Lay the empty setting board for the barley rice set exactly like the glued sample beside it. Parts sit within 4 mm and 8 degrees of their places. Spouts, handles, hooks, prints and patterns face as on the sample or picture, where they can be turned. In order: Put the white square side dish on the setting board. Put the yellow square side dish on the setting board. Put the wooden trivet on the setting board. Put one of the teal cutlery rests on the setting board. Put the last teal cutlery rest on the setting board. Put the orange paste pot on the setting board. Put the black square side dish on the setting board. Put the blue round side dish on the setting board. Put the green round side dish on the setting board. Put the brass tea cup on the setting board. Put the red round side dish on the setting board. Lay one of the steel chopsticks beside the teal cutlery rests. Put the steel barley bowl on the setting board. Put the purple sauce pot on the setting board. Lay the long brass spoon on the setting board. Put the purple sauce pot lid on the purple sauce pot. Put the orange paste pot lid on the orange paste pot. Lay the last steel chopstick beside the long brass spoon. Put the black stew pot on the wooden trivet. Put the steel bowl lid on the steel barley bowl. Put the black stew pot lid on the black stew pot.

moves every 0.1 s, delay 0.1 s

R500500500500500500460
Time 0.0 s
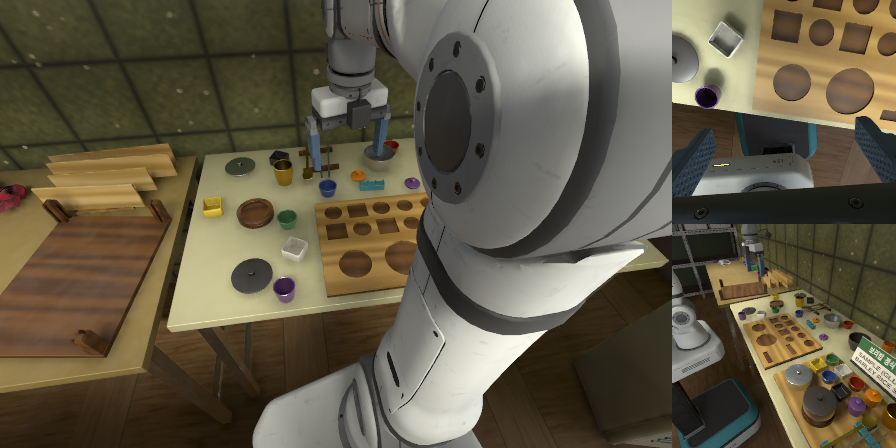C548 R505587370500600500592500538110e522515280

R497505500500502500460
R493512501500505500460
R487525502500509500500
R480537504500513500463
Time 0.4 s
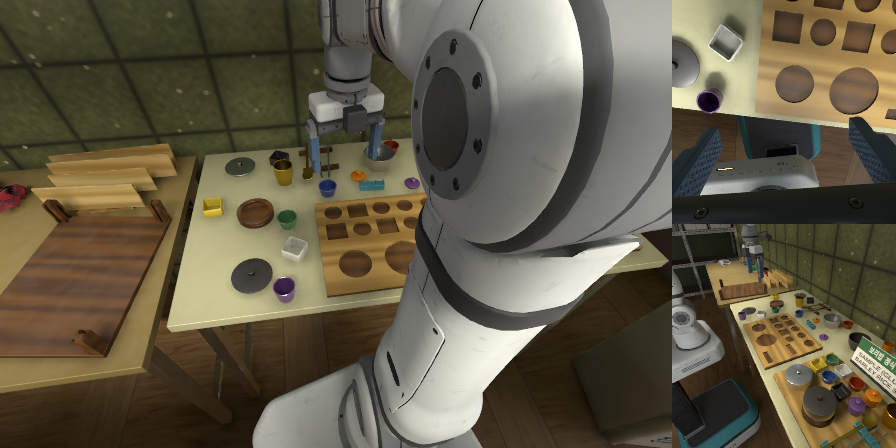C548 R504590370500600500594500534096e522515281

R475547505500517500500
R472551505500519500500
R472552505500519501500
R472552504500519501500
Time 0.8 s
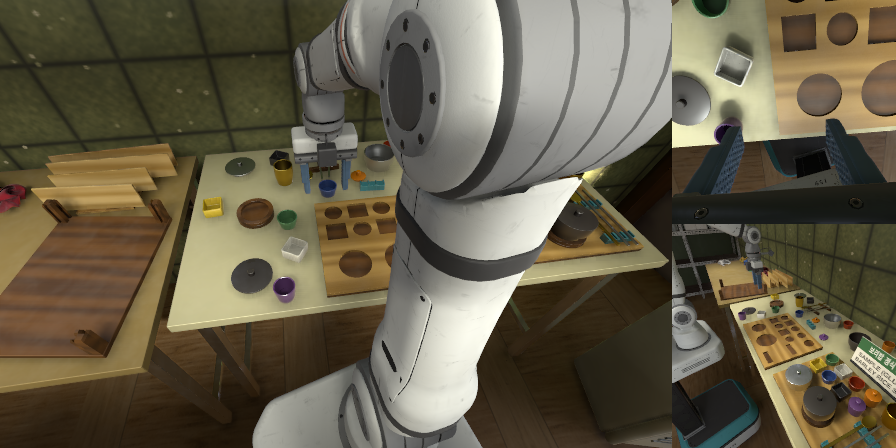C548 R494609372501600499599499511063e519515289

R472552505501519500500
R472552505501519500500
R472551505500519501500
R474549504500519501500
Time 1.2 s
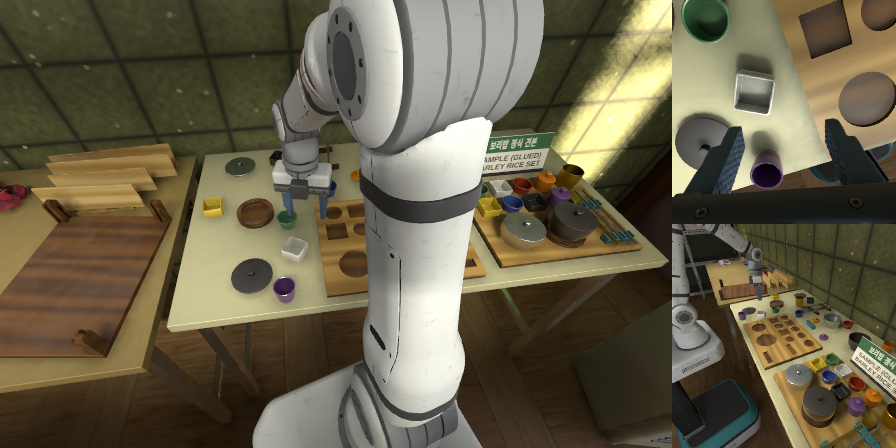C548 R483630374501600500599499485063e513518302

R478541503500515500500
R484530502501511500500
R491516502501506501500
R496506501500503501500
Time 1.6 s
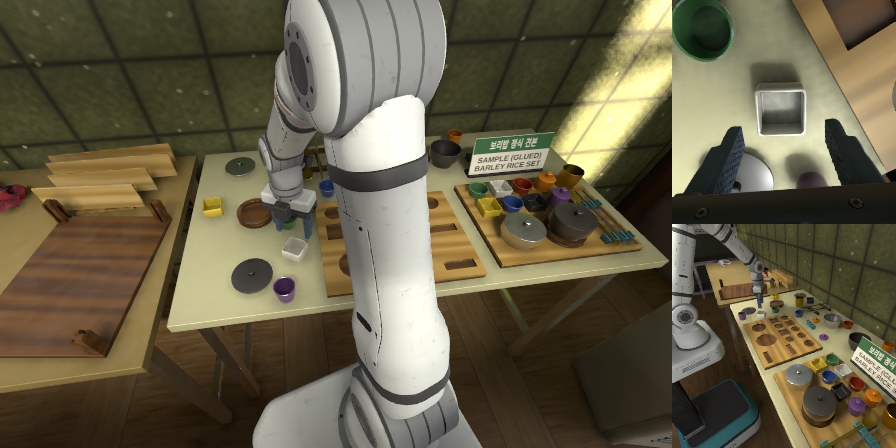C548 R475645375501600500594499465063e505522314

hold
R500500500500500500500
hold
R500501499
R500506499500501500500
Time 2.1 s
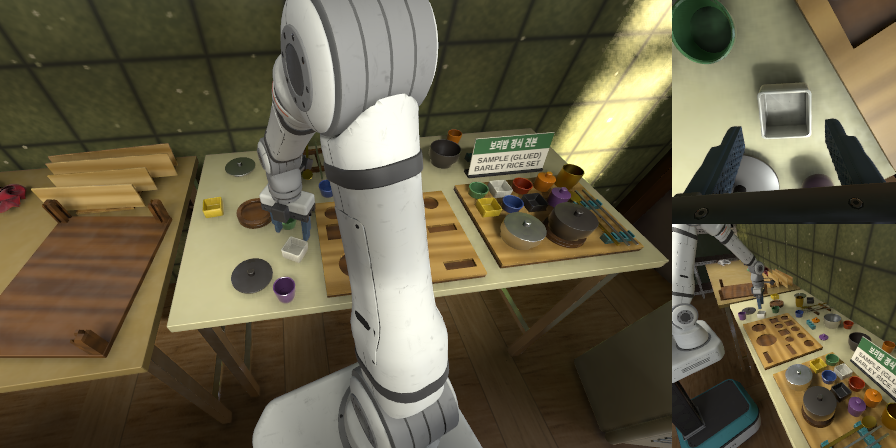C548 R474646375500600500593500464063e504523316

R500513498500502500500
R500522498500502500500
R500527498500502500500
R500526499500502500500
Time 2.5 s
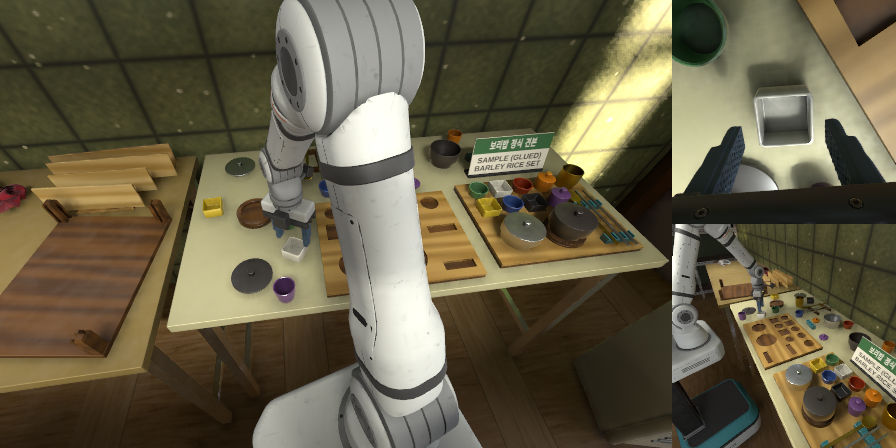C548 R474652374500600500593500462063e502524318

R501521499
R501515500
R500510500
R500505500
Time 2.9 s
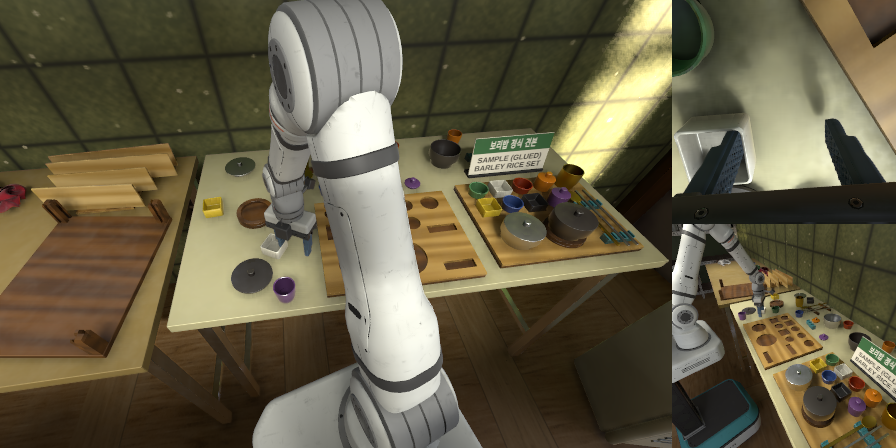C548 R474660374500600500592500461063e499528324

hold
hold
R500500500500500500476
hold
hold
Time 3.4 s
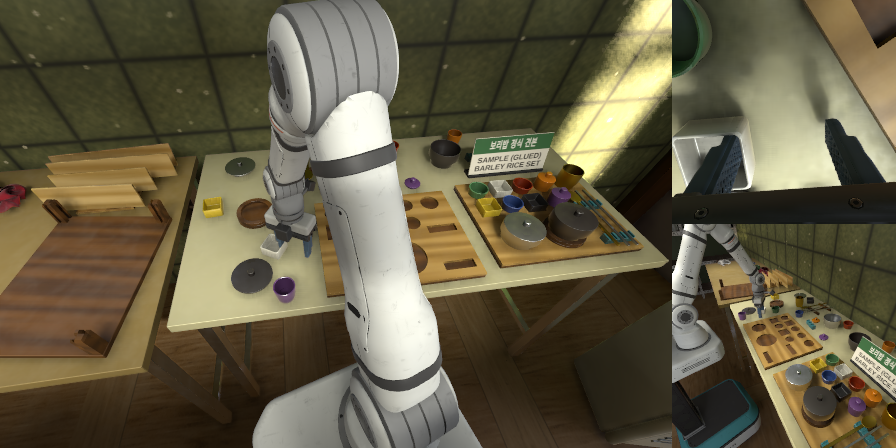C548 R474661374500600500592500461063e499528325

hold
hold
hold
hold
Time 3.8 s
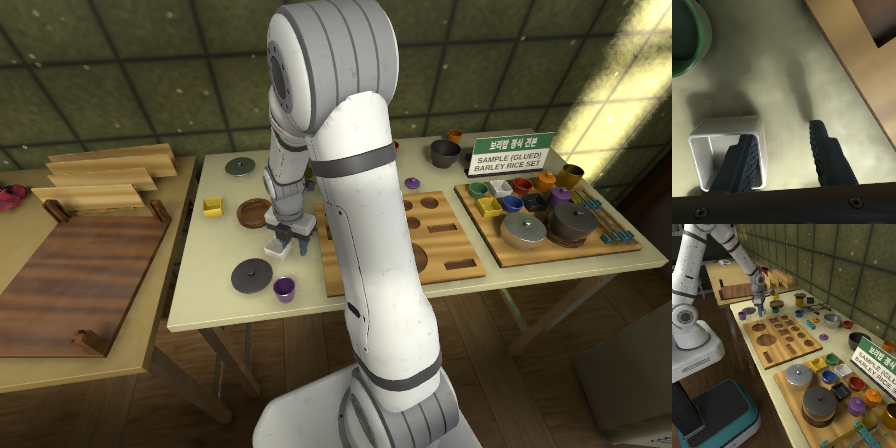C548 R474661374500600500592500461039e499528325

hold
R500493500500500500524
R500485500
R497477501
R492474501
R482474502500501500500
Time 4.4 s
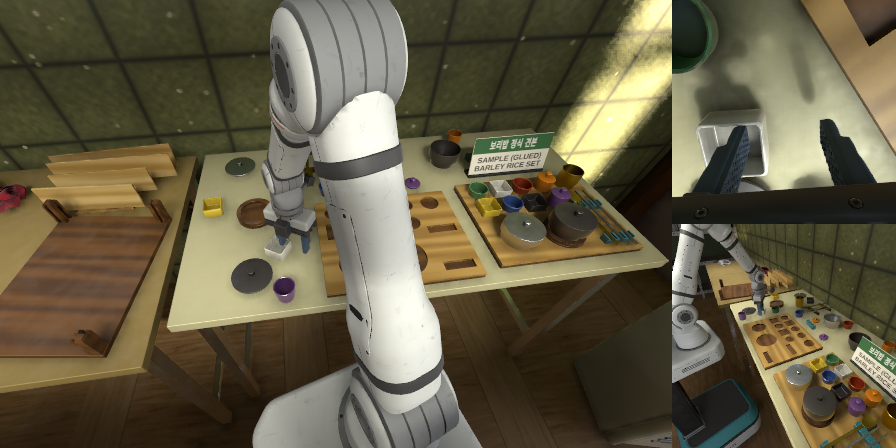C548 R474656374500600500592500461060e500526322

R475477503500502500500
R475483503
R482489503500501500500
R491494501
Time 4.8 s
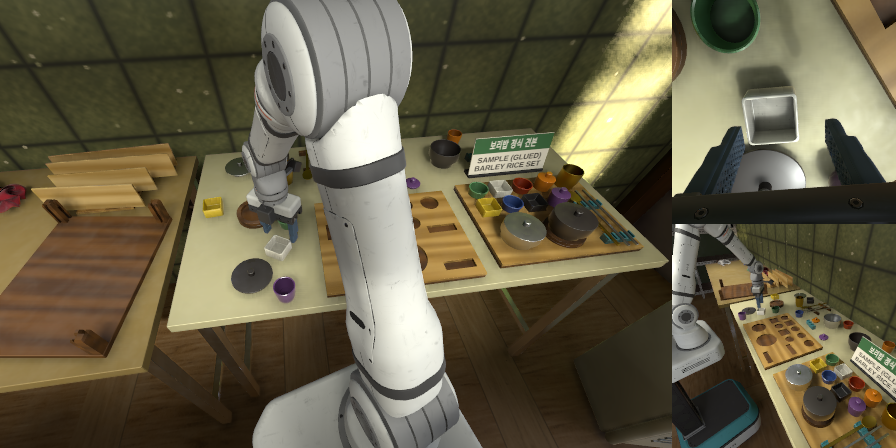C548 R465647375500600500591500459063e500525317

hold
hold
hold
R500506500
R500513500
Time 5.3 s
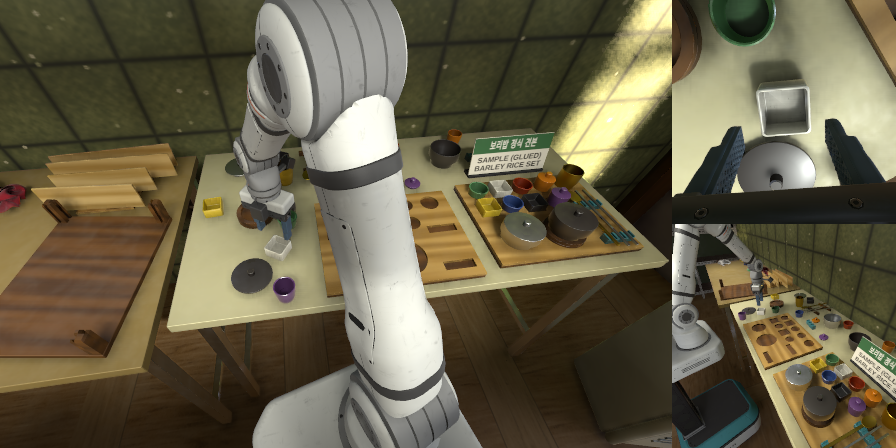C548 R463645376500600500591500459063e499525317

R500523499
R500528499
R501527499
R500522500500501500500
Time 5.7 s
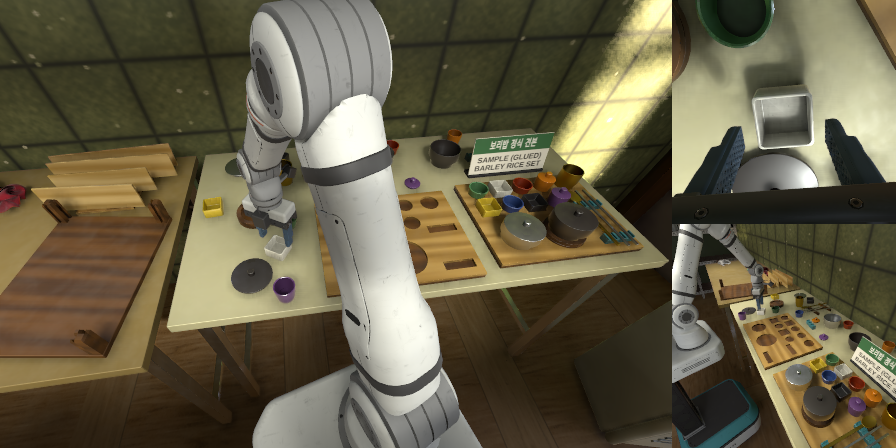C548 R463653375500600500591500459063e496527321

R500516500
R500511500
R500506500
hold
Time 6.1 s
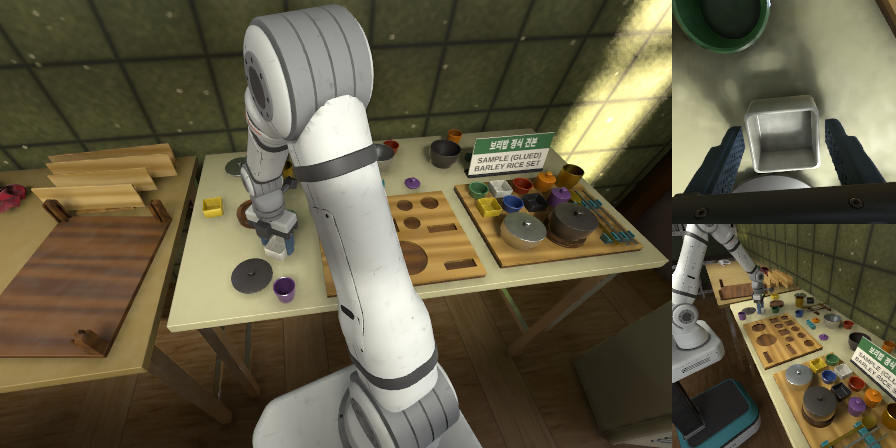C548 R463661375500600500591500458063e494530325

hold
R500499500500500500476
hold
hold
hold
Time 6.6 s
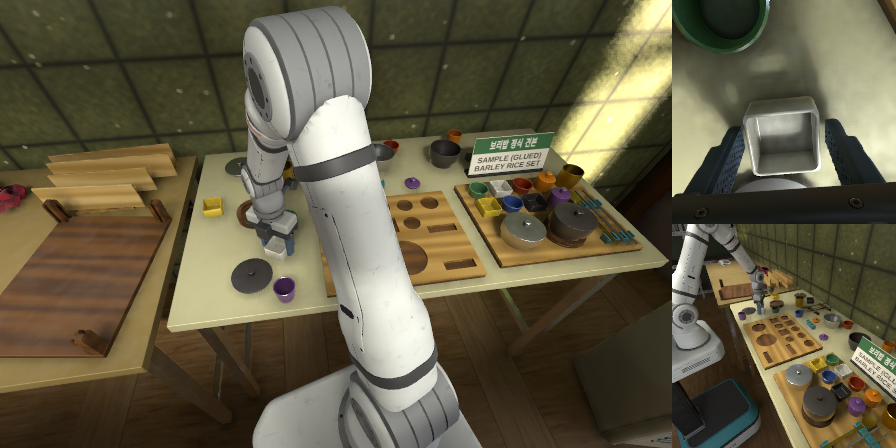C548 R463661375500600500591500458060e493531326

hold
hold
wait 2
R501493500500499500500
R504484502
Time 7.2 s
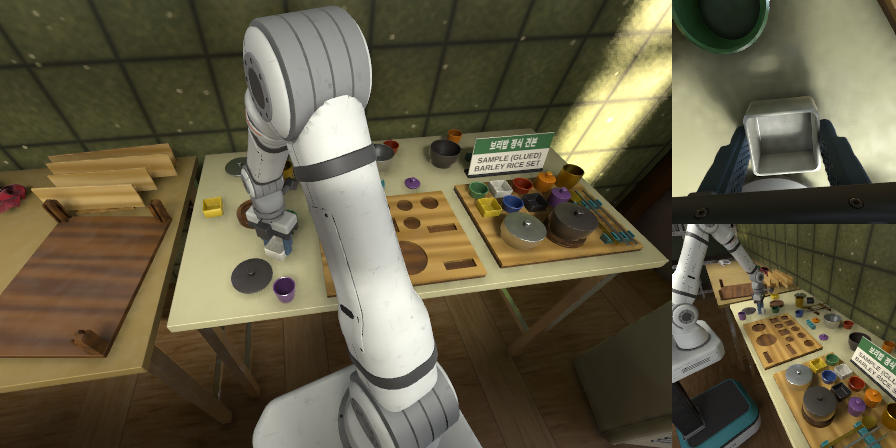C548 R463661375500600500591500458051e493531326

R511475507500497500500
R519471512500494500500
R530473519500490500500
R539478524500488500500
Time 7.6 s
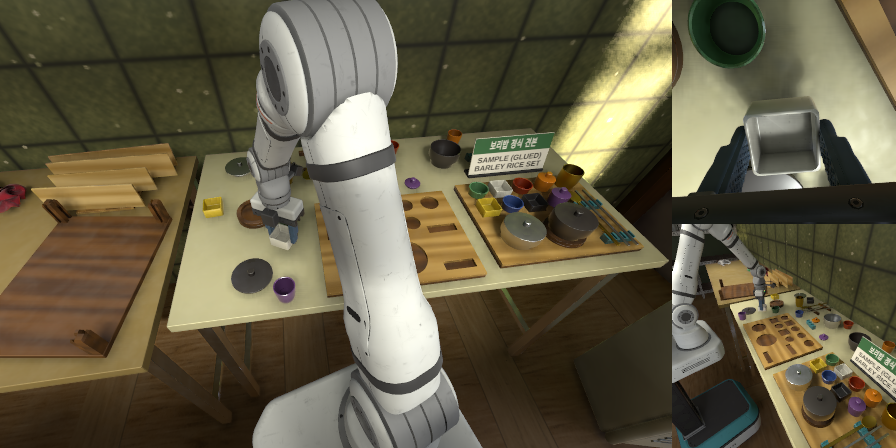C548 R468651379500600500593500464051e498527322

R545488528500487500500
R547496530500486499500
R547502530500486499500
R547504529500486499500
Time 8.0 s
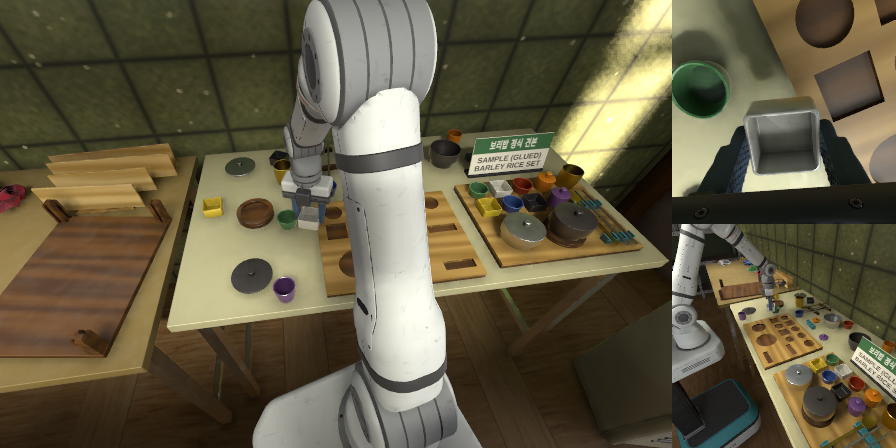C548 R486647390500600499598500482051e506526324

R547504529500486500500
R547504529500485500500
R545506528501486500500
R541508525501487499500
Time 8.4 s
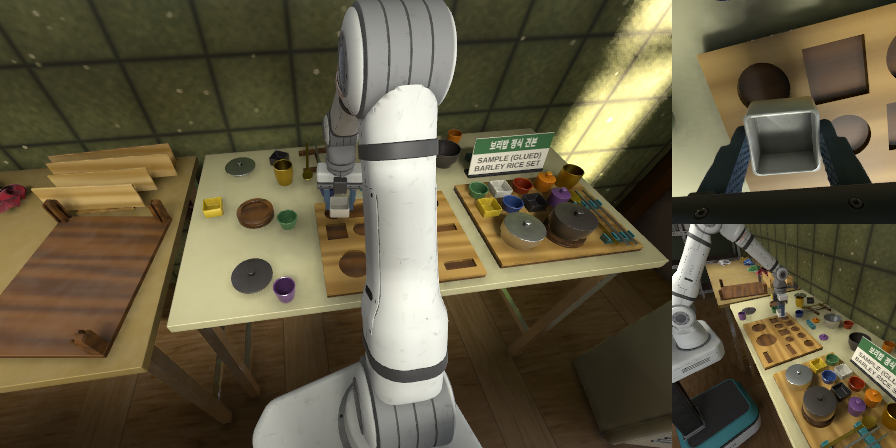C548 R505649402499600499600501502051e514530331

R530510519500491499500
R518511512500494499500
R507508505
hold
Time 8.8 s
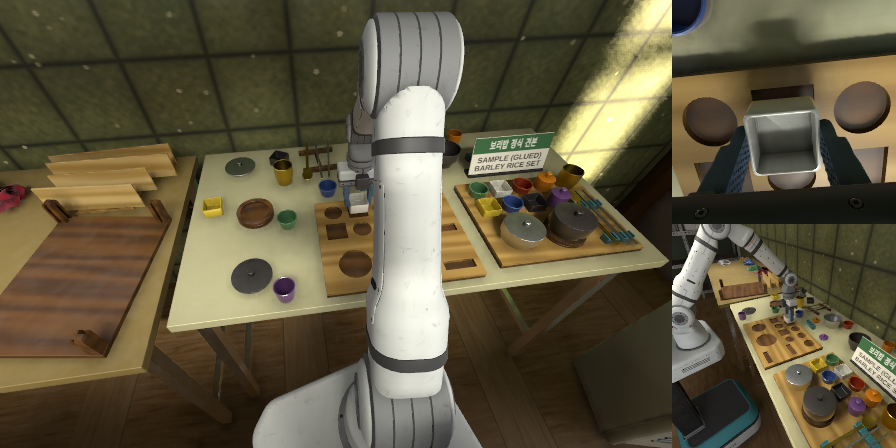C548 R515653409500600499599500514051e519534338

hold
hold
R500506500
R499511500
R499514500
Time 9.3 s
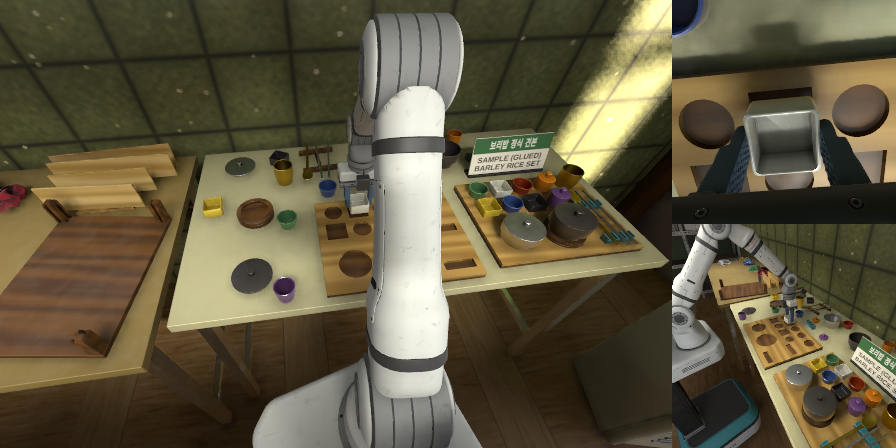C548 R515654409500600500599500514051e519535339

R499511500500500501510
R500506500500500501507
R500502500500500500500
R500500500
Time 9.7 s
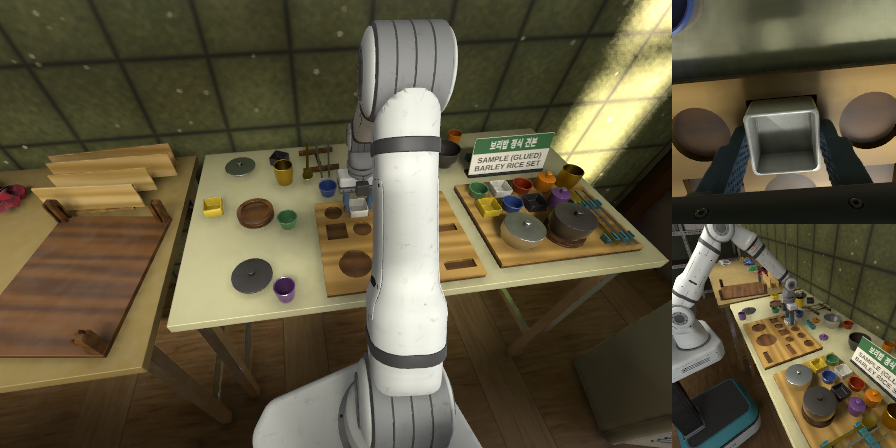C548 R515659409499600499599501514057e519536342

hold
hold
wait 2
R500491500
R498481500
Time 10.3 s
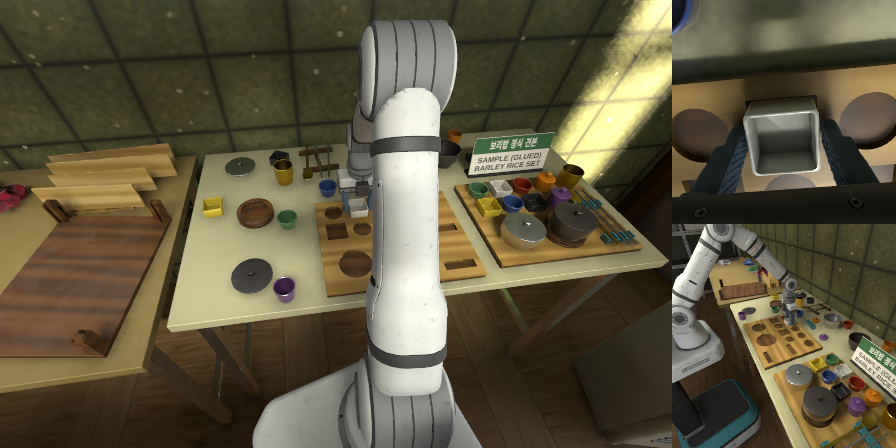C548 R515659409500600499599500514058e519537342

R492472500
R483472500500499500505
R468480502
R453490502500499500500
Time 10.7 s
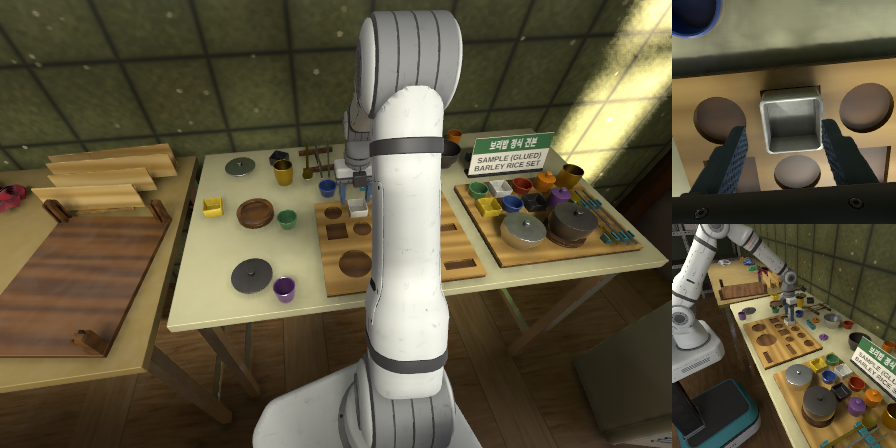C548 R512650409500600499599500514058e517533337

R443497502500499500500
R440499502500498500500
R440498503
R440499503500498501500
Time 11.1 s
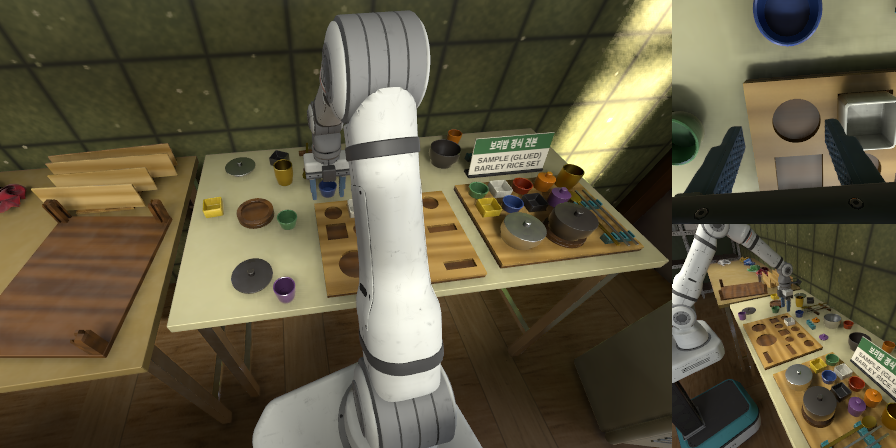C548 R491647410501600500599500516063e508534337

R439499502
R439499502500498501500
R439499502
R440499503500498500500
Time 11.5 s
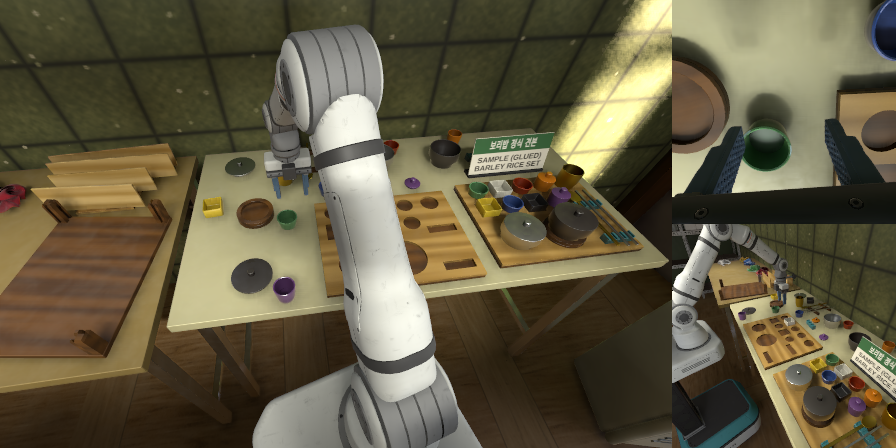C548 R467646411500600499598500518063e497538339

R440499503
R440499502
R439499502500499501500
R440499502500498501500
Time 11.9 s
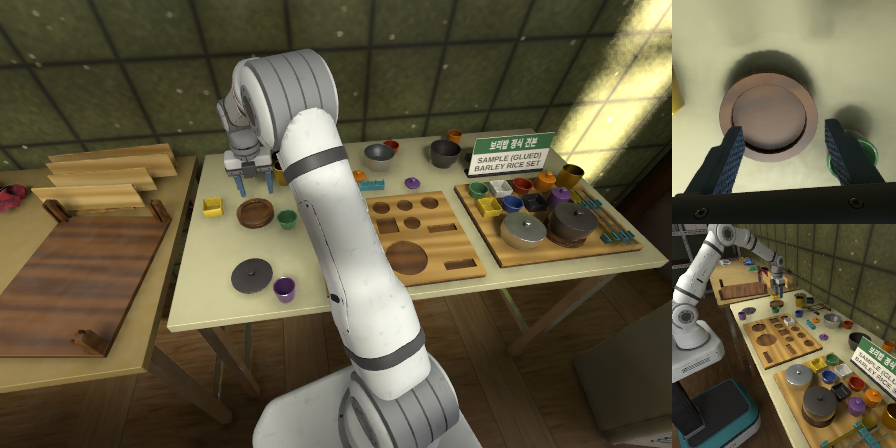C548 R443646412501600499598499520063e485545341

R441499503
R445499502500498500500
R456499501
R470499501
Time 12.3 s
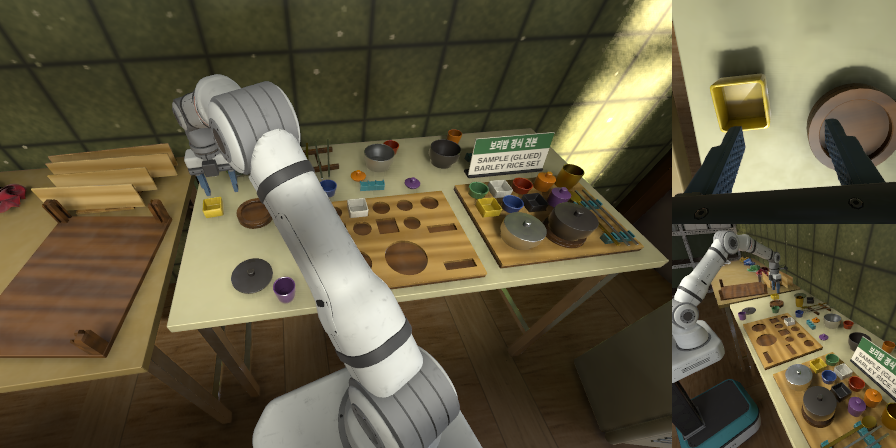C548 R419645413501600499598500522063e472556344

R485499501
hold
hold
hold
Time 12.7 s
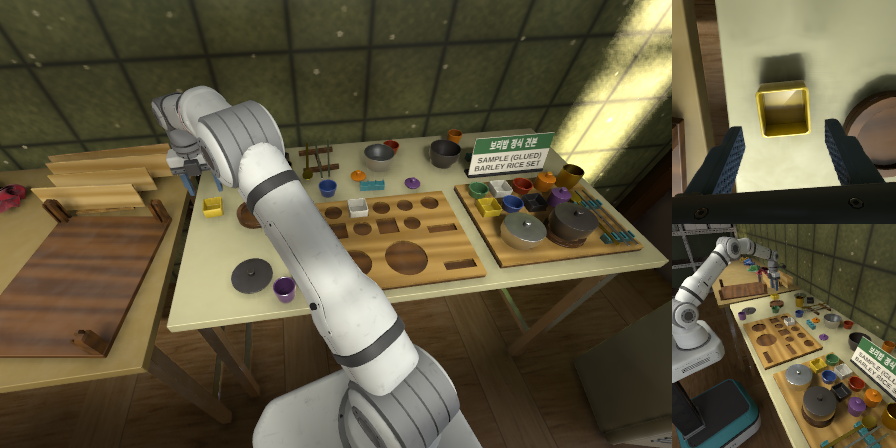C548 R411645413501600499597499523063e468562345

hold
R500506500
R500512499500499500500
R500522498
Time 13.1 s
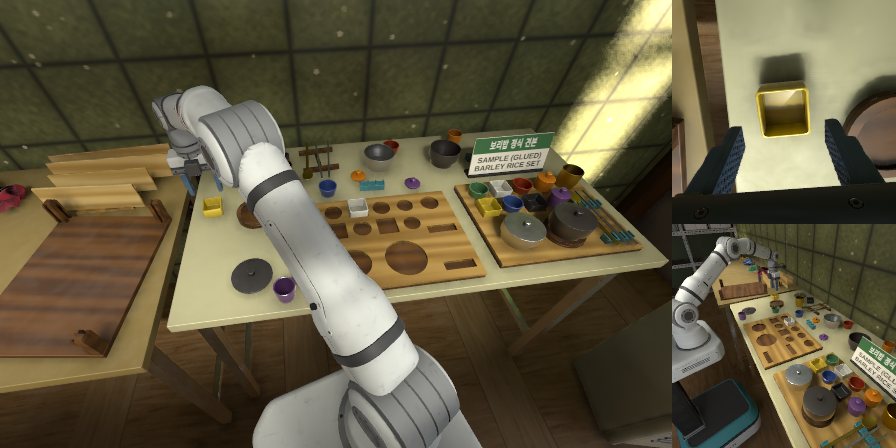C548 R411646413500600499597500523063e467562345

R500528498
R500528499
R500522500
R501516499
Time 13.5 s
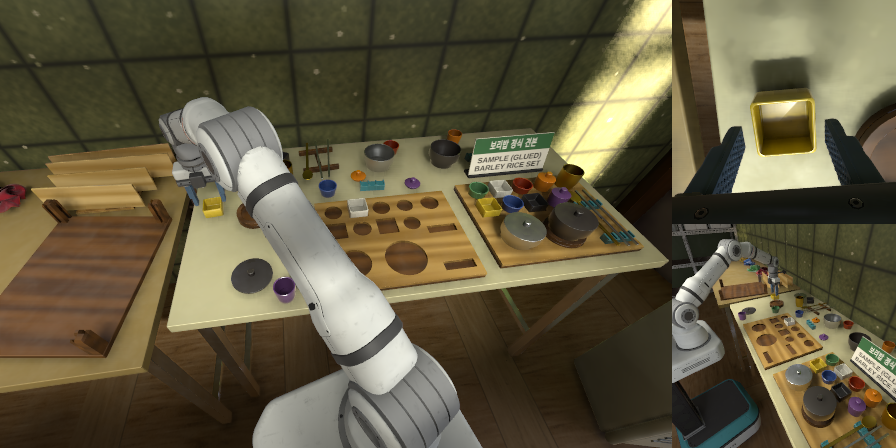C548 R411656412501600499597500524063e466565346

R501512500
R500506500
hold
hold
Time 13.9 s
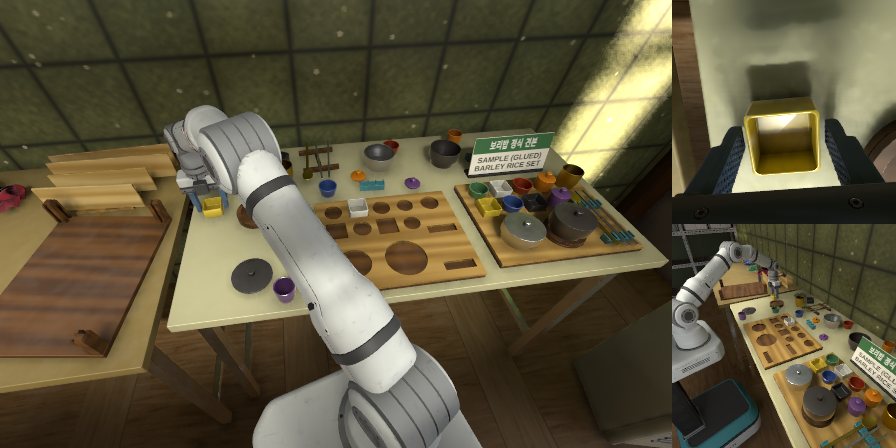C548 R411661412501600499597500524063e465567347

R500499500501500500476
hold
hold
hold
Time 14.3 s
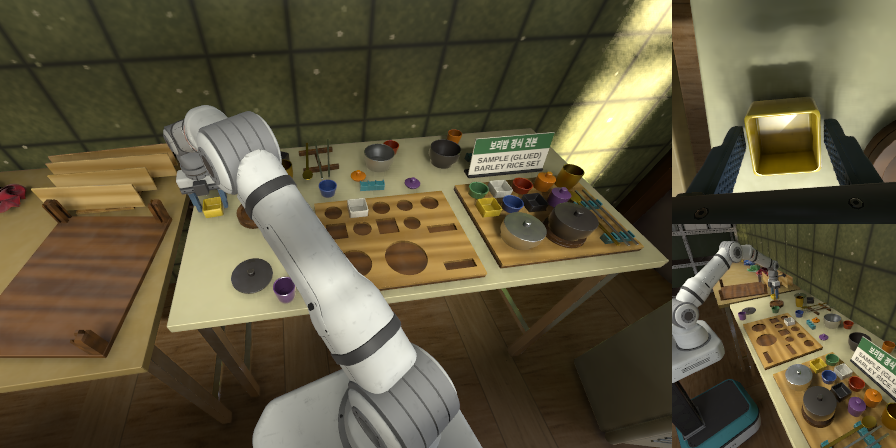C548 R411661412501600500597499524057e465567347

hold
hold
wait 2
R502491499
R505482499
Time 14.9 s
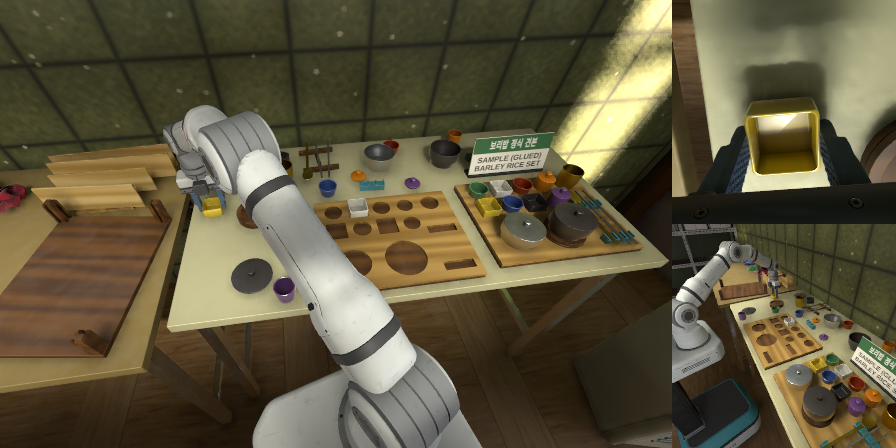C548 R411661412501600500597499524051e465567347

R515473496
R527471493
R541475489499501500500
R550483486499502500500
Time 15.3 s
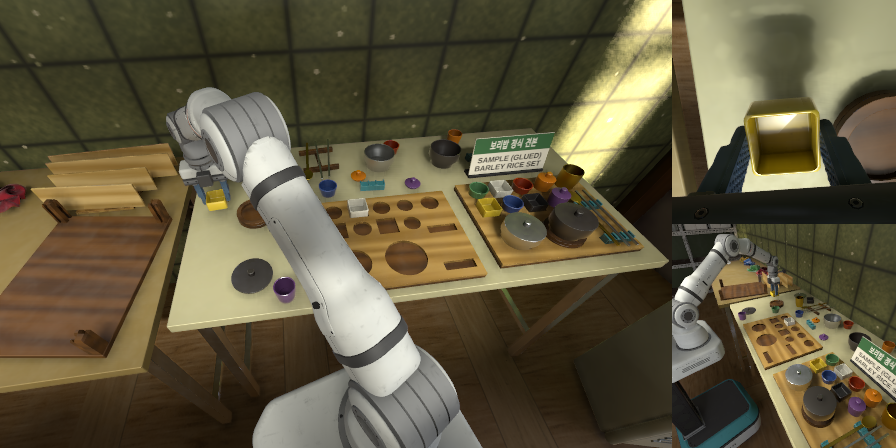C548 R418651411500600500597500524051e470558344

R556491485
R557494485500502500500
R558495485
R558496485500502500500
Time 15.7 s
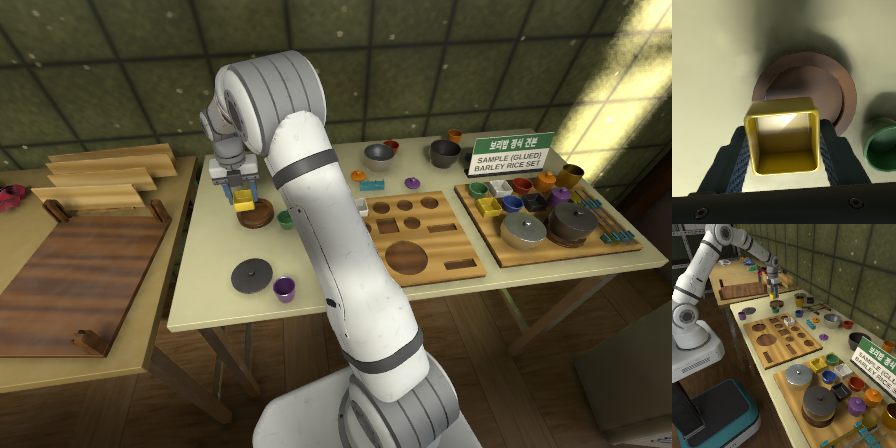C548 R441647405500600500598500521051e483544338

R558497485500502499500
R558498485
R557499485499502499500
R557500485
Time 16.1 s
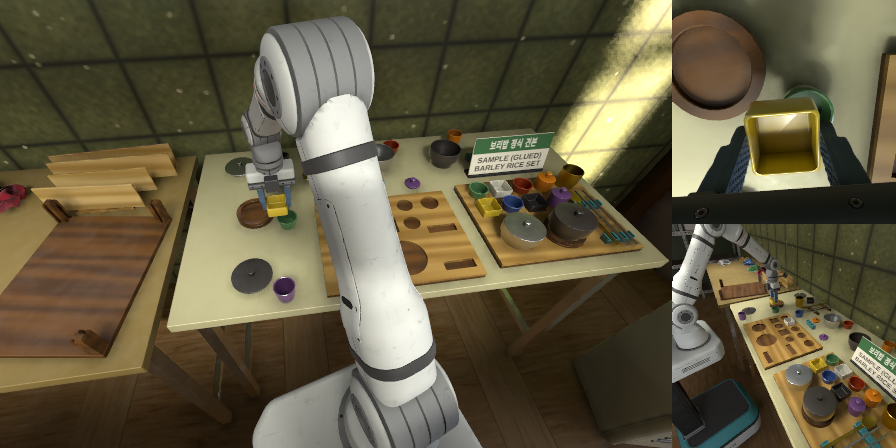C548 R464646399500600500598500519051e495534332

R558501485500502500500
R557503485
R555507485500502499500
R550511487
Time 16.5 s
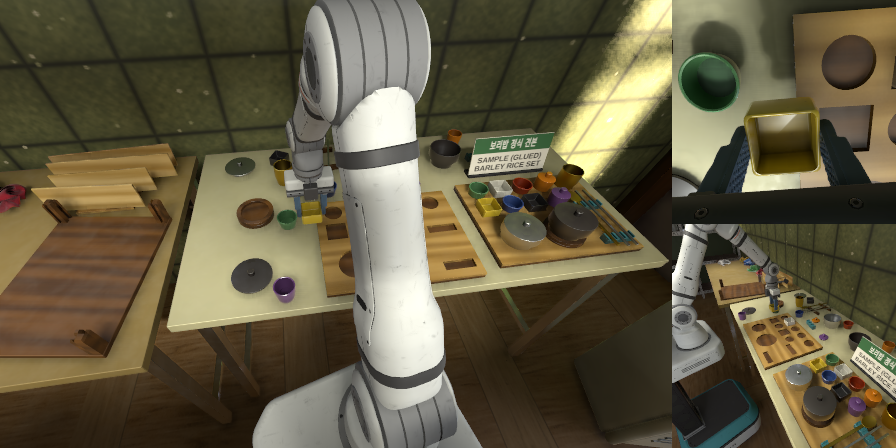C548 R487647393499600500599501517051e506528327

R538514490
R524513494500501500500
R510509497
hold
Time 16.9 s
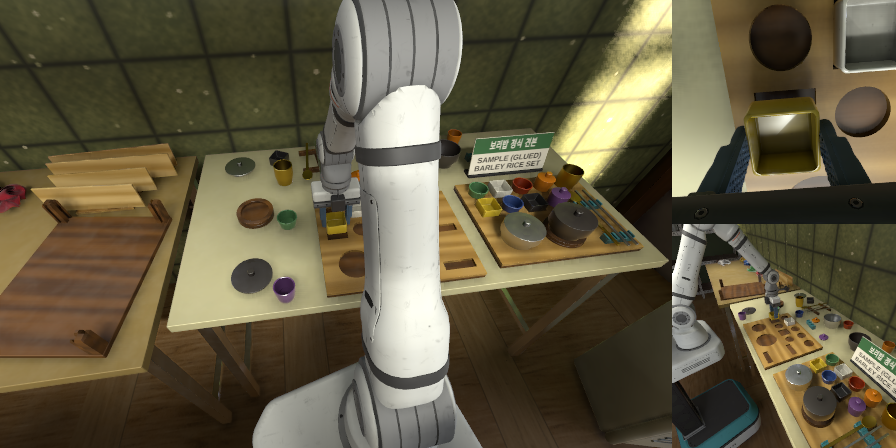C548 R500653389500600500599500515051e512527326

R500500500
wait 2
R500506500
R500512500
R500515500
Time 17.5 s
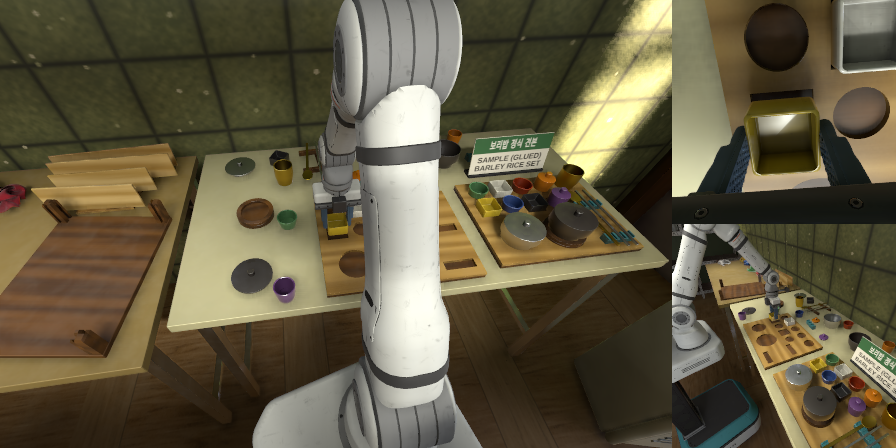C548 R501654389500600500599500515051e513527328

R500512500500500500510
R500506499500500500507
hold
R500500500
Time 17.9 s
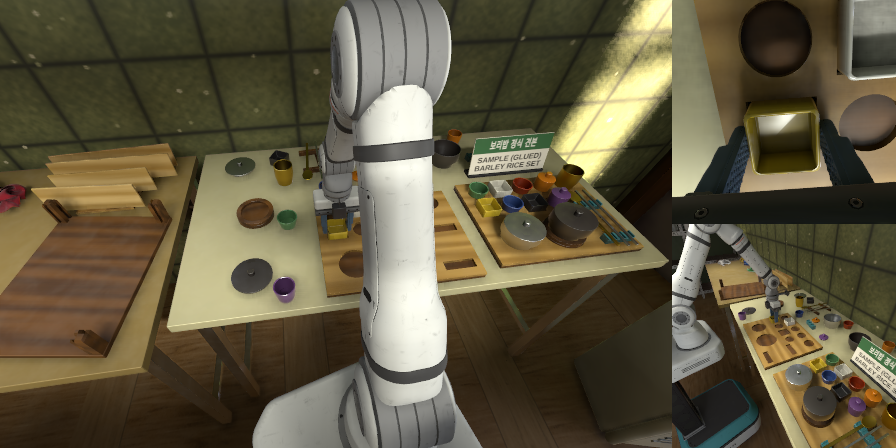C548 R501659389500600499599500515058e512529331

hold
hold
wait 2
R500492500
R499483500
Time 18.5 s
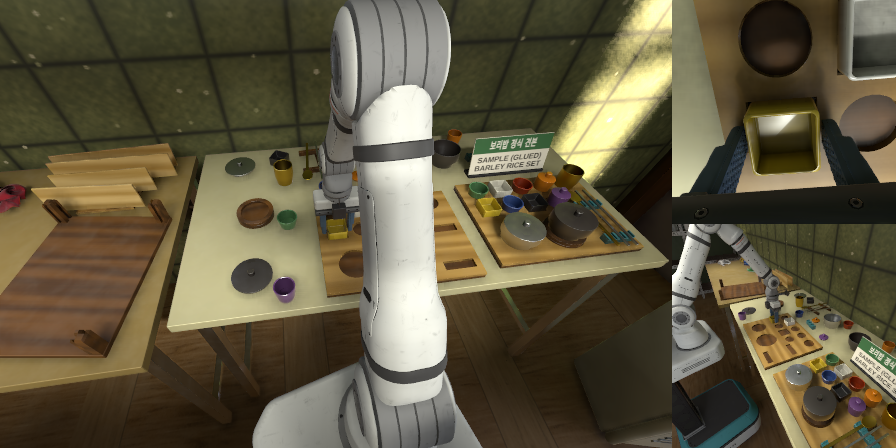C548 R501659389500600499599500515058e512529331

R494475501
R488473503500500500540
R475479507500500500540
R463488510500500500540
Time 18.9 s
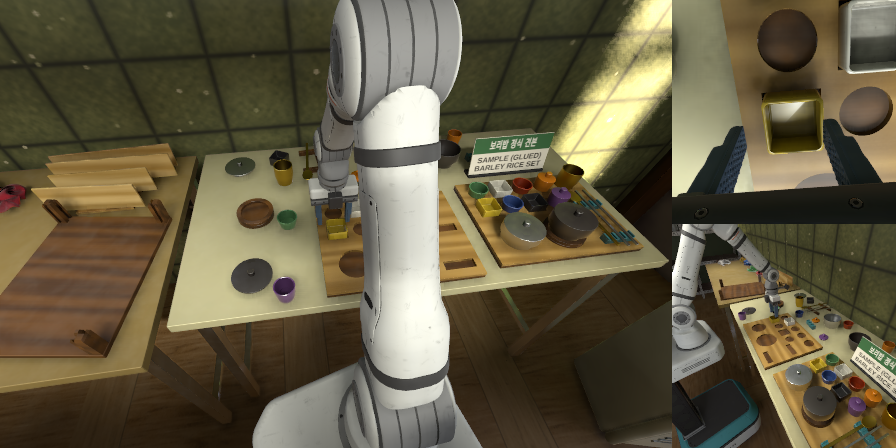C548 R497649390500600500599500515065e512526326

R453496512500500500540
R448499514
R446500514
R446500514
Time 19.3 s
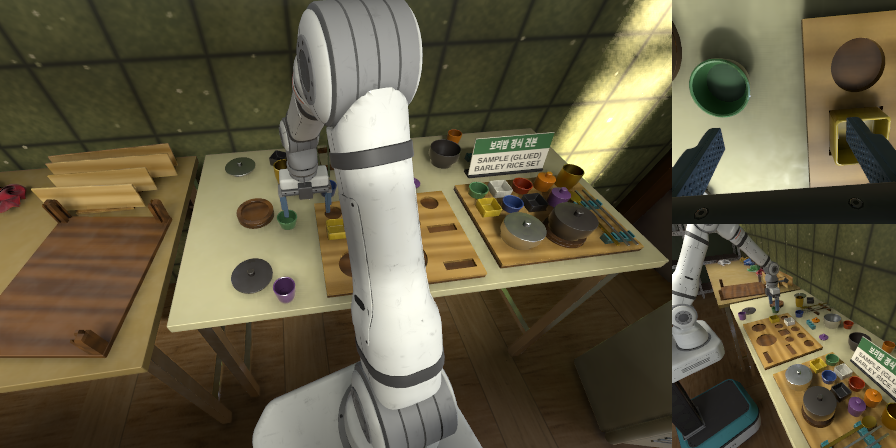C548 R478647395500600500599500515101e505529328

R446501514
R446500514
R448501514
R452501512
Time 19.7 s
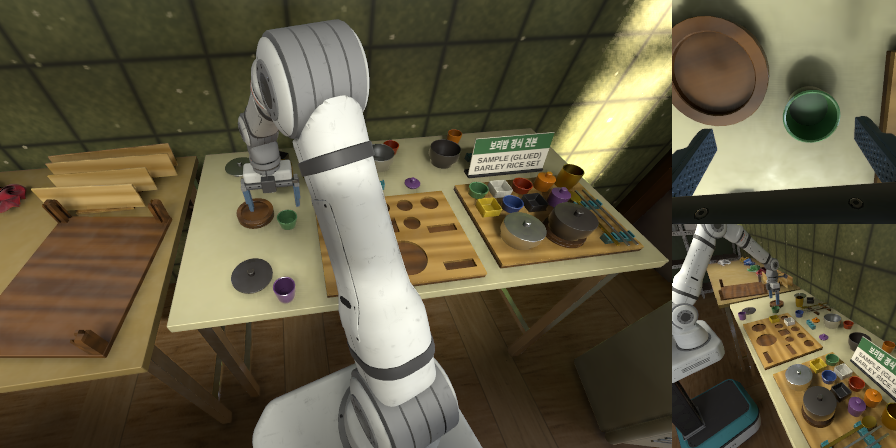C548 R457647401500600500599500515109e494535333

R463501509
R474500507
R487499504
hold
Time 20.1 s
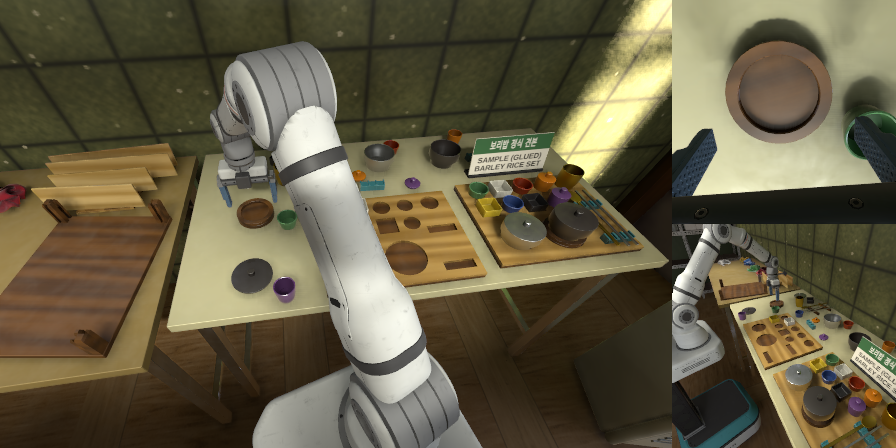C548 R443648404500600500599500515109e486541337

hold
hold
hold
R500508504
R500517508
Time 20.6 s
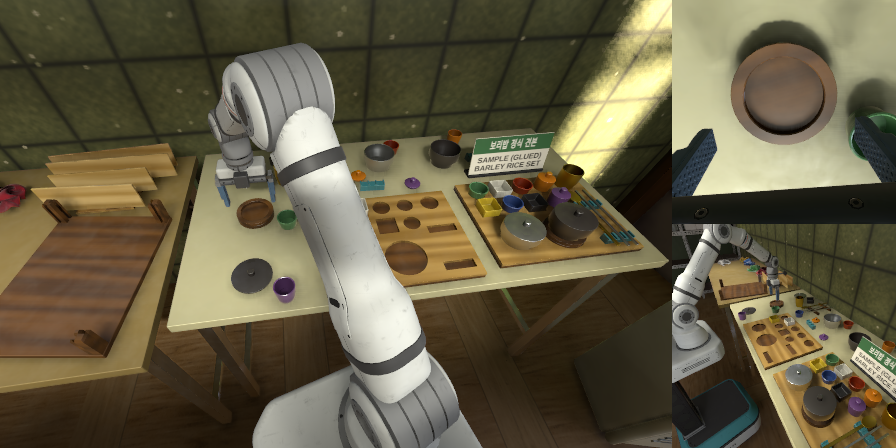C548 R443648404500600500599500515109e485542337

R499528509
R499531508
R499526504
R500518502
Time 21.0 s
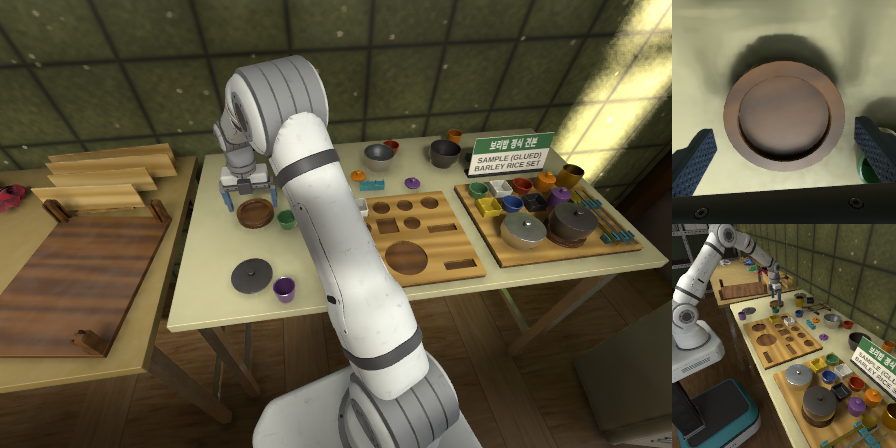C548 R442657407500600500599500515109e483547342

R500508500
hold
R500500500
R500500499500500500482
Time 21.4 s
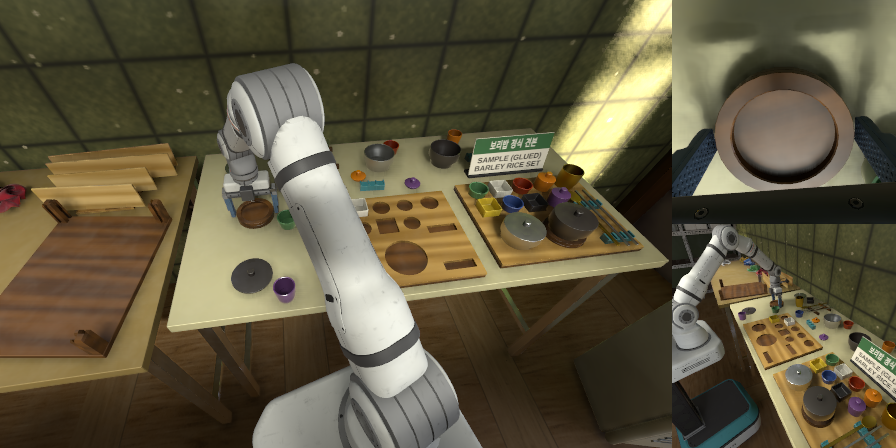C548 R442662408500600500599500515109e482549344

hold
hold
hold
hold
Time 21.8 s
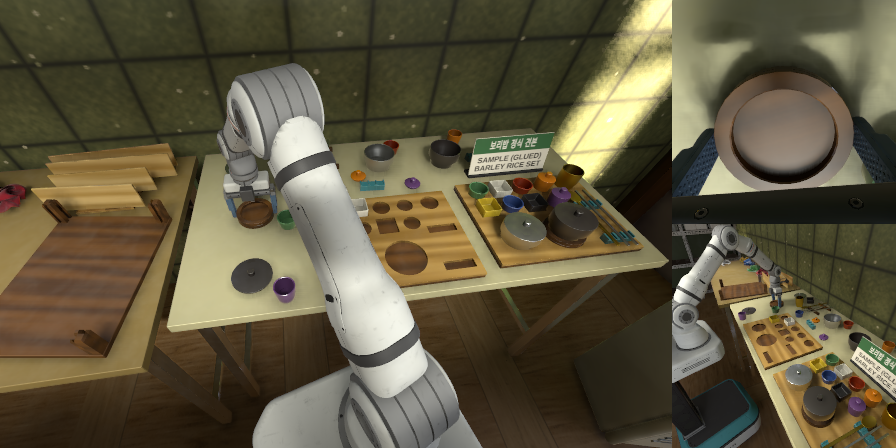C548 R442662408500600500599500515102e482549344

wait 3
R501491500
R502482499
R507470497
R515465494
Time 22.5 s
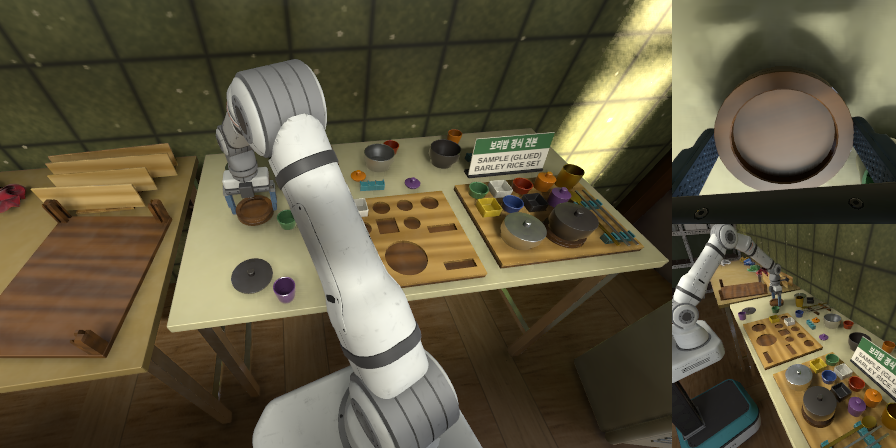C548 R443657408500600500599500515101e483548343

R528469490
R539479485
R548489481
R552494479
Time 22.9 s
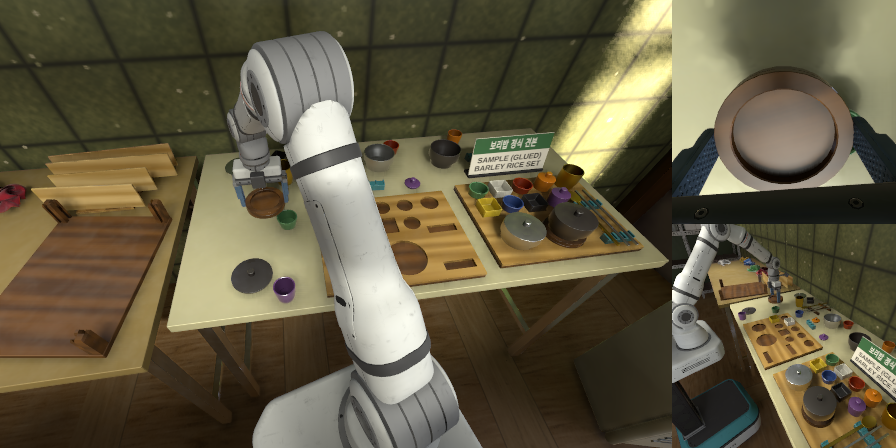C548 R455647403500600500599500515101e490538336

R555496478
R555496478
R555497478
R555498478
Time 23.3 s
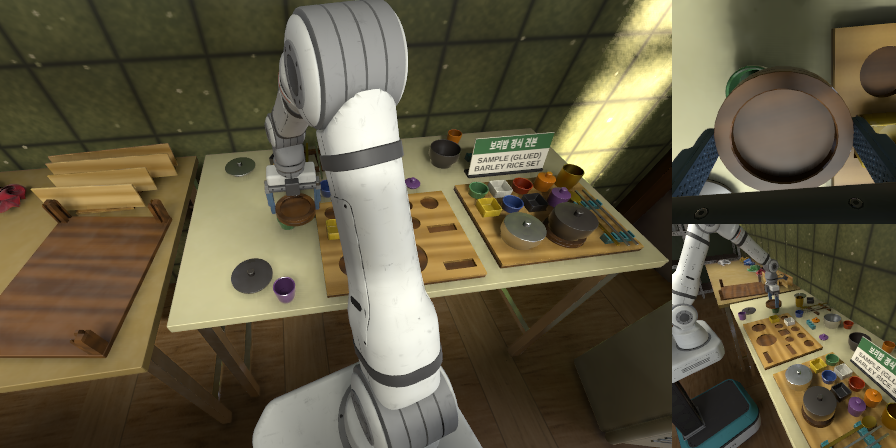C548 R476645394499600500599501515101e502530328

R555498479
R555499479
R555499478
R555500478
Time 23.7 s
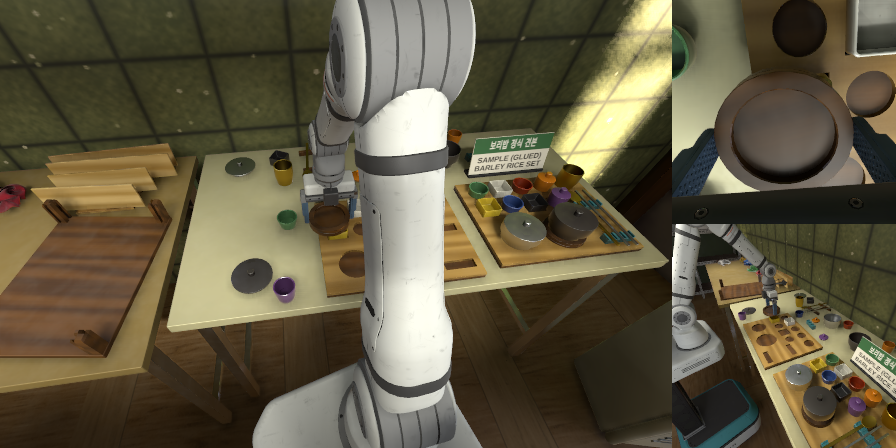C548 R499645386499600500599501515101e512524320

R555500478
R555502479
R554505479
R554509479
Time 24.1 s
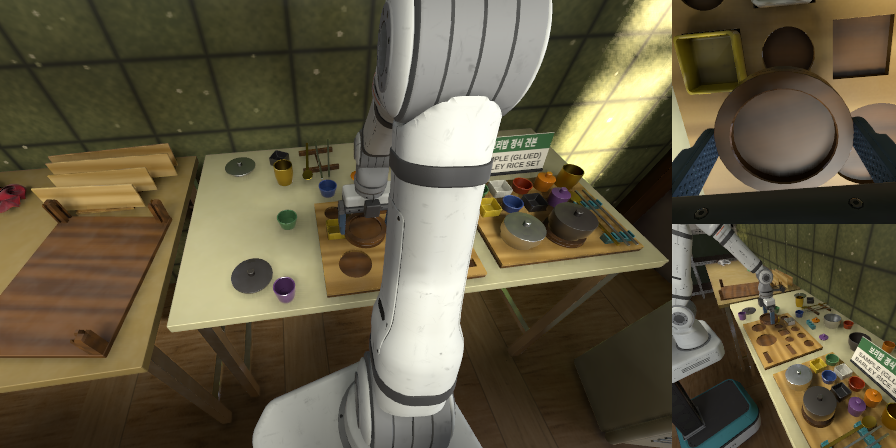C548 R520646377499600500599501515101e521521313

R552512480
R548515482
R535516487
R522515492
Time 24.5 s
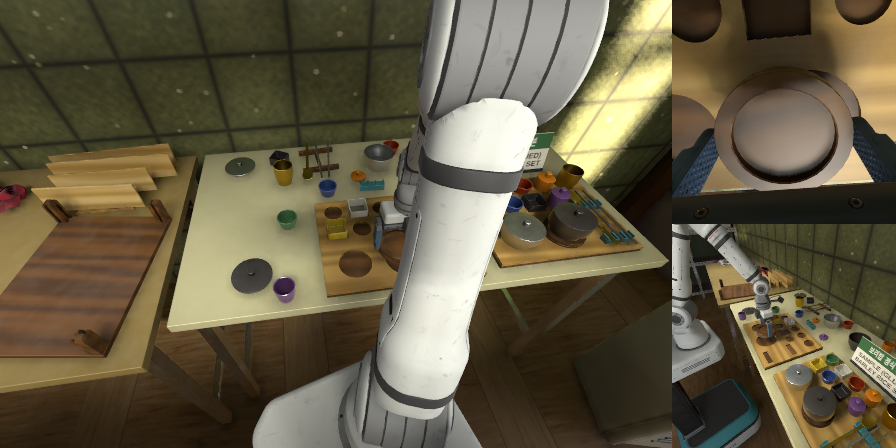C548 R540651369499600500599501515101e528520312

R510509497
hold
hold
hold
hold
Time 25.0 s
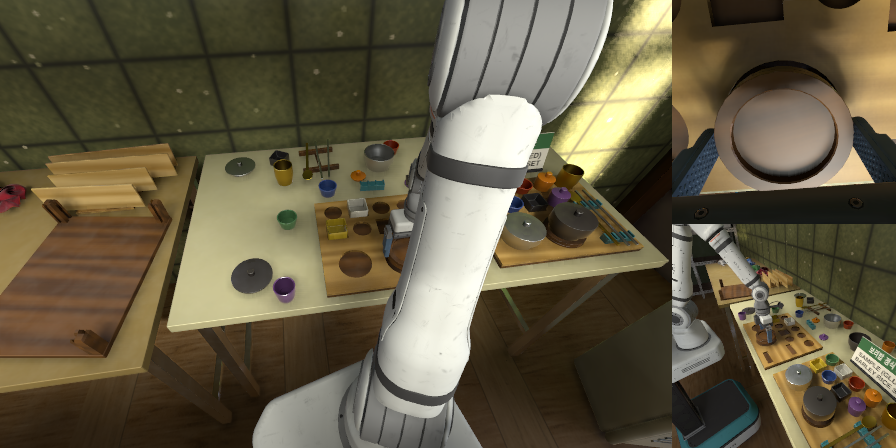C548 R544654368500600500599500515101e531521314

R500506500
R500512500
R500515500
R500512500500500500510
R500507500
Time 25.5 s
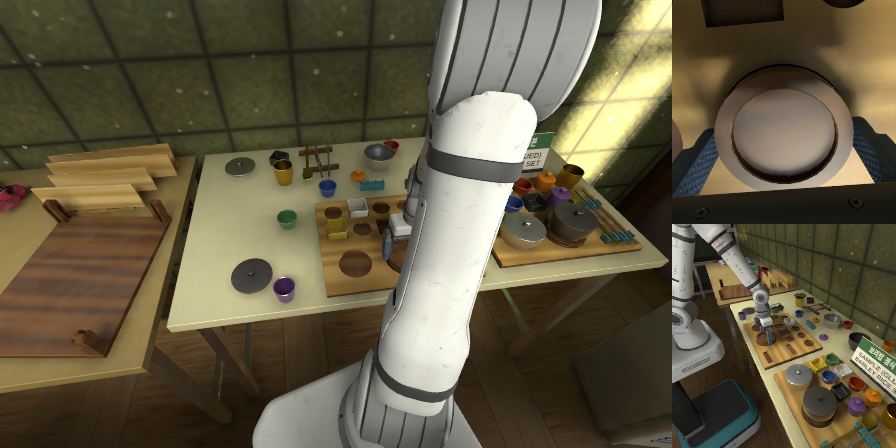C548 R544658368500600500599500515101e531522317

hold
R500500500
hold
hold
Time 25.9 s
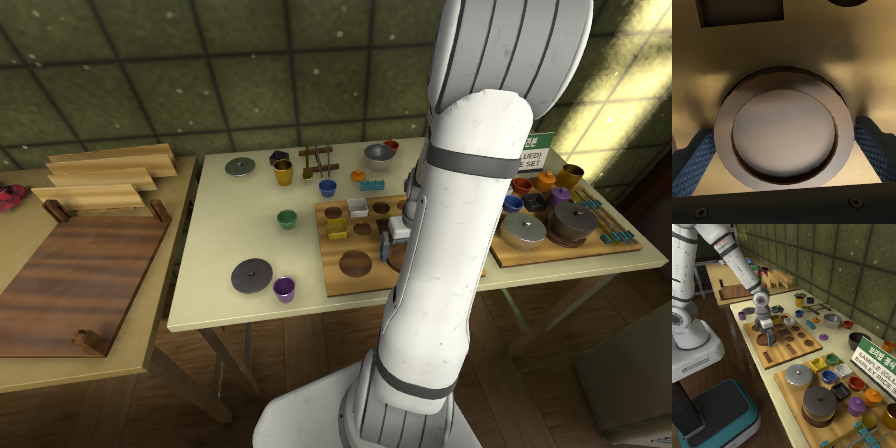C548 R544660368500600500599500515110e532523319

R500492501
R499484502
R498477507
R496476515500501500477
R494480529
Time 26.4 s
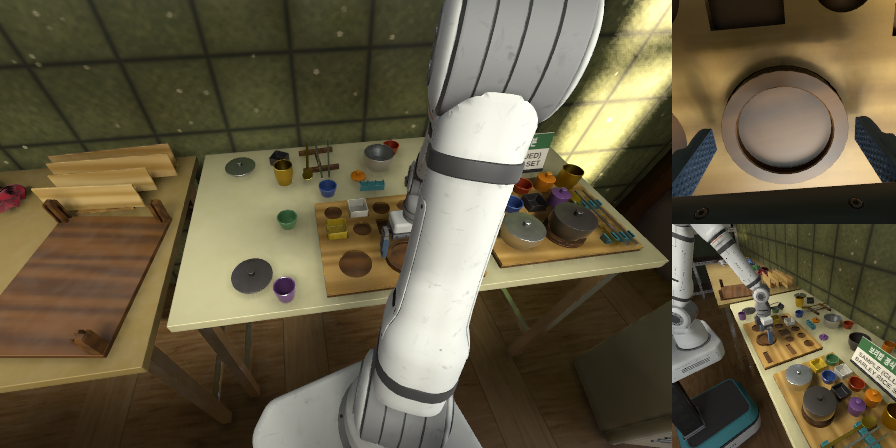C548 R544654369500600500599500515110e531522315

R491488540
R489494549499501500500
R488496553500502500500
R487496554
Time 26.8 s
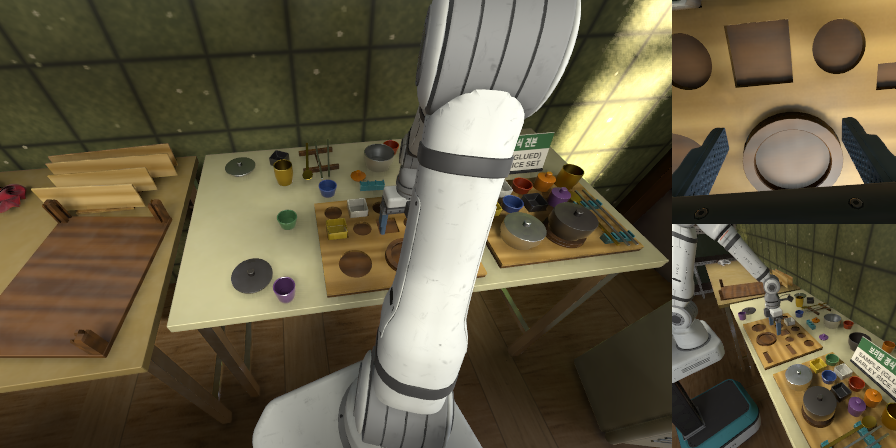C548 R540648384500600499599500513087e529524320

R487497553
R487498553500501500500
R488499554500502500500
R488499554
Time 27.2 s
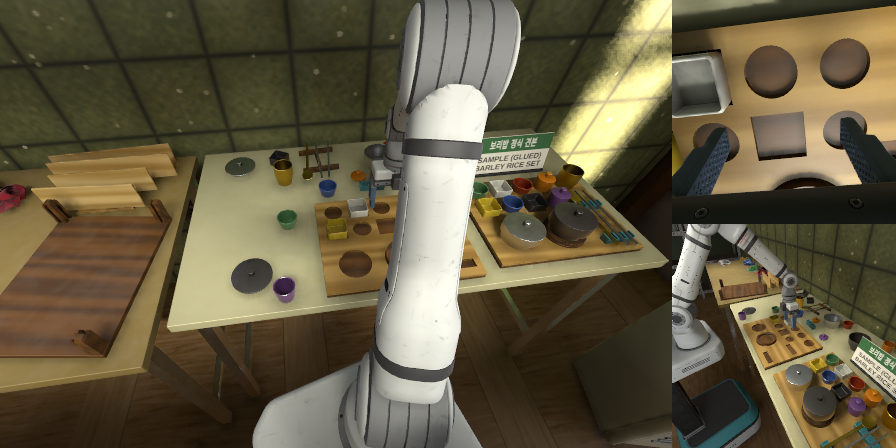C548 R535647405500600499599500512087e528531334

R488500553501502500500
R488500551
R489499547
R492499537501501501500
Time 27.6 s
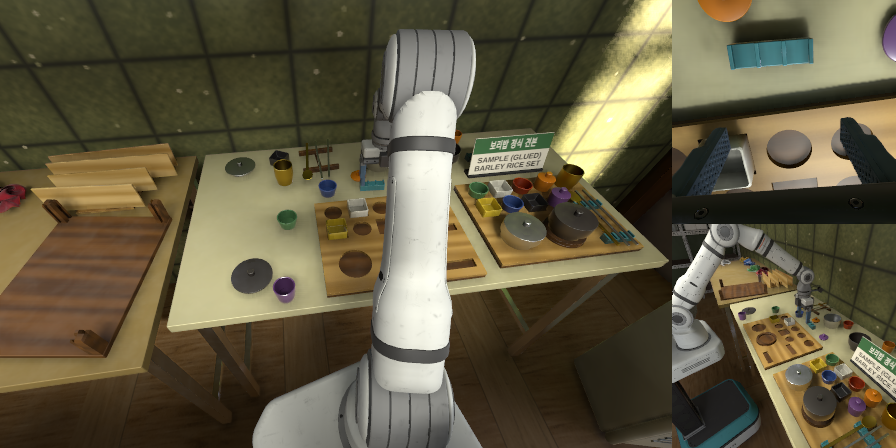C548 R530647427500600499600500509087e526541347

R494500525
R497500512
R499500504500500500500
hold
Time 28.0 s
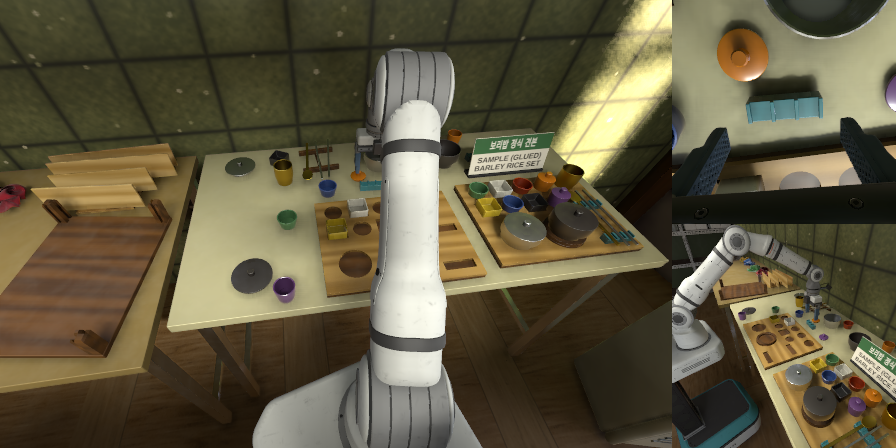C548 R527647438499600500600501508087e525549354

hold
hold
R500508500
R500519500
R500530499
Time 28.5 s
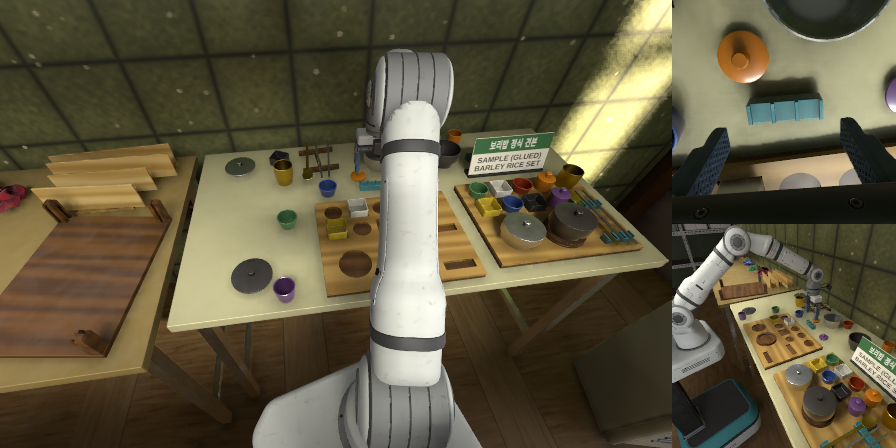C548 R527647438500600500600501508087e525549355

R501533499
R501527500
R500518500
R500508500
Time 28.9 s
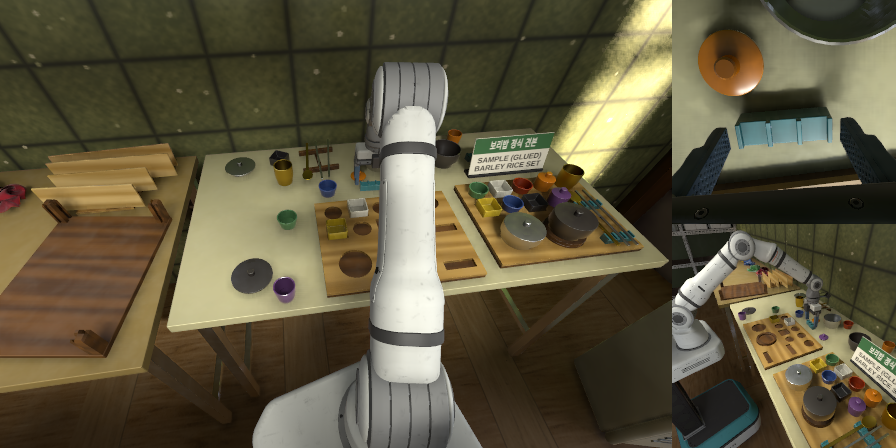C548 R528659438499600499600501508087e525554359

hold
hold
R500500500500500500476
hold
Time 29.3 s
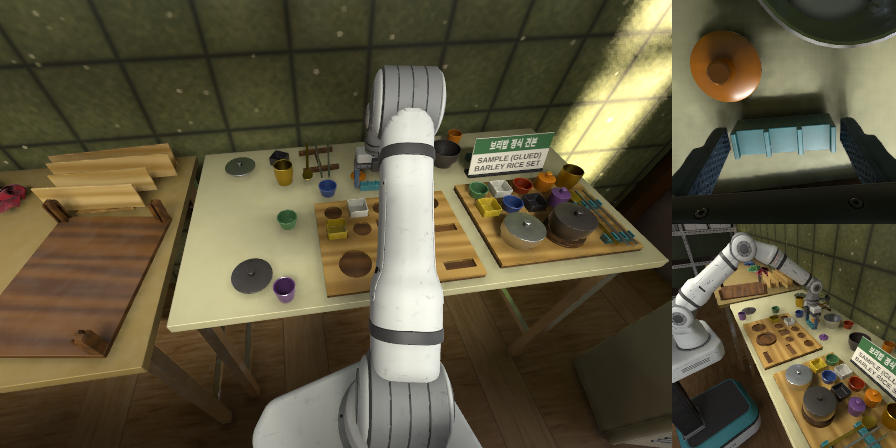C548 R528662438499600499600501508087e525554359

hold
hold
hold
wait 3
R501492498
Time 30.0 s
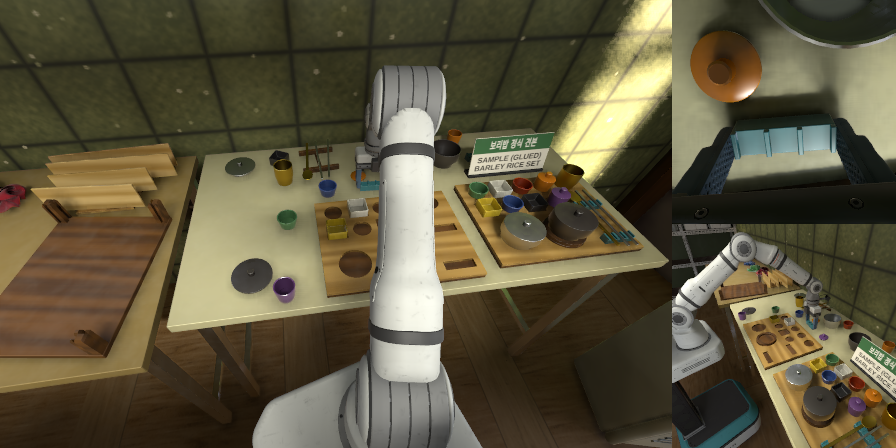C548 R528662438500600499600501508075e525555359

R503483495
R508475487
R514474478
R522478466500499500500
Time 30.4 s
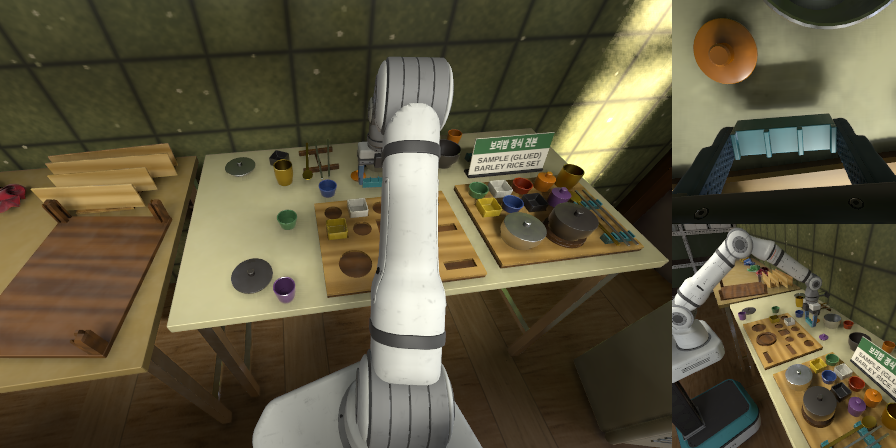C548 R530655435500600500600501508075e525551356

R528484458
R531490453500499500500
R531494451499499500500
R531496451
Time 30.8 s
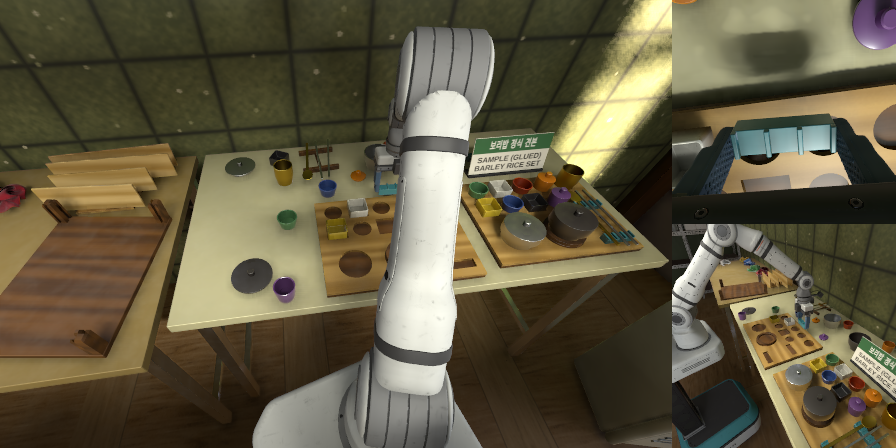C548 R541649418499600500600501509075e530539344

R531496451499498499500
R531496452
R531496451
R531496451500499500500
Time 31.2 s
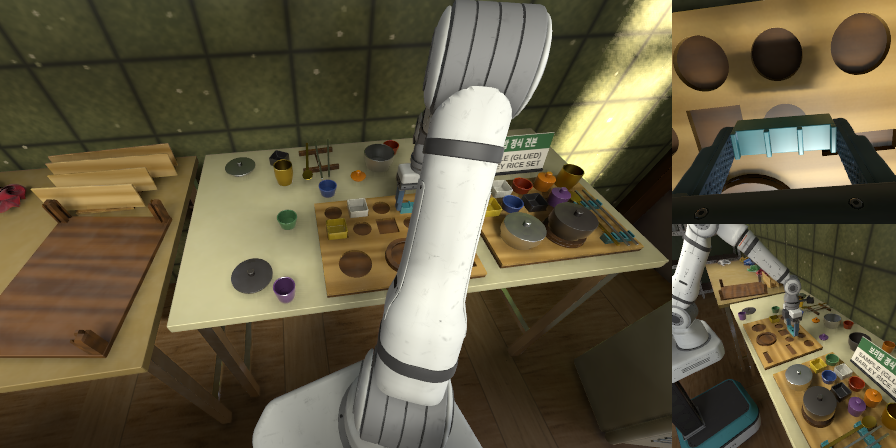C548 R553648398500600500599500511075e535530332

R531497452
R531499452500499500500
R531502452499499500500
R530507454
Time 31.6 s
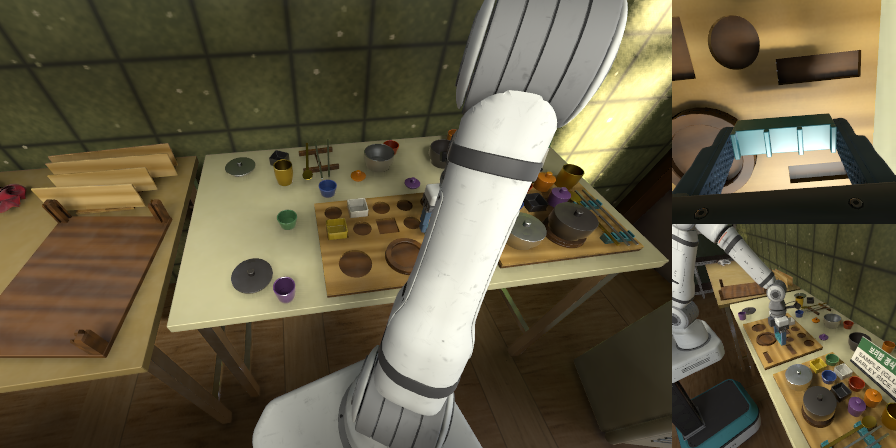C548 R566647379499600500599501513075e539525320

R527512458499499499500
R520515469
R512514481500499500500
R505509492
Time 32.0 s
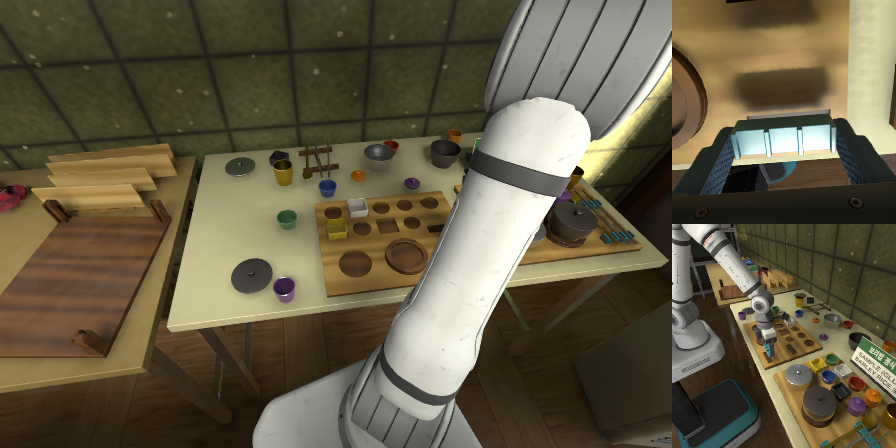C548 R575652364500600500599500514075e543523314

hold
hold
hold
hold
R500506500
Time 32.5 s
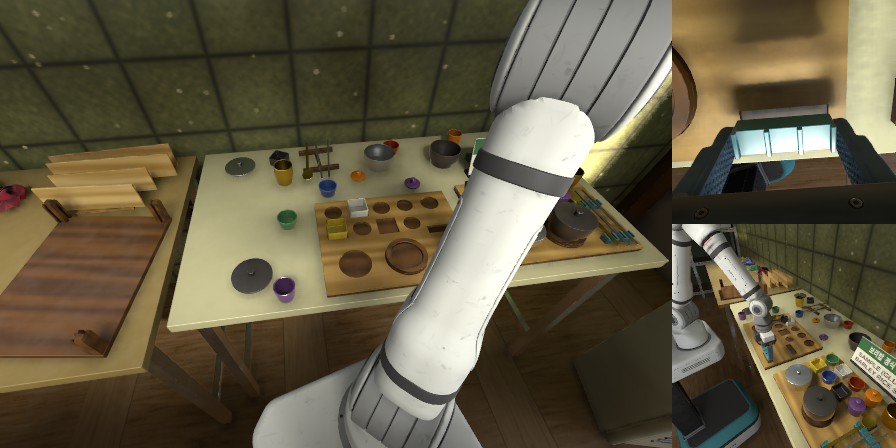C548 R576654363499600500599501514075e544523314

R500512501
R500514501
R500512500500500500510
R500507499500500500507
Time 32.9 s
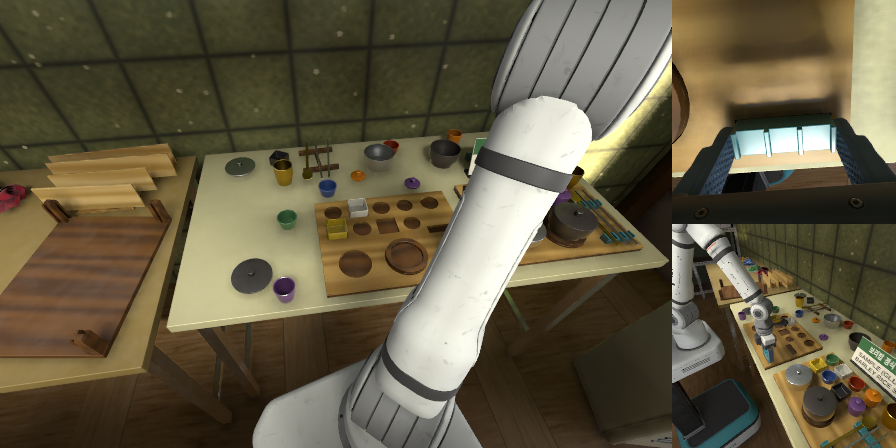C548 R576658363499600500599501514075e546525316

hold
hold
hold
hold
R500493500
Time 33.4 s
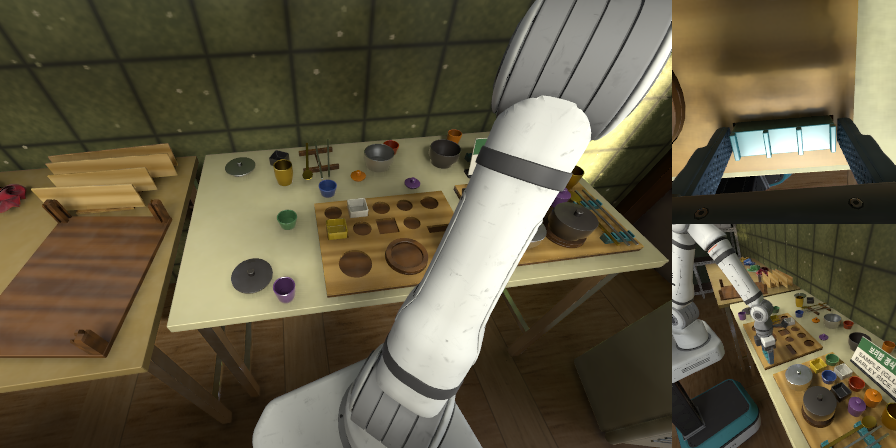C548 R576659363499600500599501514082e547526318

R500485500
R500473500
R500464500
R500458500
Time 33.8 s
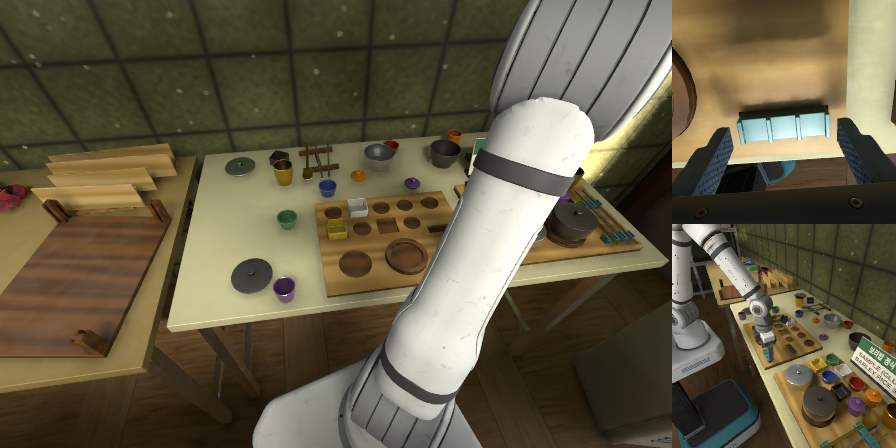C548 R576652363499600500599501514082e544524314

R500459500
R500468500
R500478500
R500490500
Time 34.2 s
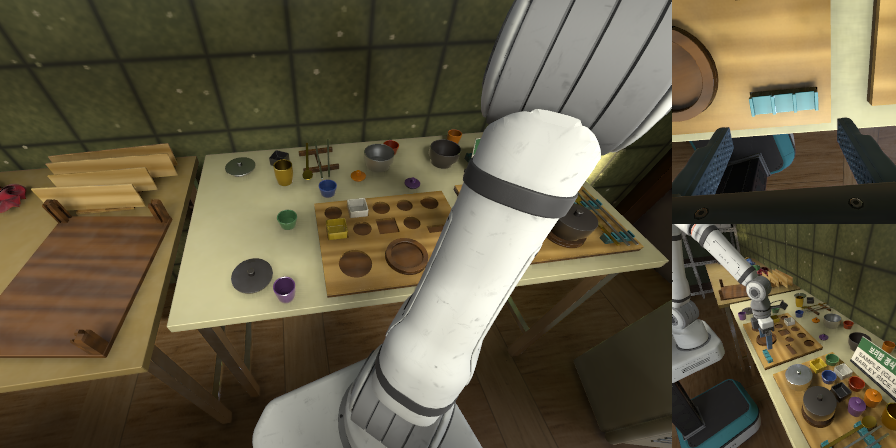C548 R576637363499600500599501514082e538519305

R500496500
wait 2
B500500502
B500500508
B500500519
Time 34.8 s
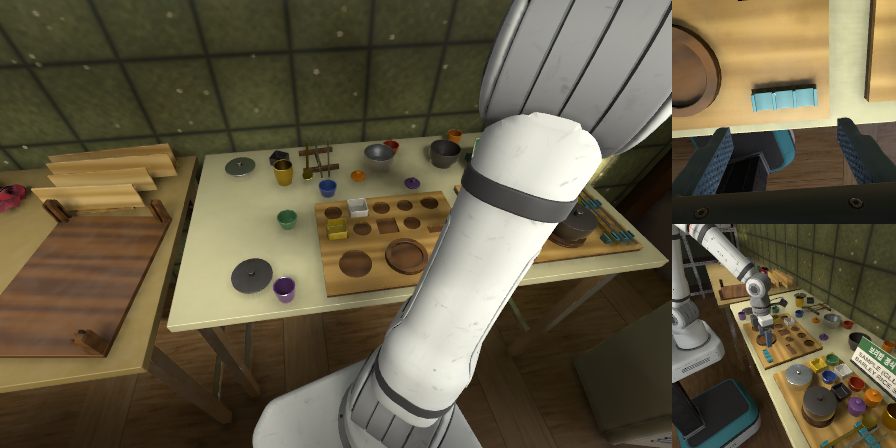C548 R576636363499600500599501514082e537519303

B500500533
R499500501 B500500547
B500500560
B500500571
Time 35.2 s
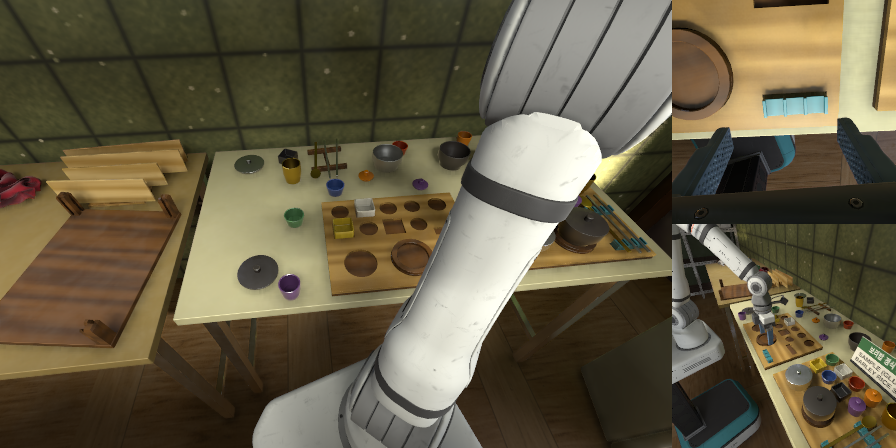C548 R576636363499600500599501514082e537519303

B500500582
R499500500 B500500593
B500501603
R499500500500499499500 B500501611
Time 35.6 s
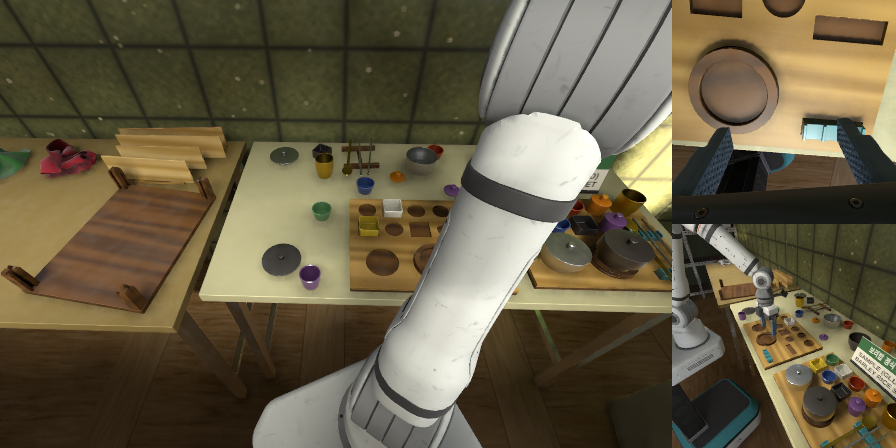C548 R576636363499600500599501514082e537519303

B500501618
B500502622
R499500501 B500501626
B500502625
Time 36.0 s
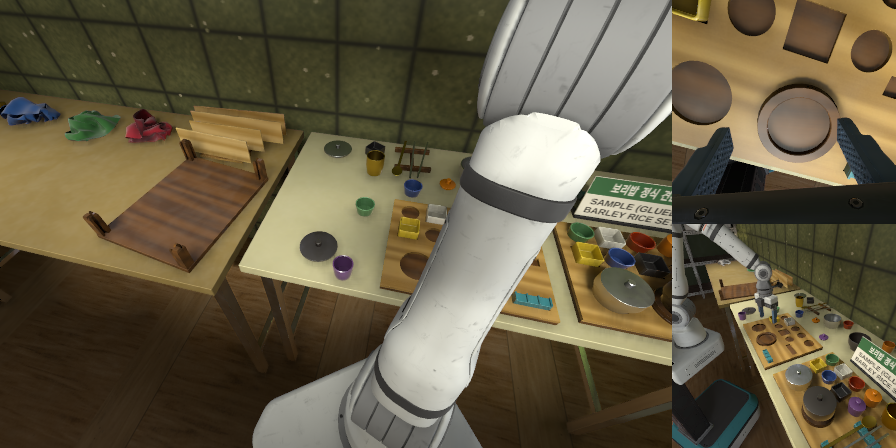C548 R576636363500600500599500515082e537519303

B501503624
R498500500 B501503623
B499502618
B500505609
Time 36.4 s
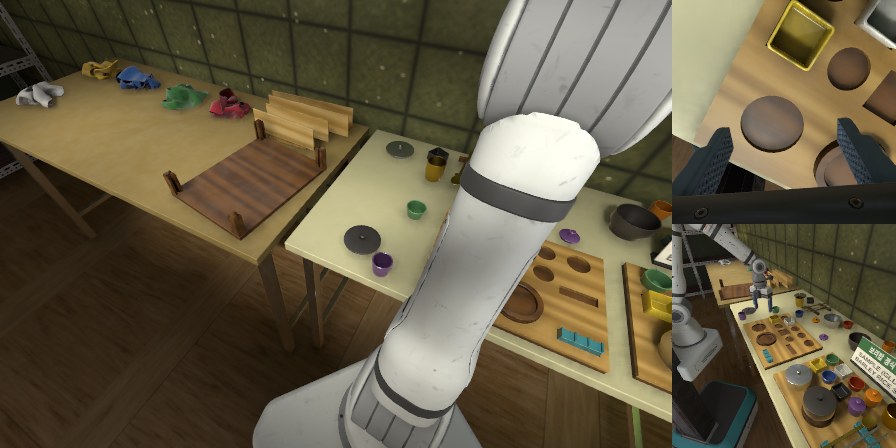C548 R576636363500600500599500515082e538519303

R497500501500500500500 B499504599
B498504591
R502500499 B500507578
B498505566
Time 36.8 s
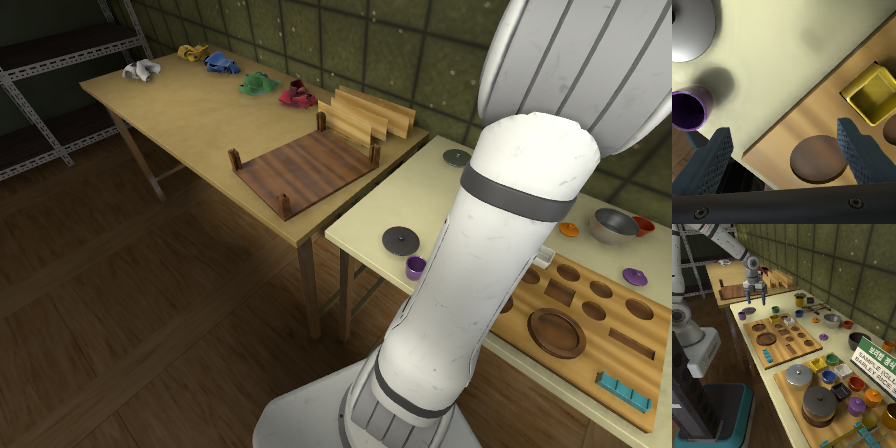C548 R575636364499600500599501515082e536519304

B498505556
R502500499 B498507542
B497506529
B495506518
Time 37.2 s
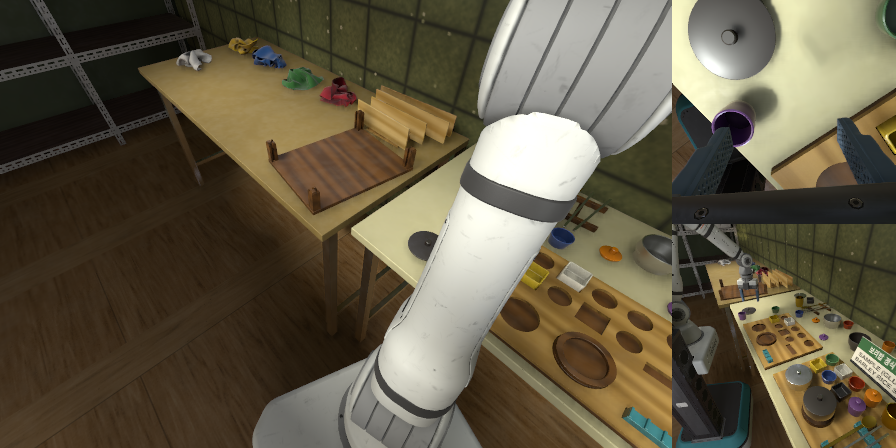C548 R576636363500600500599500515082e538519303

R501500499500501500500 B491507511
R500500500 B482507509
B472507509
B463506511
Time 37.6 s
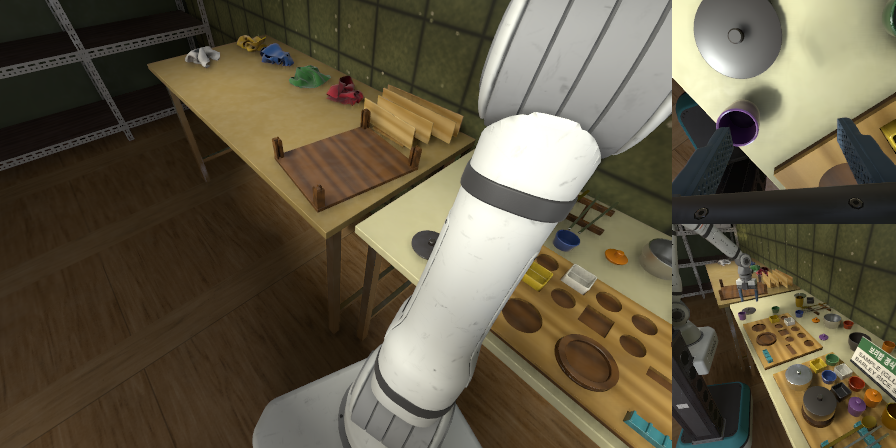C548 R576636363500600499599500514082e537519302

B456504515
B450504516
B445503516
B442502516
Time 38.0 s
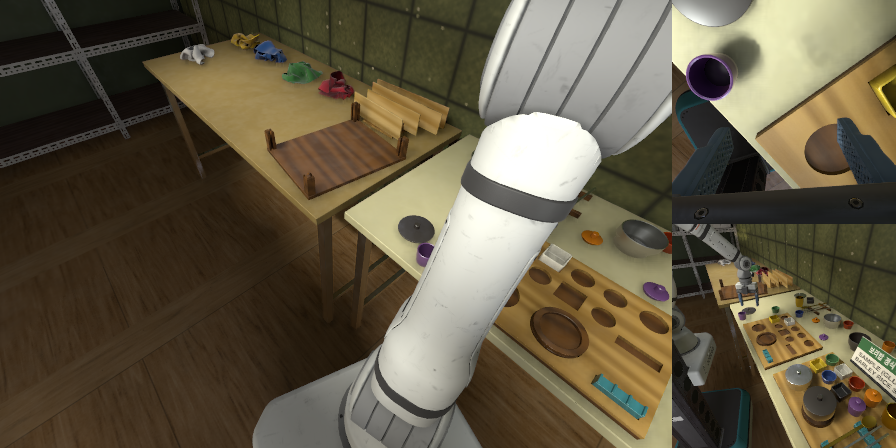C548 R576636363500600500599500514082e537519303

B441502516
B441501517
B443500517
B448500517
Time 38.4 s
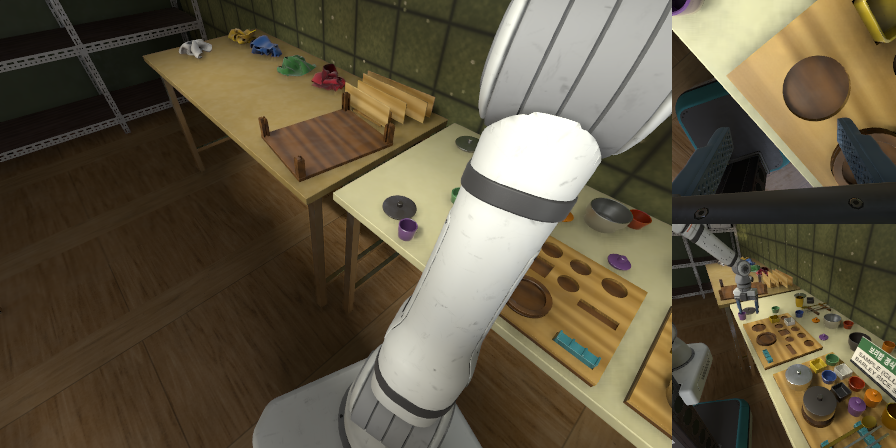C548 R576636363500600500599500514082e537519303

B454499516
B461499516
B469499515
R499500501 B479498514
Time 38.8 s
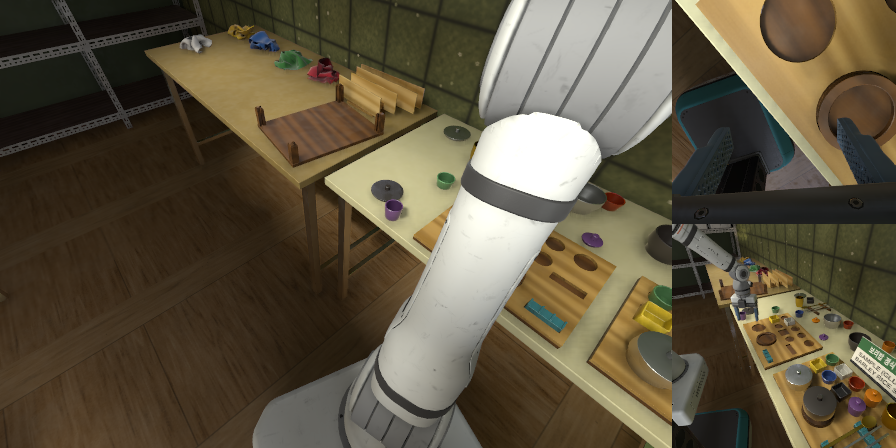C548 R576636363500600500599500514082e537519303

B489498512
B497498507
B502497498
B506497488
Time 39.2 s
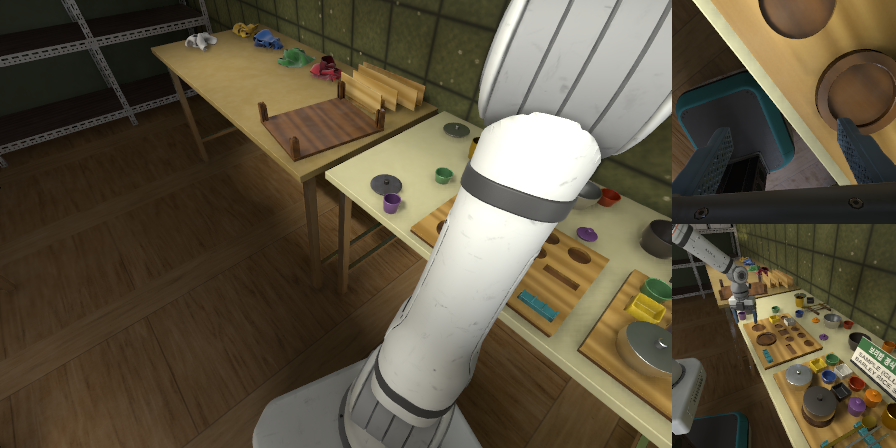C548 R576636363500600500599500514082e537519303

B509497475
R501500500 B511497460
B513497447
B515496436
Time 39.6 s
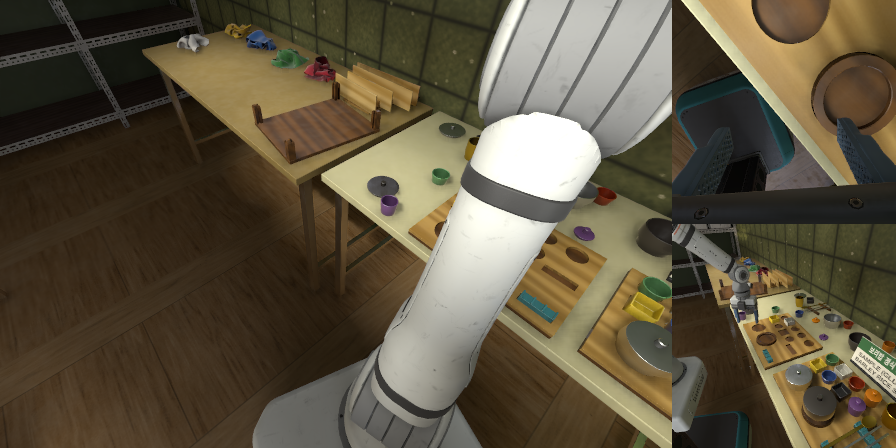C548 R576636363500600500599500514082e537519303

B518496429
B520496421
R501500500 B522496415
B523495407
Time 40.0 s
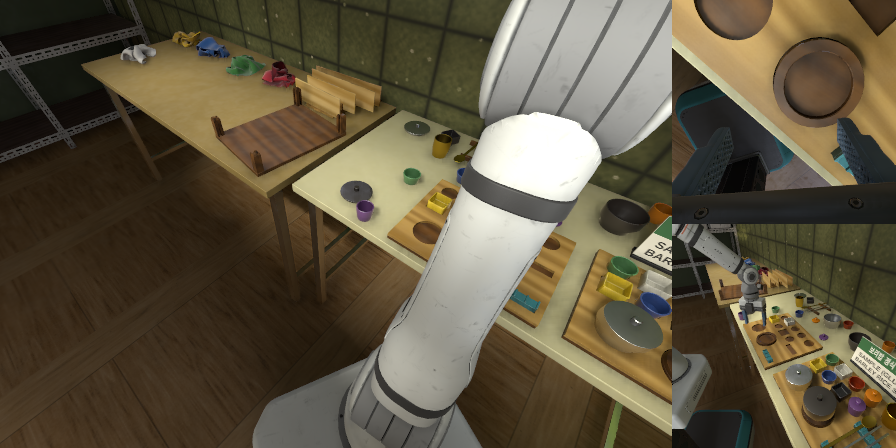C548 R576636363500600500599500514082e537519303

B525494400
B526494399
B527493398
B527493398
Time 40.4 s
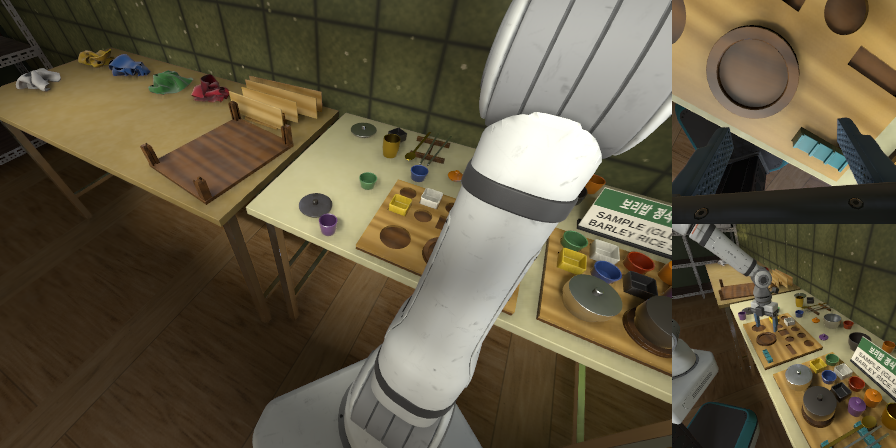C548 R576636363500600500599500514082e537519303

B527492397
B527491396
R500500499 B528490397
B529488400
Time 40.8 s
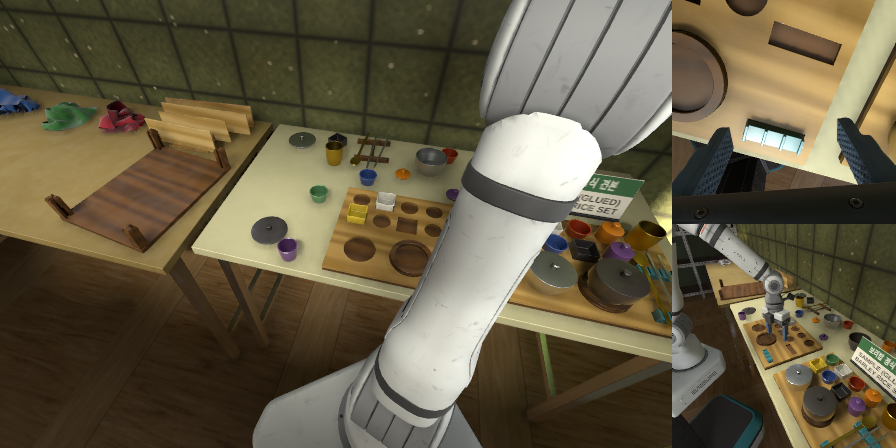C548 R576636363500600500599500514082e537519303

B527490403
B525490408
B526486416
B523487421
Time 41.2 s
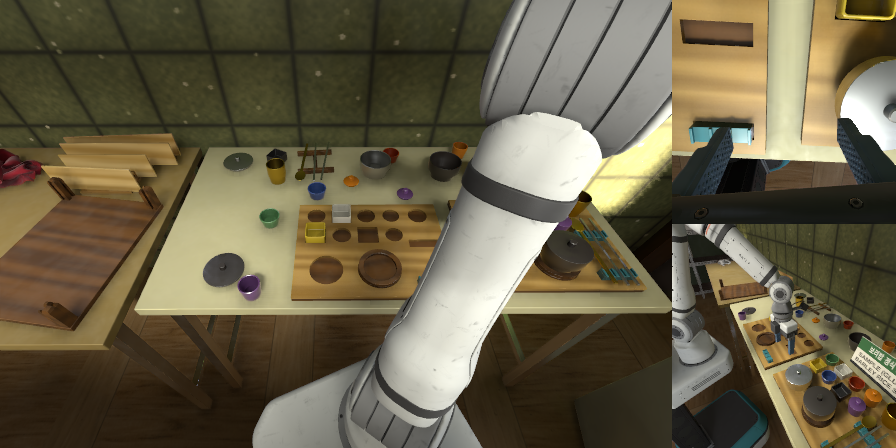C548 R577635363500600500599500514082e538518304

B519488426
R499498498 B519484437
B515485444
B512485451
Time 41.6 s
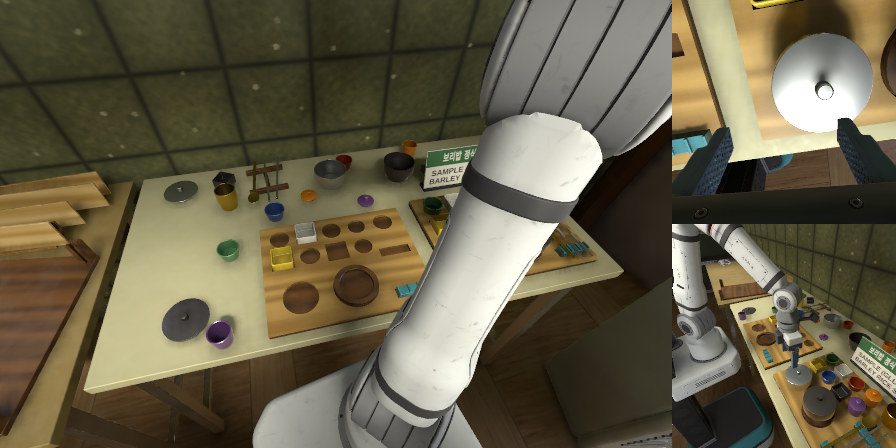C548 R576636363500600500599500514082e537519302

R499498498 B511483462
B508483470
R499500500 B505483477
B503482483
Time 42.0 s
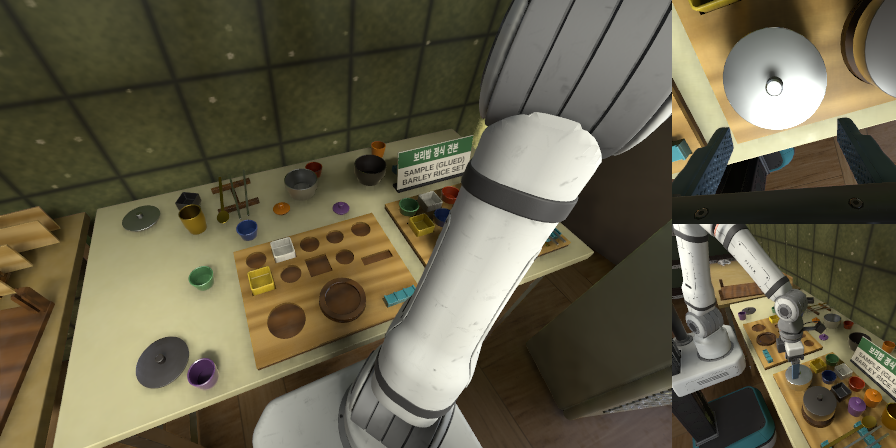C548 R576636363500600499599500514082e537519302

R500501502 B500482488
hold
hold
hold
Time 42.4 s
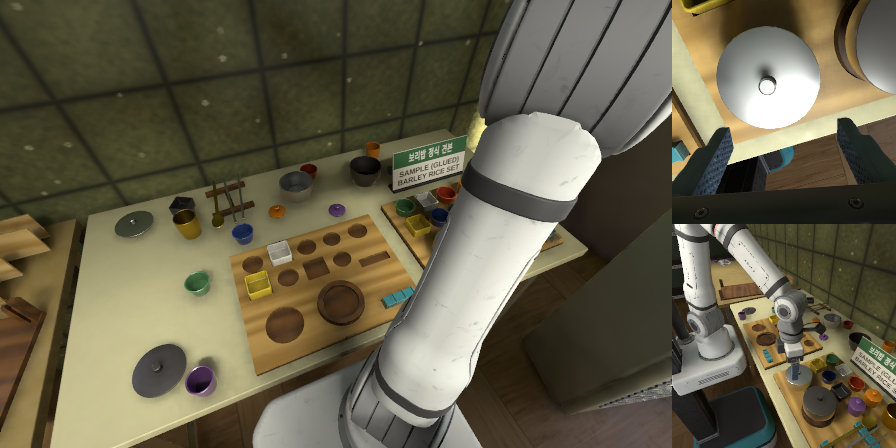C548 R576636363500600500599500514082e537519303

hold
hold
hold
hold
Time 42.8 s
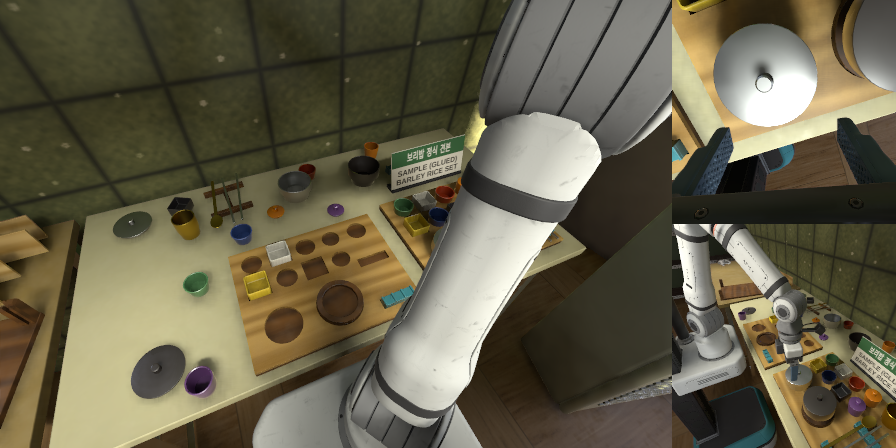C548 R576636363500600500599500514082e537519303

hold
R498498508500499500505 B500500500
R495496518499498500500
R491494533499496500500
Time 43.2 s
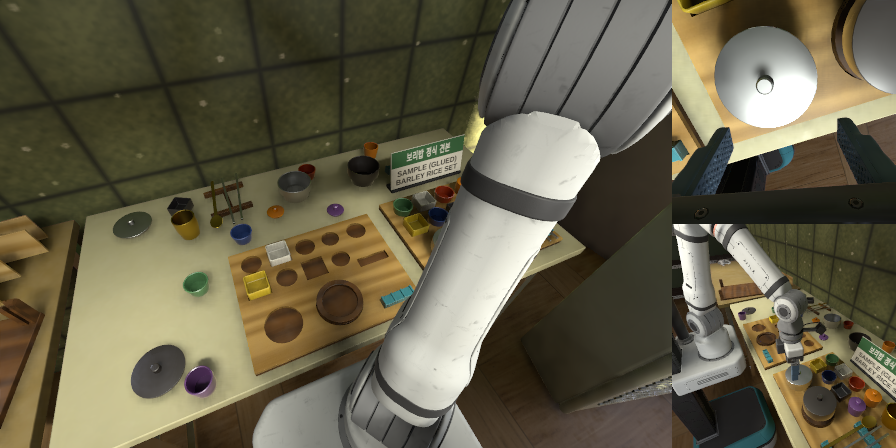C548 R576635365500600500599500515082e537519304

R487493544498495500500
R485491552498494500500
R484490554498494499500
R485490555499493499500
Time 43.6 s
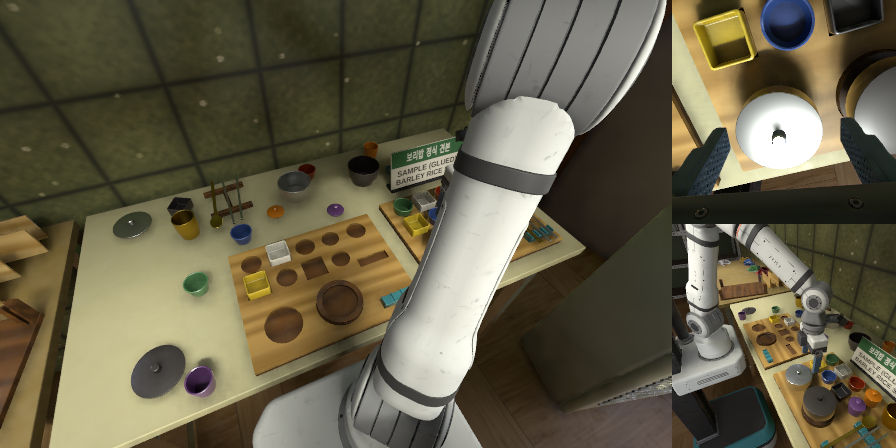C548 R571632383500600497598500522087e538522313

R485490555499493500500
R485490555499493500500
R484490555499494500500
R484489554499494499500
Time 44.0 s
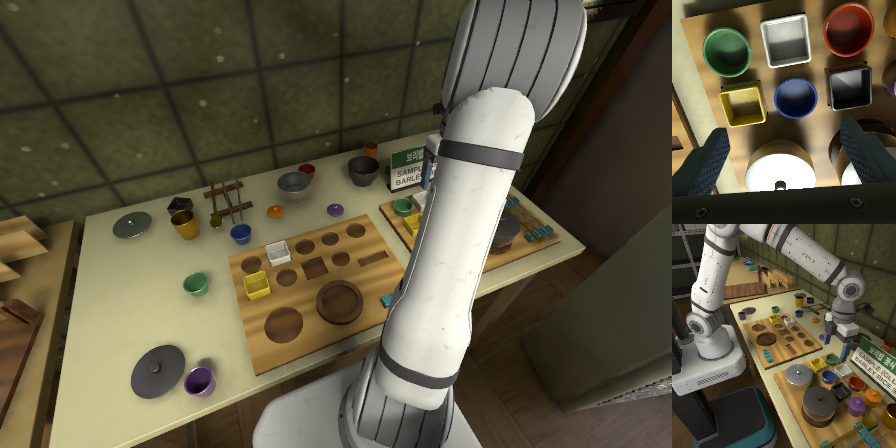C548 R564628405502600494595500531087e538528327

R485490555498494499500
R485490555498493499500
R485491555499493500500
R485492555499493500500
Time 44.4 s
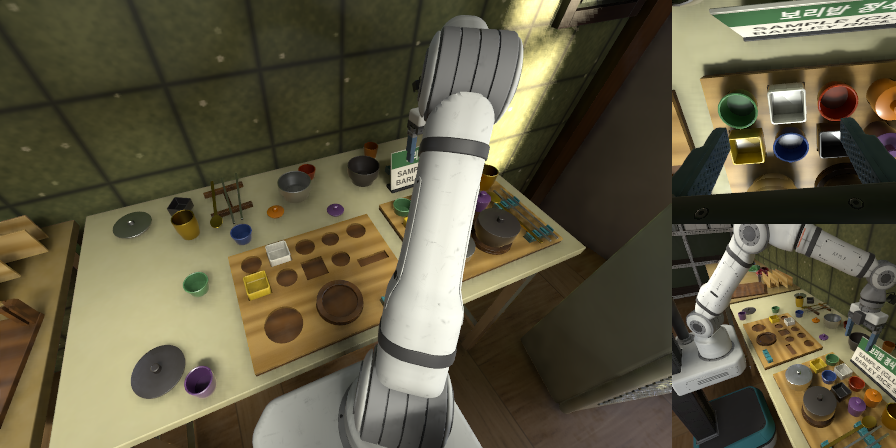C548 R558624427503600492592500540087e537539343

R485495555499494499500
R486500552499494499500
R487505547499495499500
R490517537500496500500
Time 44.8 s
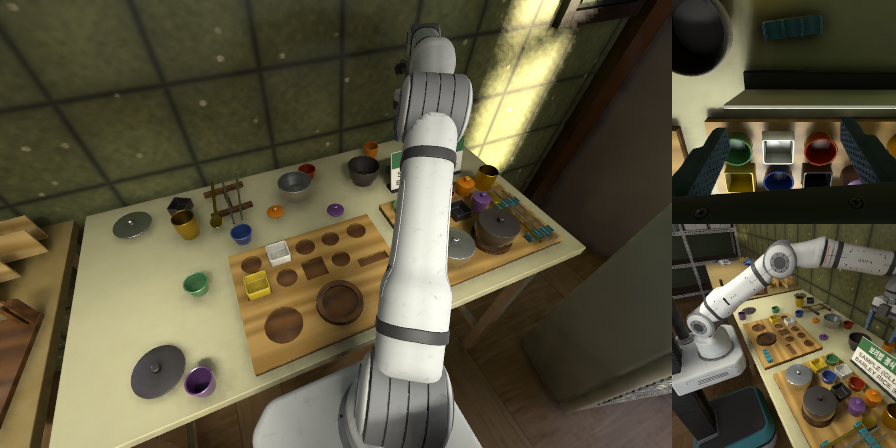C548 R552622448505599490588500548087e535557360

R492532528500497500500
R495543520500497500500
R497548516
R498542511500499500500
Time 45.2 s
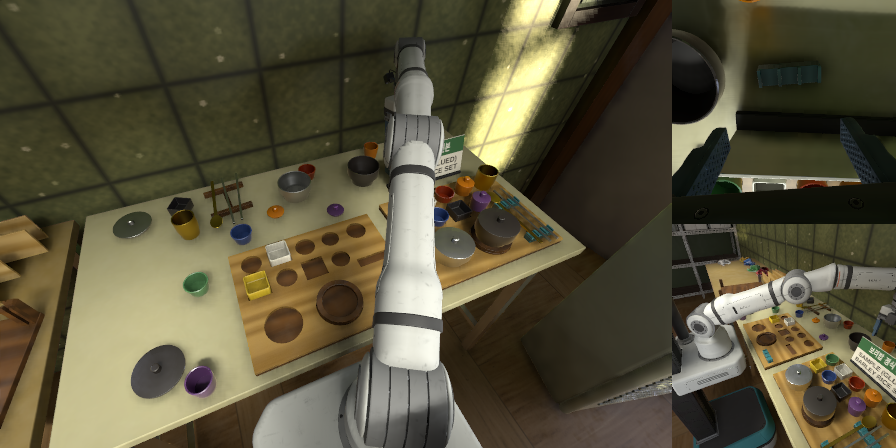C548 R549635459506599489586501552087e534580373

R499530507
R499515504
hold
R500500500
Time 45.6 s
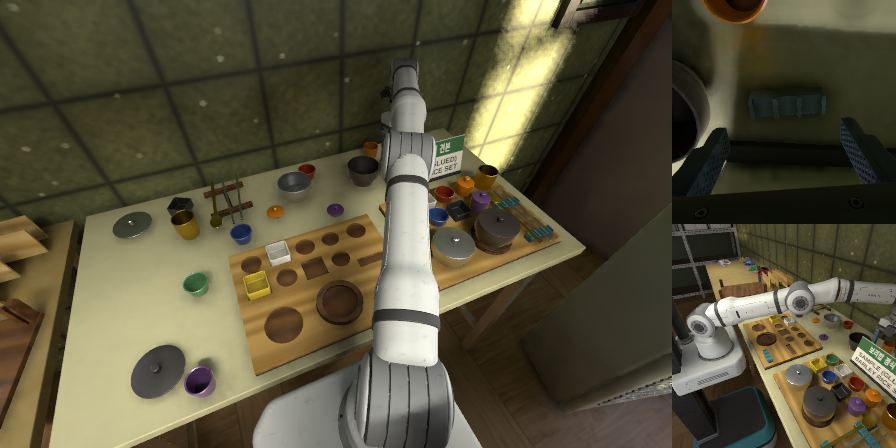C548 R548646462506599489585501552087e534590376

hold
hold
R502509500
R503519499500501499500
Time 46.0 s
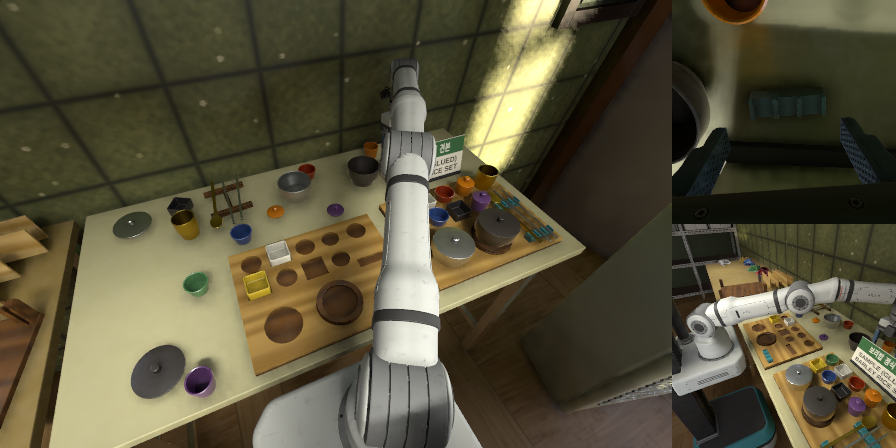C548 R548646462506599489585501552087e534590376

R503529499
R502531499500502500500
R501527499
R501518499
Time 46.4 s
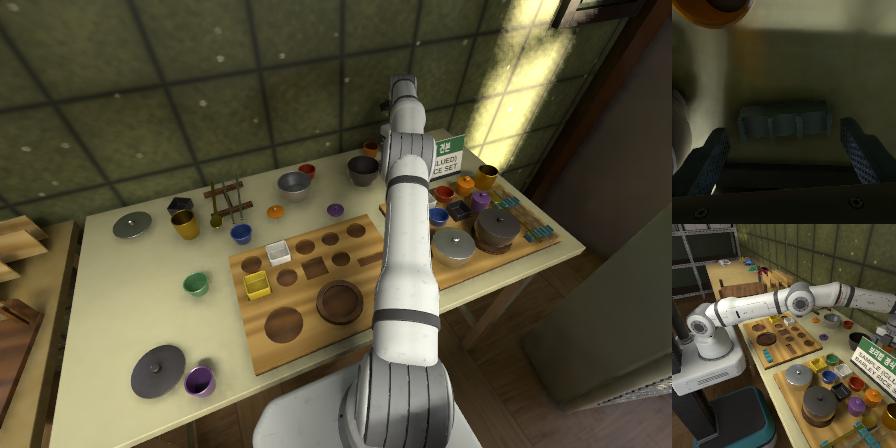C548 R549658461506599489587500550087e534591376

R500509500
hold
R500500500
R500499500500500500476
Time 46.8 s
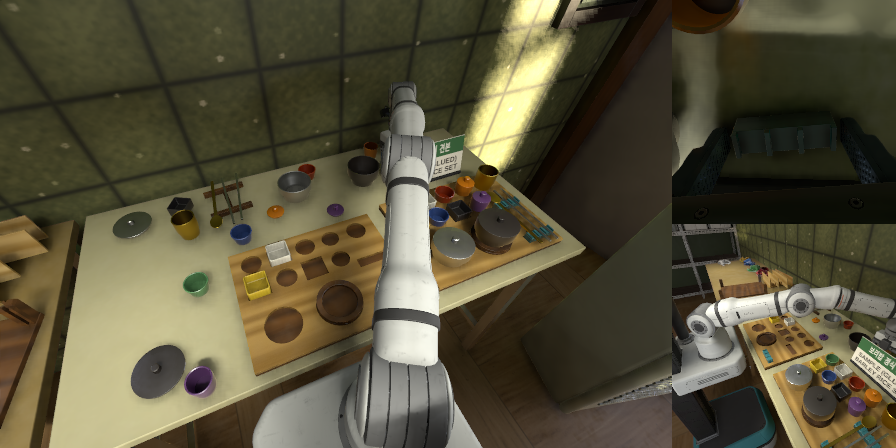C548 R549661461506599489587501550087e534592376

hold
R500500500
hold
hold
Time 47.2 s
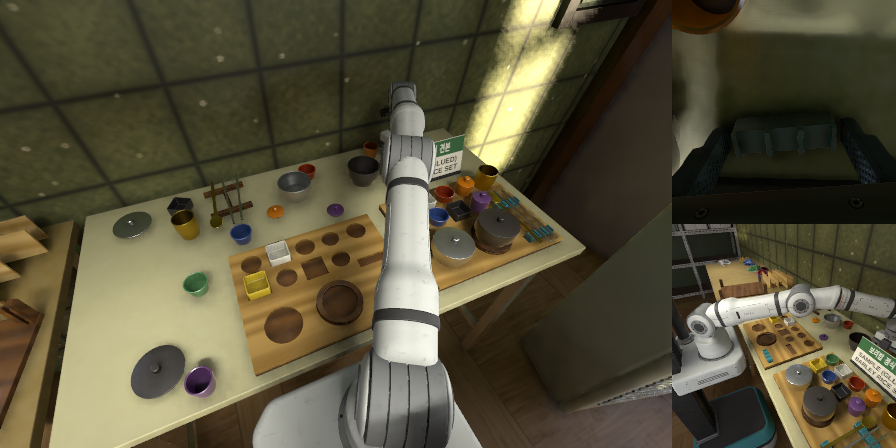C548 R549661461506599489587501550087e534592376

hold
hold
hold
hold
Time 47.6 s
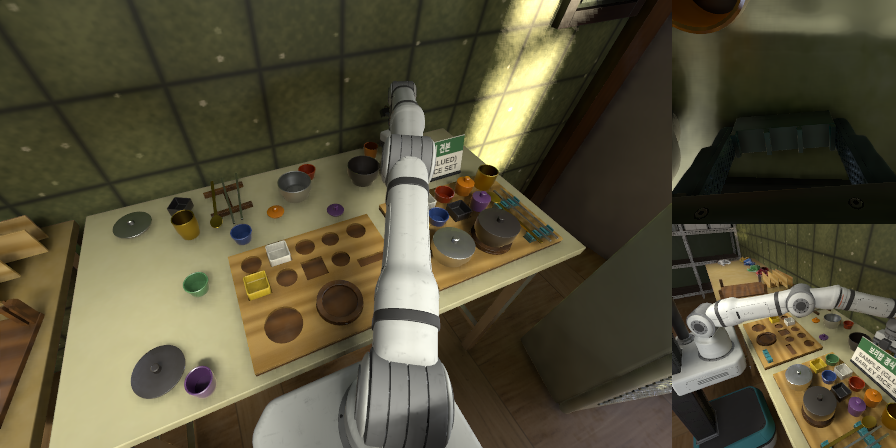C548 R549661461506599489587500550075e534592376

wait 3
R500491499
R500480499
R499463496
R498451492
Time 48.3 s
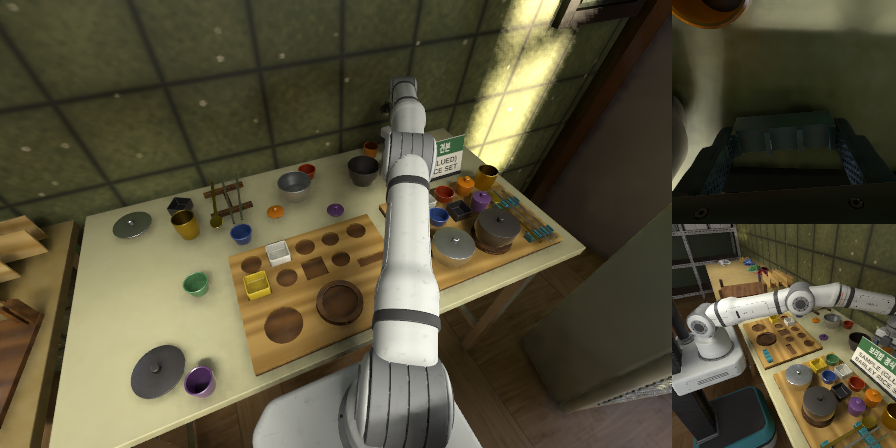C548 R549656461506599489587500550075e534591376

R496442488
R496441486
R495443485500501500500
R495446482
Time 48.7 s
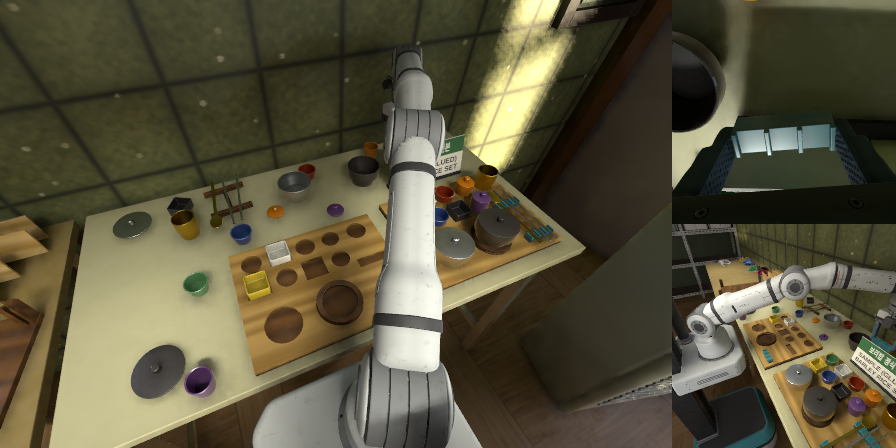C548 R548634456506599489587500550075e533577371

R493458474
R491473466500501500500
R487489455500502500500
R484498447499502500500
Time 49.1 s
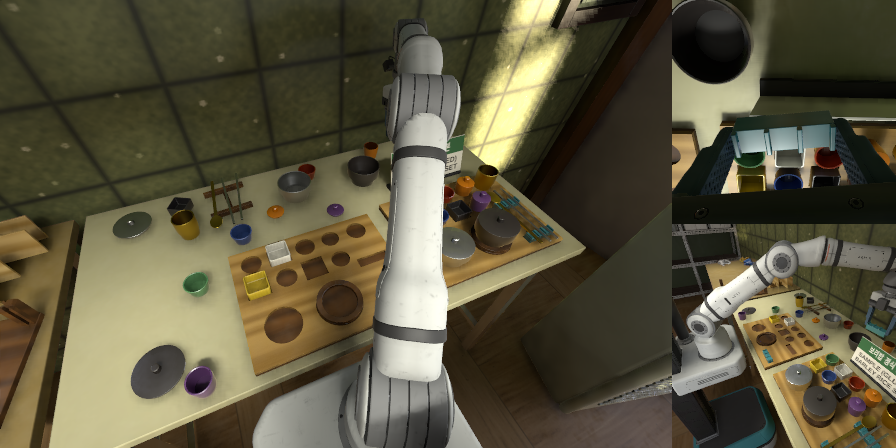C548 R545620445506599490587500549075e531558361

R483509442499502500500
R484516443499502500500
R485522444499502500500
R485524446499502500500
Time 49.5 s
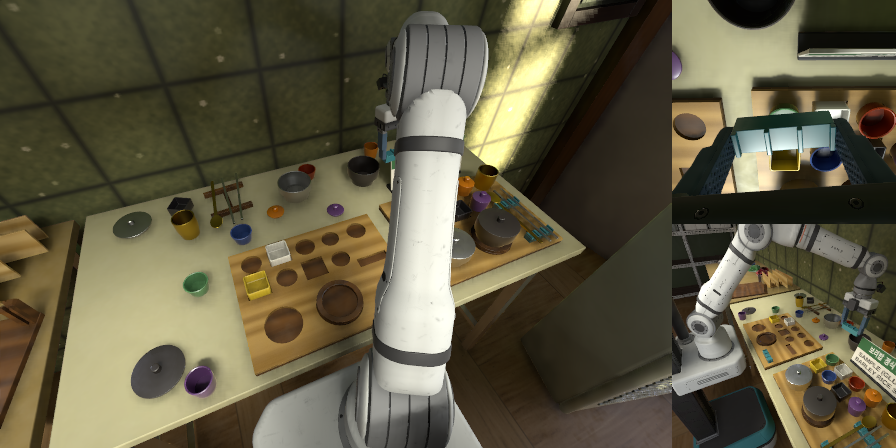C548 R539624423506599489589500546075e528538343

R485525446500502500500
R485525446500502500500
R485524446499502501500
R485524446499502501500
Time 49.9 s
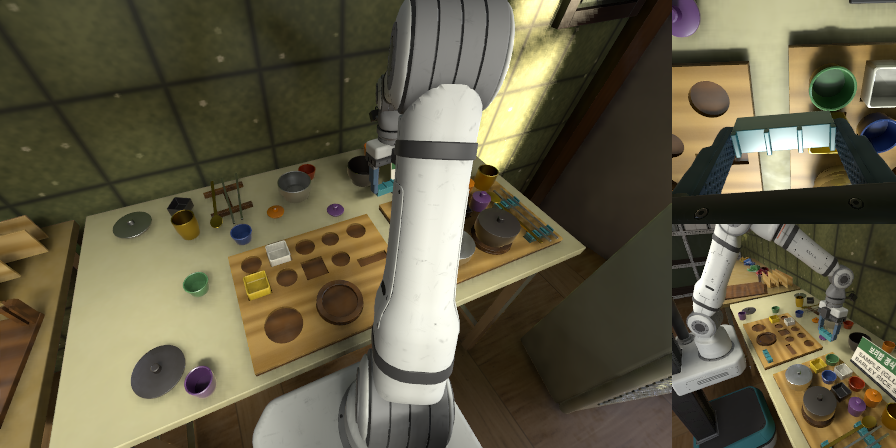C548 R533634401506599489590499544075e525528330

R485524447499502500500
R485524446500502500500
R485525449500502500500
R487526453500502500500
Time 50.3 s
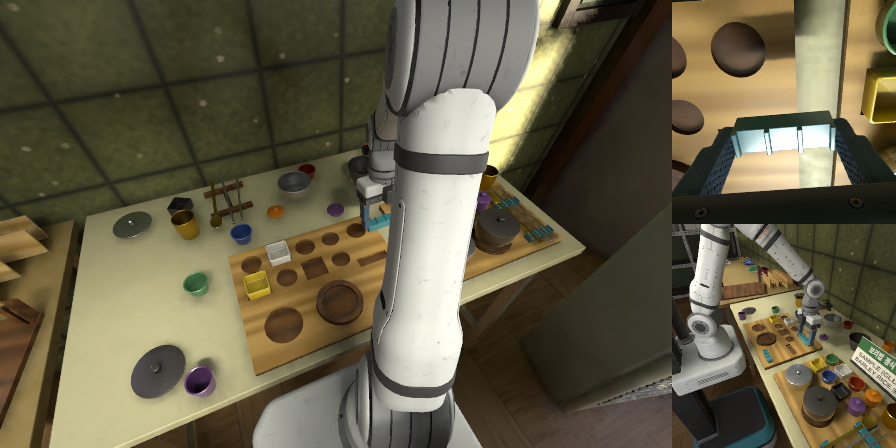C548 R527644379505599489591500541075e523523319

R490524465499502500500
R494519479
R497511491
hold
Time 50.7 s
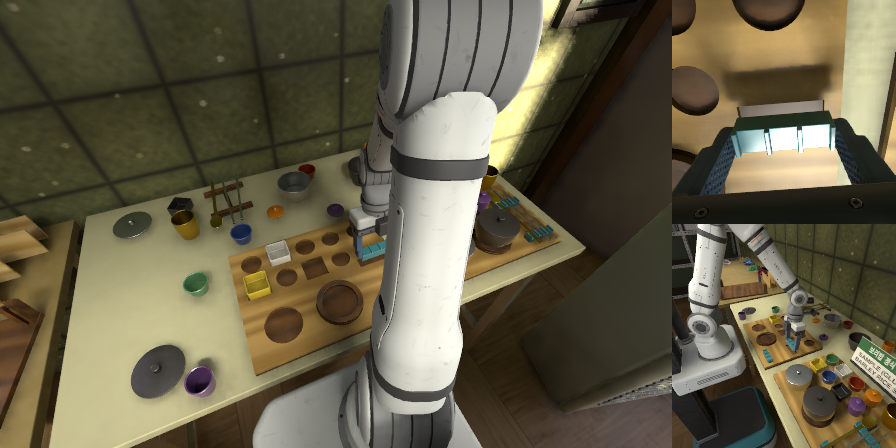C548 R523653367505599488592500539075e521522316

hold
hold
R500506501
R500511501
R500514501500501500500
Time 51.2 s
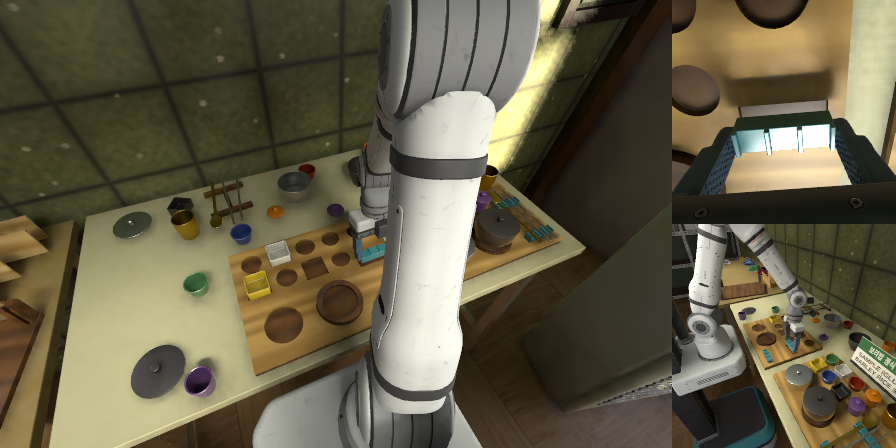C548 R523654367505599488592500539075e521522318

R500512500500501500510
R500507499500500500507
hold
R500500500
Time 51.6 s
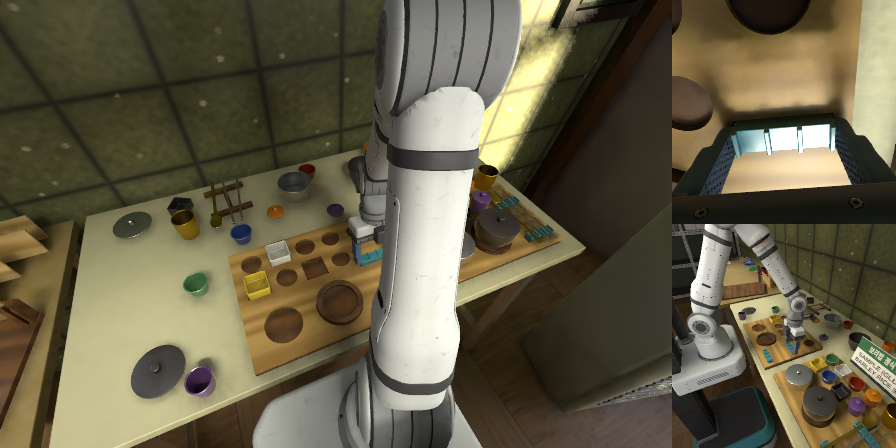C548 R523659367505599488592500538077e521524322

hold
hold
hold
R500490500
R500480502501500500479
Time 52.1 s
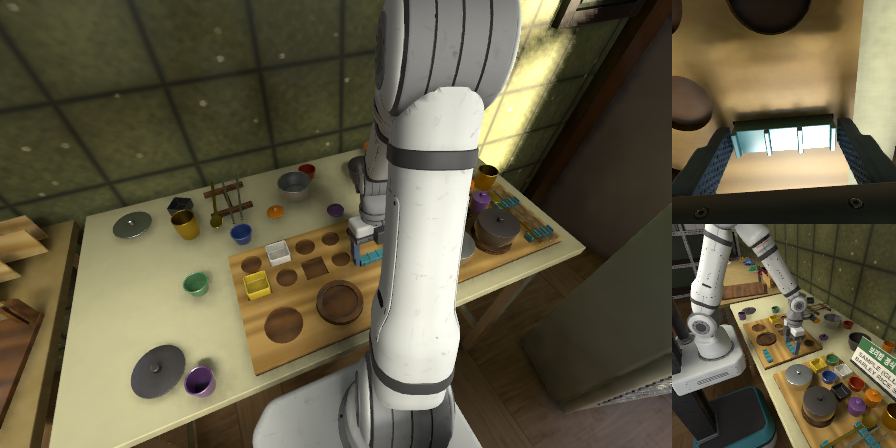C548 R523659367505599488592500539082e521524322

R501470510502501501500
R502466520502502501500
R502468536503504501500
R502472548504505501500
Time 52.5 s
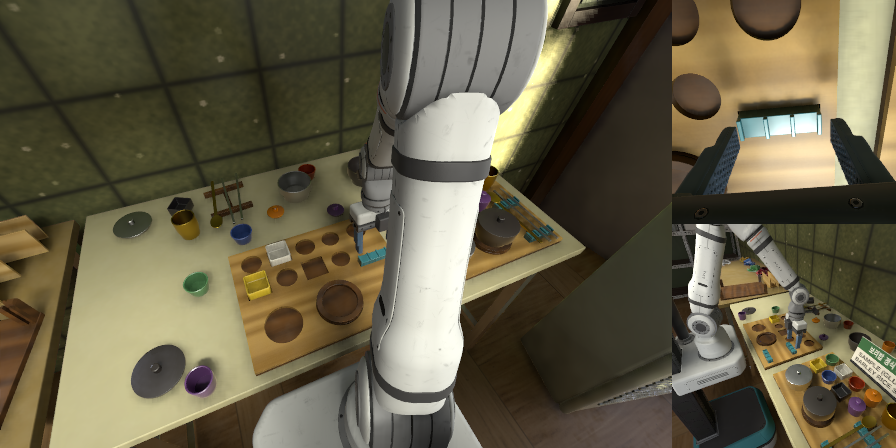C548 R523649371504599490593500537067e522521315

R503476556504506502500
R504477558505506502500
R503478558506506502500
R503477557506506501500
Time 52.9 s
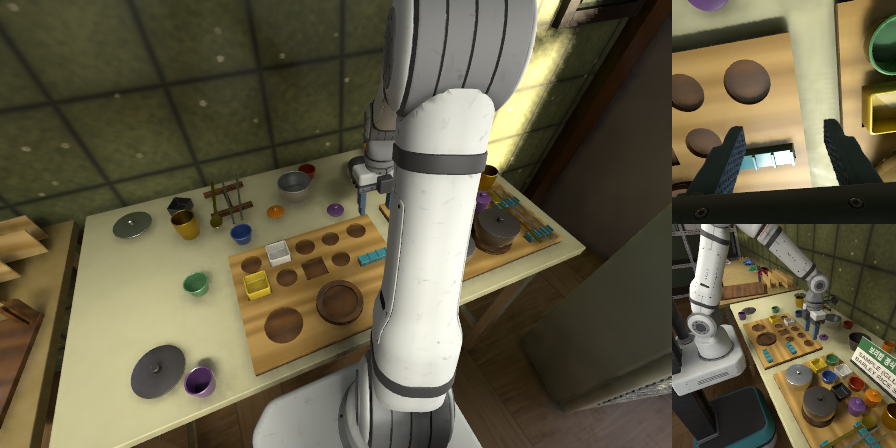C548 R524638391501600495595500530061e522523320

R503477558506506501500
R504477558506506501500
R504478558506505502500
R504479558506505501500
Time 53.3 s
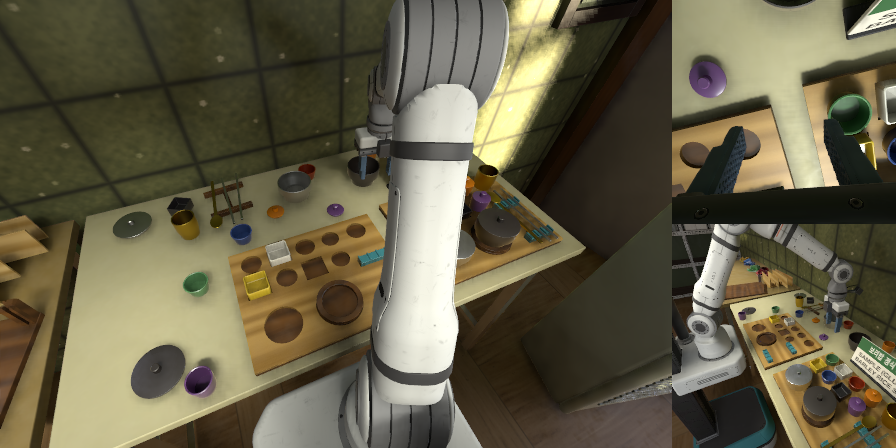C548 R525629415499600503597500522061e523529330

R504484559506506501500
R503492560506506501500
R504504560506506501500
R504515559506506501500
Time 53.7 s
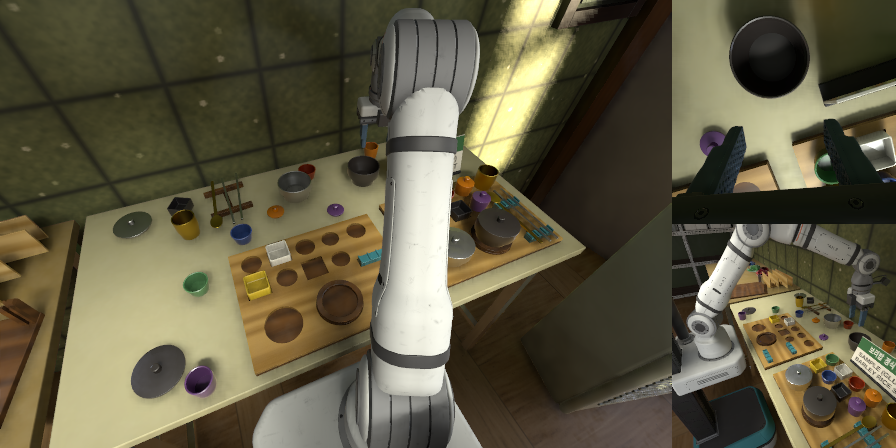C548 R527622439498599510599500515061e524538344

R504525556506506500500
R503531553506506500500
R503534550506505500500
R503532547505504500500
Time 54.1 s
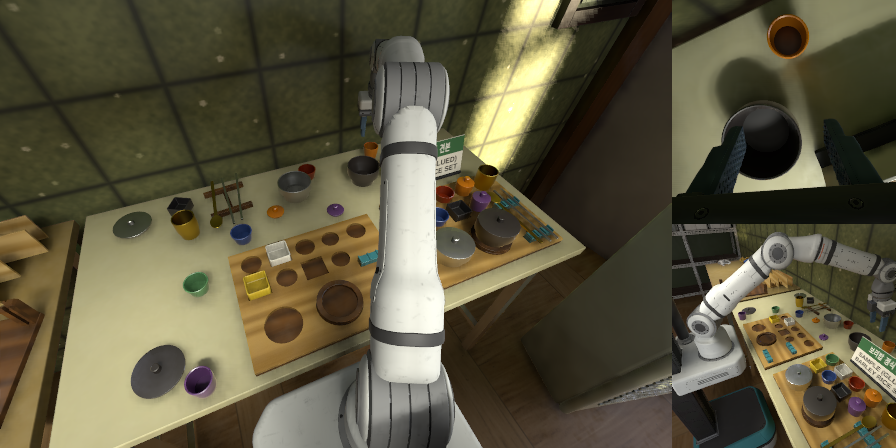C548 R528630461499598518600500506061e525555360

R503526538504504500500
R502518527504503500500
R500508513
hold
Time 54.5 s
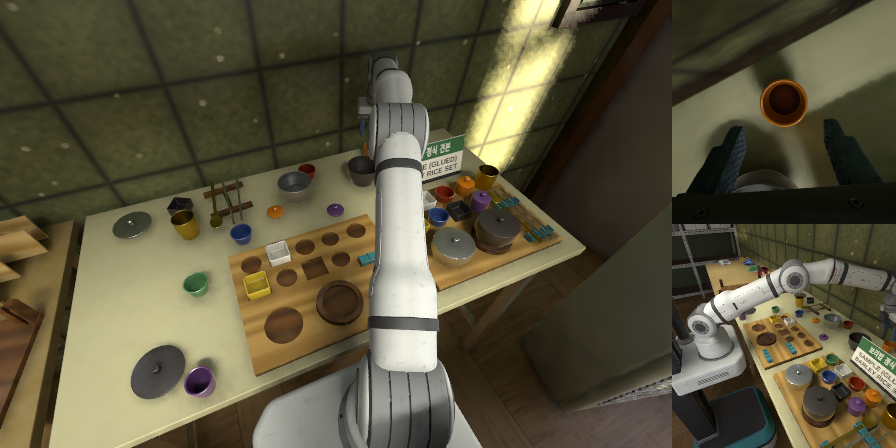C548 R529641477500597523600500501061e526575371

hold
hold
R500505503
R500513505
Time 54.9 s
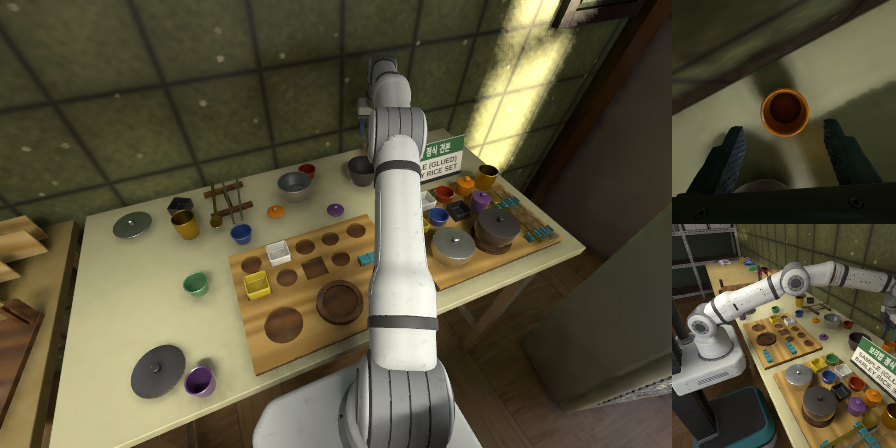C548 R529642478500597524600500500061e525576372

R500524508
R500530508
R500530505
R500525502
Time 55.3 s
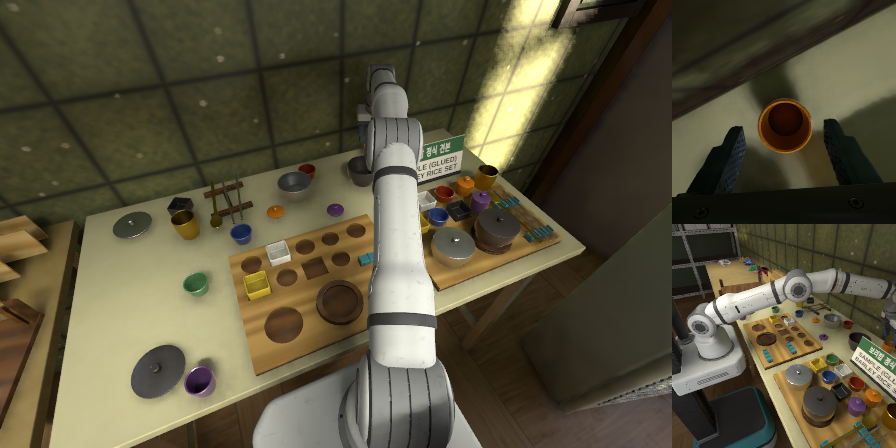C548 R529650481500597524600500500061e526583374

R500516500
R500512500
R500507500
hold
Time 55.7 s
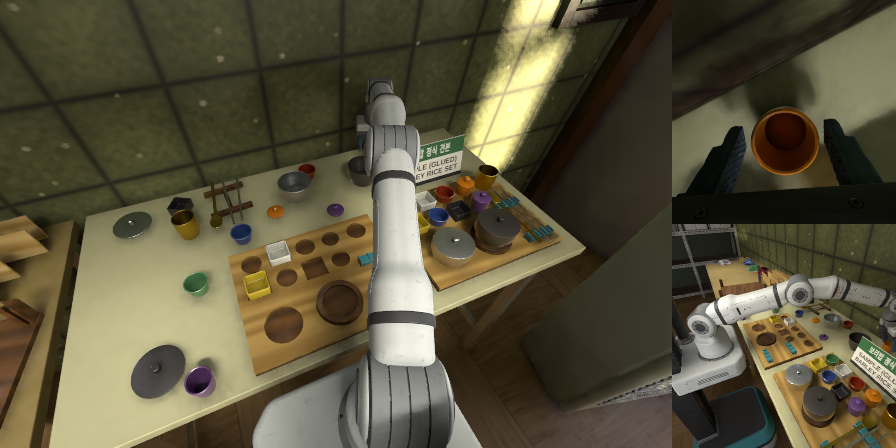C548 R529658481500597524600500500061e526587375

hold
R500498500500500500476
R500499500
hold
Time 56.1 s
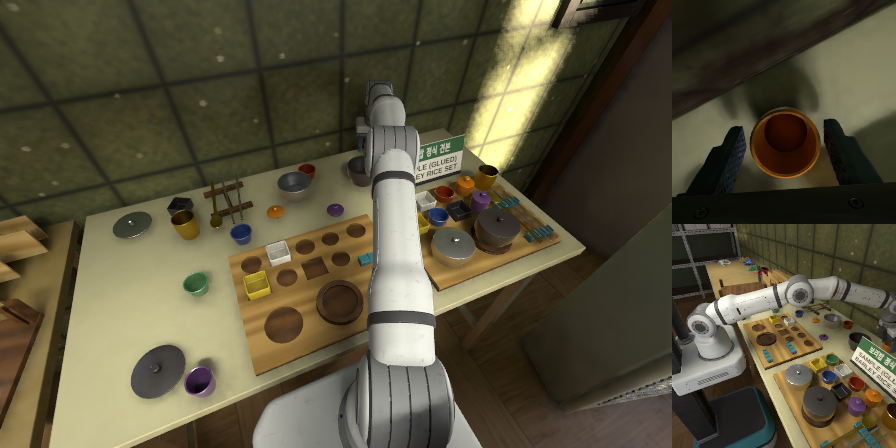C548 R529659481500597524600500500061e526587376

hold
hold
hold
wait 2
R500492499
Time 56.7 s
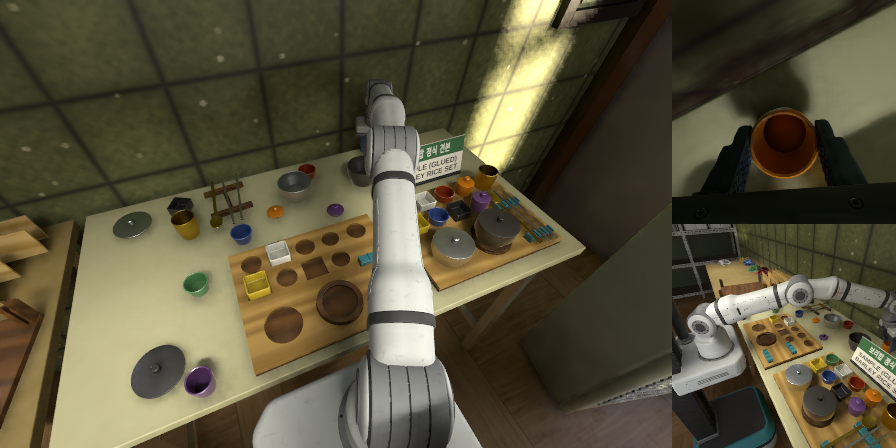C548 R529658481500597524600500501047e525587376

R499483497
R497469492
R495461484500501500500
R491457474
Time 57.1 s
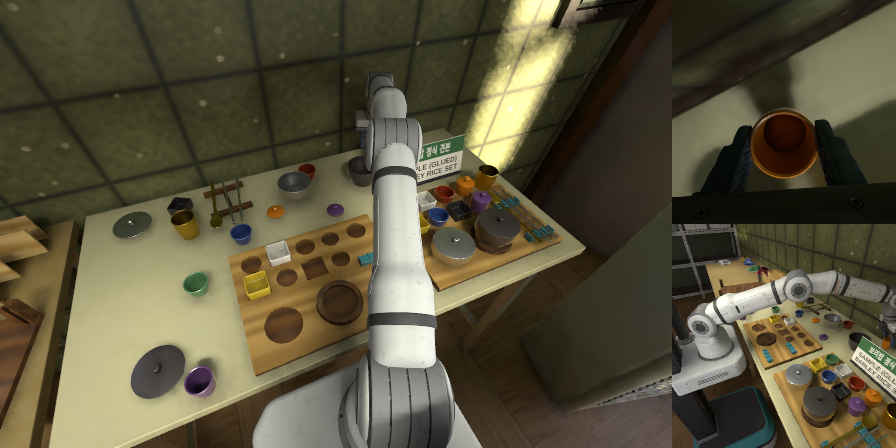C548 R528651479500597524600500500047e525582374

R488462464500502500500
R485474456499503500500
R483486451499503500500
R482495448499503500500
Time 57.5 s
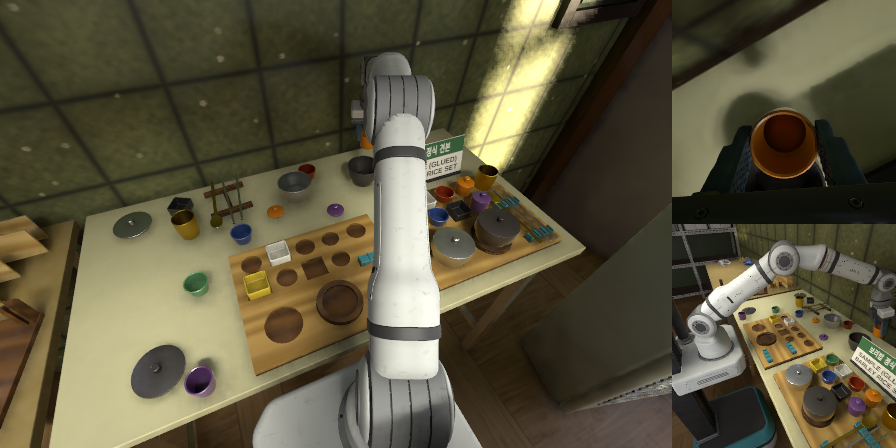C548 R523638464501597524600500497047e523559363

R482498446500503500500
R482499446500503500500
R482500446499503500500
R482503447499503500500
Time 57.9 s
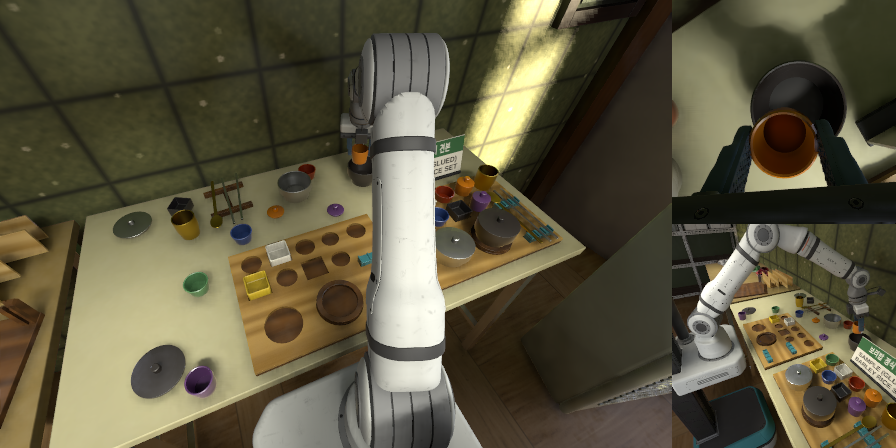C548 R516637443502597525600500493047e519541347

R482505447499503500500
R482507447499503501500
R482508447499503501500
R483510448499503500500
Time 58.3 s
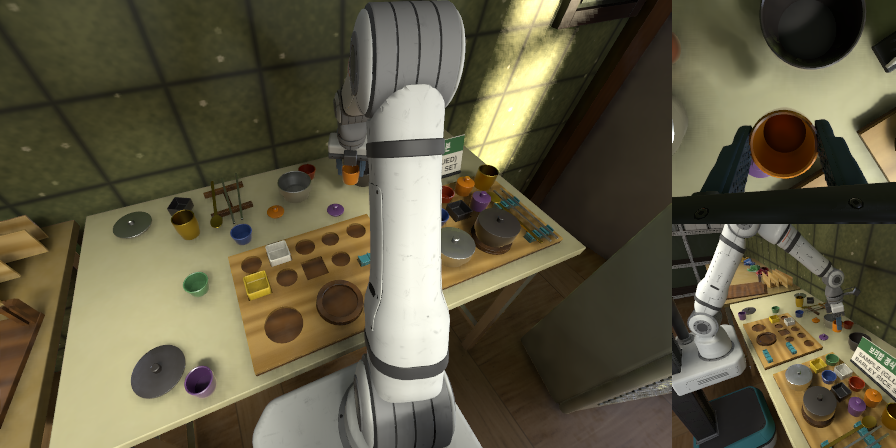C548 R509639422503597524599500489047e516531333

R482511448500503500500
R482511448500503500500
R483510448499503500500
R483511450499503500500
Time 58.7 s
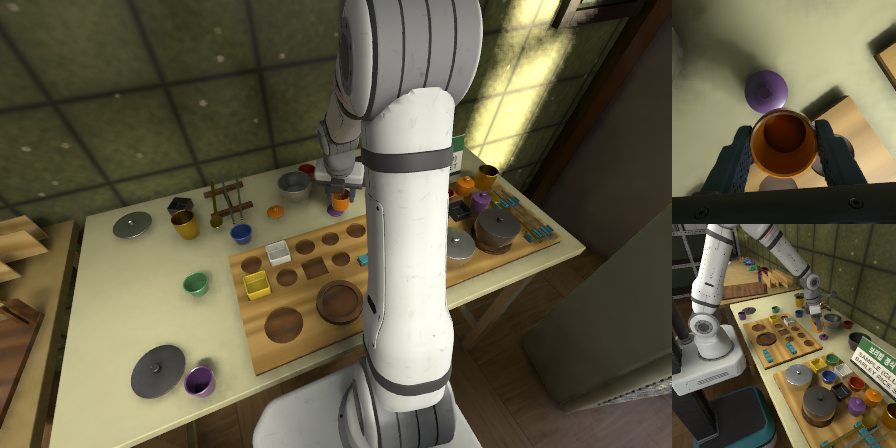C548 R502644401504597524599500484047e514524321

R484514455
R488515466500502500500
R493513479
R497508491
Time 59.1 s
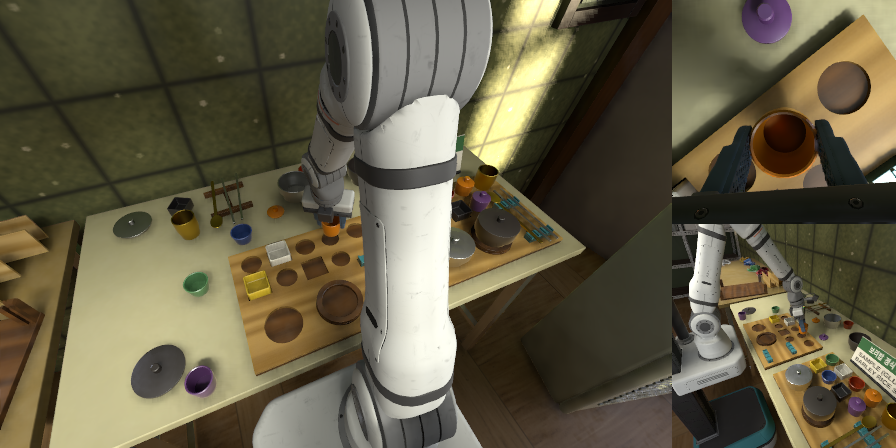C548 R497649385505597524598500481047e512521314

hold
hold
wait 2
R500506501
R501512501
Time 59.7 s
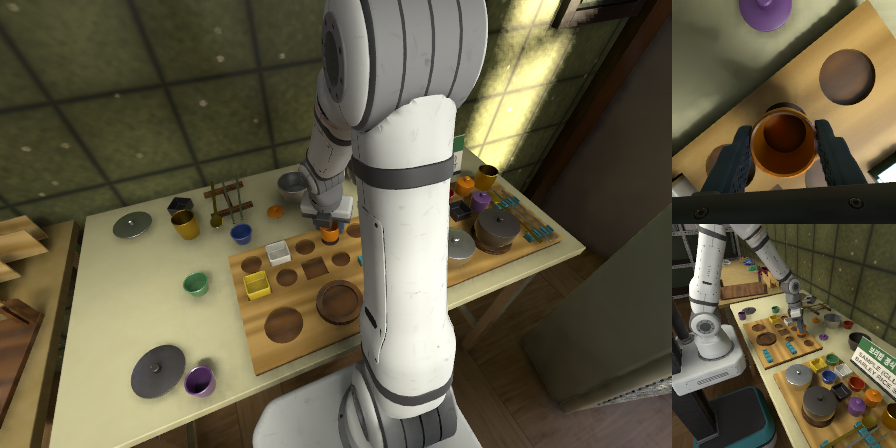C548 R496650383505597524598500481047e511521314

R501515501
R500512500500500500510
R500507499500500500508
hold
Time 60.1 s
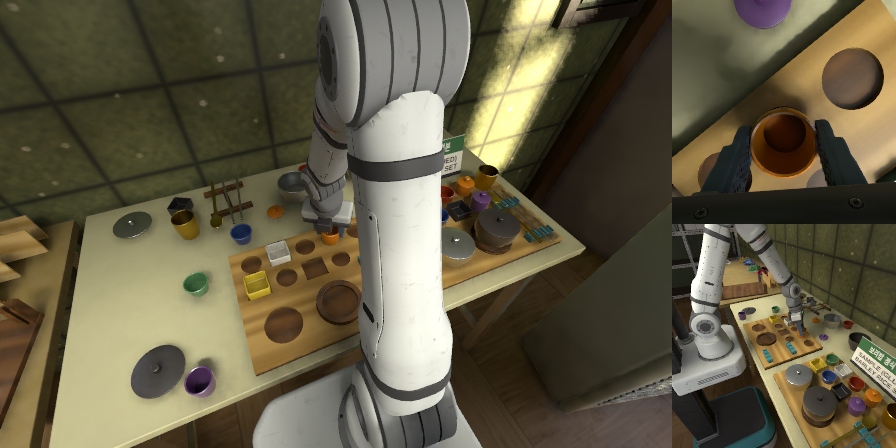C548 R497655383505597523598500481047e510523318

R500500500
hold
hold
hold
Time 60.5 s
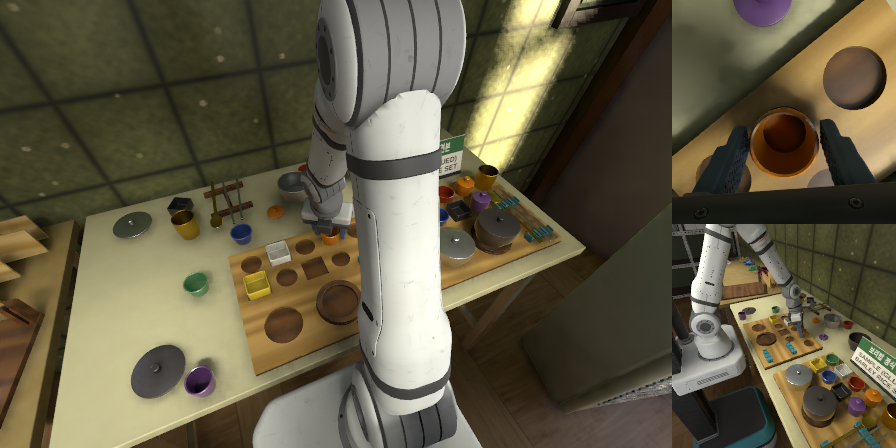C548 R497656383505597524598500481055e510523319

hold
R500491500
R499481500
R494471501
R487470503499500501507
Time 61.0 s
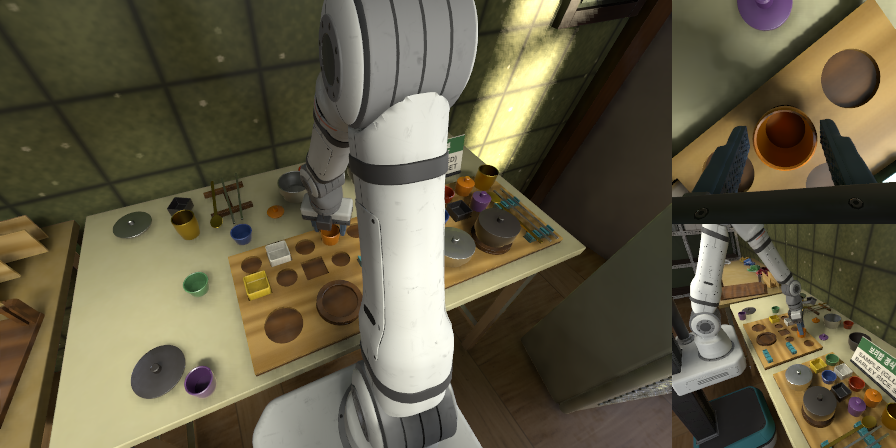C548 R496651383505597524598500481055e510522316

R473478508498500501500
R460488511497499500500
R449497514496499500500
R444500515496499501500
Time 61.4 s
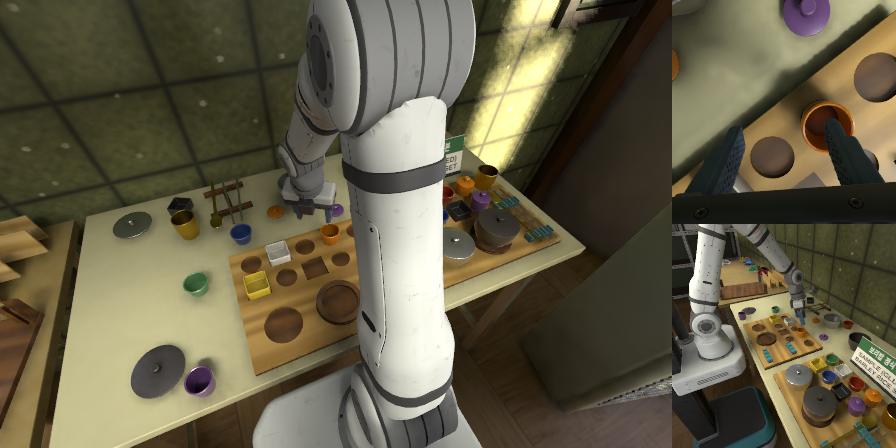C548 R484644387504598521598499482062e509521312

R443501516497499501500
R442501516497499501500
R442501515496499501500
R442501515496499501500
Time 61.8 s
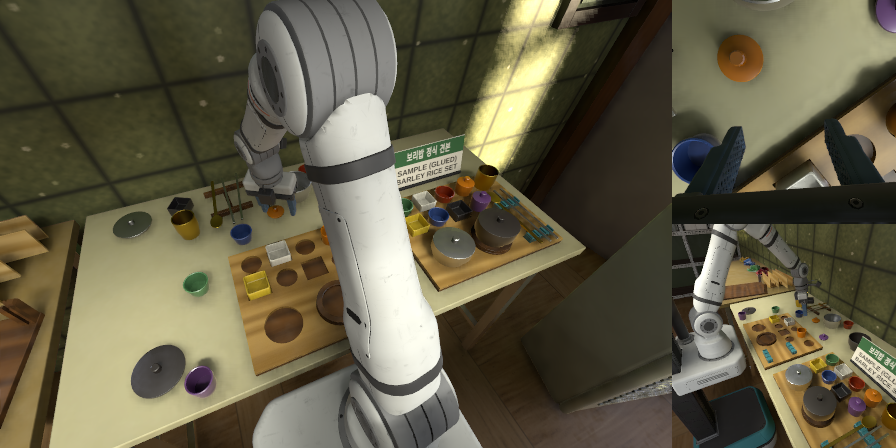C548 R461644393504599516599499483062e498527321

R442501515497498501500
R442501515497498501500
R443501516496499501500
R443502516496499502500
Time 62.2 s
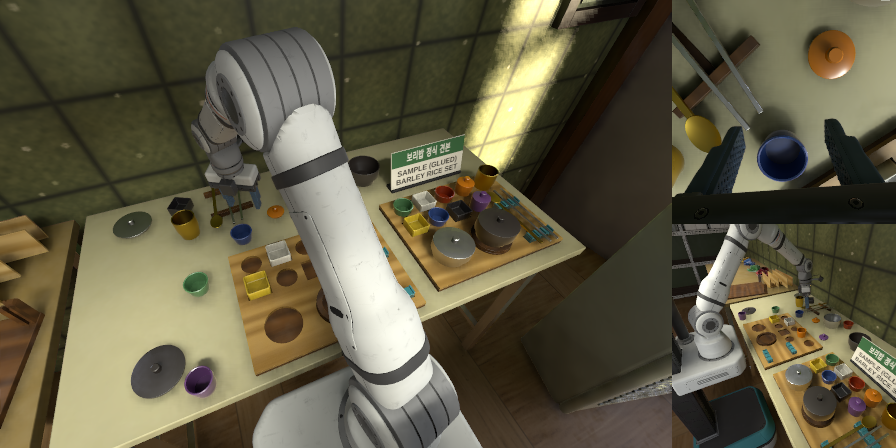C548 R438644399503599511599499485062e485536329

R443502516497499502500
R442501515497499501500
R442501515497499501500
R443501515497499501500
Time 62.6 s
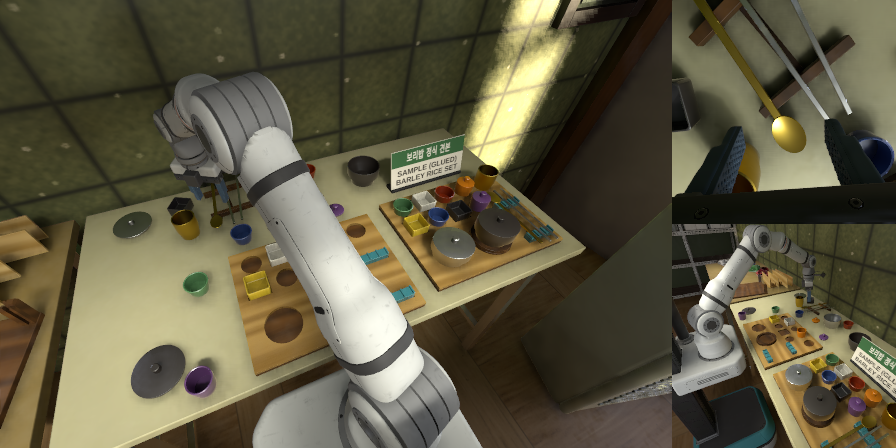C548 R415645405502600505599499486062e472549337

R447501515497499501500
R450500514497499501500
R459501512498499501500
R469500509499499501500
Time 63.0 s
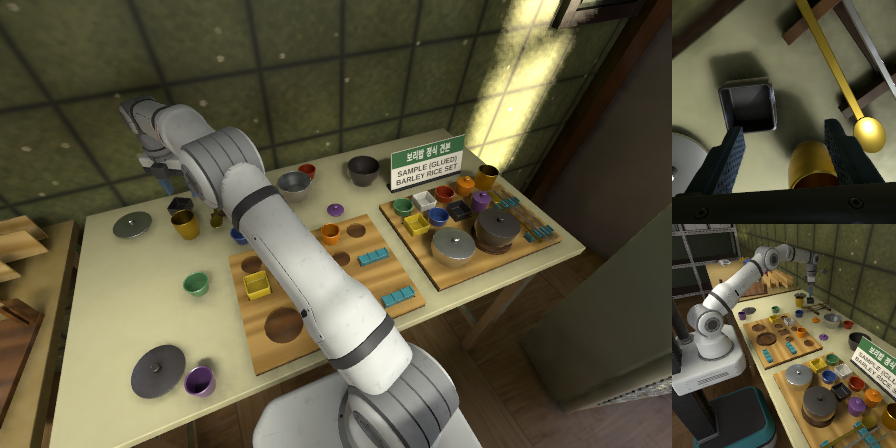C548 R394645411501600500599499487062e459571344

R483499505499500501500
R493499503
hold
hold
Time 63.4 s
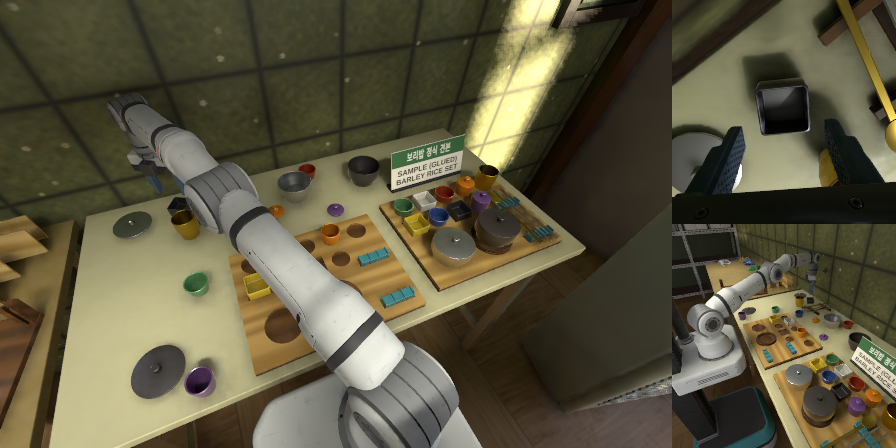C548 R387645412501600499599499488062e453589347

hold
R500505500
R500512500501499500500
R500522500500498500500
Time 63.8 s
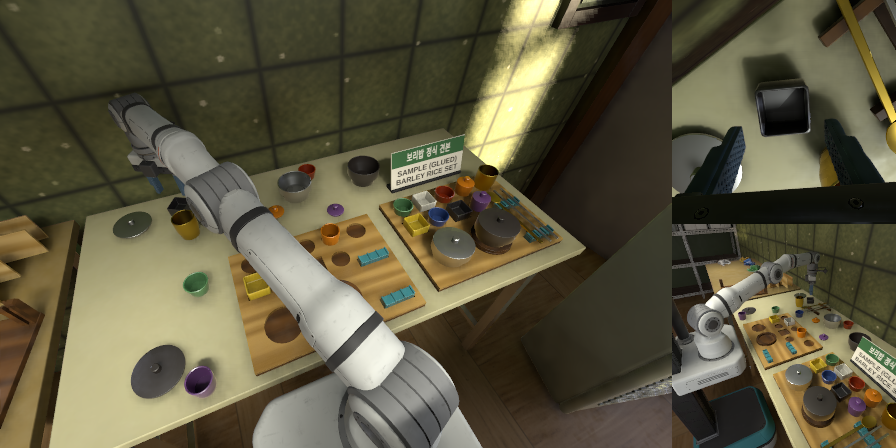C548 R387647413500600499599500488062e453590348

R500528499500498500500
R500528500
R500522500
R500515500
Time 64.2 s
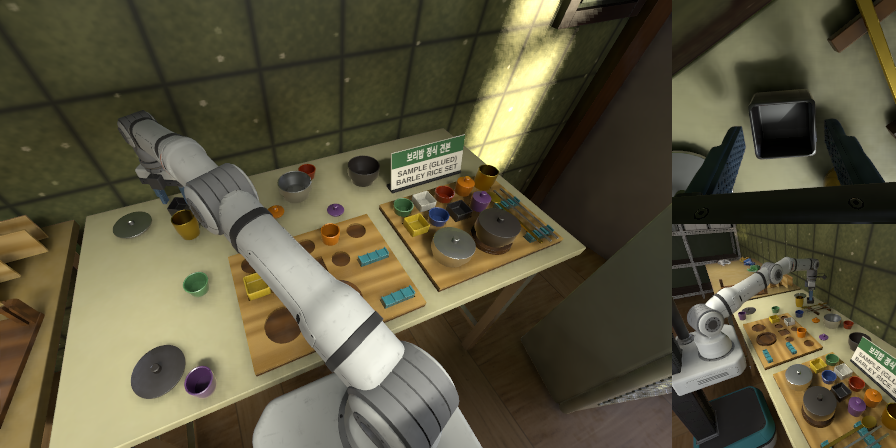C548 R387657413501600499599499490062e453590348

R500511500
R500506500
hold
hold
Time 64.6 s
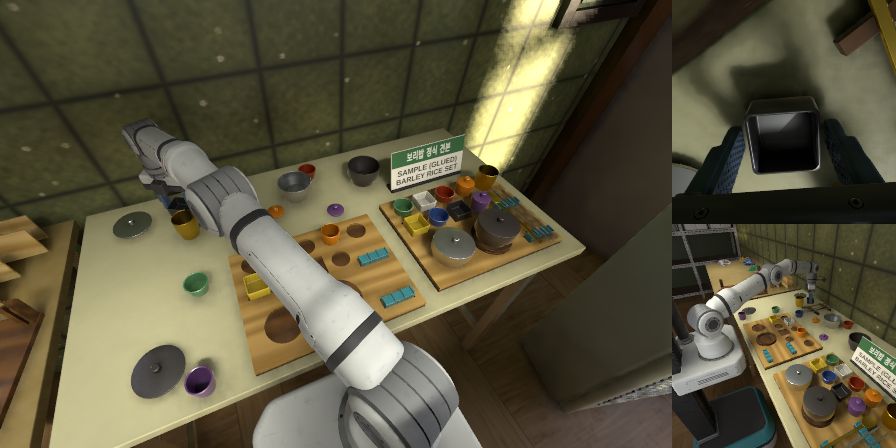C548 R387661413500600499599500490062e452592348

R500499500500500500477
hold
hold
hold
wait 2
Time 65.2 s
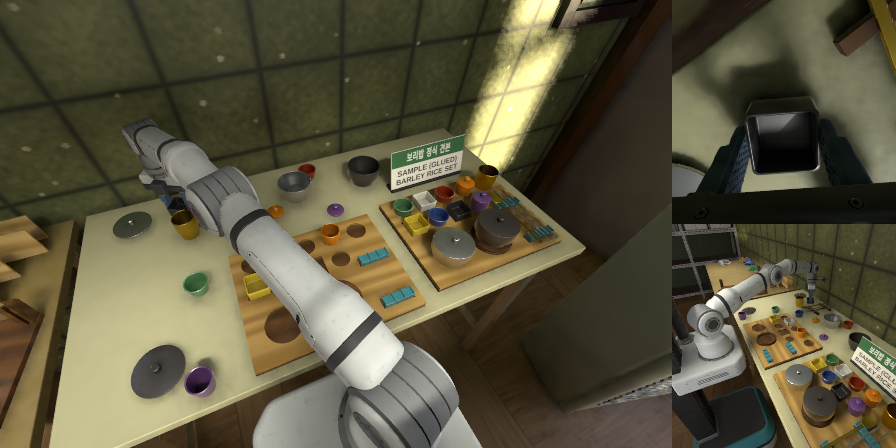C548 R387661413500600499599500490051e452592348

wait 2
R501492499
R503483498
R508468495500499500500
R515459492500497500500
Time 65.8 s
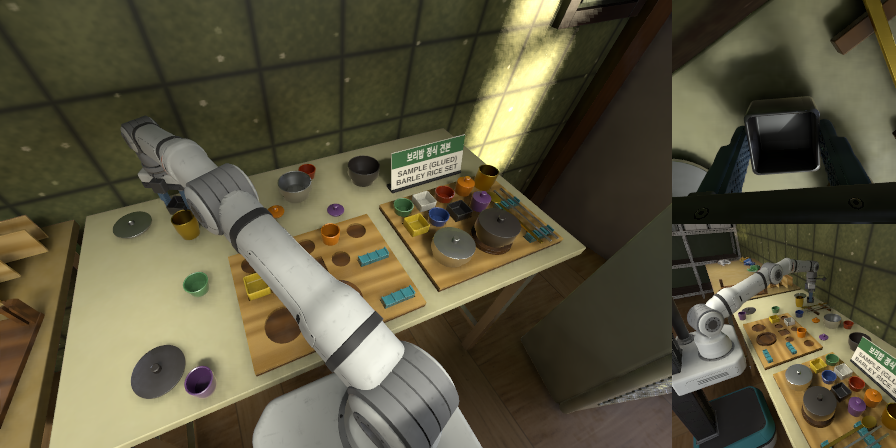C548 R388658412500600499599499490051e453589347

R524455487500496500500
R532459483500496500500
R539470480500495500500
R543482477500494500500
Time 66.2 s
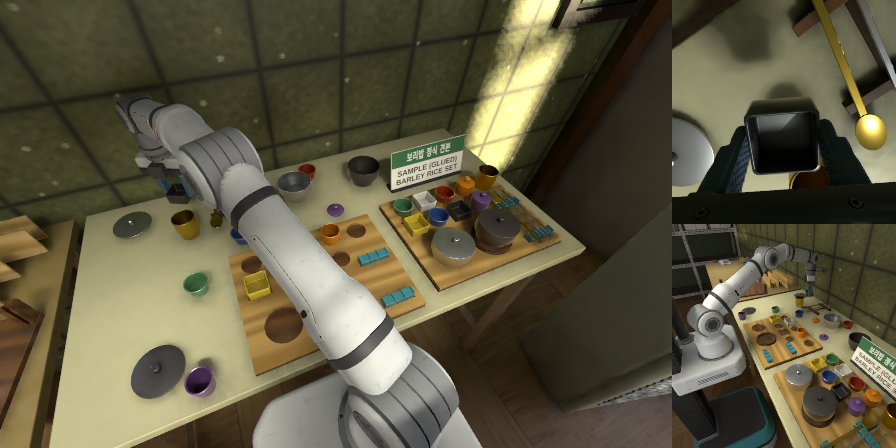C548 R396642408500600500600500494051e460568342

R547493474500493500500
R550498473500493499500
R552502473499493499500
R551504473499493499500
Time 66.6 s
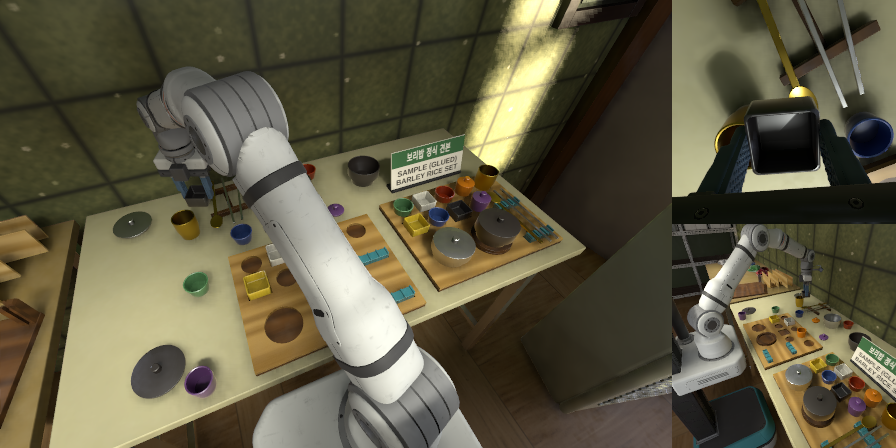C548 R415638398500600501600500504051e473546333

R551504473499492500500
R550504472500492500500
R550504473500493499500
R550505473500493499500
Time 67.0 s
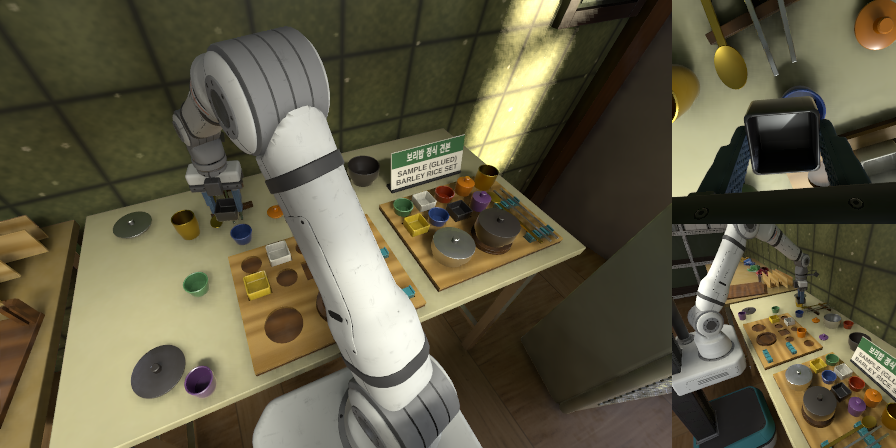C548 R435639387499600500599501514051e485534325

R550504473499493499500
R551504473499493500500
R550504473500493500500
R550504473500493499500
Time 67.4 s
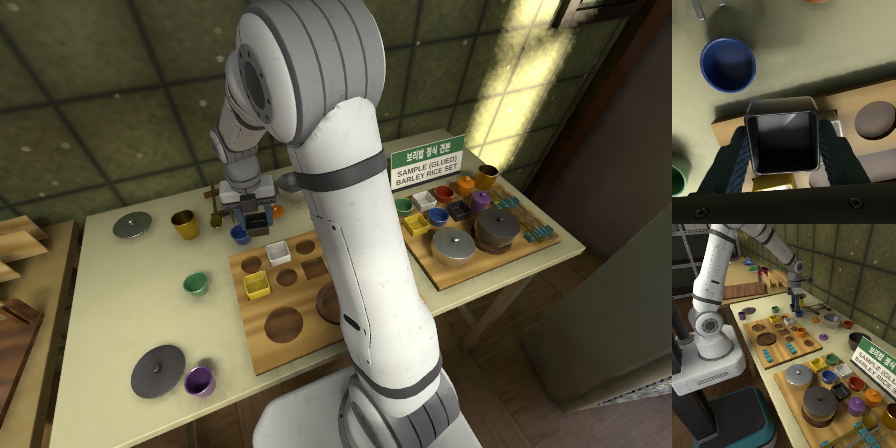C548 R455641376500600500597500524051e496525317

R550505473500493499500
R549507474500493499500
R545514476500493500500
R538520480500494500500
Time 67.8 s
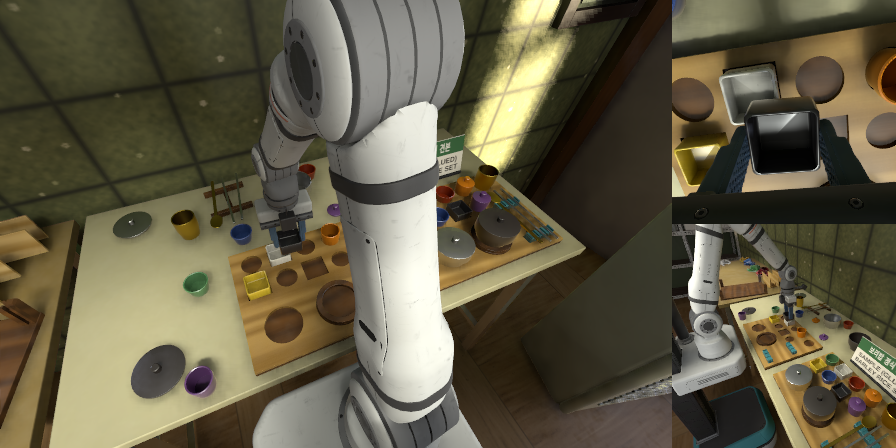C548 R475644366500600500594500533051e507520308

R526522487
R514519493499498499500
R505511497
R502504499
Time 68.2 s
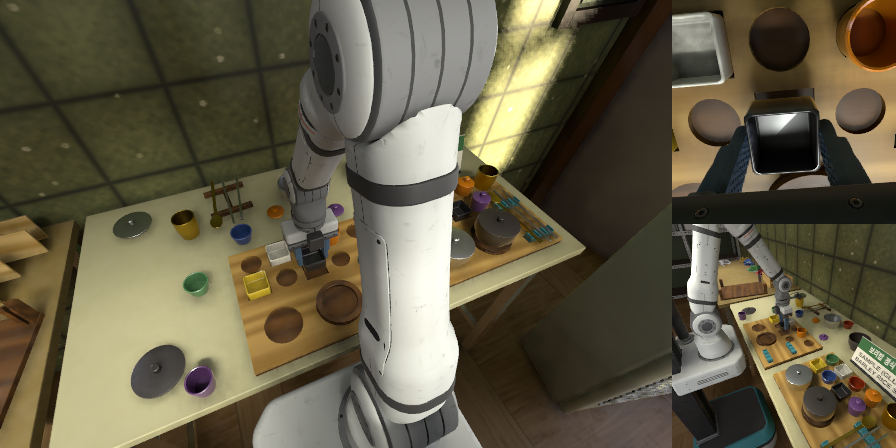C548 R487652360500600500592500539051e509520308

hold
hold
hold
R499506500
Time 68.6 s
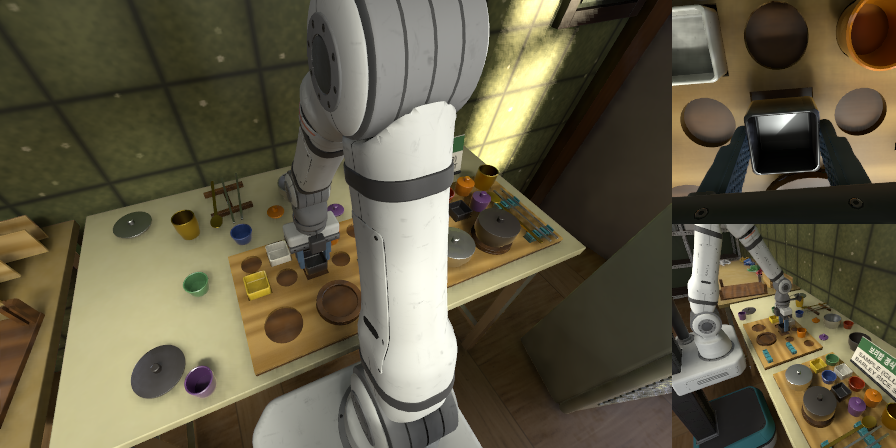C548 R487653359500600499592500539051e509520309

R500512500
R500515500
R500512500500500500510
R500506499501500500507
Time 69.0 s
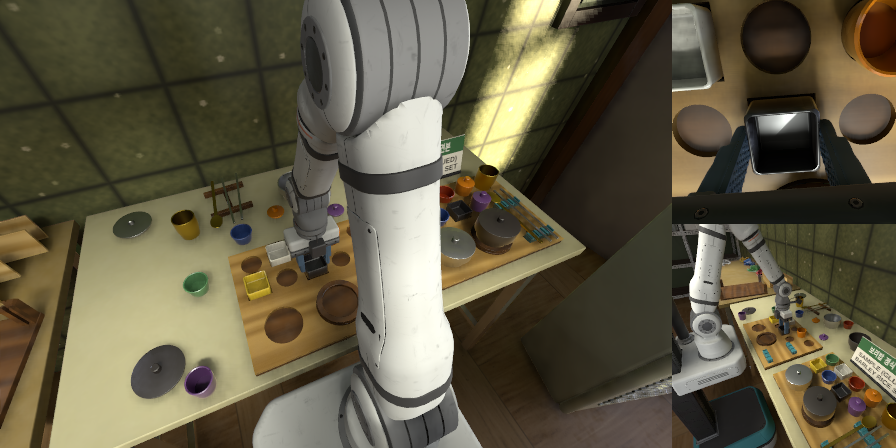C548 R487657360500600499592500539051e508521312

R500502500
hold
hold
hold
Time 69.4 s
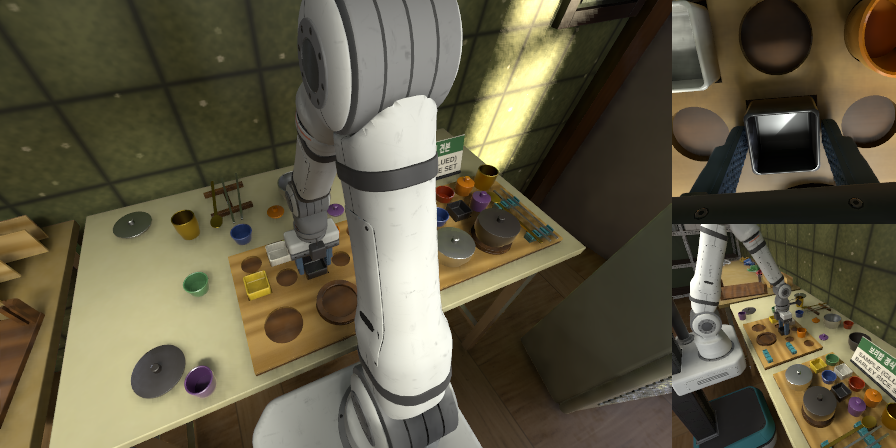C548 R487659359500600500592500539058e507522314

hold
R500492500
R499484501
R495475503500499500500
R490473505499498500509
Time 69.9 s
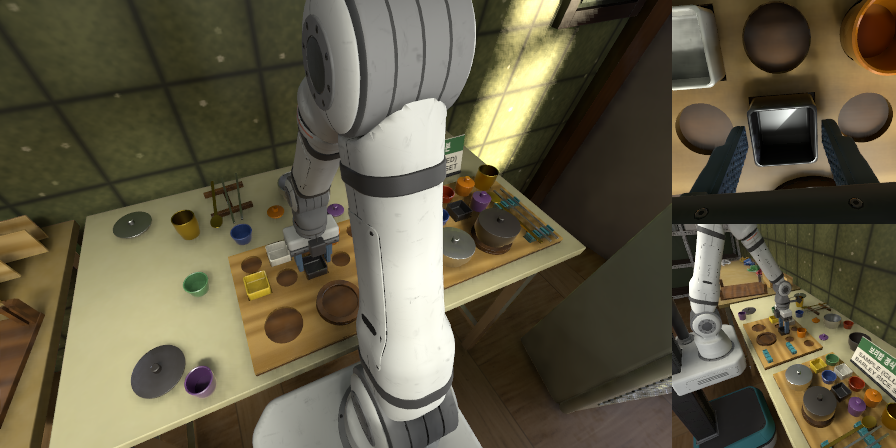C548 R487655360500600500592500539058e508521311

R479478510499496500500
R469487516500493500500
R460494522500491500500
R455497525500490500500
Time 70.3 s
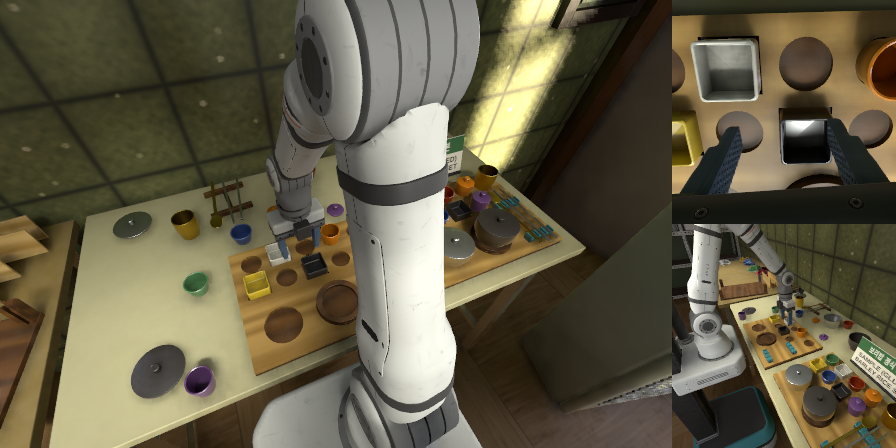C548 R478647365500600500589500546067e507520308

R453498525500489500500
R452499525500489500500
R453499525500490501500
R453498525500490501500
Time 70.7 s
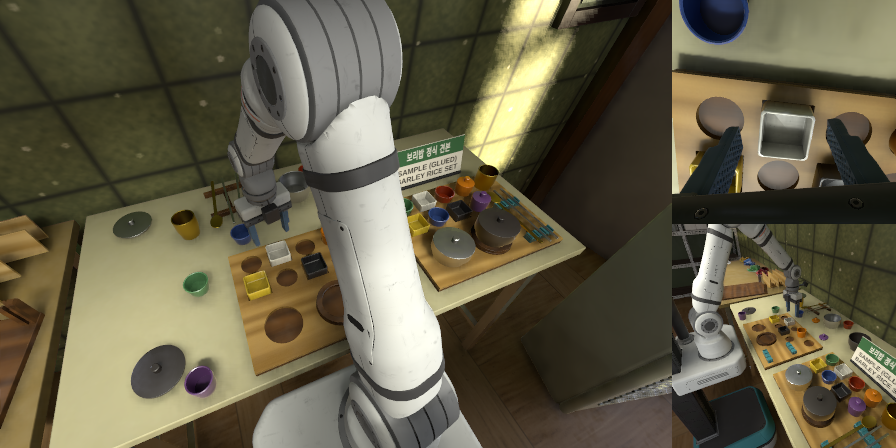C548 R459646375501600499581500558067e498525316

R455498524501490501500
R458498522501490500500
R468499517500493500500
R478499512500495501500
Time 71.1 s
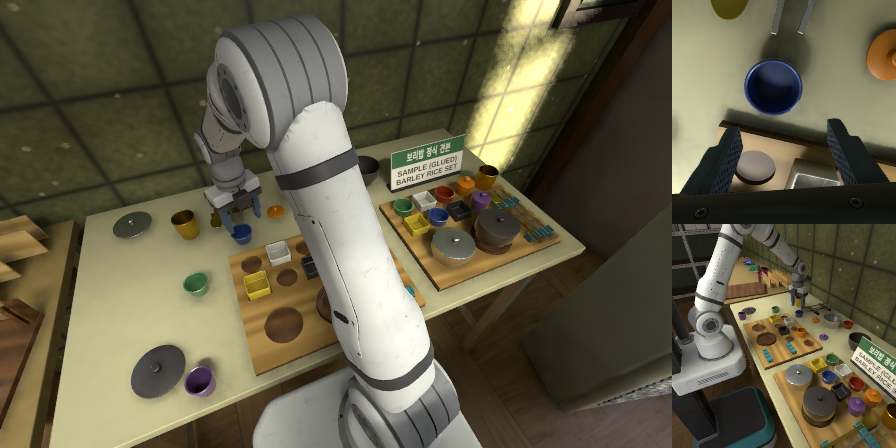C548 R441645384501600500572500569067e488532324

R490500506
hold
R500500499500500500500
hold
hold
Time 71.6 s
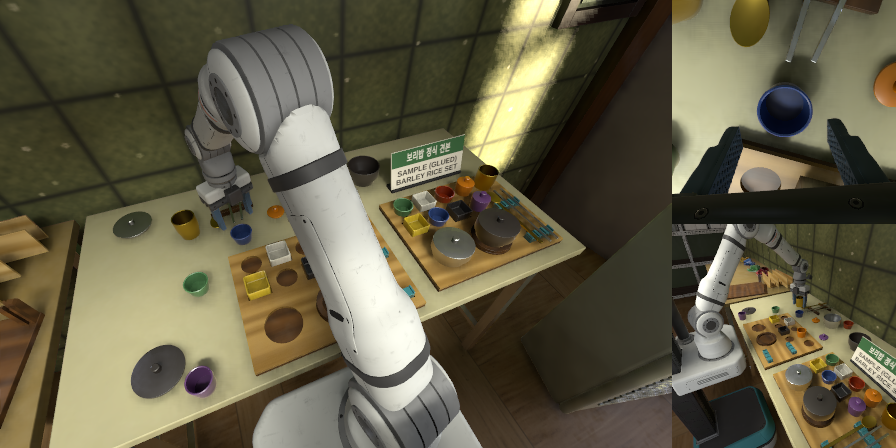C548 R437645386500600500570500571067e485534326

R500505500
R500512500
R501523500
R501529500
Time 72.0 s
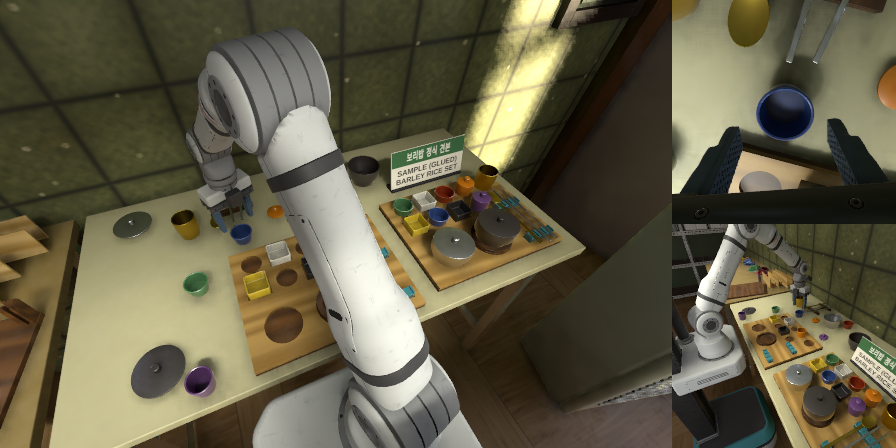C548 R437648386500600500570500571067e484535327

R501528500
R500522500
R500515500
R500511500
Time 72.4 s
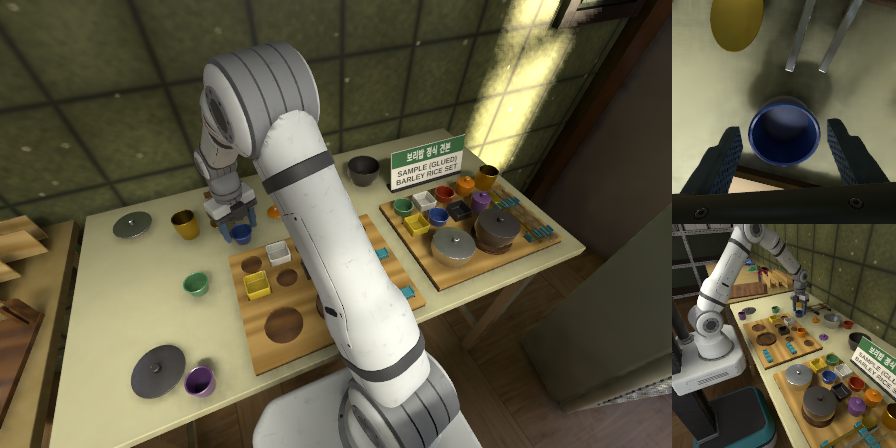C548 R437659386500600499570500571067e481539331

R500506500
hold
hold
R500499500500500500476
hold
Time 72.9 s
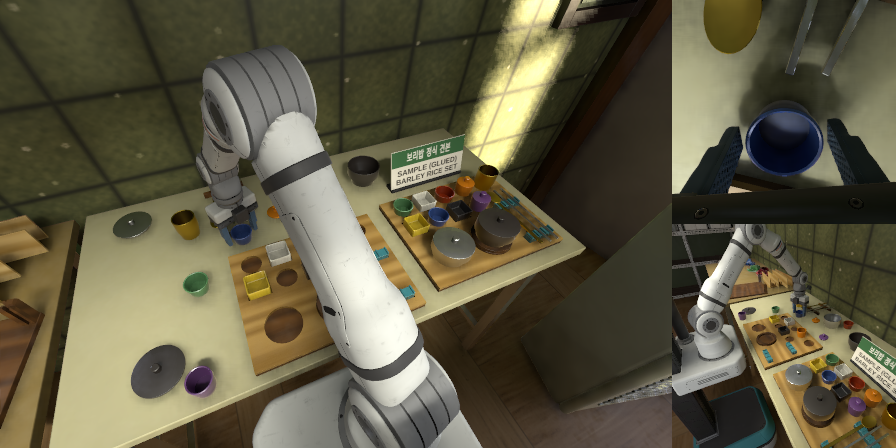C548 R437661386500600500570500571067e480541332

hold
hold
hold
hold
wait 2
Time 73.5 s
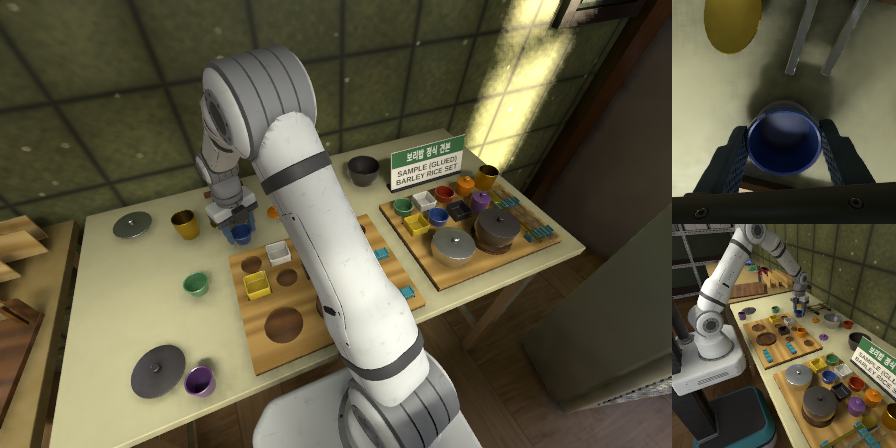C548 R437661386500600500570500571054e480541332

hold
hold
R501492499
R503483497500499500500
R510472490500497500500
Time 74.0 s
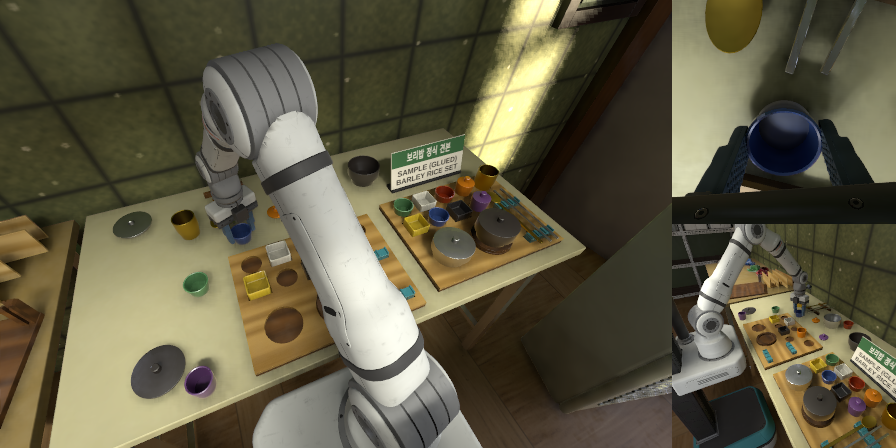C548 R438659386500600500570500571053e480540332

R518467482500494500500
R527467473500491500500
R534473467500489500500
R538483462500487500500
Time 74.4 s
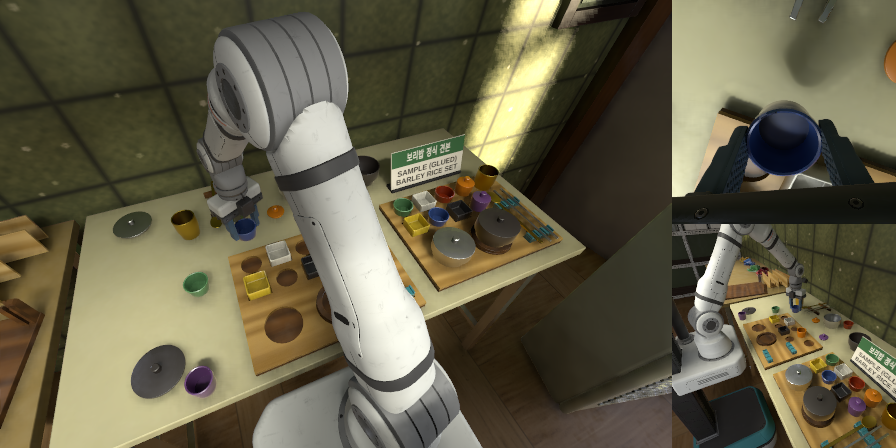C548 R446647378500600500563500578053e488531323

R540492460500487499500
R541498460500486499500
R540502461499487499500
R534509467499489500500
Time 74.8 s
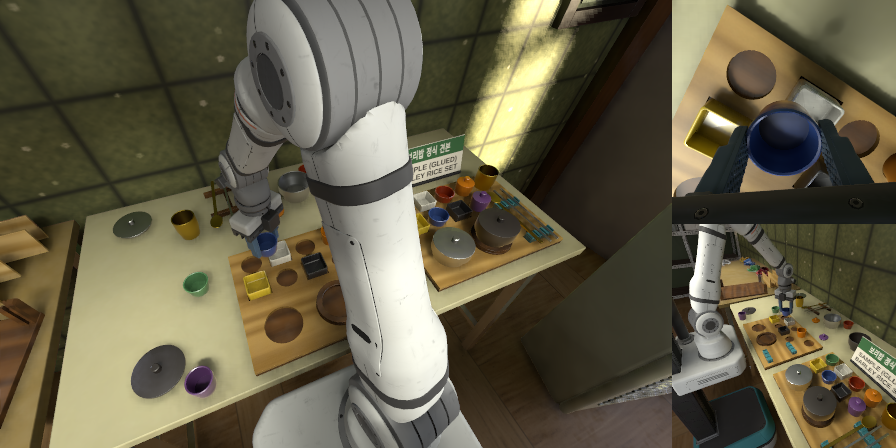C548 R462644362500600500548500588053e500522310

R525517475499492500500
R514521485500495500500
R507520493500497499500
R503512497
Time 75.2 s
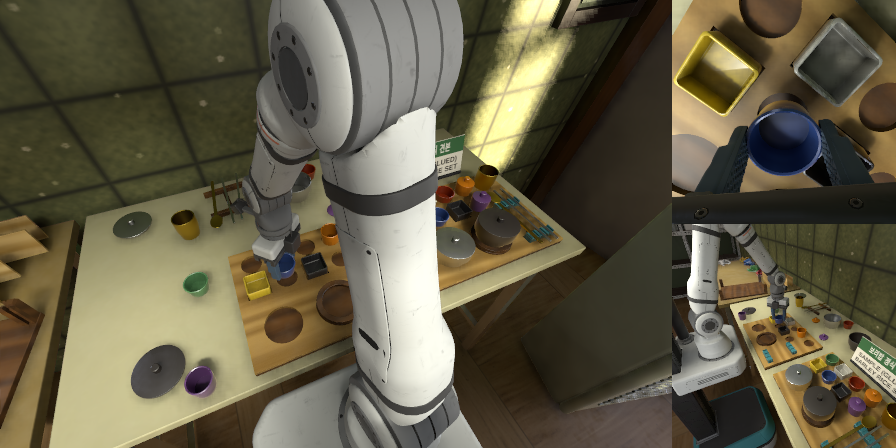C548 R471651353500600500538500592053e504520305

R501505499
hold
hold
hold
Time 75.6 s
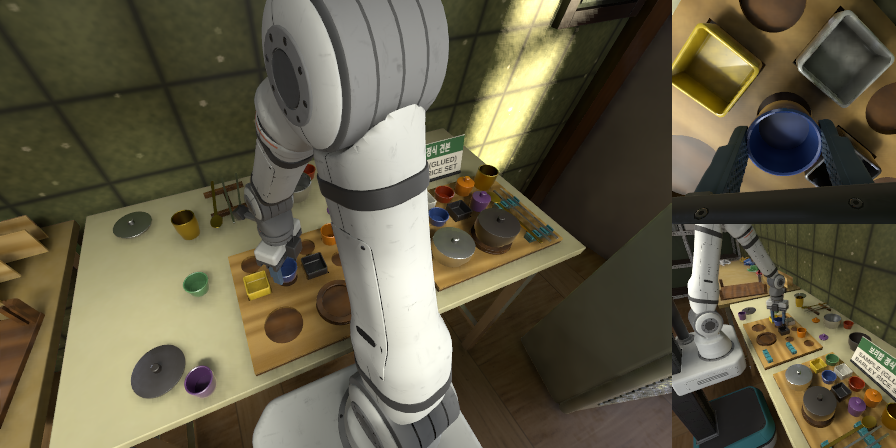C548 R471653353501600500538500593053e503520307

R500506501
R500512501
R500514500
R500512500500500501510
R500507500500500501509
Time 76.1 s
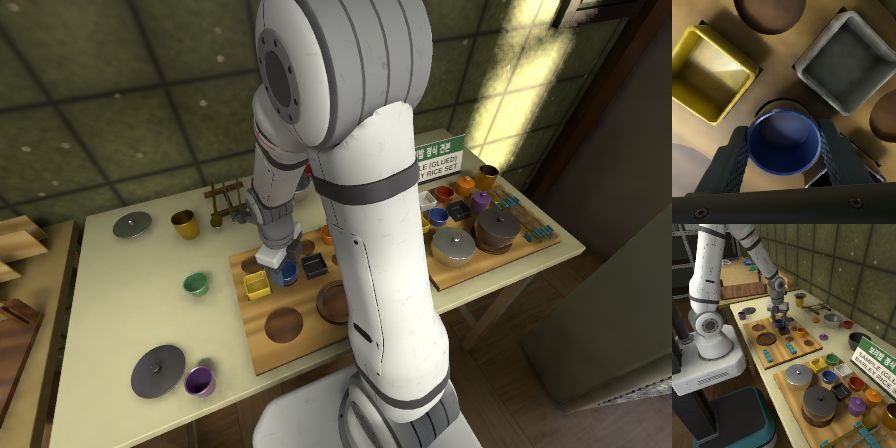C548 R471657353501600499538500593053e501522310

R500503500500500500500
hold
hold
hold
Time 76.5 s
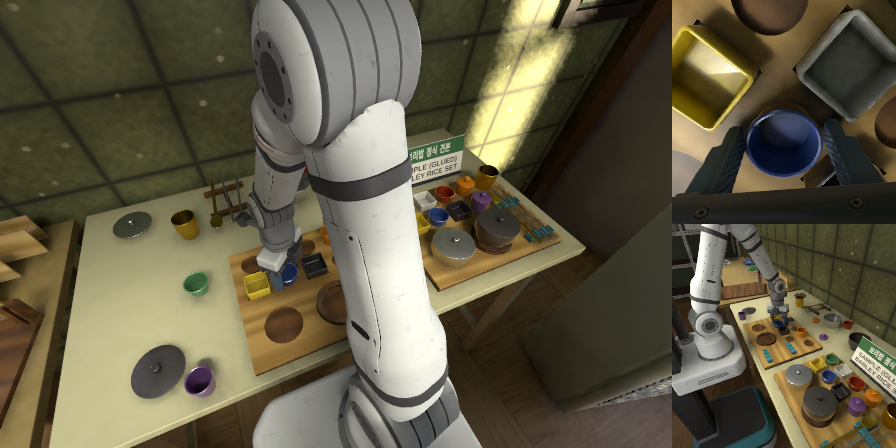C548 R471659353500600500538500593062e500522311

R500491500
R499482500
R493473499
R485472498500500500505
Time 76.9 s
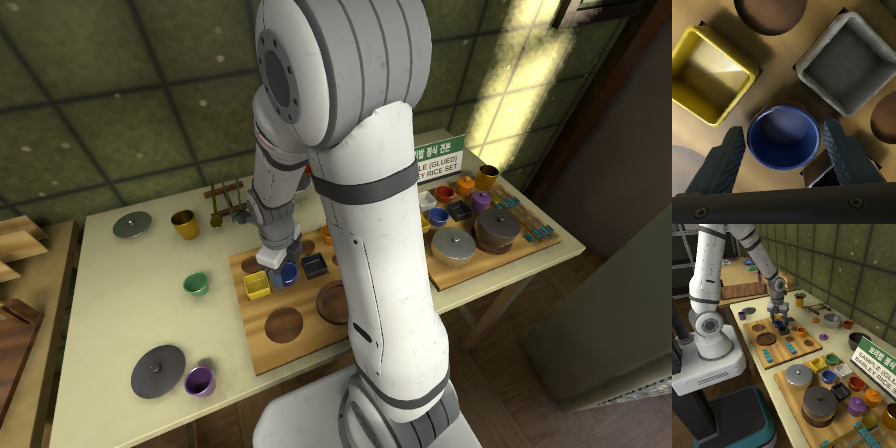C548 R471655353500600500538500593062e502521309

R470479497
R458488496
R448495495
R444498494
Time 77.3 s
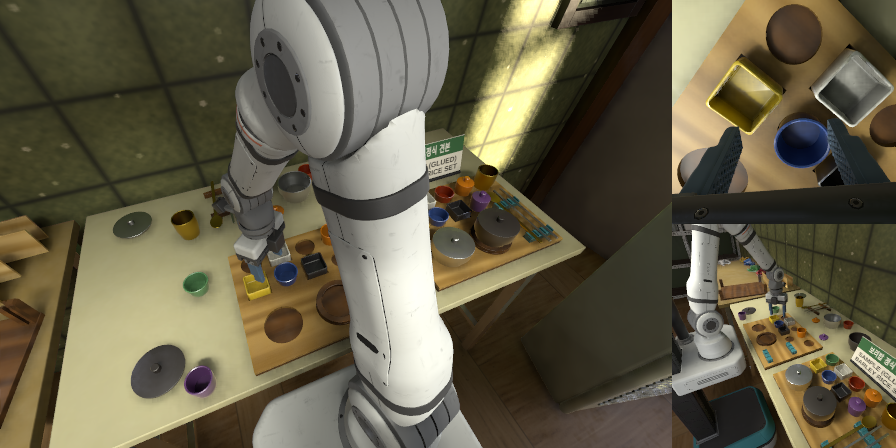C548 R460647352500600500538500593067e501520304

R442498493
R442498494
R444498495
R448499495
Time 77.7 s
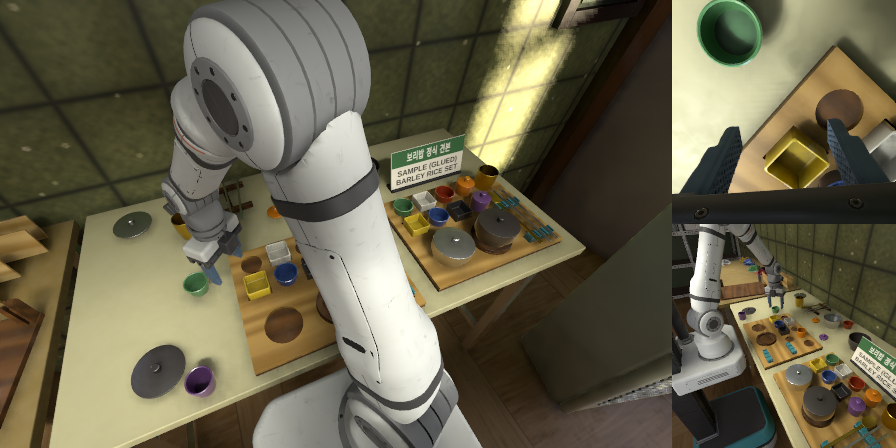C548 R438646350501600500538500593067e489524306

R458499495
R471499497
R486499498
hold
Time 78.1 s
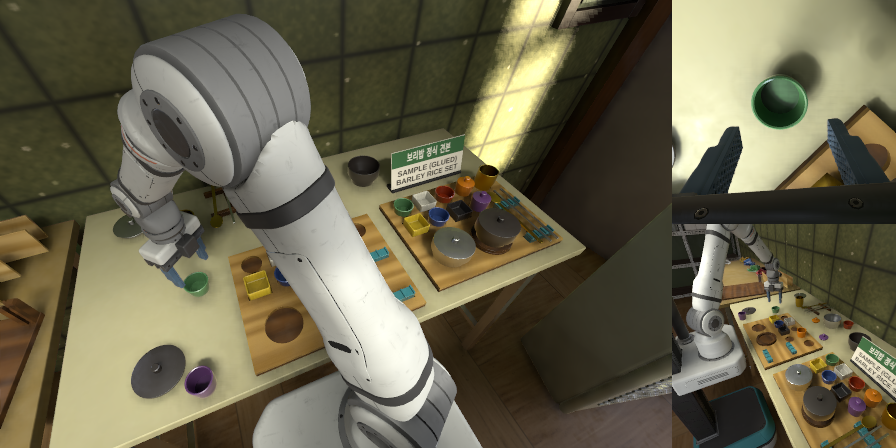C548 R421645348501600500538500593067e480528308

hold
hold
hold
R500506501
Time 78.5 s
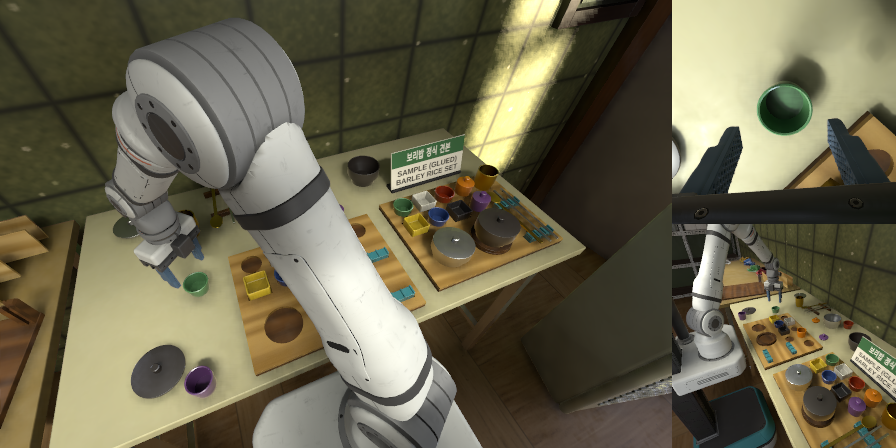C548 R419645348500600500538500593067e479529308

R500513501
R500523500
R500528500
R500527500
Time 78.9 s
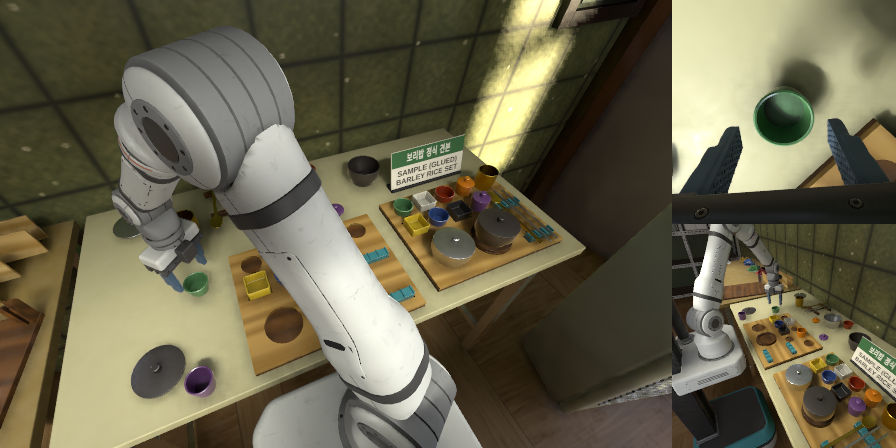C548 R419652348500600500538500593067e477530309

R500522500
R500516499
R500511499
R500506500
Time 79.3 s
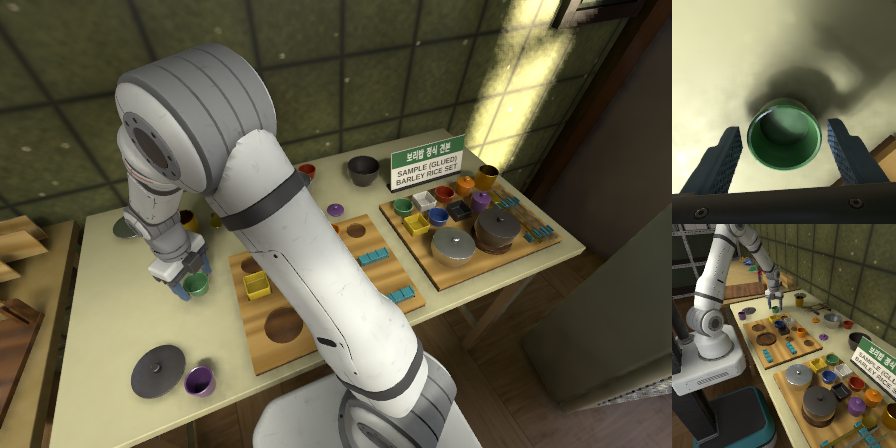C548 R419660348500600500538500593067e472534312

hold
hold
R500500500500500500476
hold
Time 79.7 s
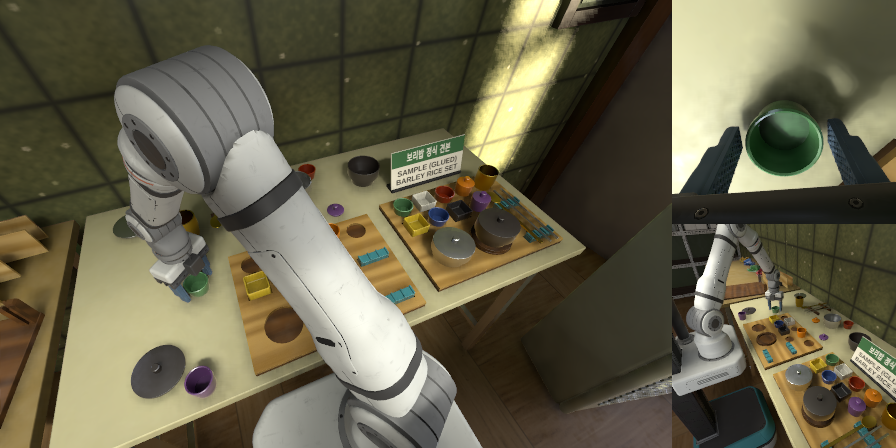C548 R419661348500600500538500593067e472535313

hold
hold
hold
hold
R501493500
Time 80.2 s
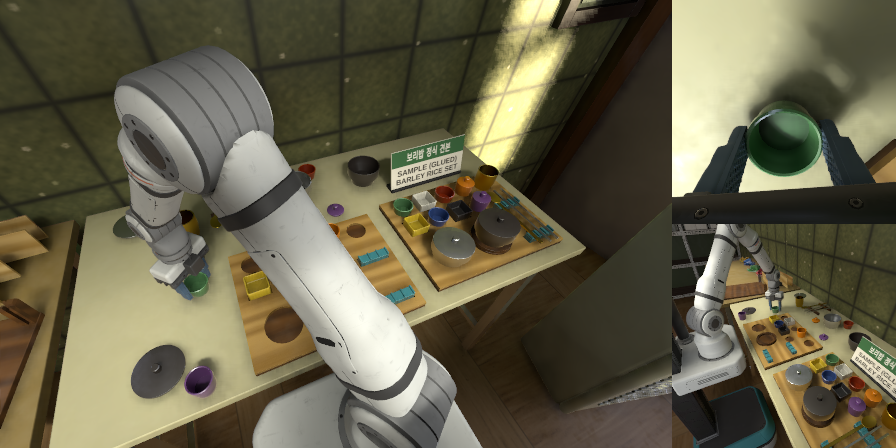C548 R419661348500600500538500593054e472535313

R503485502
R510477505
R518475509
R530478514
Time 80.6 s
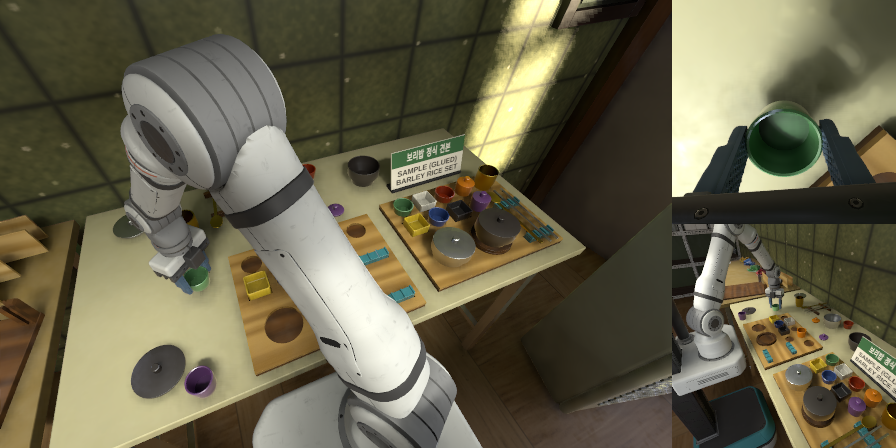C548 R422655349500600500538500593054e475532311

R539483519
R544488522
R545492522
R538499518
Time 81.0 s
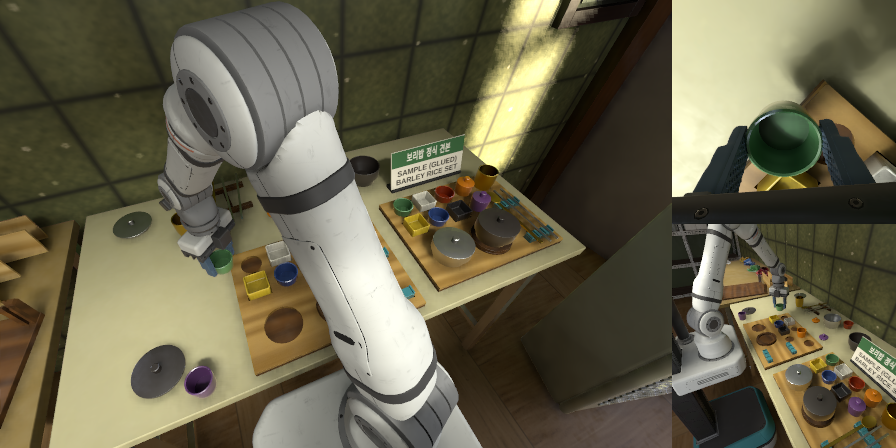C548 R437649357500600500538501593054e485527311

R530506515
R519512509
R510514506
R504510502
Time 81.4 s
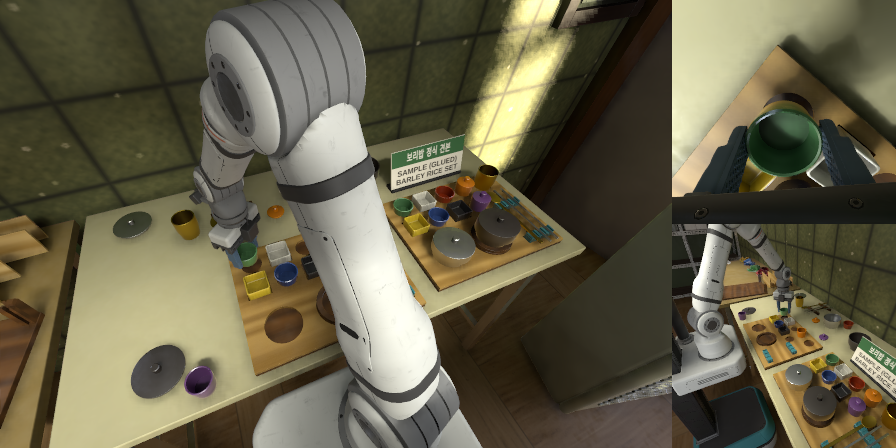C548 R448651362500600500538500593054e491526314

hold
hold
hold
hold
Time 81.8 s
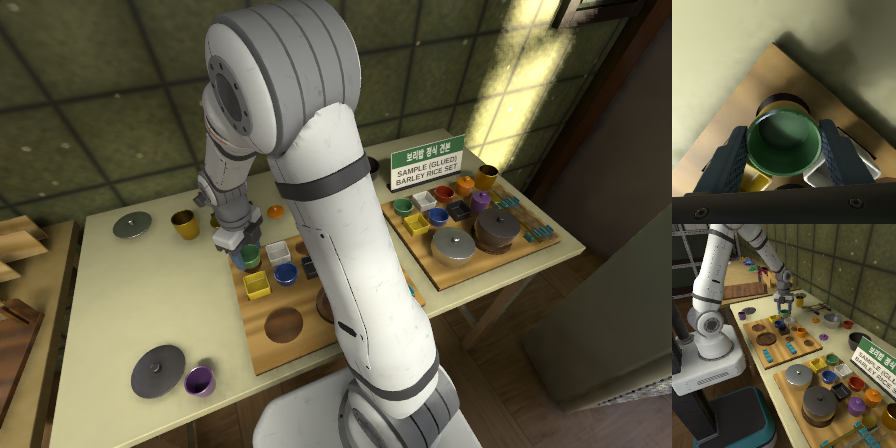C548 R448653362500600500538500593054e490527315

R500506499
R500512499
R500514500
R500512500500500500510
R500507500500500500507
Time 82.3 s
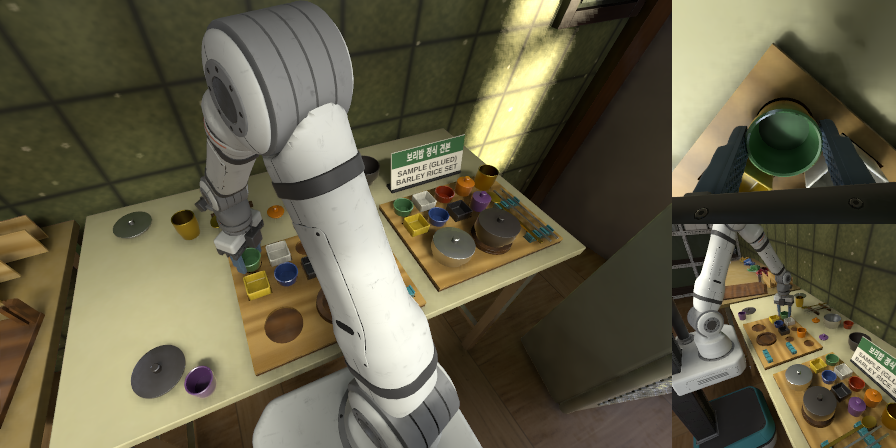C548 R448657362500600500538500593054e488528317

hold
hold
hold
hold
R500492500
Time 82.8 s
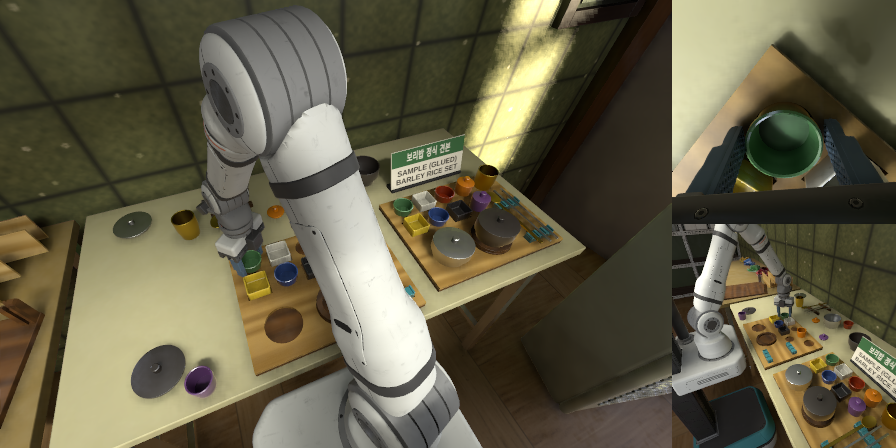C548 R448659362500600500538500593061e487529318

R499484500
R496474502500501500500
R491470505500502500507
R481474512500505500500
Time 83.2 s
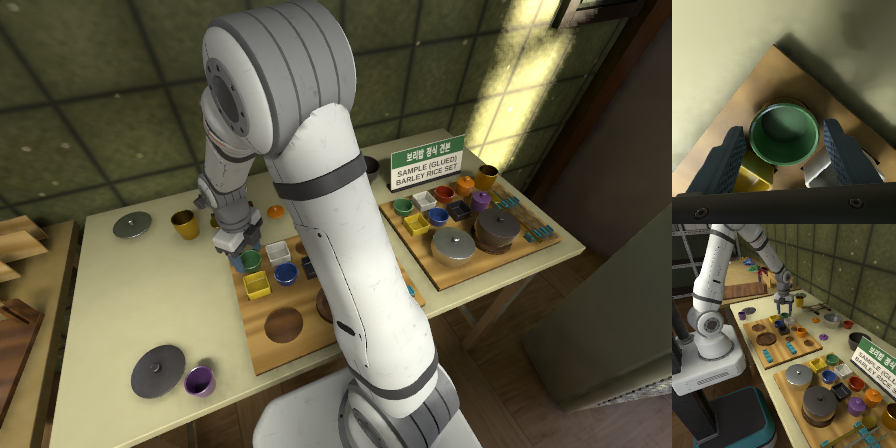C548 R448653362500600500538500592061e489527315

R471480518500507500500
R461487523500509500500
R457489526500510500500
R455491527500511500500
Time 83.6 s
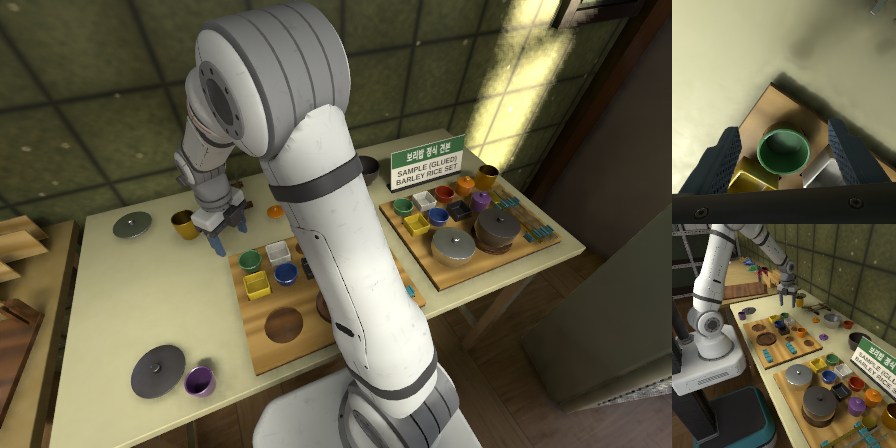C548 R437644369500600500546500589068e487528316

R455491527500511500500
R455490527500511501500
R456490527500510501500
R457491526500510501500
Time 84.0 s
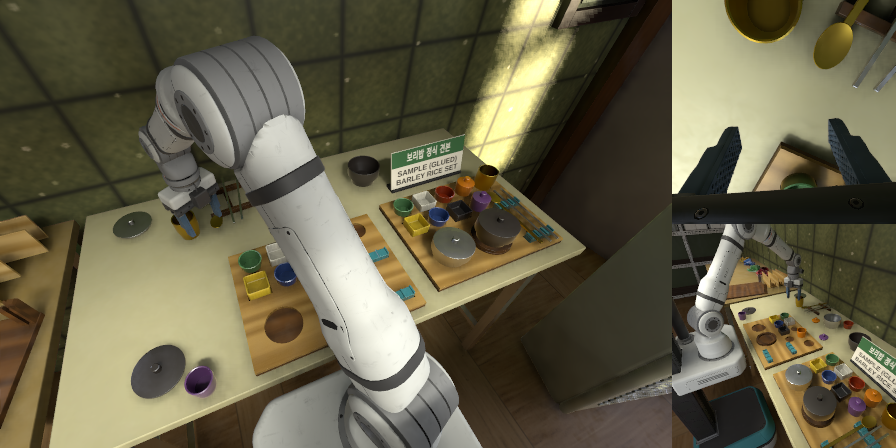C548 R419640380501600499559500581068e477537323

R460492524501509500500
R469493518501507500500
R480495512500505500500
R490497506
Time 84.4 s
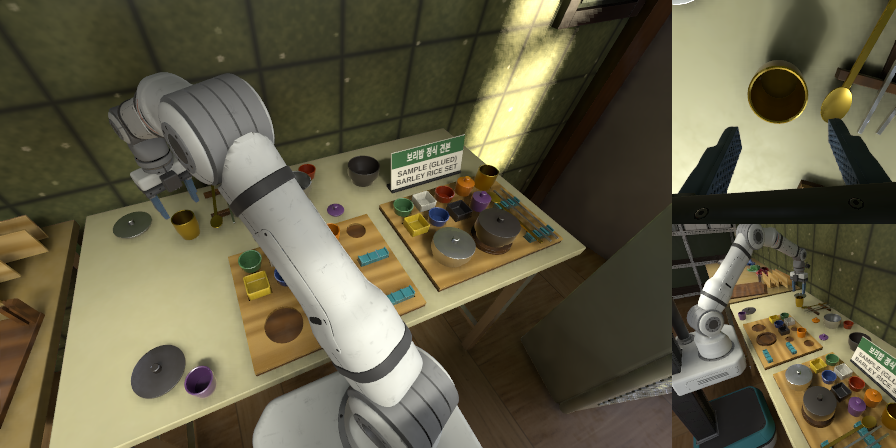C548 R403637389501600500569500573068e467548330

hold
R500500500
hold
hold
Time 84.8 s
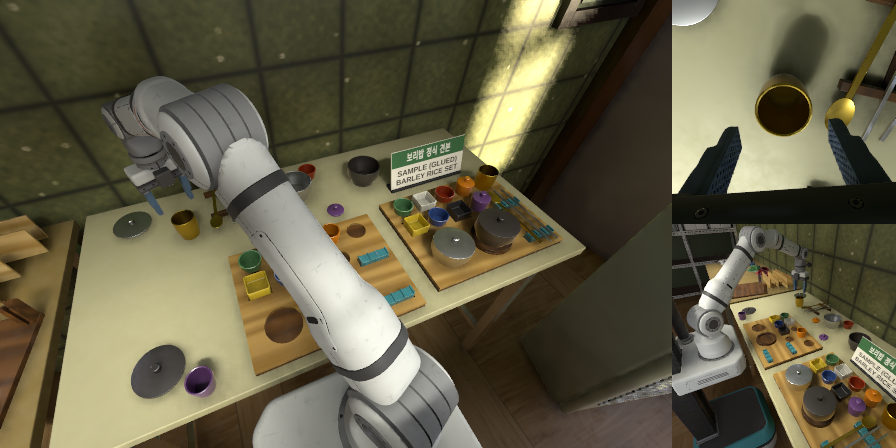C548 R401637391501600499570500571068e465550331

R500506500
R500514500
R499526499
R499532499
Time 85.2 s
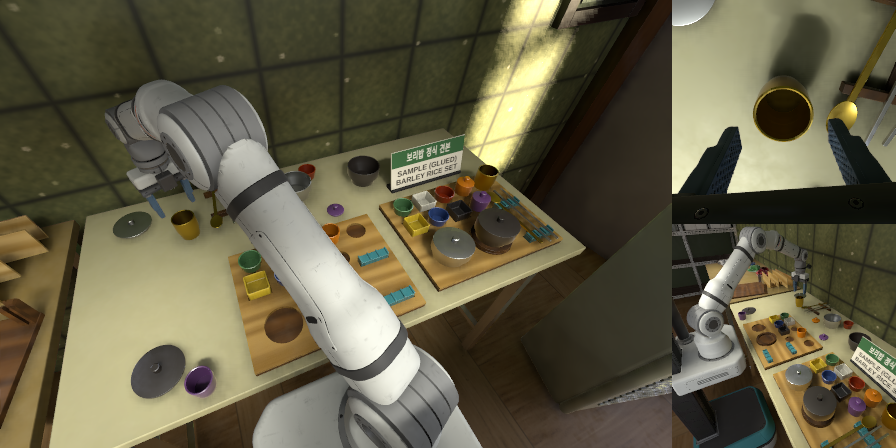C548 R401640391501600499570500571068e465551332

R499532499
R500526500
R500518500
R501513500
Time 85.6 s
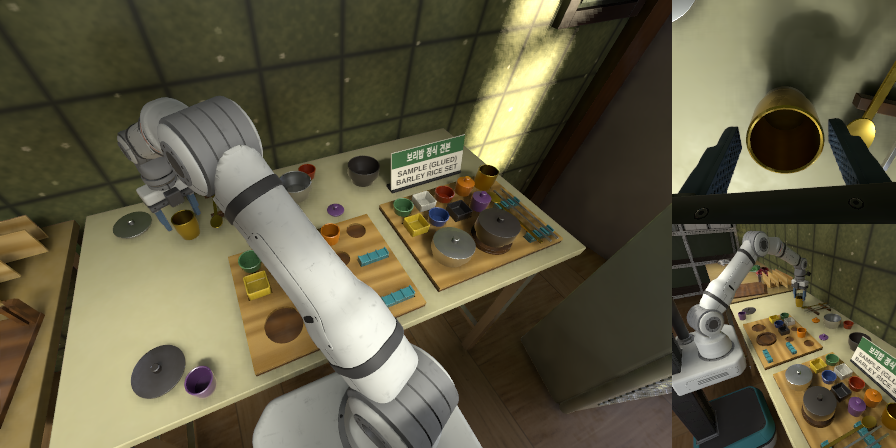C548 R400652391501600499570500571068e462555333

R500507500
hold
hold
R500499500500500500476
hold
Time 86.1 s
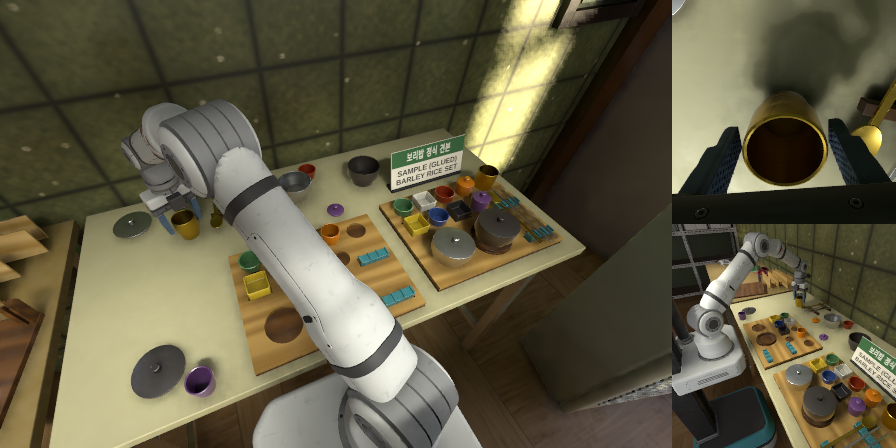C548 R400655391500600499570500571068e462556334

hold
hold
hold
hold
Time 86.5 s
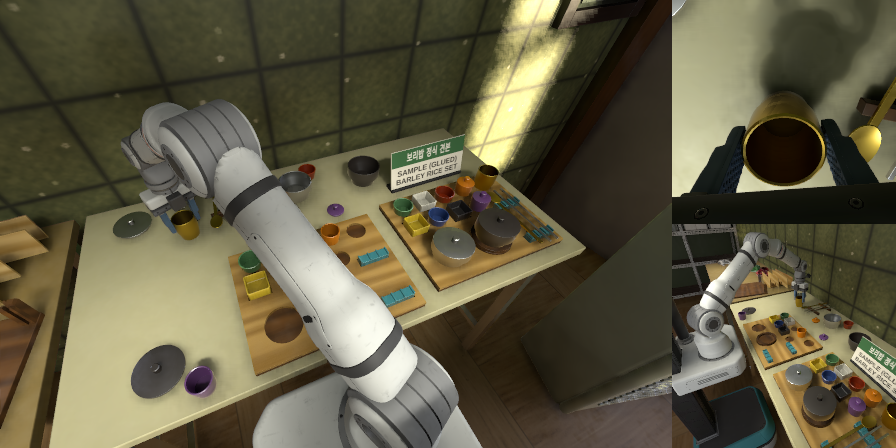C548 R400655391500600499570500571057e462556334

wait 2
R502492500
R504483499
R512473499
R522469499
R537473500
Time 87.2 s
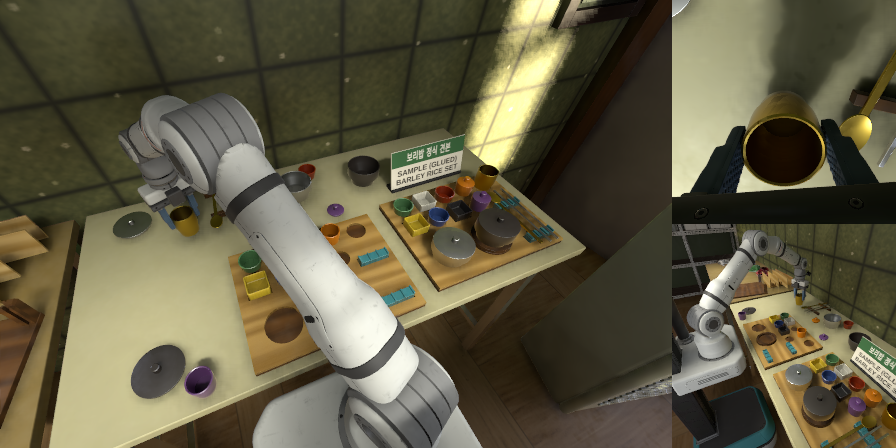C548 R402649390500600499570500571057e464553333

R549481500
R555489500
R557492500
R557493499
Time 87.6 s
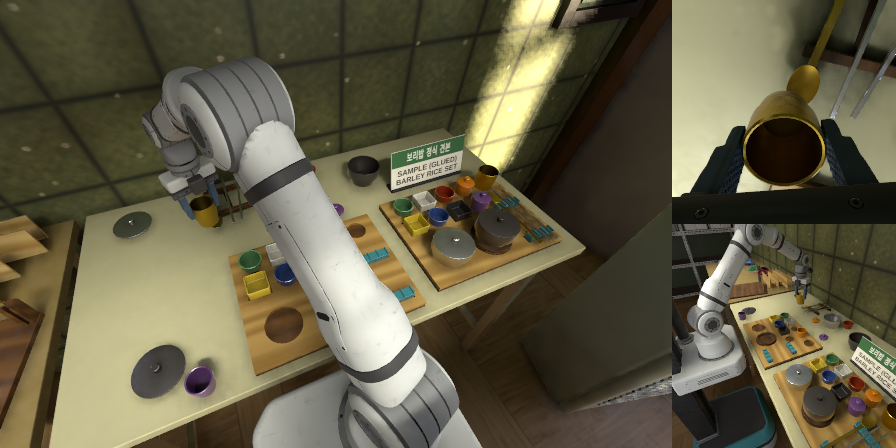C548 R420641390500600499570500571057e476541329

R558493499
R558494499
R557494500
R557493500
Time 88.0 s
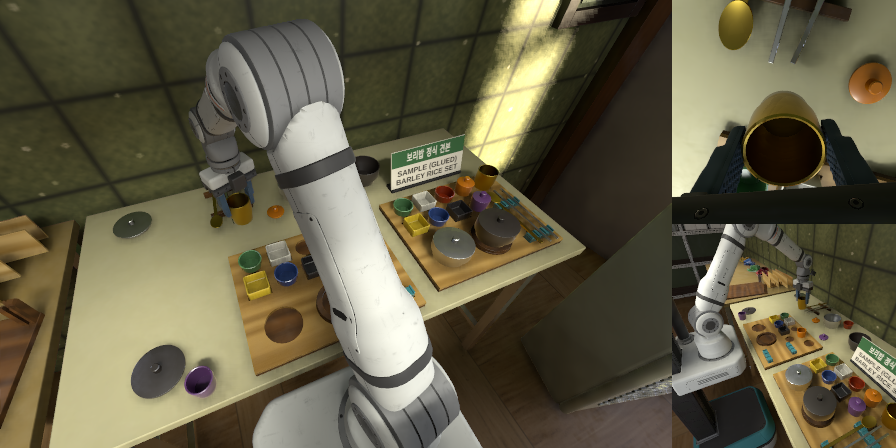C548 R443639390500600499570501571057e489532326

R557493500
R558493499
R557494499
R557494500
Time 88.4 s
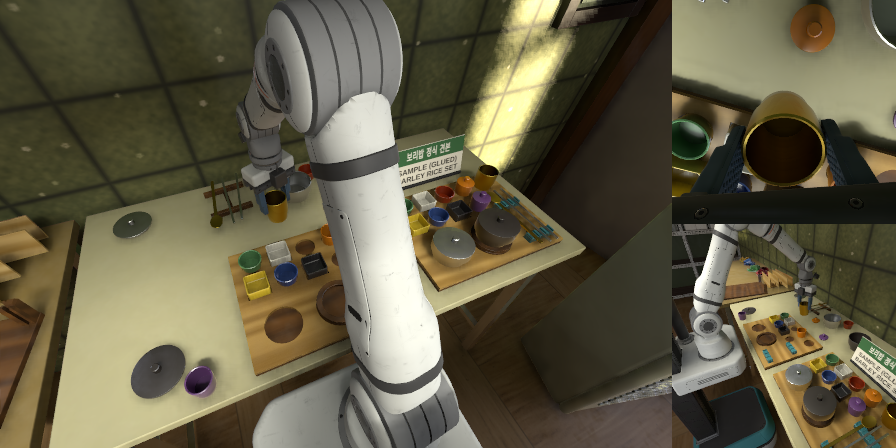C548 R466636390500600499570501571057e501526322

R557495500
R557497500
R557499499
R556502499
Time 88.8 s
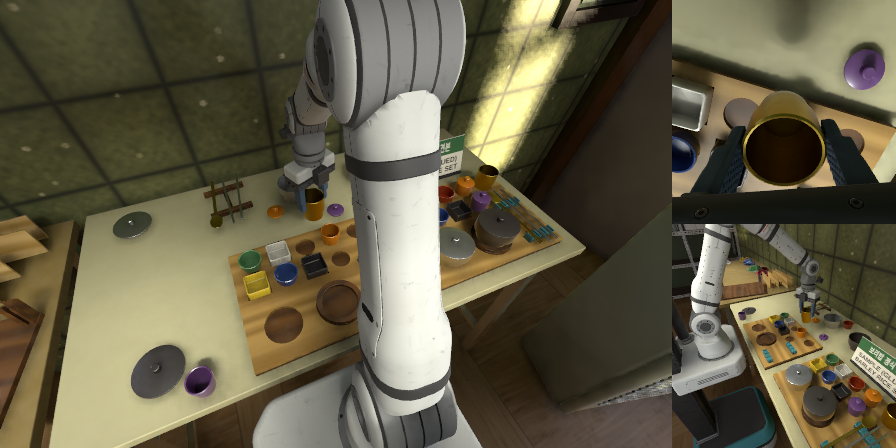C548 R489635390500600499570501571057e510523318

R552506500
R541516500
R528525500
R516527500
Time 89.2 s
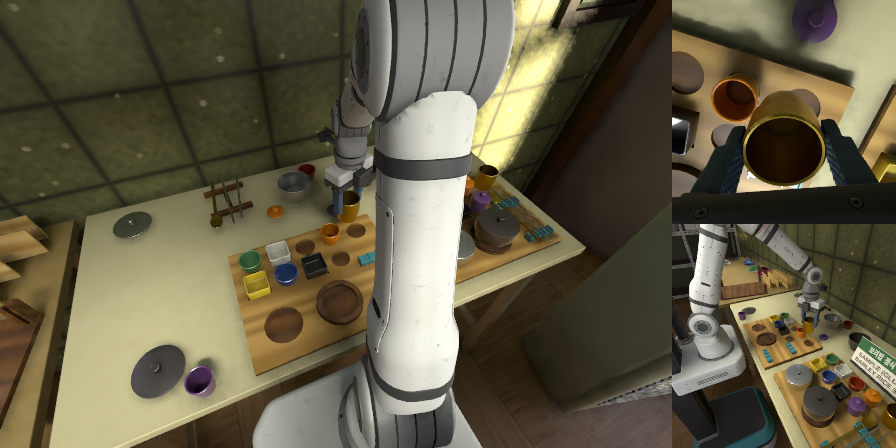C548 R509637390500600499570501571057e517522318

R508522500
R503513500
hold
hold
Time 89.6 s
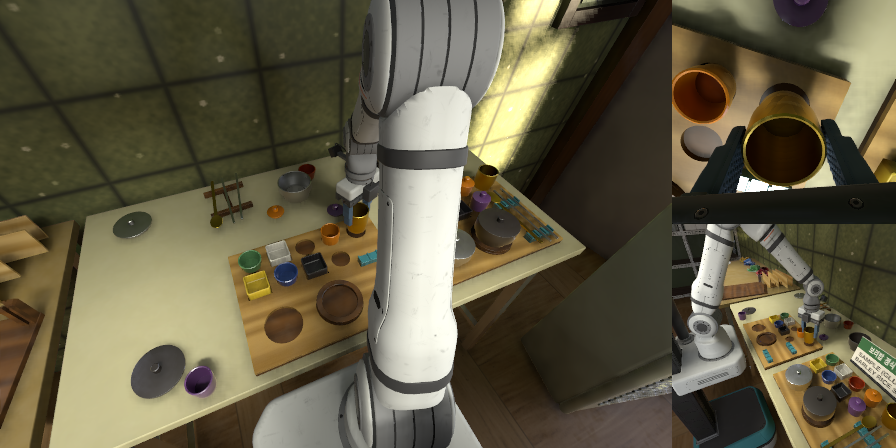C548 R513647390500600499570500571057e519525323

hold
hold
R499506500
R499512500
R500515500
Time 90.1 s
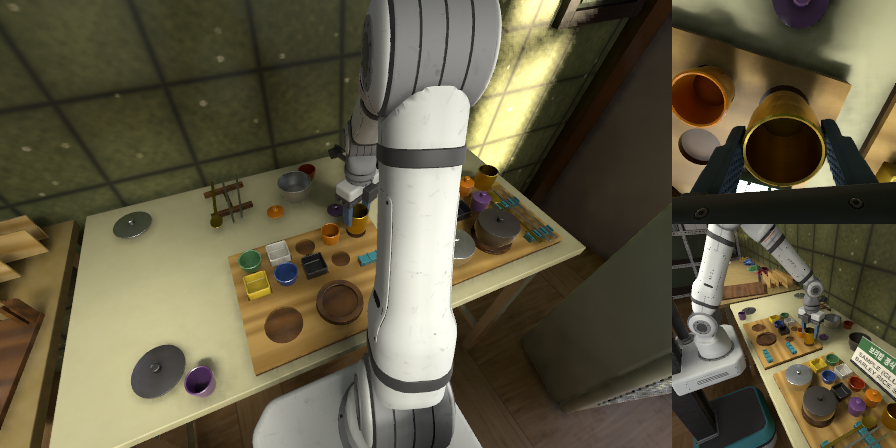C548 R513648390500600499570500571057e518525324

R500512500501500500510
R500507499501500500507
hold
hold
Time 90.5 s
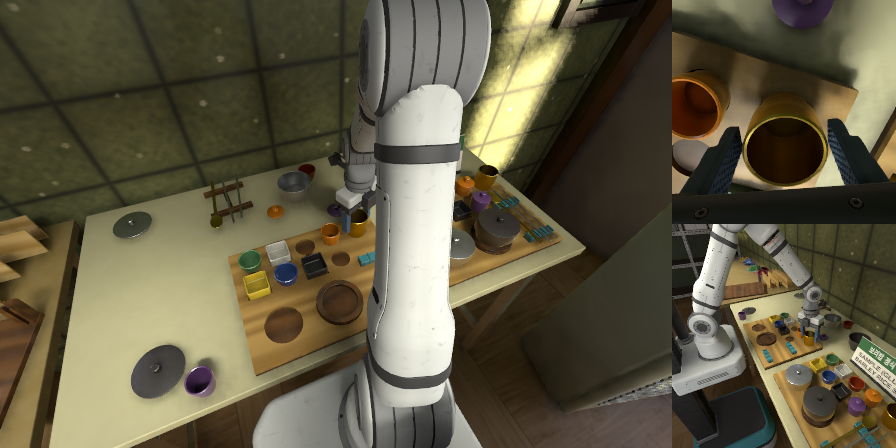C548 R513652390500600500570500571067e518526326

hold
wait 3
R500491500
R500481501
R498470504500501501500
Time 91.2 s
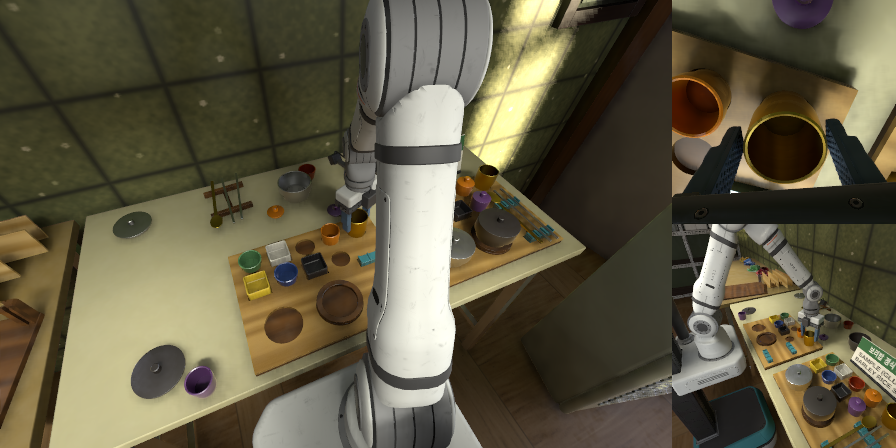C548 R513650390500600500570500571064e518526326

R495467508499503501503
R489475519499506500500
R482486530500508499500
R475498542500511500500
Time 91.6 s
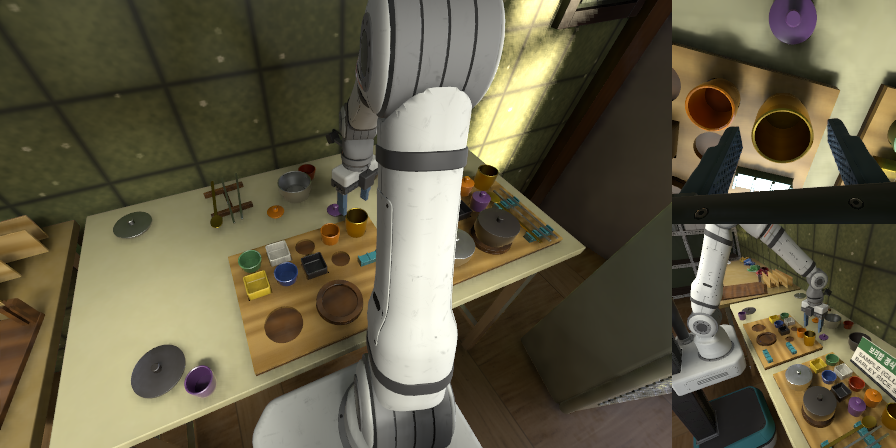C548 R510639395500600499574500567067e518524322

R472503548500513500500
R470505550500513500500
R470505550500513500500
R470505550501514501500
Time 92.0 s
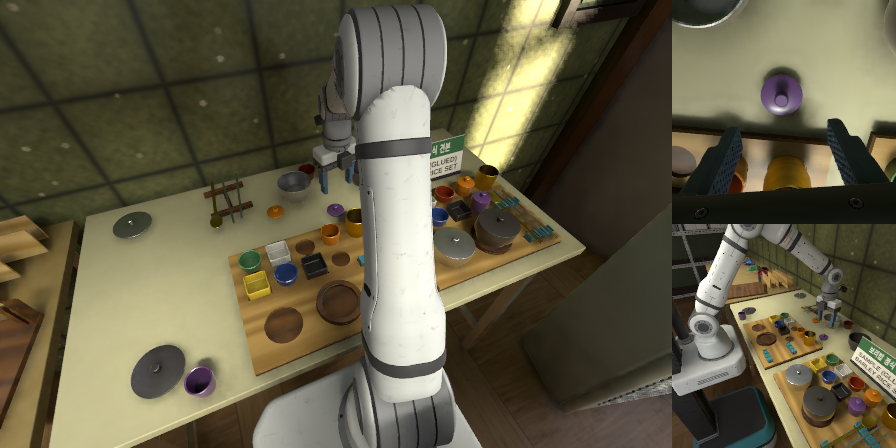C548 R499640414500600499584500554067e513532335

R470506550501514501500
R470506550501513500500
R470506549500513500500
R471506548500513500500
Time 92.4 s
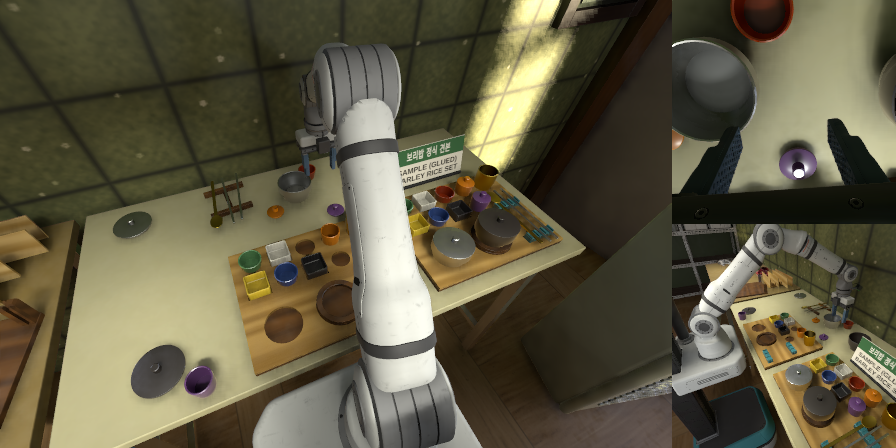C548 R487642434500600499593500537067e506545350

R473506545501513500500
R479506536501510500500
R486504525501506501500
R494502512501503501500
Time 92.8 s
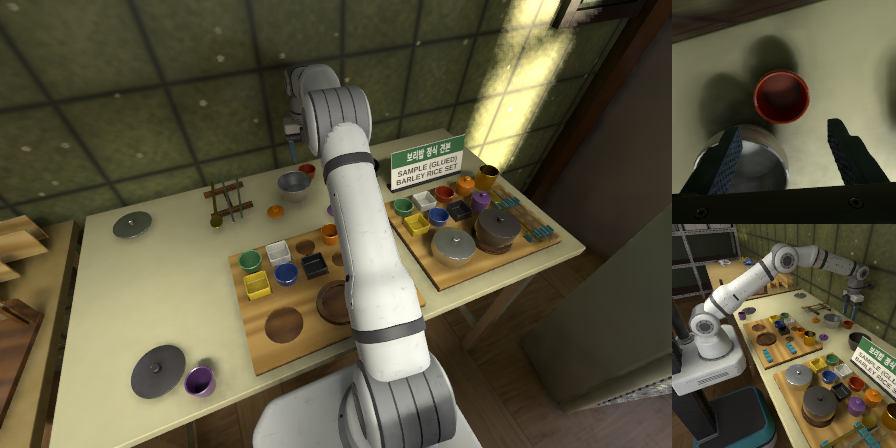C548 R477645450500600499598500521067e500564362

R498500504
hold
hold
hold
R500505500
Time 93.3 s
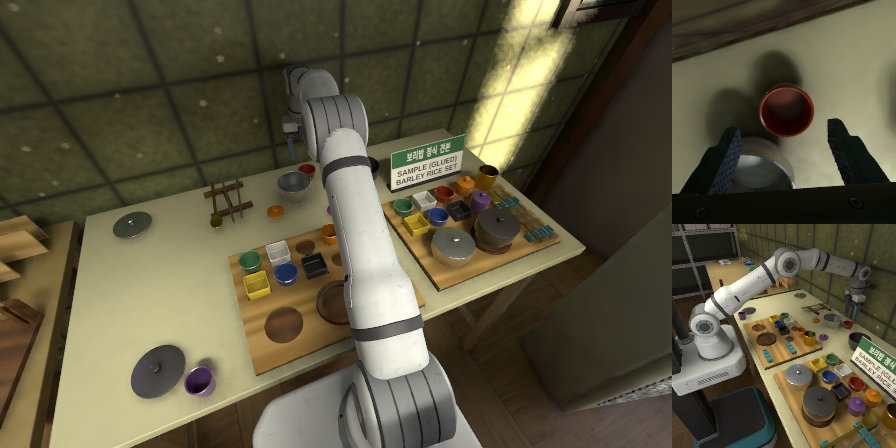C548 R476645452500600500598500520067e499568365

R501512500
R501523499
R501528499
R501527499
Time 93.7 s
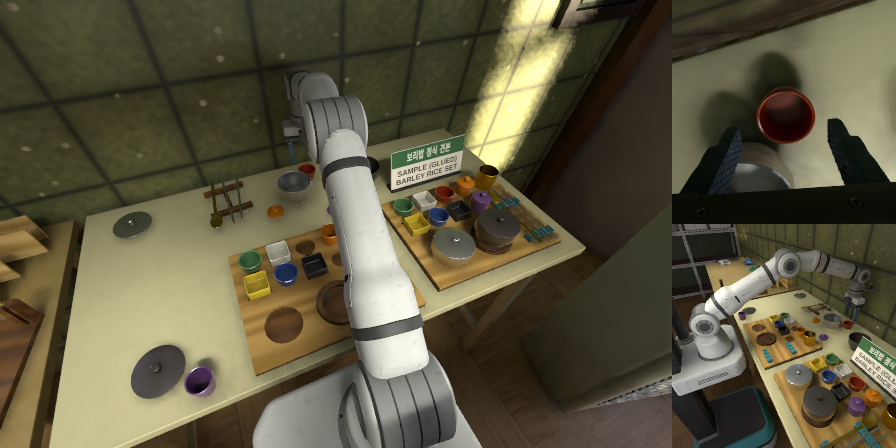C548 R476650452500600500598500520067e499569365

R501522500
R501516500
R500511500
R500505500
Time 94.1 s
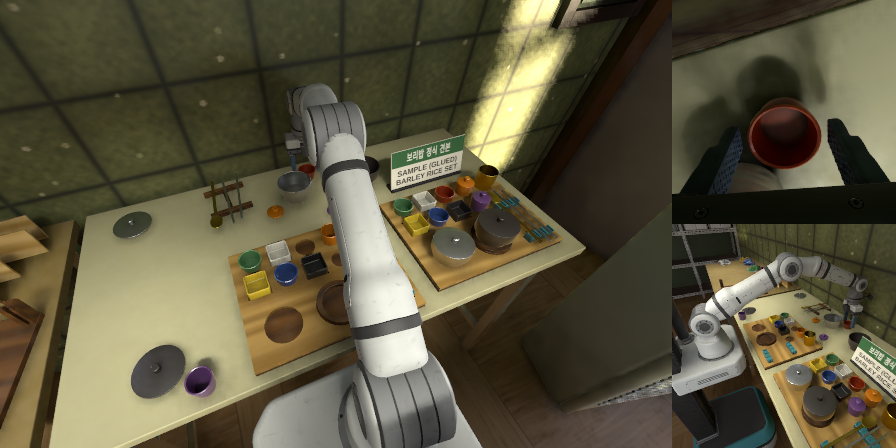C548 R476659452500600500598500520067e499572367

hold
R500500500
R500500500500500500476
hold
hold
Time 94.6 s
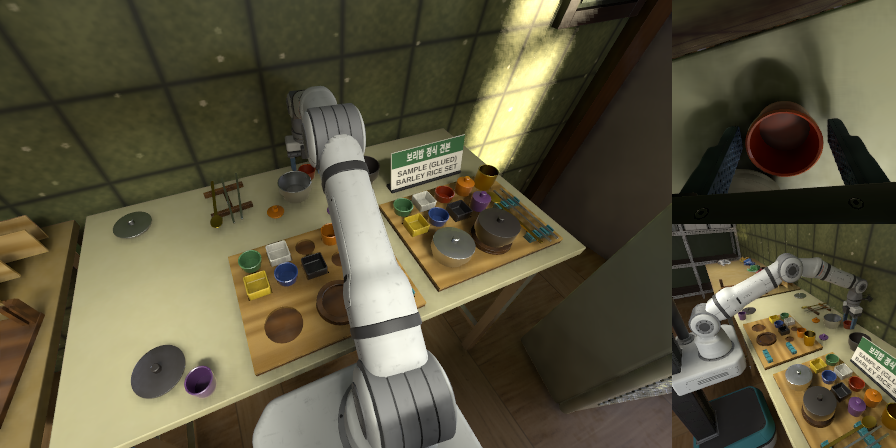C548 R476661452500600500598500520067e499573367

hold
hold
hold
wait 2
R500491499
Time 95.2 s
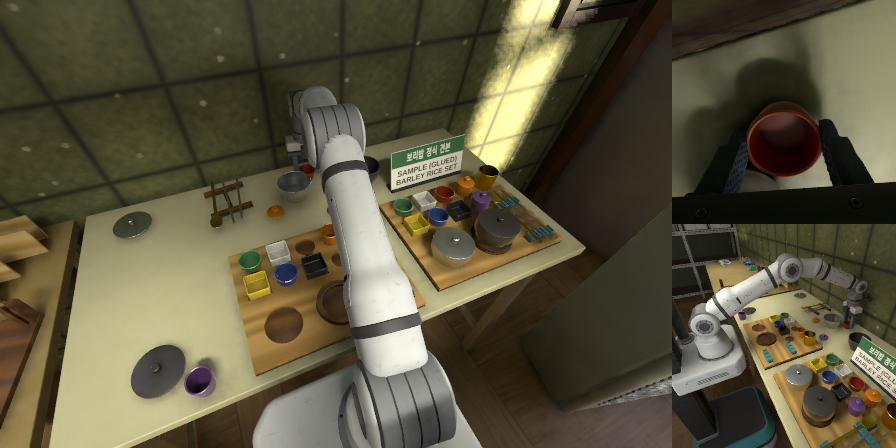C548 R476661452500600500598500520053e499573367

R500481499
R500465496500501500500
R501456491500502500500
R501458481500504500500
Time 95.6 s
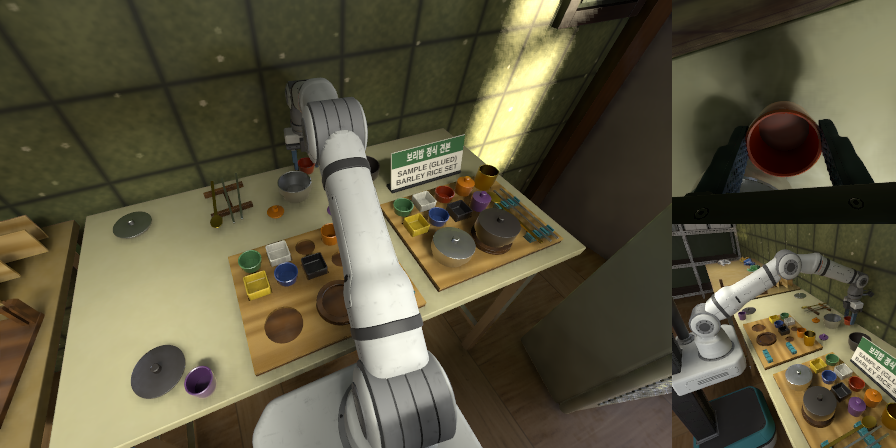C548 R476652451500600500598500519053e499570366

R501469472500506500500
R501484459499509500500
R502493448499511500500
R503497441500513500500
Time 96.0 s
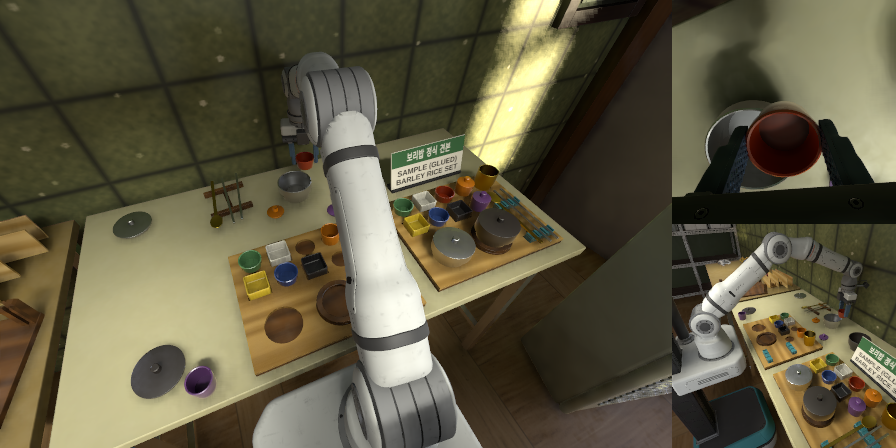C548 R477641438500600500600500509053e500554356

R503498440500513500500
R503500440499513500500
R503502440499513500500
R503503439499513500500
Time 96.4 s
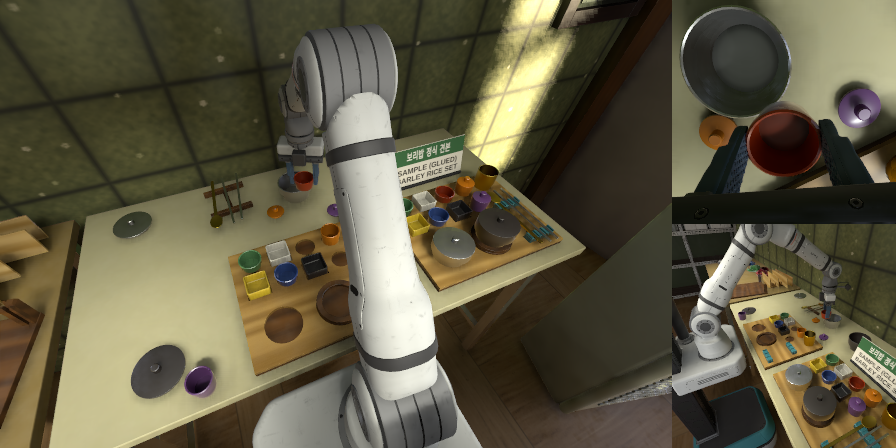C548 R478641415500600500600500491053e503538340

R503504440499513500500
R503505440499513500500
R503507442499513500500
R502513449500511500500
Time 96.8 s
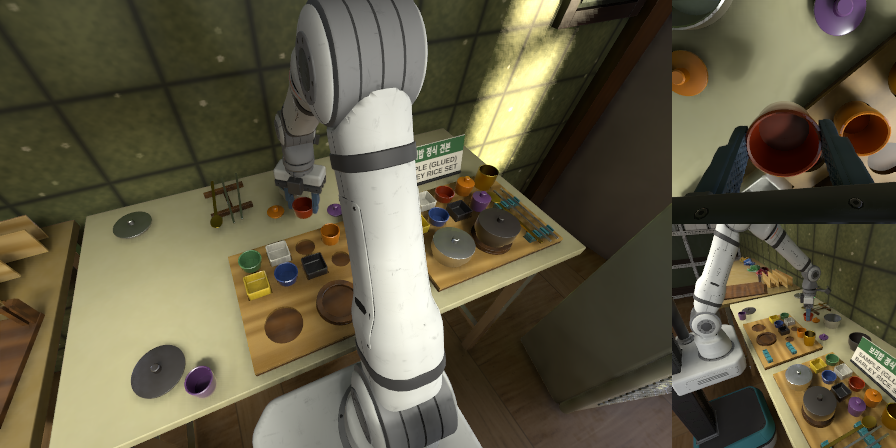C548 R480643390500600500596500473053e505527325

R501519461500509500500
R501522476499506500500
R501521488499503500500
R500513496
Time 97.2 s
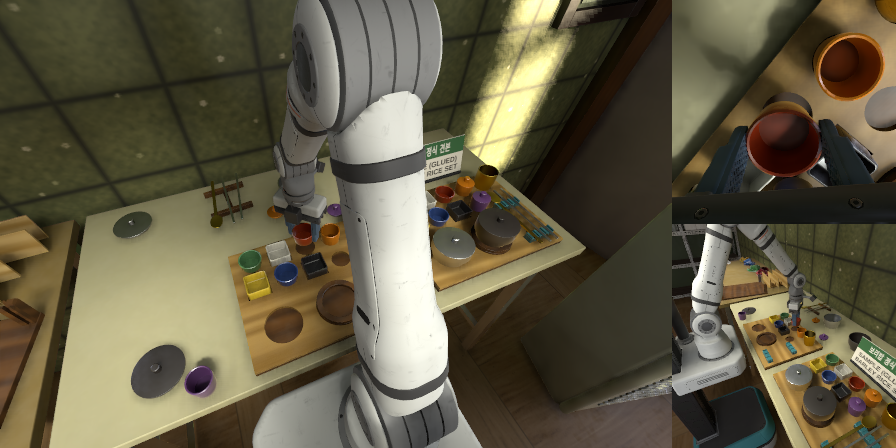C548 R480651376500600500593500462053e505524318

R500505499
hold
hold
hold
R500506500
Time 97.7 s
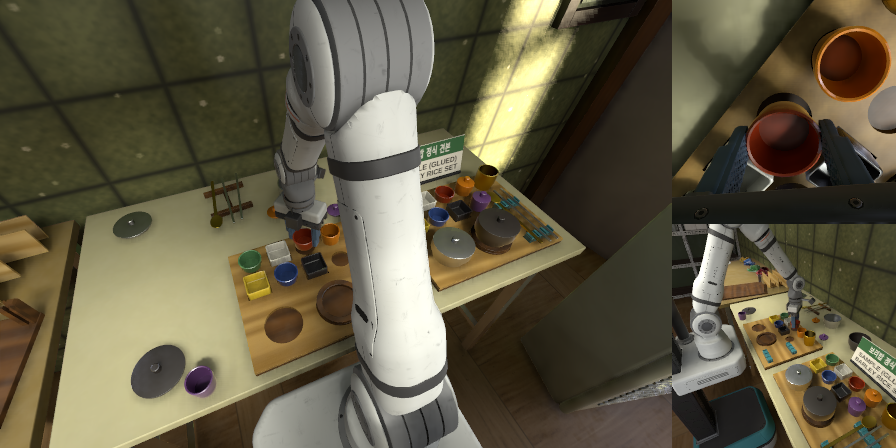C548 R480653376500600500593500462053e504525320

R500512500
R500515500
R500512500500500500510
R501507500500500500509
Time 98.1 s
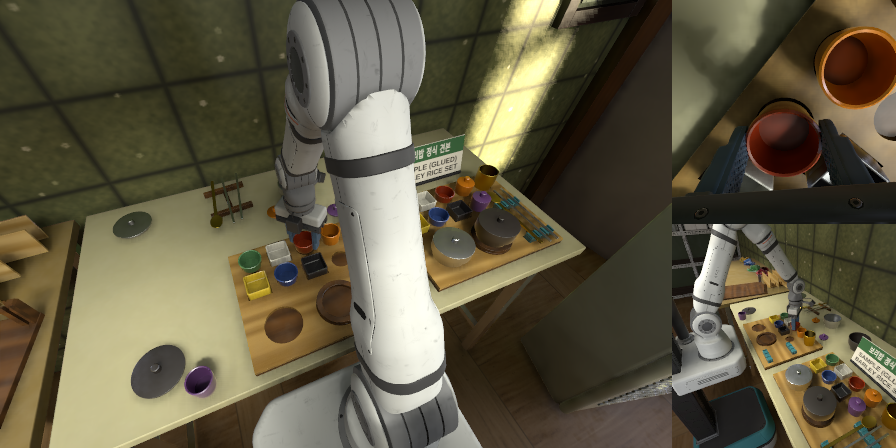C548 R480657376500600499593500462053e503526322

hold
hold
hold
hold
R500493499
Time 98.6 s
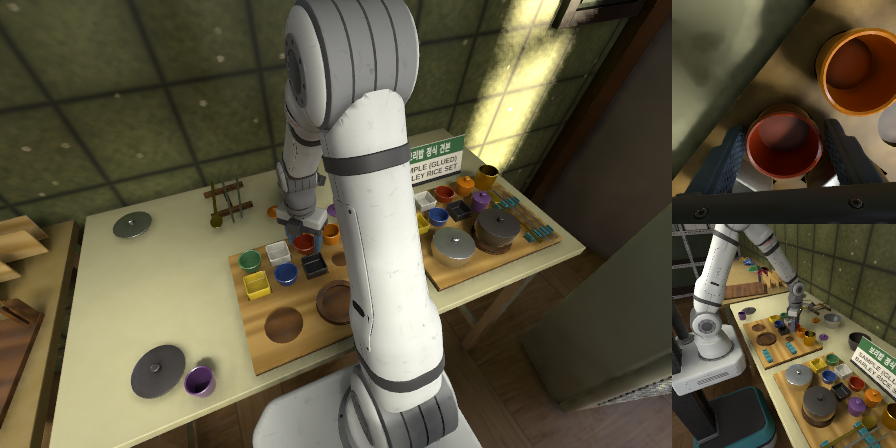C548 R480659376500600499593500462062e503527324

R500485499
R500474500
R500468500
R500470501
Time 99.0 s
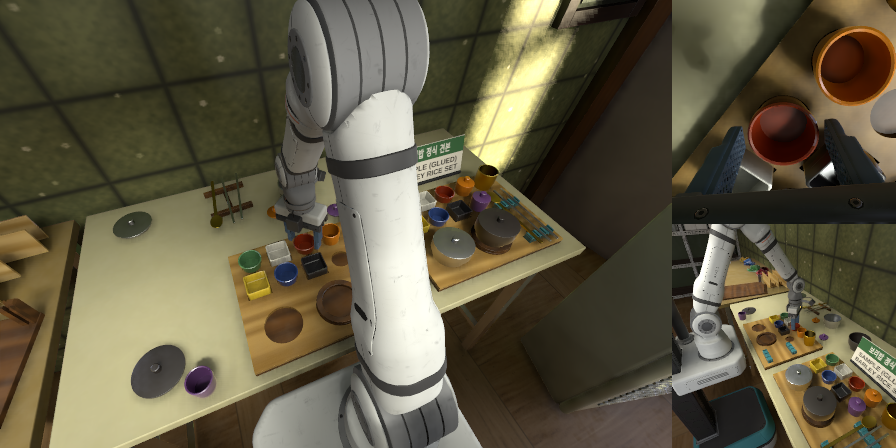C548 R480653376500600499593500462062e504525320

R500478500
R500489500
hold
hold
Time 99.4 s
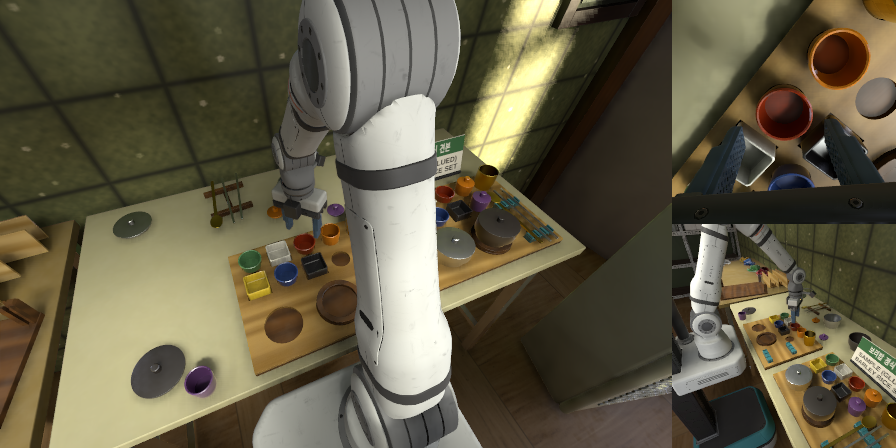C548 R480644376500600500593500462062e507522314

hold
B496500500
B486500500
B474500500
B468500499
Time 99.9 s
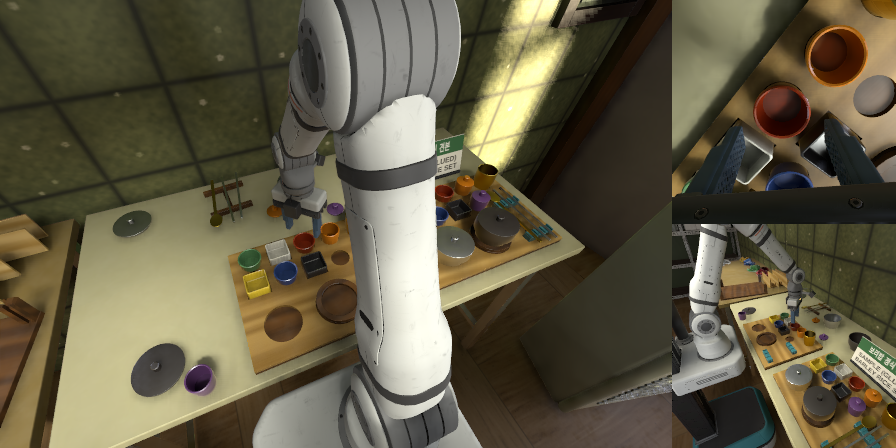C548 R480644376500600499593500462062e507522313

B472500499
B483500499
hold
hold
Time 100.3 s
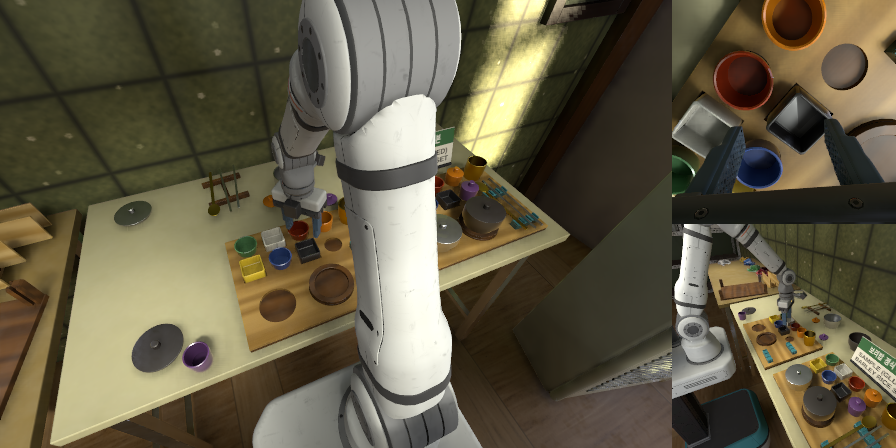C548 R480644376500600500593500462062e507522315

hold
hold
R493498505500497500460 B500500500
R484497513500494500460
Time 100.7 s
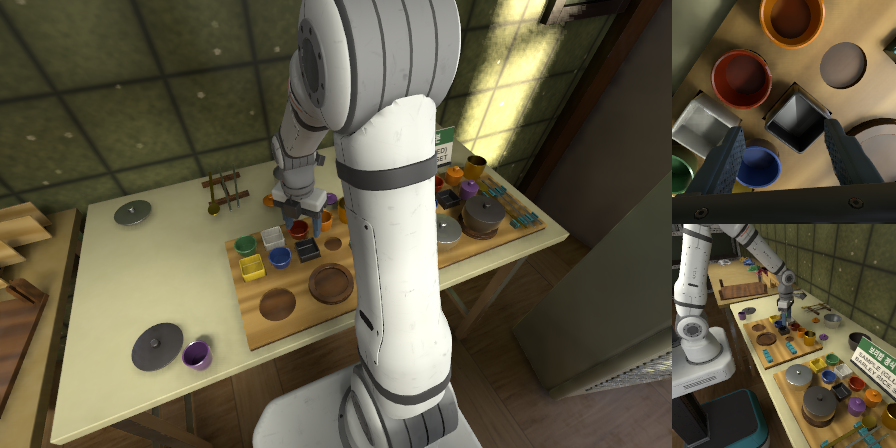C548 R480644376500600500593500462062e507522314

R472494523500490500460
R463492530500487500500
R456490535500484500464
R454490537500483500500
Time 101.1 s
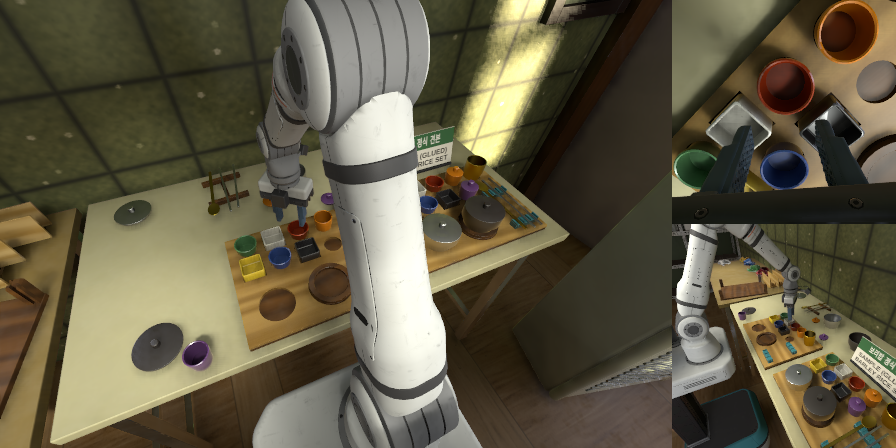C548 R471642384500600499597500474044e502525319

R453490538500483500500
R454490537501483501500
R454490537501483501500
R454489537501483500500
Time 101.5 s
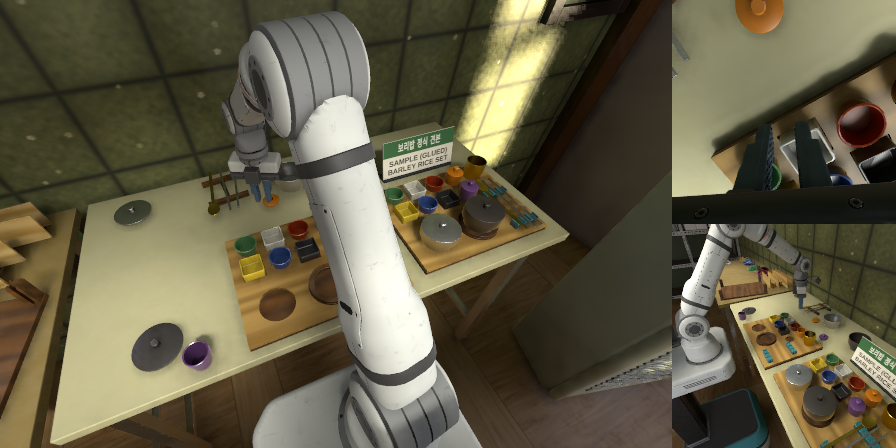C548 R452638399500600499600500498017e492533330

R455490536500483500500
R457491534500484500500
R467493527500488501500
R477495518501492501500
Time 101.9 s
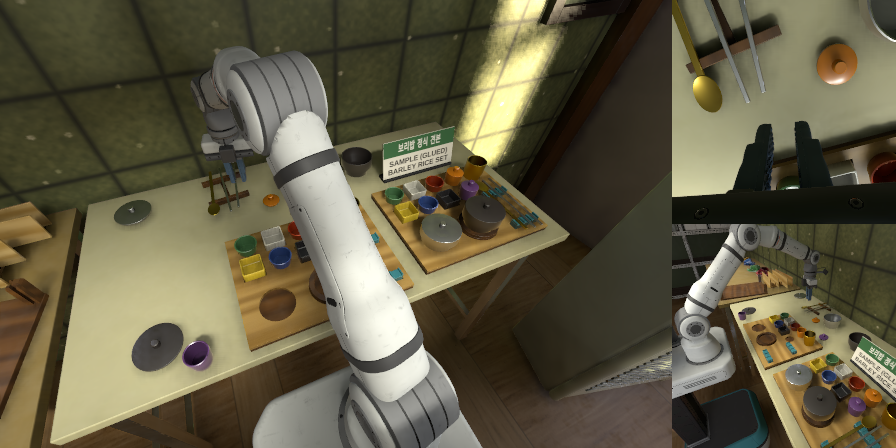C548 R434634413501600499598499521017e482546340

R489496509501496501500
hold
hold
R500500500500500500500
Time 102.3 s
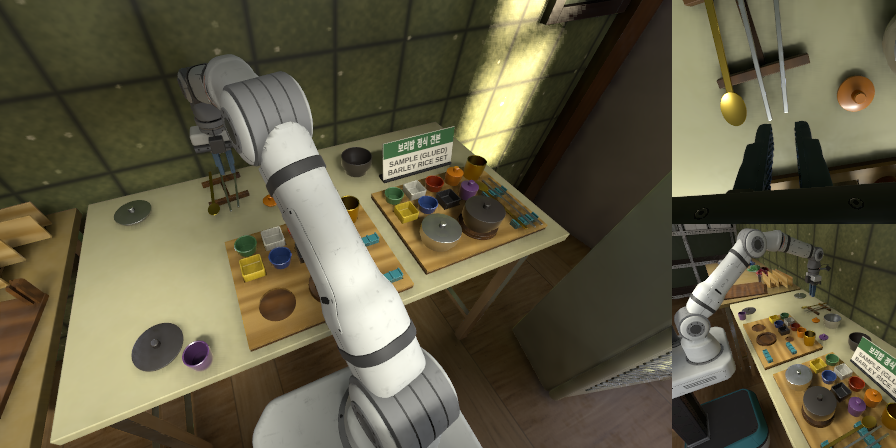C548 R428632418500600500596500529017e478552344

R500500500
hold
R500503502
R498507507
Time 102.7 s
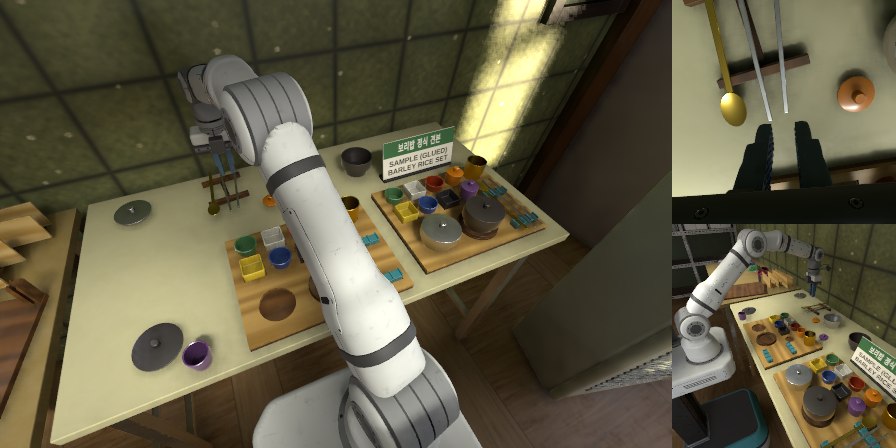C548 R428632418500600500596500529017e478552344

R496516513
R494524519
R493529524
R493531526
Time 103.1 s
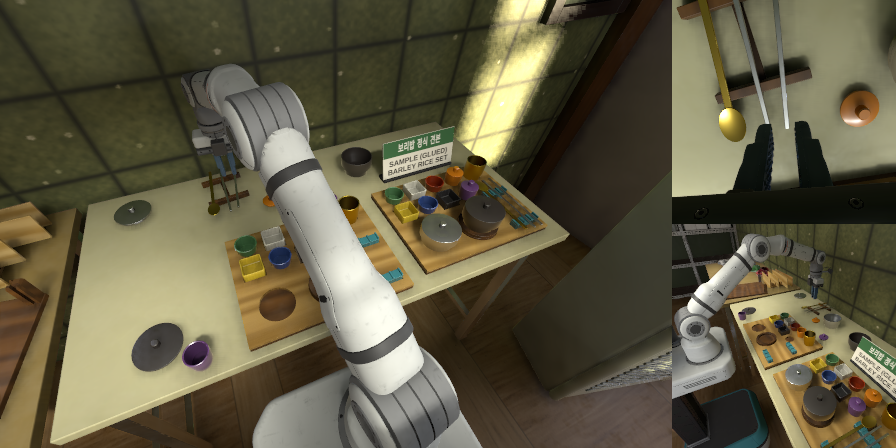C548 R426638423500600499596500529017e476558348

R493532526
R493532525
R494530521
R496528513
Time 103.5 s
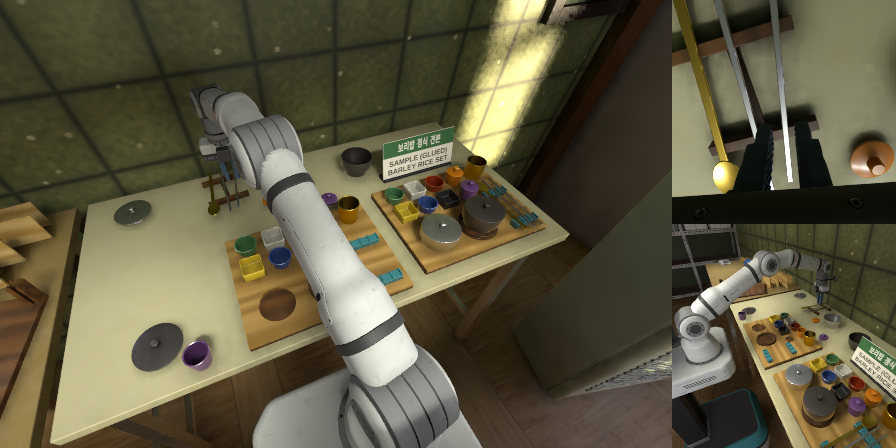C548 R423651433500600499596500529017e472575357

R498522506
R499516501
R500509500
R500504500
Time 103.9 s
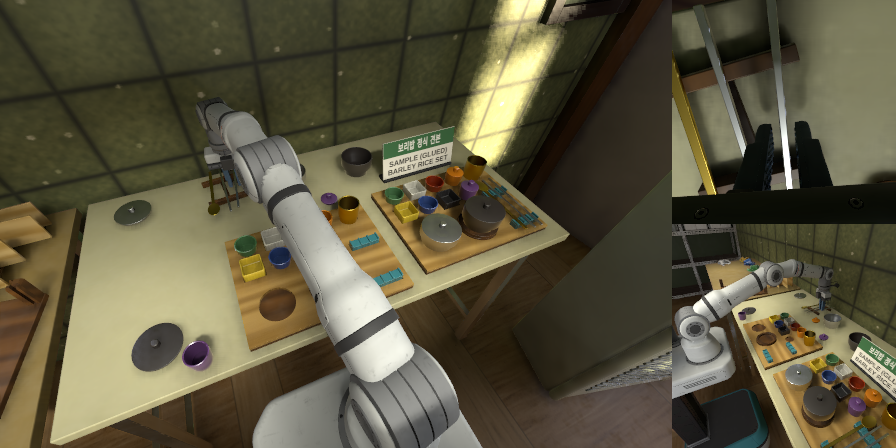C548 R422660437500600499596500529017e471585360

hold
hold
R501499499500500500483
hold
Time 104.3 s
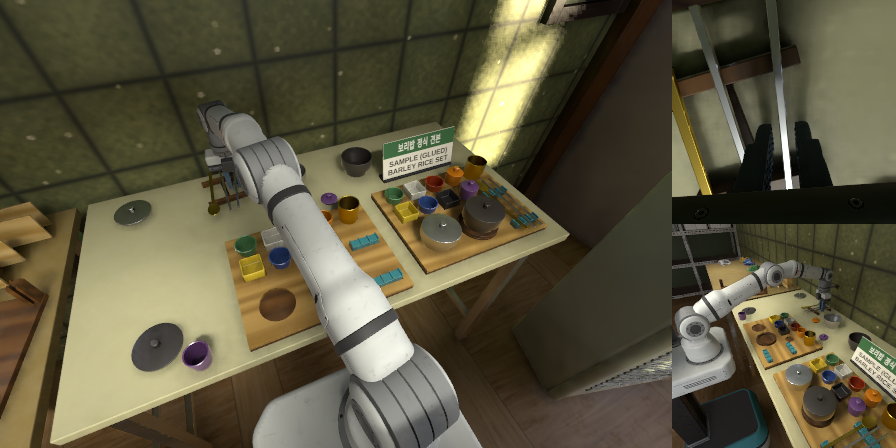C548 R422661437500600500596500529017e471585360

hold
hold
hold
hold
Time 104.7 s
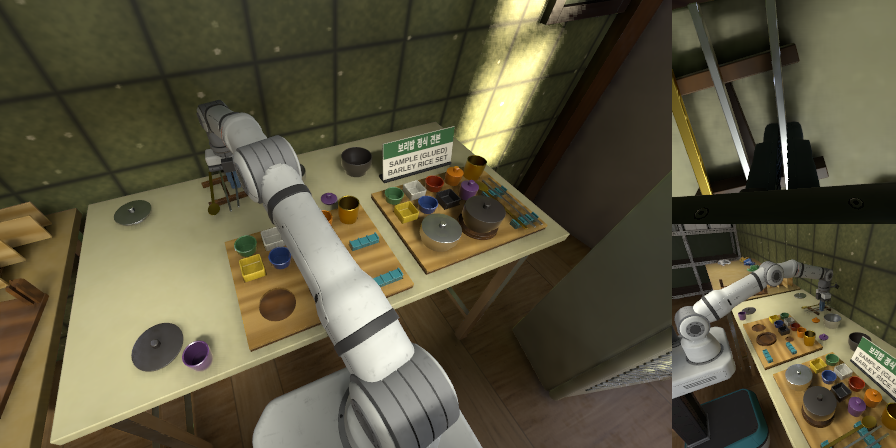C548 R422661437500600500596500529005e471584360

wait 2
R501492499
R504484497
R513477492
R523476486
R534479479500499500500
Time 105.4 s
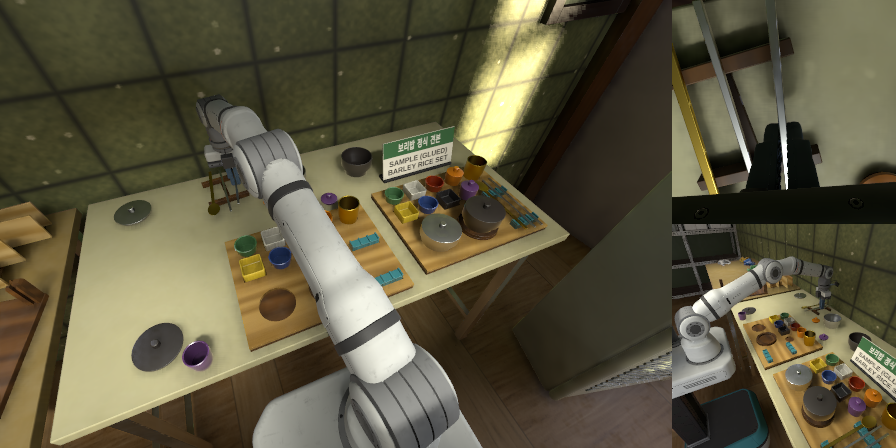C548 R424656435500600500596500529005e472579358

R542483472500498500500
R547487469
R549487469
R548489469499499499500
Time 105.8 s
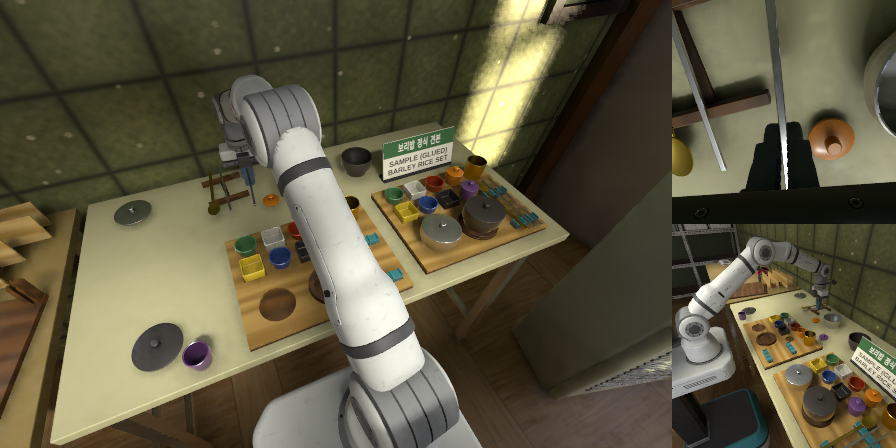C548 R440649426499600500595500530005e482556350

R548489469499498499500
R548490469
R549492469500498500500
R549493469
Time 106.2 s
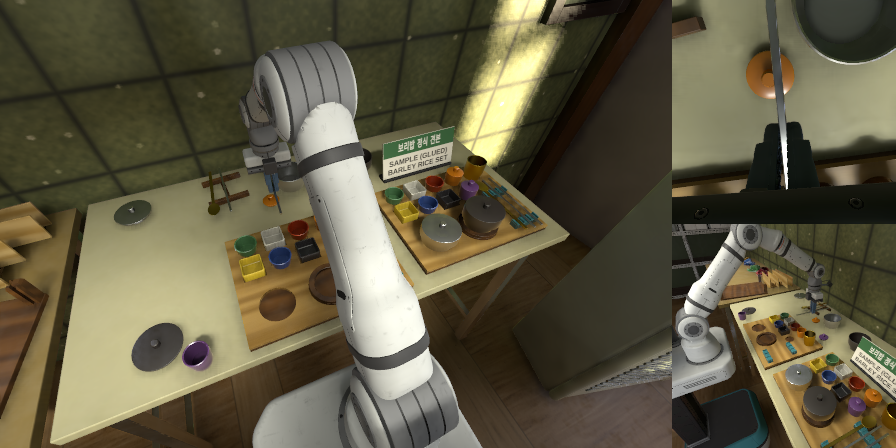C548 R459645413500600500595500532005e493541340

R549494469
R549493470499499499500
R549494470499498499500
R548494469
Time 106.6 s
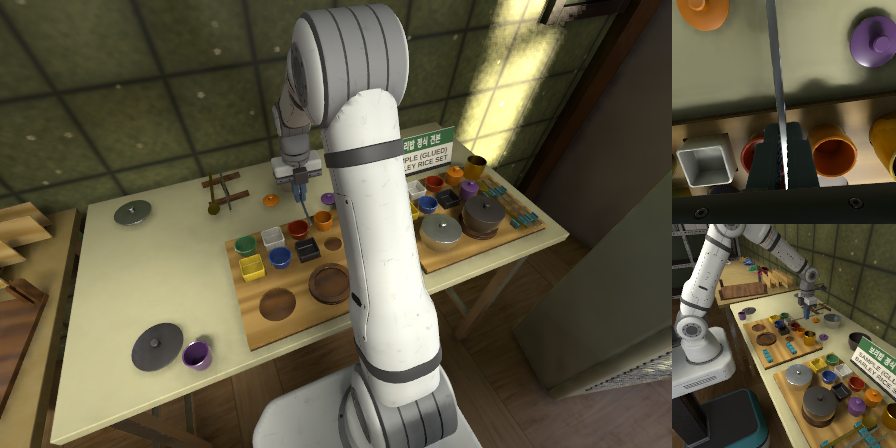C548 R479643401500600500594500534005e504530330

R548494469500499500500
R548494469500499500500
R549495470
R549497469500498499500
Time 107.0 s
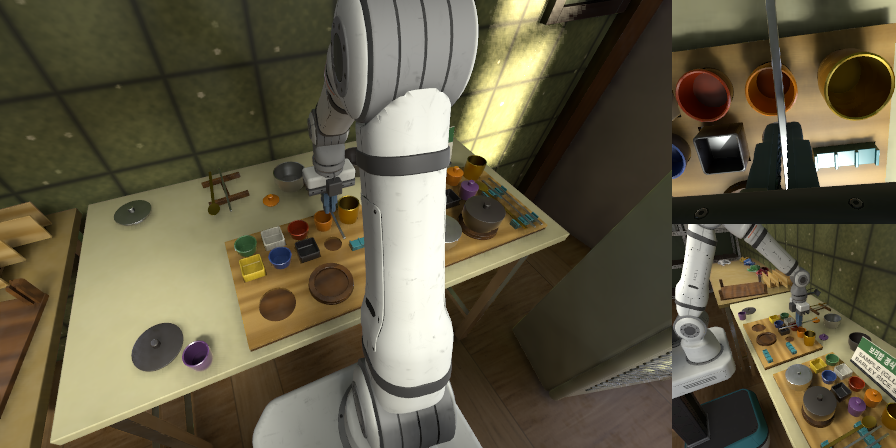C548 R498640389499600500593501536005e513523319

R549498469
R547502470
R543507473499499499500
R533518479
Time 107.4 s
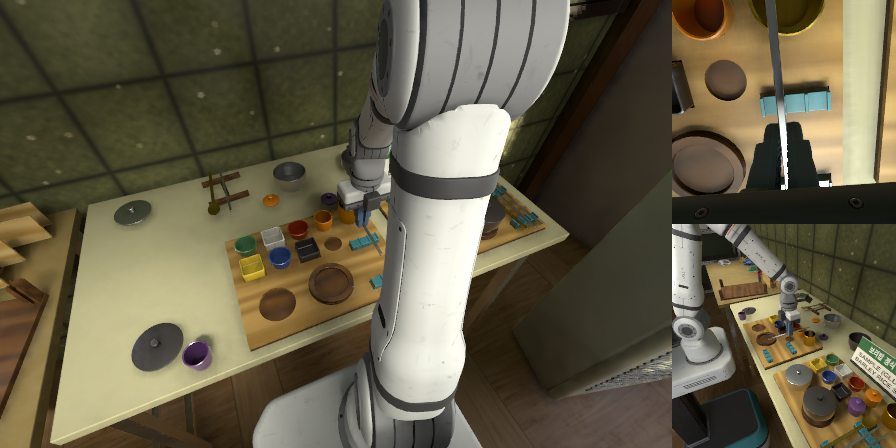C548 R518640376499600500593500537005e521519308

R523526486
R513529492
R507523496500499500500
R503513499
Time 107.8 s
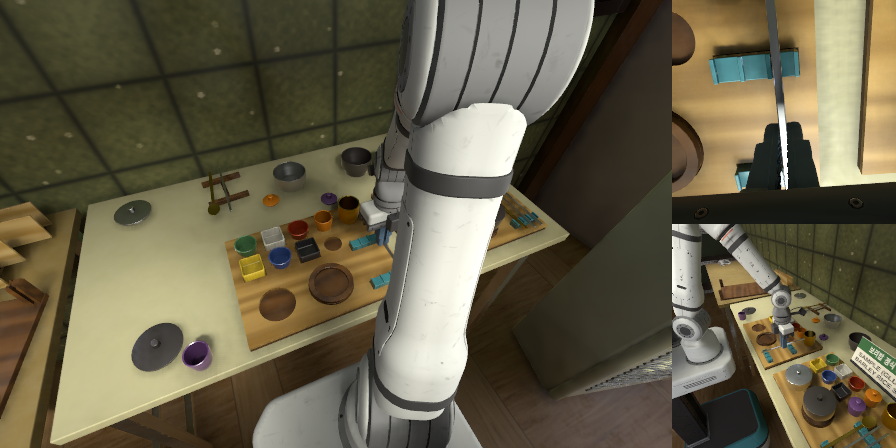C548 R528649370500600499592500538005e524519310

hold
hold
hold
hold
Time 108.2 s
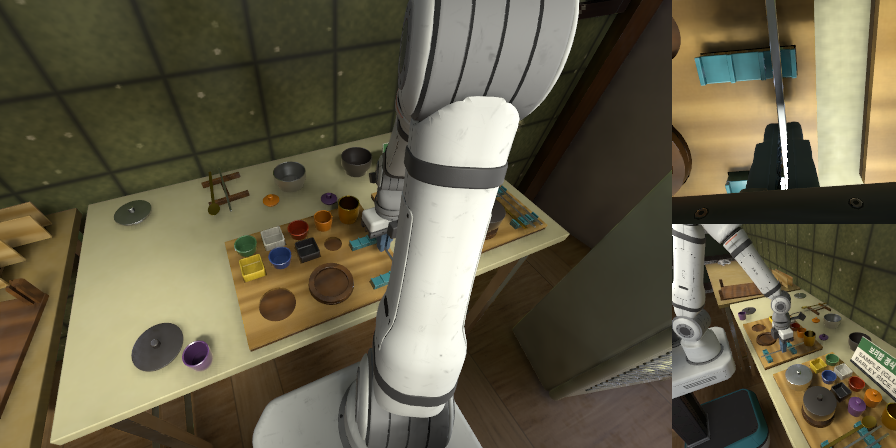C548 R529652369500600500592500539005e524520313

R499506500
R499512500
R500515500
R500512500500500500510
R500507500500500500509
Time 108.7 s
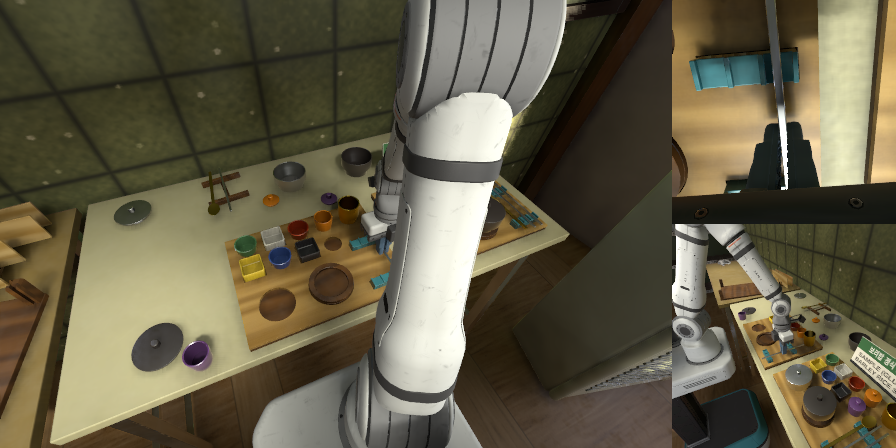C548 R528656369500600499592500539005e525522316

hold
R500500500
hold
hold
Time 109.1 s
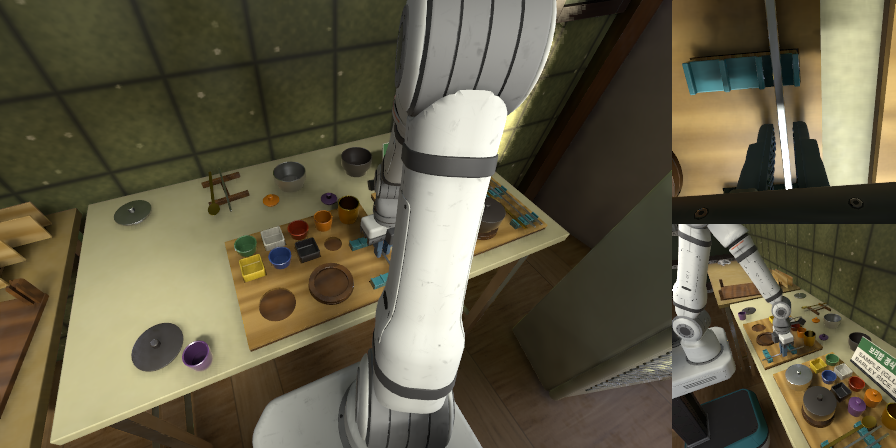C548 R528658369500600499592500539014e525522318

hold
R500492500
R498483502500500500540
R494474507500500500540
R488471513500500500540
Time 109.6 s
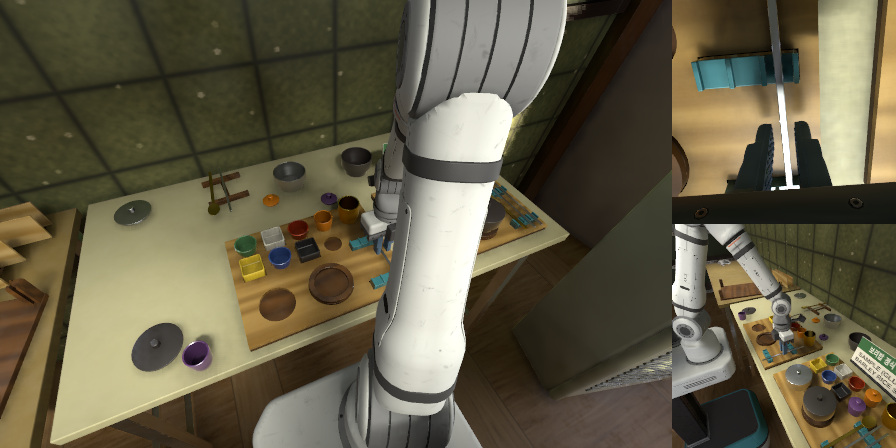C548 R528654370500600500592500539021e524521316

R479473524499500500540
R471477533498500499540
R466481539498500499540
R465483540498500499540
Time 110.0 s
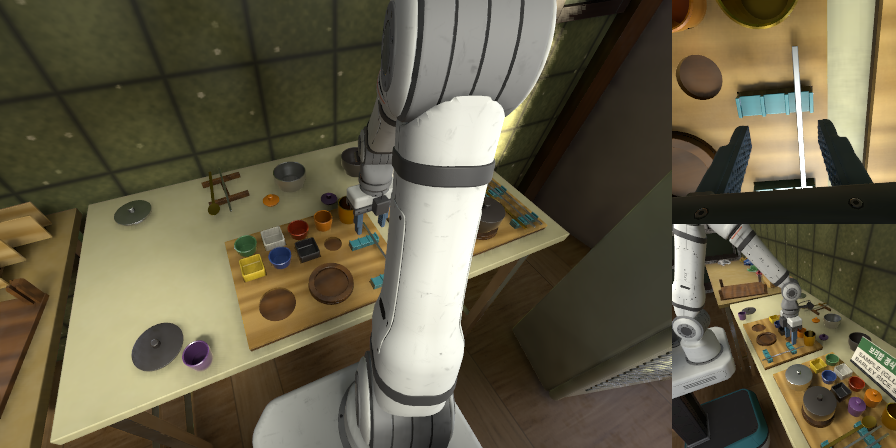C548 R519643380501600498592500539057e521521313

R464487539498500500540
R464491541498500500540
R463496542
R463498541499500499500
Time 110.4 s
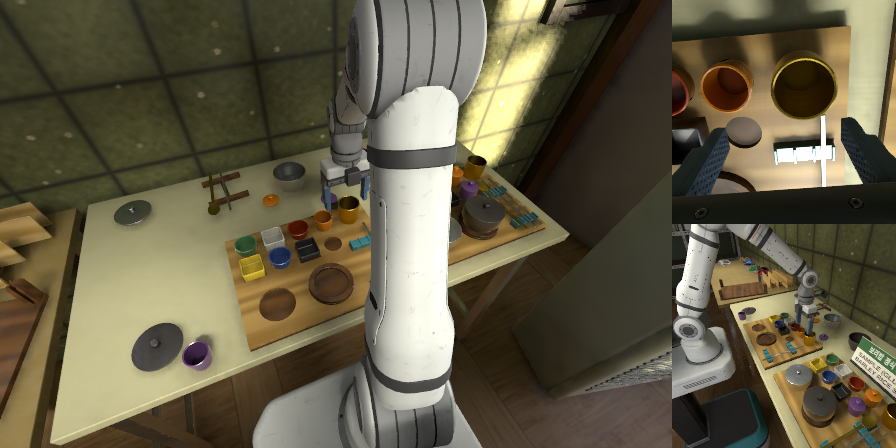C548 R505638396502600495592500539093e516525323

R463501541498500499500
R463501542
R463502542499500500500
R463501541499500500500
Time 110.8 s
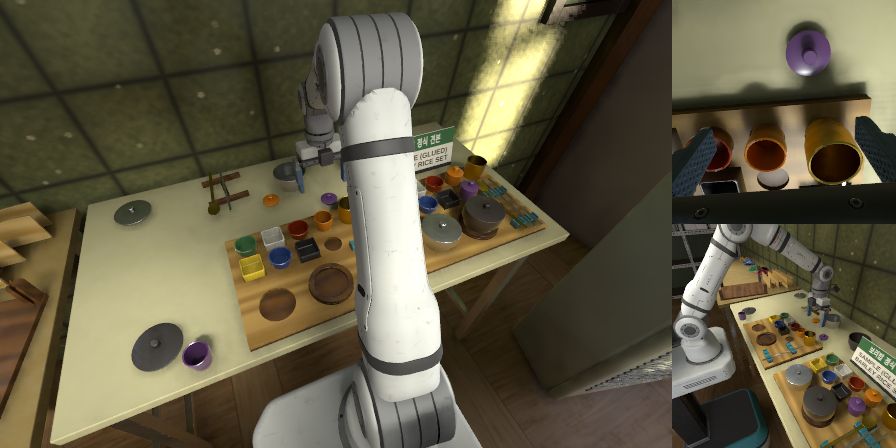C548 R489638413503600492592500539110e508534337

R463502541498500500500
R464502542
R465502540499500499500
R467501537499500499500
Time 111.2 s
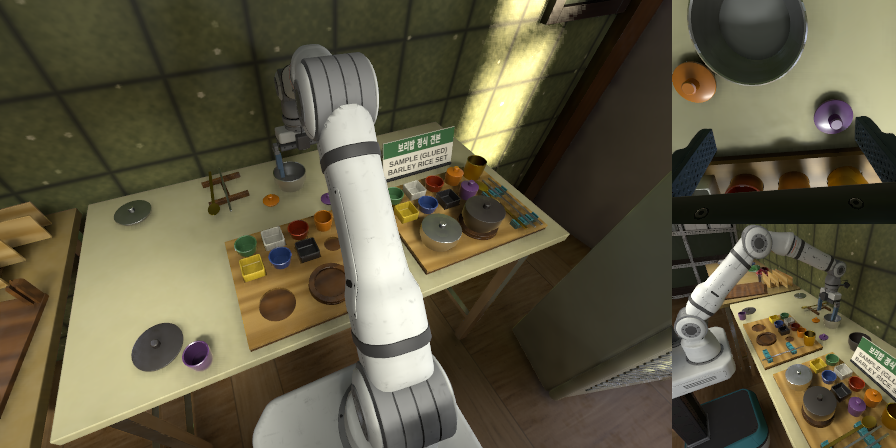C548 R475639430504599490592500539110e500548351

R474501529
R483501520
R491499510
R496499504500500500500
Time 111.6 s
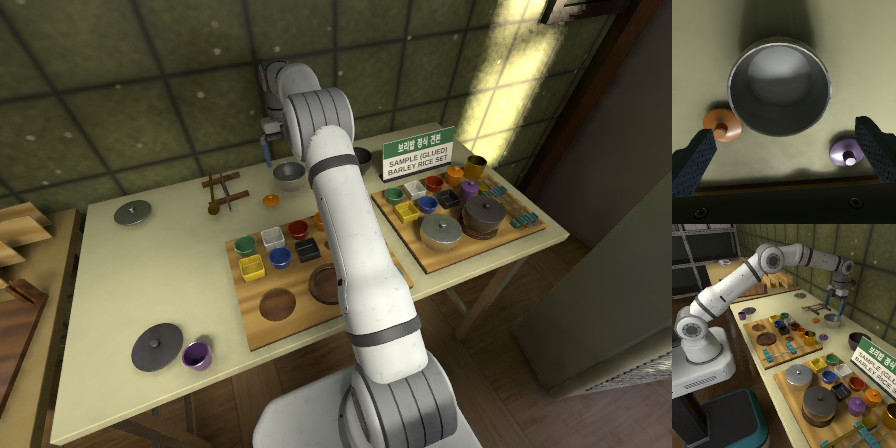C548 R465640440505599489592500539110e493564361

hold
hold
hold
hold
R500506501
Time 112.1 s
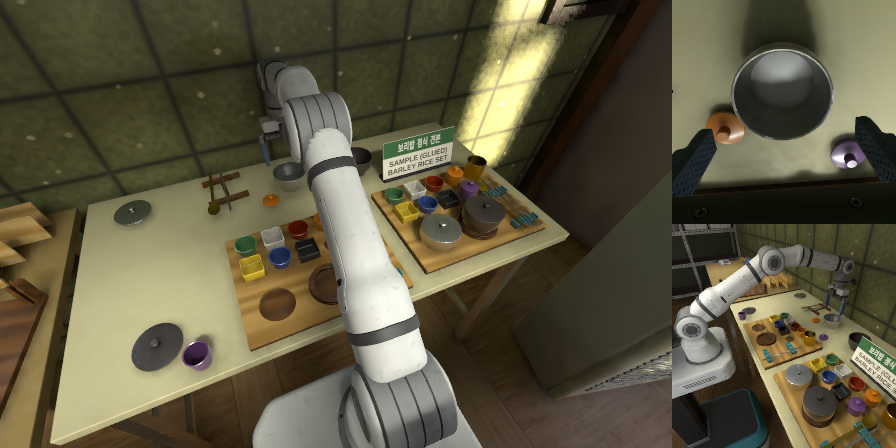C548 R465639441505599488592500539110e492566362

R499514502
R499525503
R498531503
R499531502
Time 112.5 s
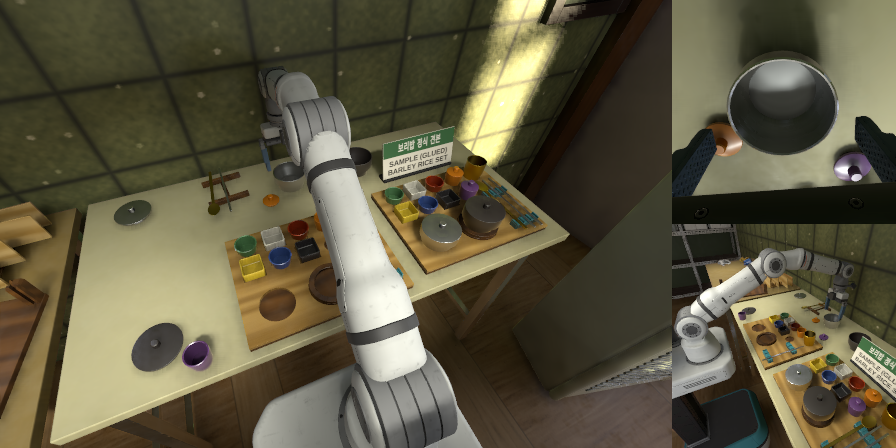C548 R464646442505599488592500539110e492568363

R500526501
R500519500
R500513500
R500506500
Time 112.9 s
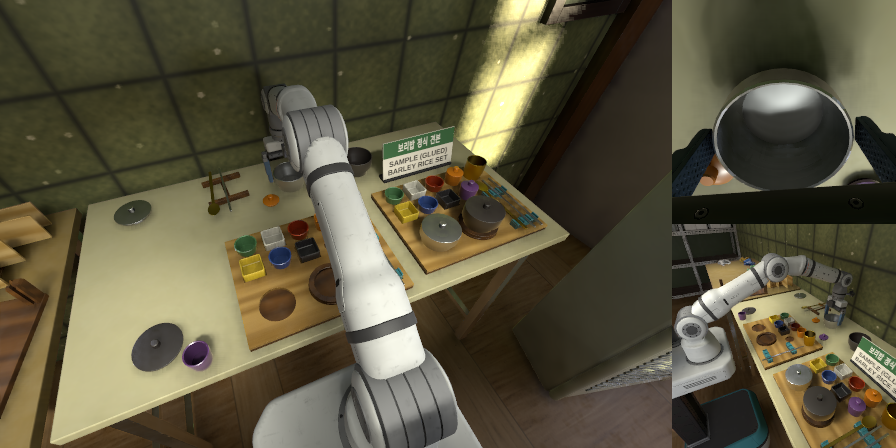C548 R464656442505599488592500539110e491573365

hold
hold
R500499500500500500477
hold
hold
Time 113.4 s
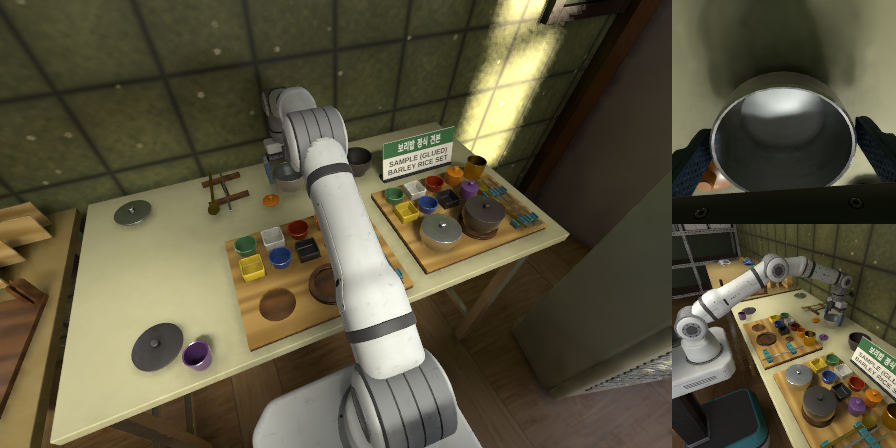C548 R464657442505599488592500539110e491573365

R500500499
hold
hold
R500500500
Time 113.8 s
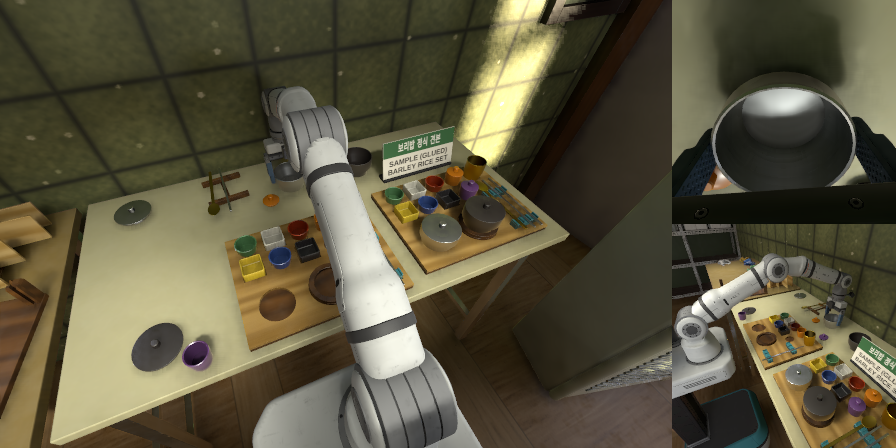C548 R464657442505599488592500539098e491573365

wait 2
R500492499
R500484496
R500473487
R501467477
R501469464
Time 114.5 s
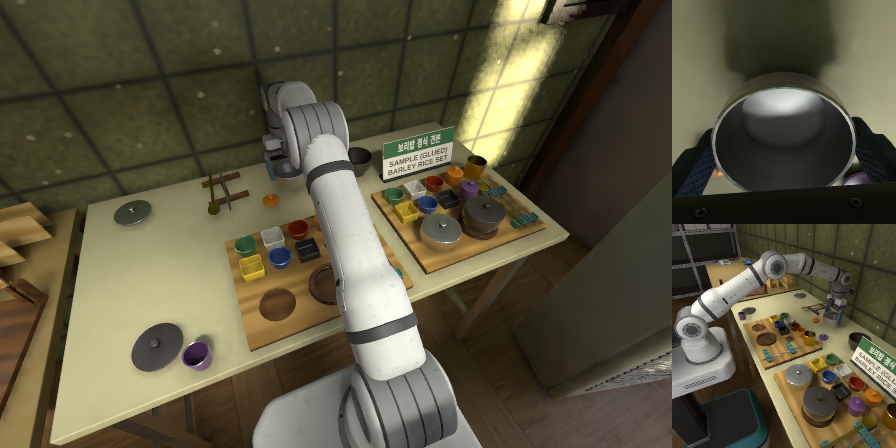C548 R464652440505599488592500539098e491569363

R502477453
R501485445
R502489444
R502492444
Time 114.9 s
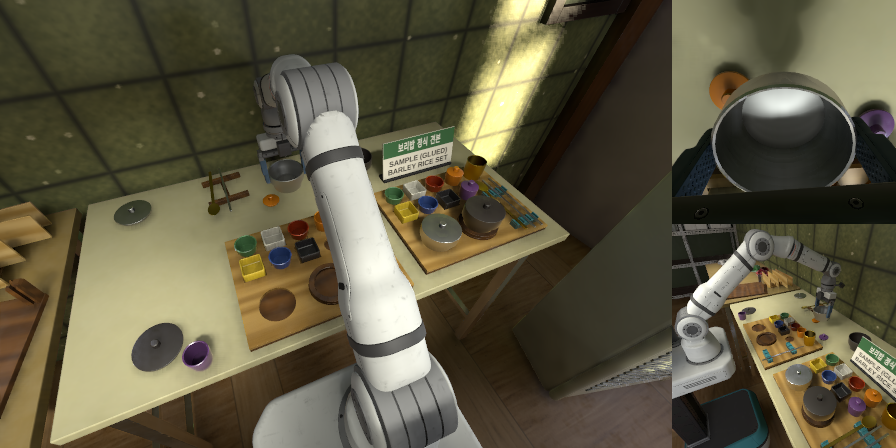C548 R465642423505599489592500539098e494549350

R502494444
R501496443
R501498443
R501499443
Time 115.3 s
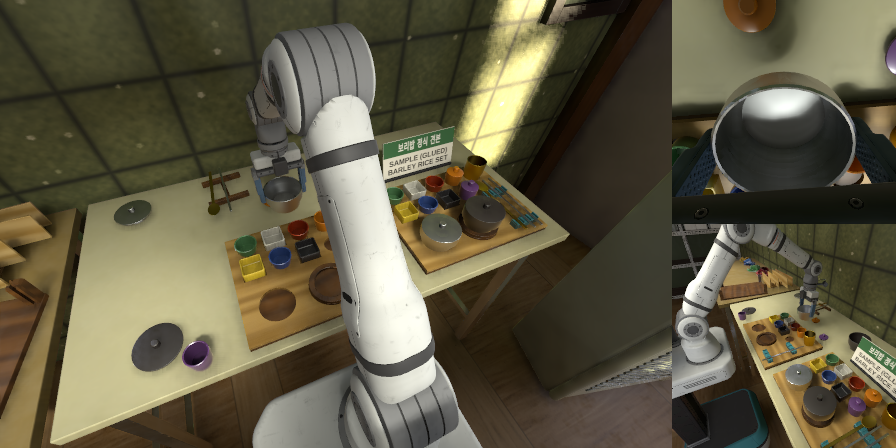C548 R466640400505599489592500539098e496535334

R502499444
R502499444
R502499444
R502499444
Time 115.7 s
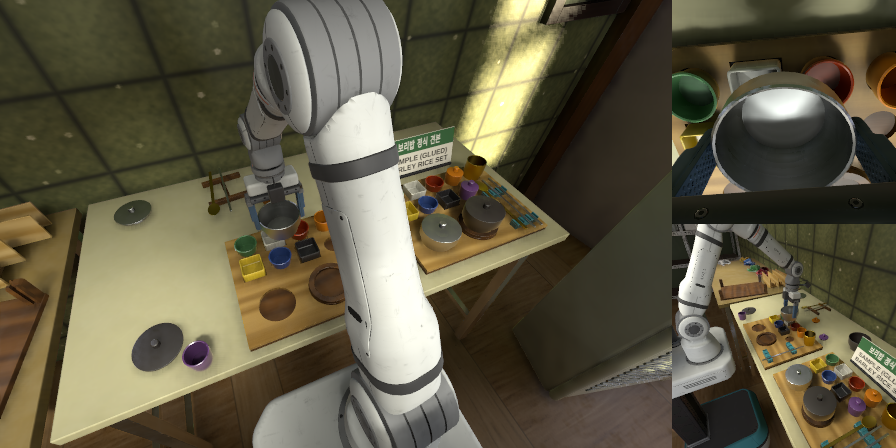C548 R466640377505599489592500539098e499526320

R502499444
R501501444
R501503444
R501511449
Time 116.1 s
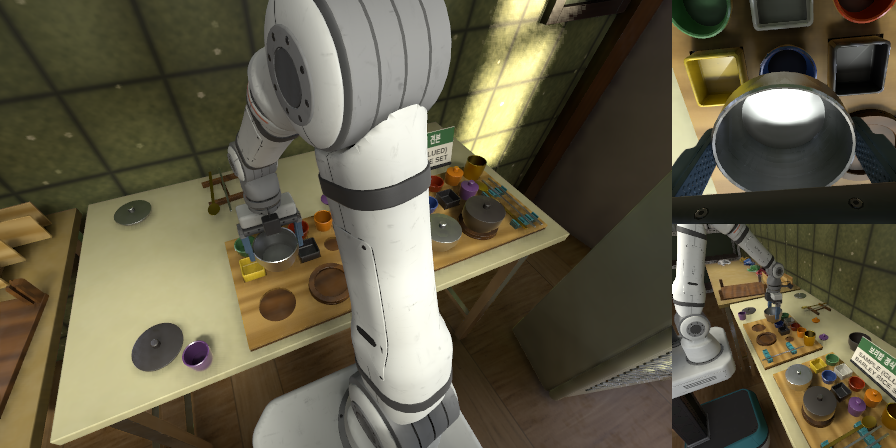C548 R467640355505599489592500539098e504520305

R502518455
R501521469
R500517482
R500510493
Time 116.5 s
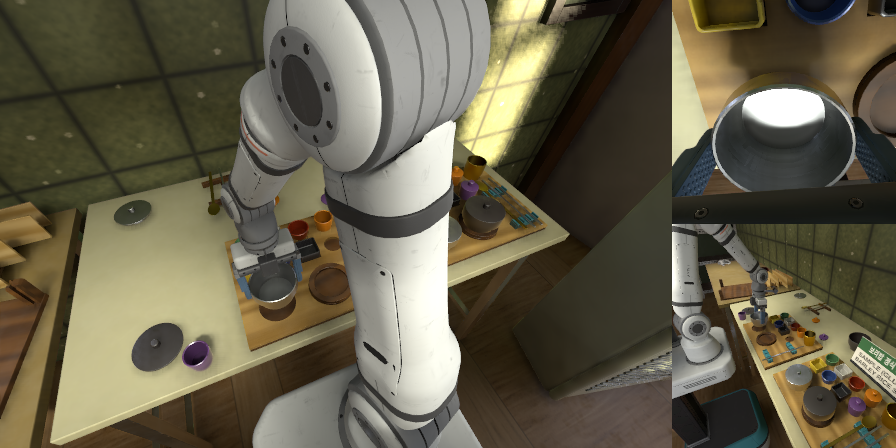C548 R468647337505599489592499539098e505518299

R500504498
hold
hold
R500505500
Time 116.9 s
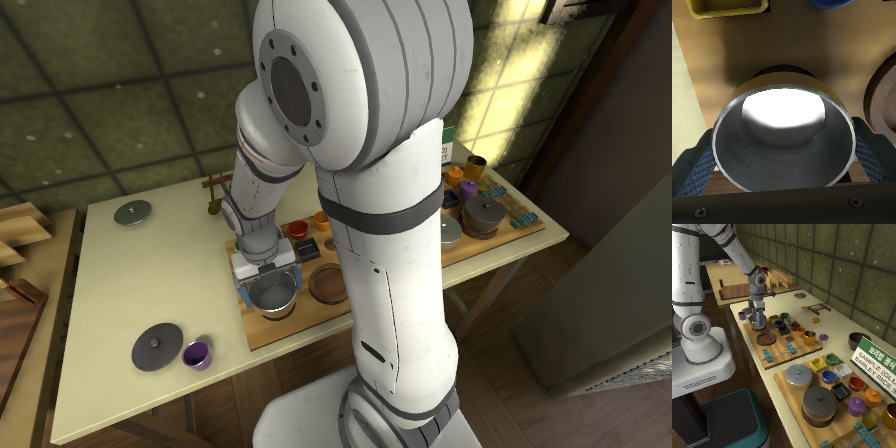C548 R468649335505599488592500539098e504518299

R500511500
R500514500
R500512501500500500510
R501507500500500501508
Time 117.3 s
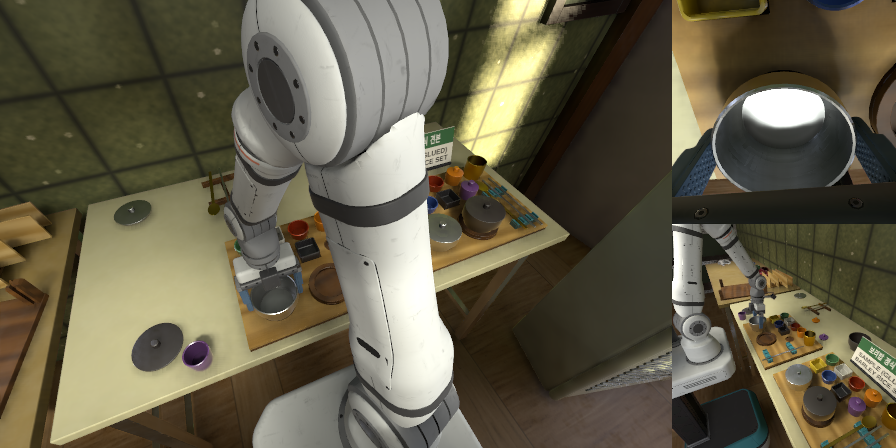C548 R468654335505599488592500539098e501519302

R500503500
hold
hold
hold
hold
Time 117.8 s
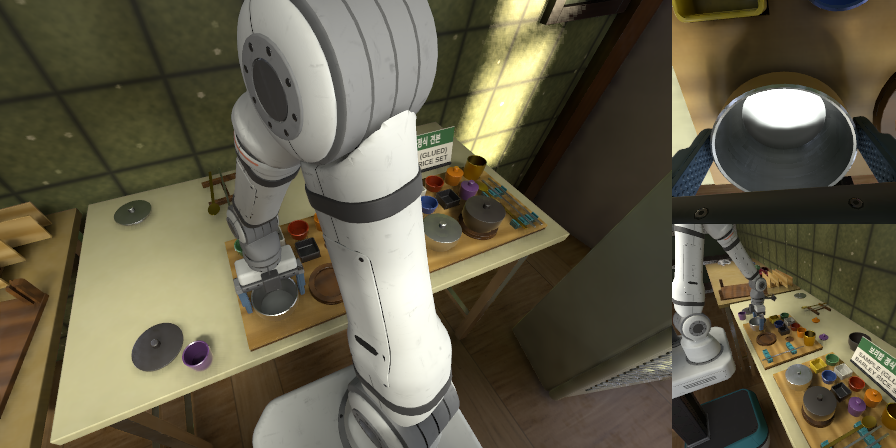C548 R468655335504599488592500539106e500520303

R500492500
R500483500
R498472498
R494468494501500500460
R485474487502500500460
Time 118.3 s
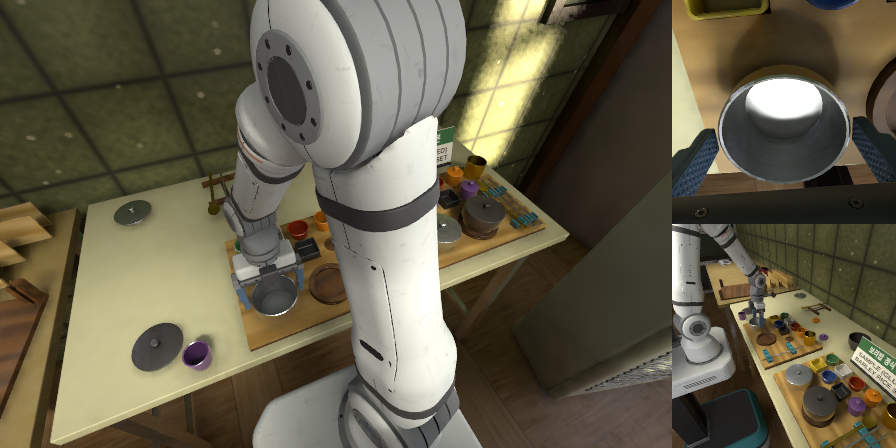C548 R468649335504599488592501539106e504518299

R476484479502500501460
R466494472503500501460
R461498467503500501467
R458500464503500502500
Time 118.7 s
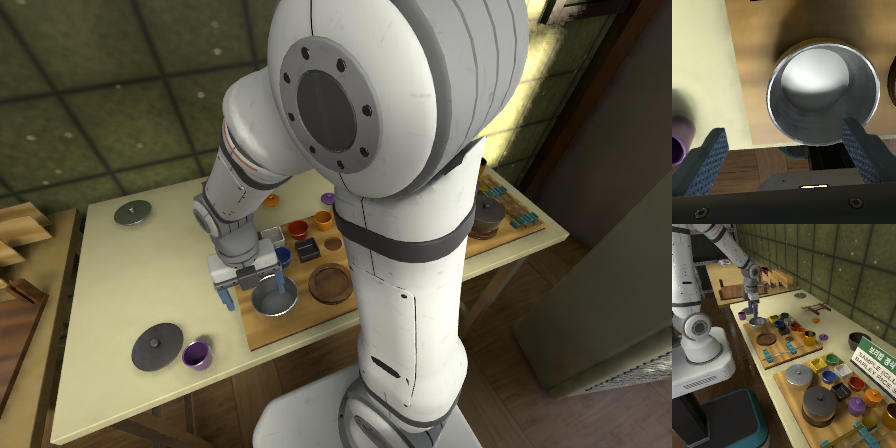C548 R459642328504600492592500539085e507516292

R458501464503500502500
R459502466504500502500
R461502468503500502500
R470502475502500502500
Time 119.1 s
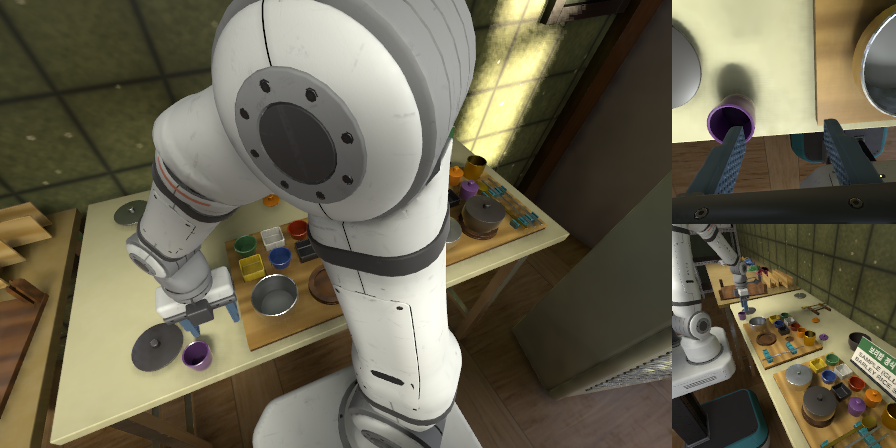C548 R443642314502600497592499539061e501517289

R479502483
R490501492501500501500
R496501497
hold
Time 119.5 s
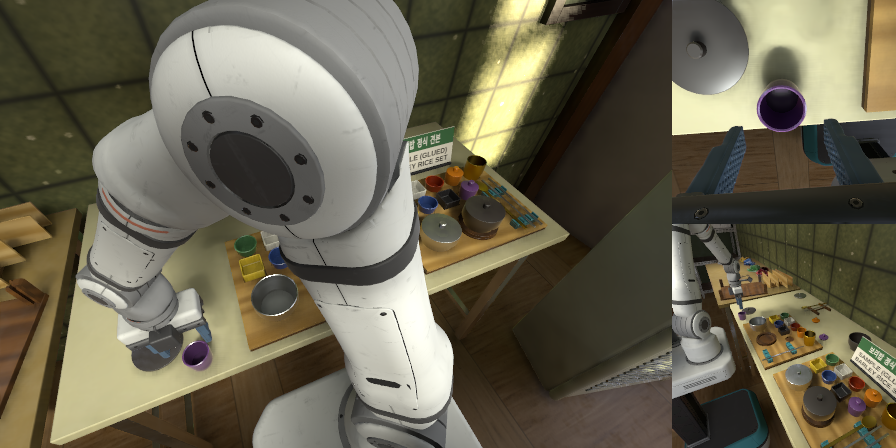C548 R434642306501600500592499539061e496518287

hold
hold
R500506501
R500513501
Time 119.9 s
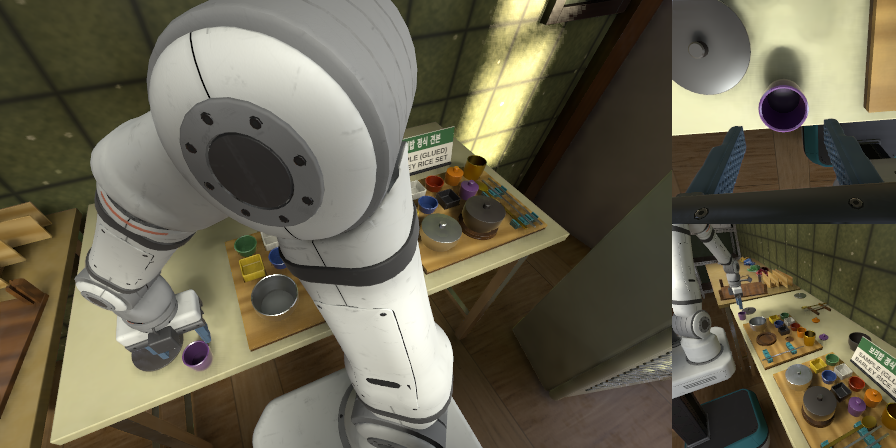C548 R434643306500600500592500539061e496518287

R499524501
R499530501
R499529501
R500524501
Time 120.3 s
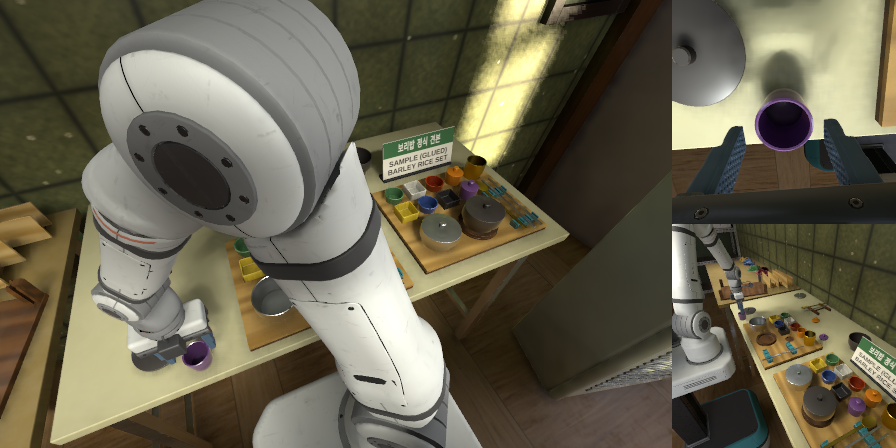C548 R433652306501600500592499539061e489521289

R500517500
R500512500
R500506500
hold
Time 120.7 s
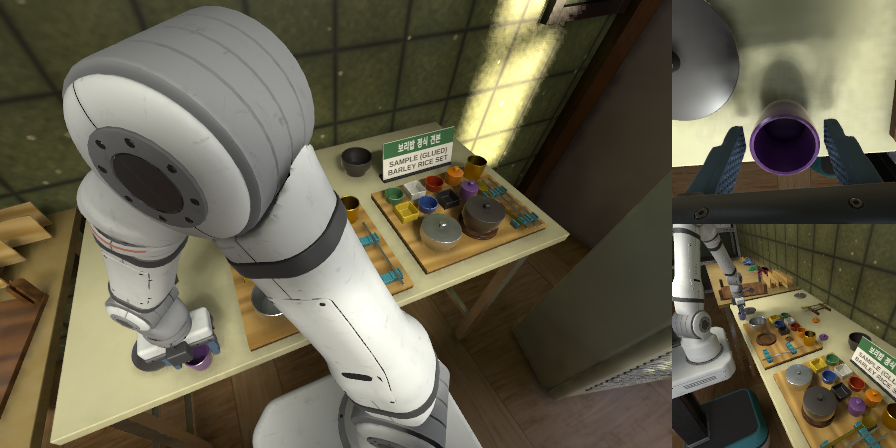C548 R433659307500600500592500539061e483523291

hold
R500499500500500500475
hold
hold
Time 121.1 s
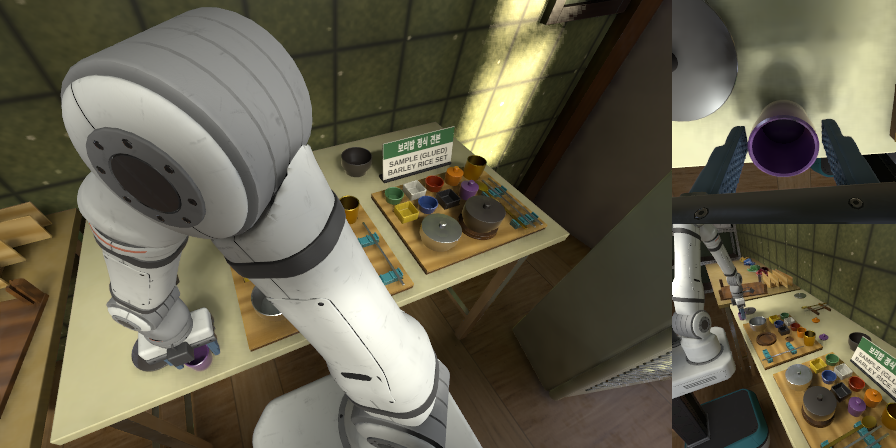C548 R433659307500600500592500539053e482523291

hold
hold
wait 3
R501492501
R503482503
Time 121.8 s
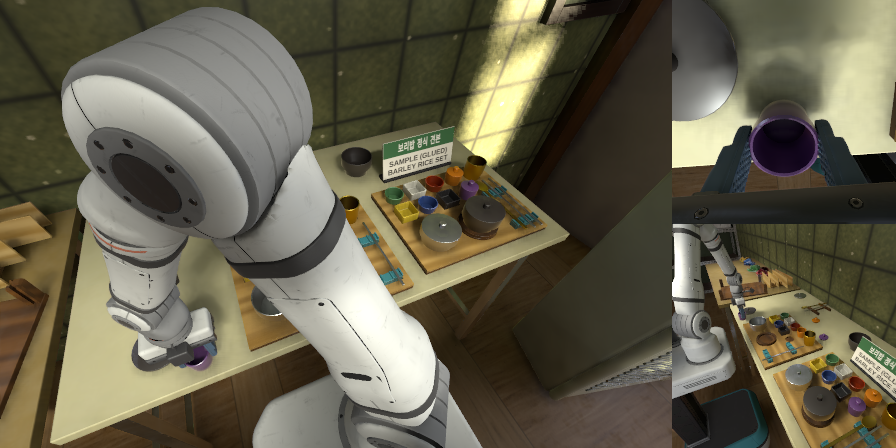C548 R433659307500600500592500539047e483523291

R510472511
R518467520
R527466530
R533468535
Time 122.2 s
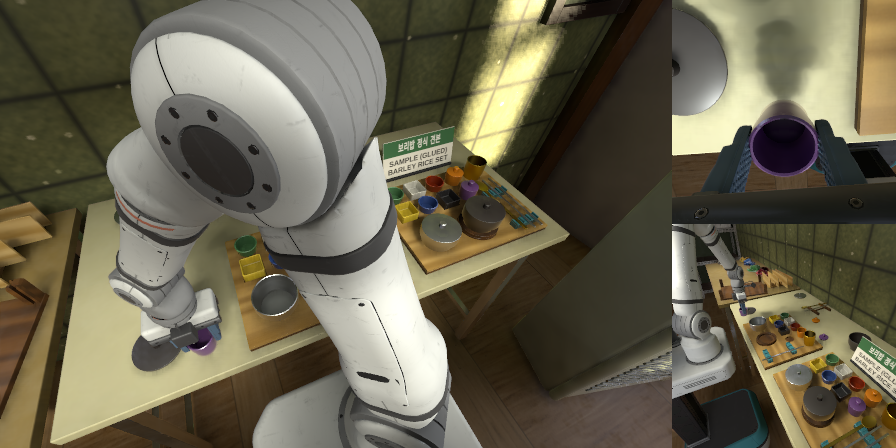C548 R438648312500600500592500539047e492520290

R536473539
R537477540
R539485542
R540493544
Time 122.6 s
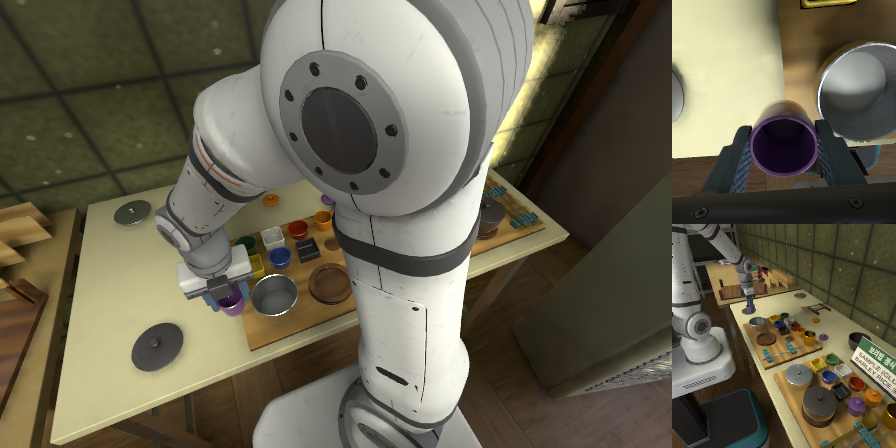C548 R452637327500600500592501539047e507516289

R541498545
R541500545
R541501545
R541503545
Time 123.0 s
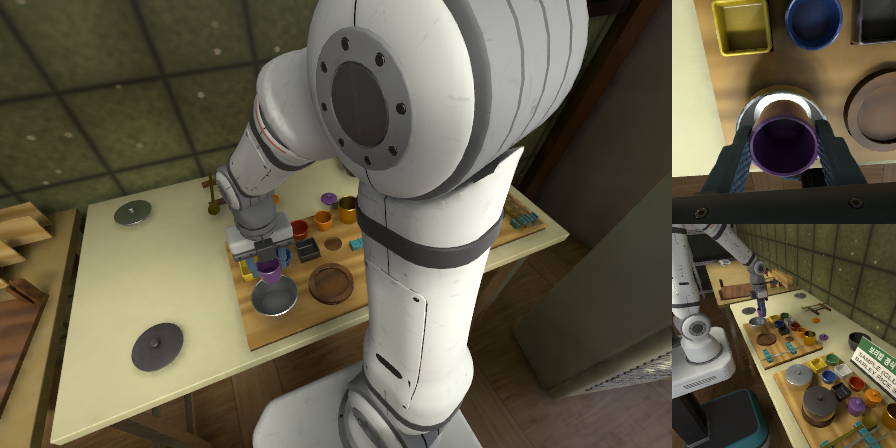C548 R468636345499600499592501539047e512516291

R540505545
R540508544
R540510544
R540513544
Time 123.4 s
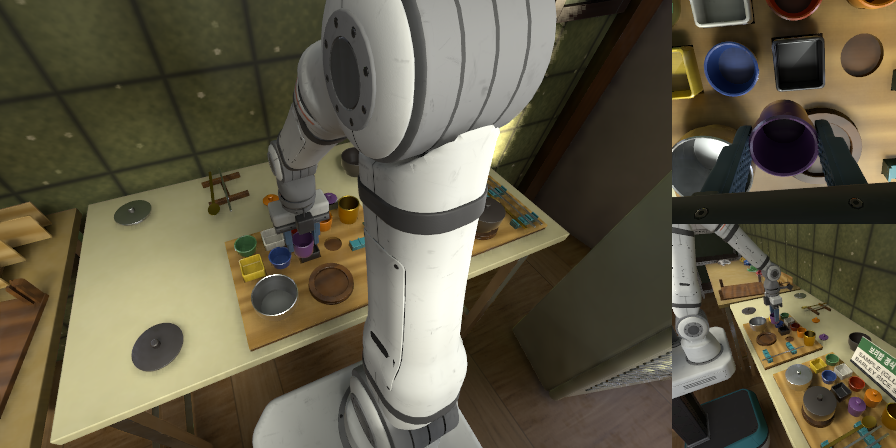C548 R484639362499600499592501539047e512517299

R535519539
R528524531
R518526520
R510523511
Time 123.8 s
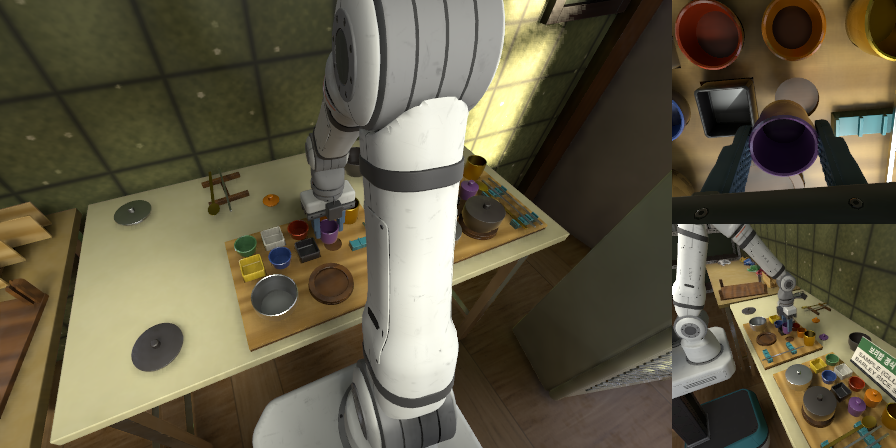C548 R497646376500600500592500539047e513521312

R504514505
hold
hold
hold
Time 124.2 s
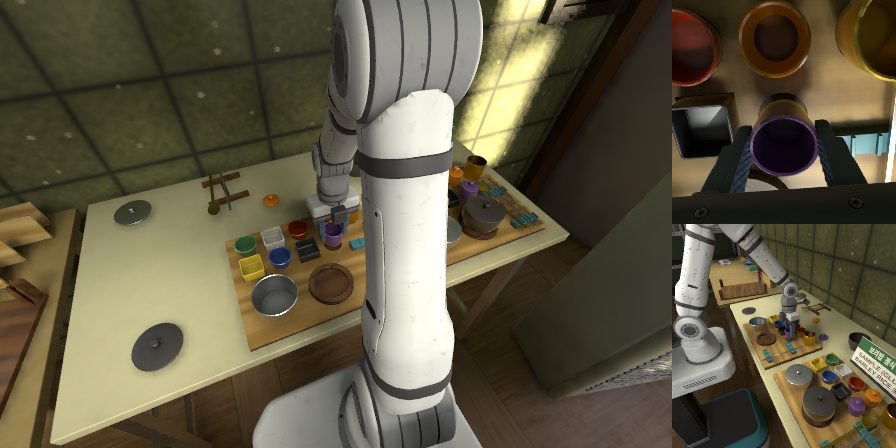C548 R498651378500600500592500539047e513523319

R499506499
R499512499
R500515499
R500512500500501500510
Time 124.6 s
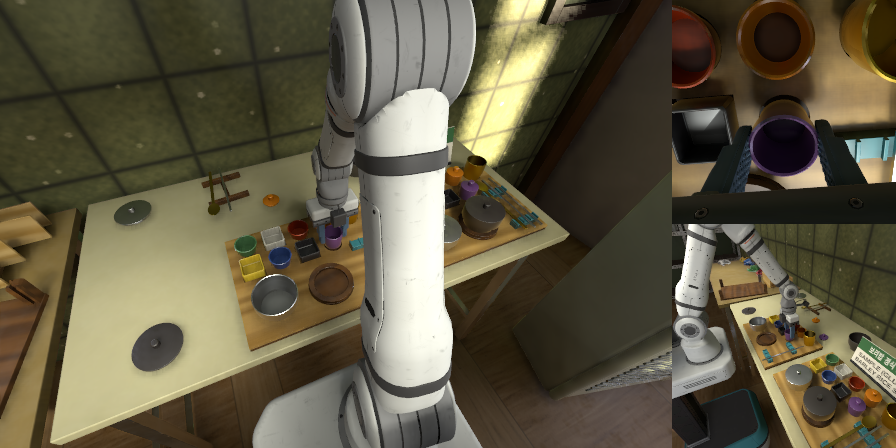C548 R498654378500600500592500539047e512524320

R500507500500501500509
hold
hold
hold
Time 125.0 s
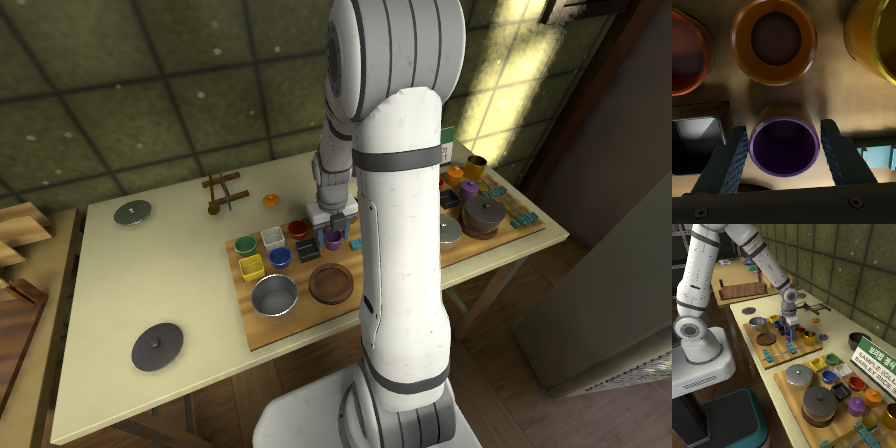C548 R498657378500600500592500538056e511525323

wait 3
R500492500
R499483500
R496473501
R490469503500500500464
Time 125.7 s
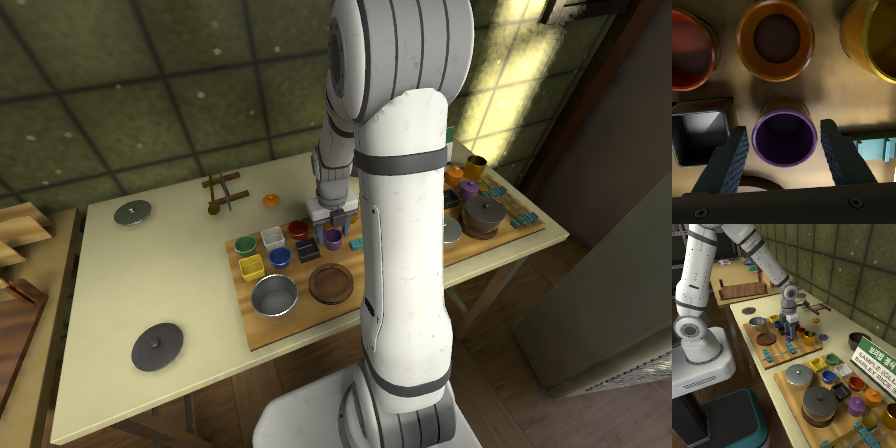C548 R498652378500600500592500538056e512524320

R478473509
R466482513
R456489517499501500500
R451492519
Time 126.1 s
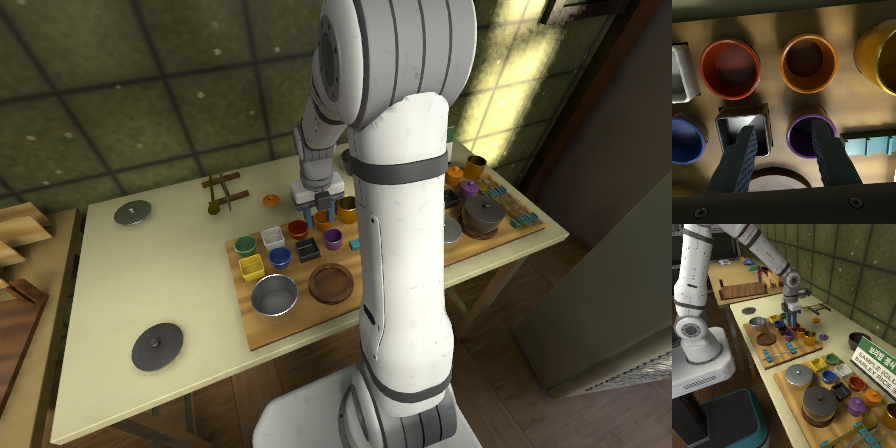C548 R488643382500600500592500538039e510522316

R449493520500501501500
R448494520500501501500
R448493519500502500500
R448493519
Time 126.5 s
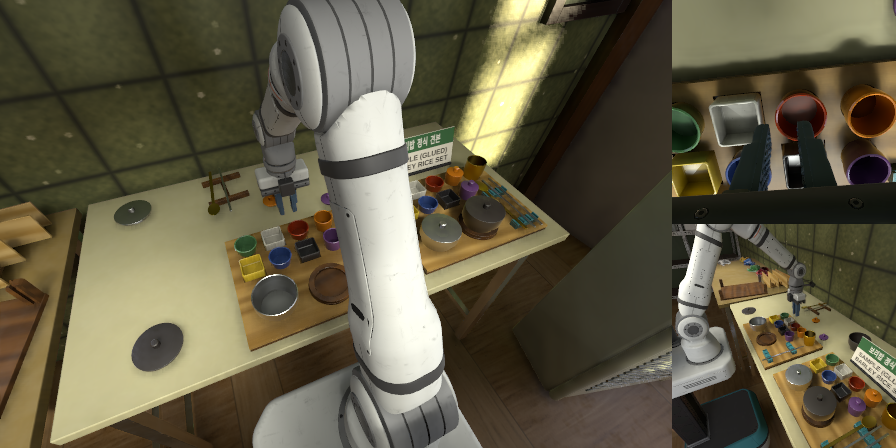C548 R467640390500600499593500536020e502526322

R448493520501501501500
R449493520501501501500
R449493520500502501500
R448493519
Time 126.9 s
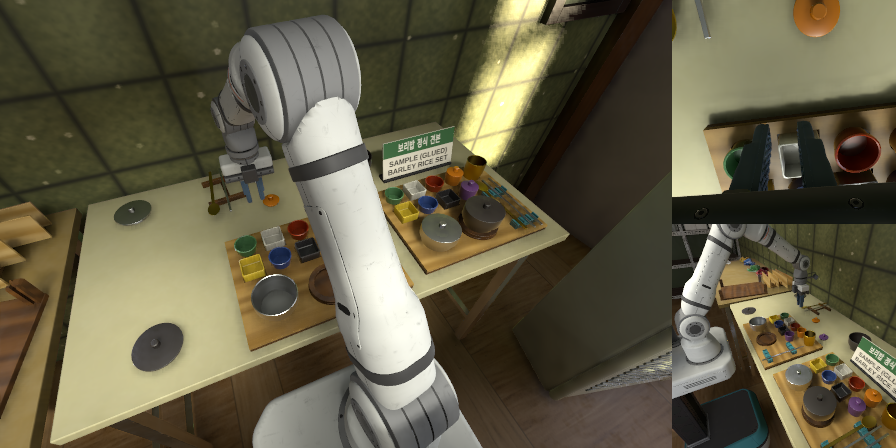C548 R447637398500600500594500535020e491533329

R448493520
R449493519500501500500
R451494519
R454494518501501500500
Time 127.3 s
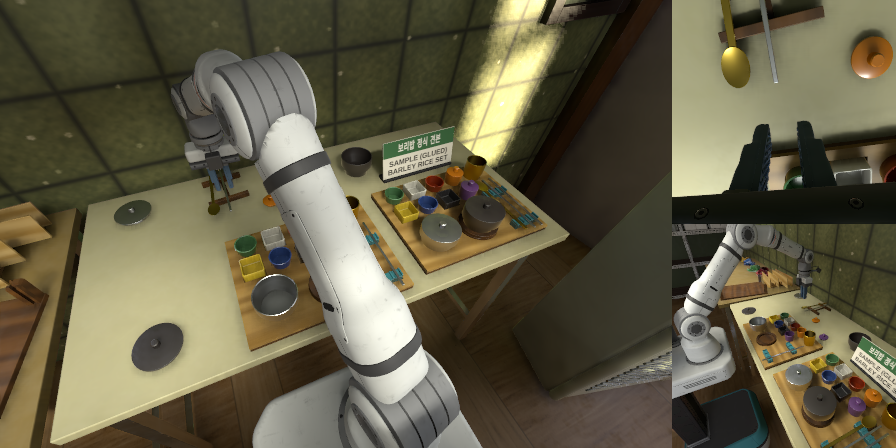C548 R426634406501600499594500533020e480543336

R464495514501501501500
R475496509
R488498505
hold
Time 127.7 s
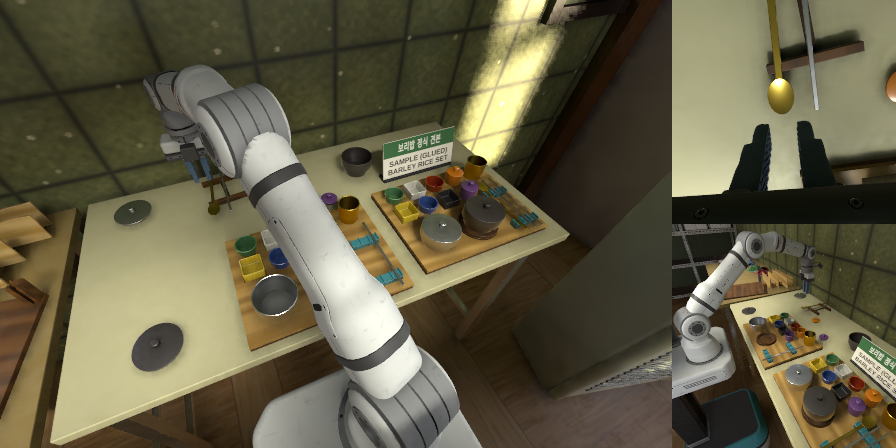C548 R413632411500600500595500532020e471554341

hold
hold
hold
hold
R499507504
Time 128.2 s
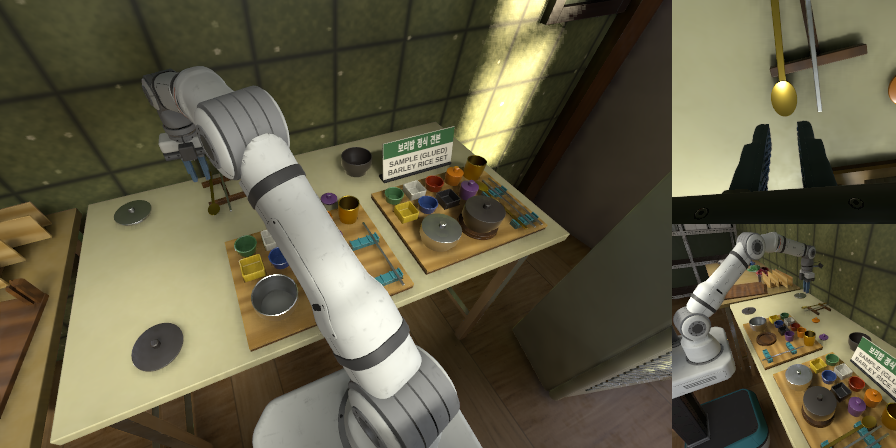C548 R412632411500600500595500532020e470555341

R497516510
R494528517
R492534522
R492538524
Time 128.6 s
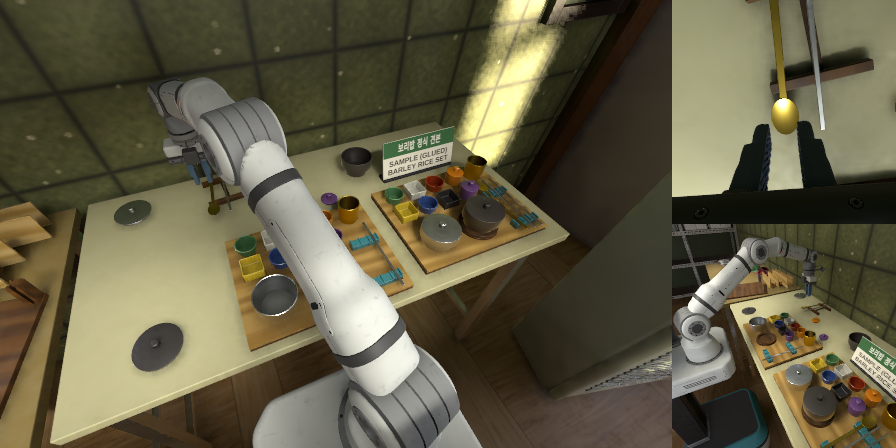C548 R410640416500600500595500532020e468561344

R492539524
R494538519
R495534512
R498525506
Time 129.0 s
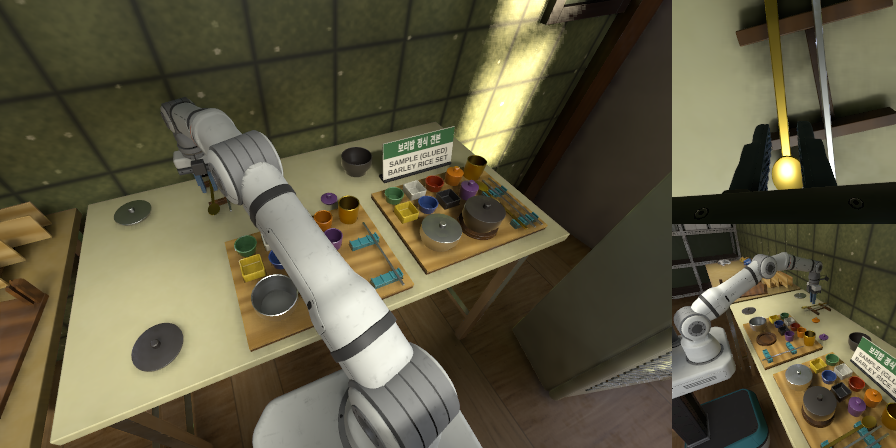C548 R408655424500600499595500532020e464578352

R499516502
R500508500
hold
hold
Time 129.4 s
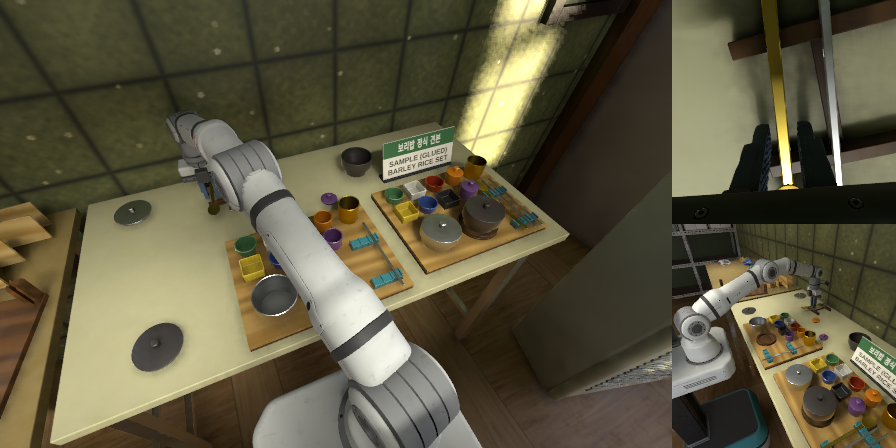C548 R407662425500600500595500532020e463583354

R500499500500500500480
R500499500
hold
hold
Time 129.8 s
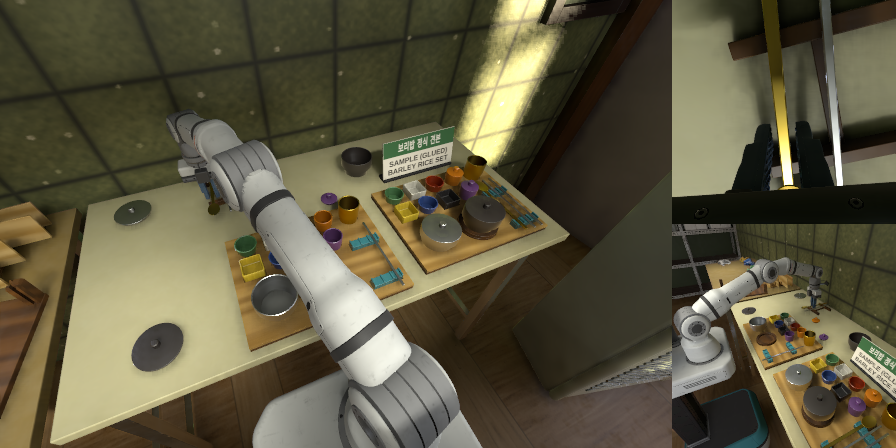C548 R407661425500600500595500532013e463583354

hold
hold
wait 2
R502491499500501500500
R505482498500503500500
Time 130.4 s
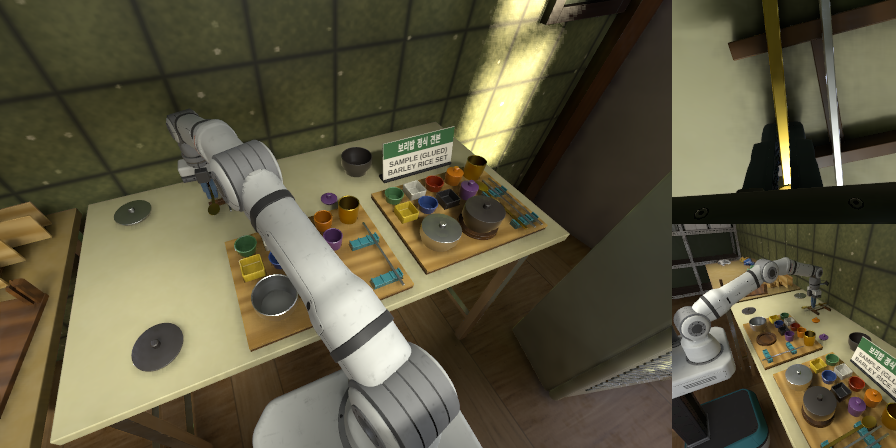C548 R407661425500600500595500532008e463583354

R512476494500509500500
R518477490500515500500
R523483488500519500500
R525489487500520500500
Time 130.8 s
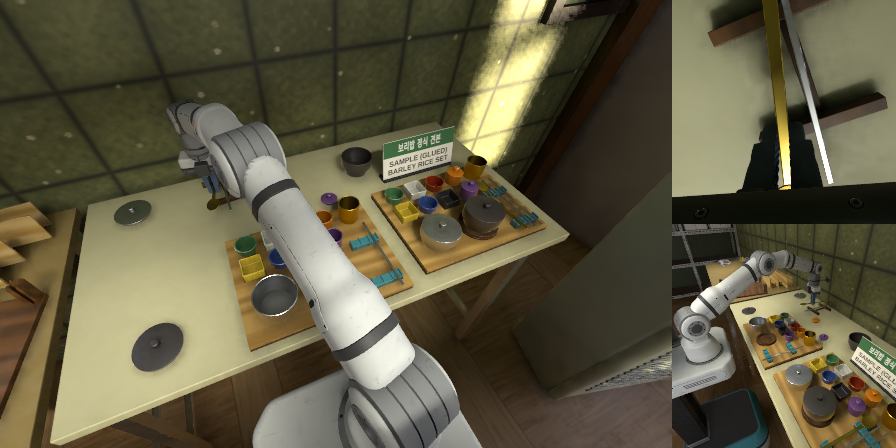C548 R412653423500600500598500517008e466573352

R526494486499520500500
R526495486499520500500
R526495486500521500500
R526496487500521499500
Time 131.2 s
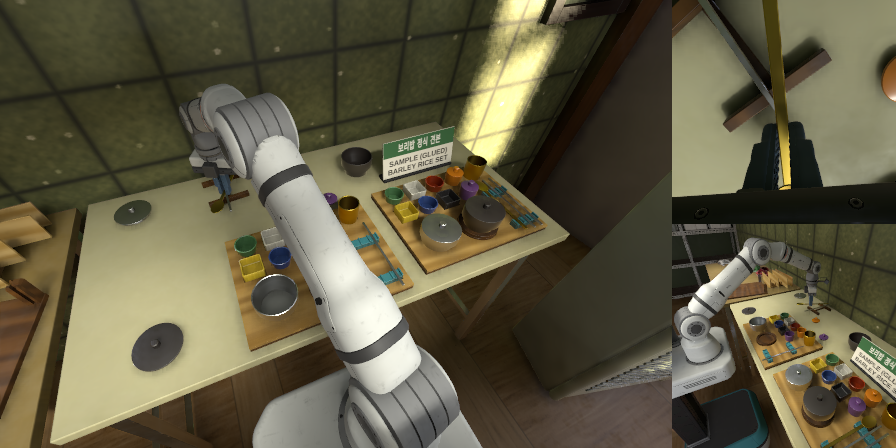C548 R423650417500600499599500489008e472560347

R525496486500521499500
R525496487500521500500
R526496486500521500500
R527496486499520500500
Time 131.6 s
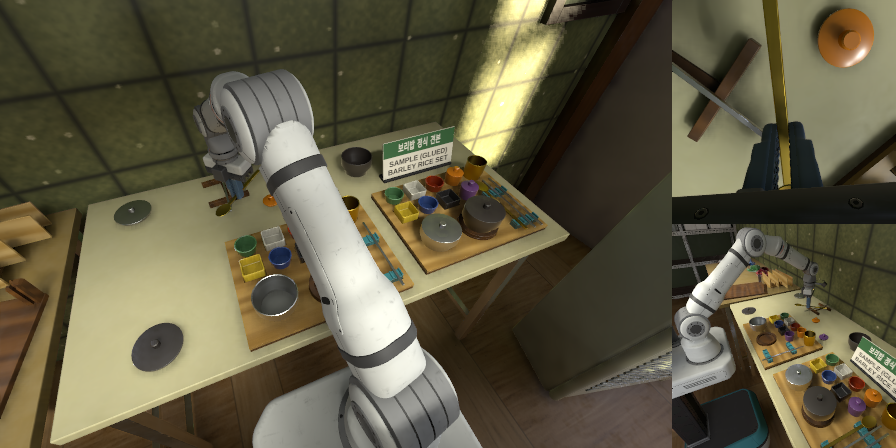C548 R433649412500600500592500461008e479551343

R526497486499520500500
R525497487500520500500
R526496487500521500500
R526496487500521500500
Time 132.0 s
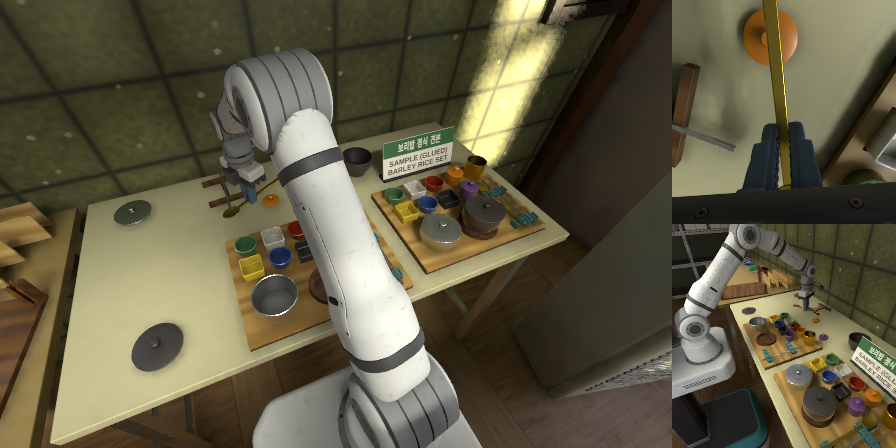C548 R443648406500600500577500436008e485543339

R526496486500521499500
R525496486500520499500
R525496486500520500500
R525496487500521500500
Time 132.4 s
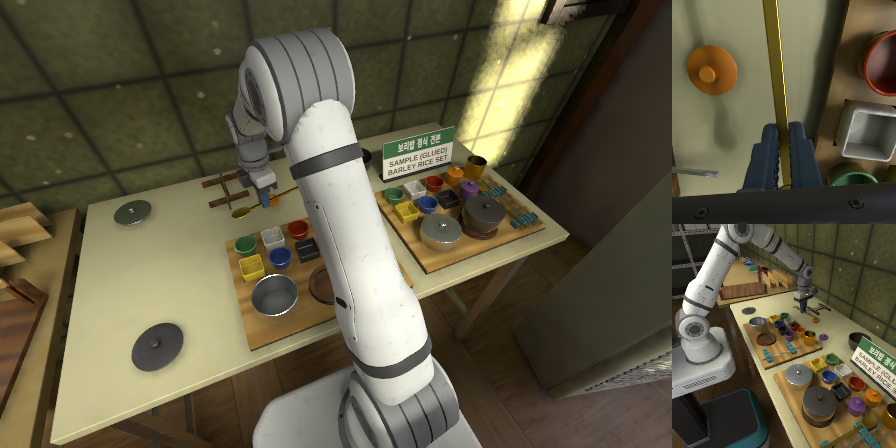C548 R454647401500600500556500417008e491537334

R526496487499521500500
R526496487499520500500
R526497486500520500500
R526497486500521500500
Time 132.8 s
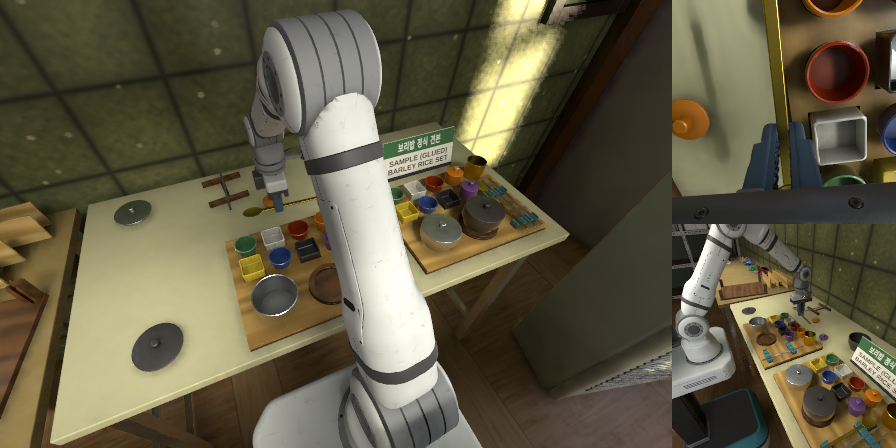C548 R464645396500600499529499404008e496532330

R525497486500521500500
R526497487500521499500
R526498487500520499500
R525498487500520500500
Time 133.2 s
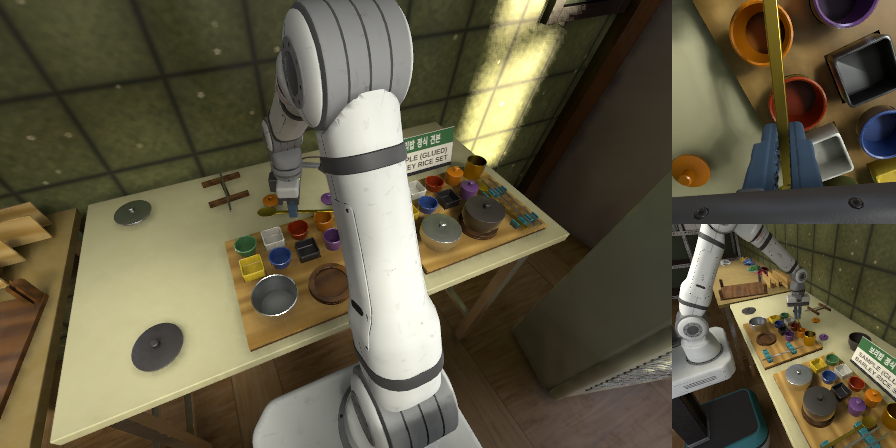C548 R474644390500600500500500400008e502528325

R525498486500521500500
R526498486500521500500
R526499487500520500500
R526500487499520500500
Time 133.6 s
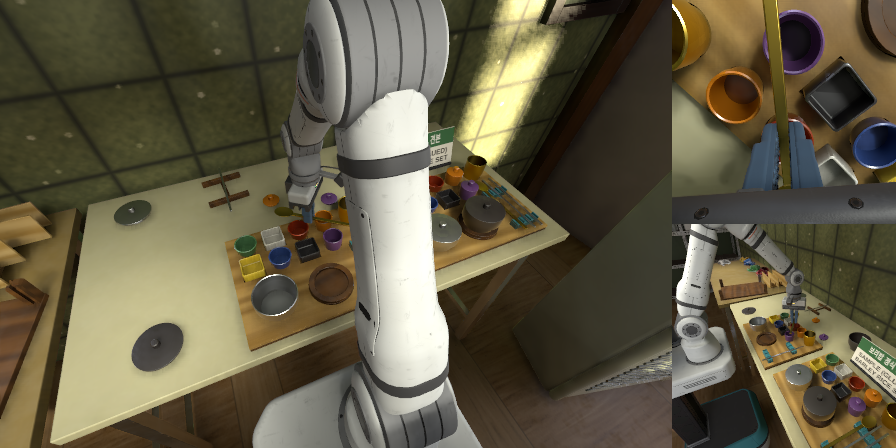C548 R485644385500600500472500404008e507524320

R525500486499521500500
R525499486500521499500
R526499487500521499500
R526500487500520500500
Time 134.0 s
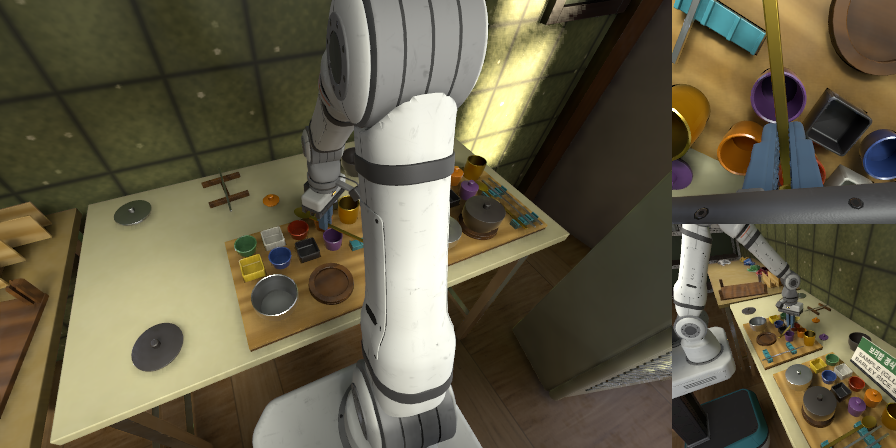C548 R495644379500600500445500416008e512522315

R526500487500520500500
R525500486500520500500
R525501486500521499500
R526503487500521499500
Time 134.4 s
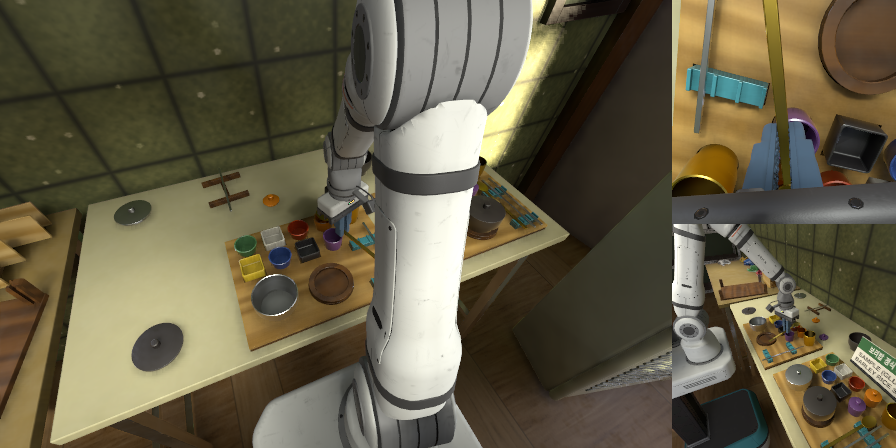C548 R505644374499600500424499435008e516520311

R525507487500520500500
R523513488500518500500
R516518491500513500500
R509519495500508499500
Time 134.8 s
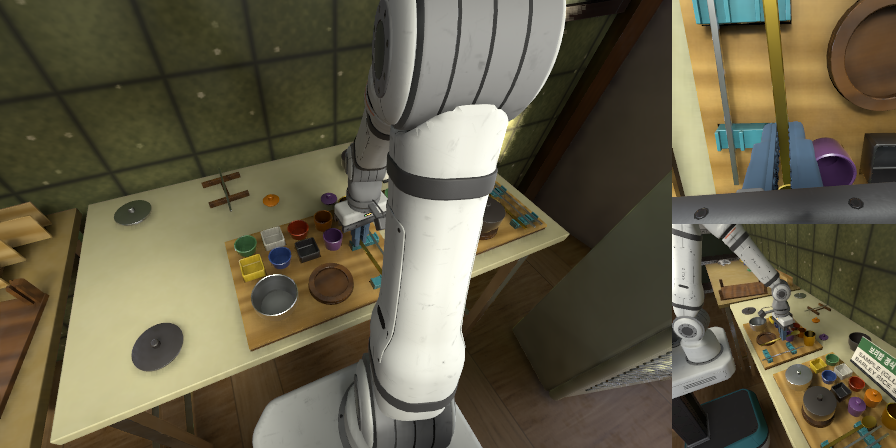C548 R515648369500600500409499458008e519519309

R504513498
hold
hold
hold
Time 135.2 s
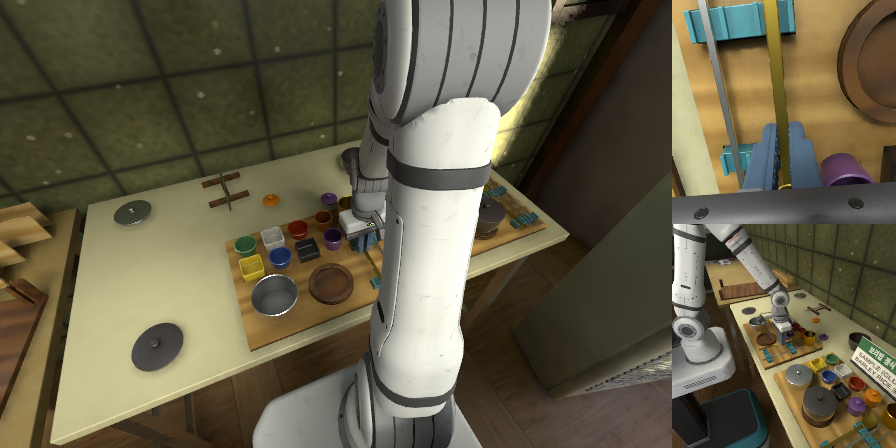C548 R516652368500600500408500462008e520520312

hold
R499506500
R499512500
R499514500
R500512500500500501510
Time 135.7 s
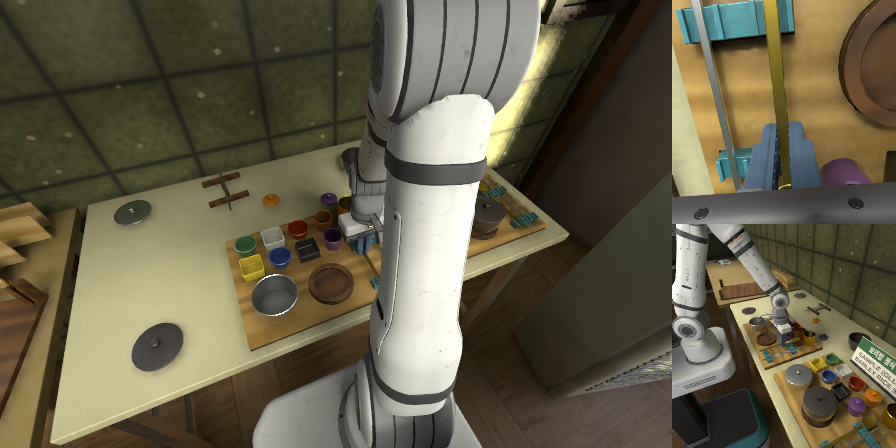C548 R516655368500600500408500462008e520521314

R500507500500500501507
hold
hold
hold
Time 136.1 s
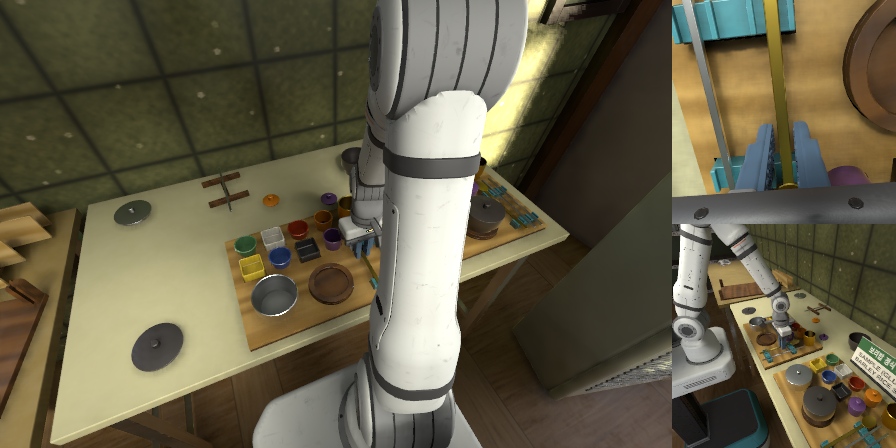C548 R516658368499600500408499462015e520522317

hold
R500491500
R499482502500499500515
R497472509500496500500
R494468518500493500500
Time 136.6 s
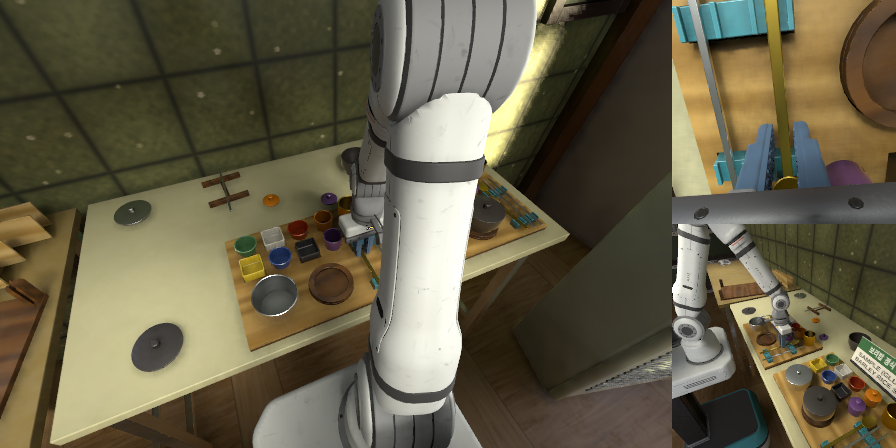C548 R516655369499600500408499461015e520521314

R488468531500488500500
R484473540500483500500
R482480547500481500500
R482485549500480500500
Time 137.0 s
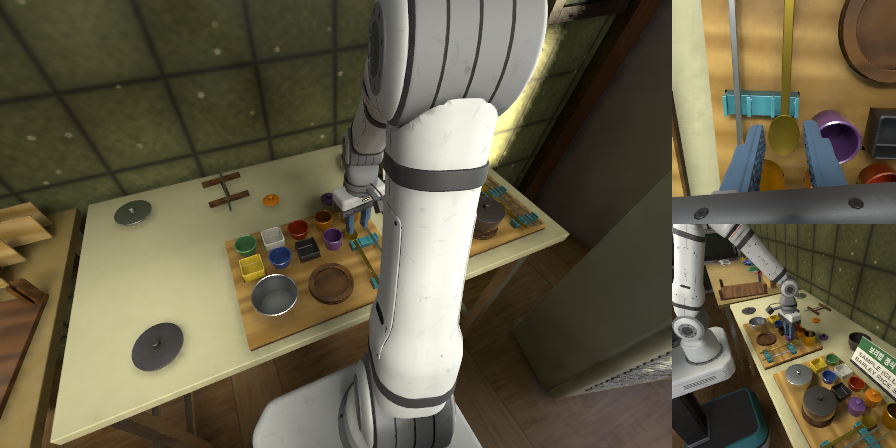C548 R512642380500600500415499447030e519520313

R481491548500480500500
R481497548500480500500
R481503548500481500500
R482507548501481500500
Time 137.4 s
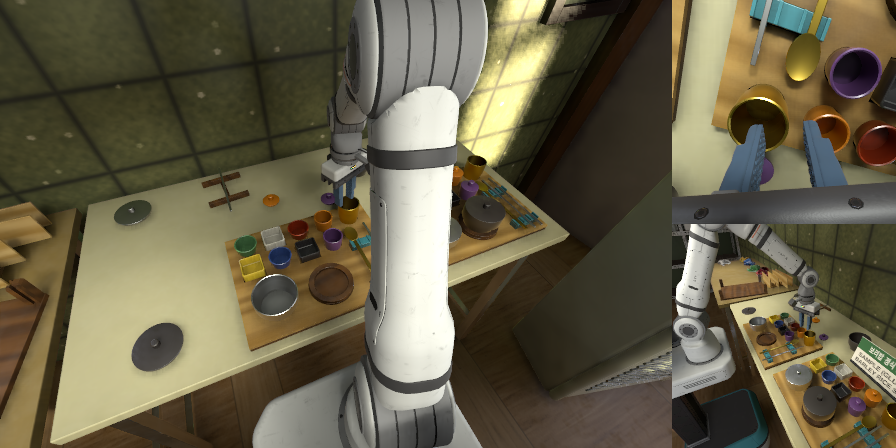C548 R504638399500600499433499426030e515526325

R482513546501481500500
R484517543501482500500
R487517534500486501500
R491512523500491501500
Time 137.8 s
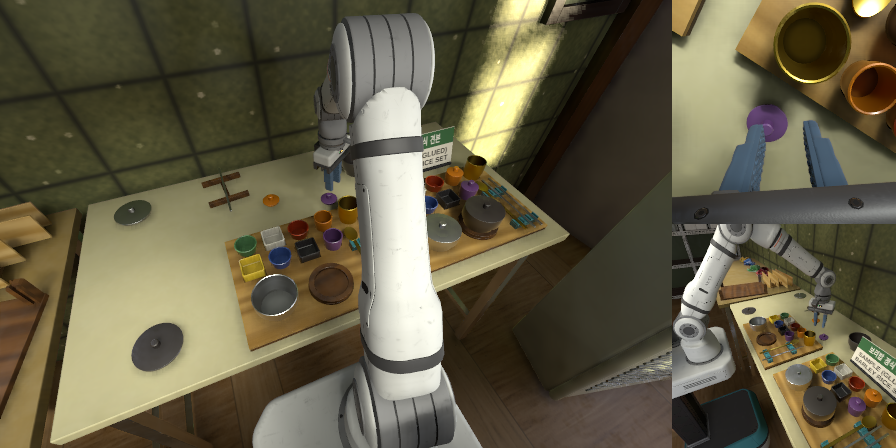C548 R497643417500600499454499411030e511536340

R496505511501496500500
hold
R500500500
hold
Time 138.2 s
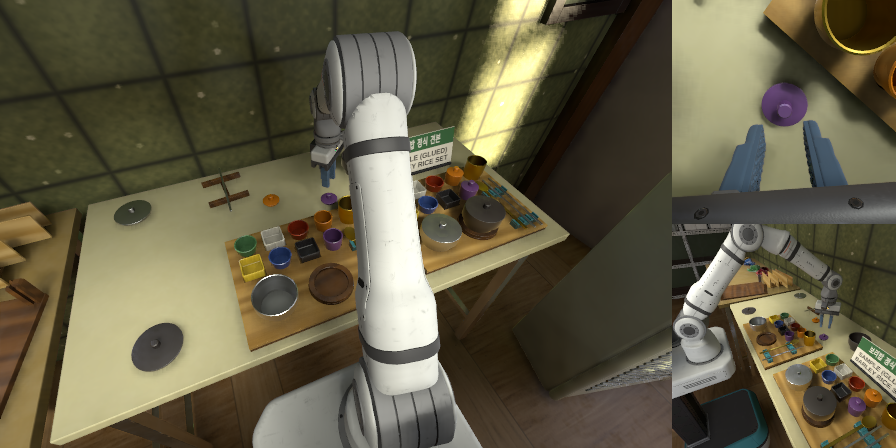C548 R495646424500600500462500408030e509541345

hold
R500505500500496500500
R501511500500491500500
R500519500500487500500
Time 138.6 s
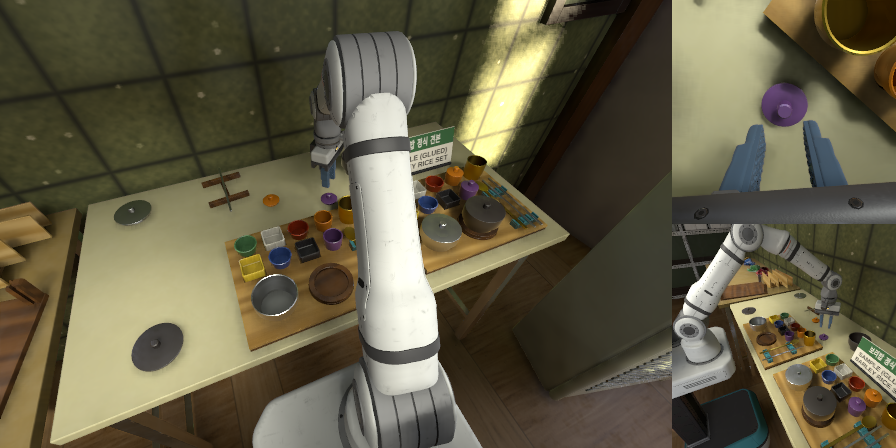C548 R495647424500600500463500407030e509541346

R500523500500486500500
R500523499500490500500
R500522499500495500500
R500516500
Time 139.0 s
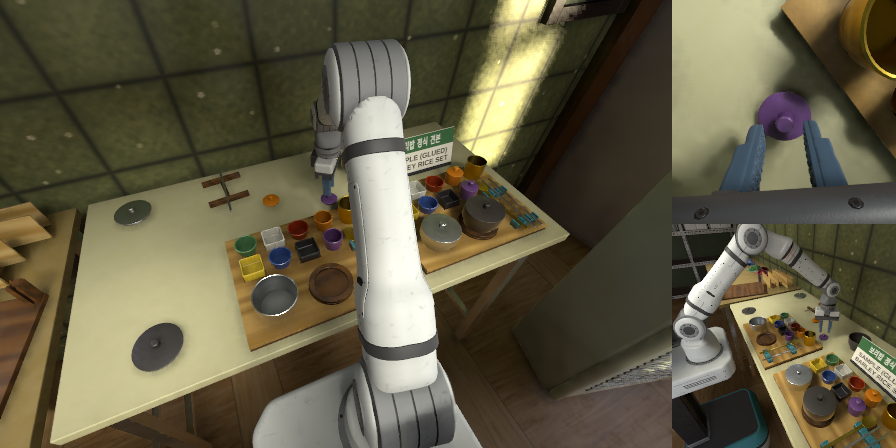C548 R495655424500600500480500402030e509544349

R500512500
R500506500
hold
hold
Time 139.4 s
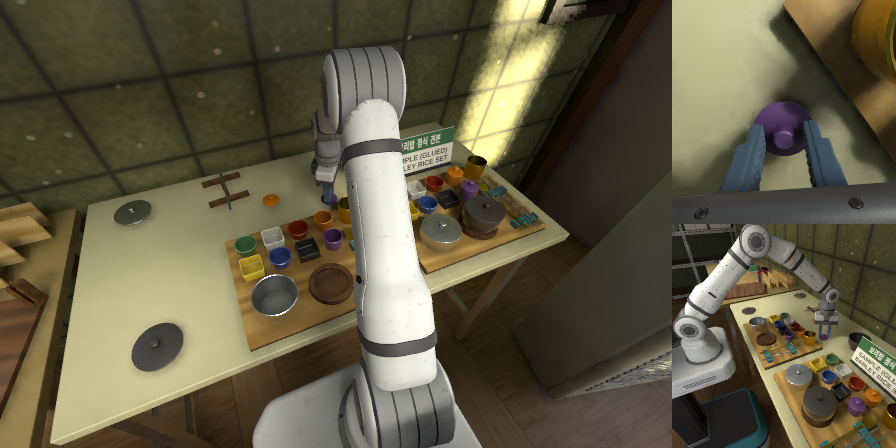C548 R495660424500600500481500402030e508546351

R500499500500500500477
hold
hold
hold
hold
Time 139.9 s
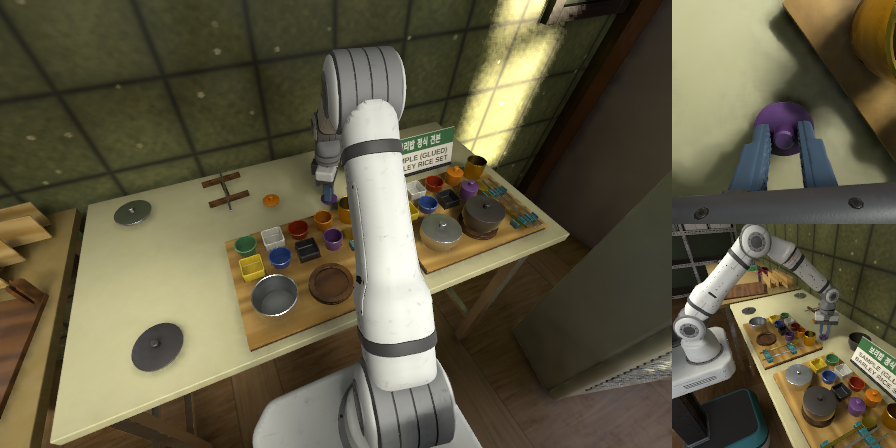C548 R495660424500600500481500402016e508546351

hold
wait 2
R500492499
R501482497500499501500
R501468490500497502500
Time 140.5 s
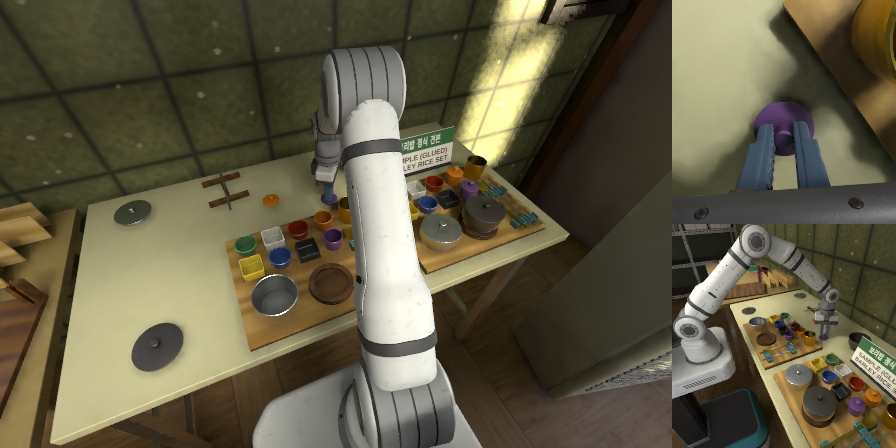C548 R495660423500600500481500402014e508546351

R502459482500496503500
R502454473501494504500
R503455466500492505500
R503465459500489506500
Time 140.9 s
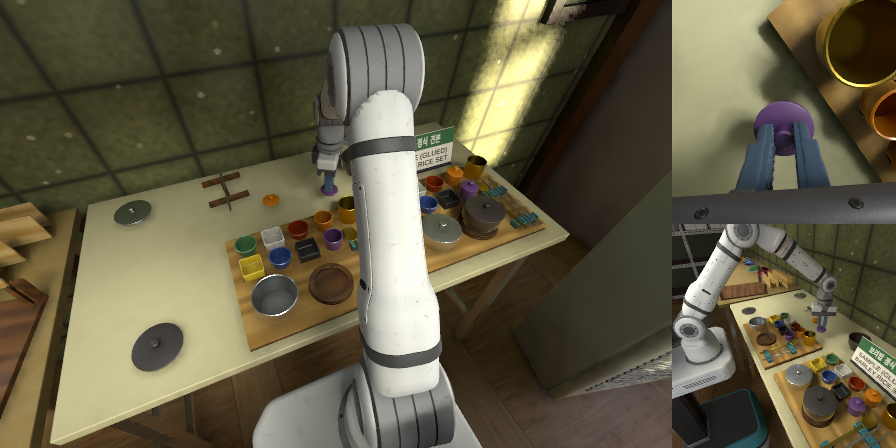C548 R495645417496600500486500401014e511536340

R503476453500488507500
R504490447500487508500
R505500445499487509500
R504511446498487509500
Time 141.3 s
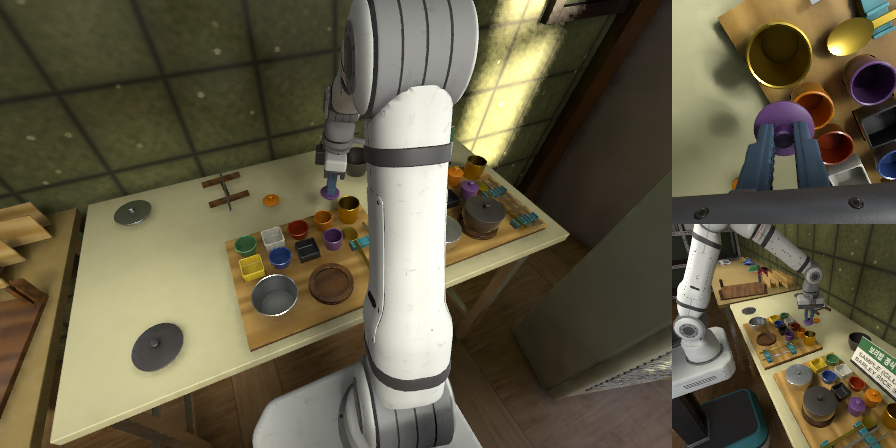C548 R497634399487599500502500400014e516525323

R503519452498488507500
R502521466499491505500
R502519481499495503500
R501511493
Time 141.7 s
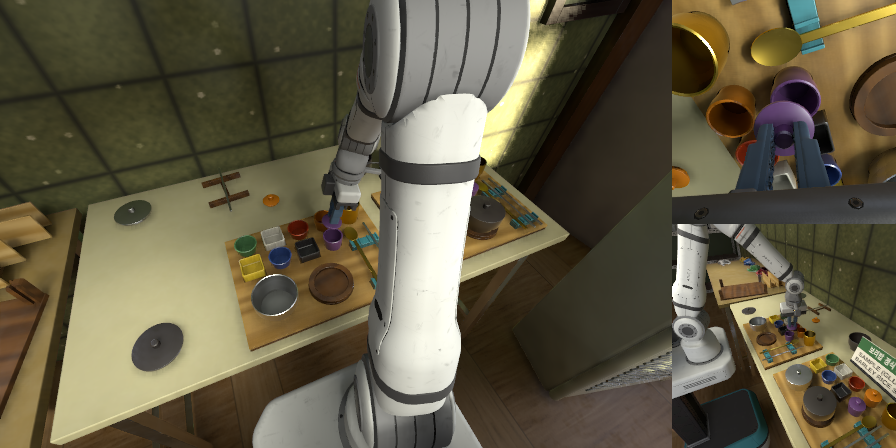C548 R498640380477597496518500402014e518521315

hold
R500500500
hold
hold
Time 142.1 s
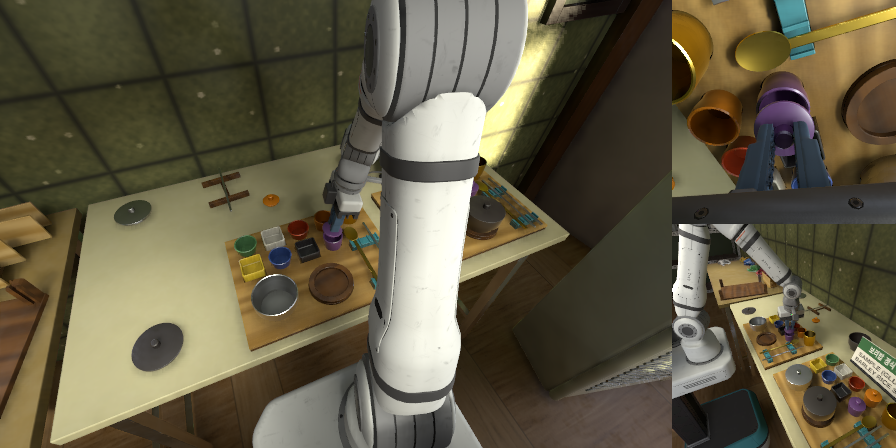C548 R498643378476597495520499402014e518522316

R500505500
R500509500
R500510500
R501506500
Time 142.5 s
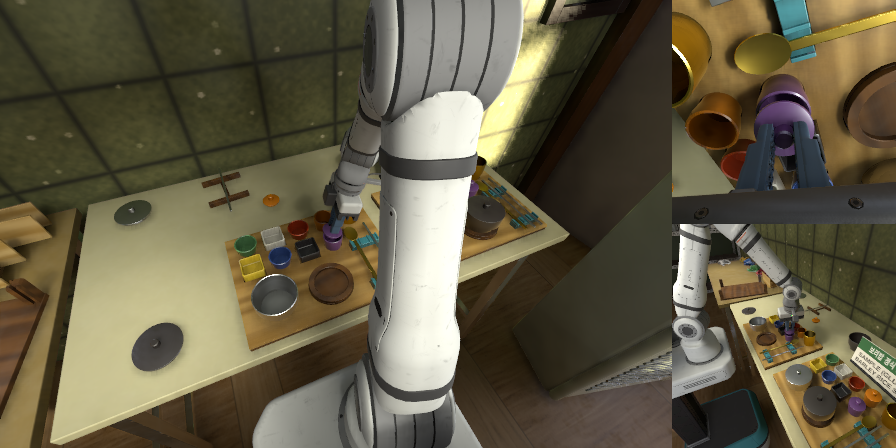C548 R498645378476597495520499402014e518522317

R502503500501500499500
R503502500501500496500
R501502500501500492500
R500503500502500488500
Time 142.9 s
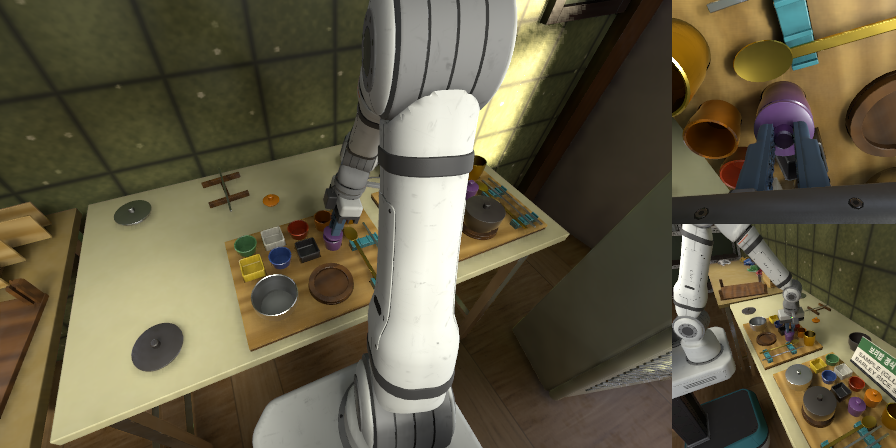C548 R499647378478597495519500402014e518523318

R498504500503499485500
R498504499503499485500
R498503500503500490500
hold
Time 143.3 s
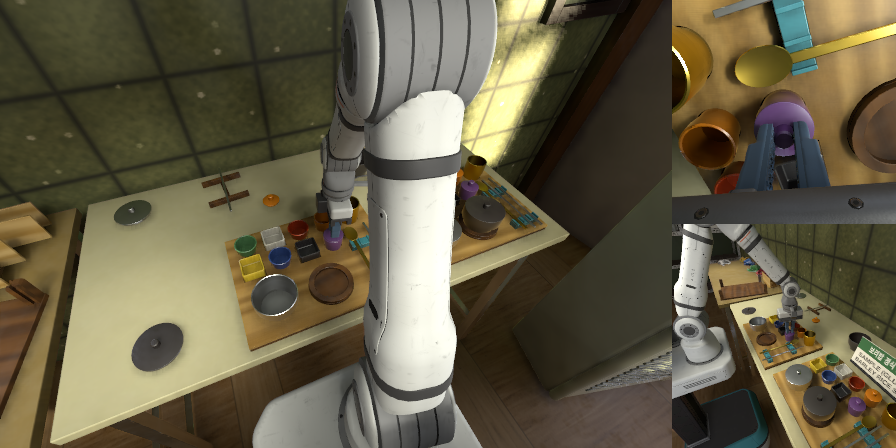C548 R499649378496600498520499402014e514522317

R500500500
hold
hold
R500500500500500500510
R500500500500500500508
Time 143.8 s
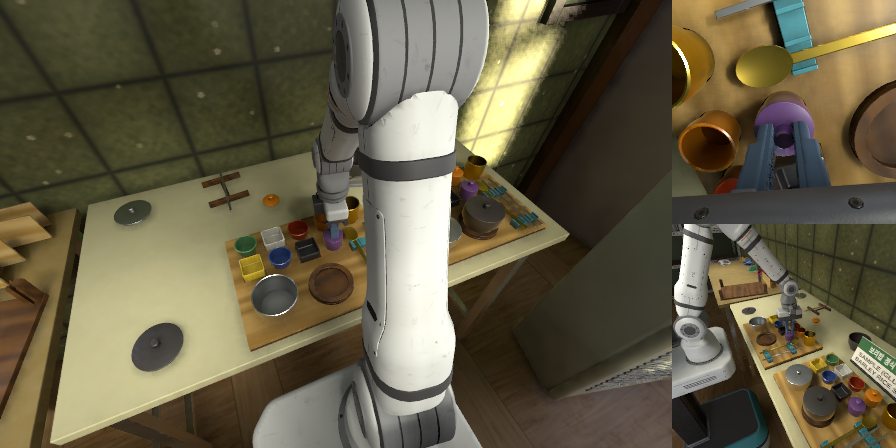C548 R498649378500600500520500402014e513522317

hold
hold
hold
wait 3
R499492500
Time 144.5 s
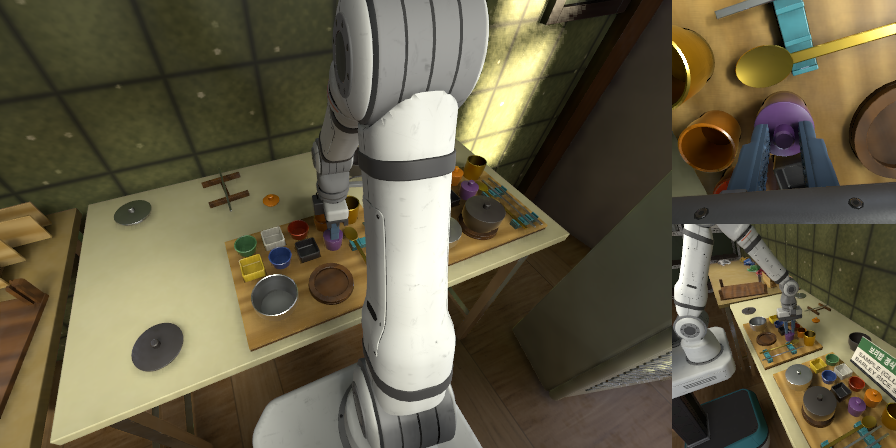C548 R498649378500600500520500402022e513522317

R498483501500499500508
R494476505500498500500
R488476511500496500500
R477485522500492500500
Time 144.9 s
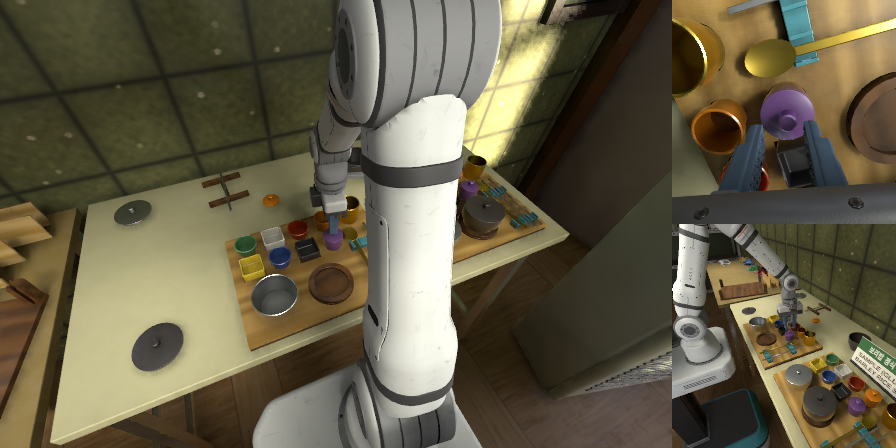C548 R497642380500600500522500402030e513521314

R468494531499488500500
R461503537499486500500
R459506538500485500500
R458508538501485500500
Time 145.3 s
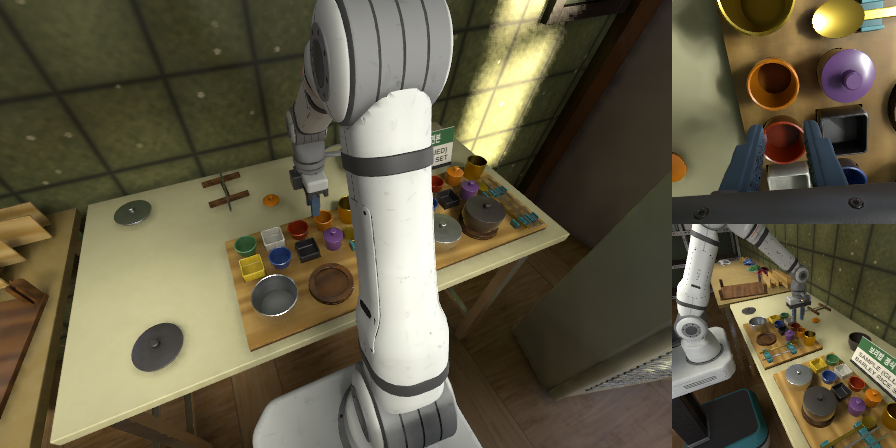C548 R484640392500600499537499407030e508525321

R458508539501485501500
R458508539500485501500
R459507539500485500500
R459507538500485500500
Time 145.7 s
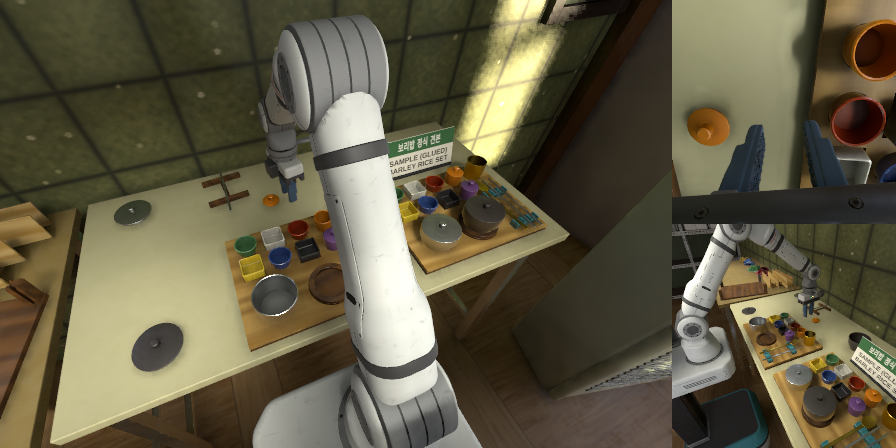C548 R467643407500600499556499417030e499534334

R462507535501486501500
R471506527501489501500
R481503518501493500500
R490501509500496500500
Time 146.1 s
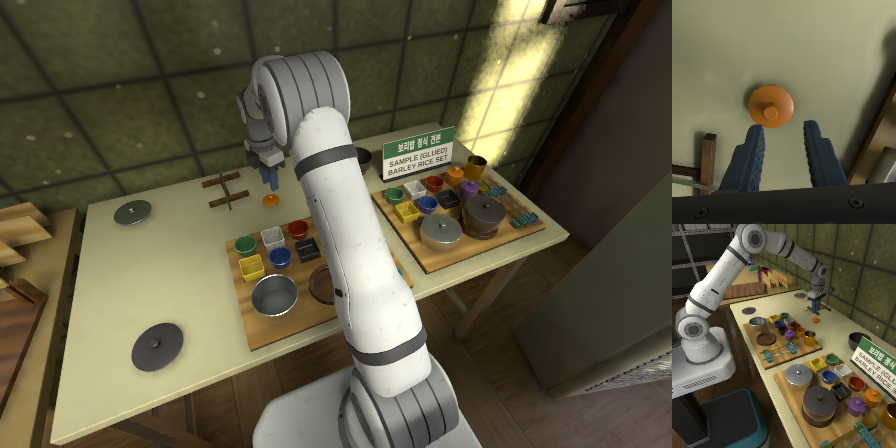C548 R453646420500600499570499428030e490546345

R496500503
hold
hold
hold
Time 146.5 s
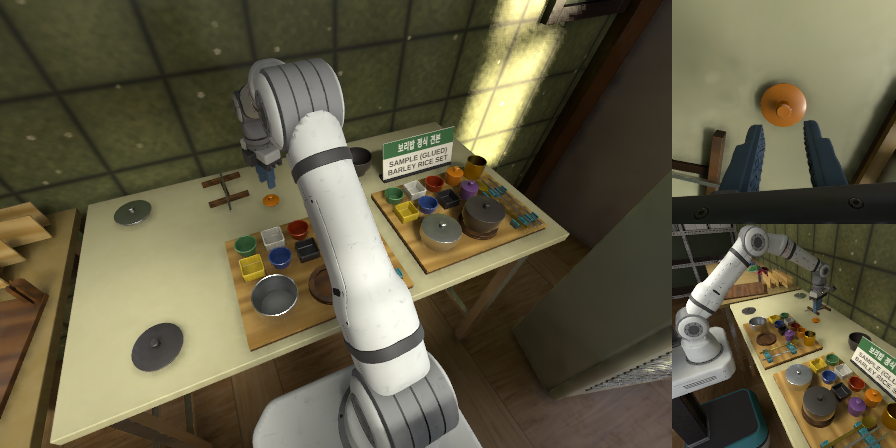C548 R451646422500600499571499430030e488549347

R500509500
R500518500
R500529500
R500531500
R500526499
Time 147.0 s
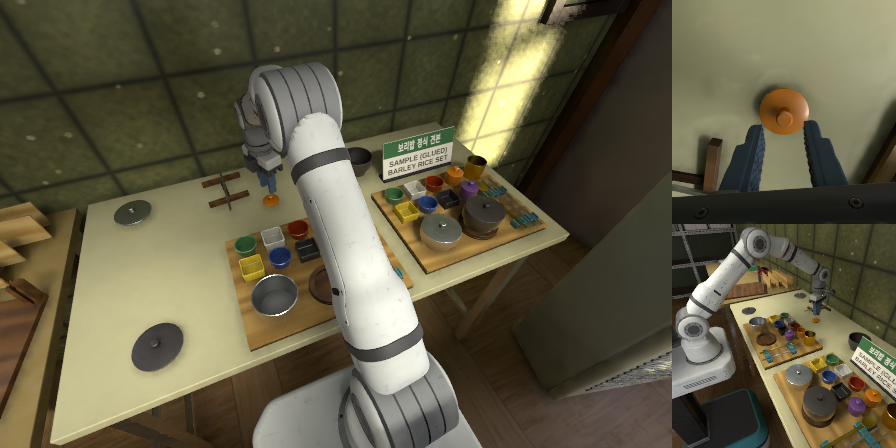C548 R451652422500600499571499430030e488551349

R500517499
R500508500
hold
hold
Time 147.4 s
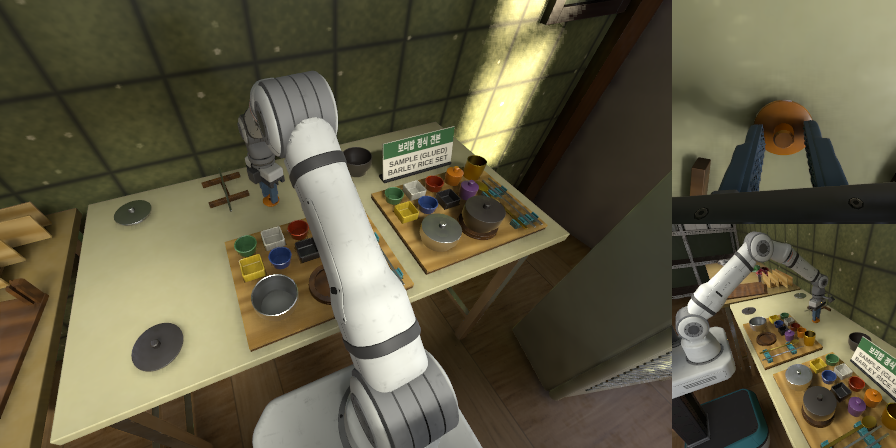C548 R451660422500600499571499430030e486554351

R500499499500500500476
hold
R500500500
hold
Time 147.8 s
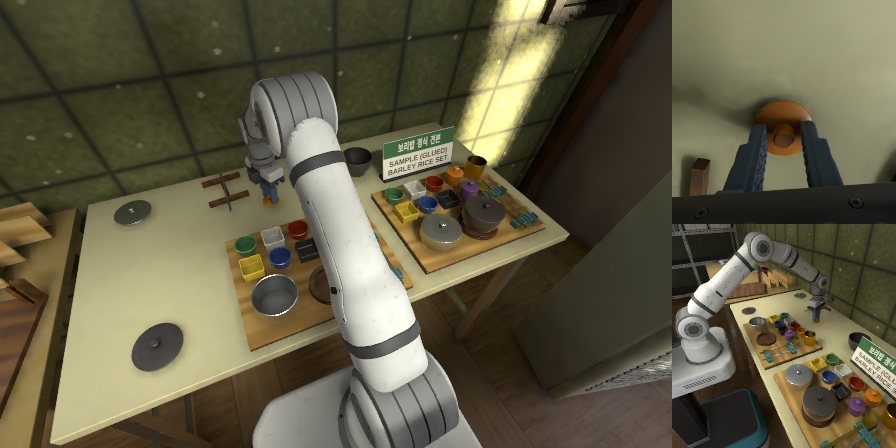C548 R451660422500600499571500430022e486554351

hold
hold
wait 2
R501493499
R504485497
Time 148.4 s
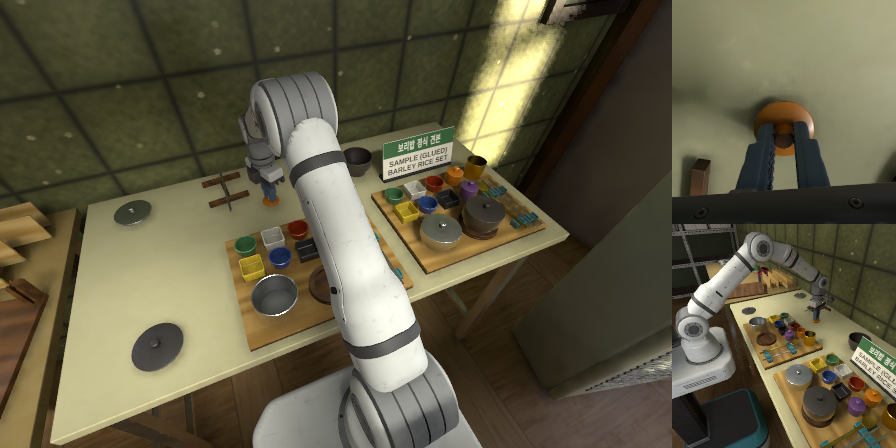C548 R451660422500600499571499430014e486554351

R511476492499500502500
R519473487498500503500
R530473480496501504500
R538477475495501504500
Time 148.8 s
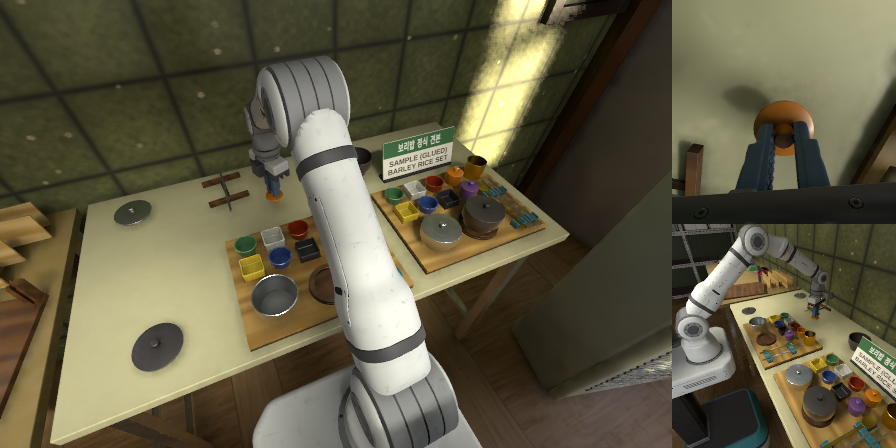C548 R457651418497600498571500430014e490548347

R542479472494500505500
R543480471494499505500
R543482470494500505500
R543484470494500505500
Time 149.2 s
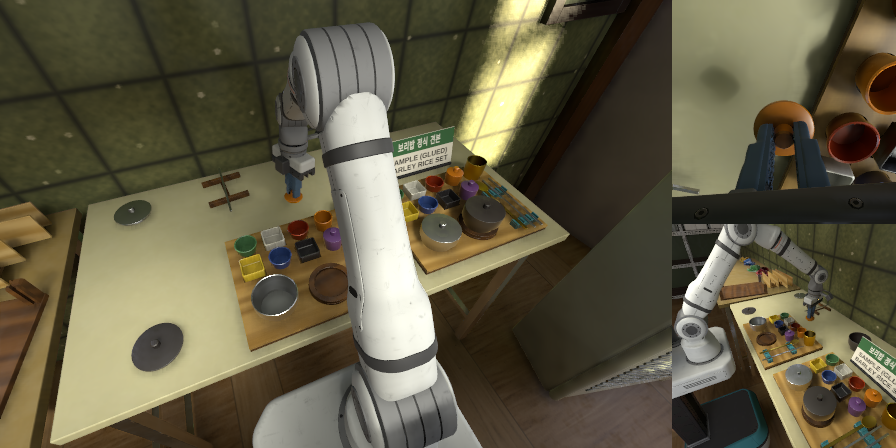C548 R473643407490599490571500430014e501537339

R540491472495500505500
R536499476495500504500
R526508482496500502500
R516511489497500501500
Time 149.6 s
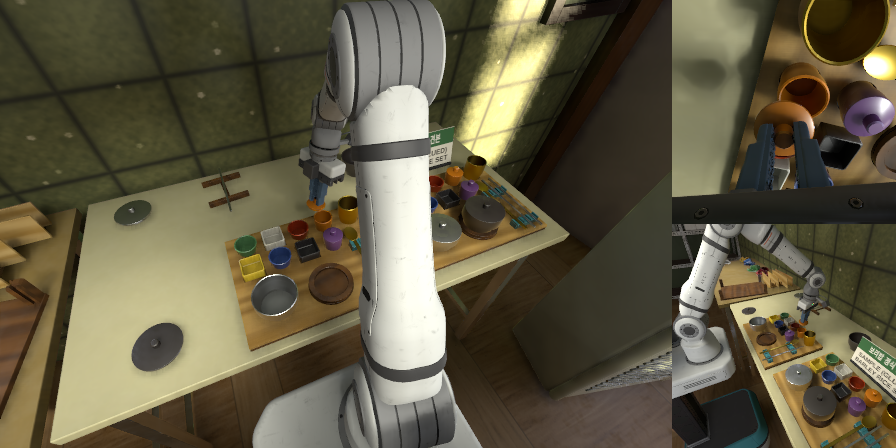C548 R489641396484597484571500429014e511530332

R507509495
hold
hold
hold
R499504500
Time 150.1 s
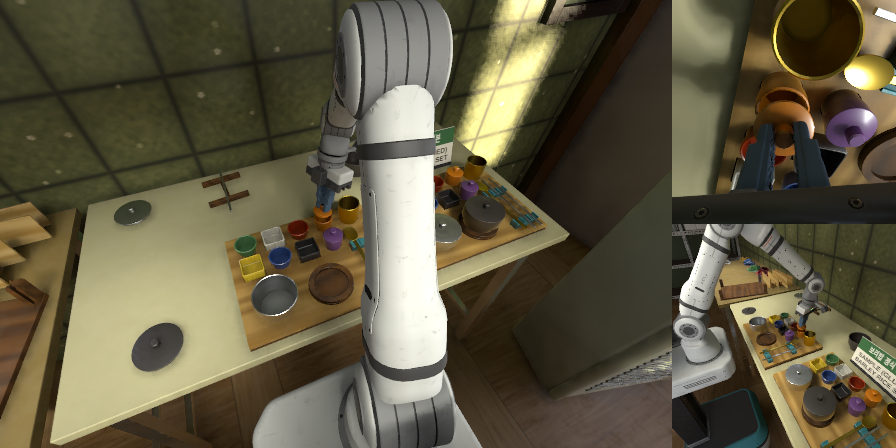C548 R491644394483597482571499429014e513530333

R499509500
R500510500
R501507501
R502503501502500500500
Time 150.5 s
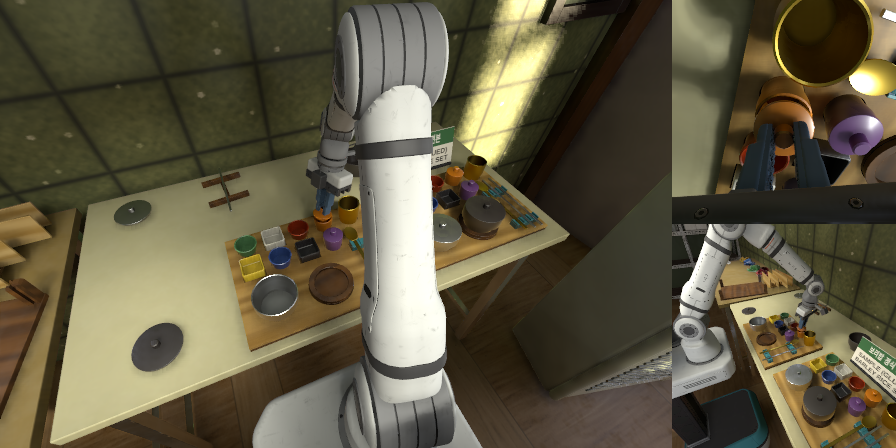C548 R491647394483597482571499429014e513531334

R502501502503500498500
R501501501506500494500
R499503500509500491500
R498504499511500489500
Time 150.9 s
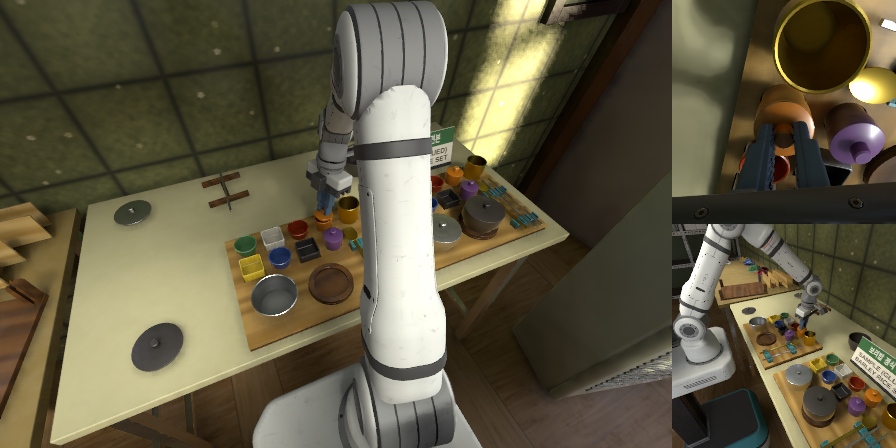C548 R492648395488599488571500429014e512531333

R499504498511500490500
R499503499507500493500
R499502499
hold
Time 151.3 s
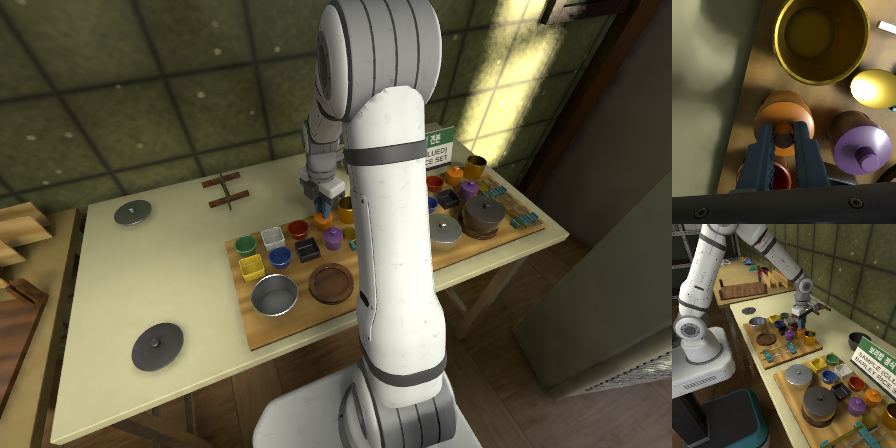C548 R491649395500600500571500429014e509528329

hold
R500500500500500500510
R500500500500500500508
hold
hold
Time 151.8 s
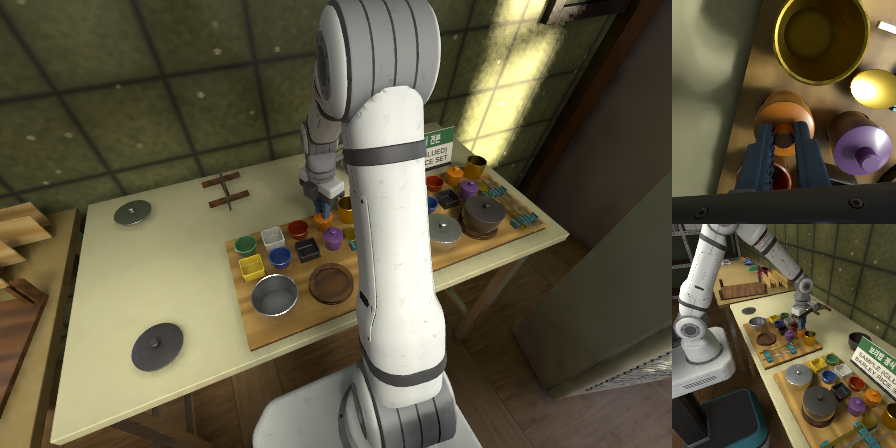C548 R491649394500600500571500429019e509528328

hold
hold
R499490500
R497481500500498500495
R490474502500495500500
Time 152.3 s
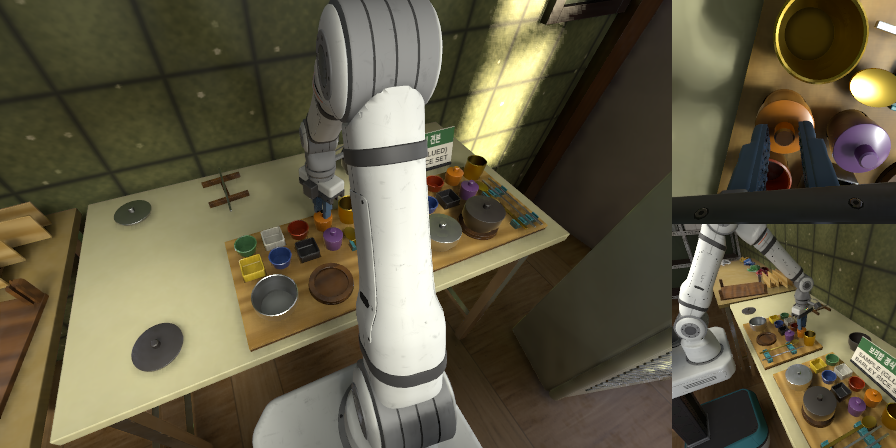C548 R491647394500600500571500429018e509528328

R482475505500491500500
R470481509500486500500
R463489511500482500500
R458495512500479500500
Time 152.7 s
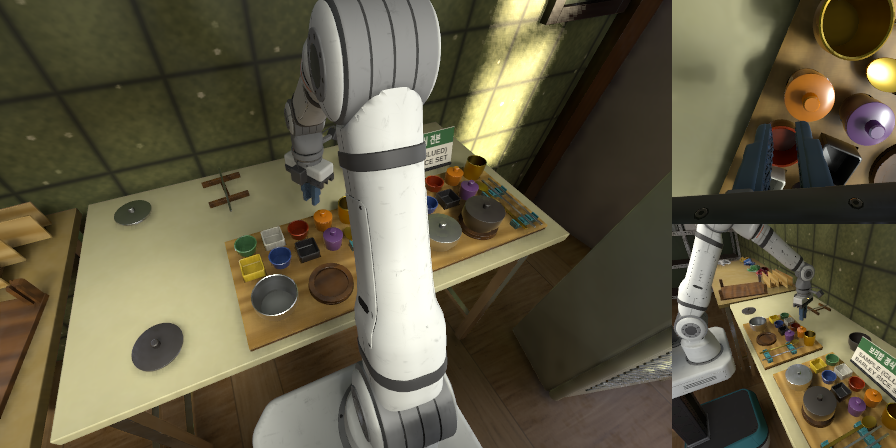C548 R482638397500600500581500441017e507527325

R457496512500479500500
R457496512500479500500
R457496512500479500500
R458496512500479501500
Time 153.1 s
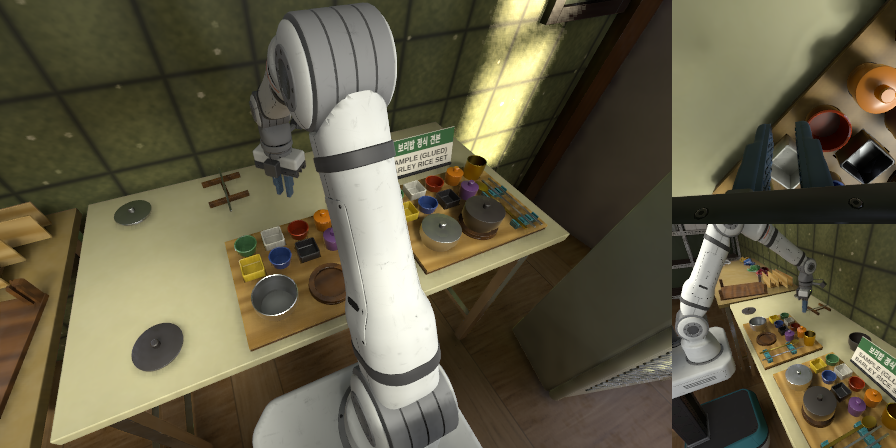C548 R465637402501600500594499467017e500531329

R458496512500479501500
R458496512500479501500
R457496512500479500500
R458496512500480500500
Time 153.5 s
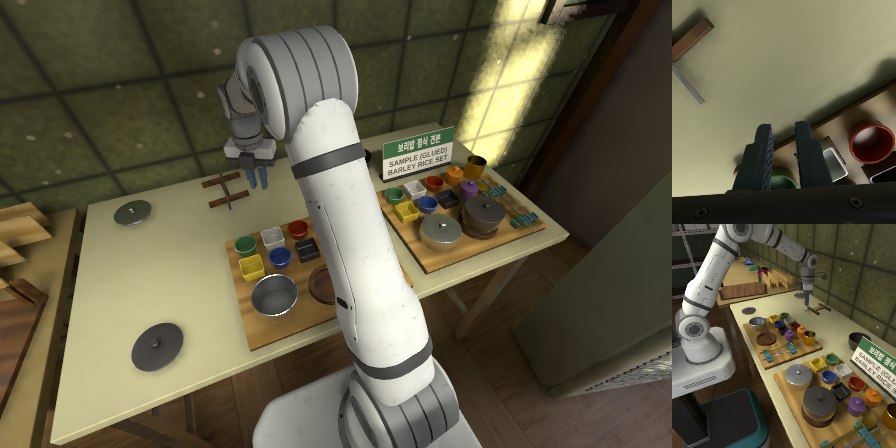C548 R448635407500600500600500496017e491536334

R458496512500480500500
R458496512500479501500
R459496512500480501500
R465497510501483500500
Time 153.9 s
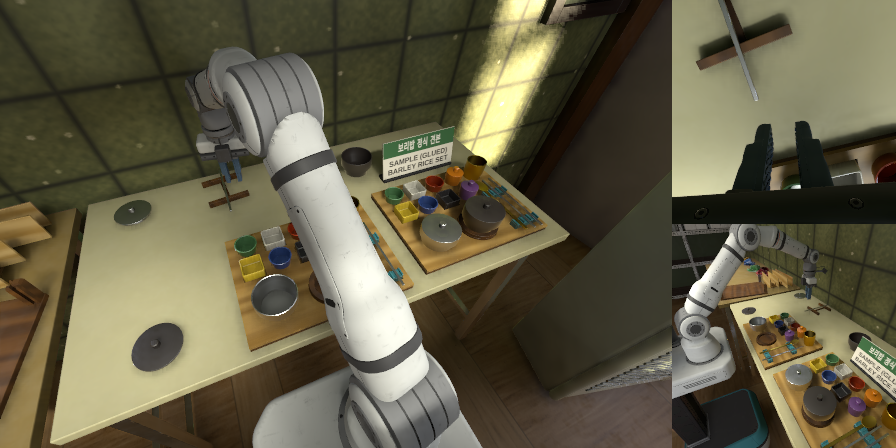C548 R431633411500600499597500525017e482545339

R474498508501488500500
R486498504500493500500
hold
hold
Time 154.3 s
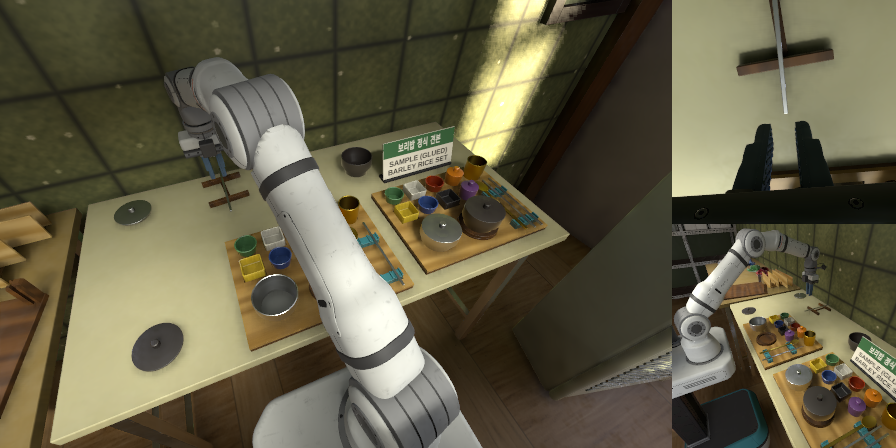C548 R422632414501600499592500539017e475552342

hold
R499505504
R496512509
R493521516
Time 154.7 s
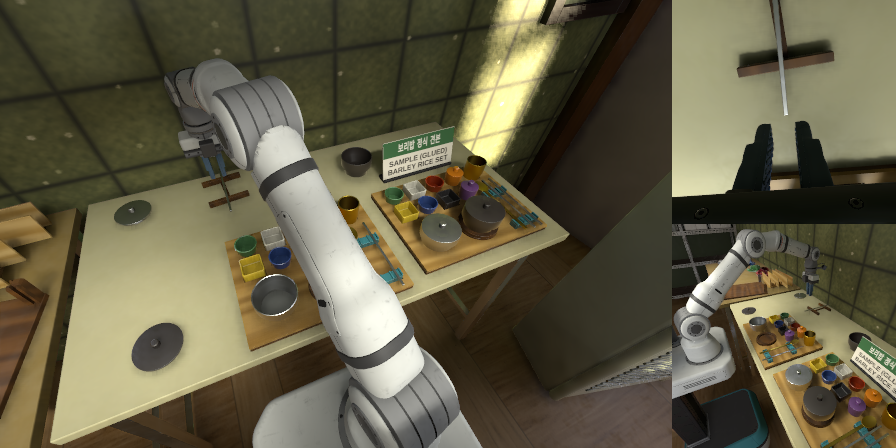C548 R422634415500600499592500539017e475553343

R491526521
R491530524
R490532525
R490532525
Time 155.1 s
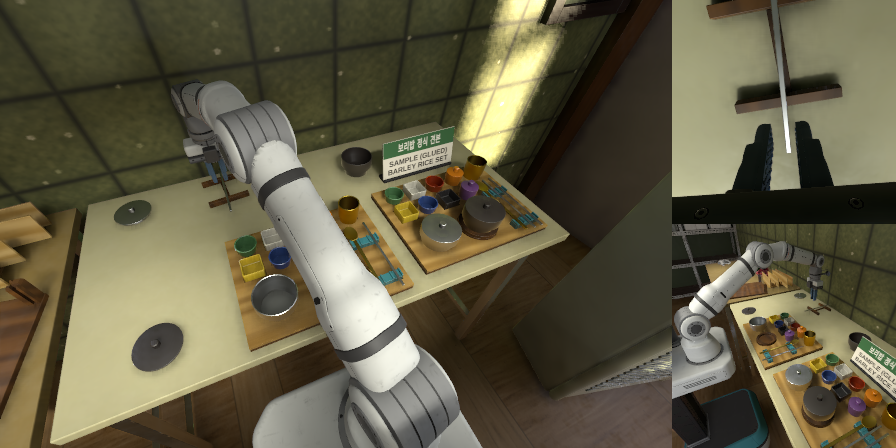C548 R418644423501600499592500539017e471564349

R490531523
R493529516
R496525509
R499519503
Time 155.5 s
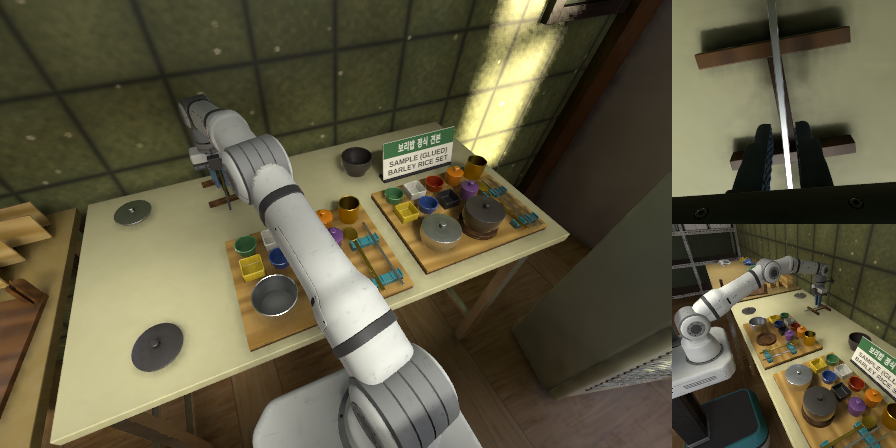C548 R415657431501600499592500539017e467582356

R500513501
R500507500
hold
hold
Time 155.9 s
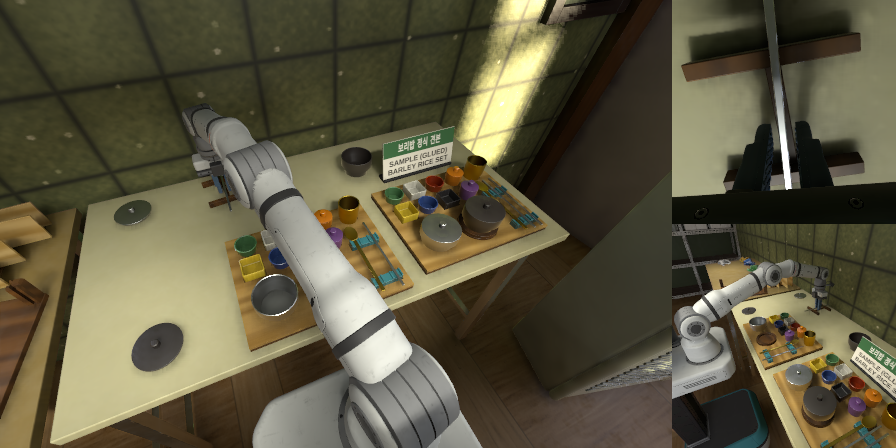C548 R415661432500600499592500539017e467586358

R500499499500500501483
hold
hold
hold
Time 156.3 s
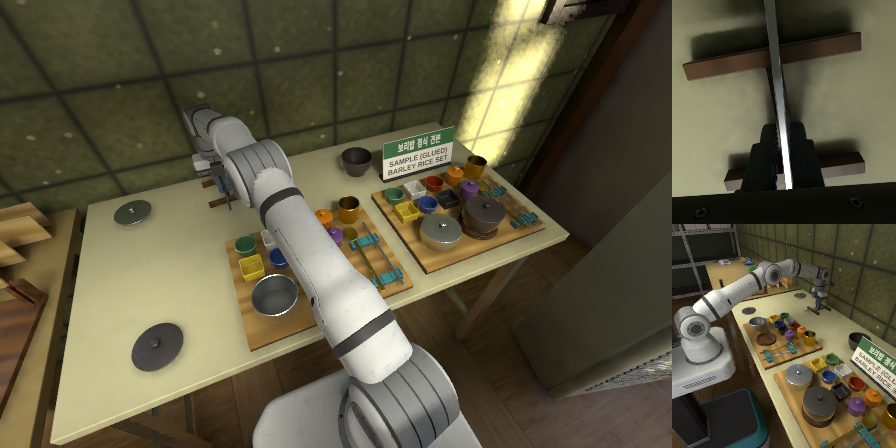C548 R415661432500600499592501539006e467585358

hold
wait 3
R502492499
R505484497
R513477492
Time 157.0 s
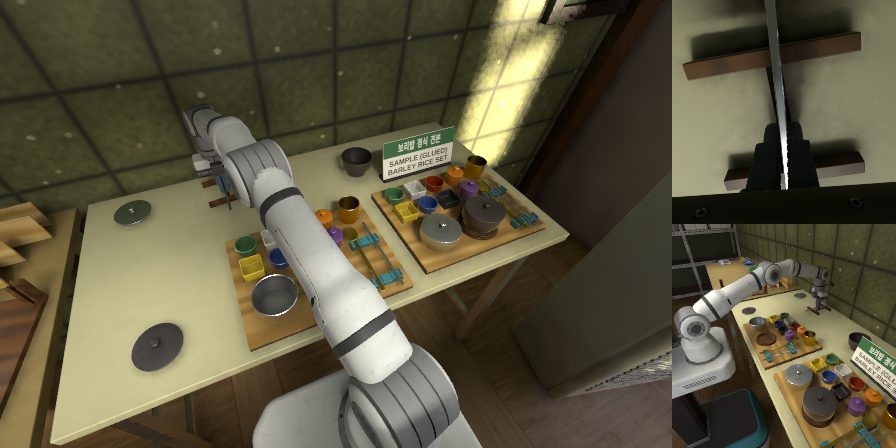C548 R415661432500600499592501539005e467584357

R523477486
R535481480
R544485474
R549488471500500499500
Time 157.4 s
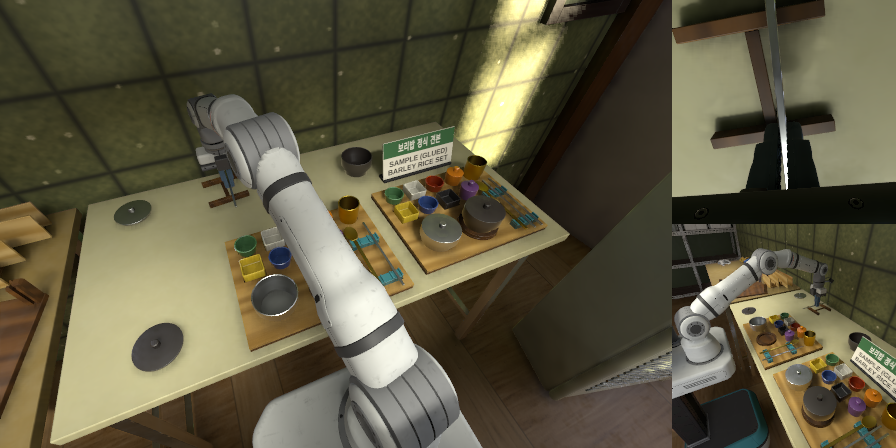C548 R423652427499600500592501539005e473568353

R549488470
R549489470
R549490470
R550490470
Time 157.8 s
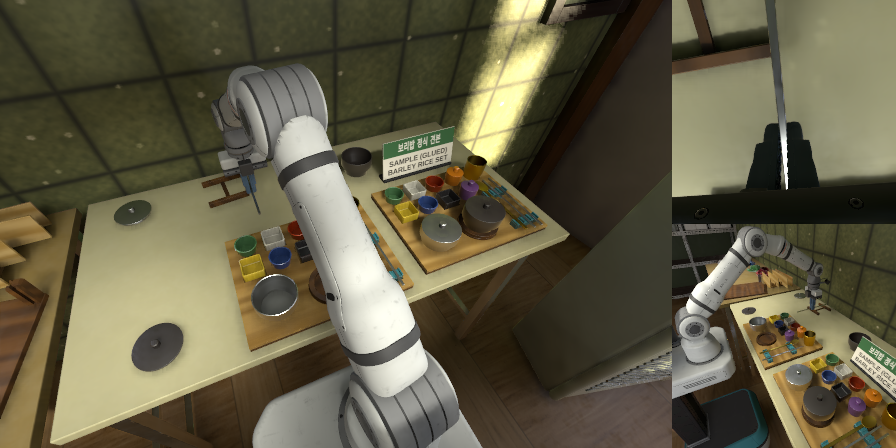C548 R443648415500600500592500539005e484548344

R549489470
R549489470
R549489471
R549490471
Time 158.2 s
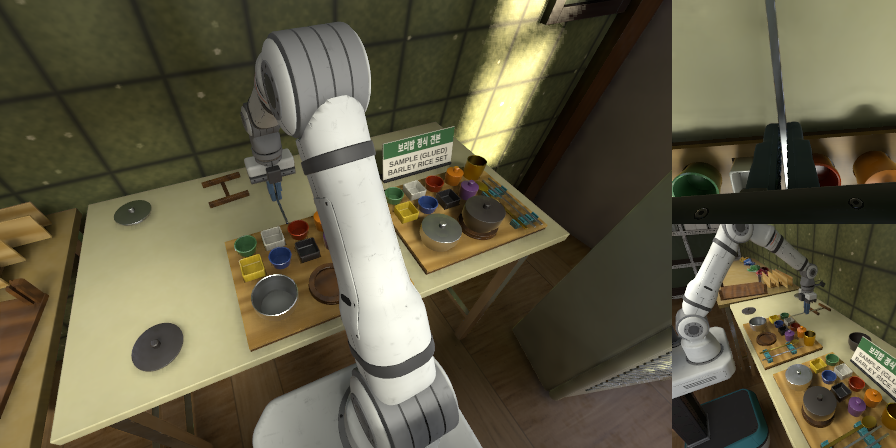C548 R463644403500600500592500539005e496534333

R549490471
R549491470
R549493470
R549496470
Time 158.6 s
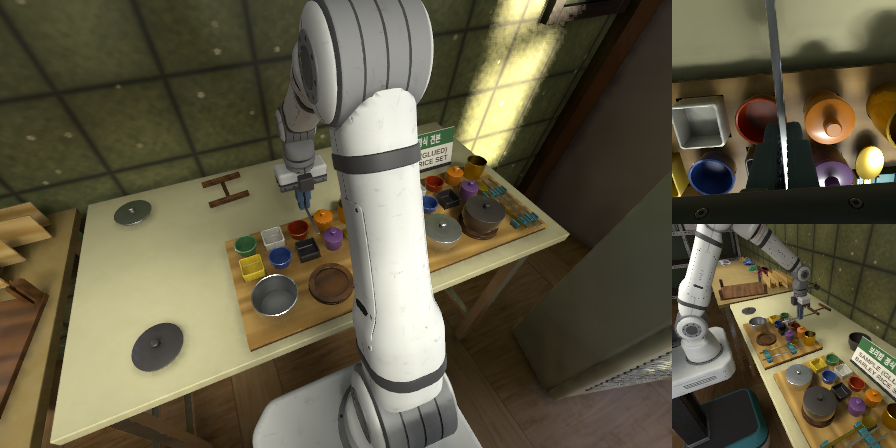C548 R482640392500600500592500539005e507525322

R550498471
R550500471
R549501471
R547503472
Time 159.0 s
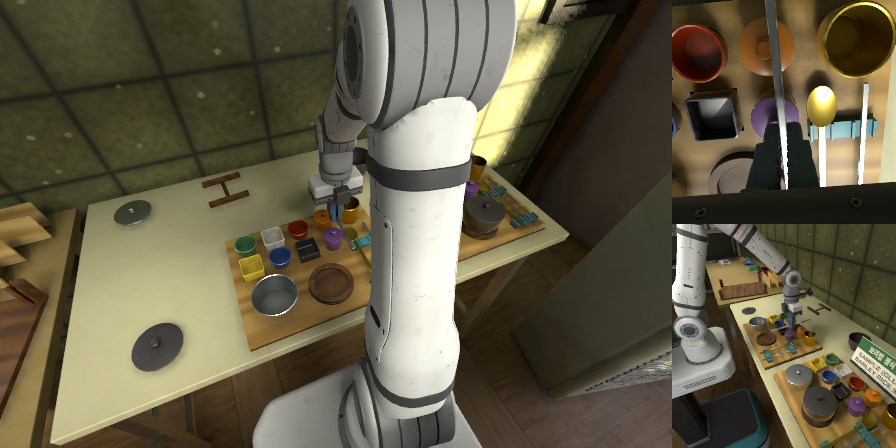C548 R502639380499600500592501539005e516520311

R544507474
R535518480
R524528486
R513529492
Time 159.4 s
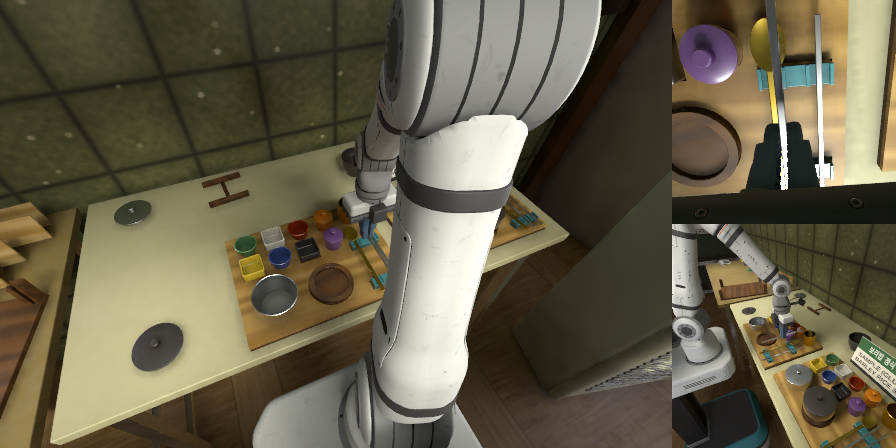C548 R519643370499600500592501539005e521518305

R506524496
R502513498500501500500
R501505500
hold
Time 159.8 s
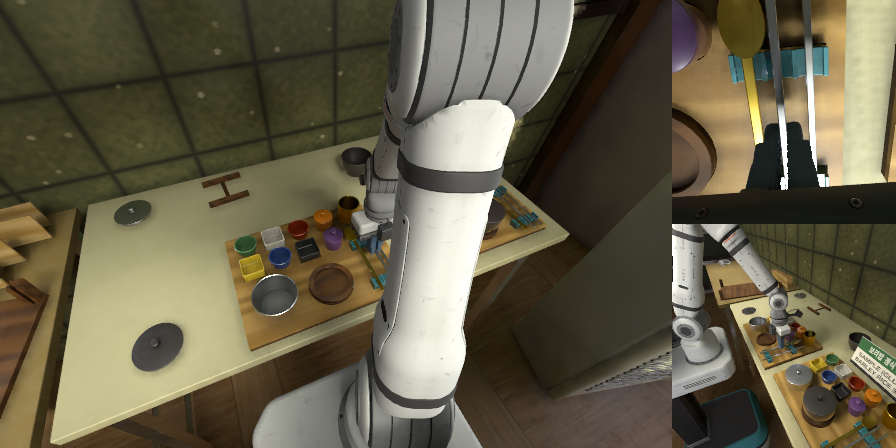C548 R523652367500600499592500538005e522520311

hold
hold
R499506500
R499512500500499500500
R500514501
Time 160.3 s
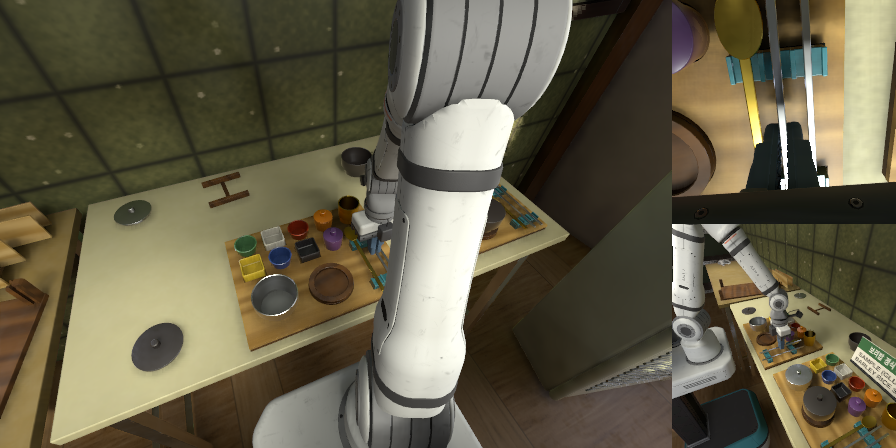C548 R523653367500600499593500538005e522520312

R500512500500500500510
R500507500500500500509
hold
hold
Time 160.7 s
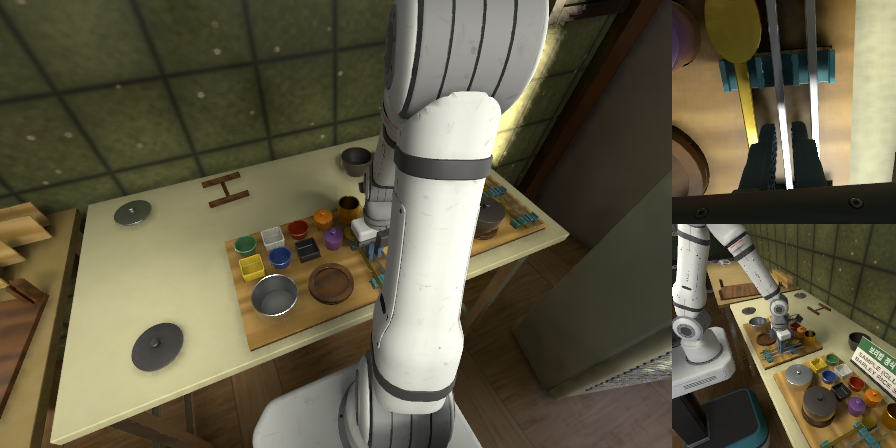C548 R523658367500600499592501538014e522522317

hold
hold
R500490500
R500480503500500500540
R499470512500500500540
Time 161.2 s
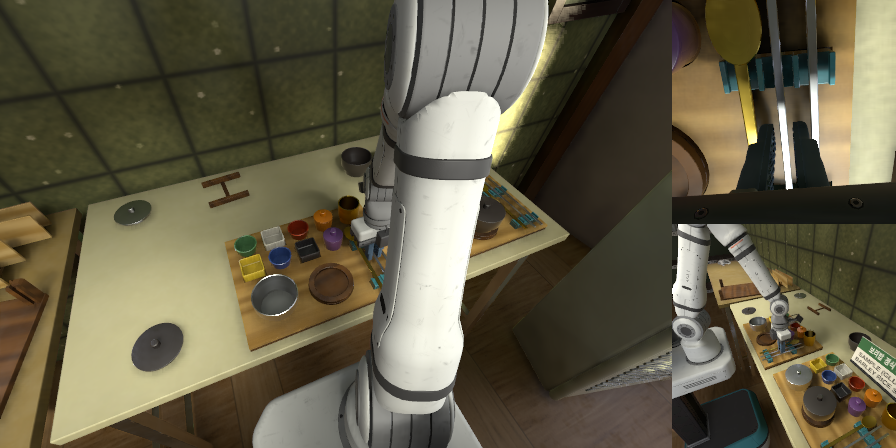C548 R523657367500600499592501539014e522521316

R499467524499500500540
R498468539499500499540
R497473549498500499540
R496478555498500499540
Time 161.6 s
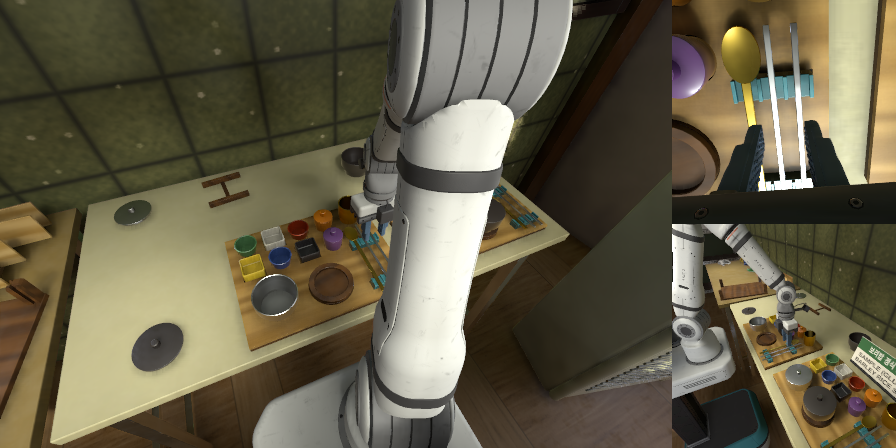C548 R522644376500600499592500539036e522520312

R496480557498500499540
R496480557498500499540
R496480557498500499540
R497480557499500500538
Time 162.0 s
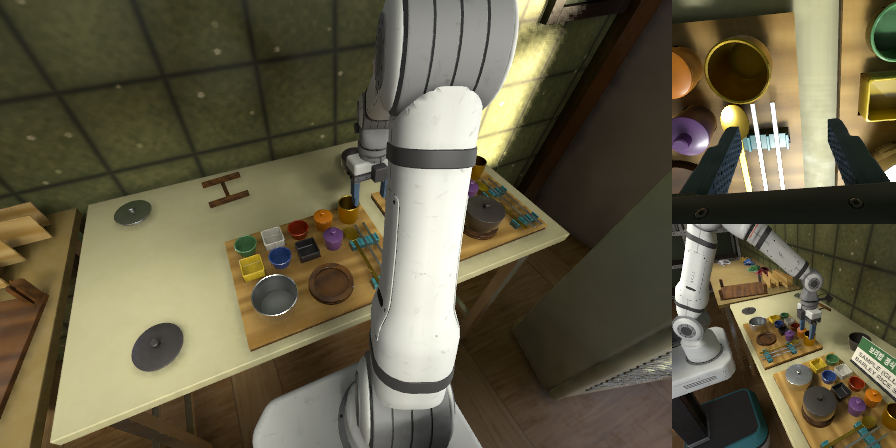C548 R521636399502600495592500539072e521525325

R497480557499500500500
R497480557499500499500
R496482558498500499500
R496483558498500499500
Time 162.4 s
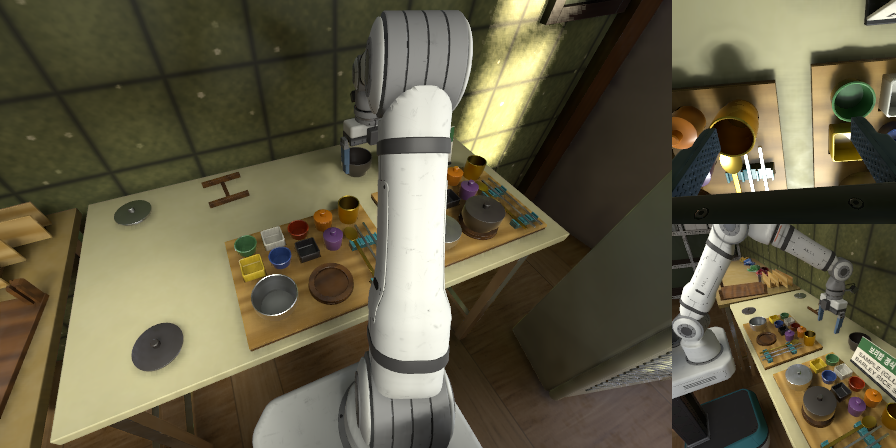C548 R519627422502600493592501539108e520535340

R496487558
R497497556499500499500
R497509551499500499500
R498526540
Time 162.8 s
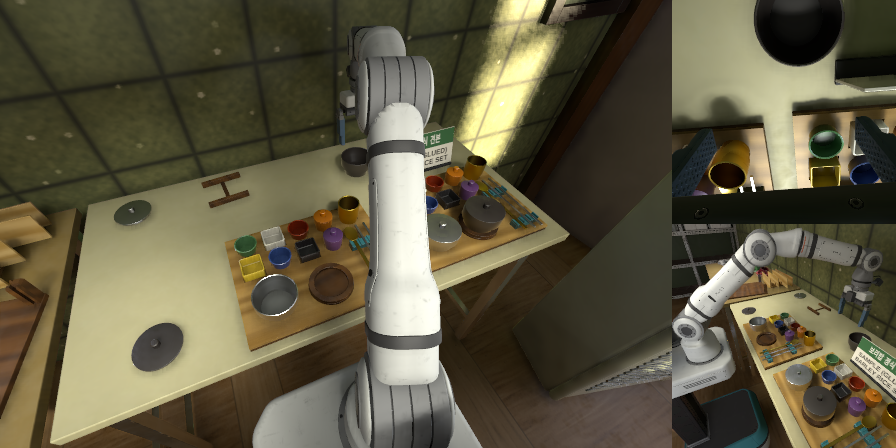C548 R518622445504599490592501539110e519553359

R498537529500500500500
R499535518500500500500
R499527512
R499514506
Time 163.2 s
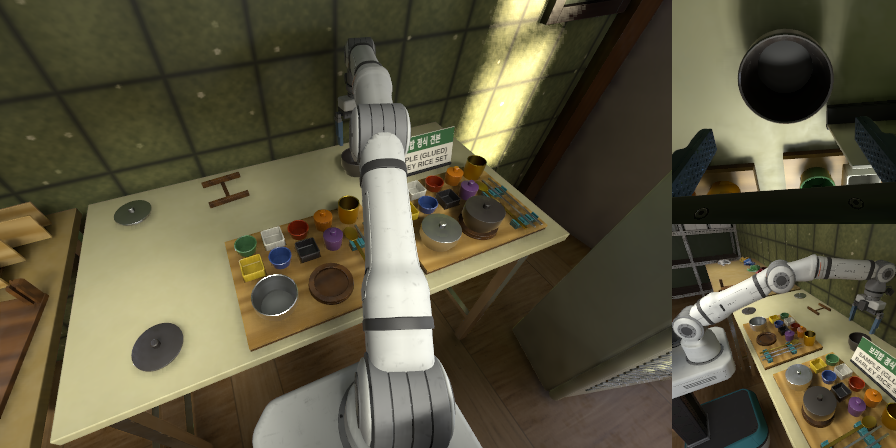C548 R517634457504599488592501539110e518576371

hold
R500500500
hold
hold
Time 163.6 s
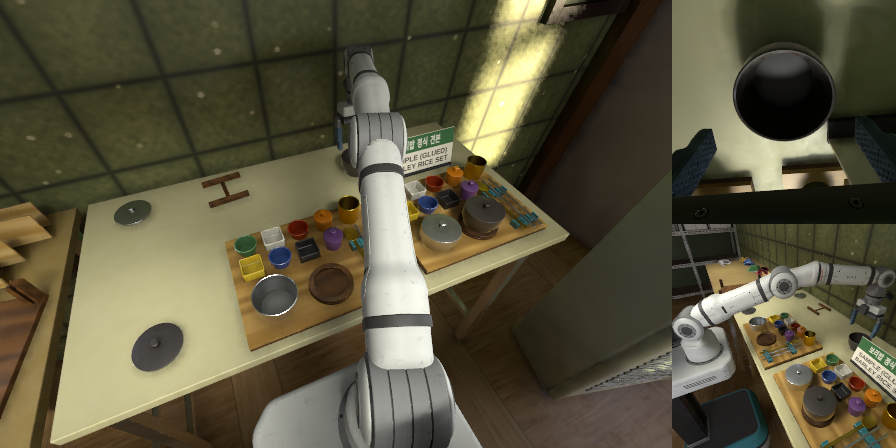C548 R516638459504599489592501539110e518579373

R500506501
R500514502
R500526503
R500532503
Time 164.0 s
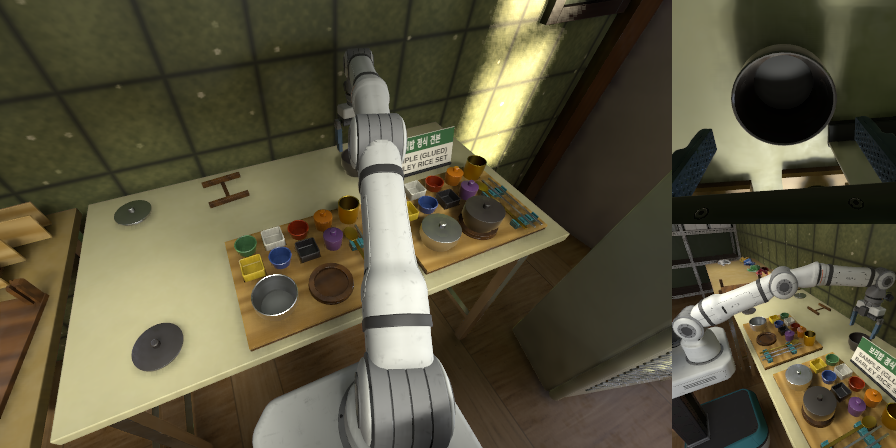C548 R516641459504599489592500539110e518580373

R500532501
R499527500
R499519500
R500512500
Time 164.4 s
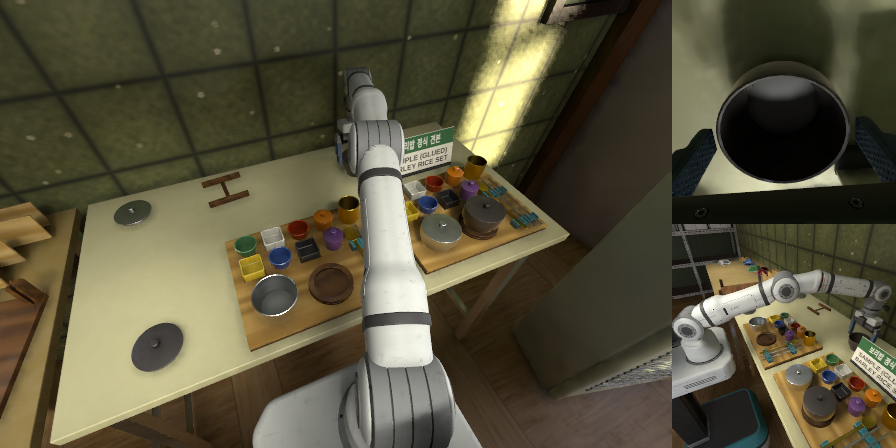C548 R516653460504599488592501539110e518584375

R500506500
hold
R500500500
R500500500500500500477
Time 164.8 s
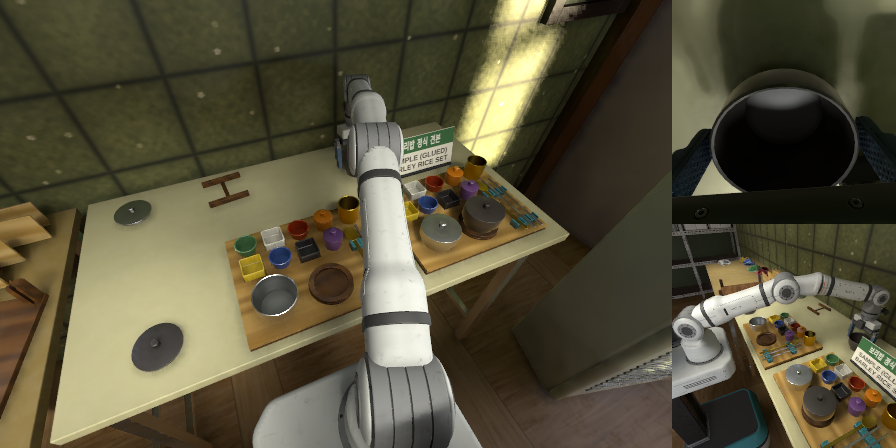C548 R516656460504599489592500539110e518585375

hold
hold
hold
hold
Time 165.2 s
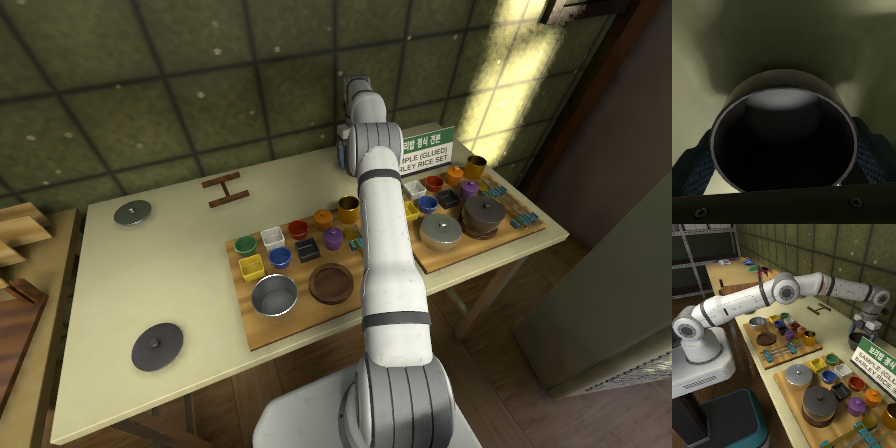C548 R516656460504599489592500539096e518585375

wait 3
R500491500
R500481499
R500465496
R499452492
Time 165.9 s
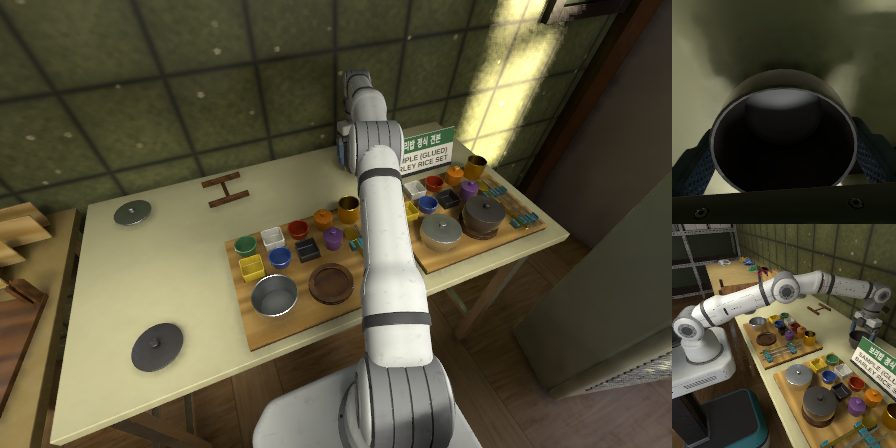C548 R516652460504599488592501539096e518584374

R498445486
R497445481
R496452476
R495461473
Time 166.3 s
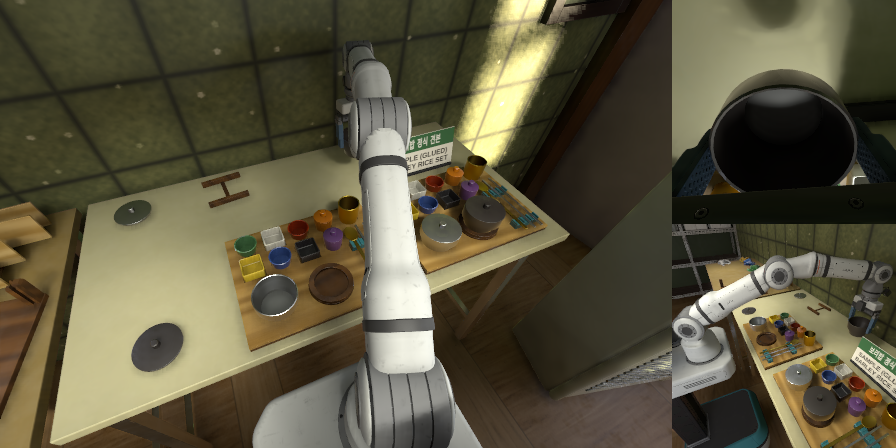C548 R515631454504599489592500539096e517570369

R494477464
R492490454
R491499446
R490502443
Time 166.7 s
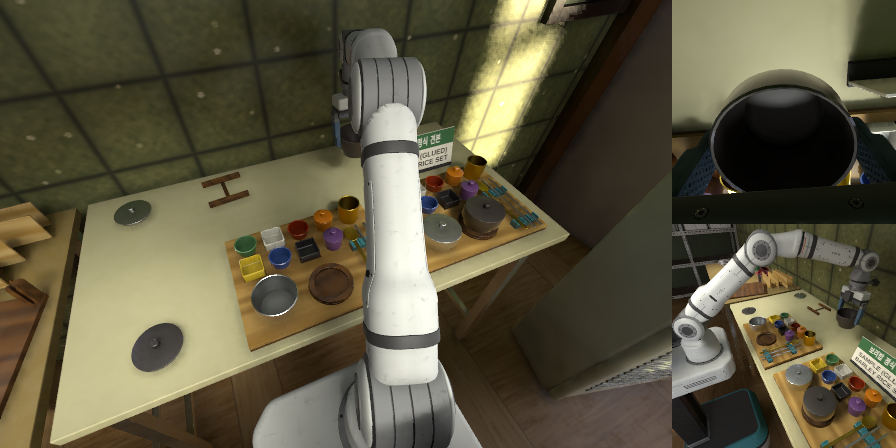C548 R513624438504599489592500539096e517551356

R490505442
R490505442
R491505442
R491505442
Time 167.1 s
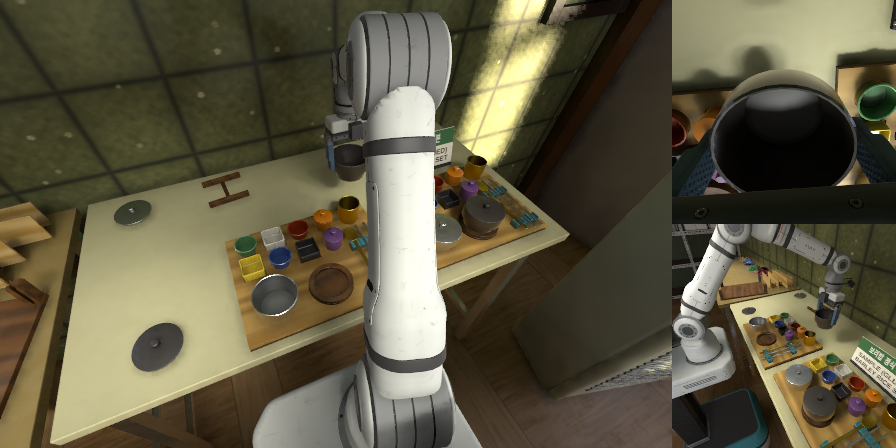C548 R509626415504599489592500539096e516534339

R490505442
R490505443
R490505443
R490505443
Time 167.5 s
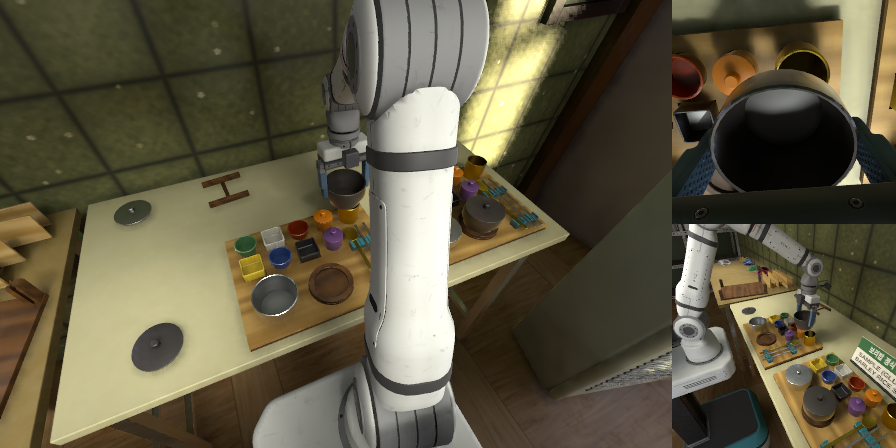C548 R505629392504599489592500539096e515524322

R490505442
R490506443
R490509444
R491515446
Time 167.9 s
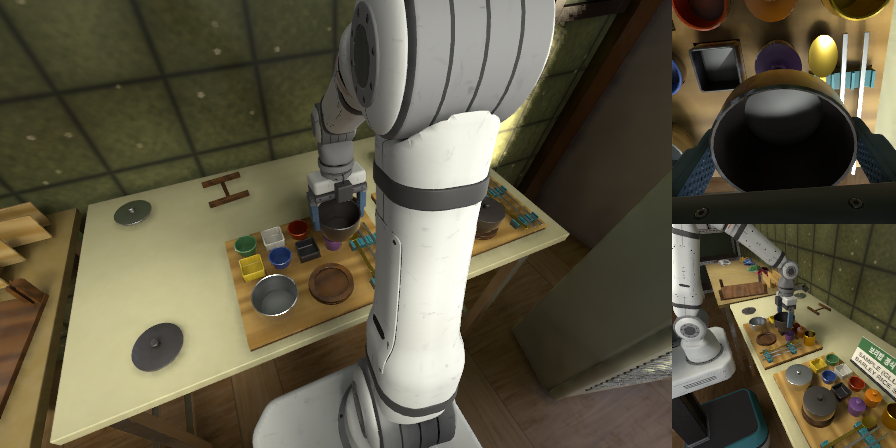C548 R501632369504599489592500539096e516518305

R492523451
R493528458499500500500
R495526471
R497520483
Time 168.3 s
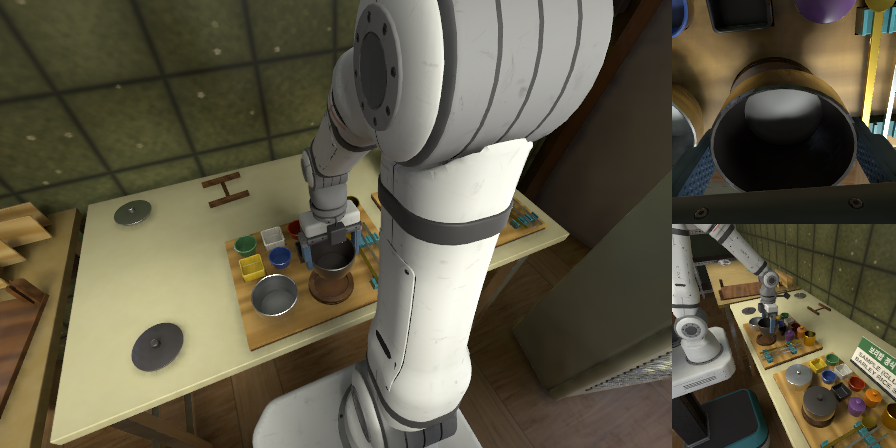C548 R498641350505599489592500539096e516516296

R499511493
hold
hold
R500499500
hold
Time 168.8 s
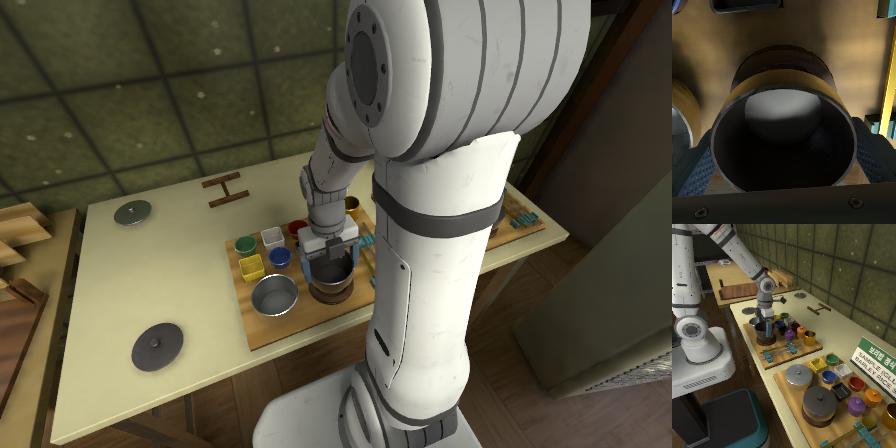C548 R498646347505599488592500539096e515517298

R500503500
R499508501
R499512501
R500512501
R501510500500500500510
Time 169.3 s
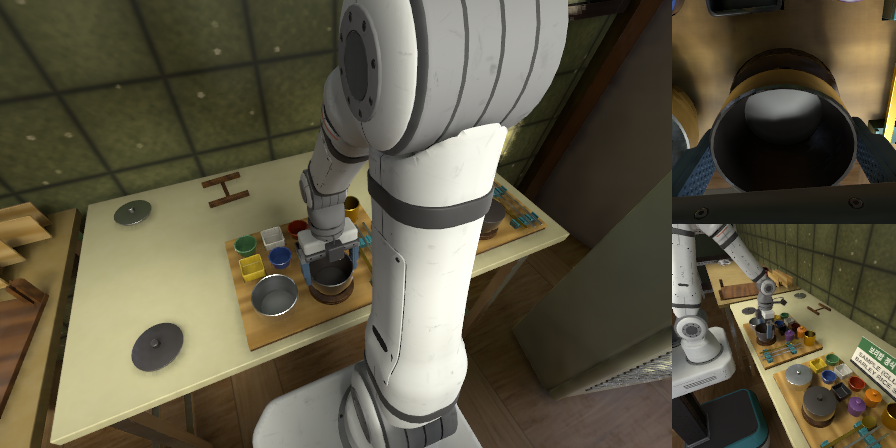C548 R498649347505599488592500539096e514517301

hold
hold
hold
hold
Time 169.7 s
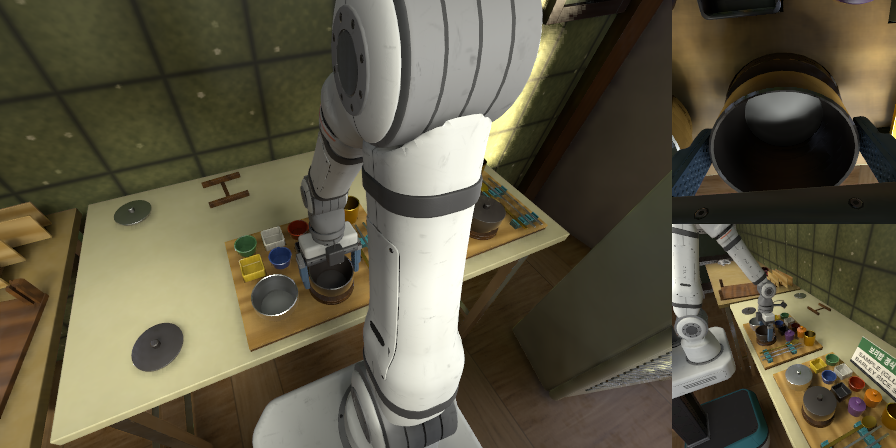C548 R498651348505599488592500539106e513518303

hold
R500491500
R499481500
R496470501501500500500
R491467503501500500460
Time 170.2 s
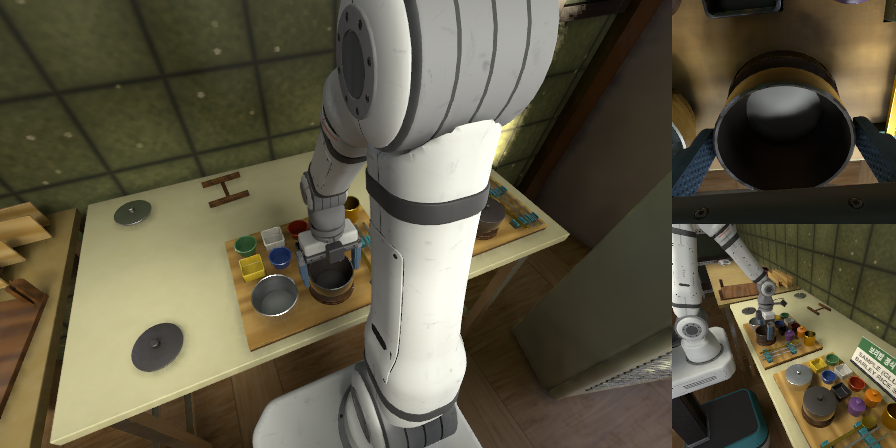C548 R498648348505599488592500539106e514517300

R479474508502499501460
R467484513504498502460
R455494517505498502460
R448499520506498503460
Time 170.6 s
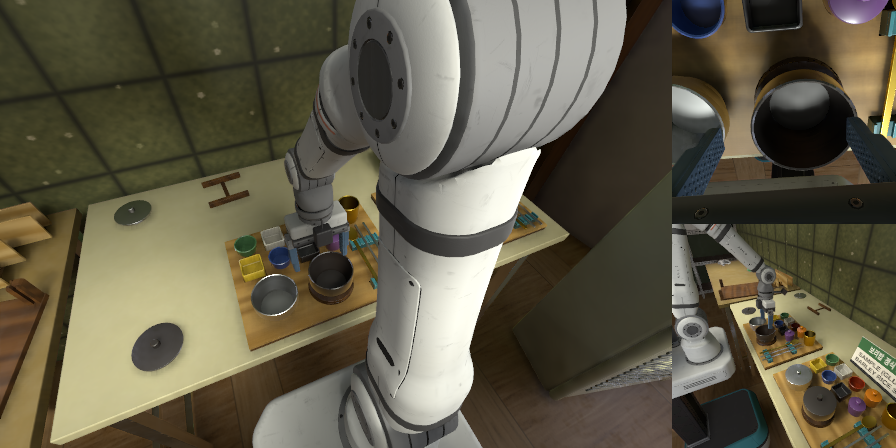C548 R490638351504600492592500540092e515516294

R444503521506498503460
R443504522507498504460
R443504521507498504465
R444504521507498504500
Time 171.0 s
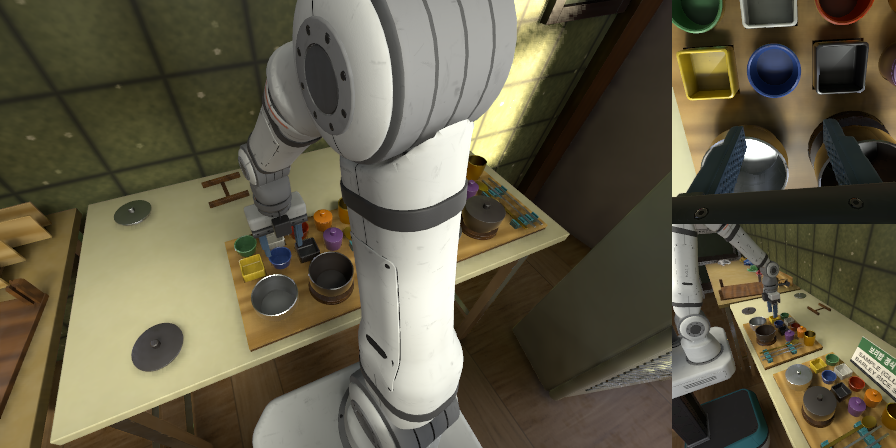C548 R469638359500600500591500542056e507518301

R444504522507497504500
R444504522507497504500
R444504522506498504500
R444505522506498504500
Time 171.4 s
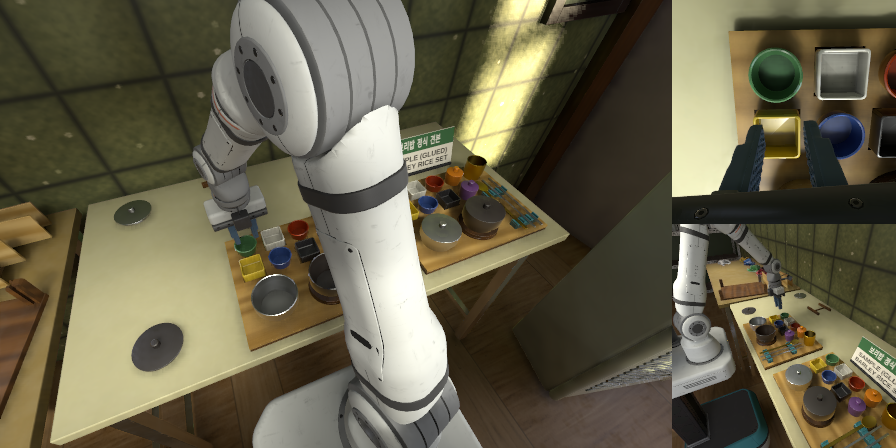C548 R446639367496599509589500545030e496522308

R443505522507498504500
R443504521507497504500
R444503521507497504500
R444504522506498504500
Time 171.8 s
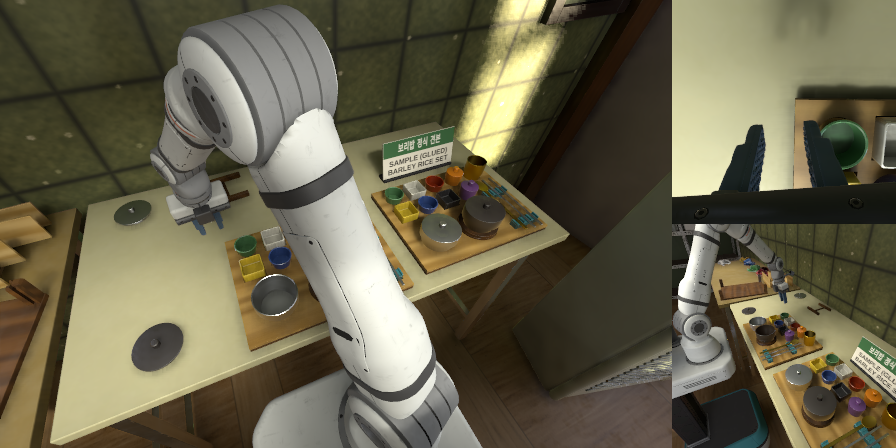C548 R423641375491598518588500548030e484529314

R444504521506498504500
R444504521507498504500
R444503521507497505500
R444503522507497505500
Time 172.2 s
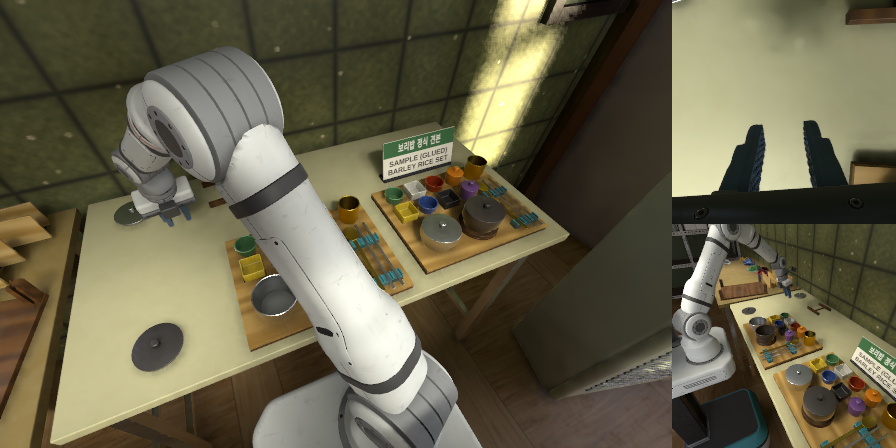C548 R401642384485596525586500551030e471538319

R444504522506498504500
R444504521506498504500
R445504520506498504500
R450503520506497504500
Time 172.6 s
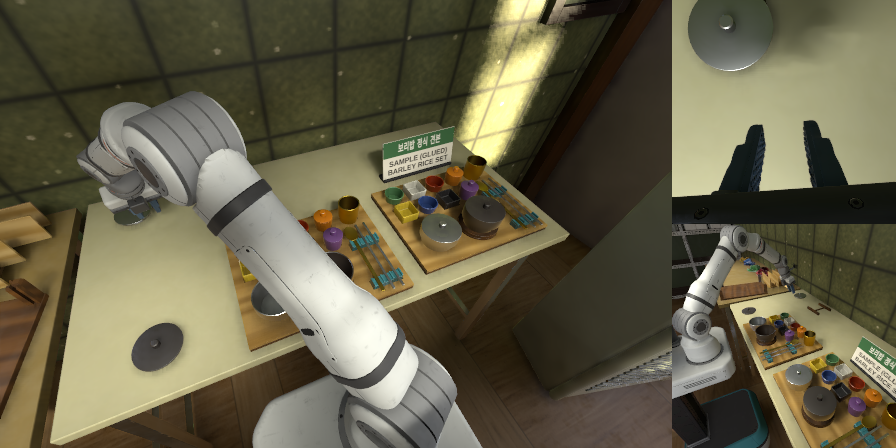C548 R378644392479592532585500553030e459551324

R460502516505498504500
R473501512504499503500
R487500506
hold
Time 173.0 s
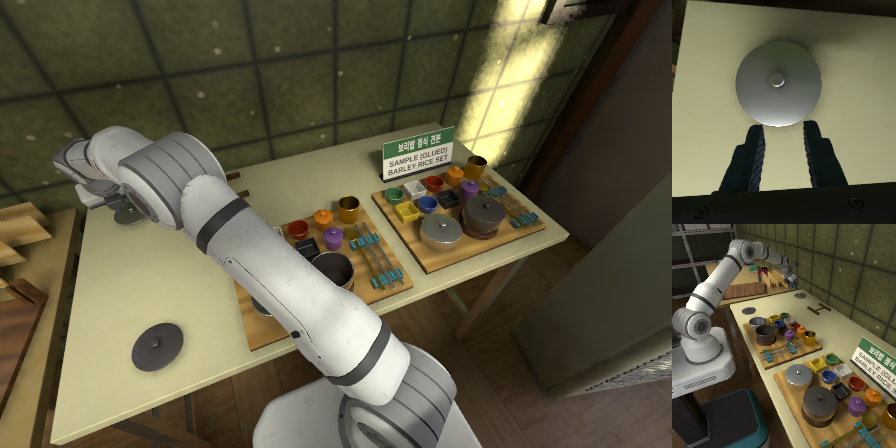C548 R362645398474589538583500555030e450564327

hold
hold
R500500500
R499501501
R496504506
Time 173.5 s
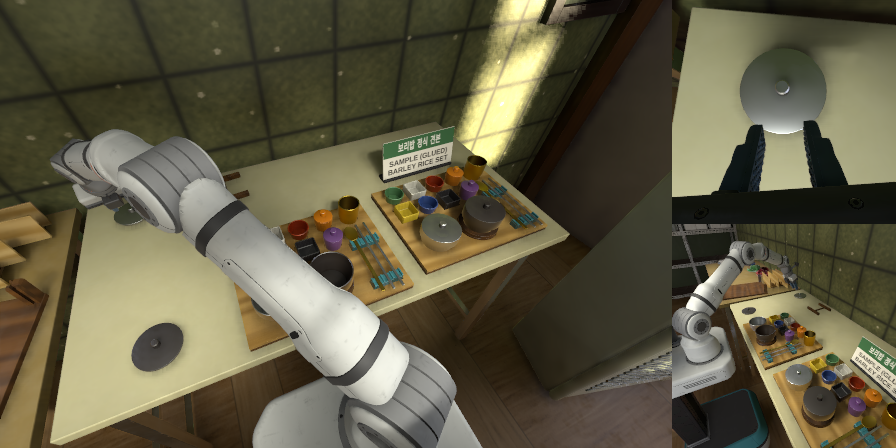C548 R360645399474589538583500556030e449565327

R492509513
R486515522
R483520526
R487524521
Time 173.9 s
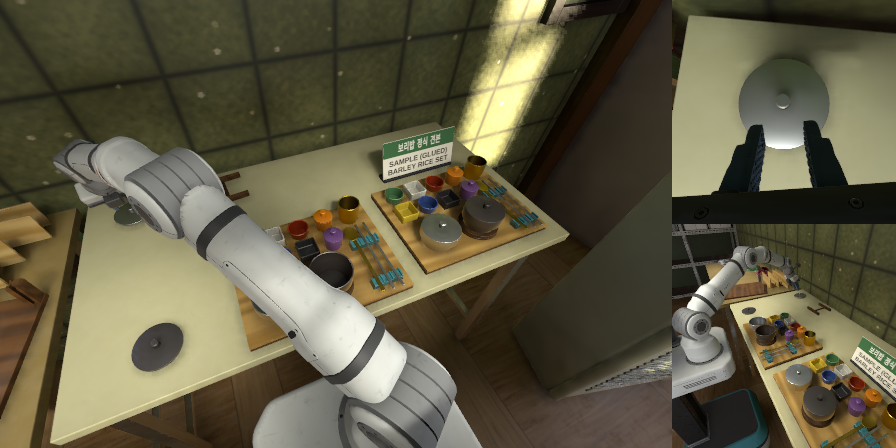C548 R357648404474589538583500556030e446573330

R493525512
R497519504
R498514501
R499507500
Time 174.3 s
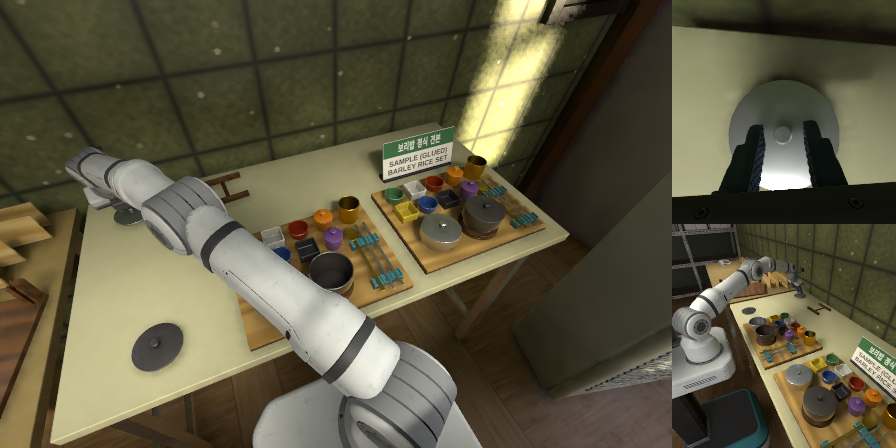C548 R353658410474589538583500556030e443587335

hold
hold
R501500499500500500476
hold
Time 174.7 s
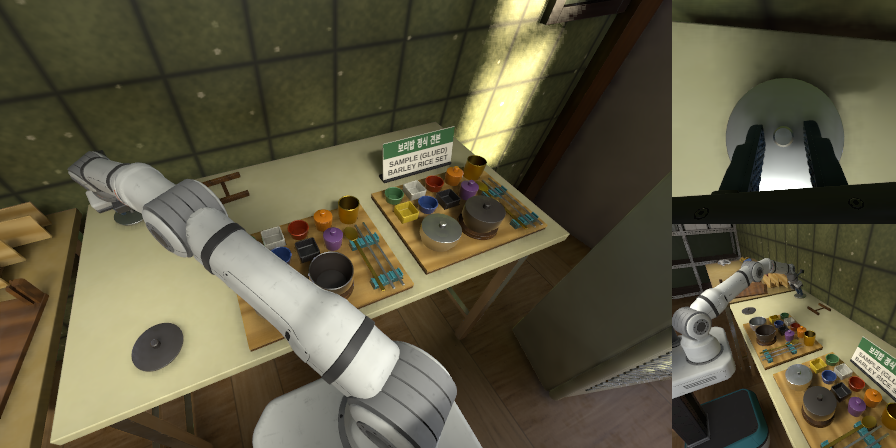C548 R353659410474589538583500556030e443588335

R500499500
hold
hold
hold
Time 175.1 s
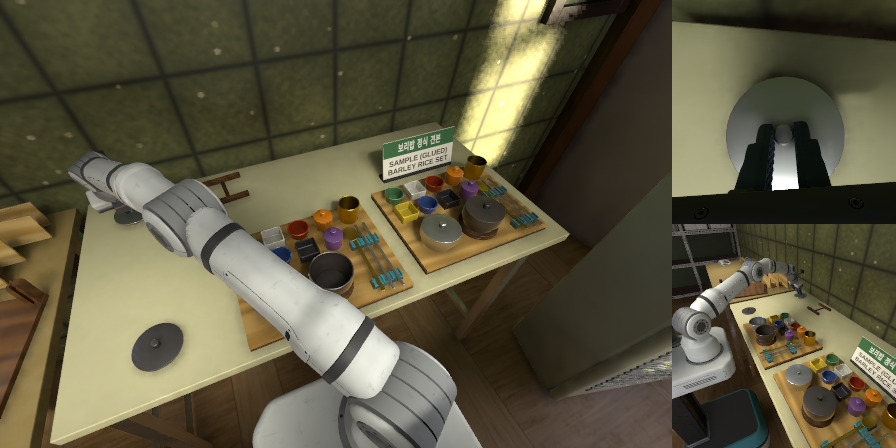C548 R353659409474589538583500556015e443588335

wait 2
R502492499
R505484497500501500500
R513477492500504500500
R522478486499508499500
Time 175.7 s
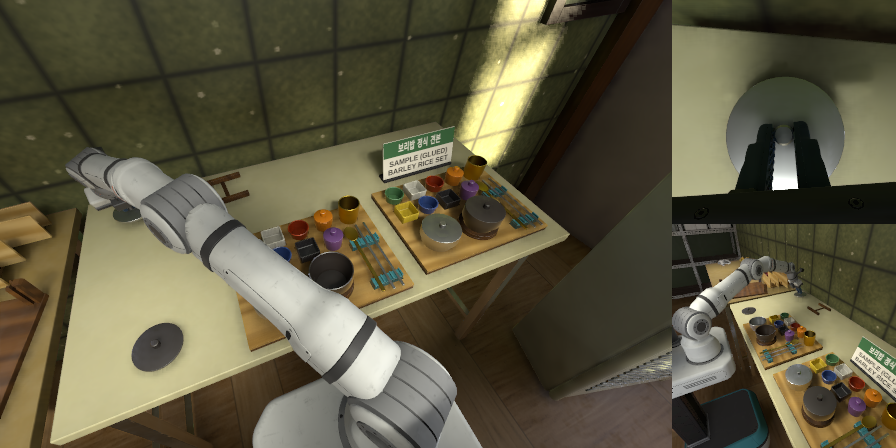C548 R354656409474589539584500555015e443585334

R534482478498512499500
R543487473498515499500
R549490470497516499500
R550491469497517498500
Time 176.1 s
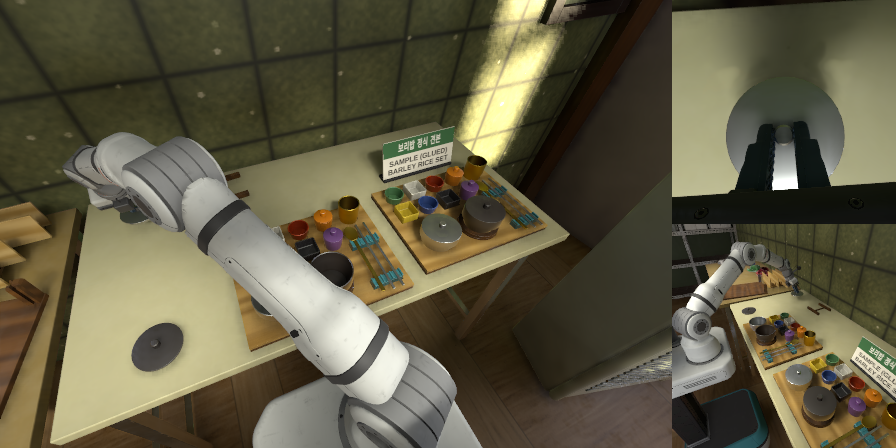C548 R369649400482589541592501540015e450566328

R550492469497517498500
R550492469497517499500
R550491468497517499500
R550491468497517499500
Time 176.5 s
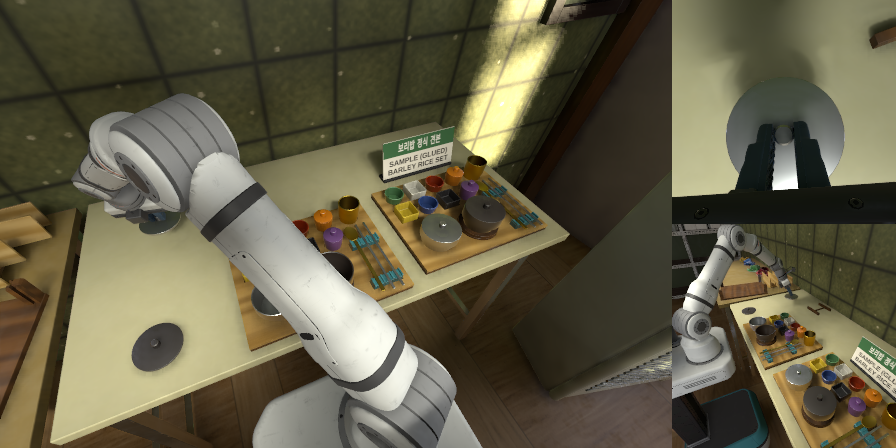C548 R389646388492591540598501518015e459548321

R549491468497517499500
R549492469496517500500
R549491469496518500500
R549491469497518500500
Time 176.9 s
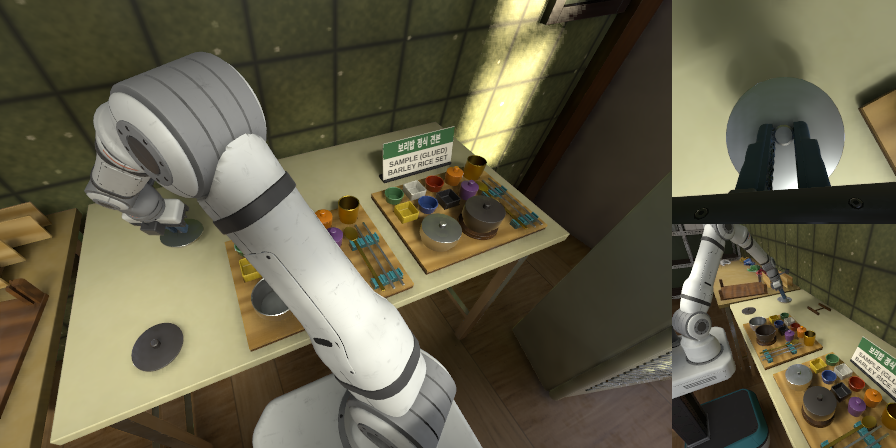C548 R409643375501593537600501495015e470536313

R549491468497517499500
R549492468497517500500
R548492468497517500500
R549491468497518501500
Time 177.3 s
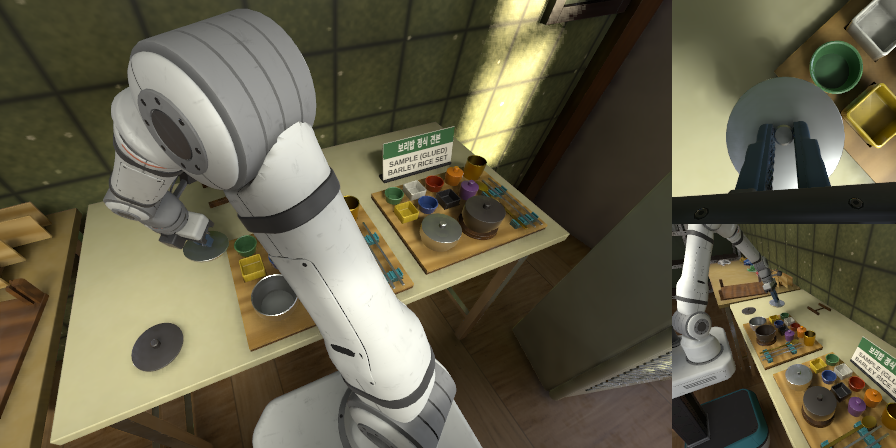C548 R428640362509594533596501471015e482527305

R548491468497517501500
R549491468497517501500
R548492468497517501500
R547494468497517501500
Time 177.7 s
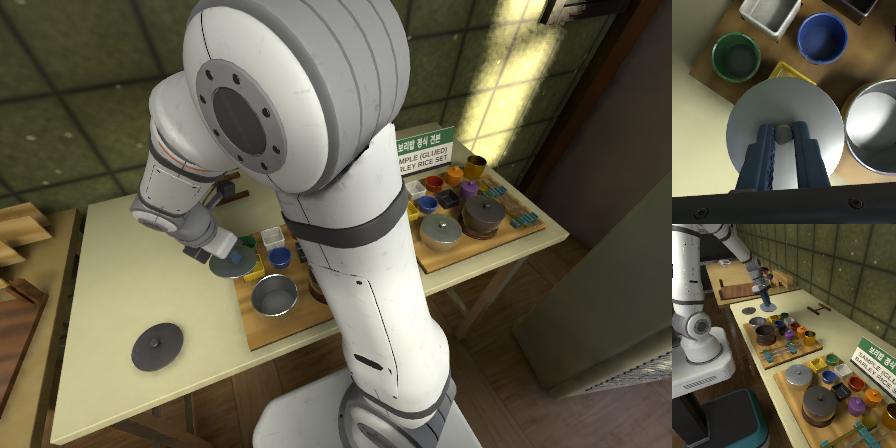C548 R448636349515595526586501450015e496520297

R545498470497517501500
R540502473497515501500
R529507481498511501500
R517511488499506500500
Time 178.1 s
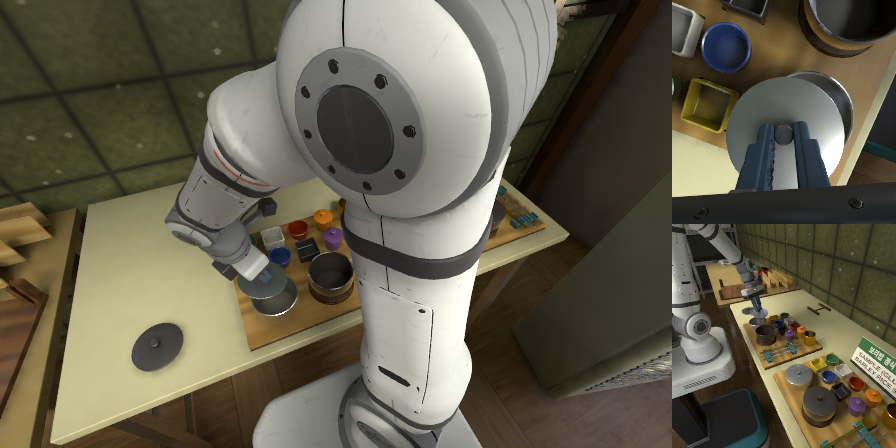C548 R465636338518597519573500432015e509516288

R507509495
hold
hold
hold
hold
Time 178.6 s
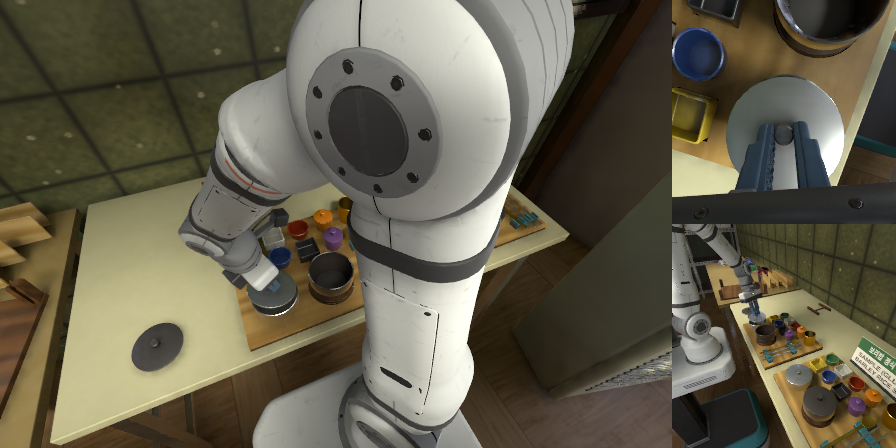C548 R468639336518597518571500430015e510516288

hold
R500505500
R500510500
R501511500
R501508501
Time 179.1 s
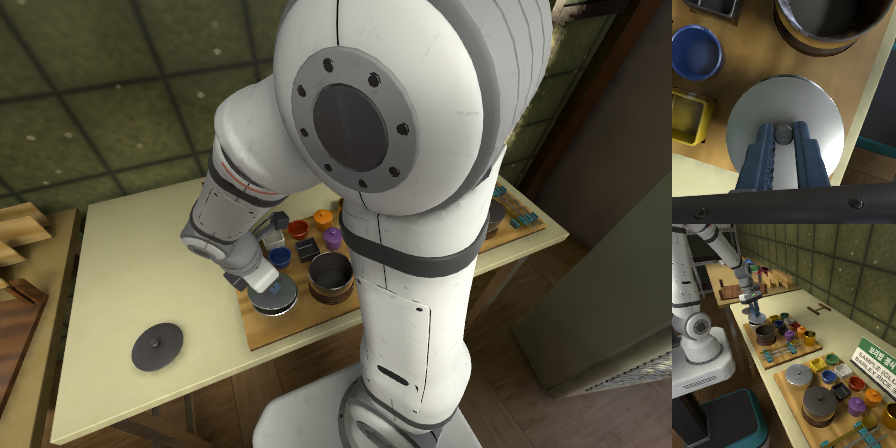C548 R468641336518597518571500430015e509516289

R502504501501500499500
R502502502502500498500
R501502502505500496500
R500503500507500494500
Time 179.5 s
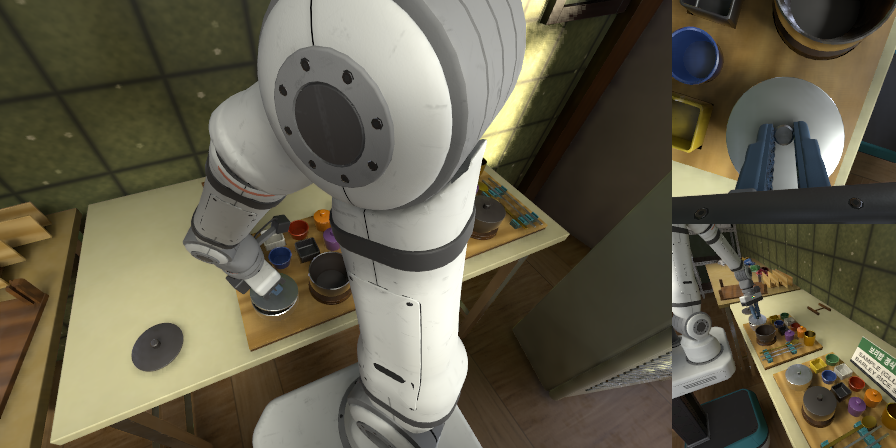C548 R469643337520596520571500430015e507516290

R499504499508500492500
R499504499507500492500
R499504499506500493500
R499504499505500495500
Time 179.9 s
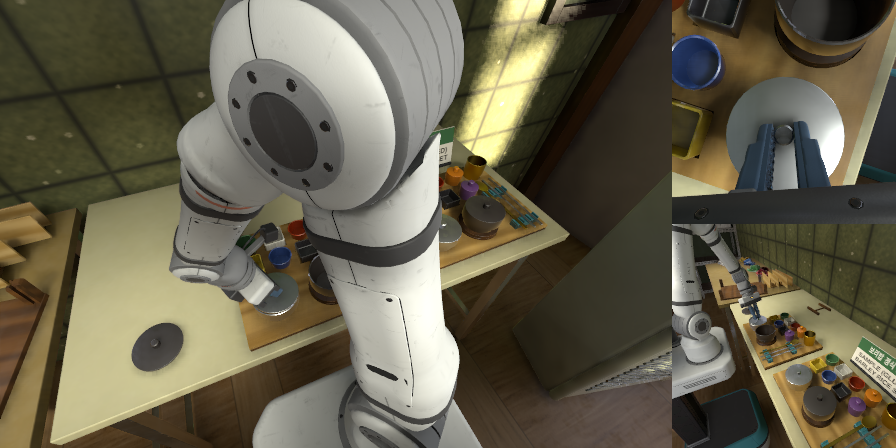C548 R469645336530591530571500430015e501518291

R499502499
R499501499502500499500
hold
R500500499500500500500
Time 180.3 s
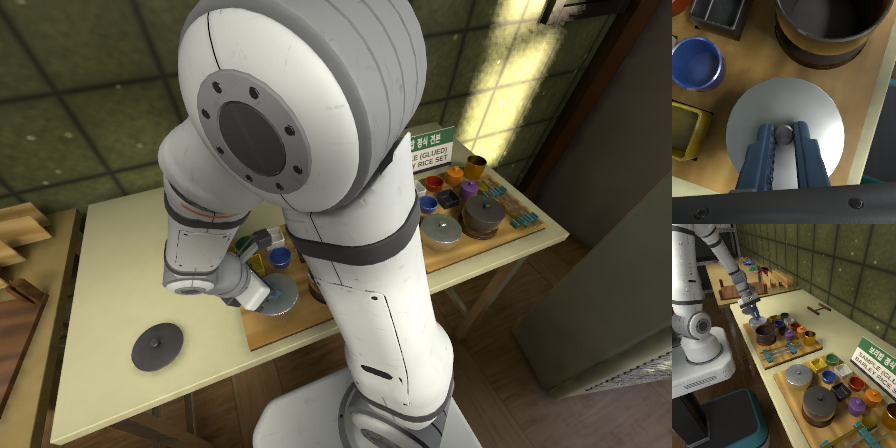C548 R468646336533588534571500430015e497519292

hold
R500500500
hold
R500500500500500500510
R500500500500500500507
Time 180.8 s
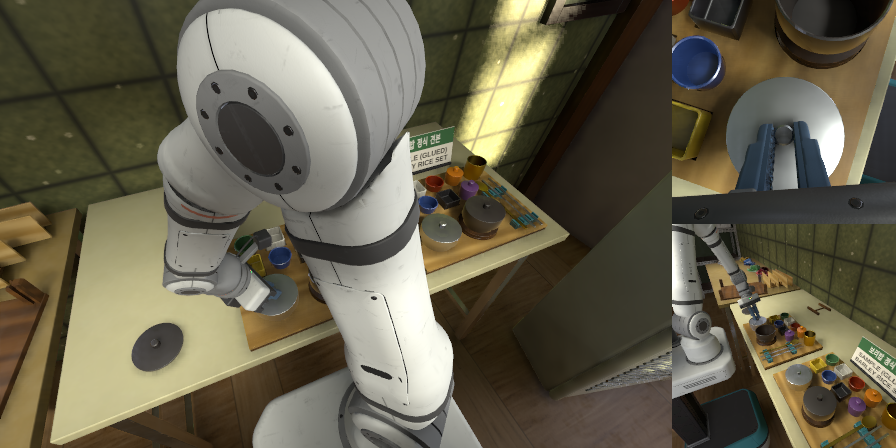C548 R468646336533588533571500430015e497519292

hold
hold
hold
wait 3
R500490500
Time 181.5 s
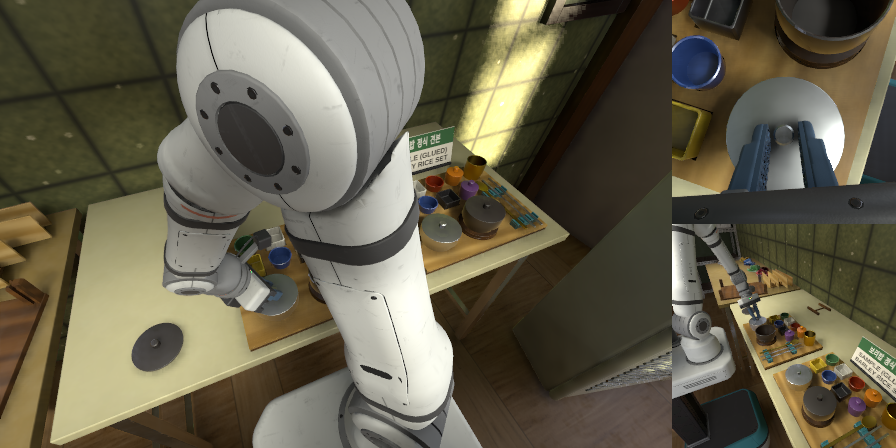C548 R468646336533588533571500430022e497519292

R498481499499500500508
R491476496498498502500
R481480493496495504500
R467489488493491506500
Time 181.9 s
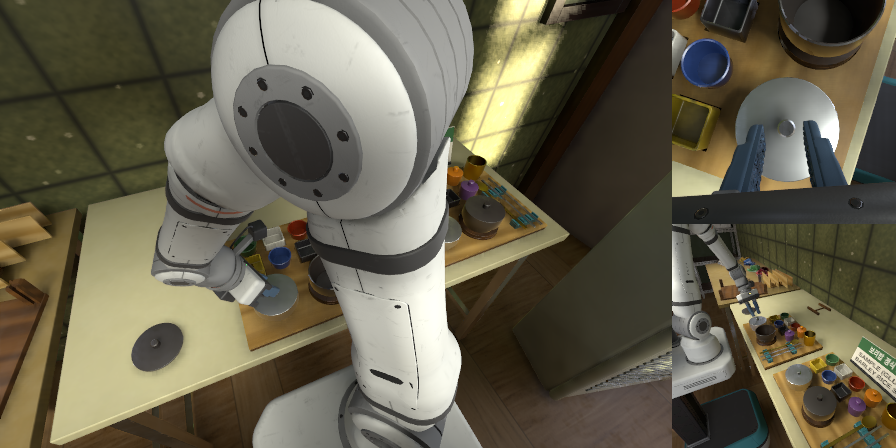C548 R466639335531589532572500431030e502517289

R457500484491488508500
R450507482489486508500
R448509481488486508500
R448510480487485508500
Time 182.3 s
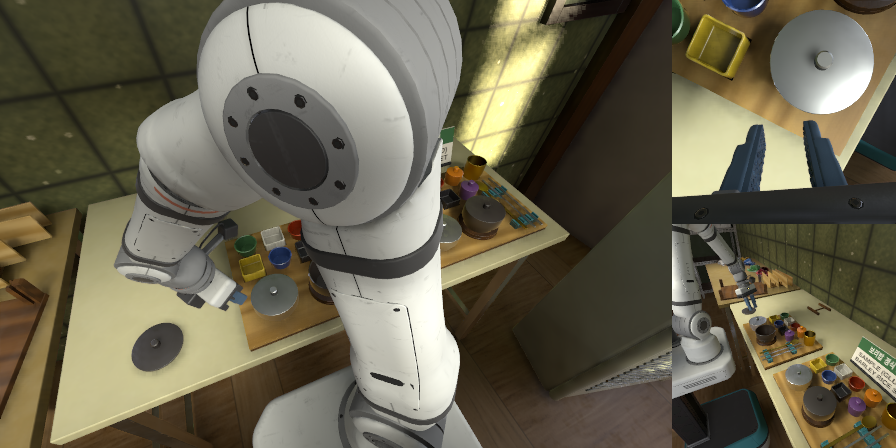C548 R449639329517596524583499444030e501517288

R448510479486485508500
R448510479486485508500
R449509479485486507500
R449509479485486506500
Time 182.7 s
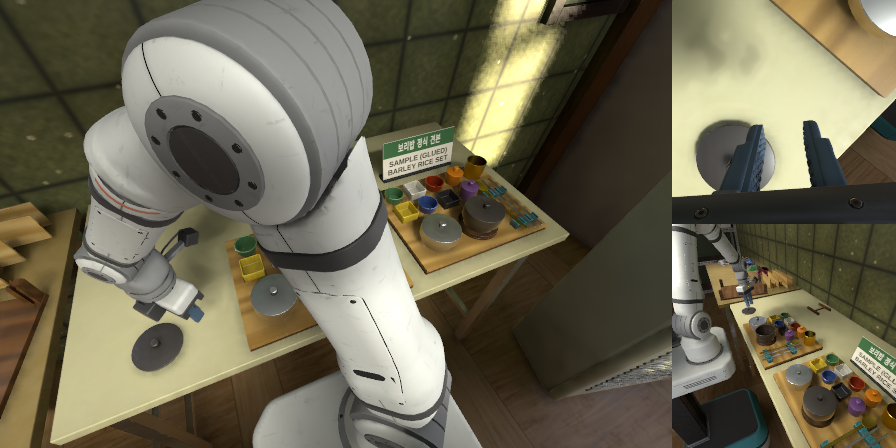C548 R428643320504600508592500462030e491520291

R452509480486486505500
R461507483489489504500
R473505488492492502500
R486502494495496501500
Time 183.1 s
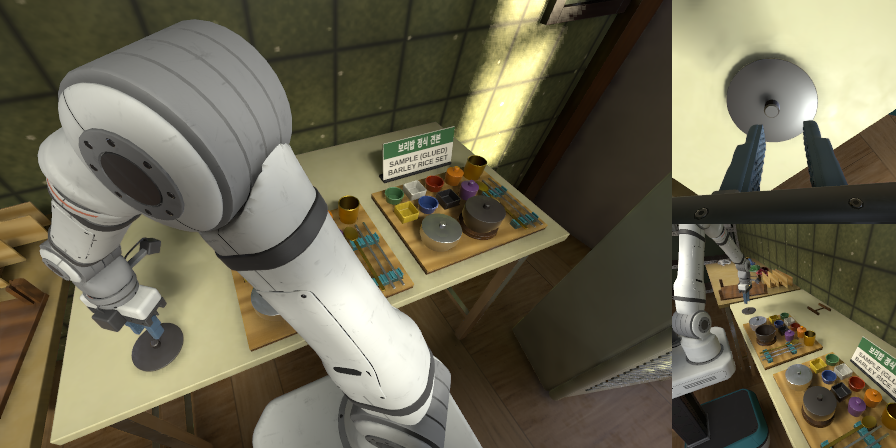C548 R411645313498600491598500478030e479526294

hold
hold
hold
hold
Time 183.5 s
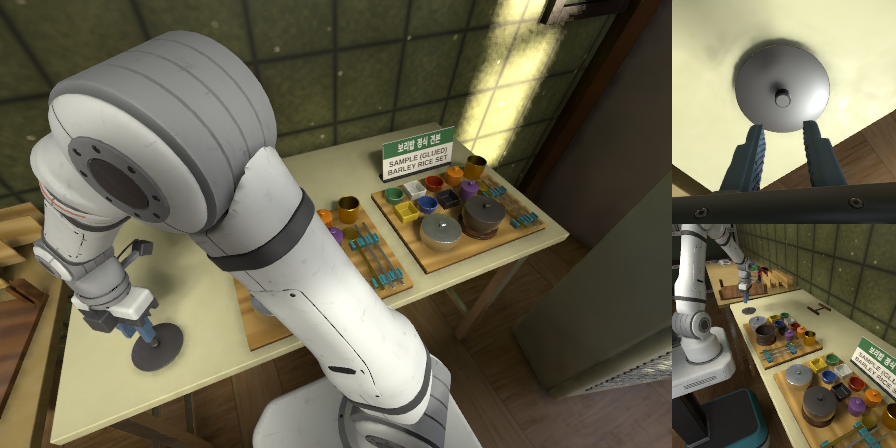C548 R409646312498599488598499480030e476527295

R500509501
R501519502
R501529503
R501531503
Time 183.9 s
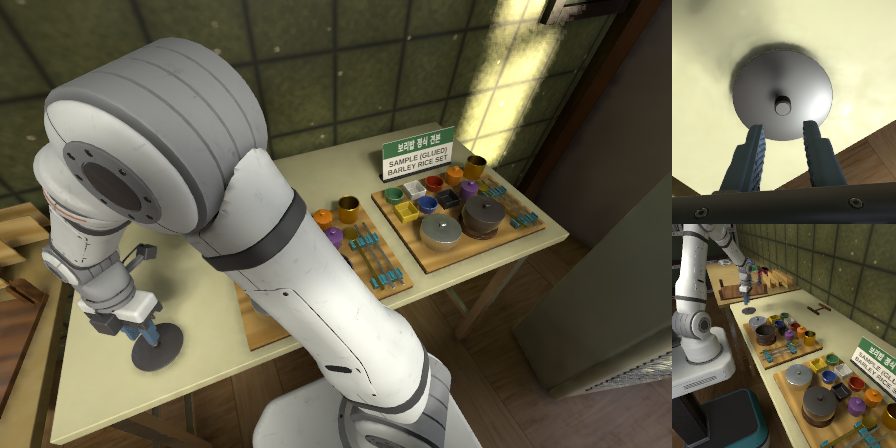C548 R409651312498599488598499480030e474528296

R501527502
R500518501
R500508500
hold
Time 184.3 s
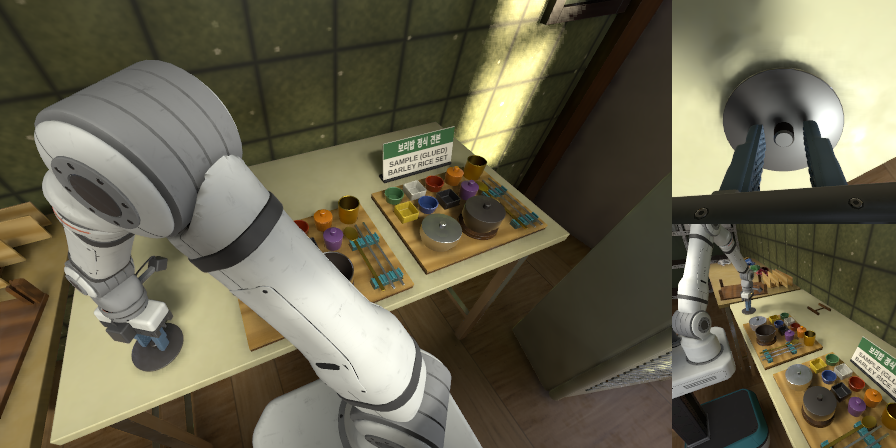C548 R409660313498599488598499480030e468533299

hold
R500500500500499500477
hold
R500500500500500500500
hold
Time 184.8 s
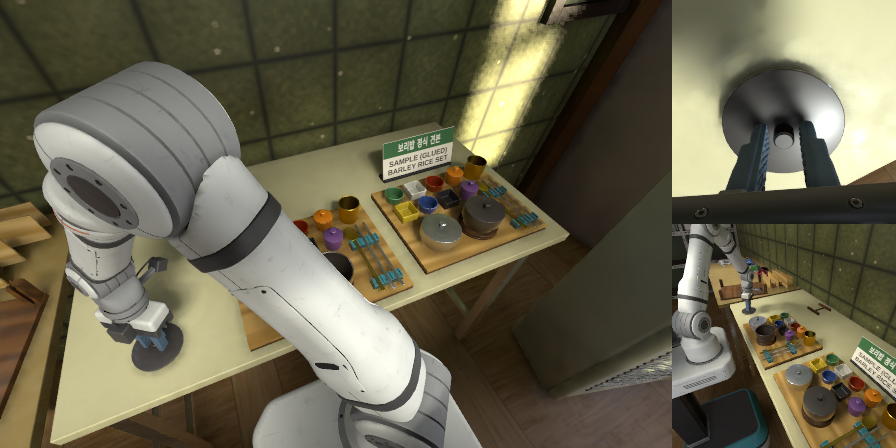C548 R409660313498599488598499481019e468533299

hold
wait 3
R502492500
R505483501
R513474505499499501500
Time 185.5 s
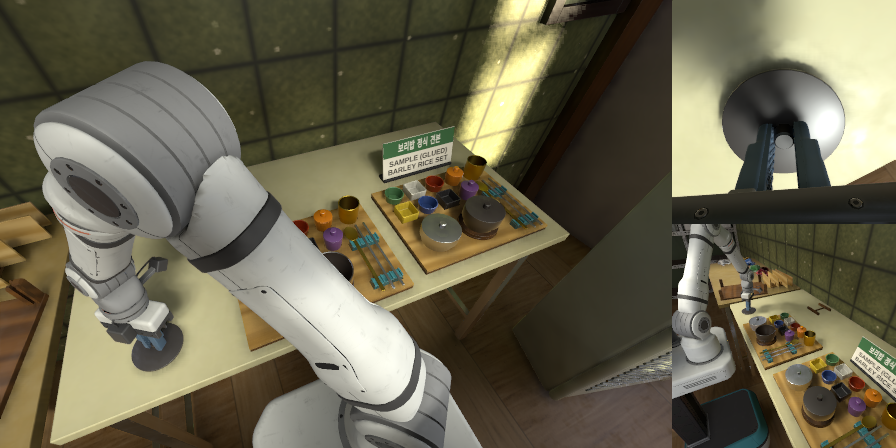C548 R409660313498599488598499481015e468532299

R523470509498498501500
R535470514497498500500
R544473517497497500500
R548475519497497500500
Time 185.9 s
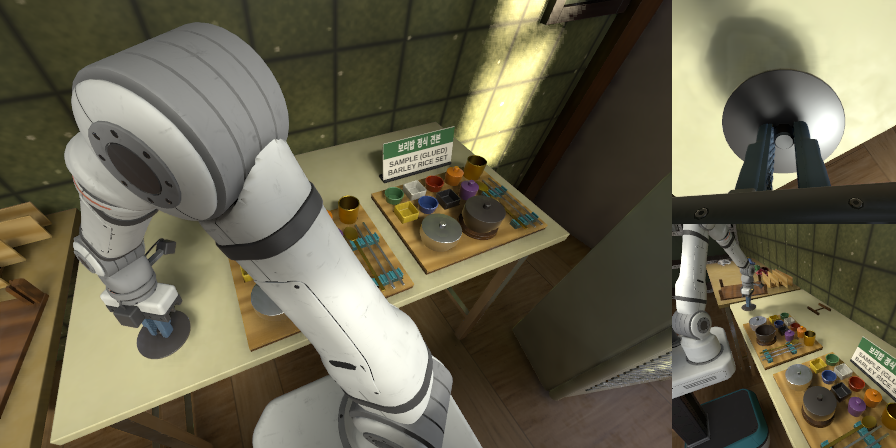C548 R417649316497599485598500483015e480526298

R549476519497497500500
R549476519496497500500
R549477519496497500500
R550480520497497500500
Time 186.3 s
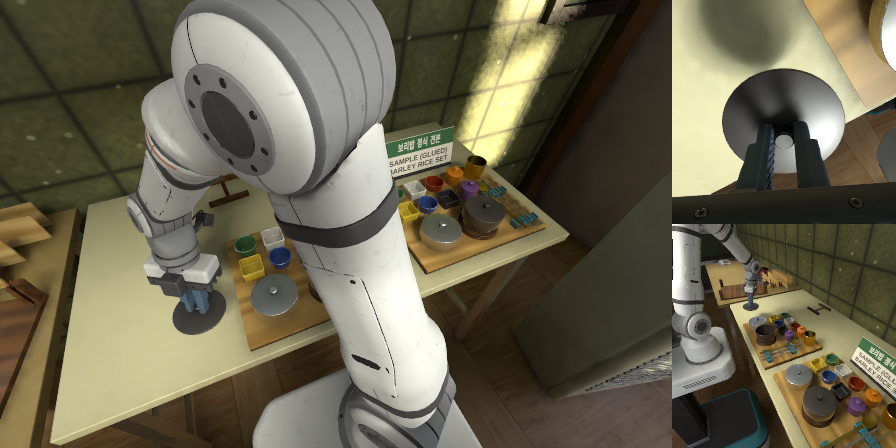C548 R437639324497598481599500487015e496520297

R551483520497496499500
R552489520496496499500
R553494521496497499500
R554497521496497500500
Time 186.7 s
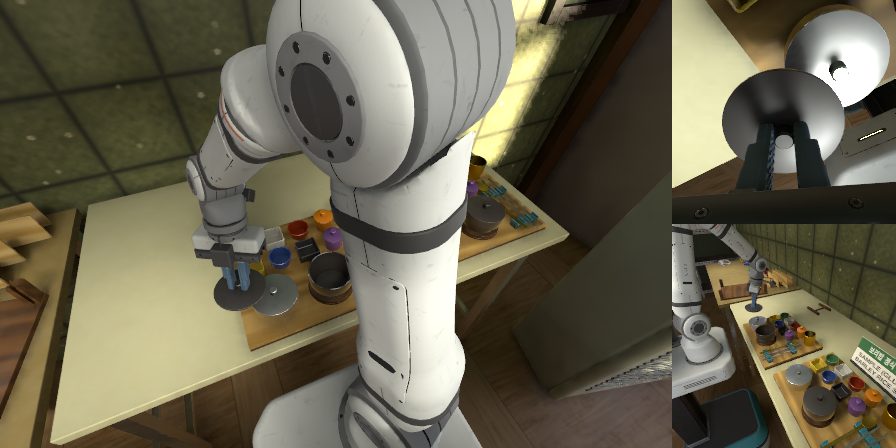C548 R457632332498597475600500491015e508517294

R554498521497496500500
R554498521497496499500
R554499521496496499500
R551501520496497499500
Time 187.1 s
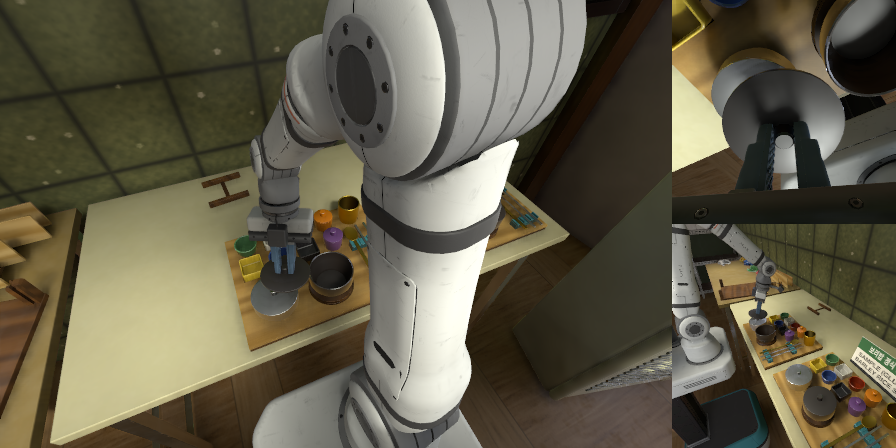C548 R478631340498596470600501496015e513516295

R546504519497497499500
R533509514498498499500
R520512508
R509510504499499499500
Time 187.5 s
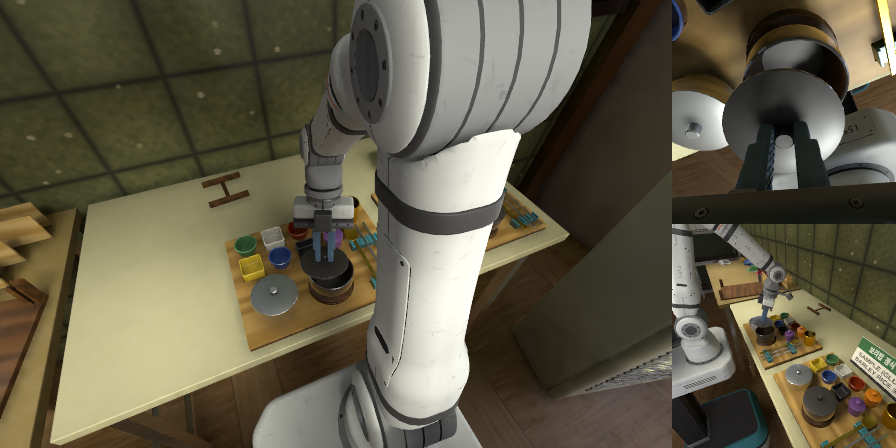C548 R495633347499594466600500499015e516517300

hold
hold
hold
R499505500
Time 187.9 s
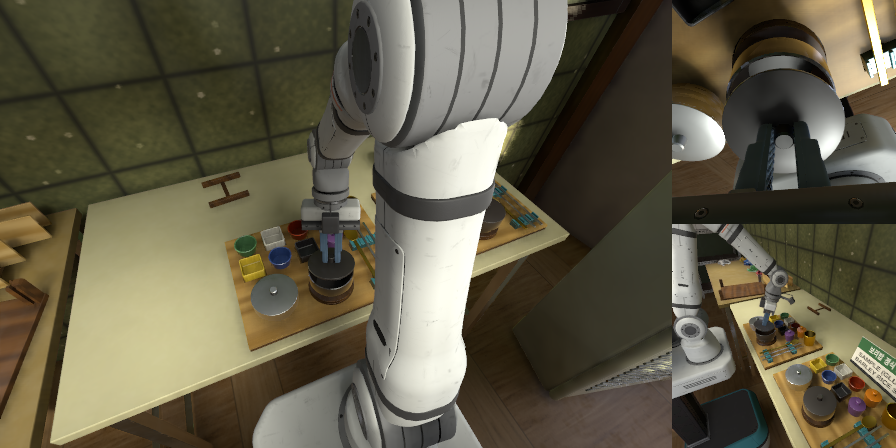C548 R498635348500594465600500500015e516517302

R499510500
R499511500
R500507501
R500504502502500500500
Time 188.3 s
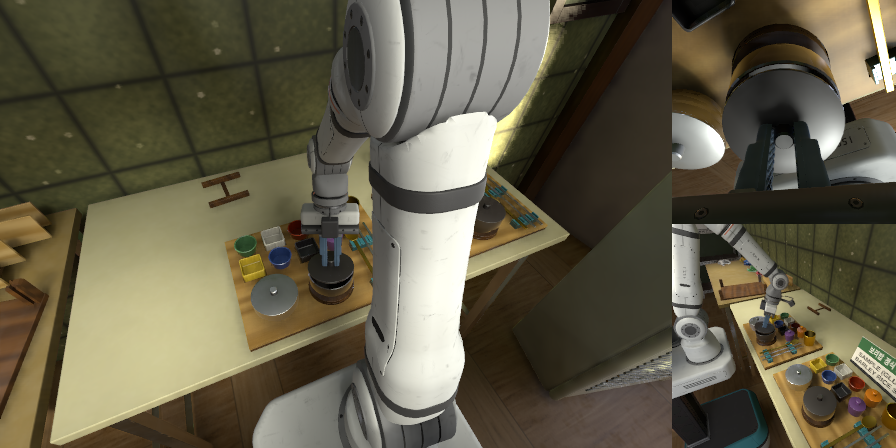C548 R497639348500594465600500500015e515518305

R500502503504500500500
R500502502507500500500
R500503500509500501500
R500504499510500501500
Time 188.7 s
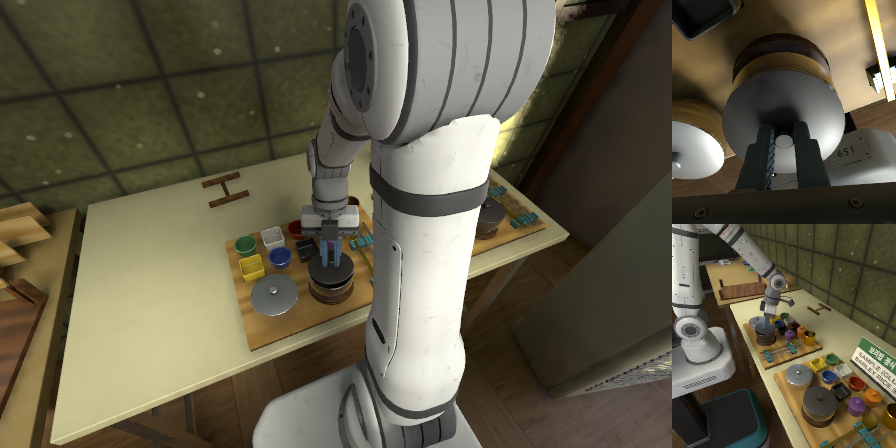C548 R497640349500596471600500500015e515518304

R500503500510500500500
R500503499509500500500
R500503498508500500500
R500502498505500500500
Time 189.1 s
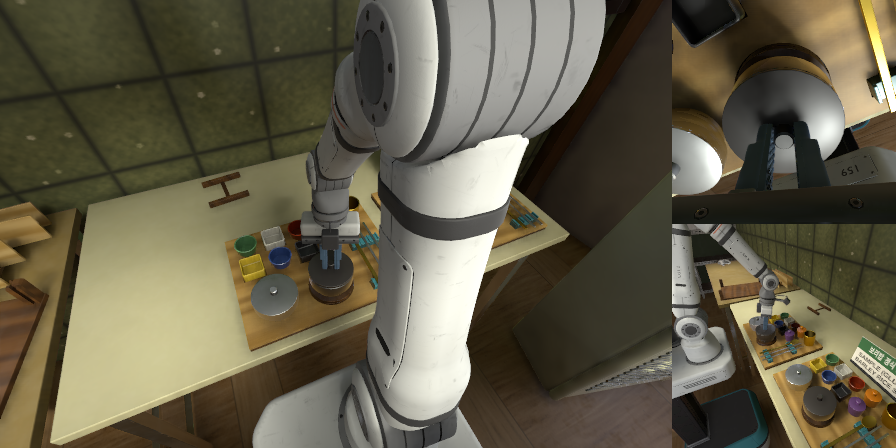C548 R497642348500599484600500500015e516516297

R500501498
hold
hold
hold
R500500500500500500510
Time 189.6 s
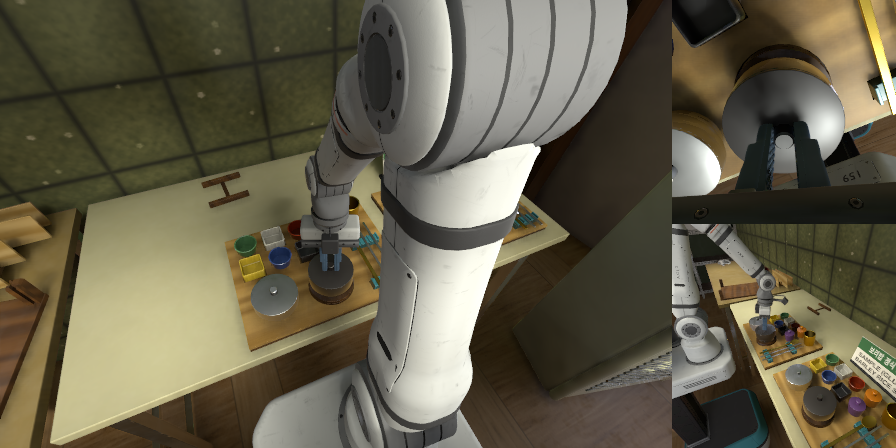C548 R497642348500599488600500500015e517516295

R500500500500500500507
hold
hold
hold
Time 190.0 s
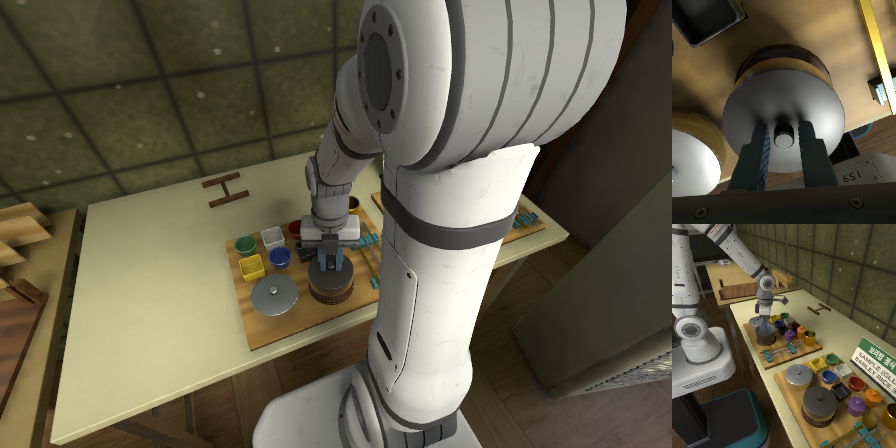C548 R497642348500599488600500500022e517516295

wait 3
R500491500
R500480499500500500540
R499463497501500500540
R498451494502500500540
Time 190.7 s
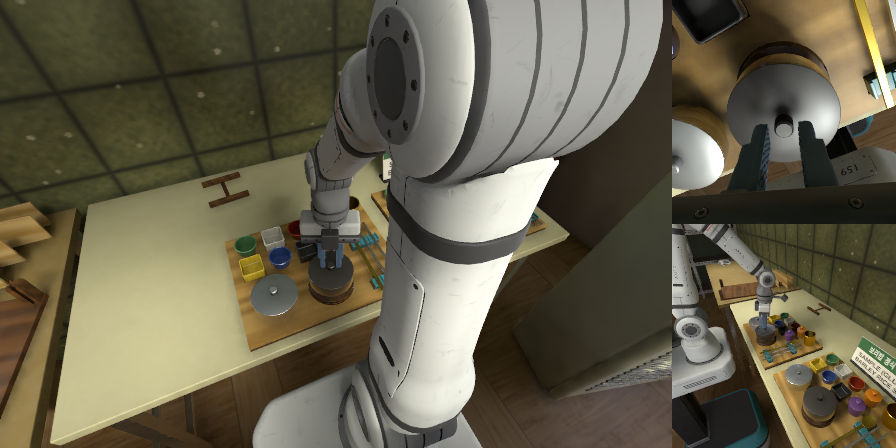C548 R497637347500599488600500500027e518515292

R497445491503500500540
R496447489503500500540
R496458490502500500540
R497471493501500500540
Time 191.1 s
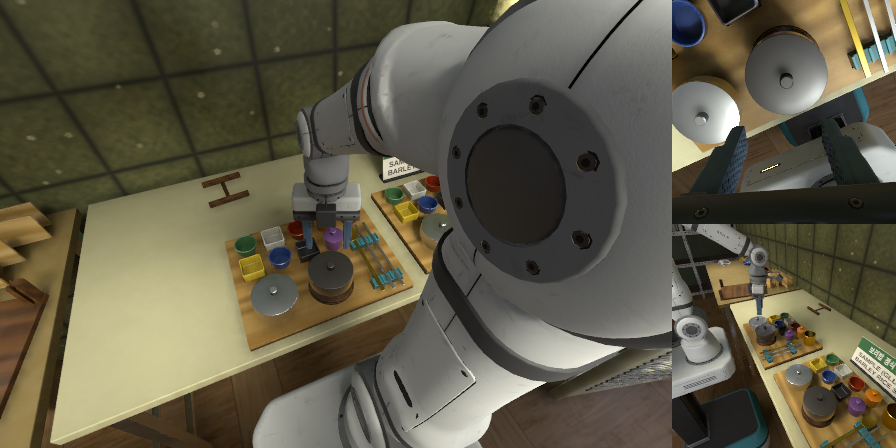C548 R496616344500600492600500500063e524515274

R499485497500500500540
R499495499500500500534
hold
hold
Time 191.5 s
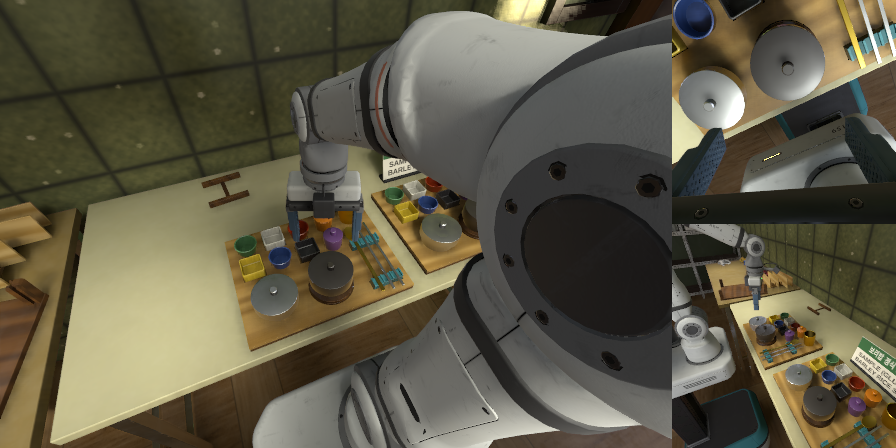C548 R496611343500600493600500500099e526515268

hold
hold
hold
hold
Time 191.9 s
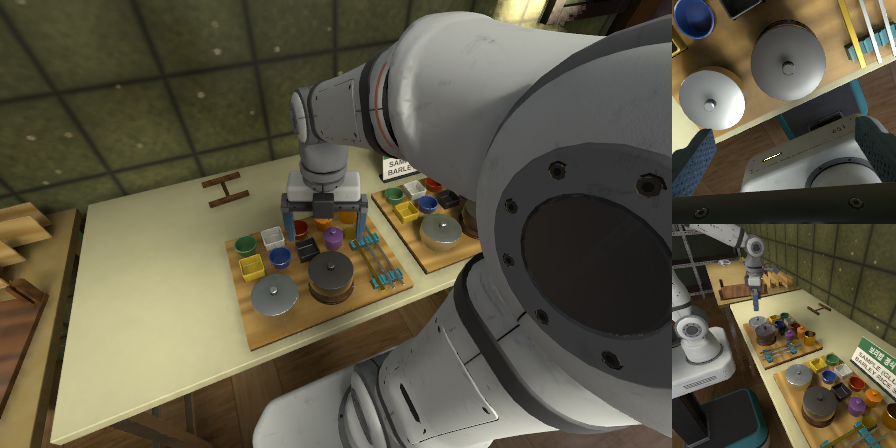C548 R496611343500600493600500500110e526515268

hold
hold
hold
hold
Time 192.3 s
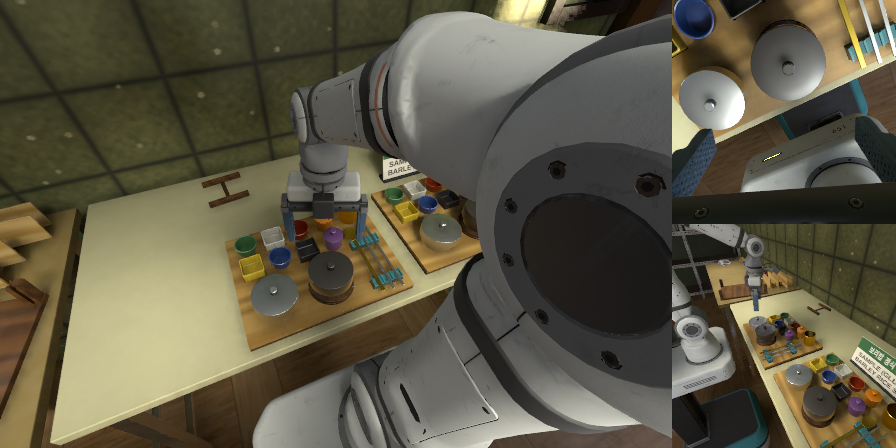C548 R496611343500600493600500500110e526515268

done
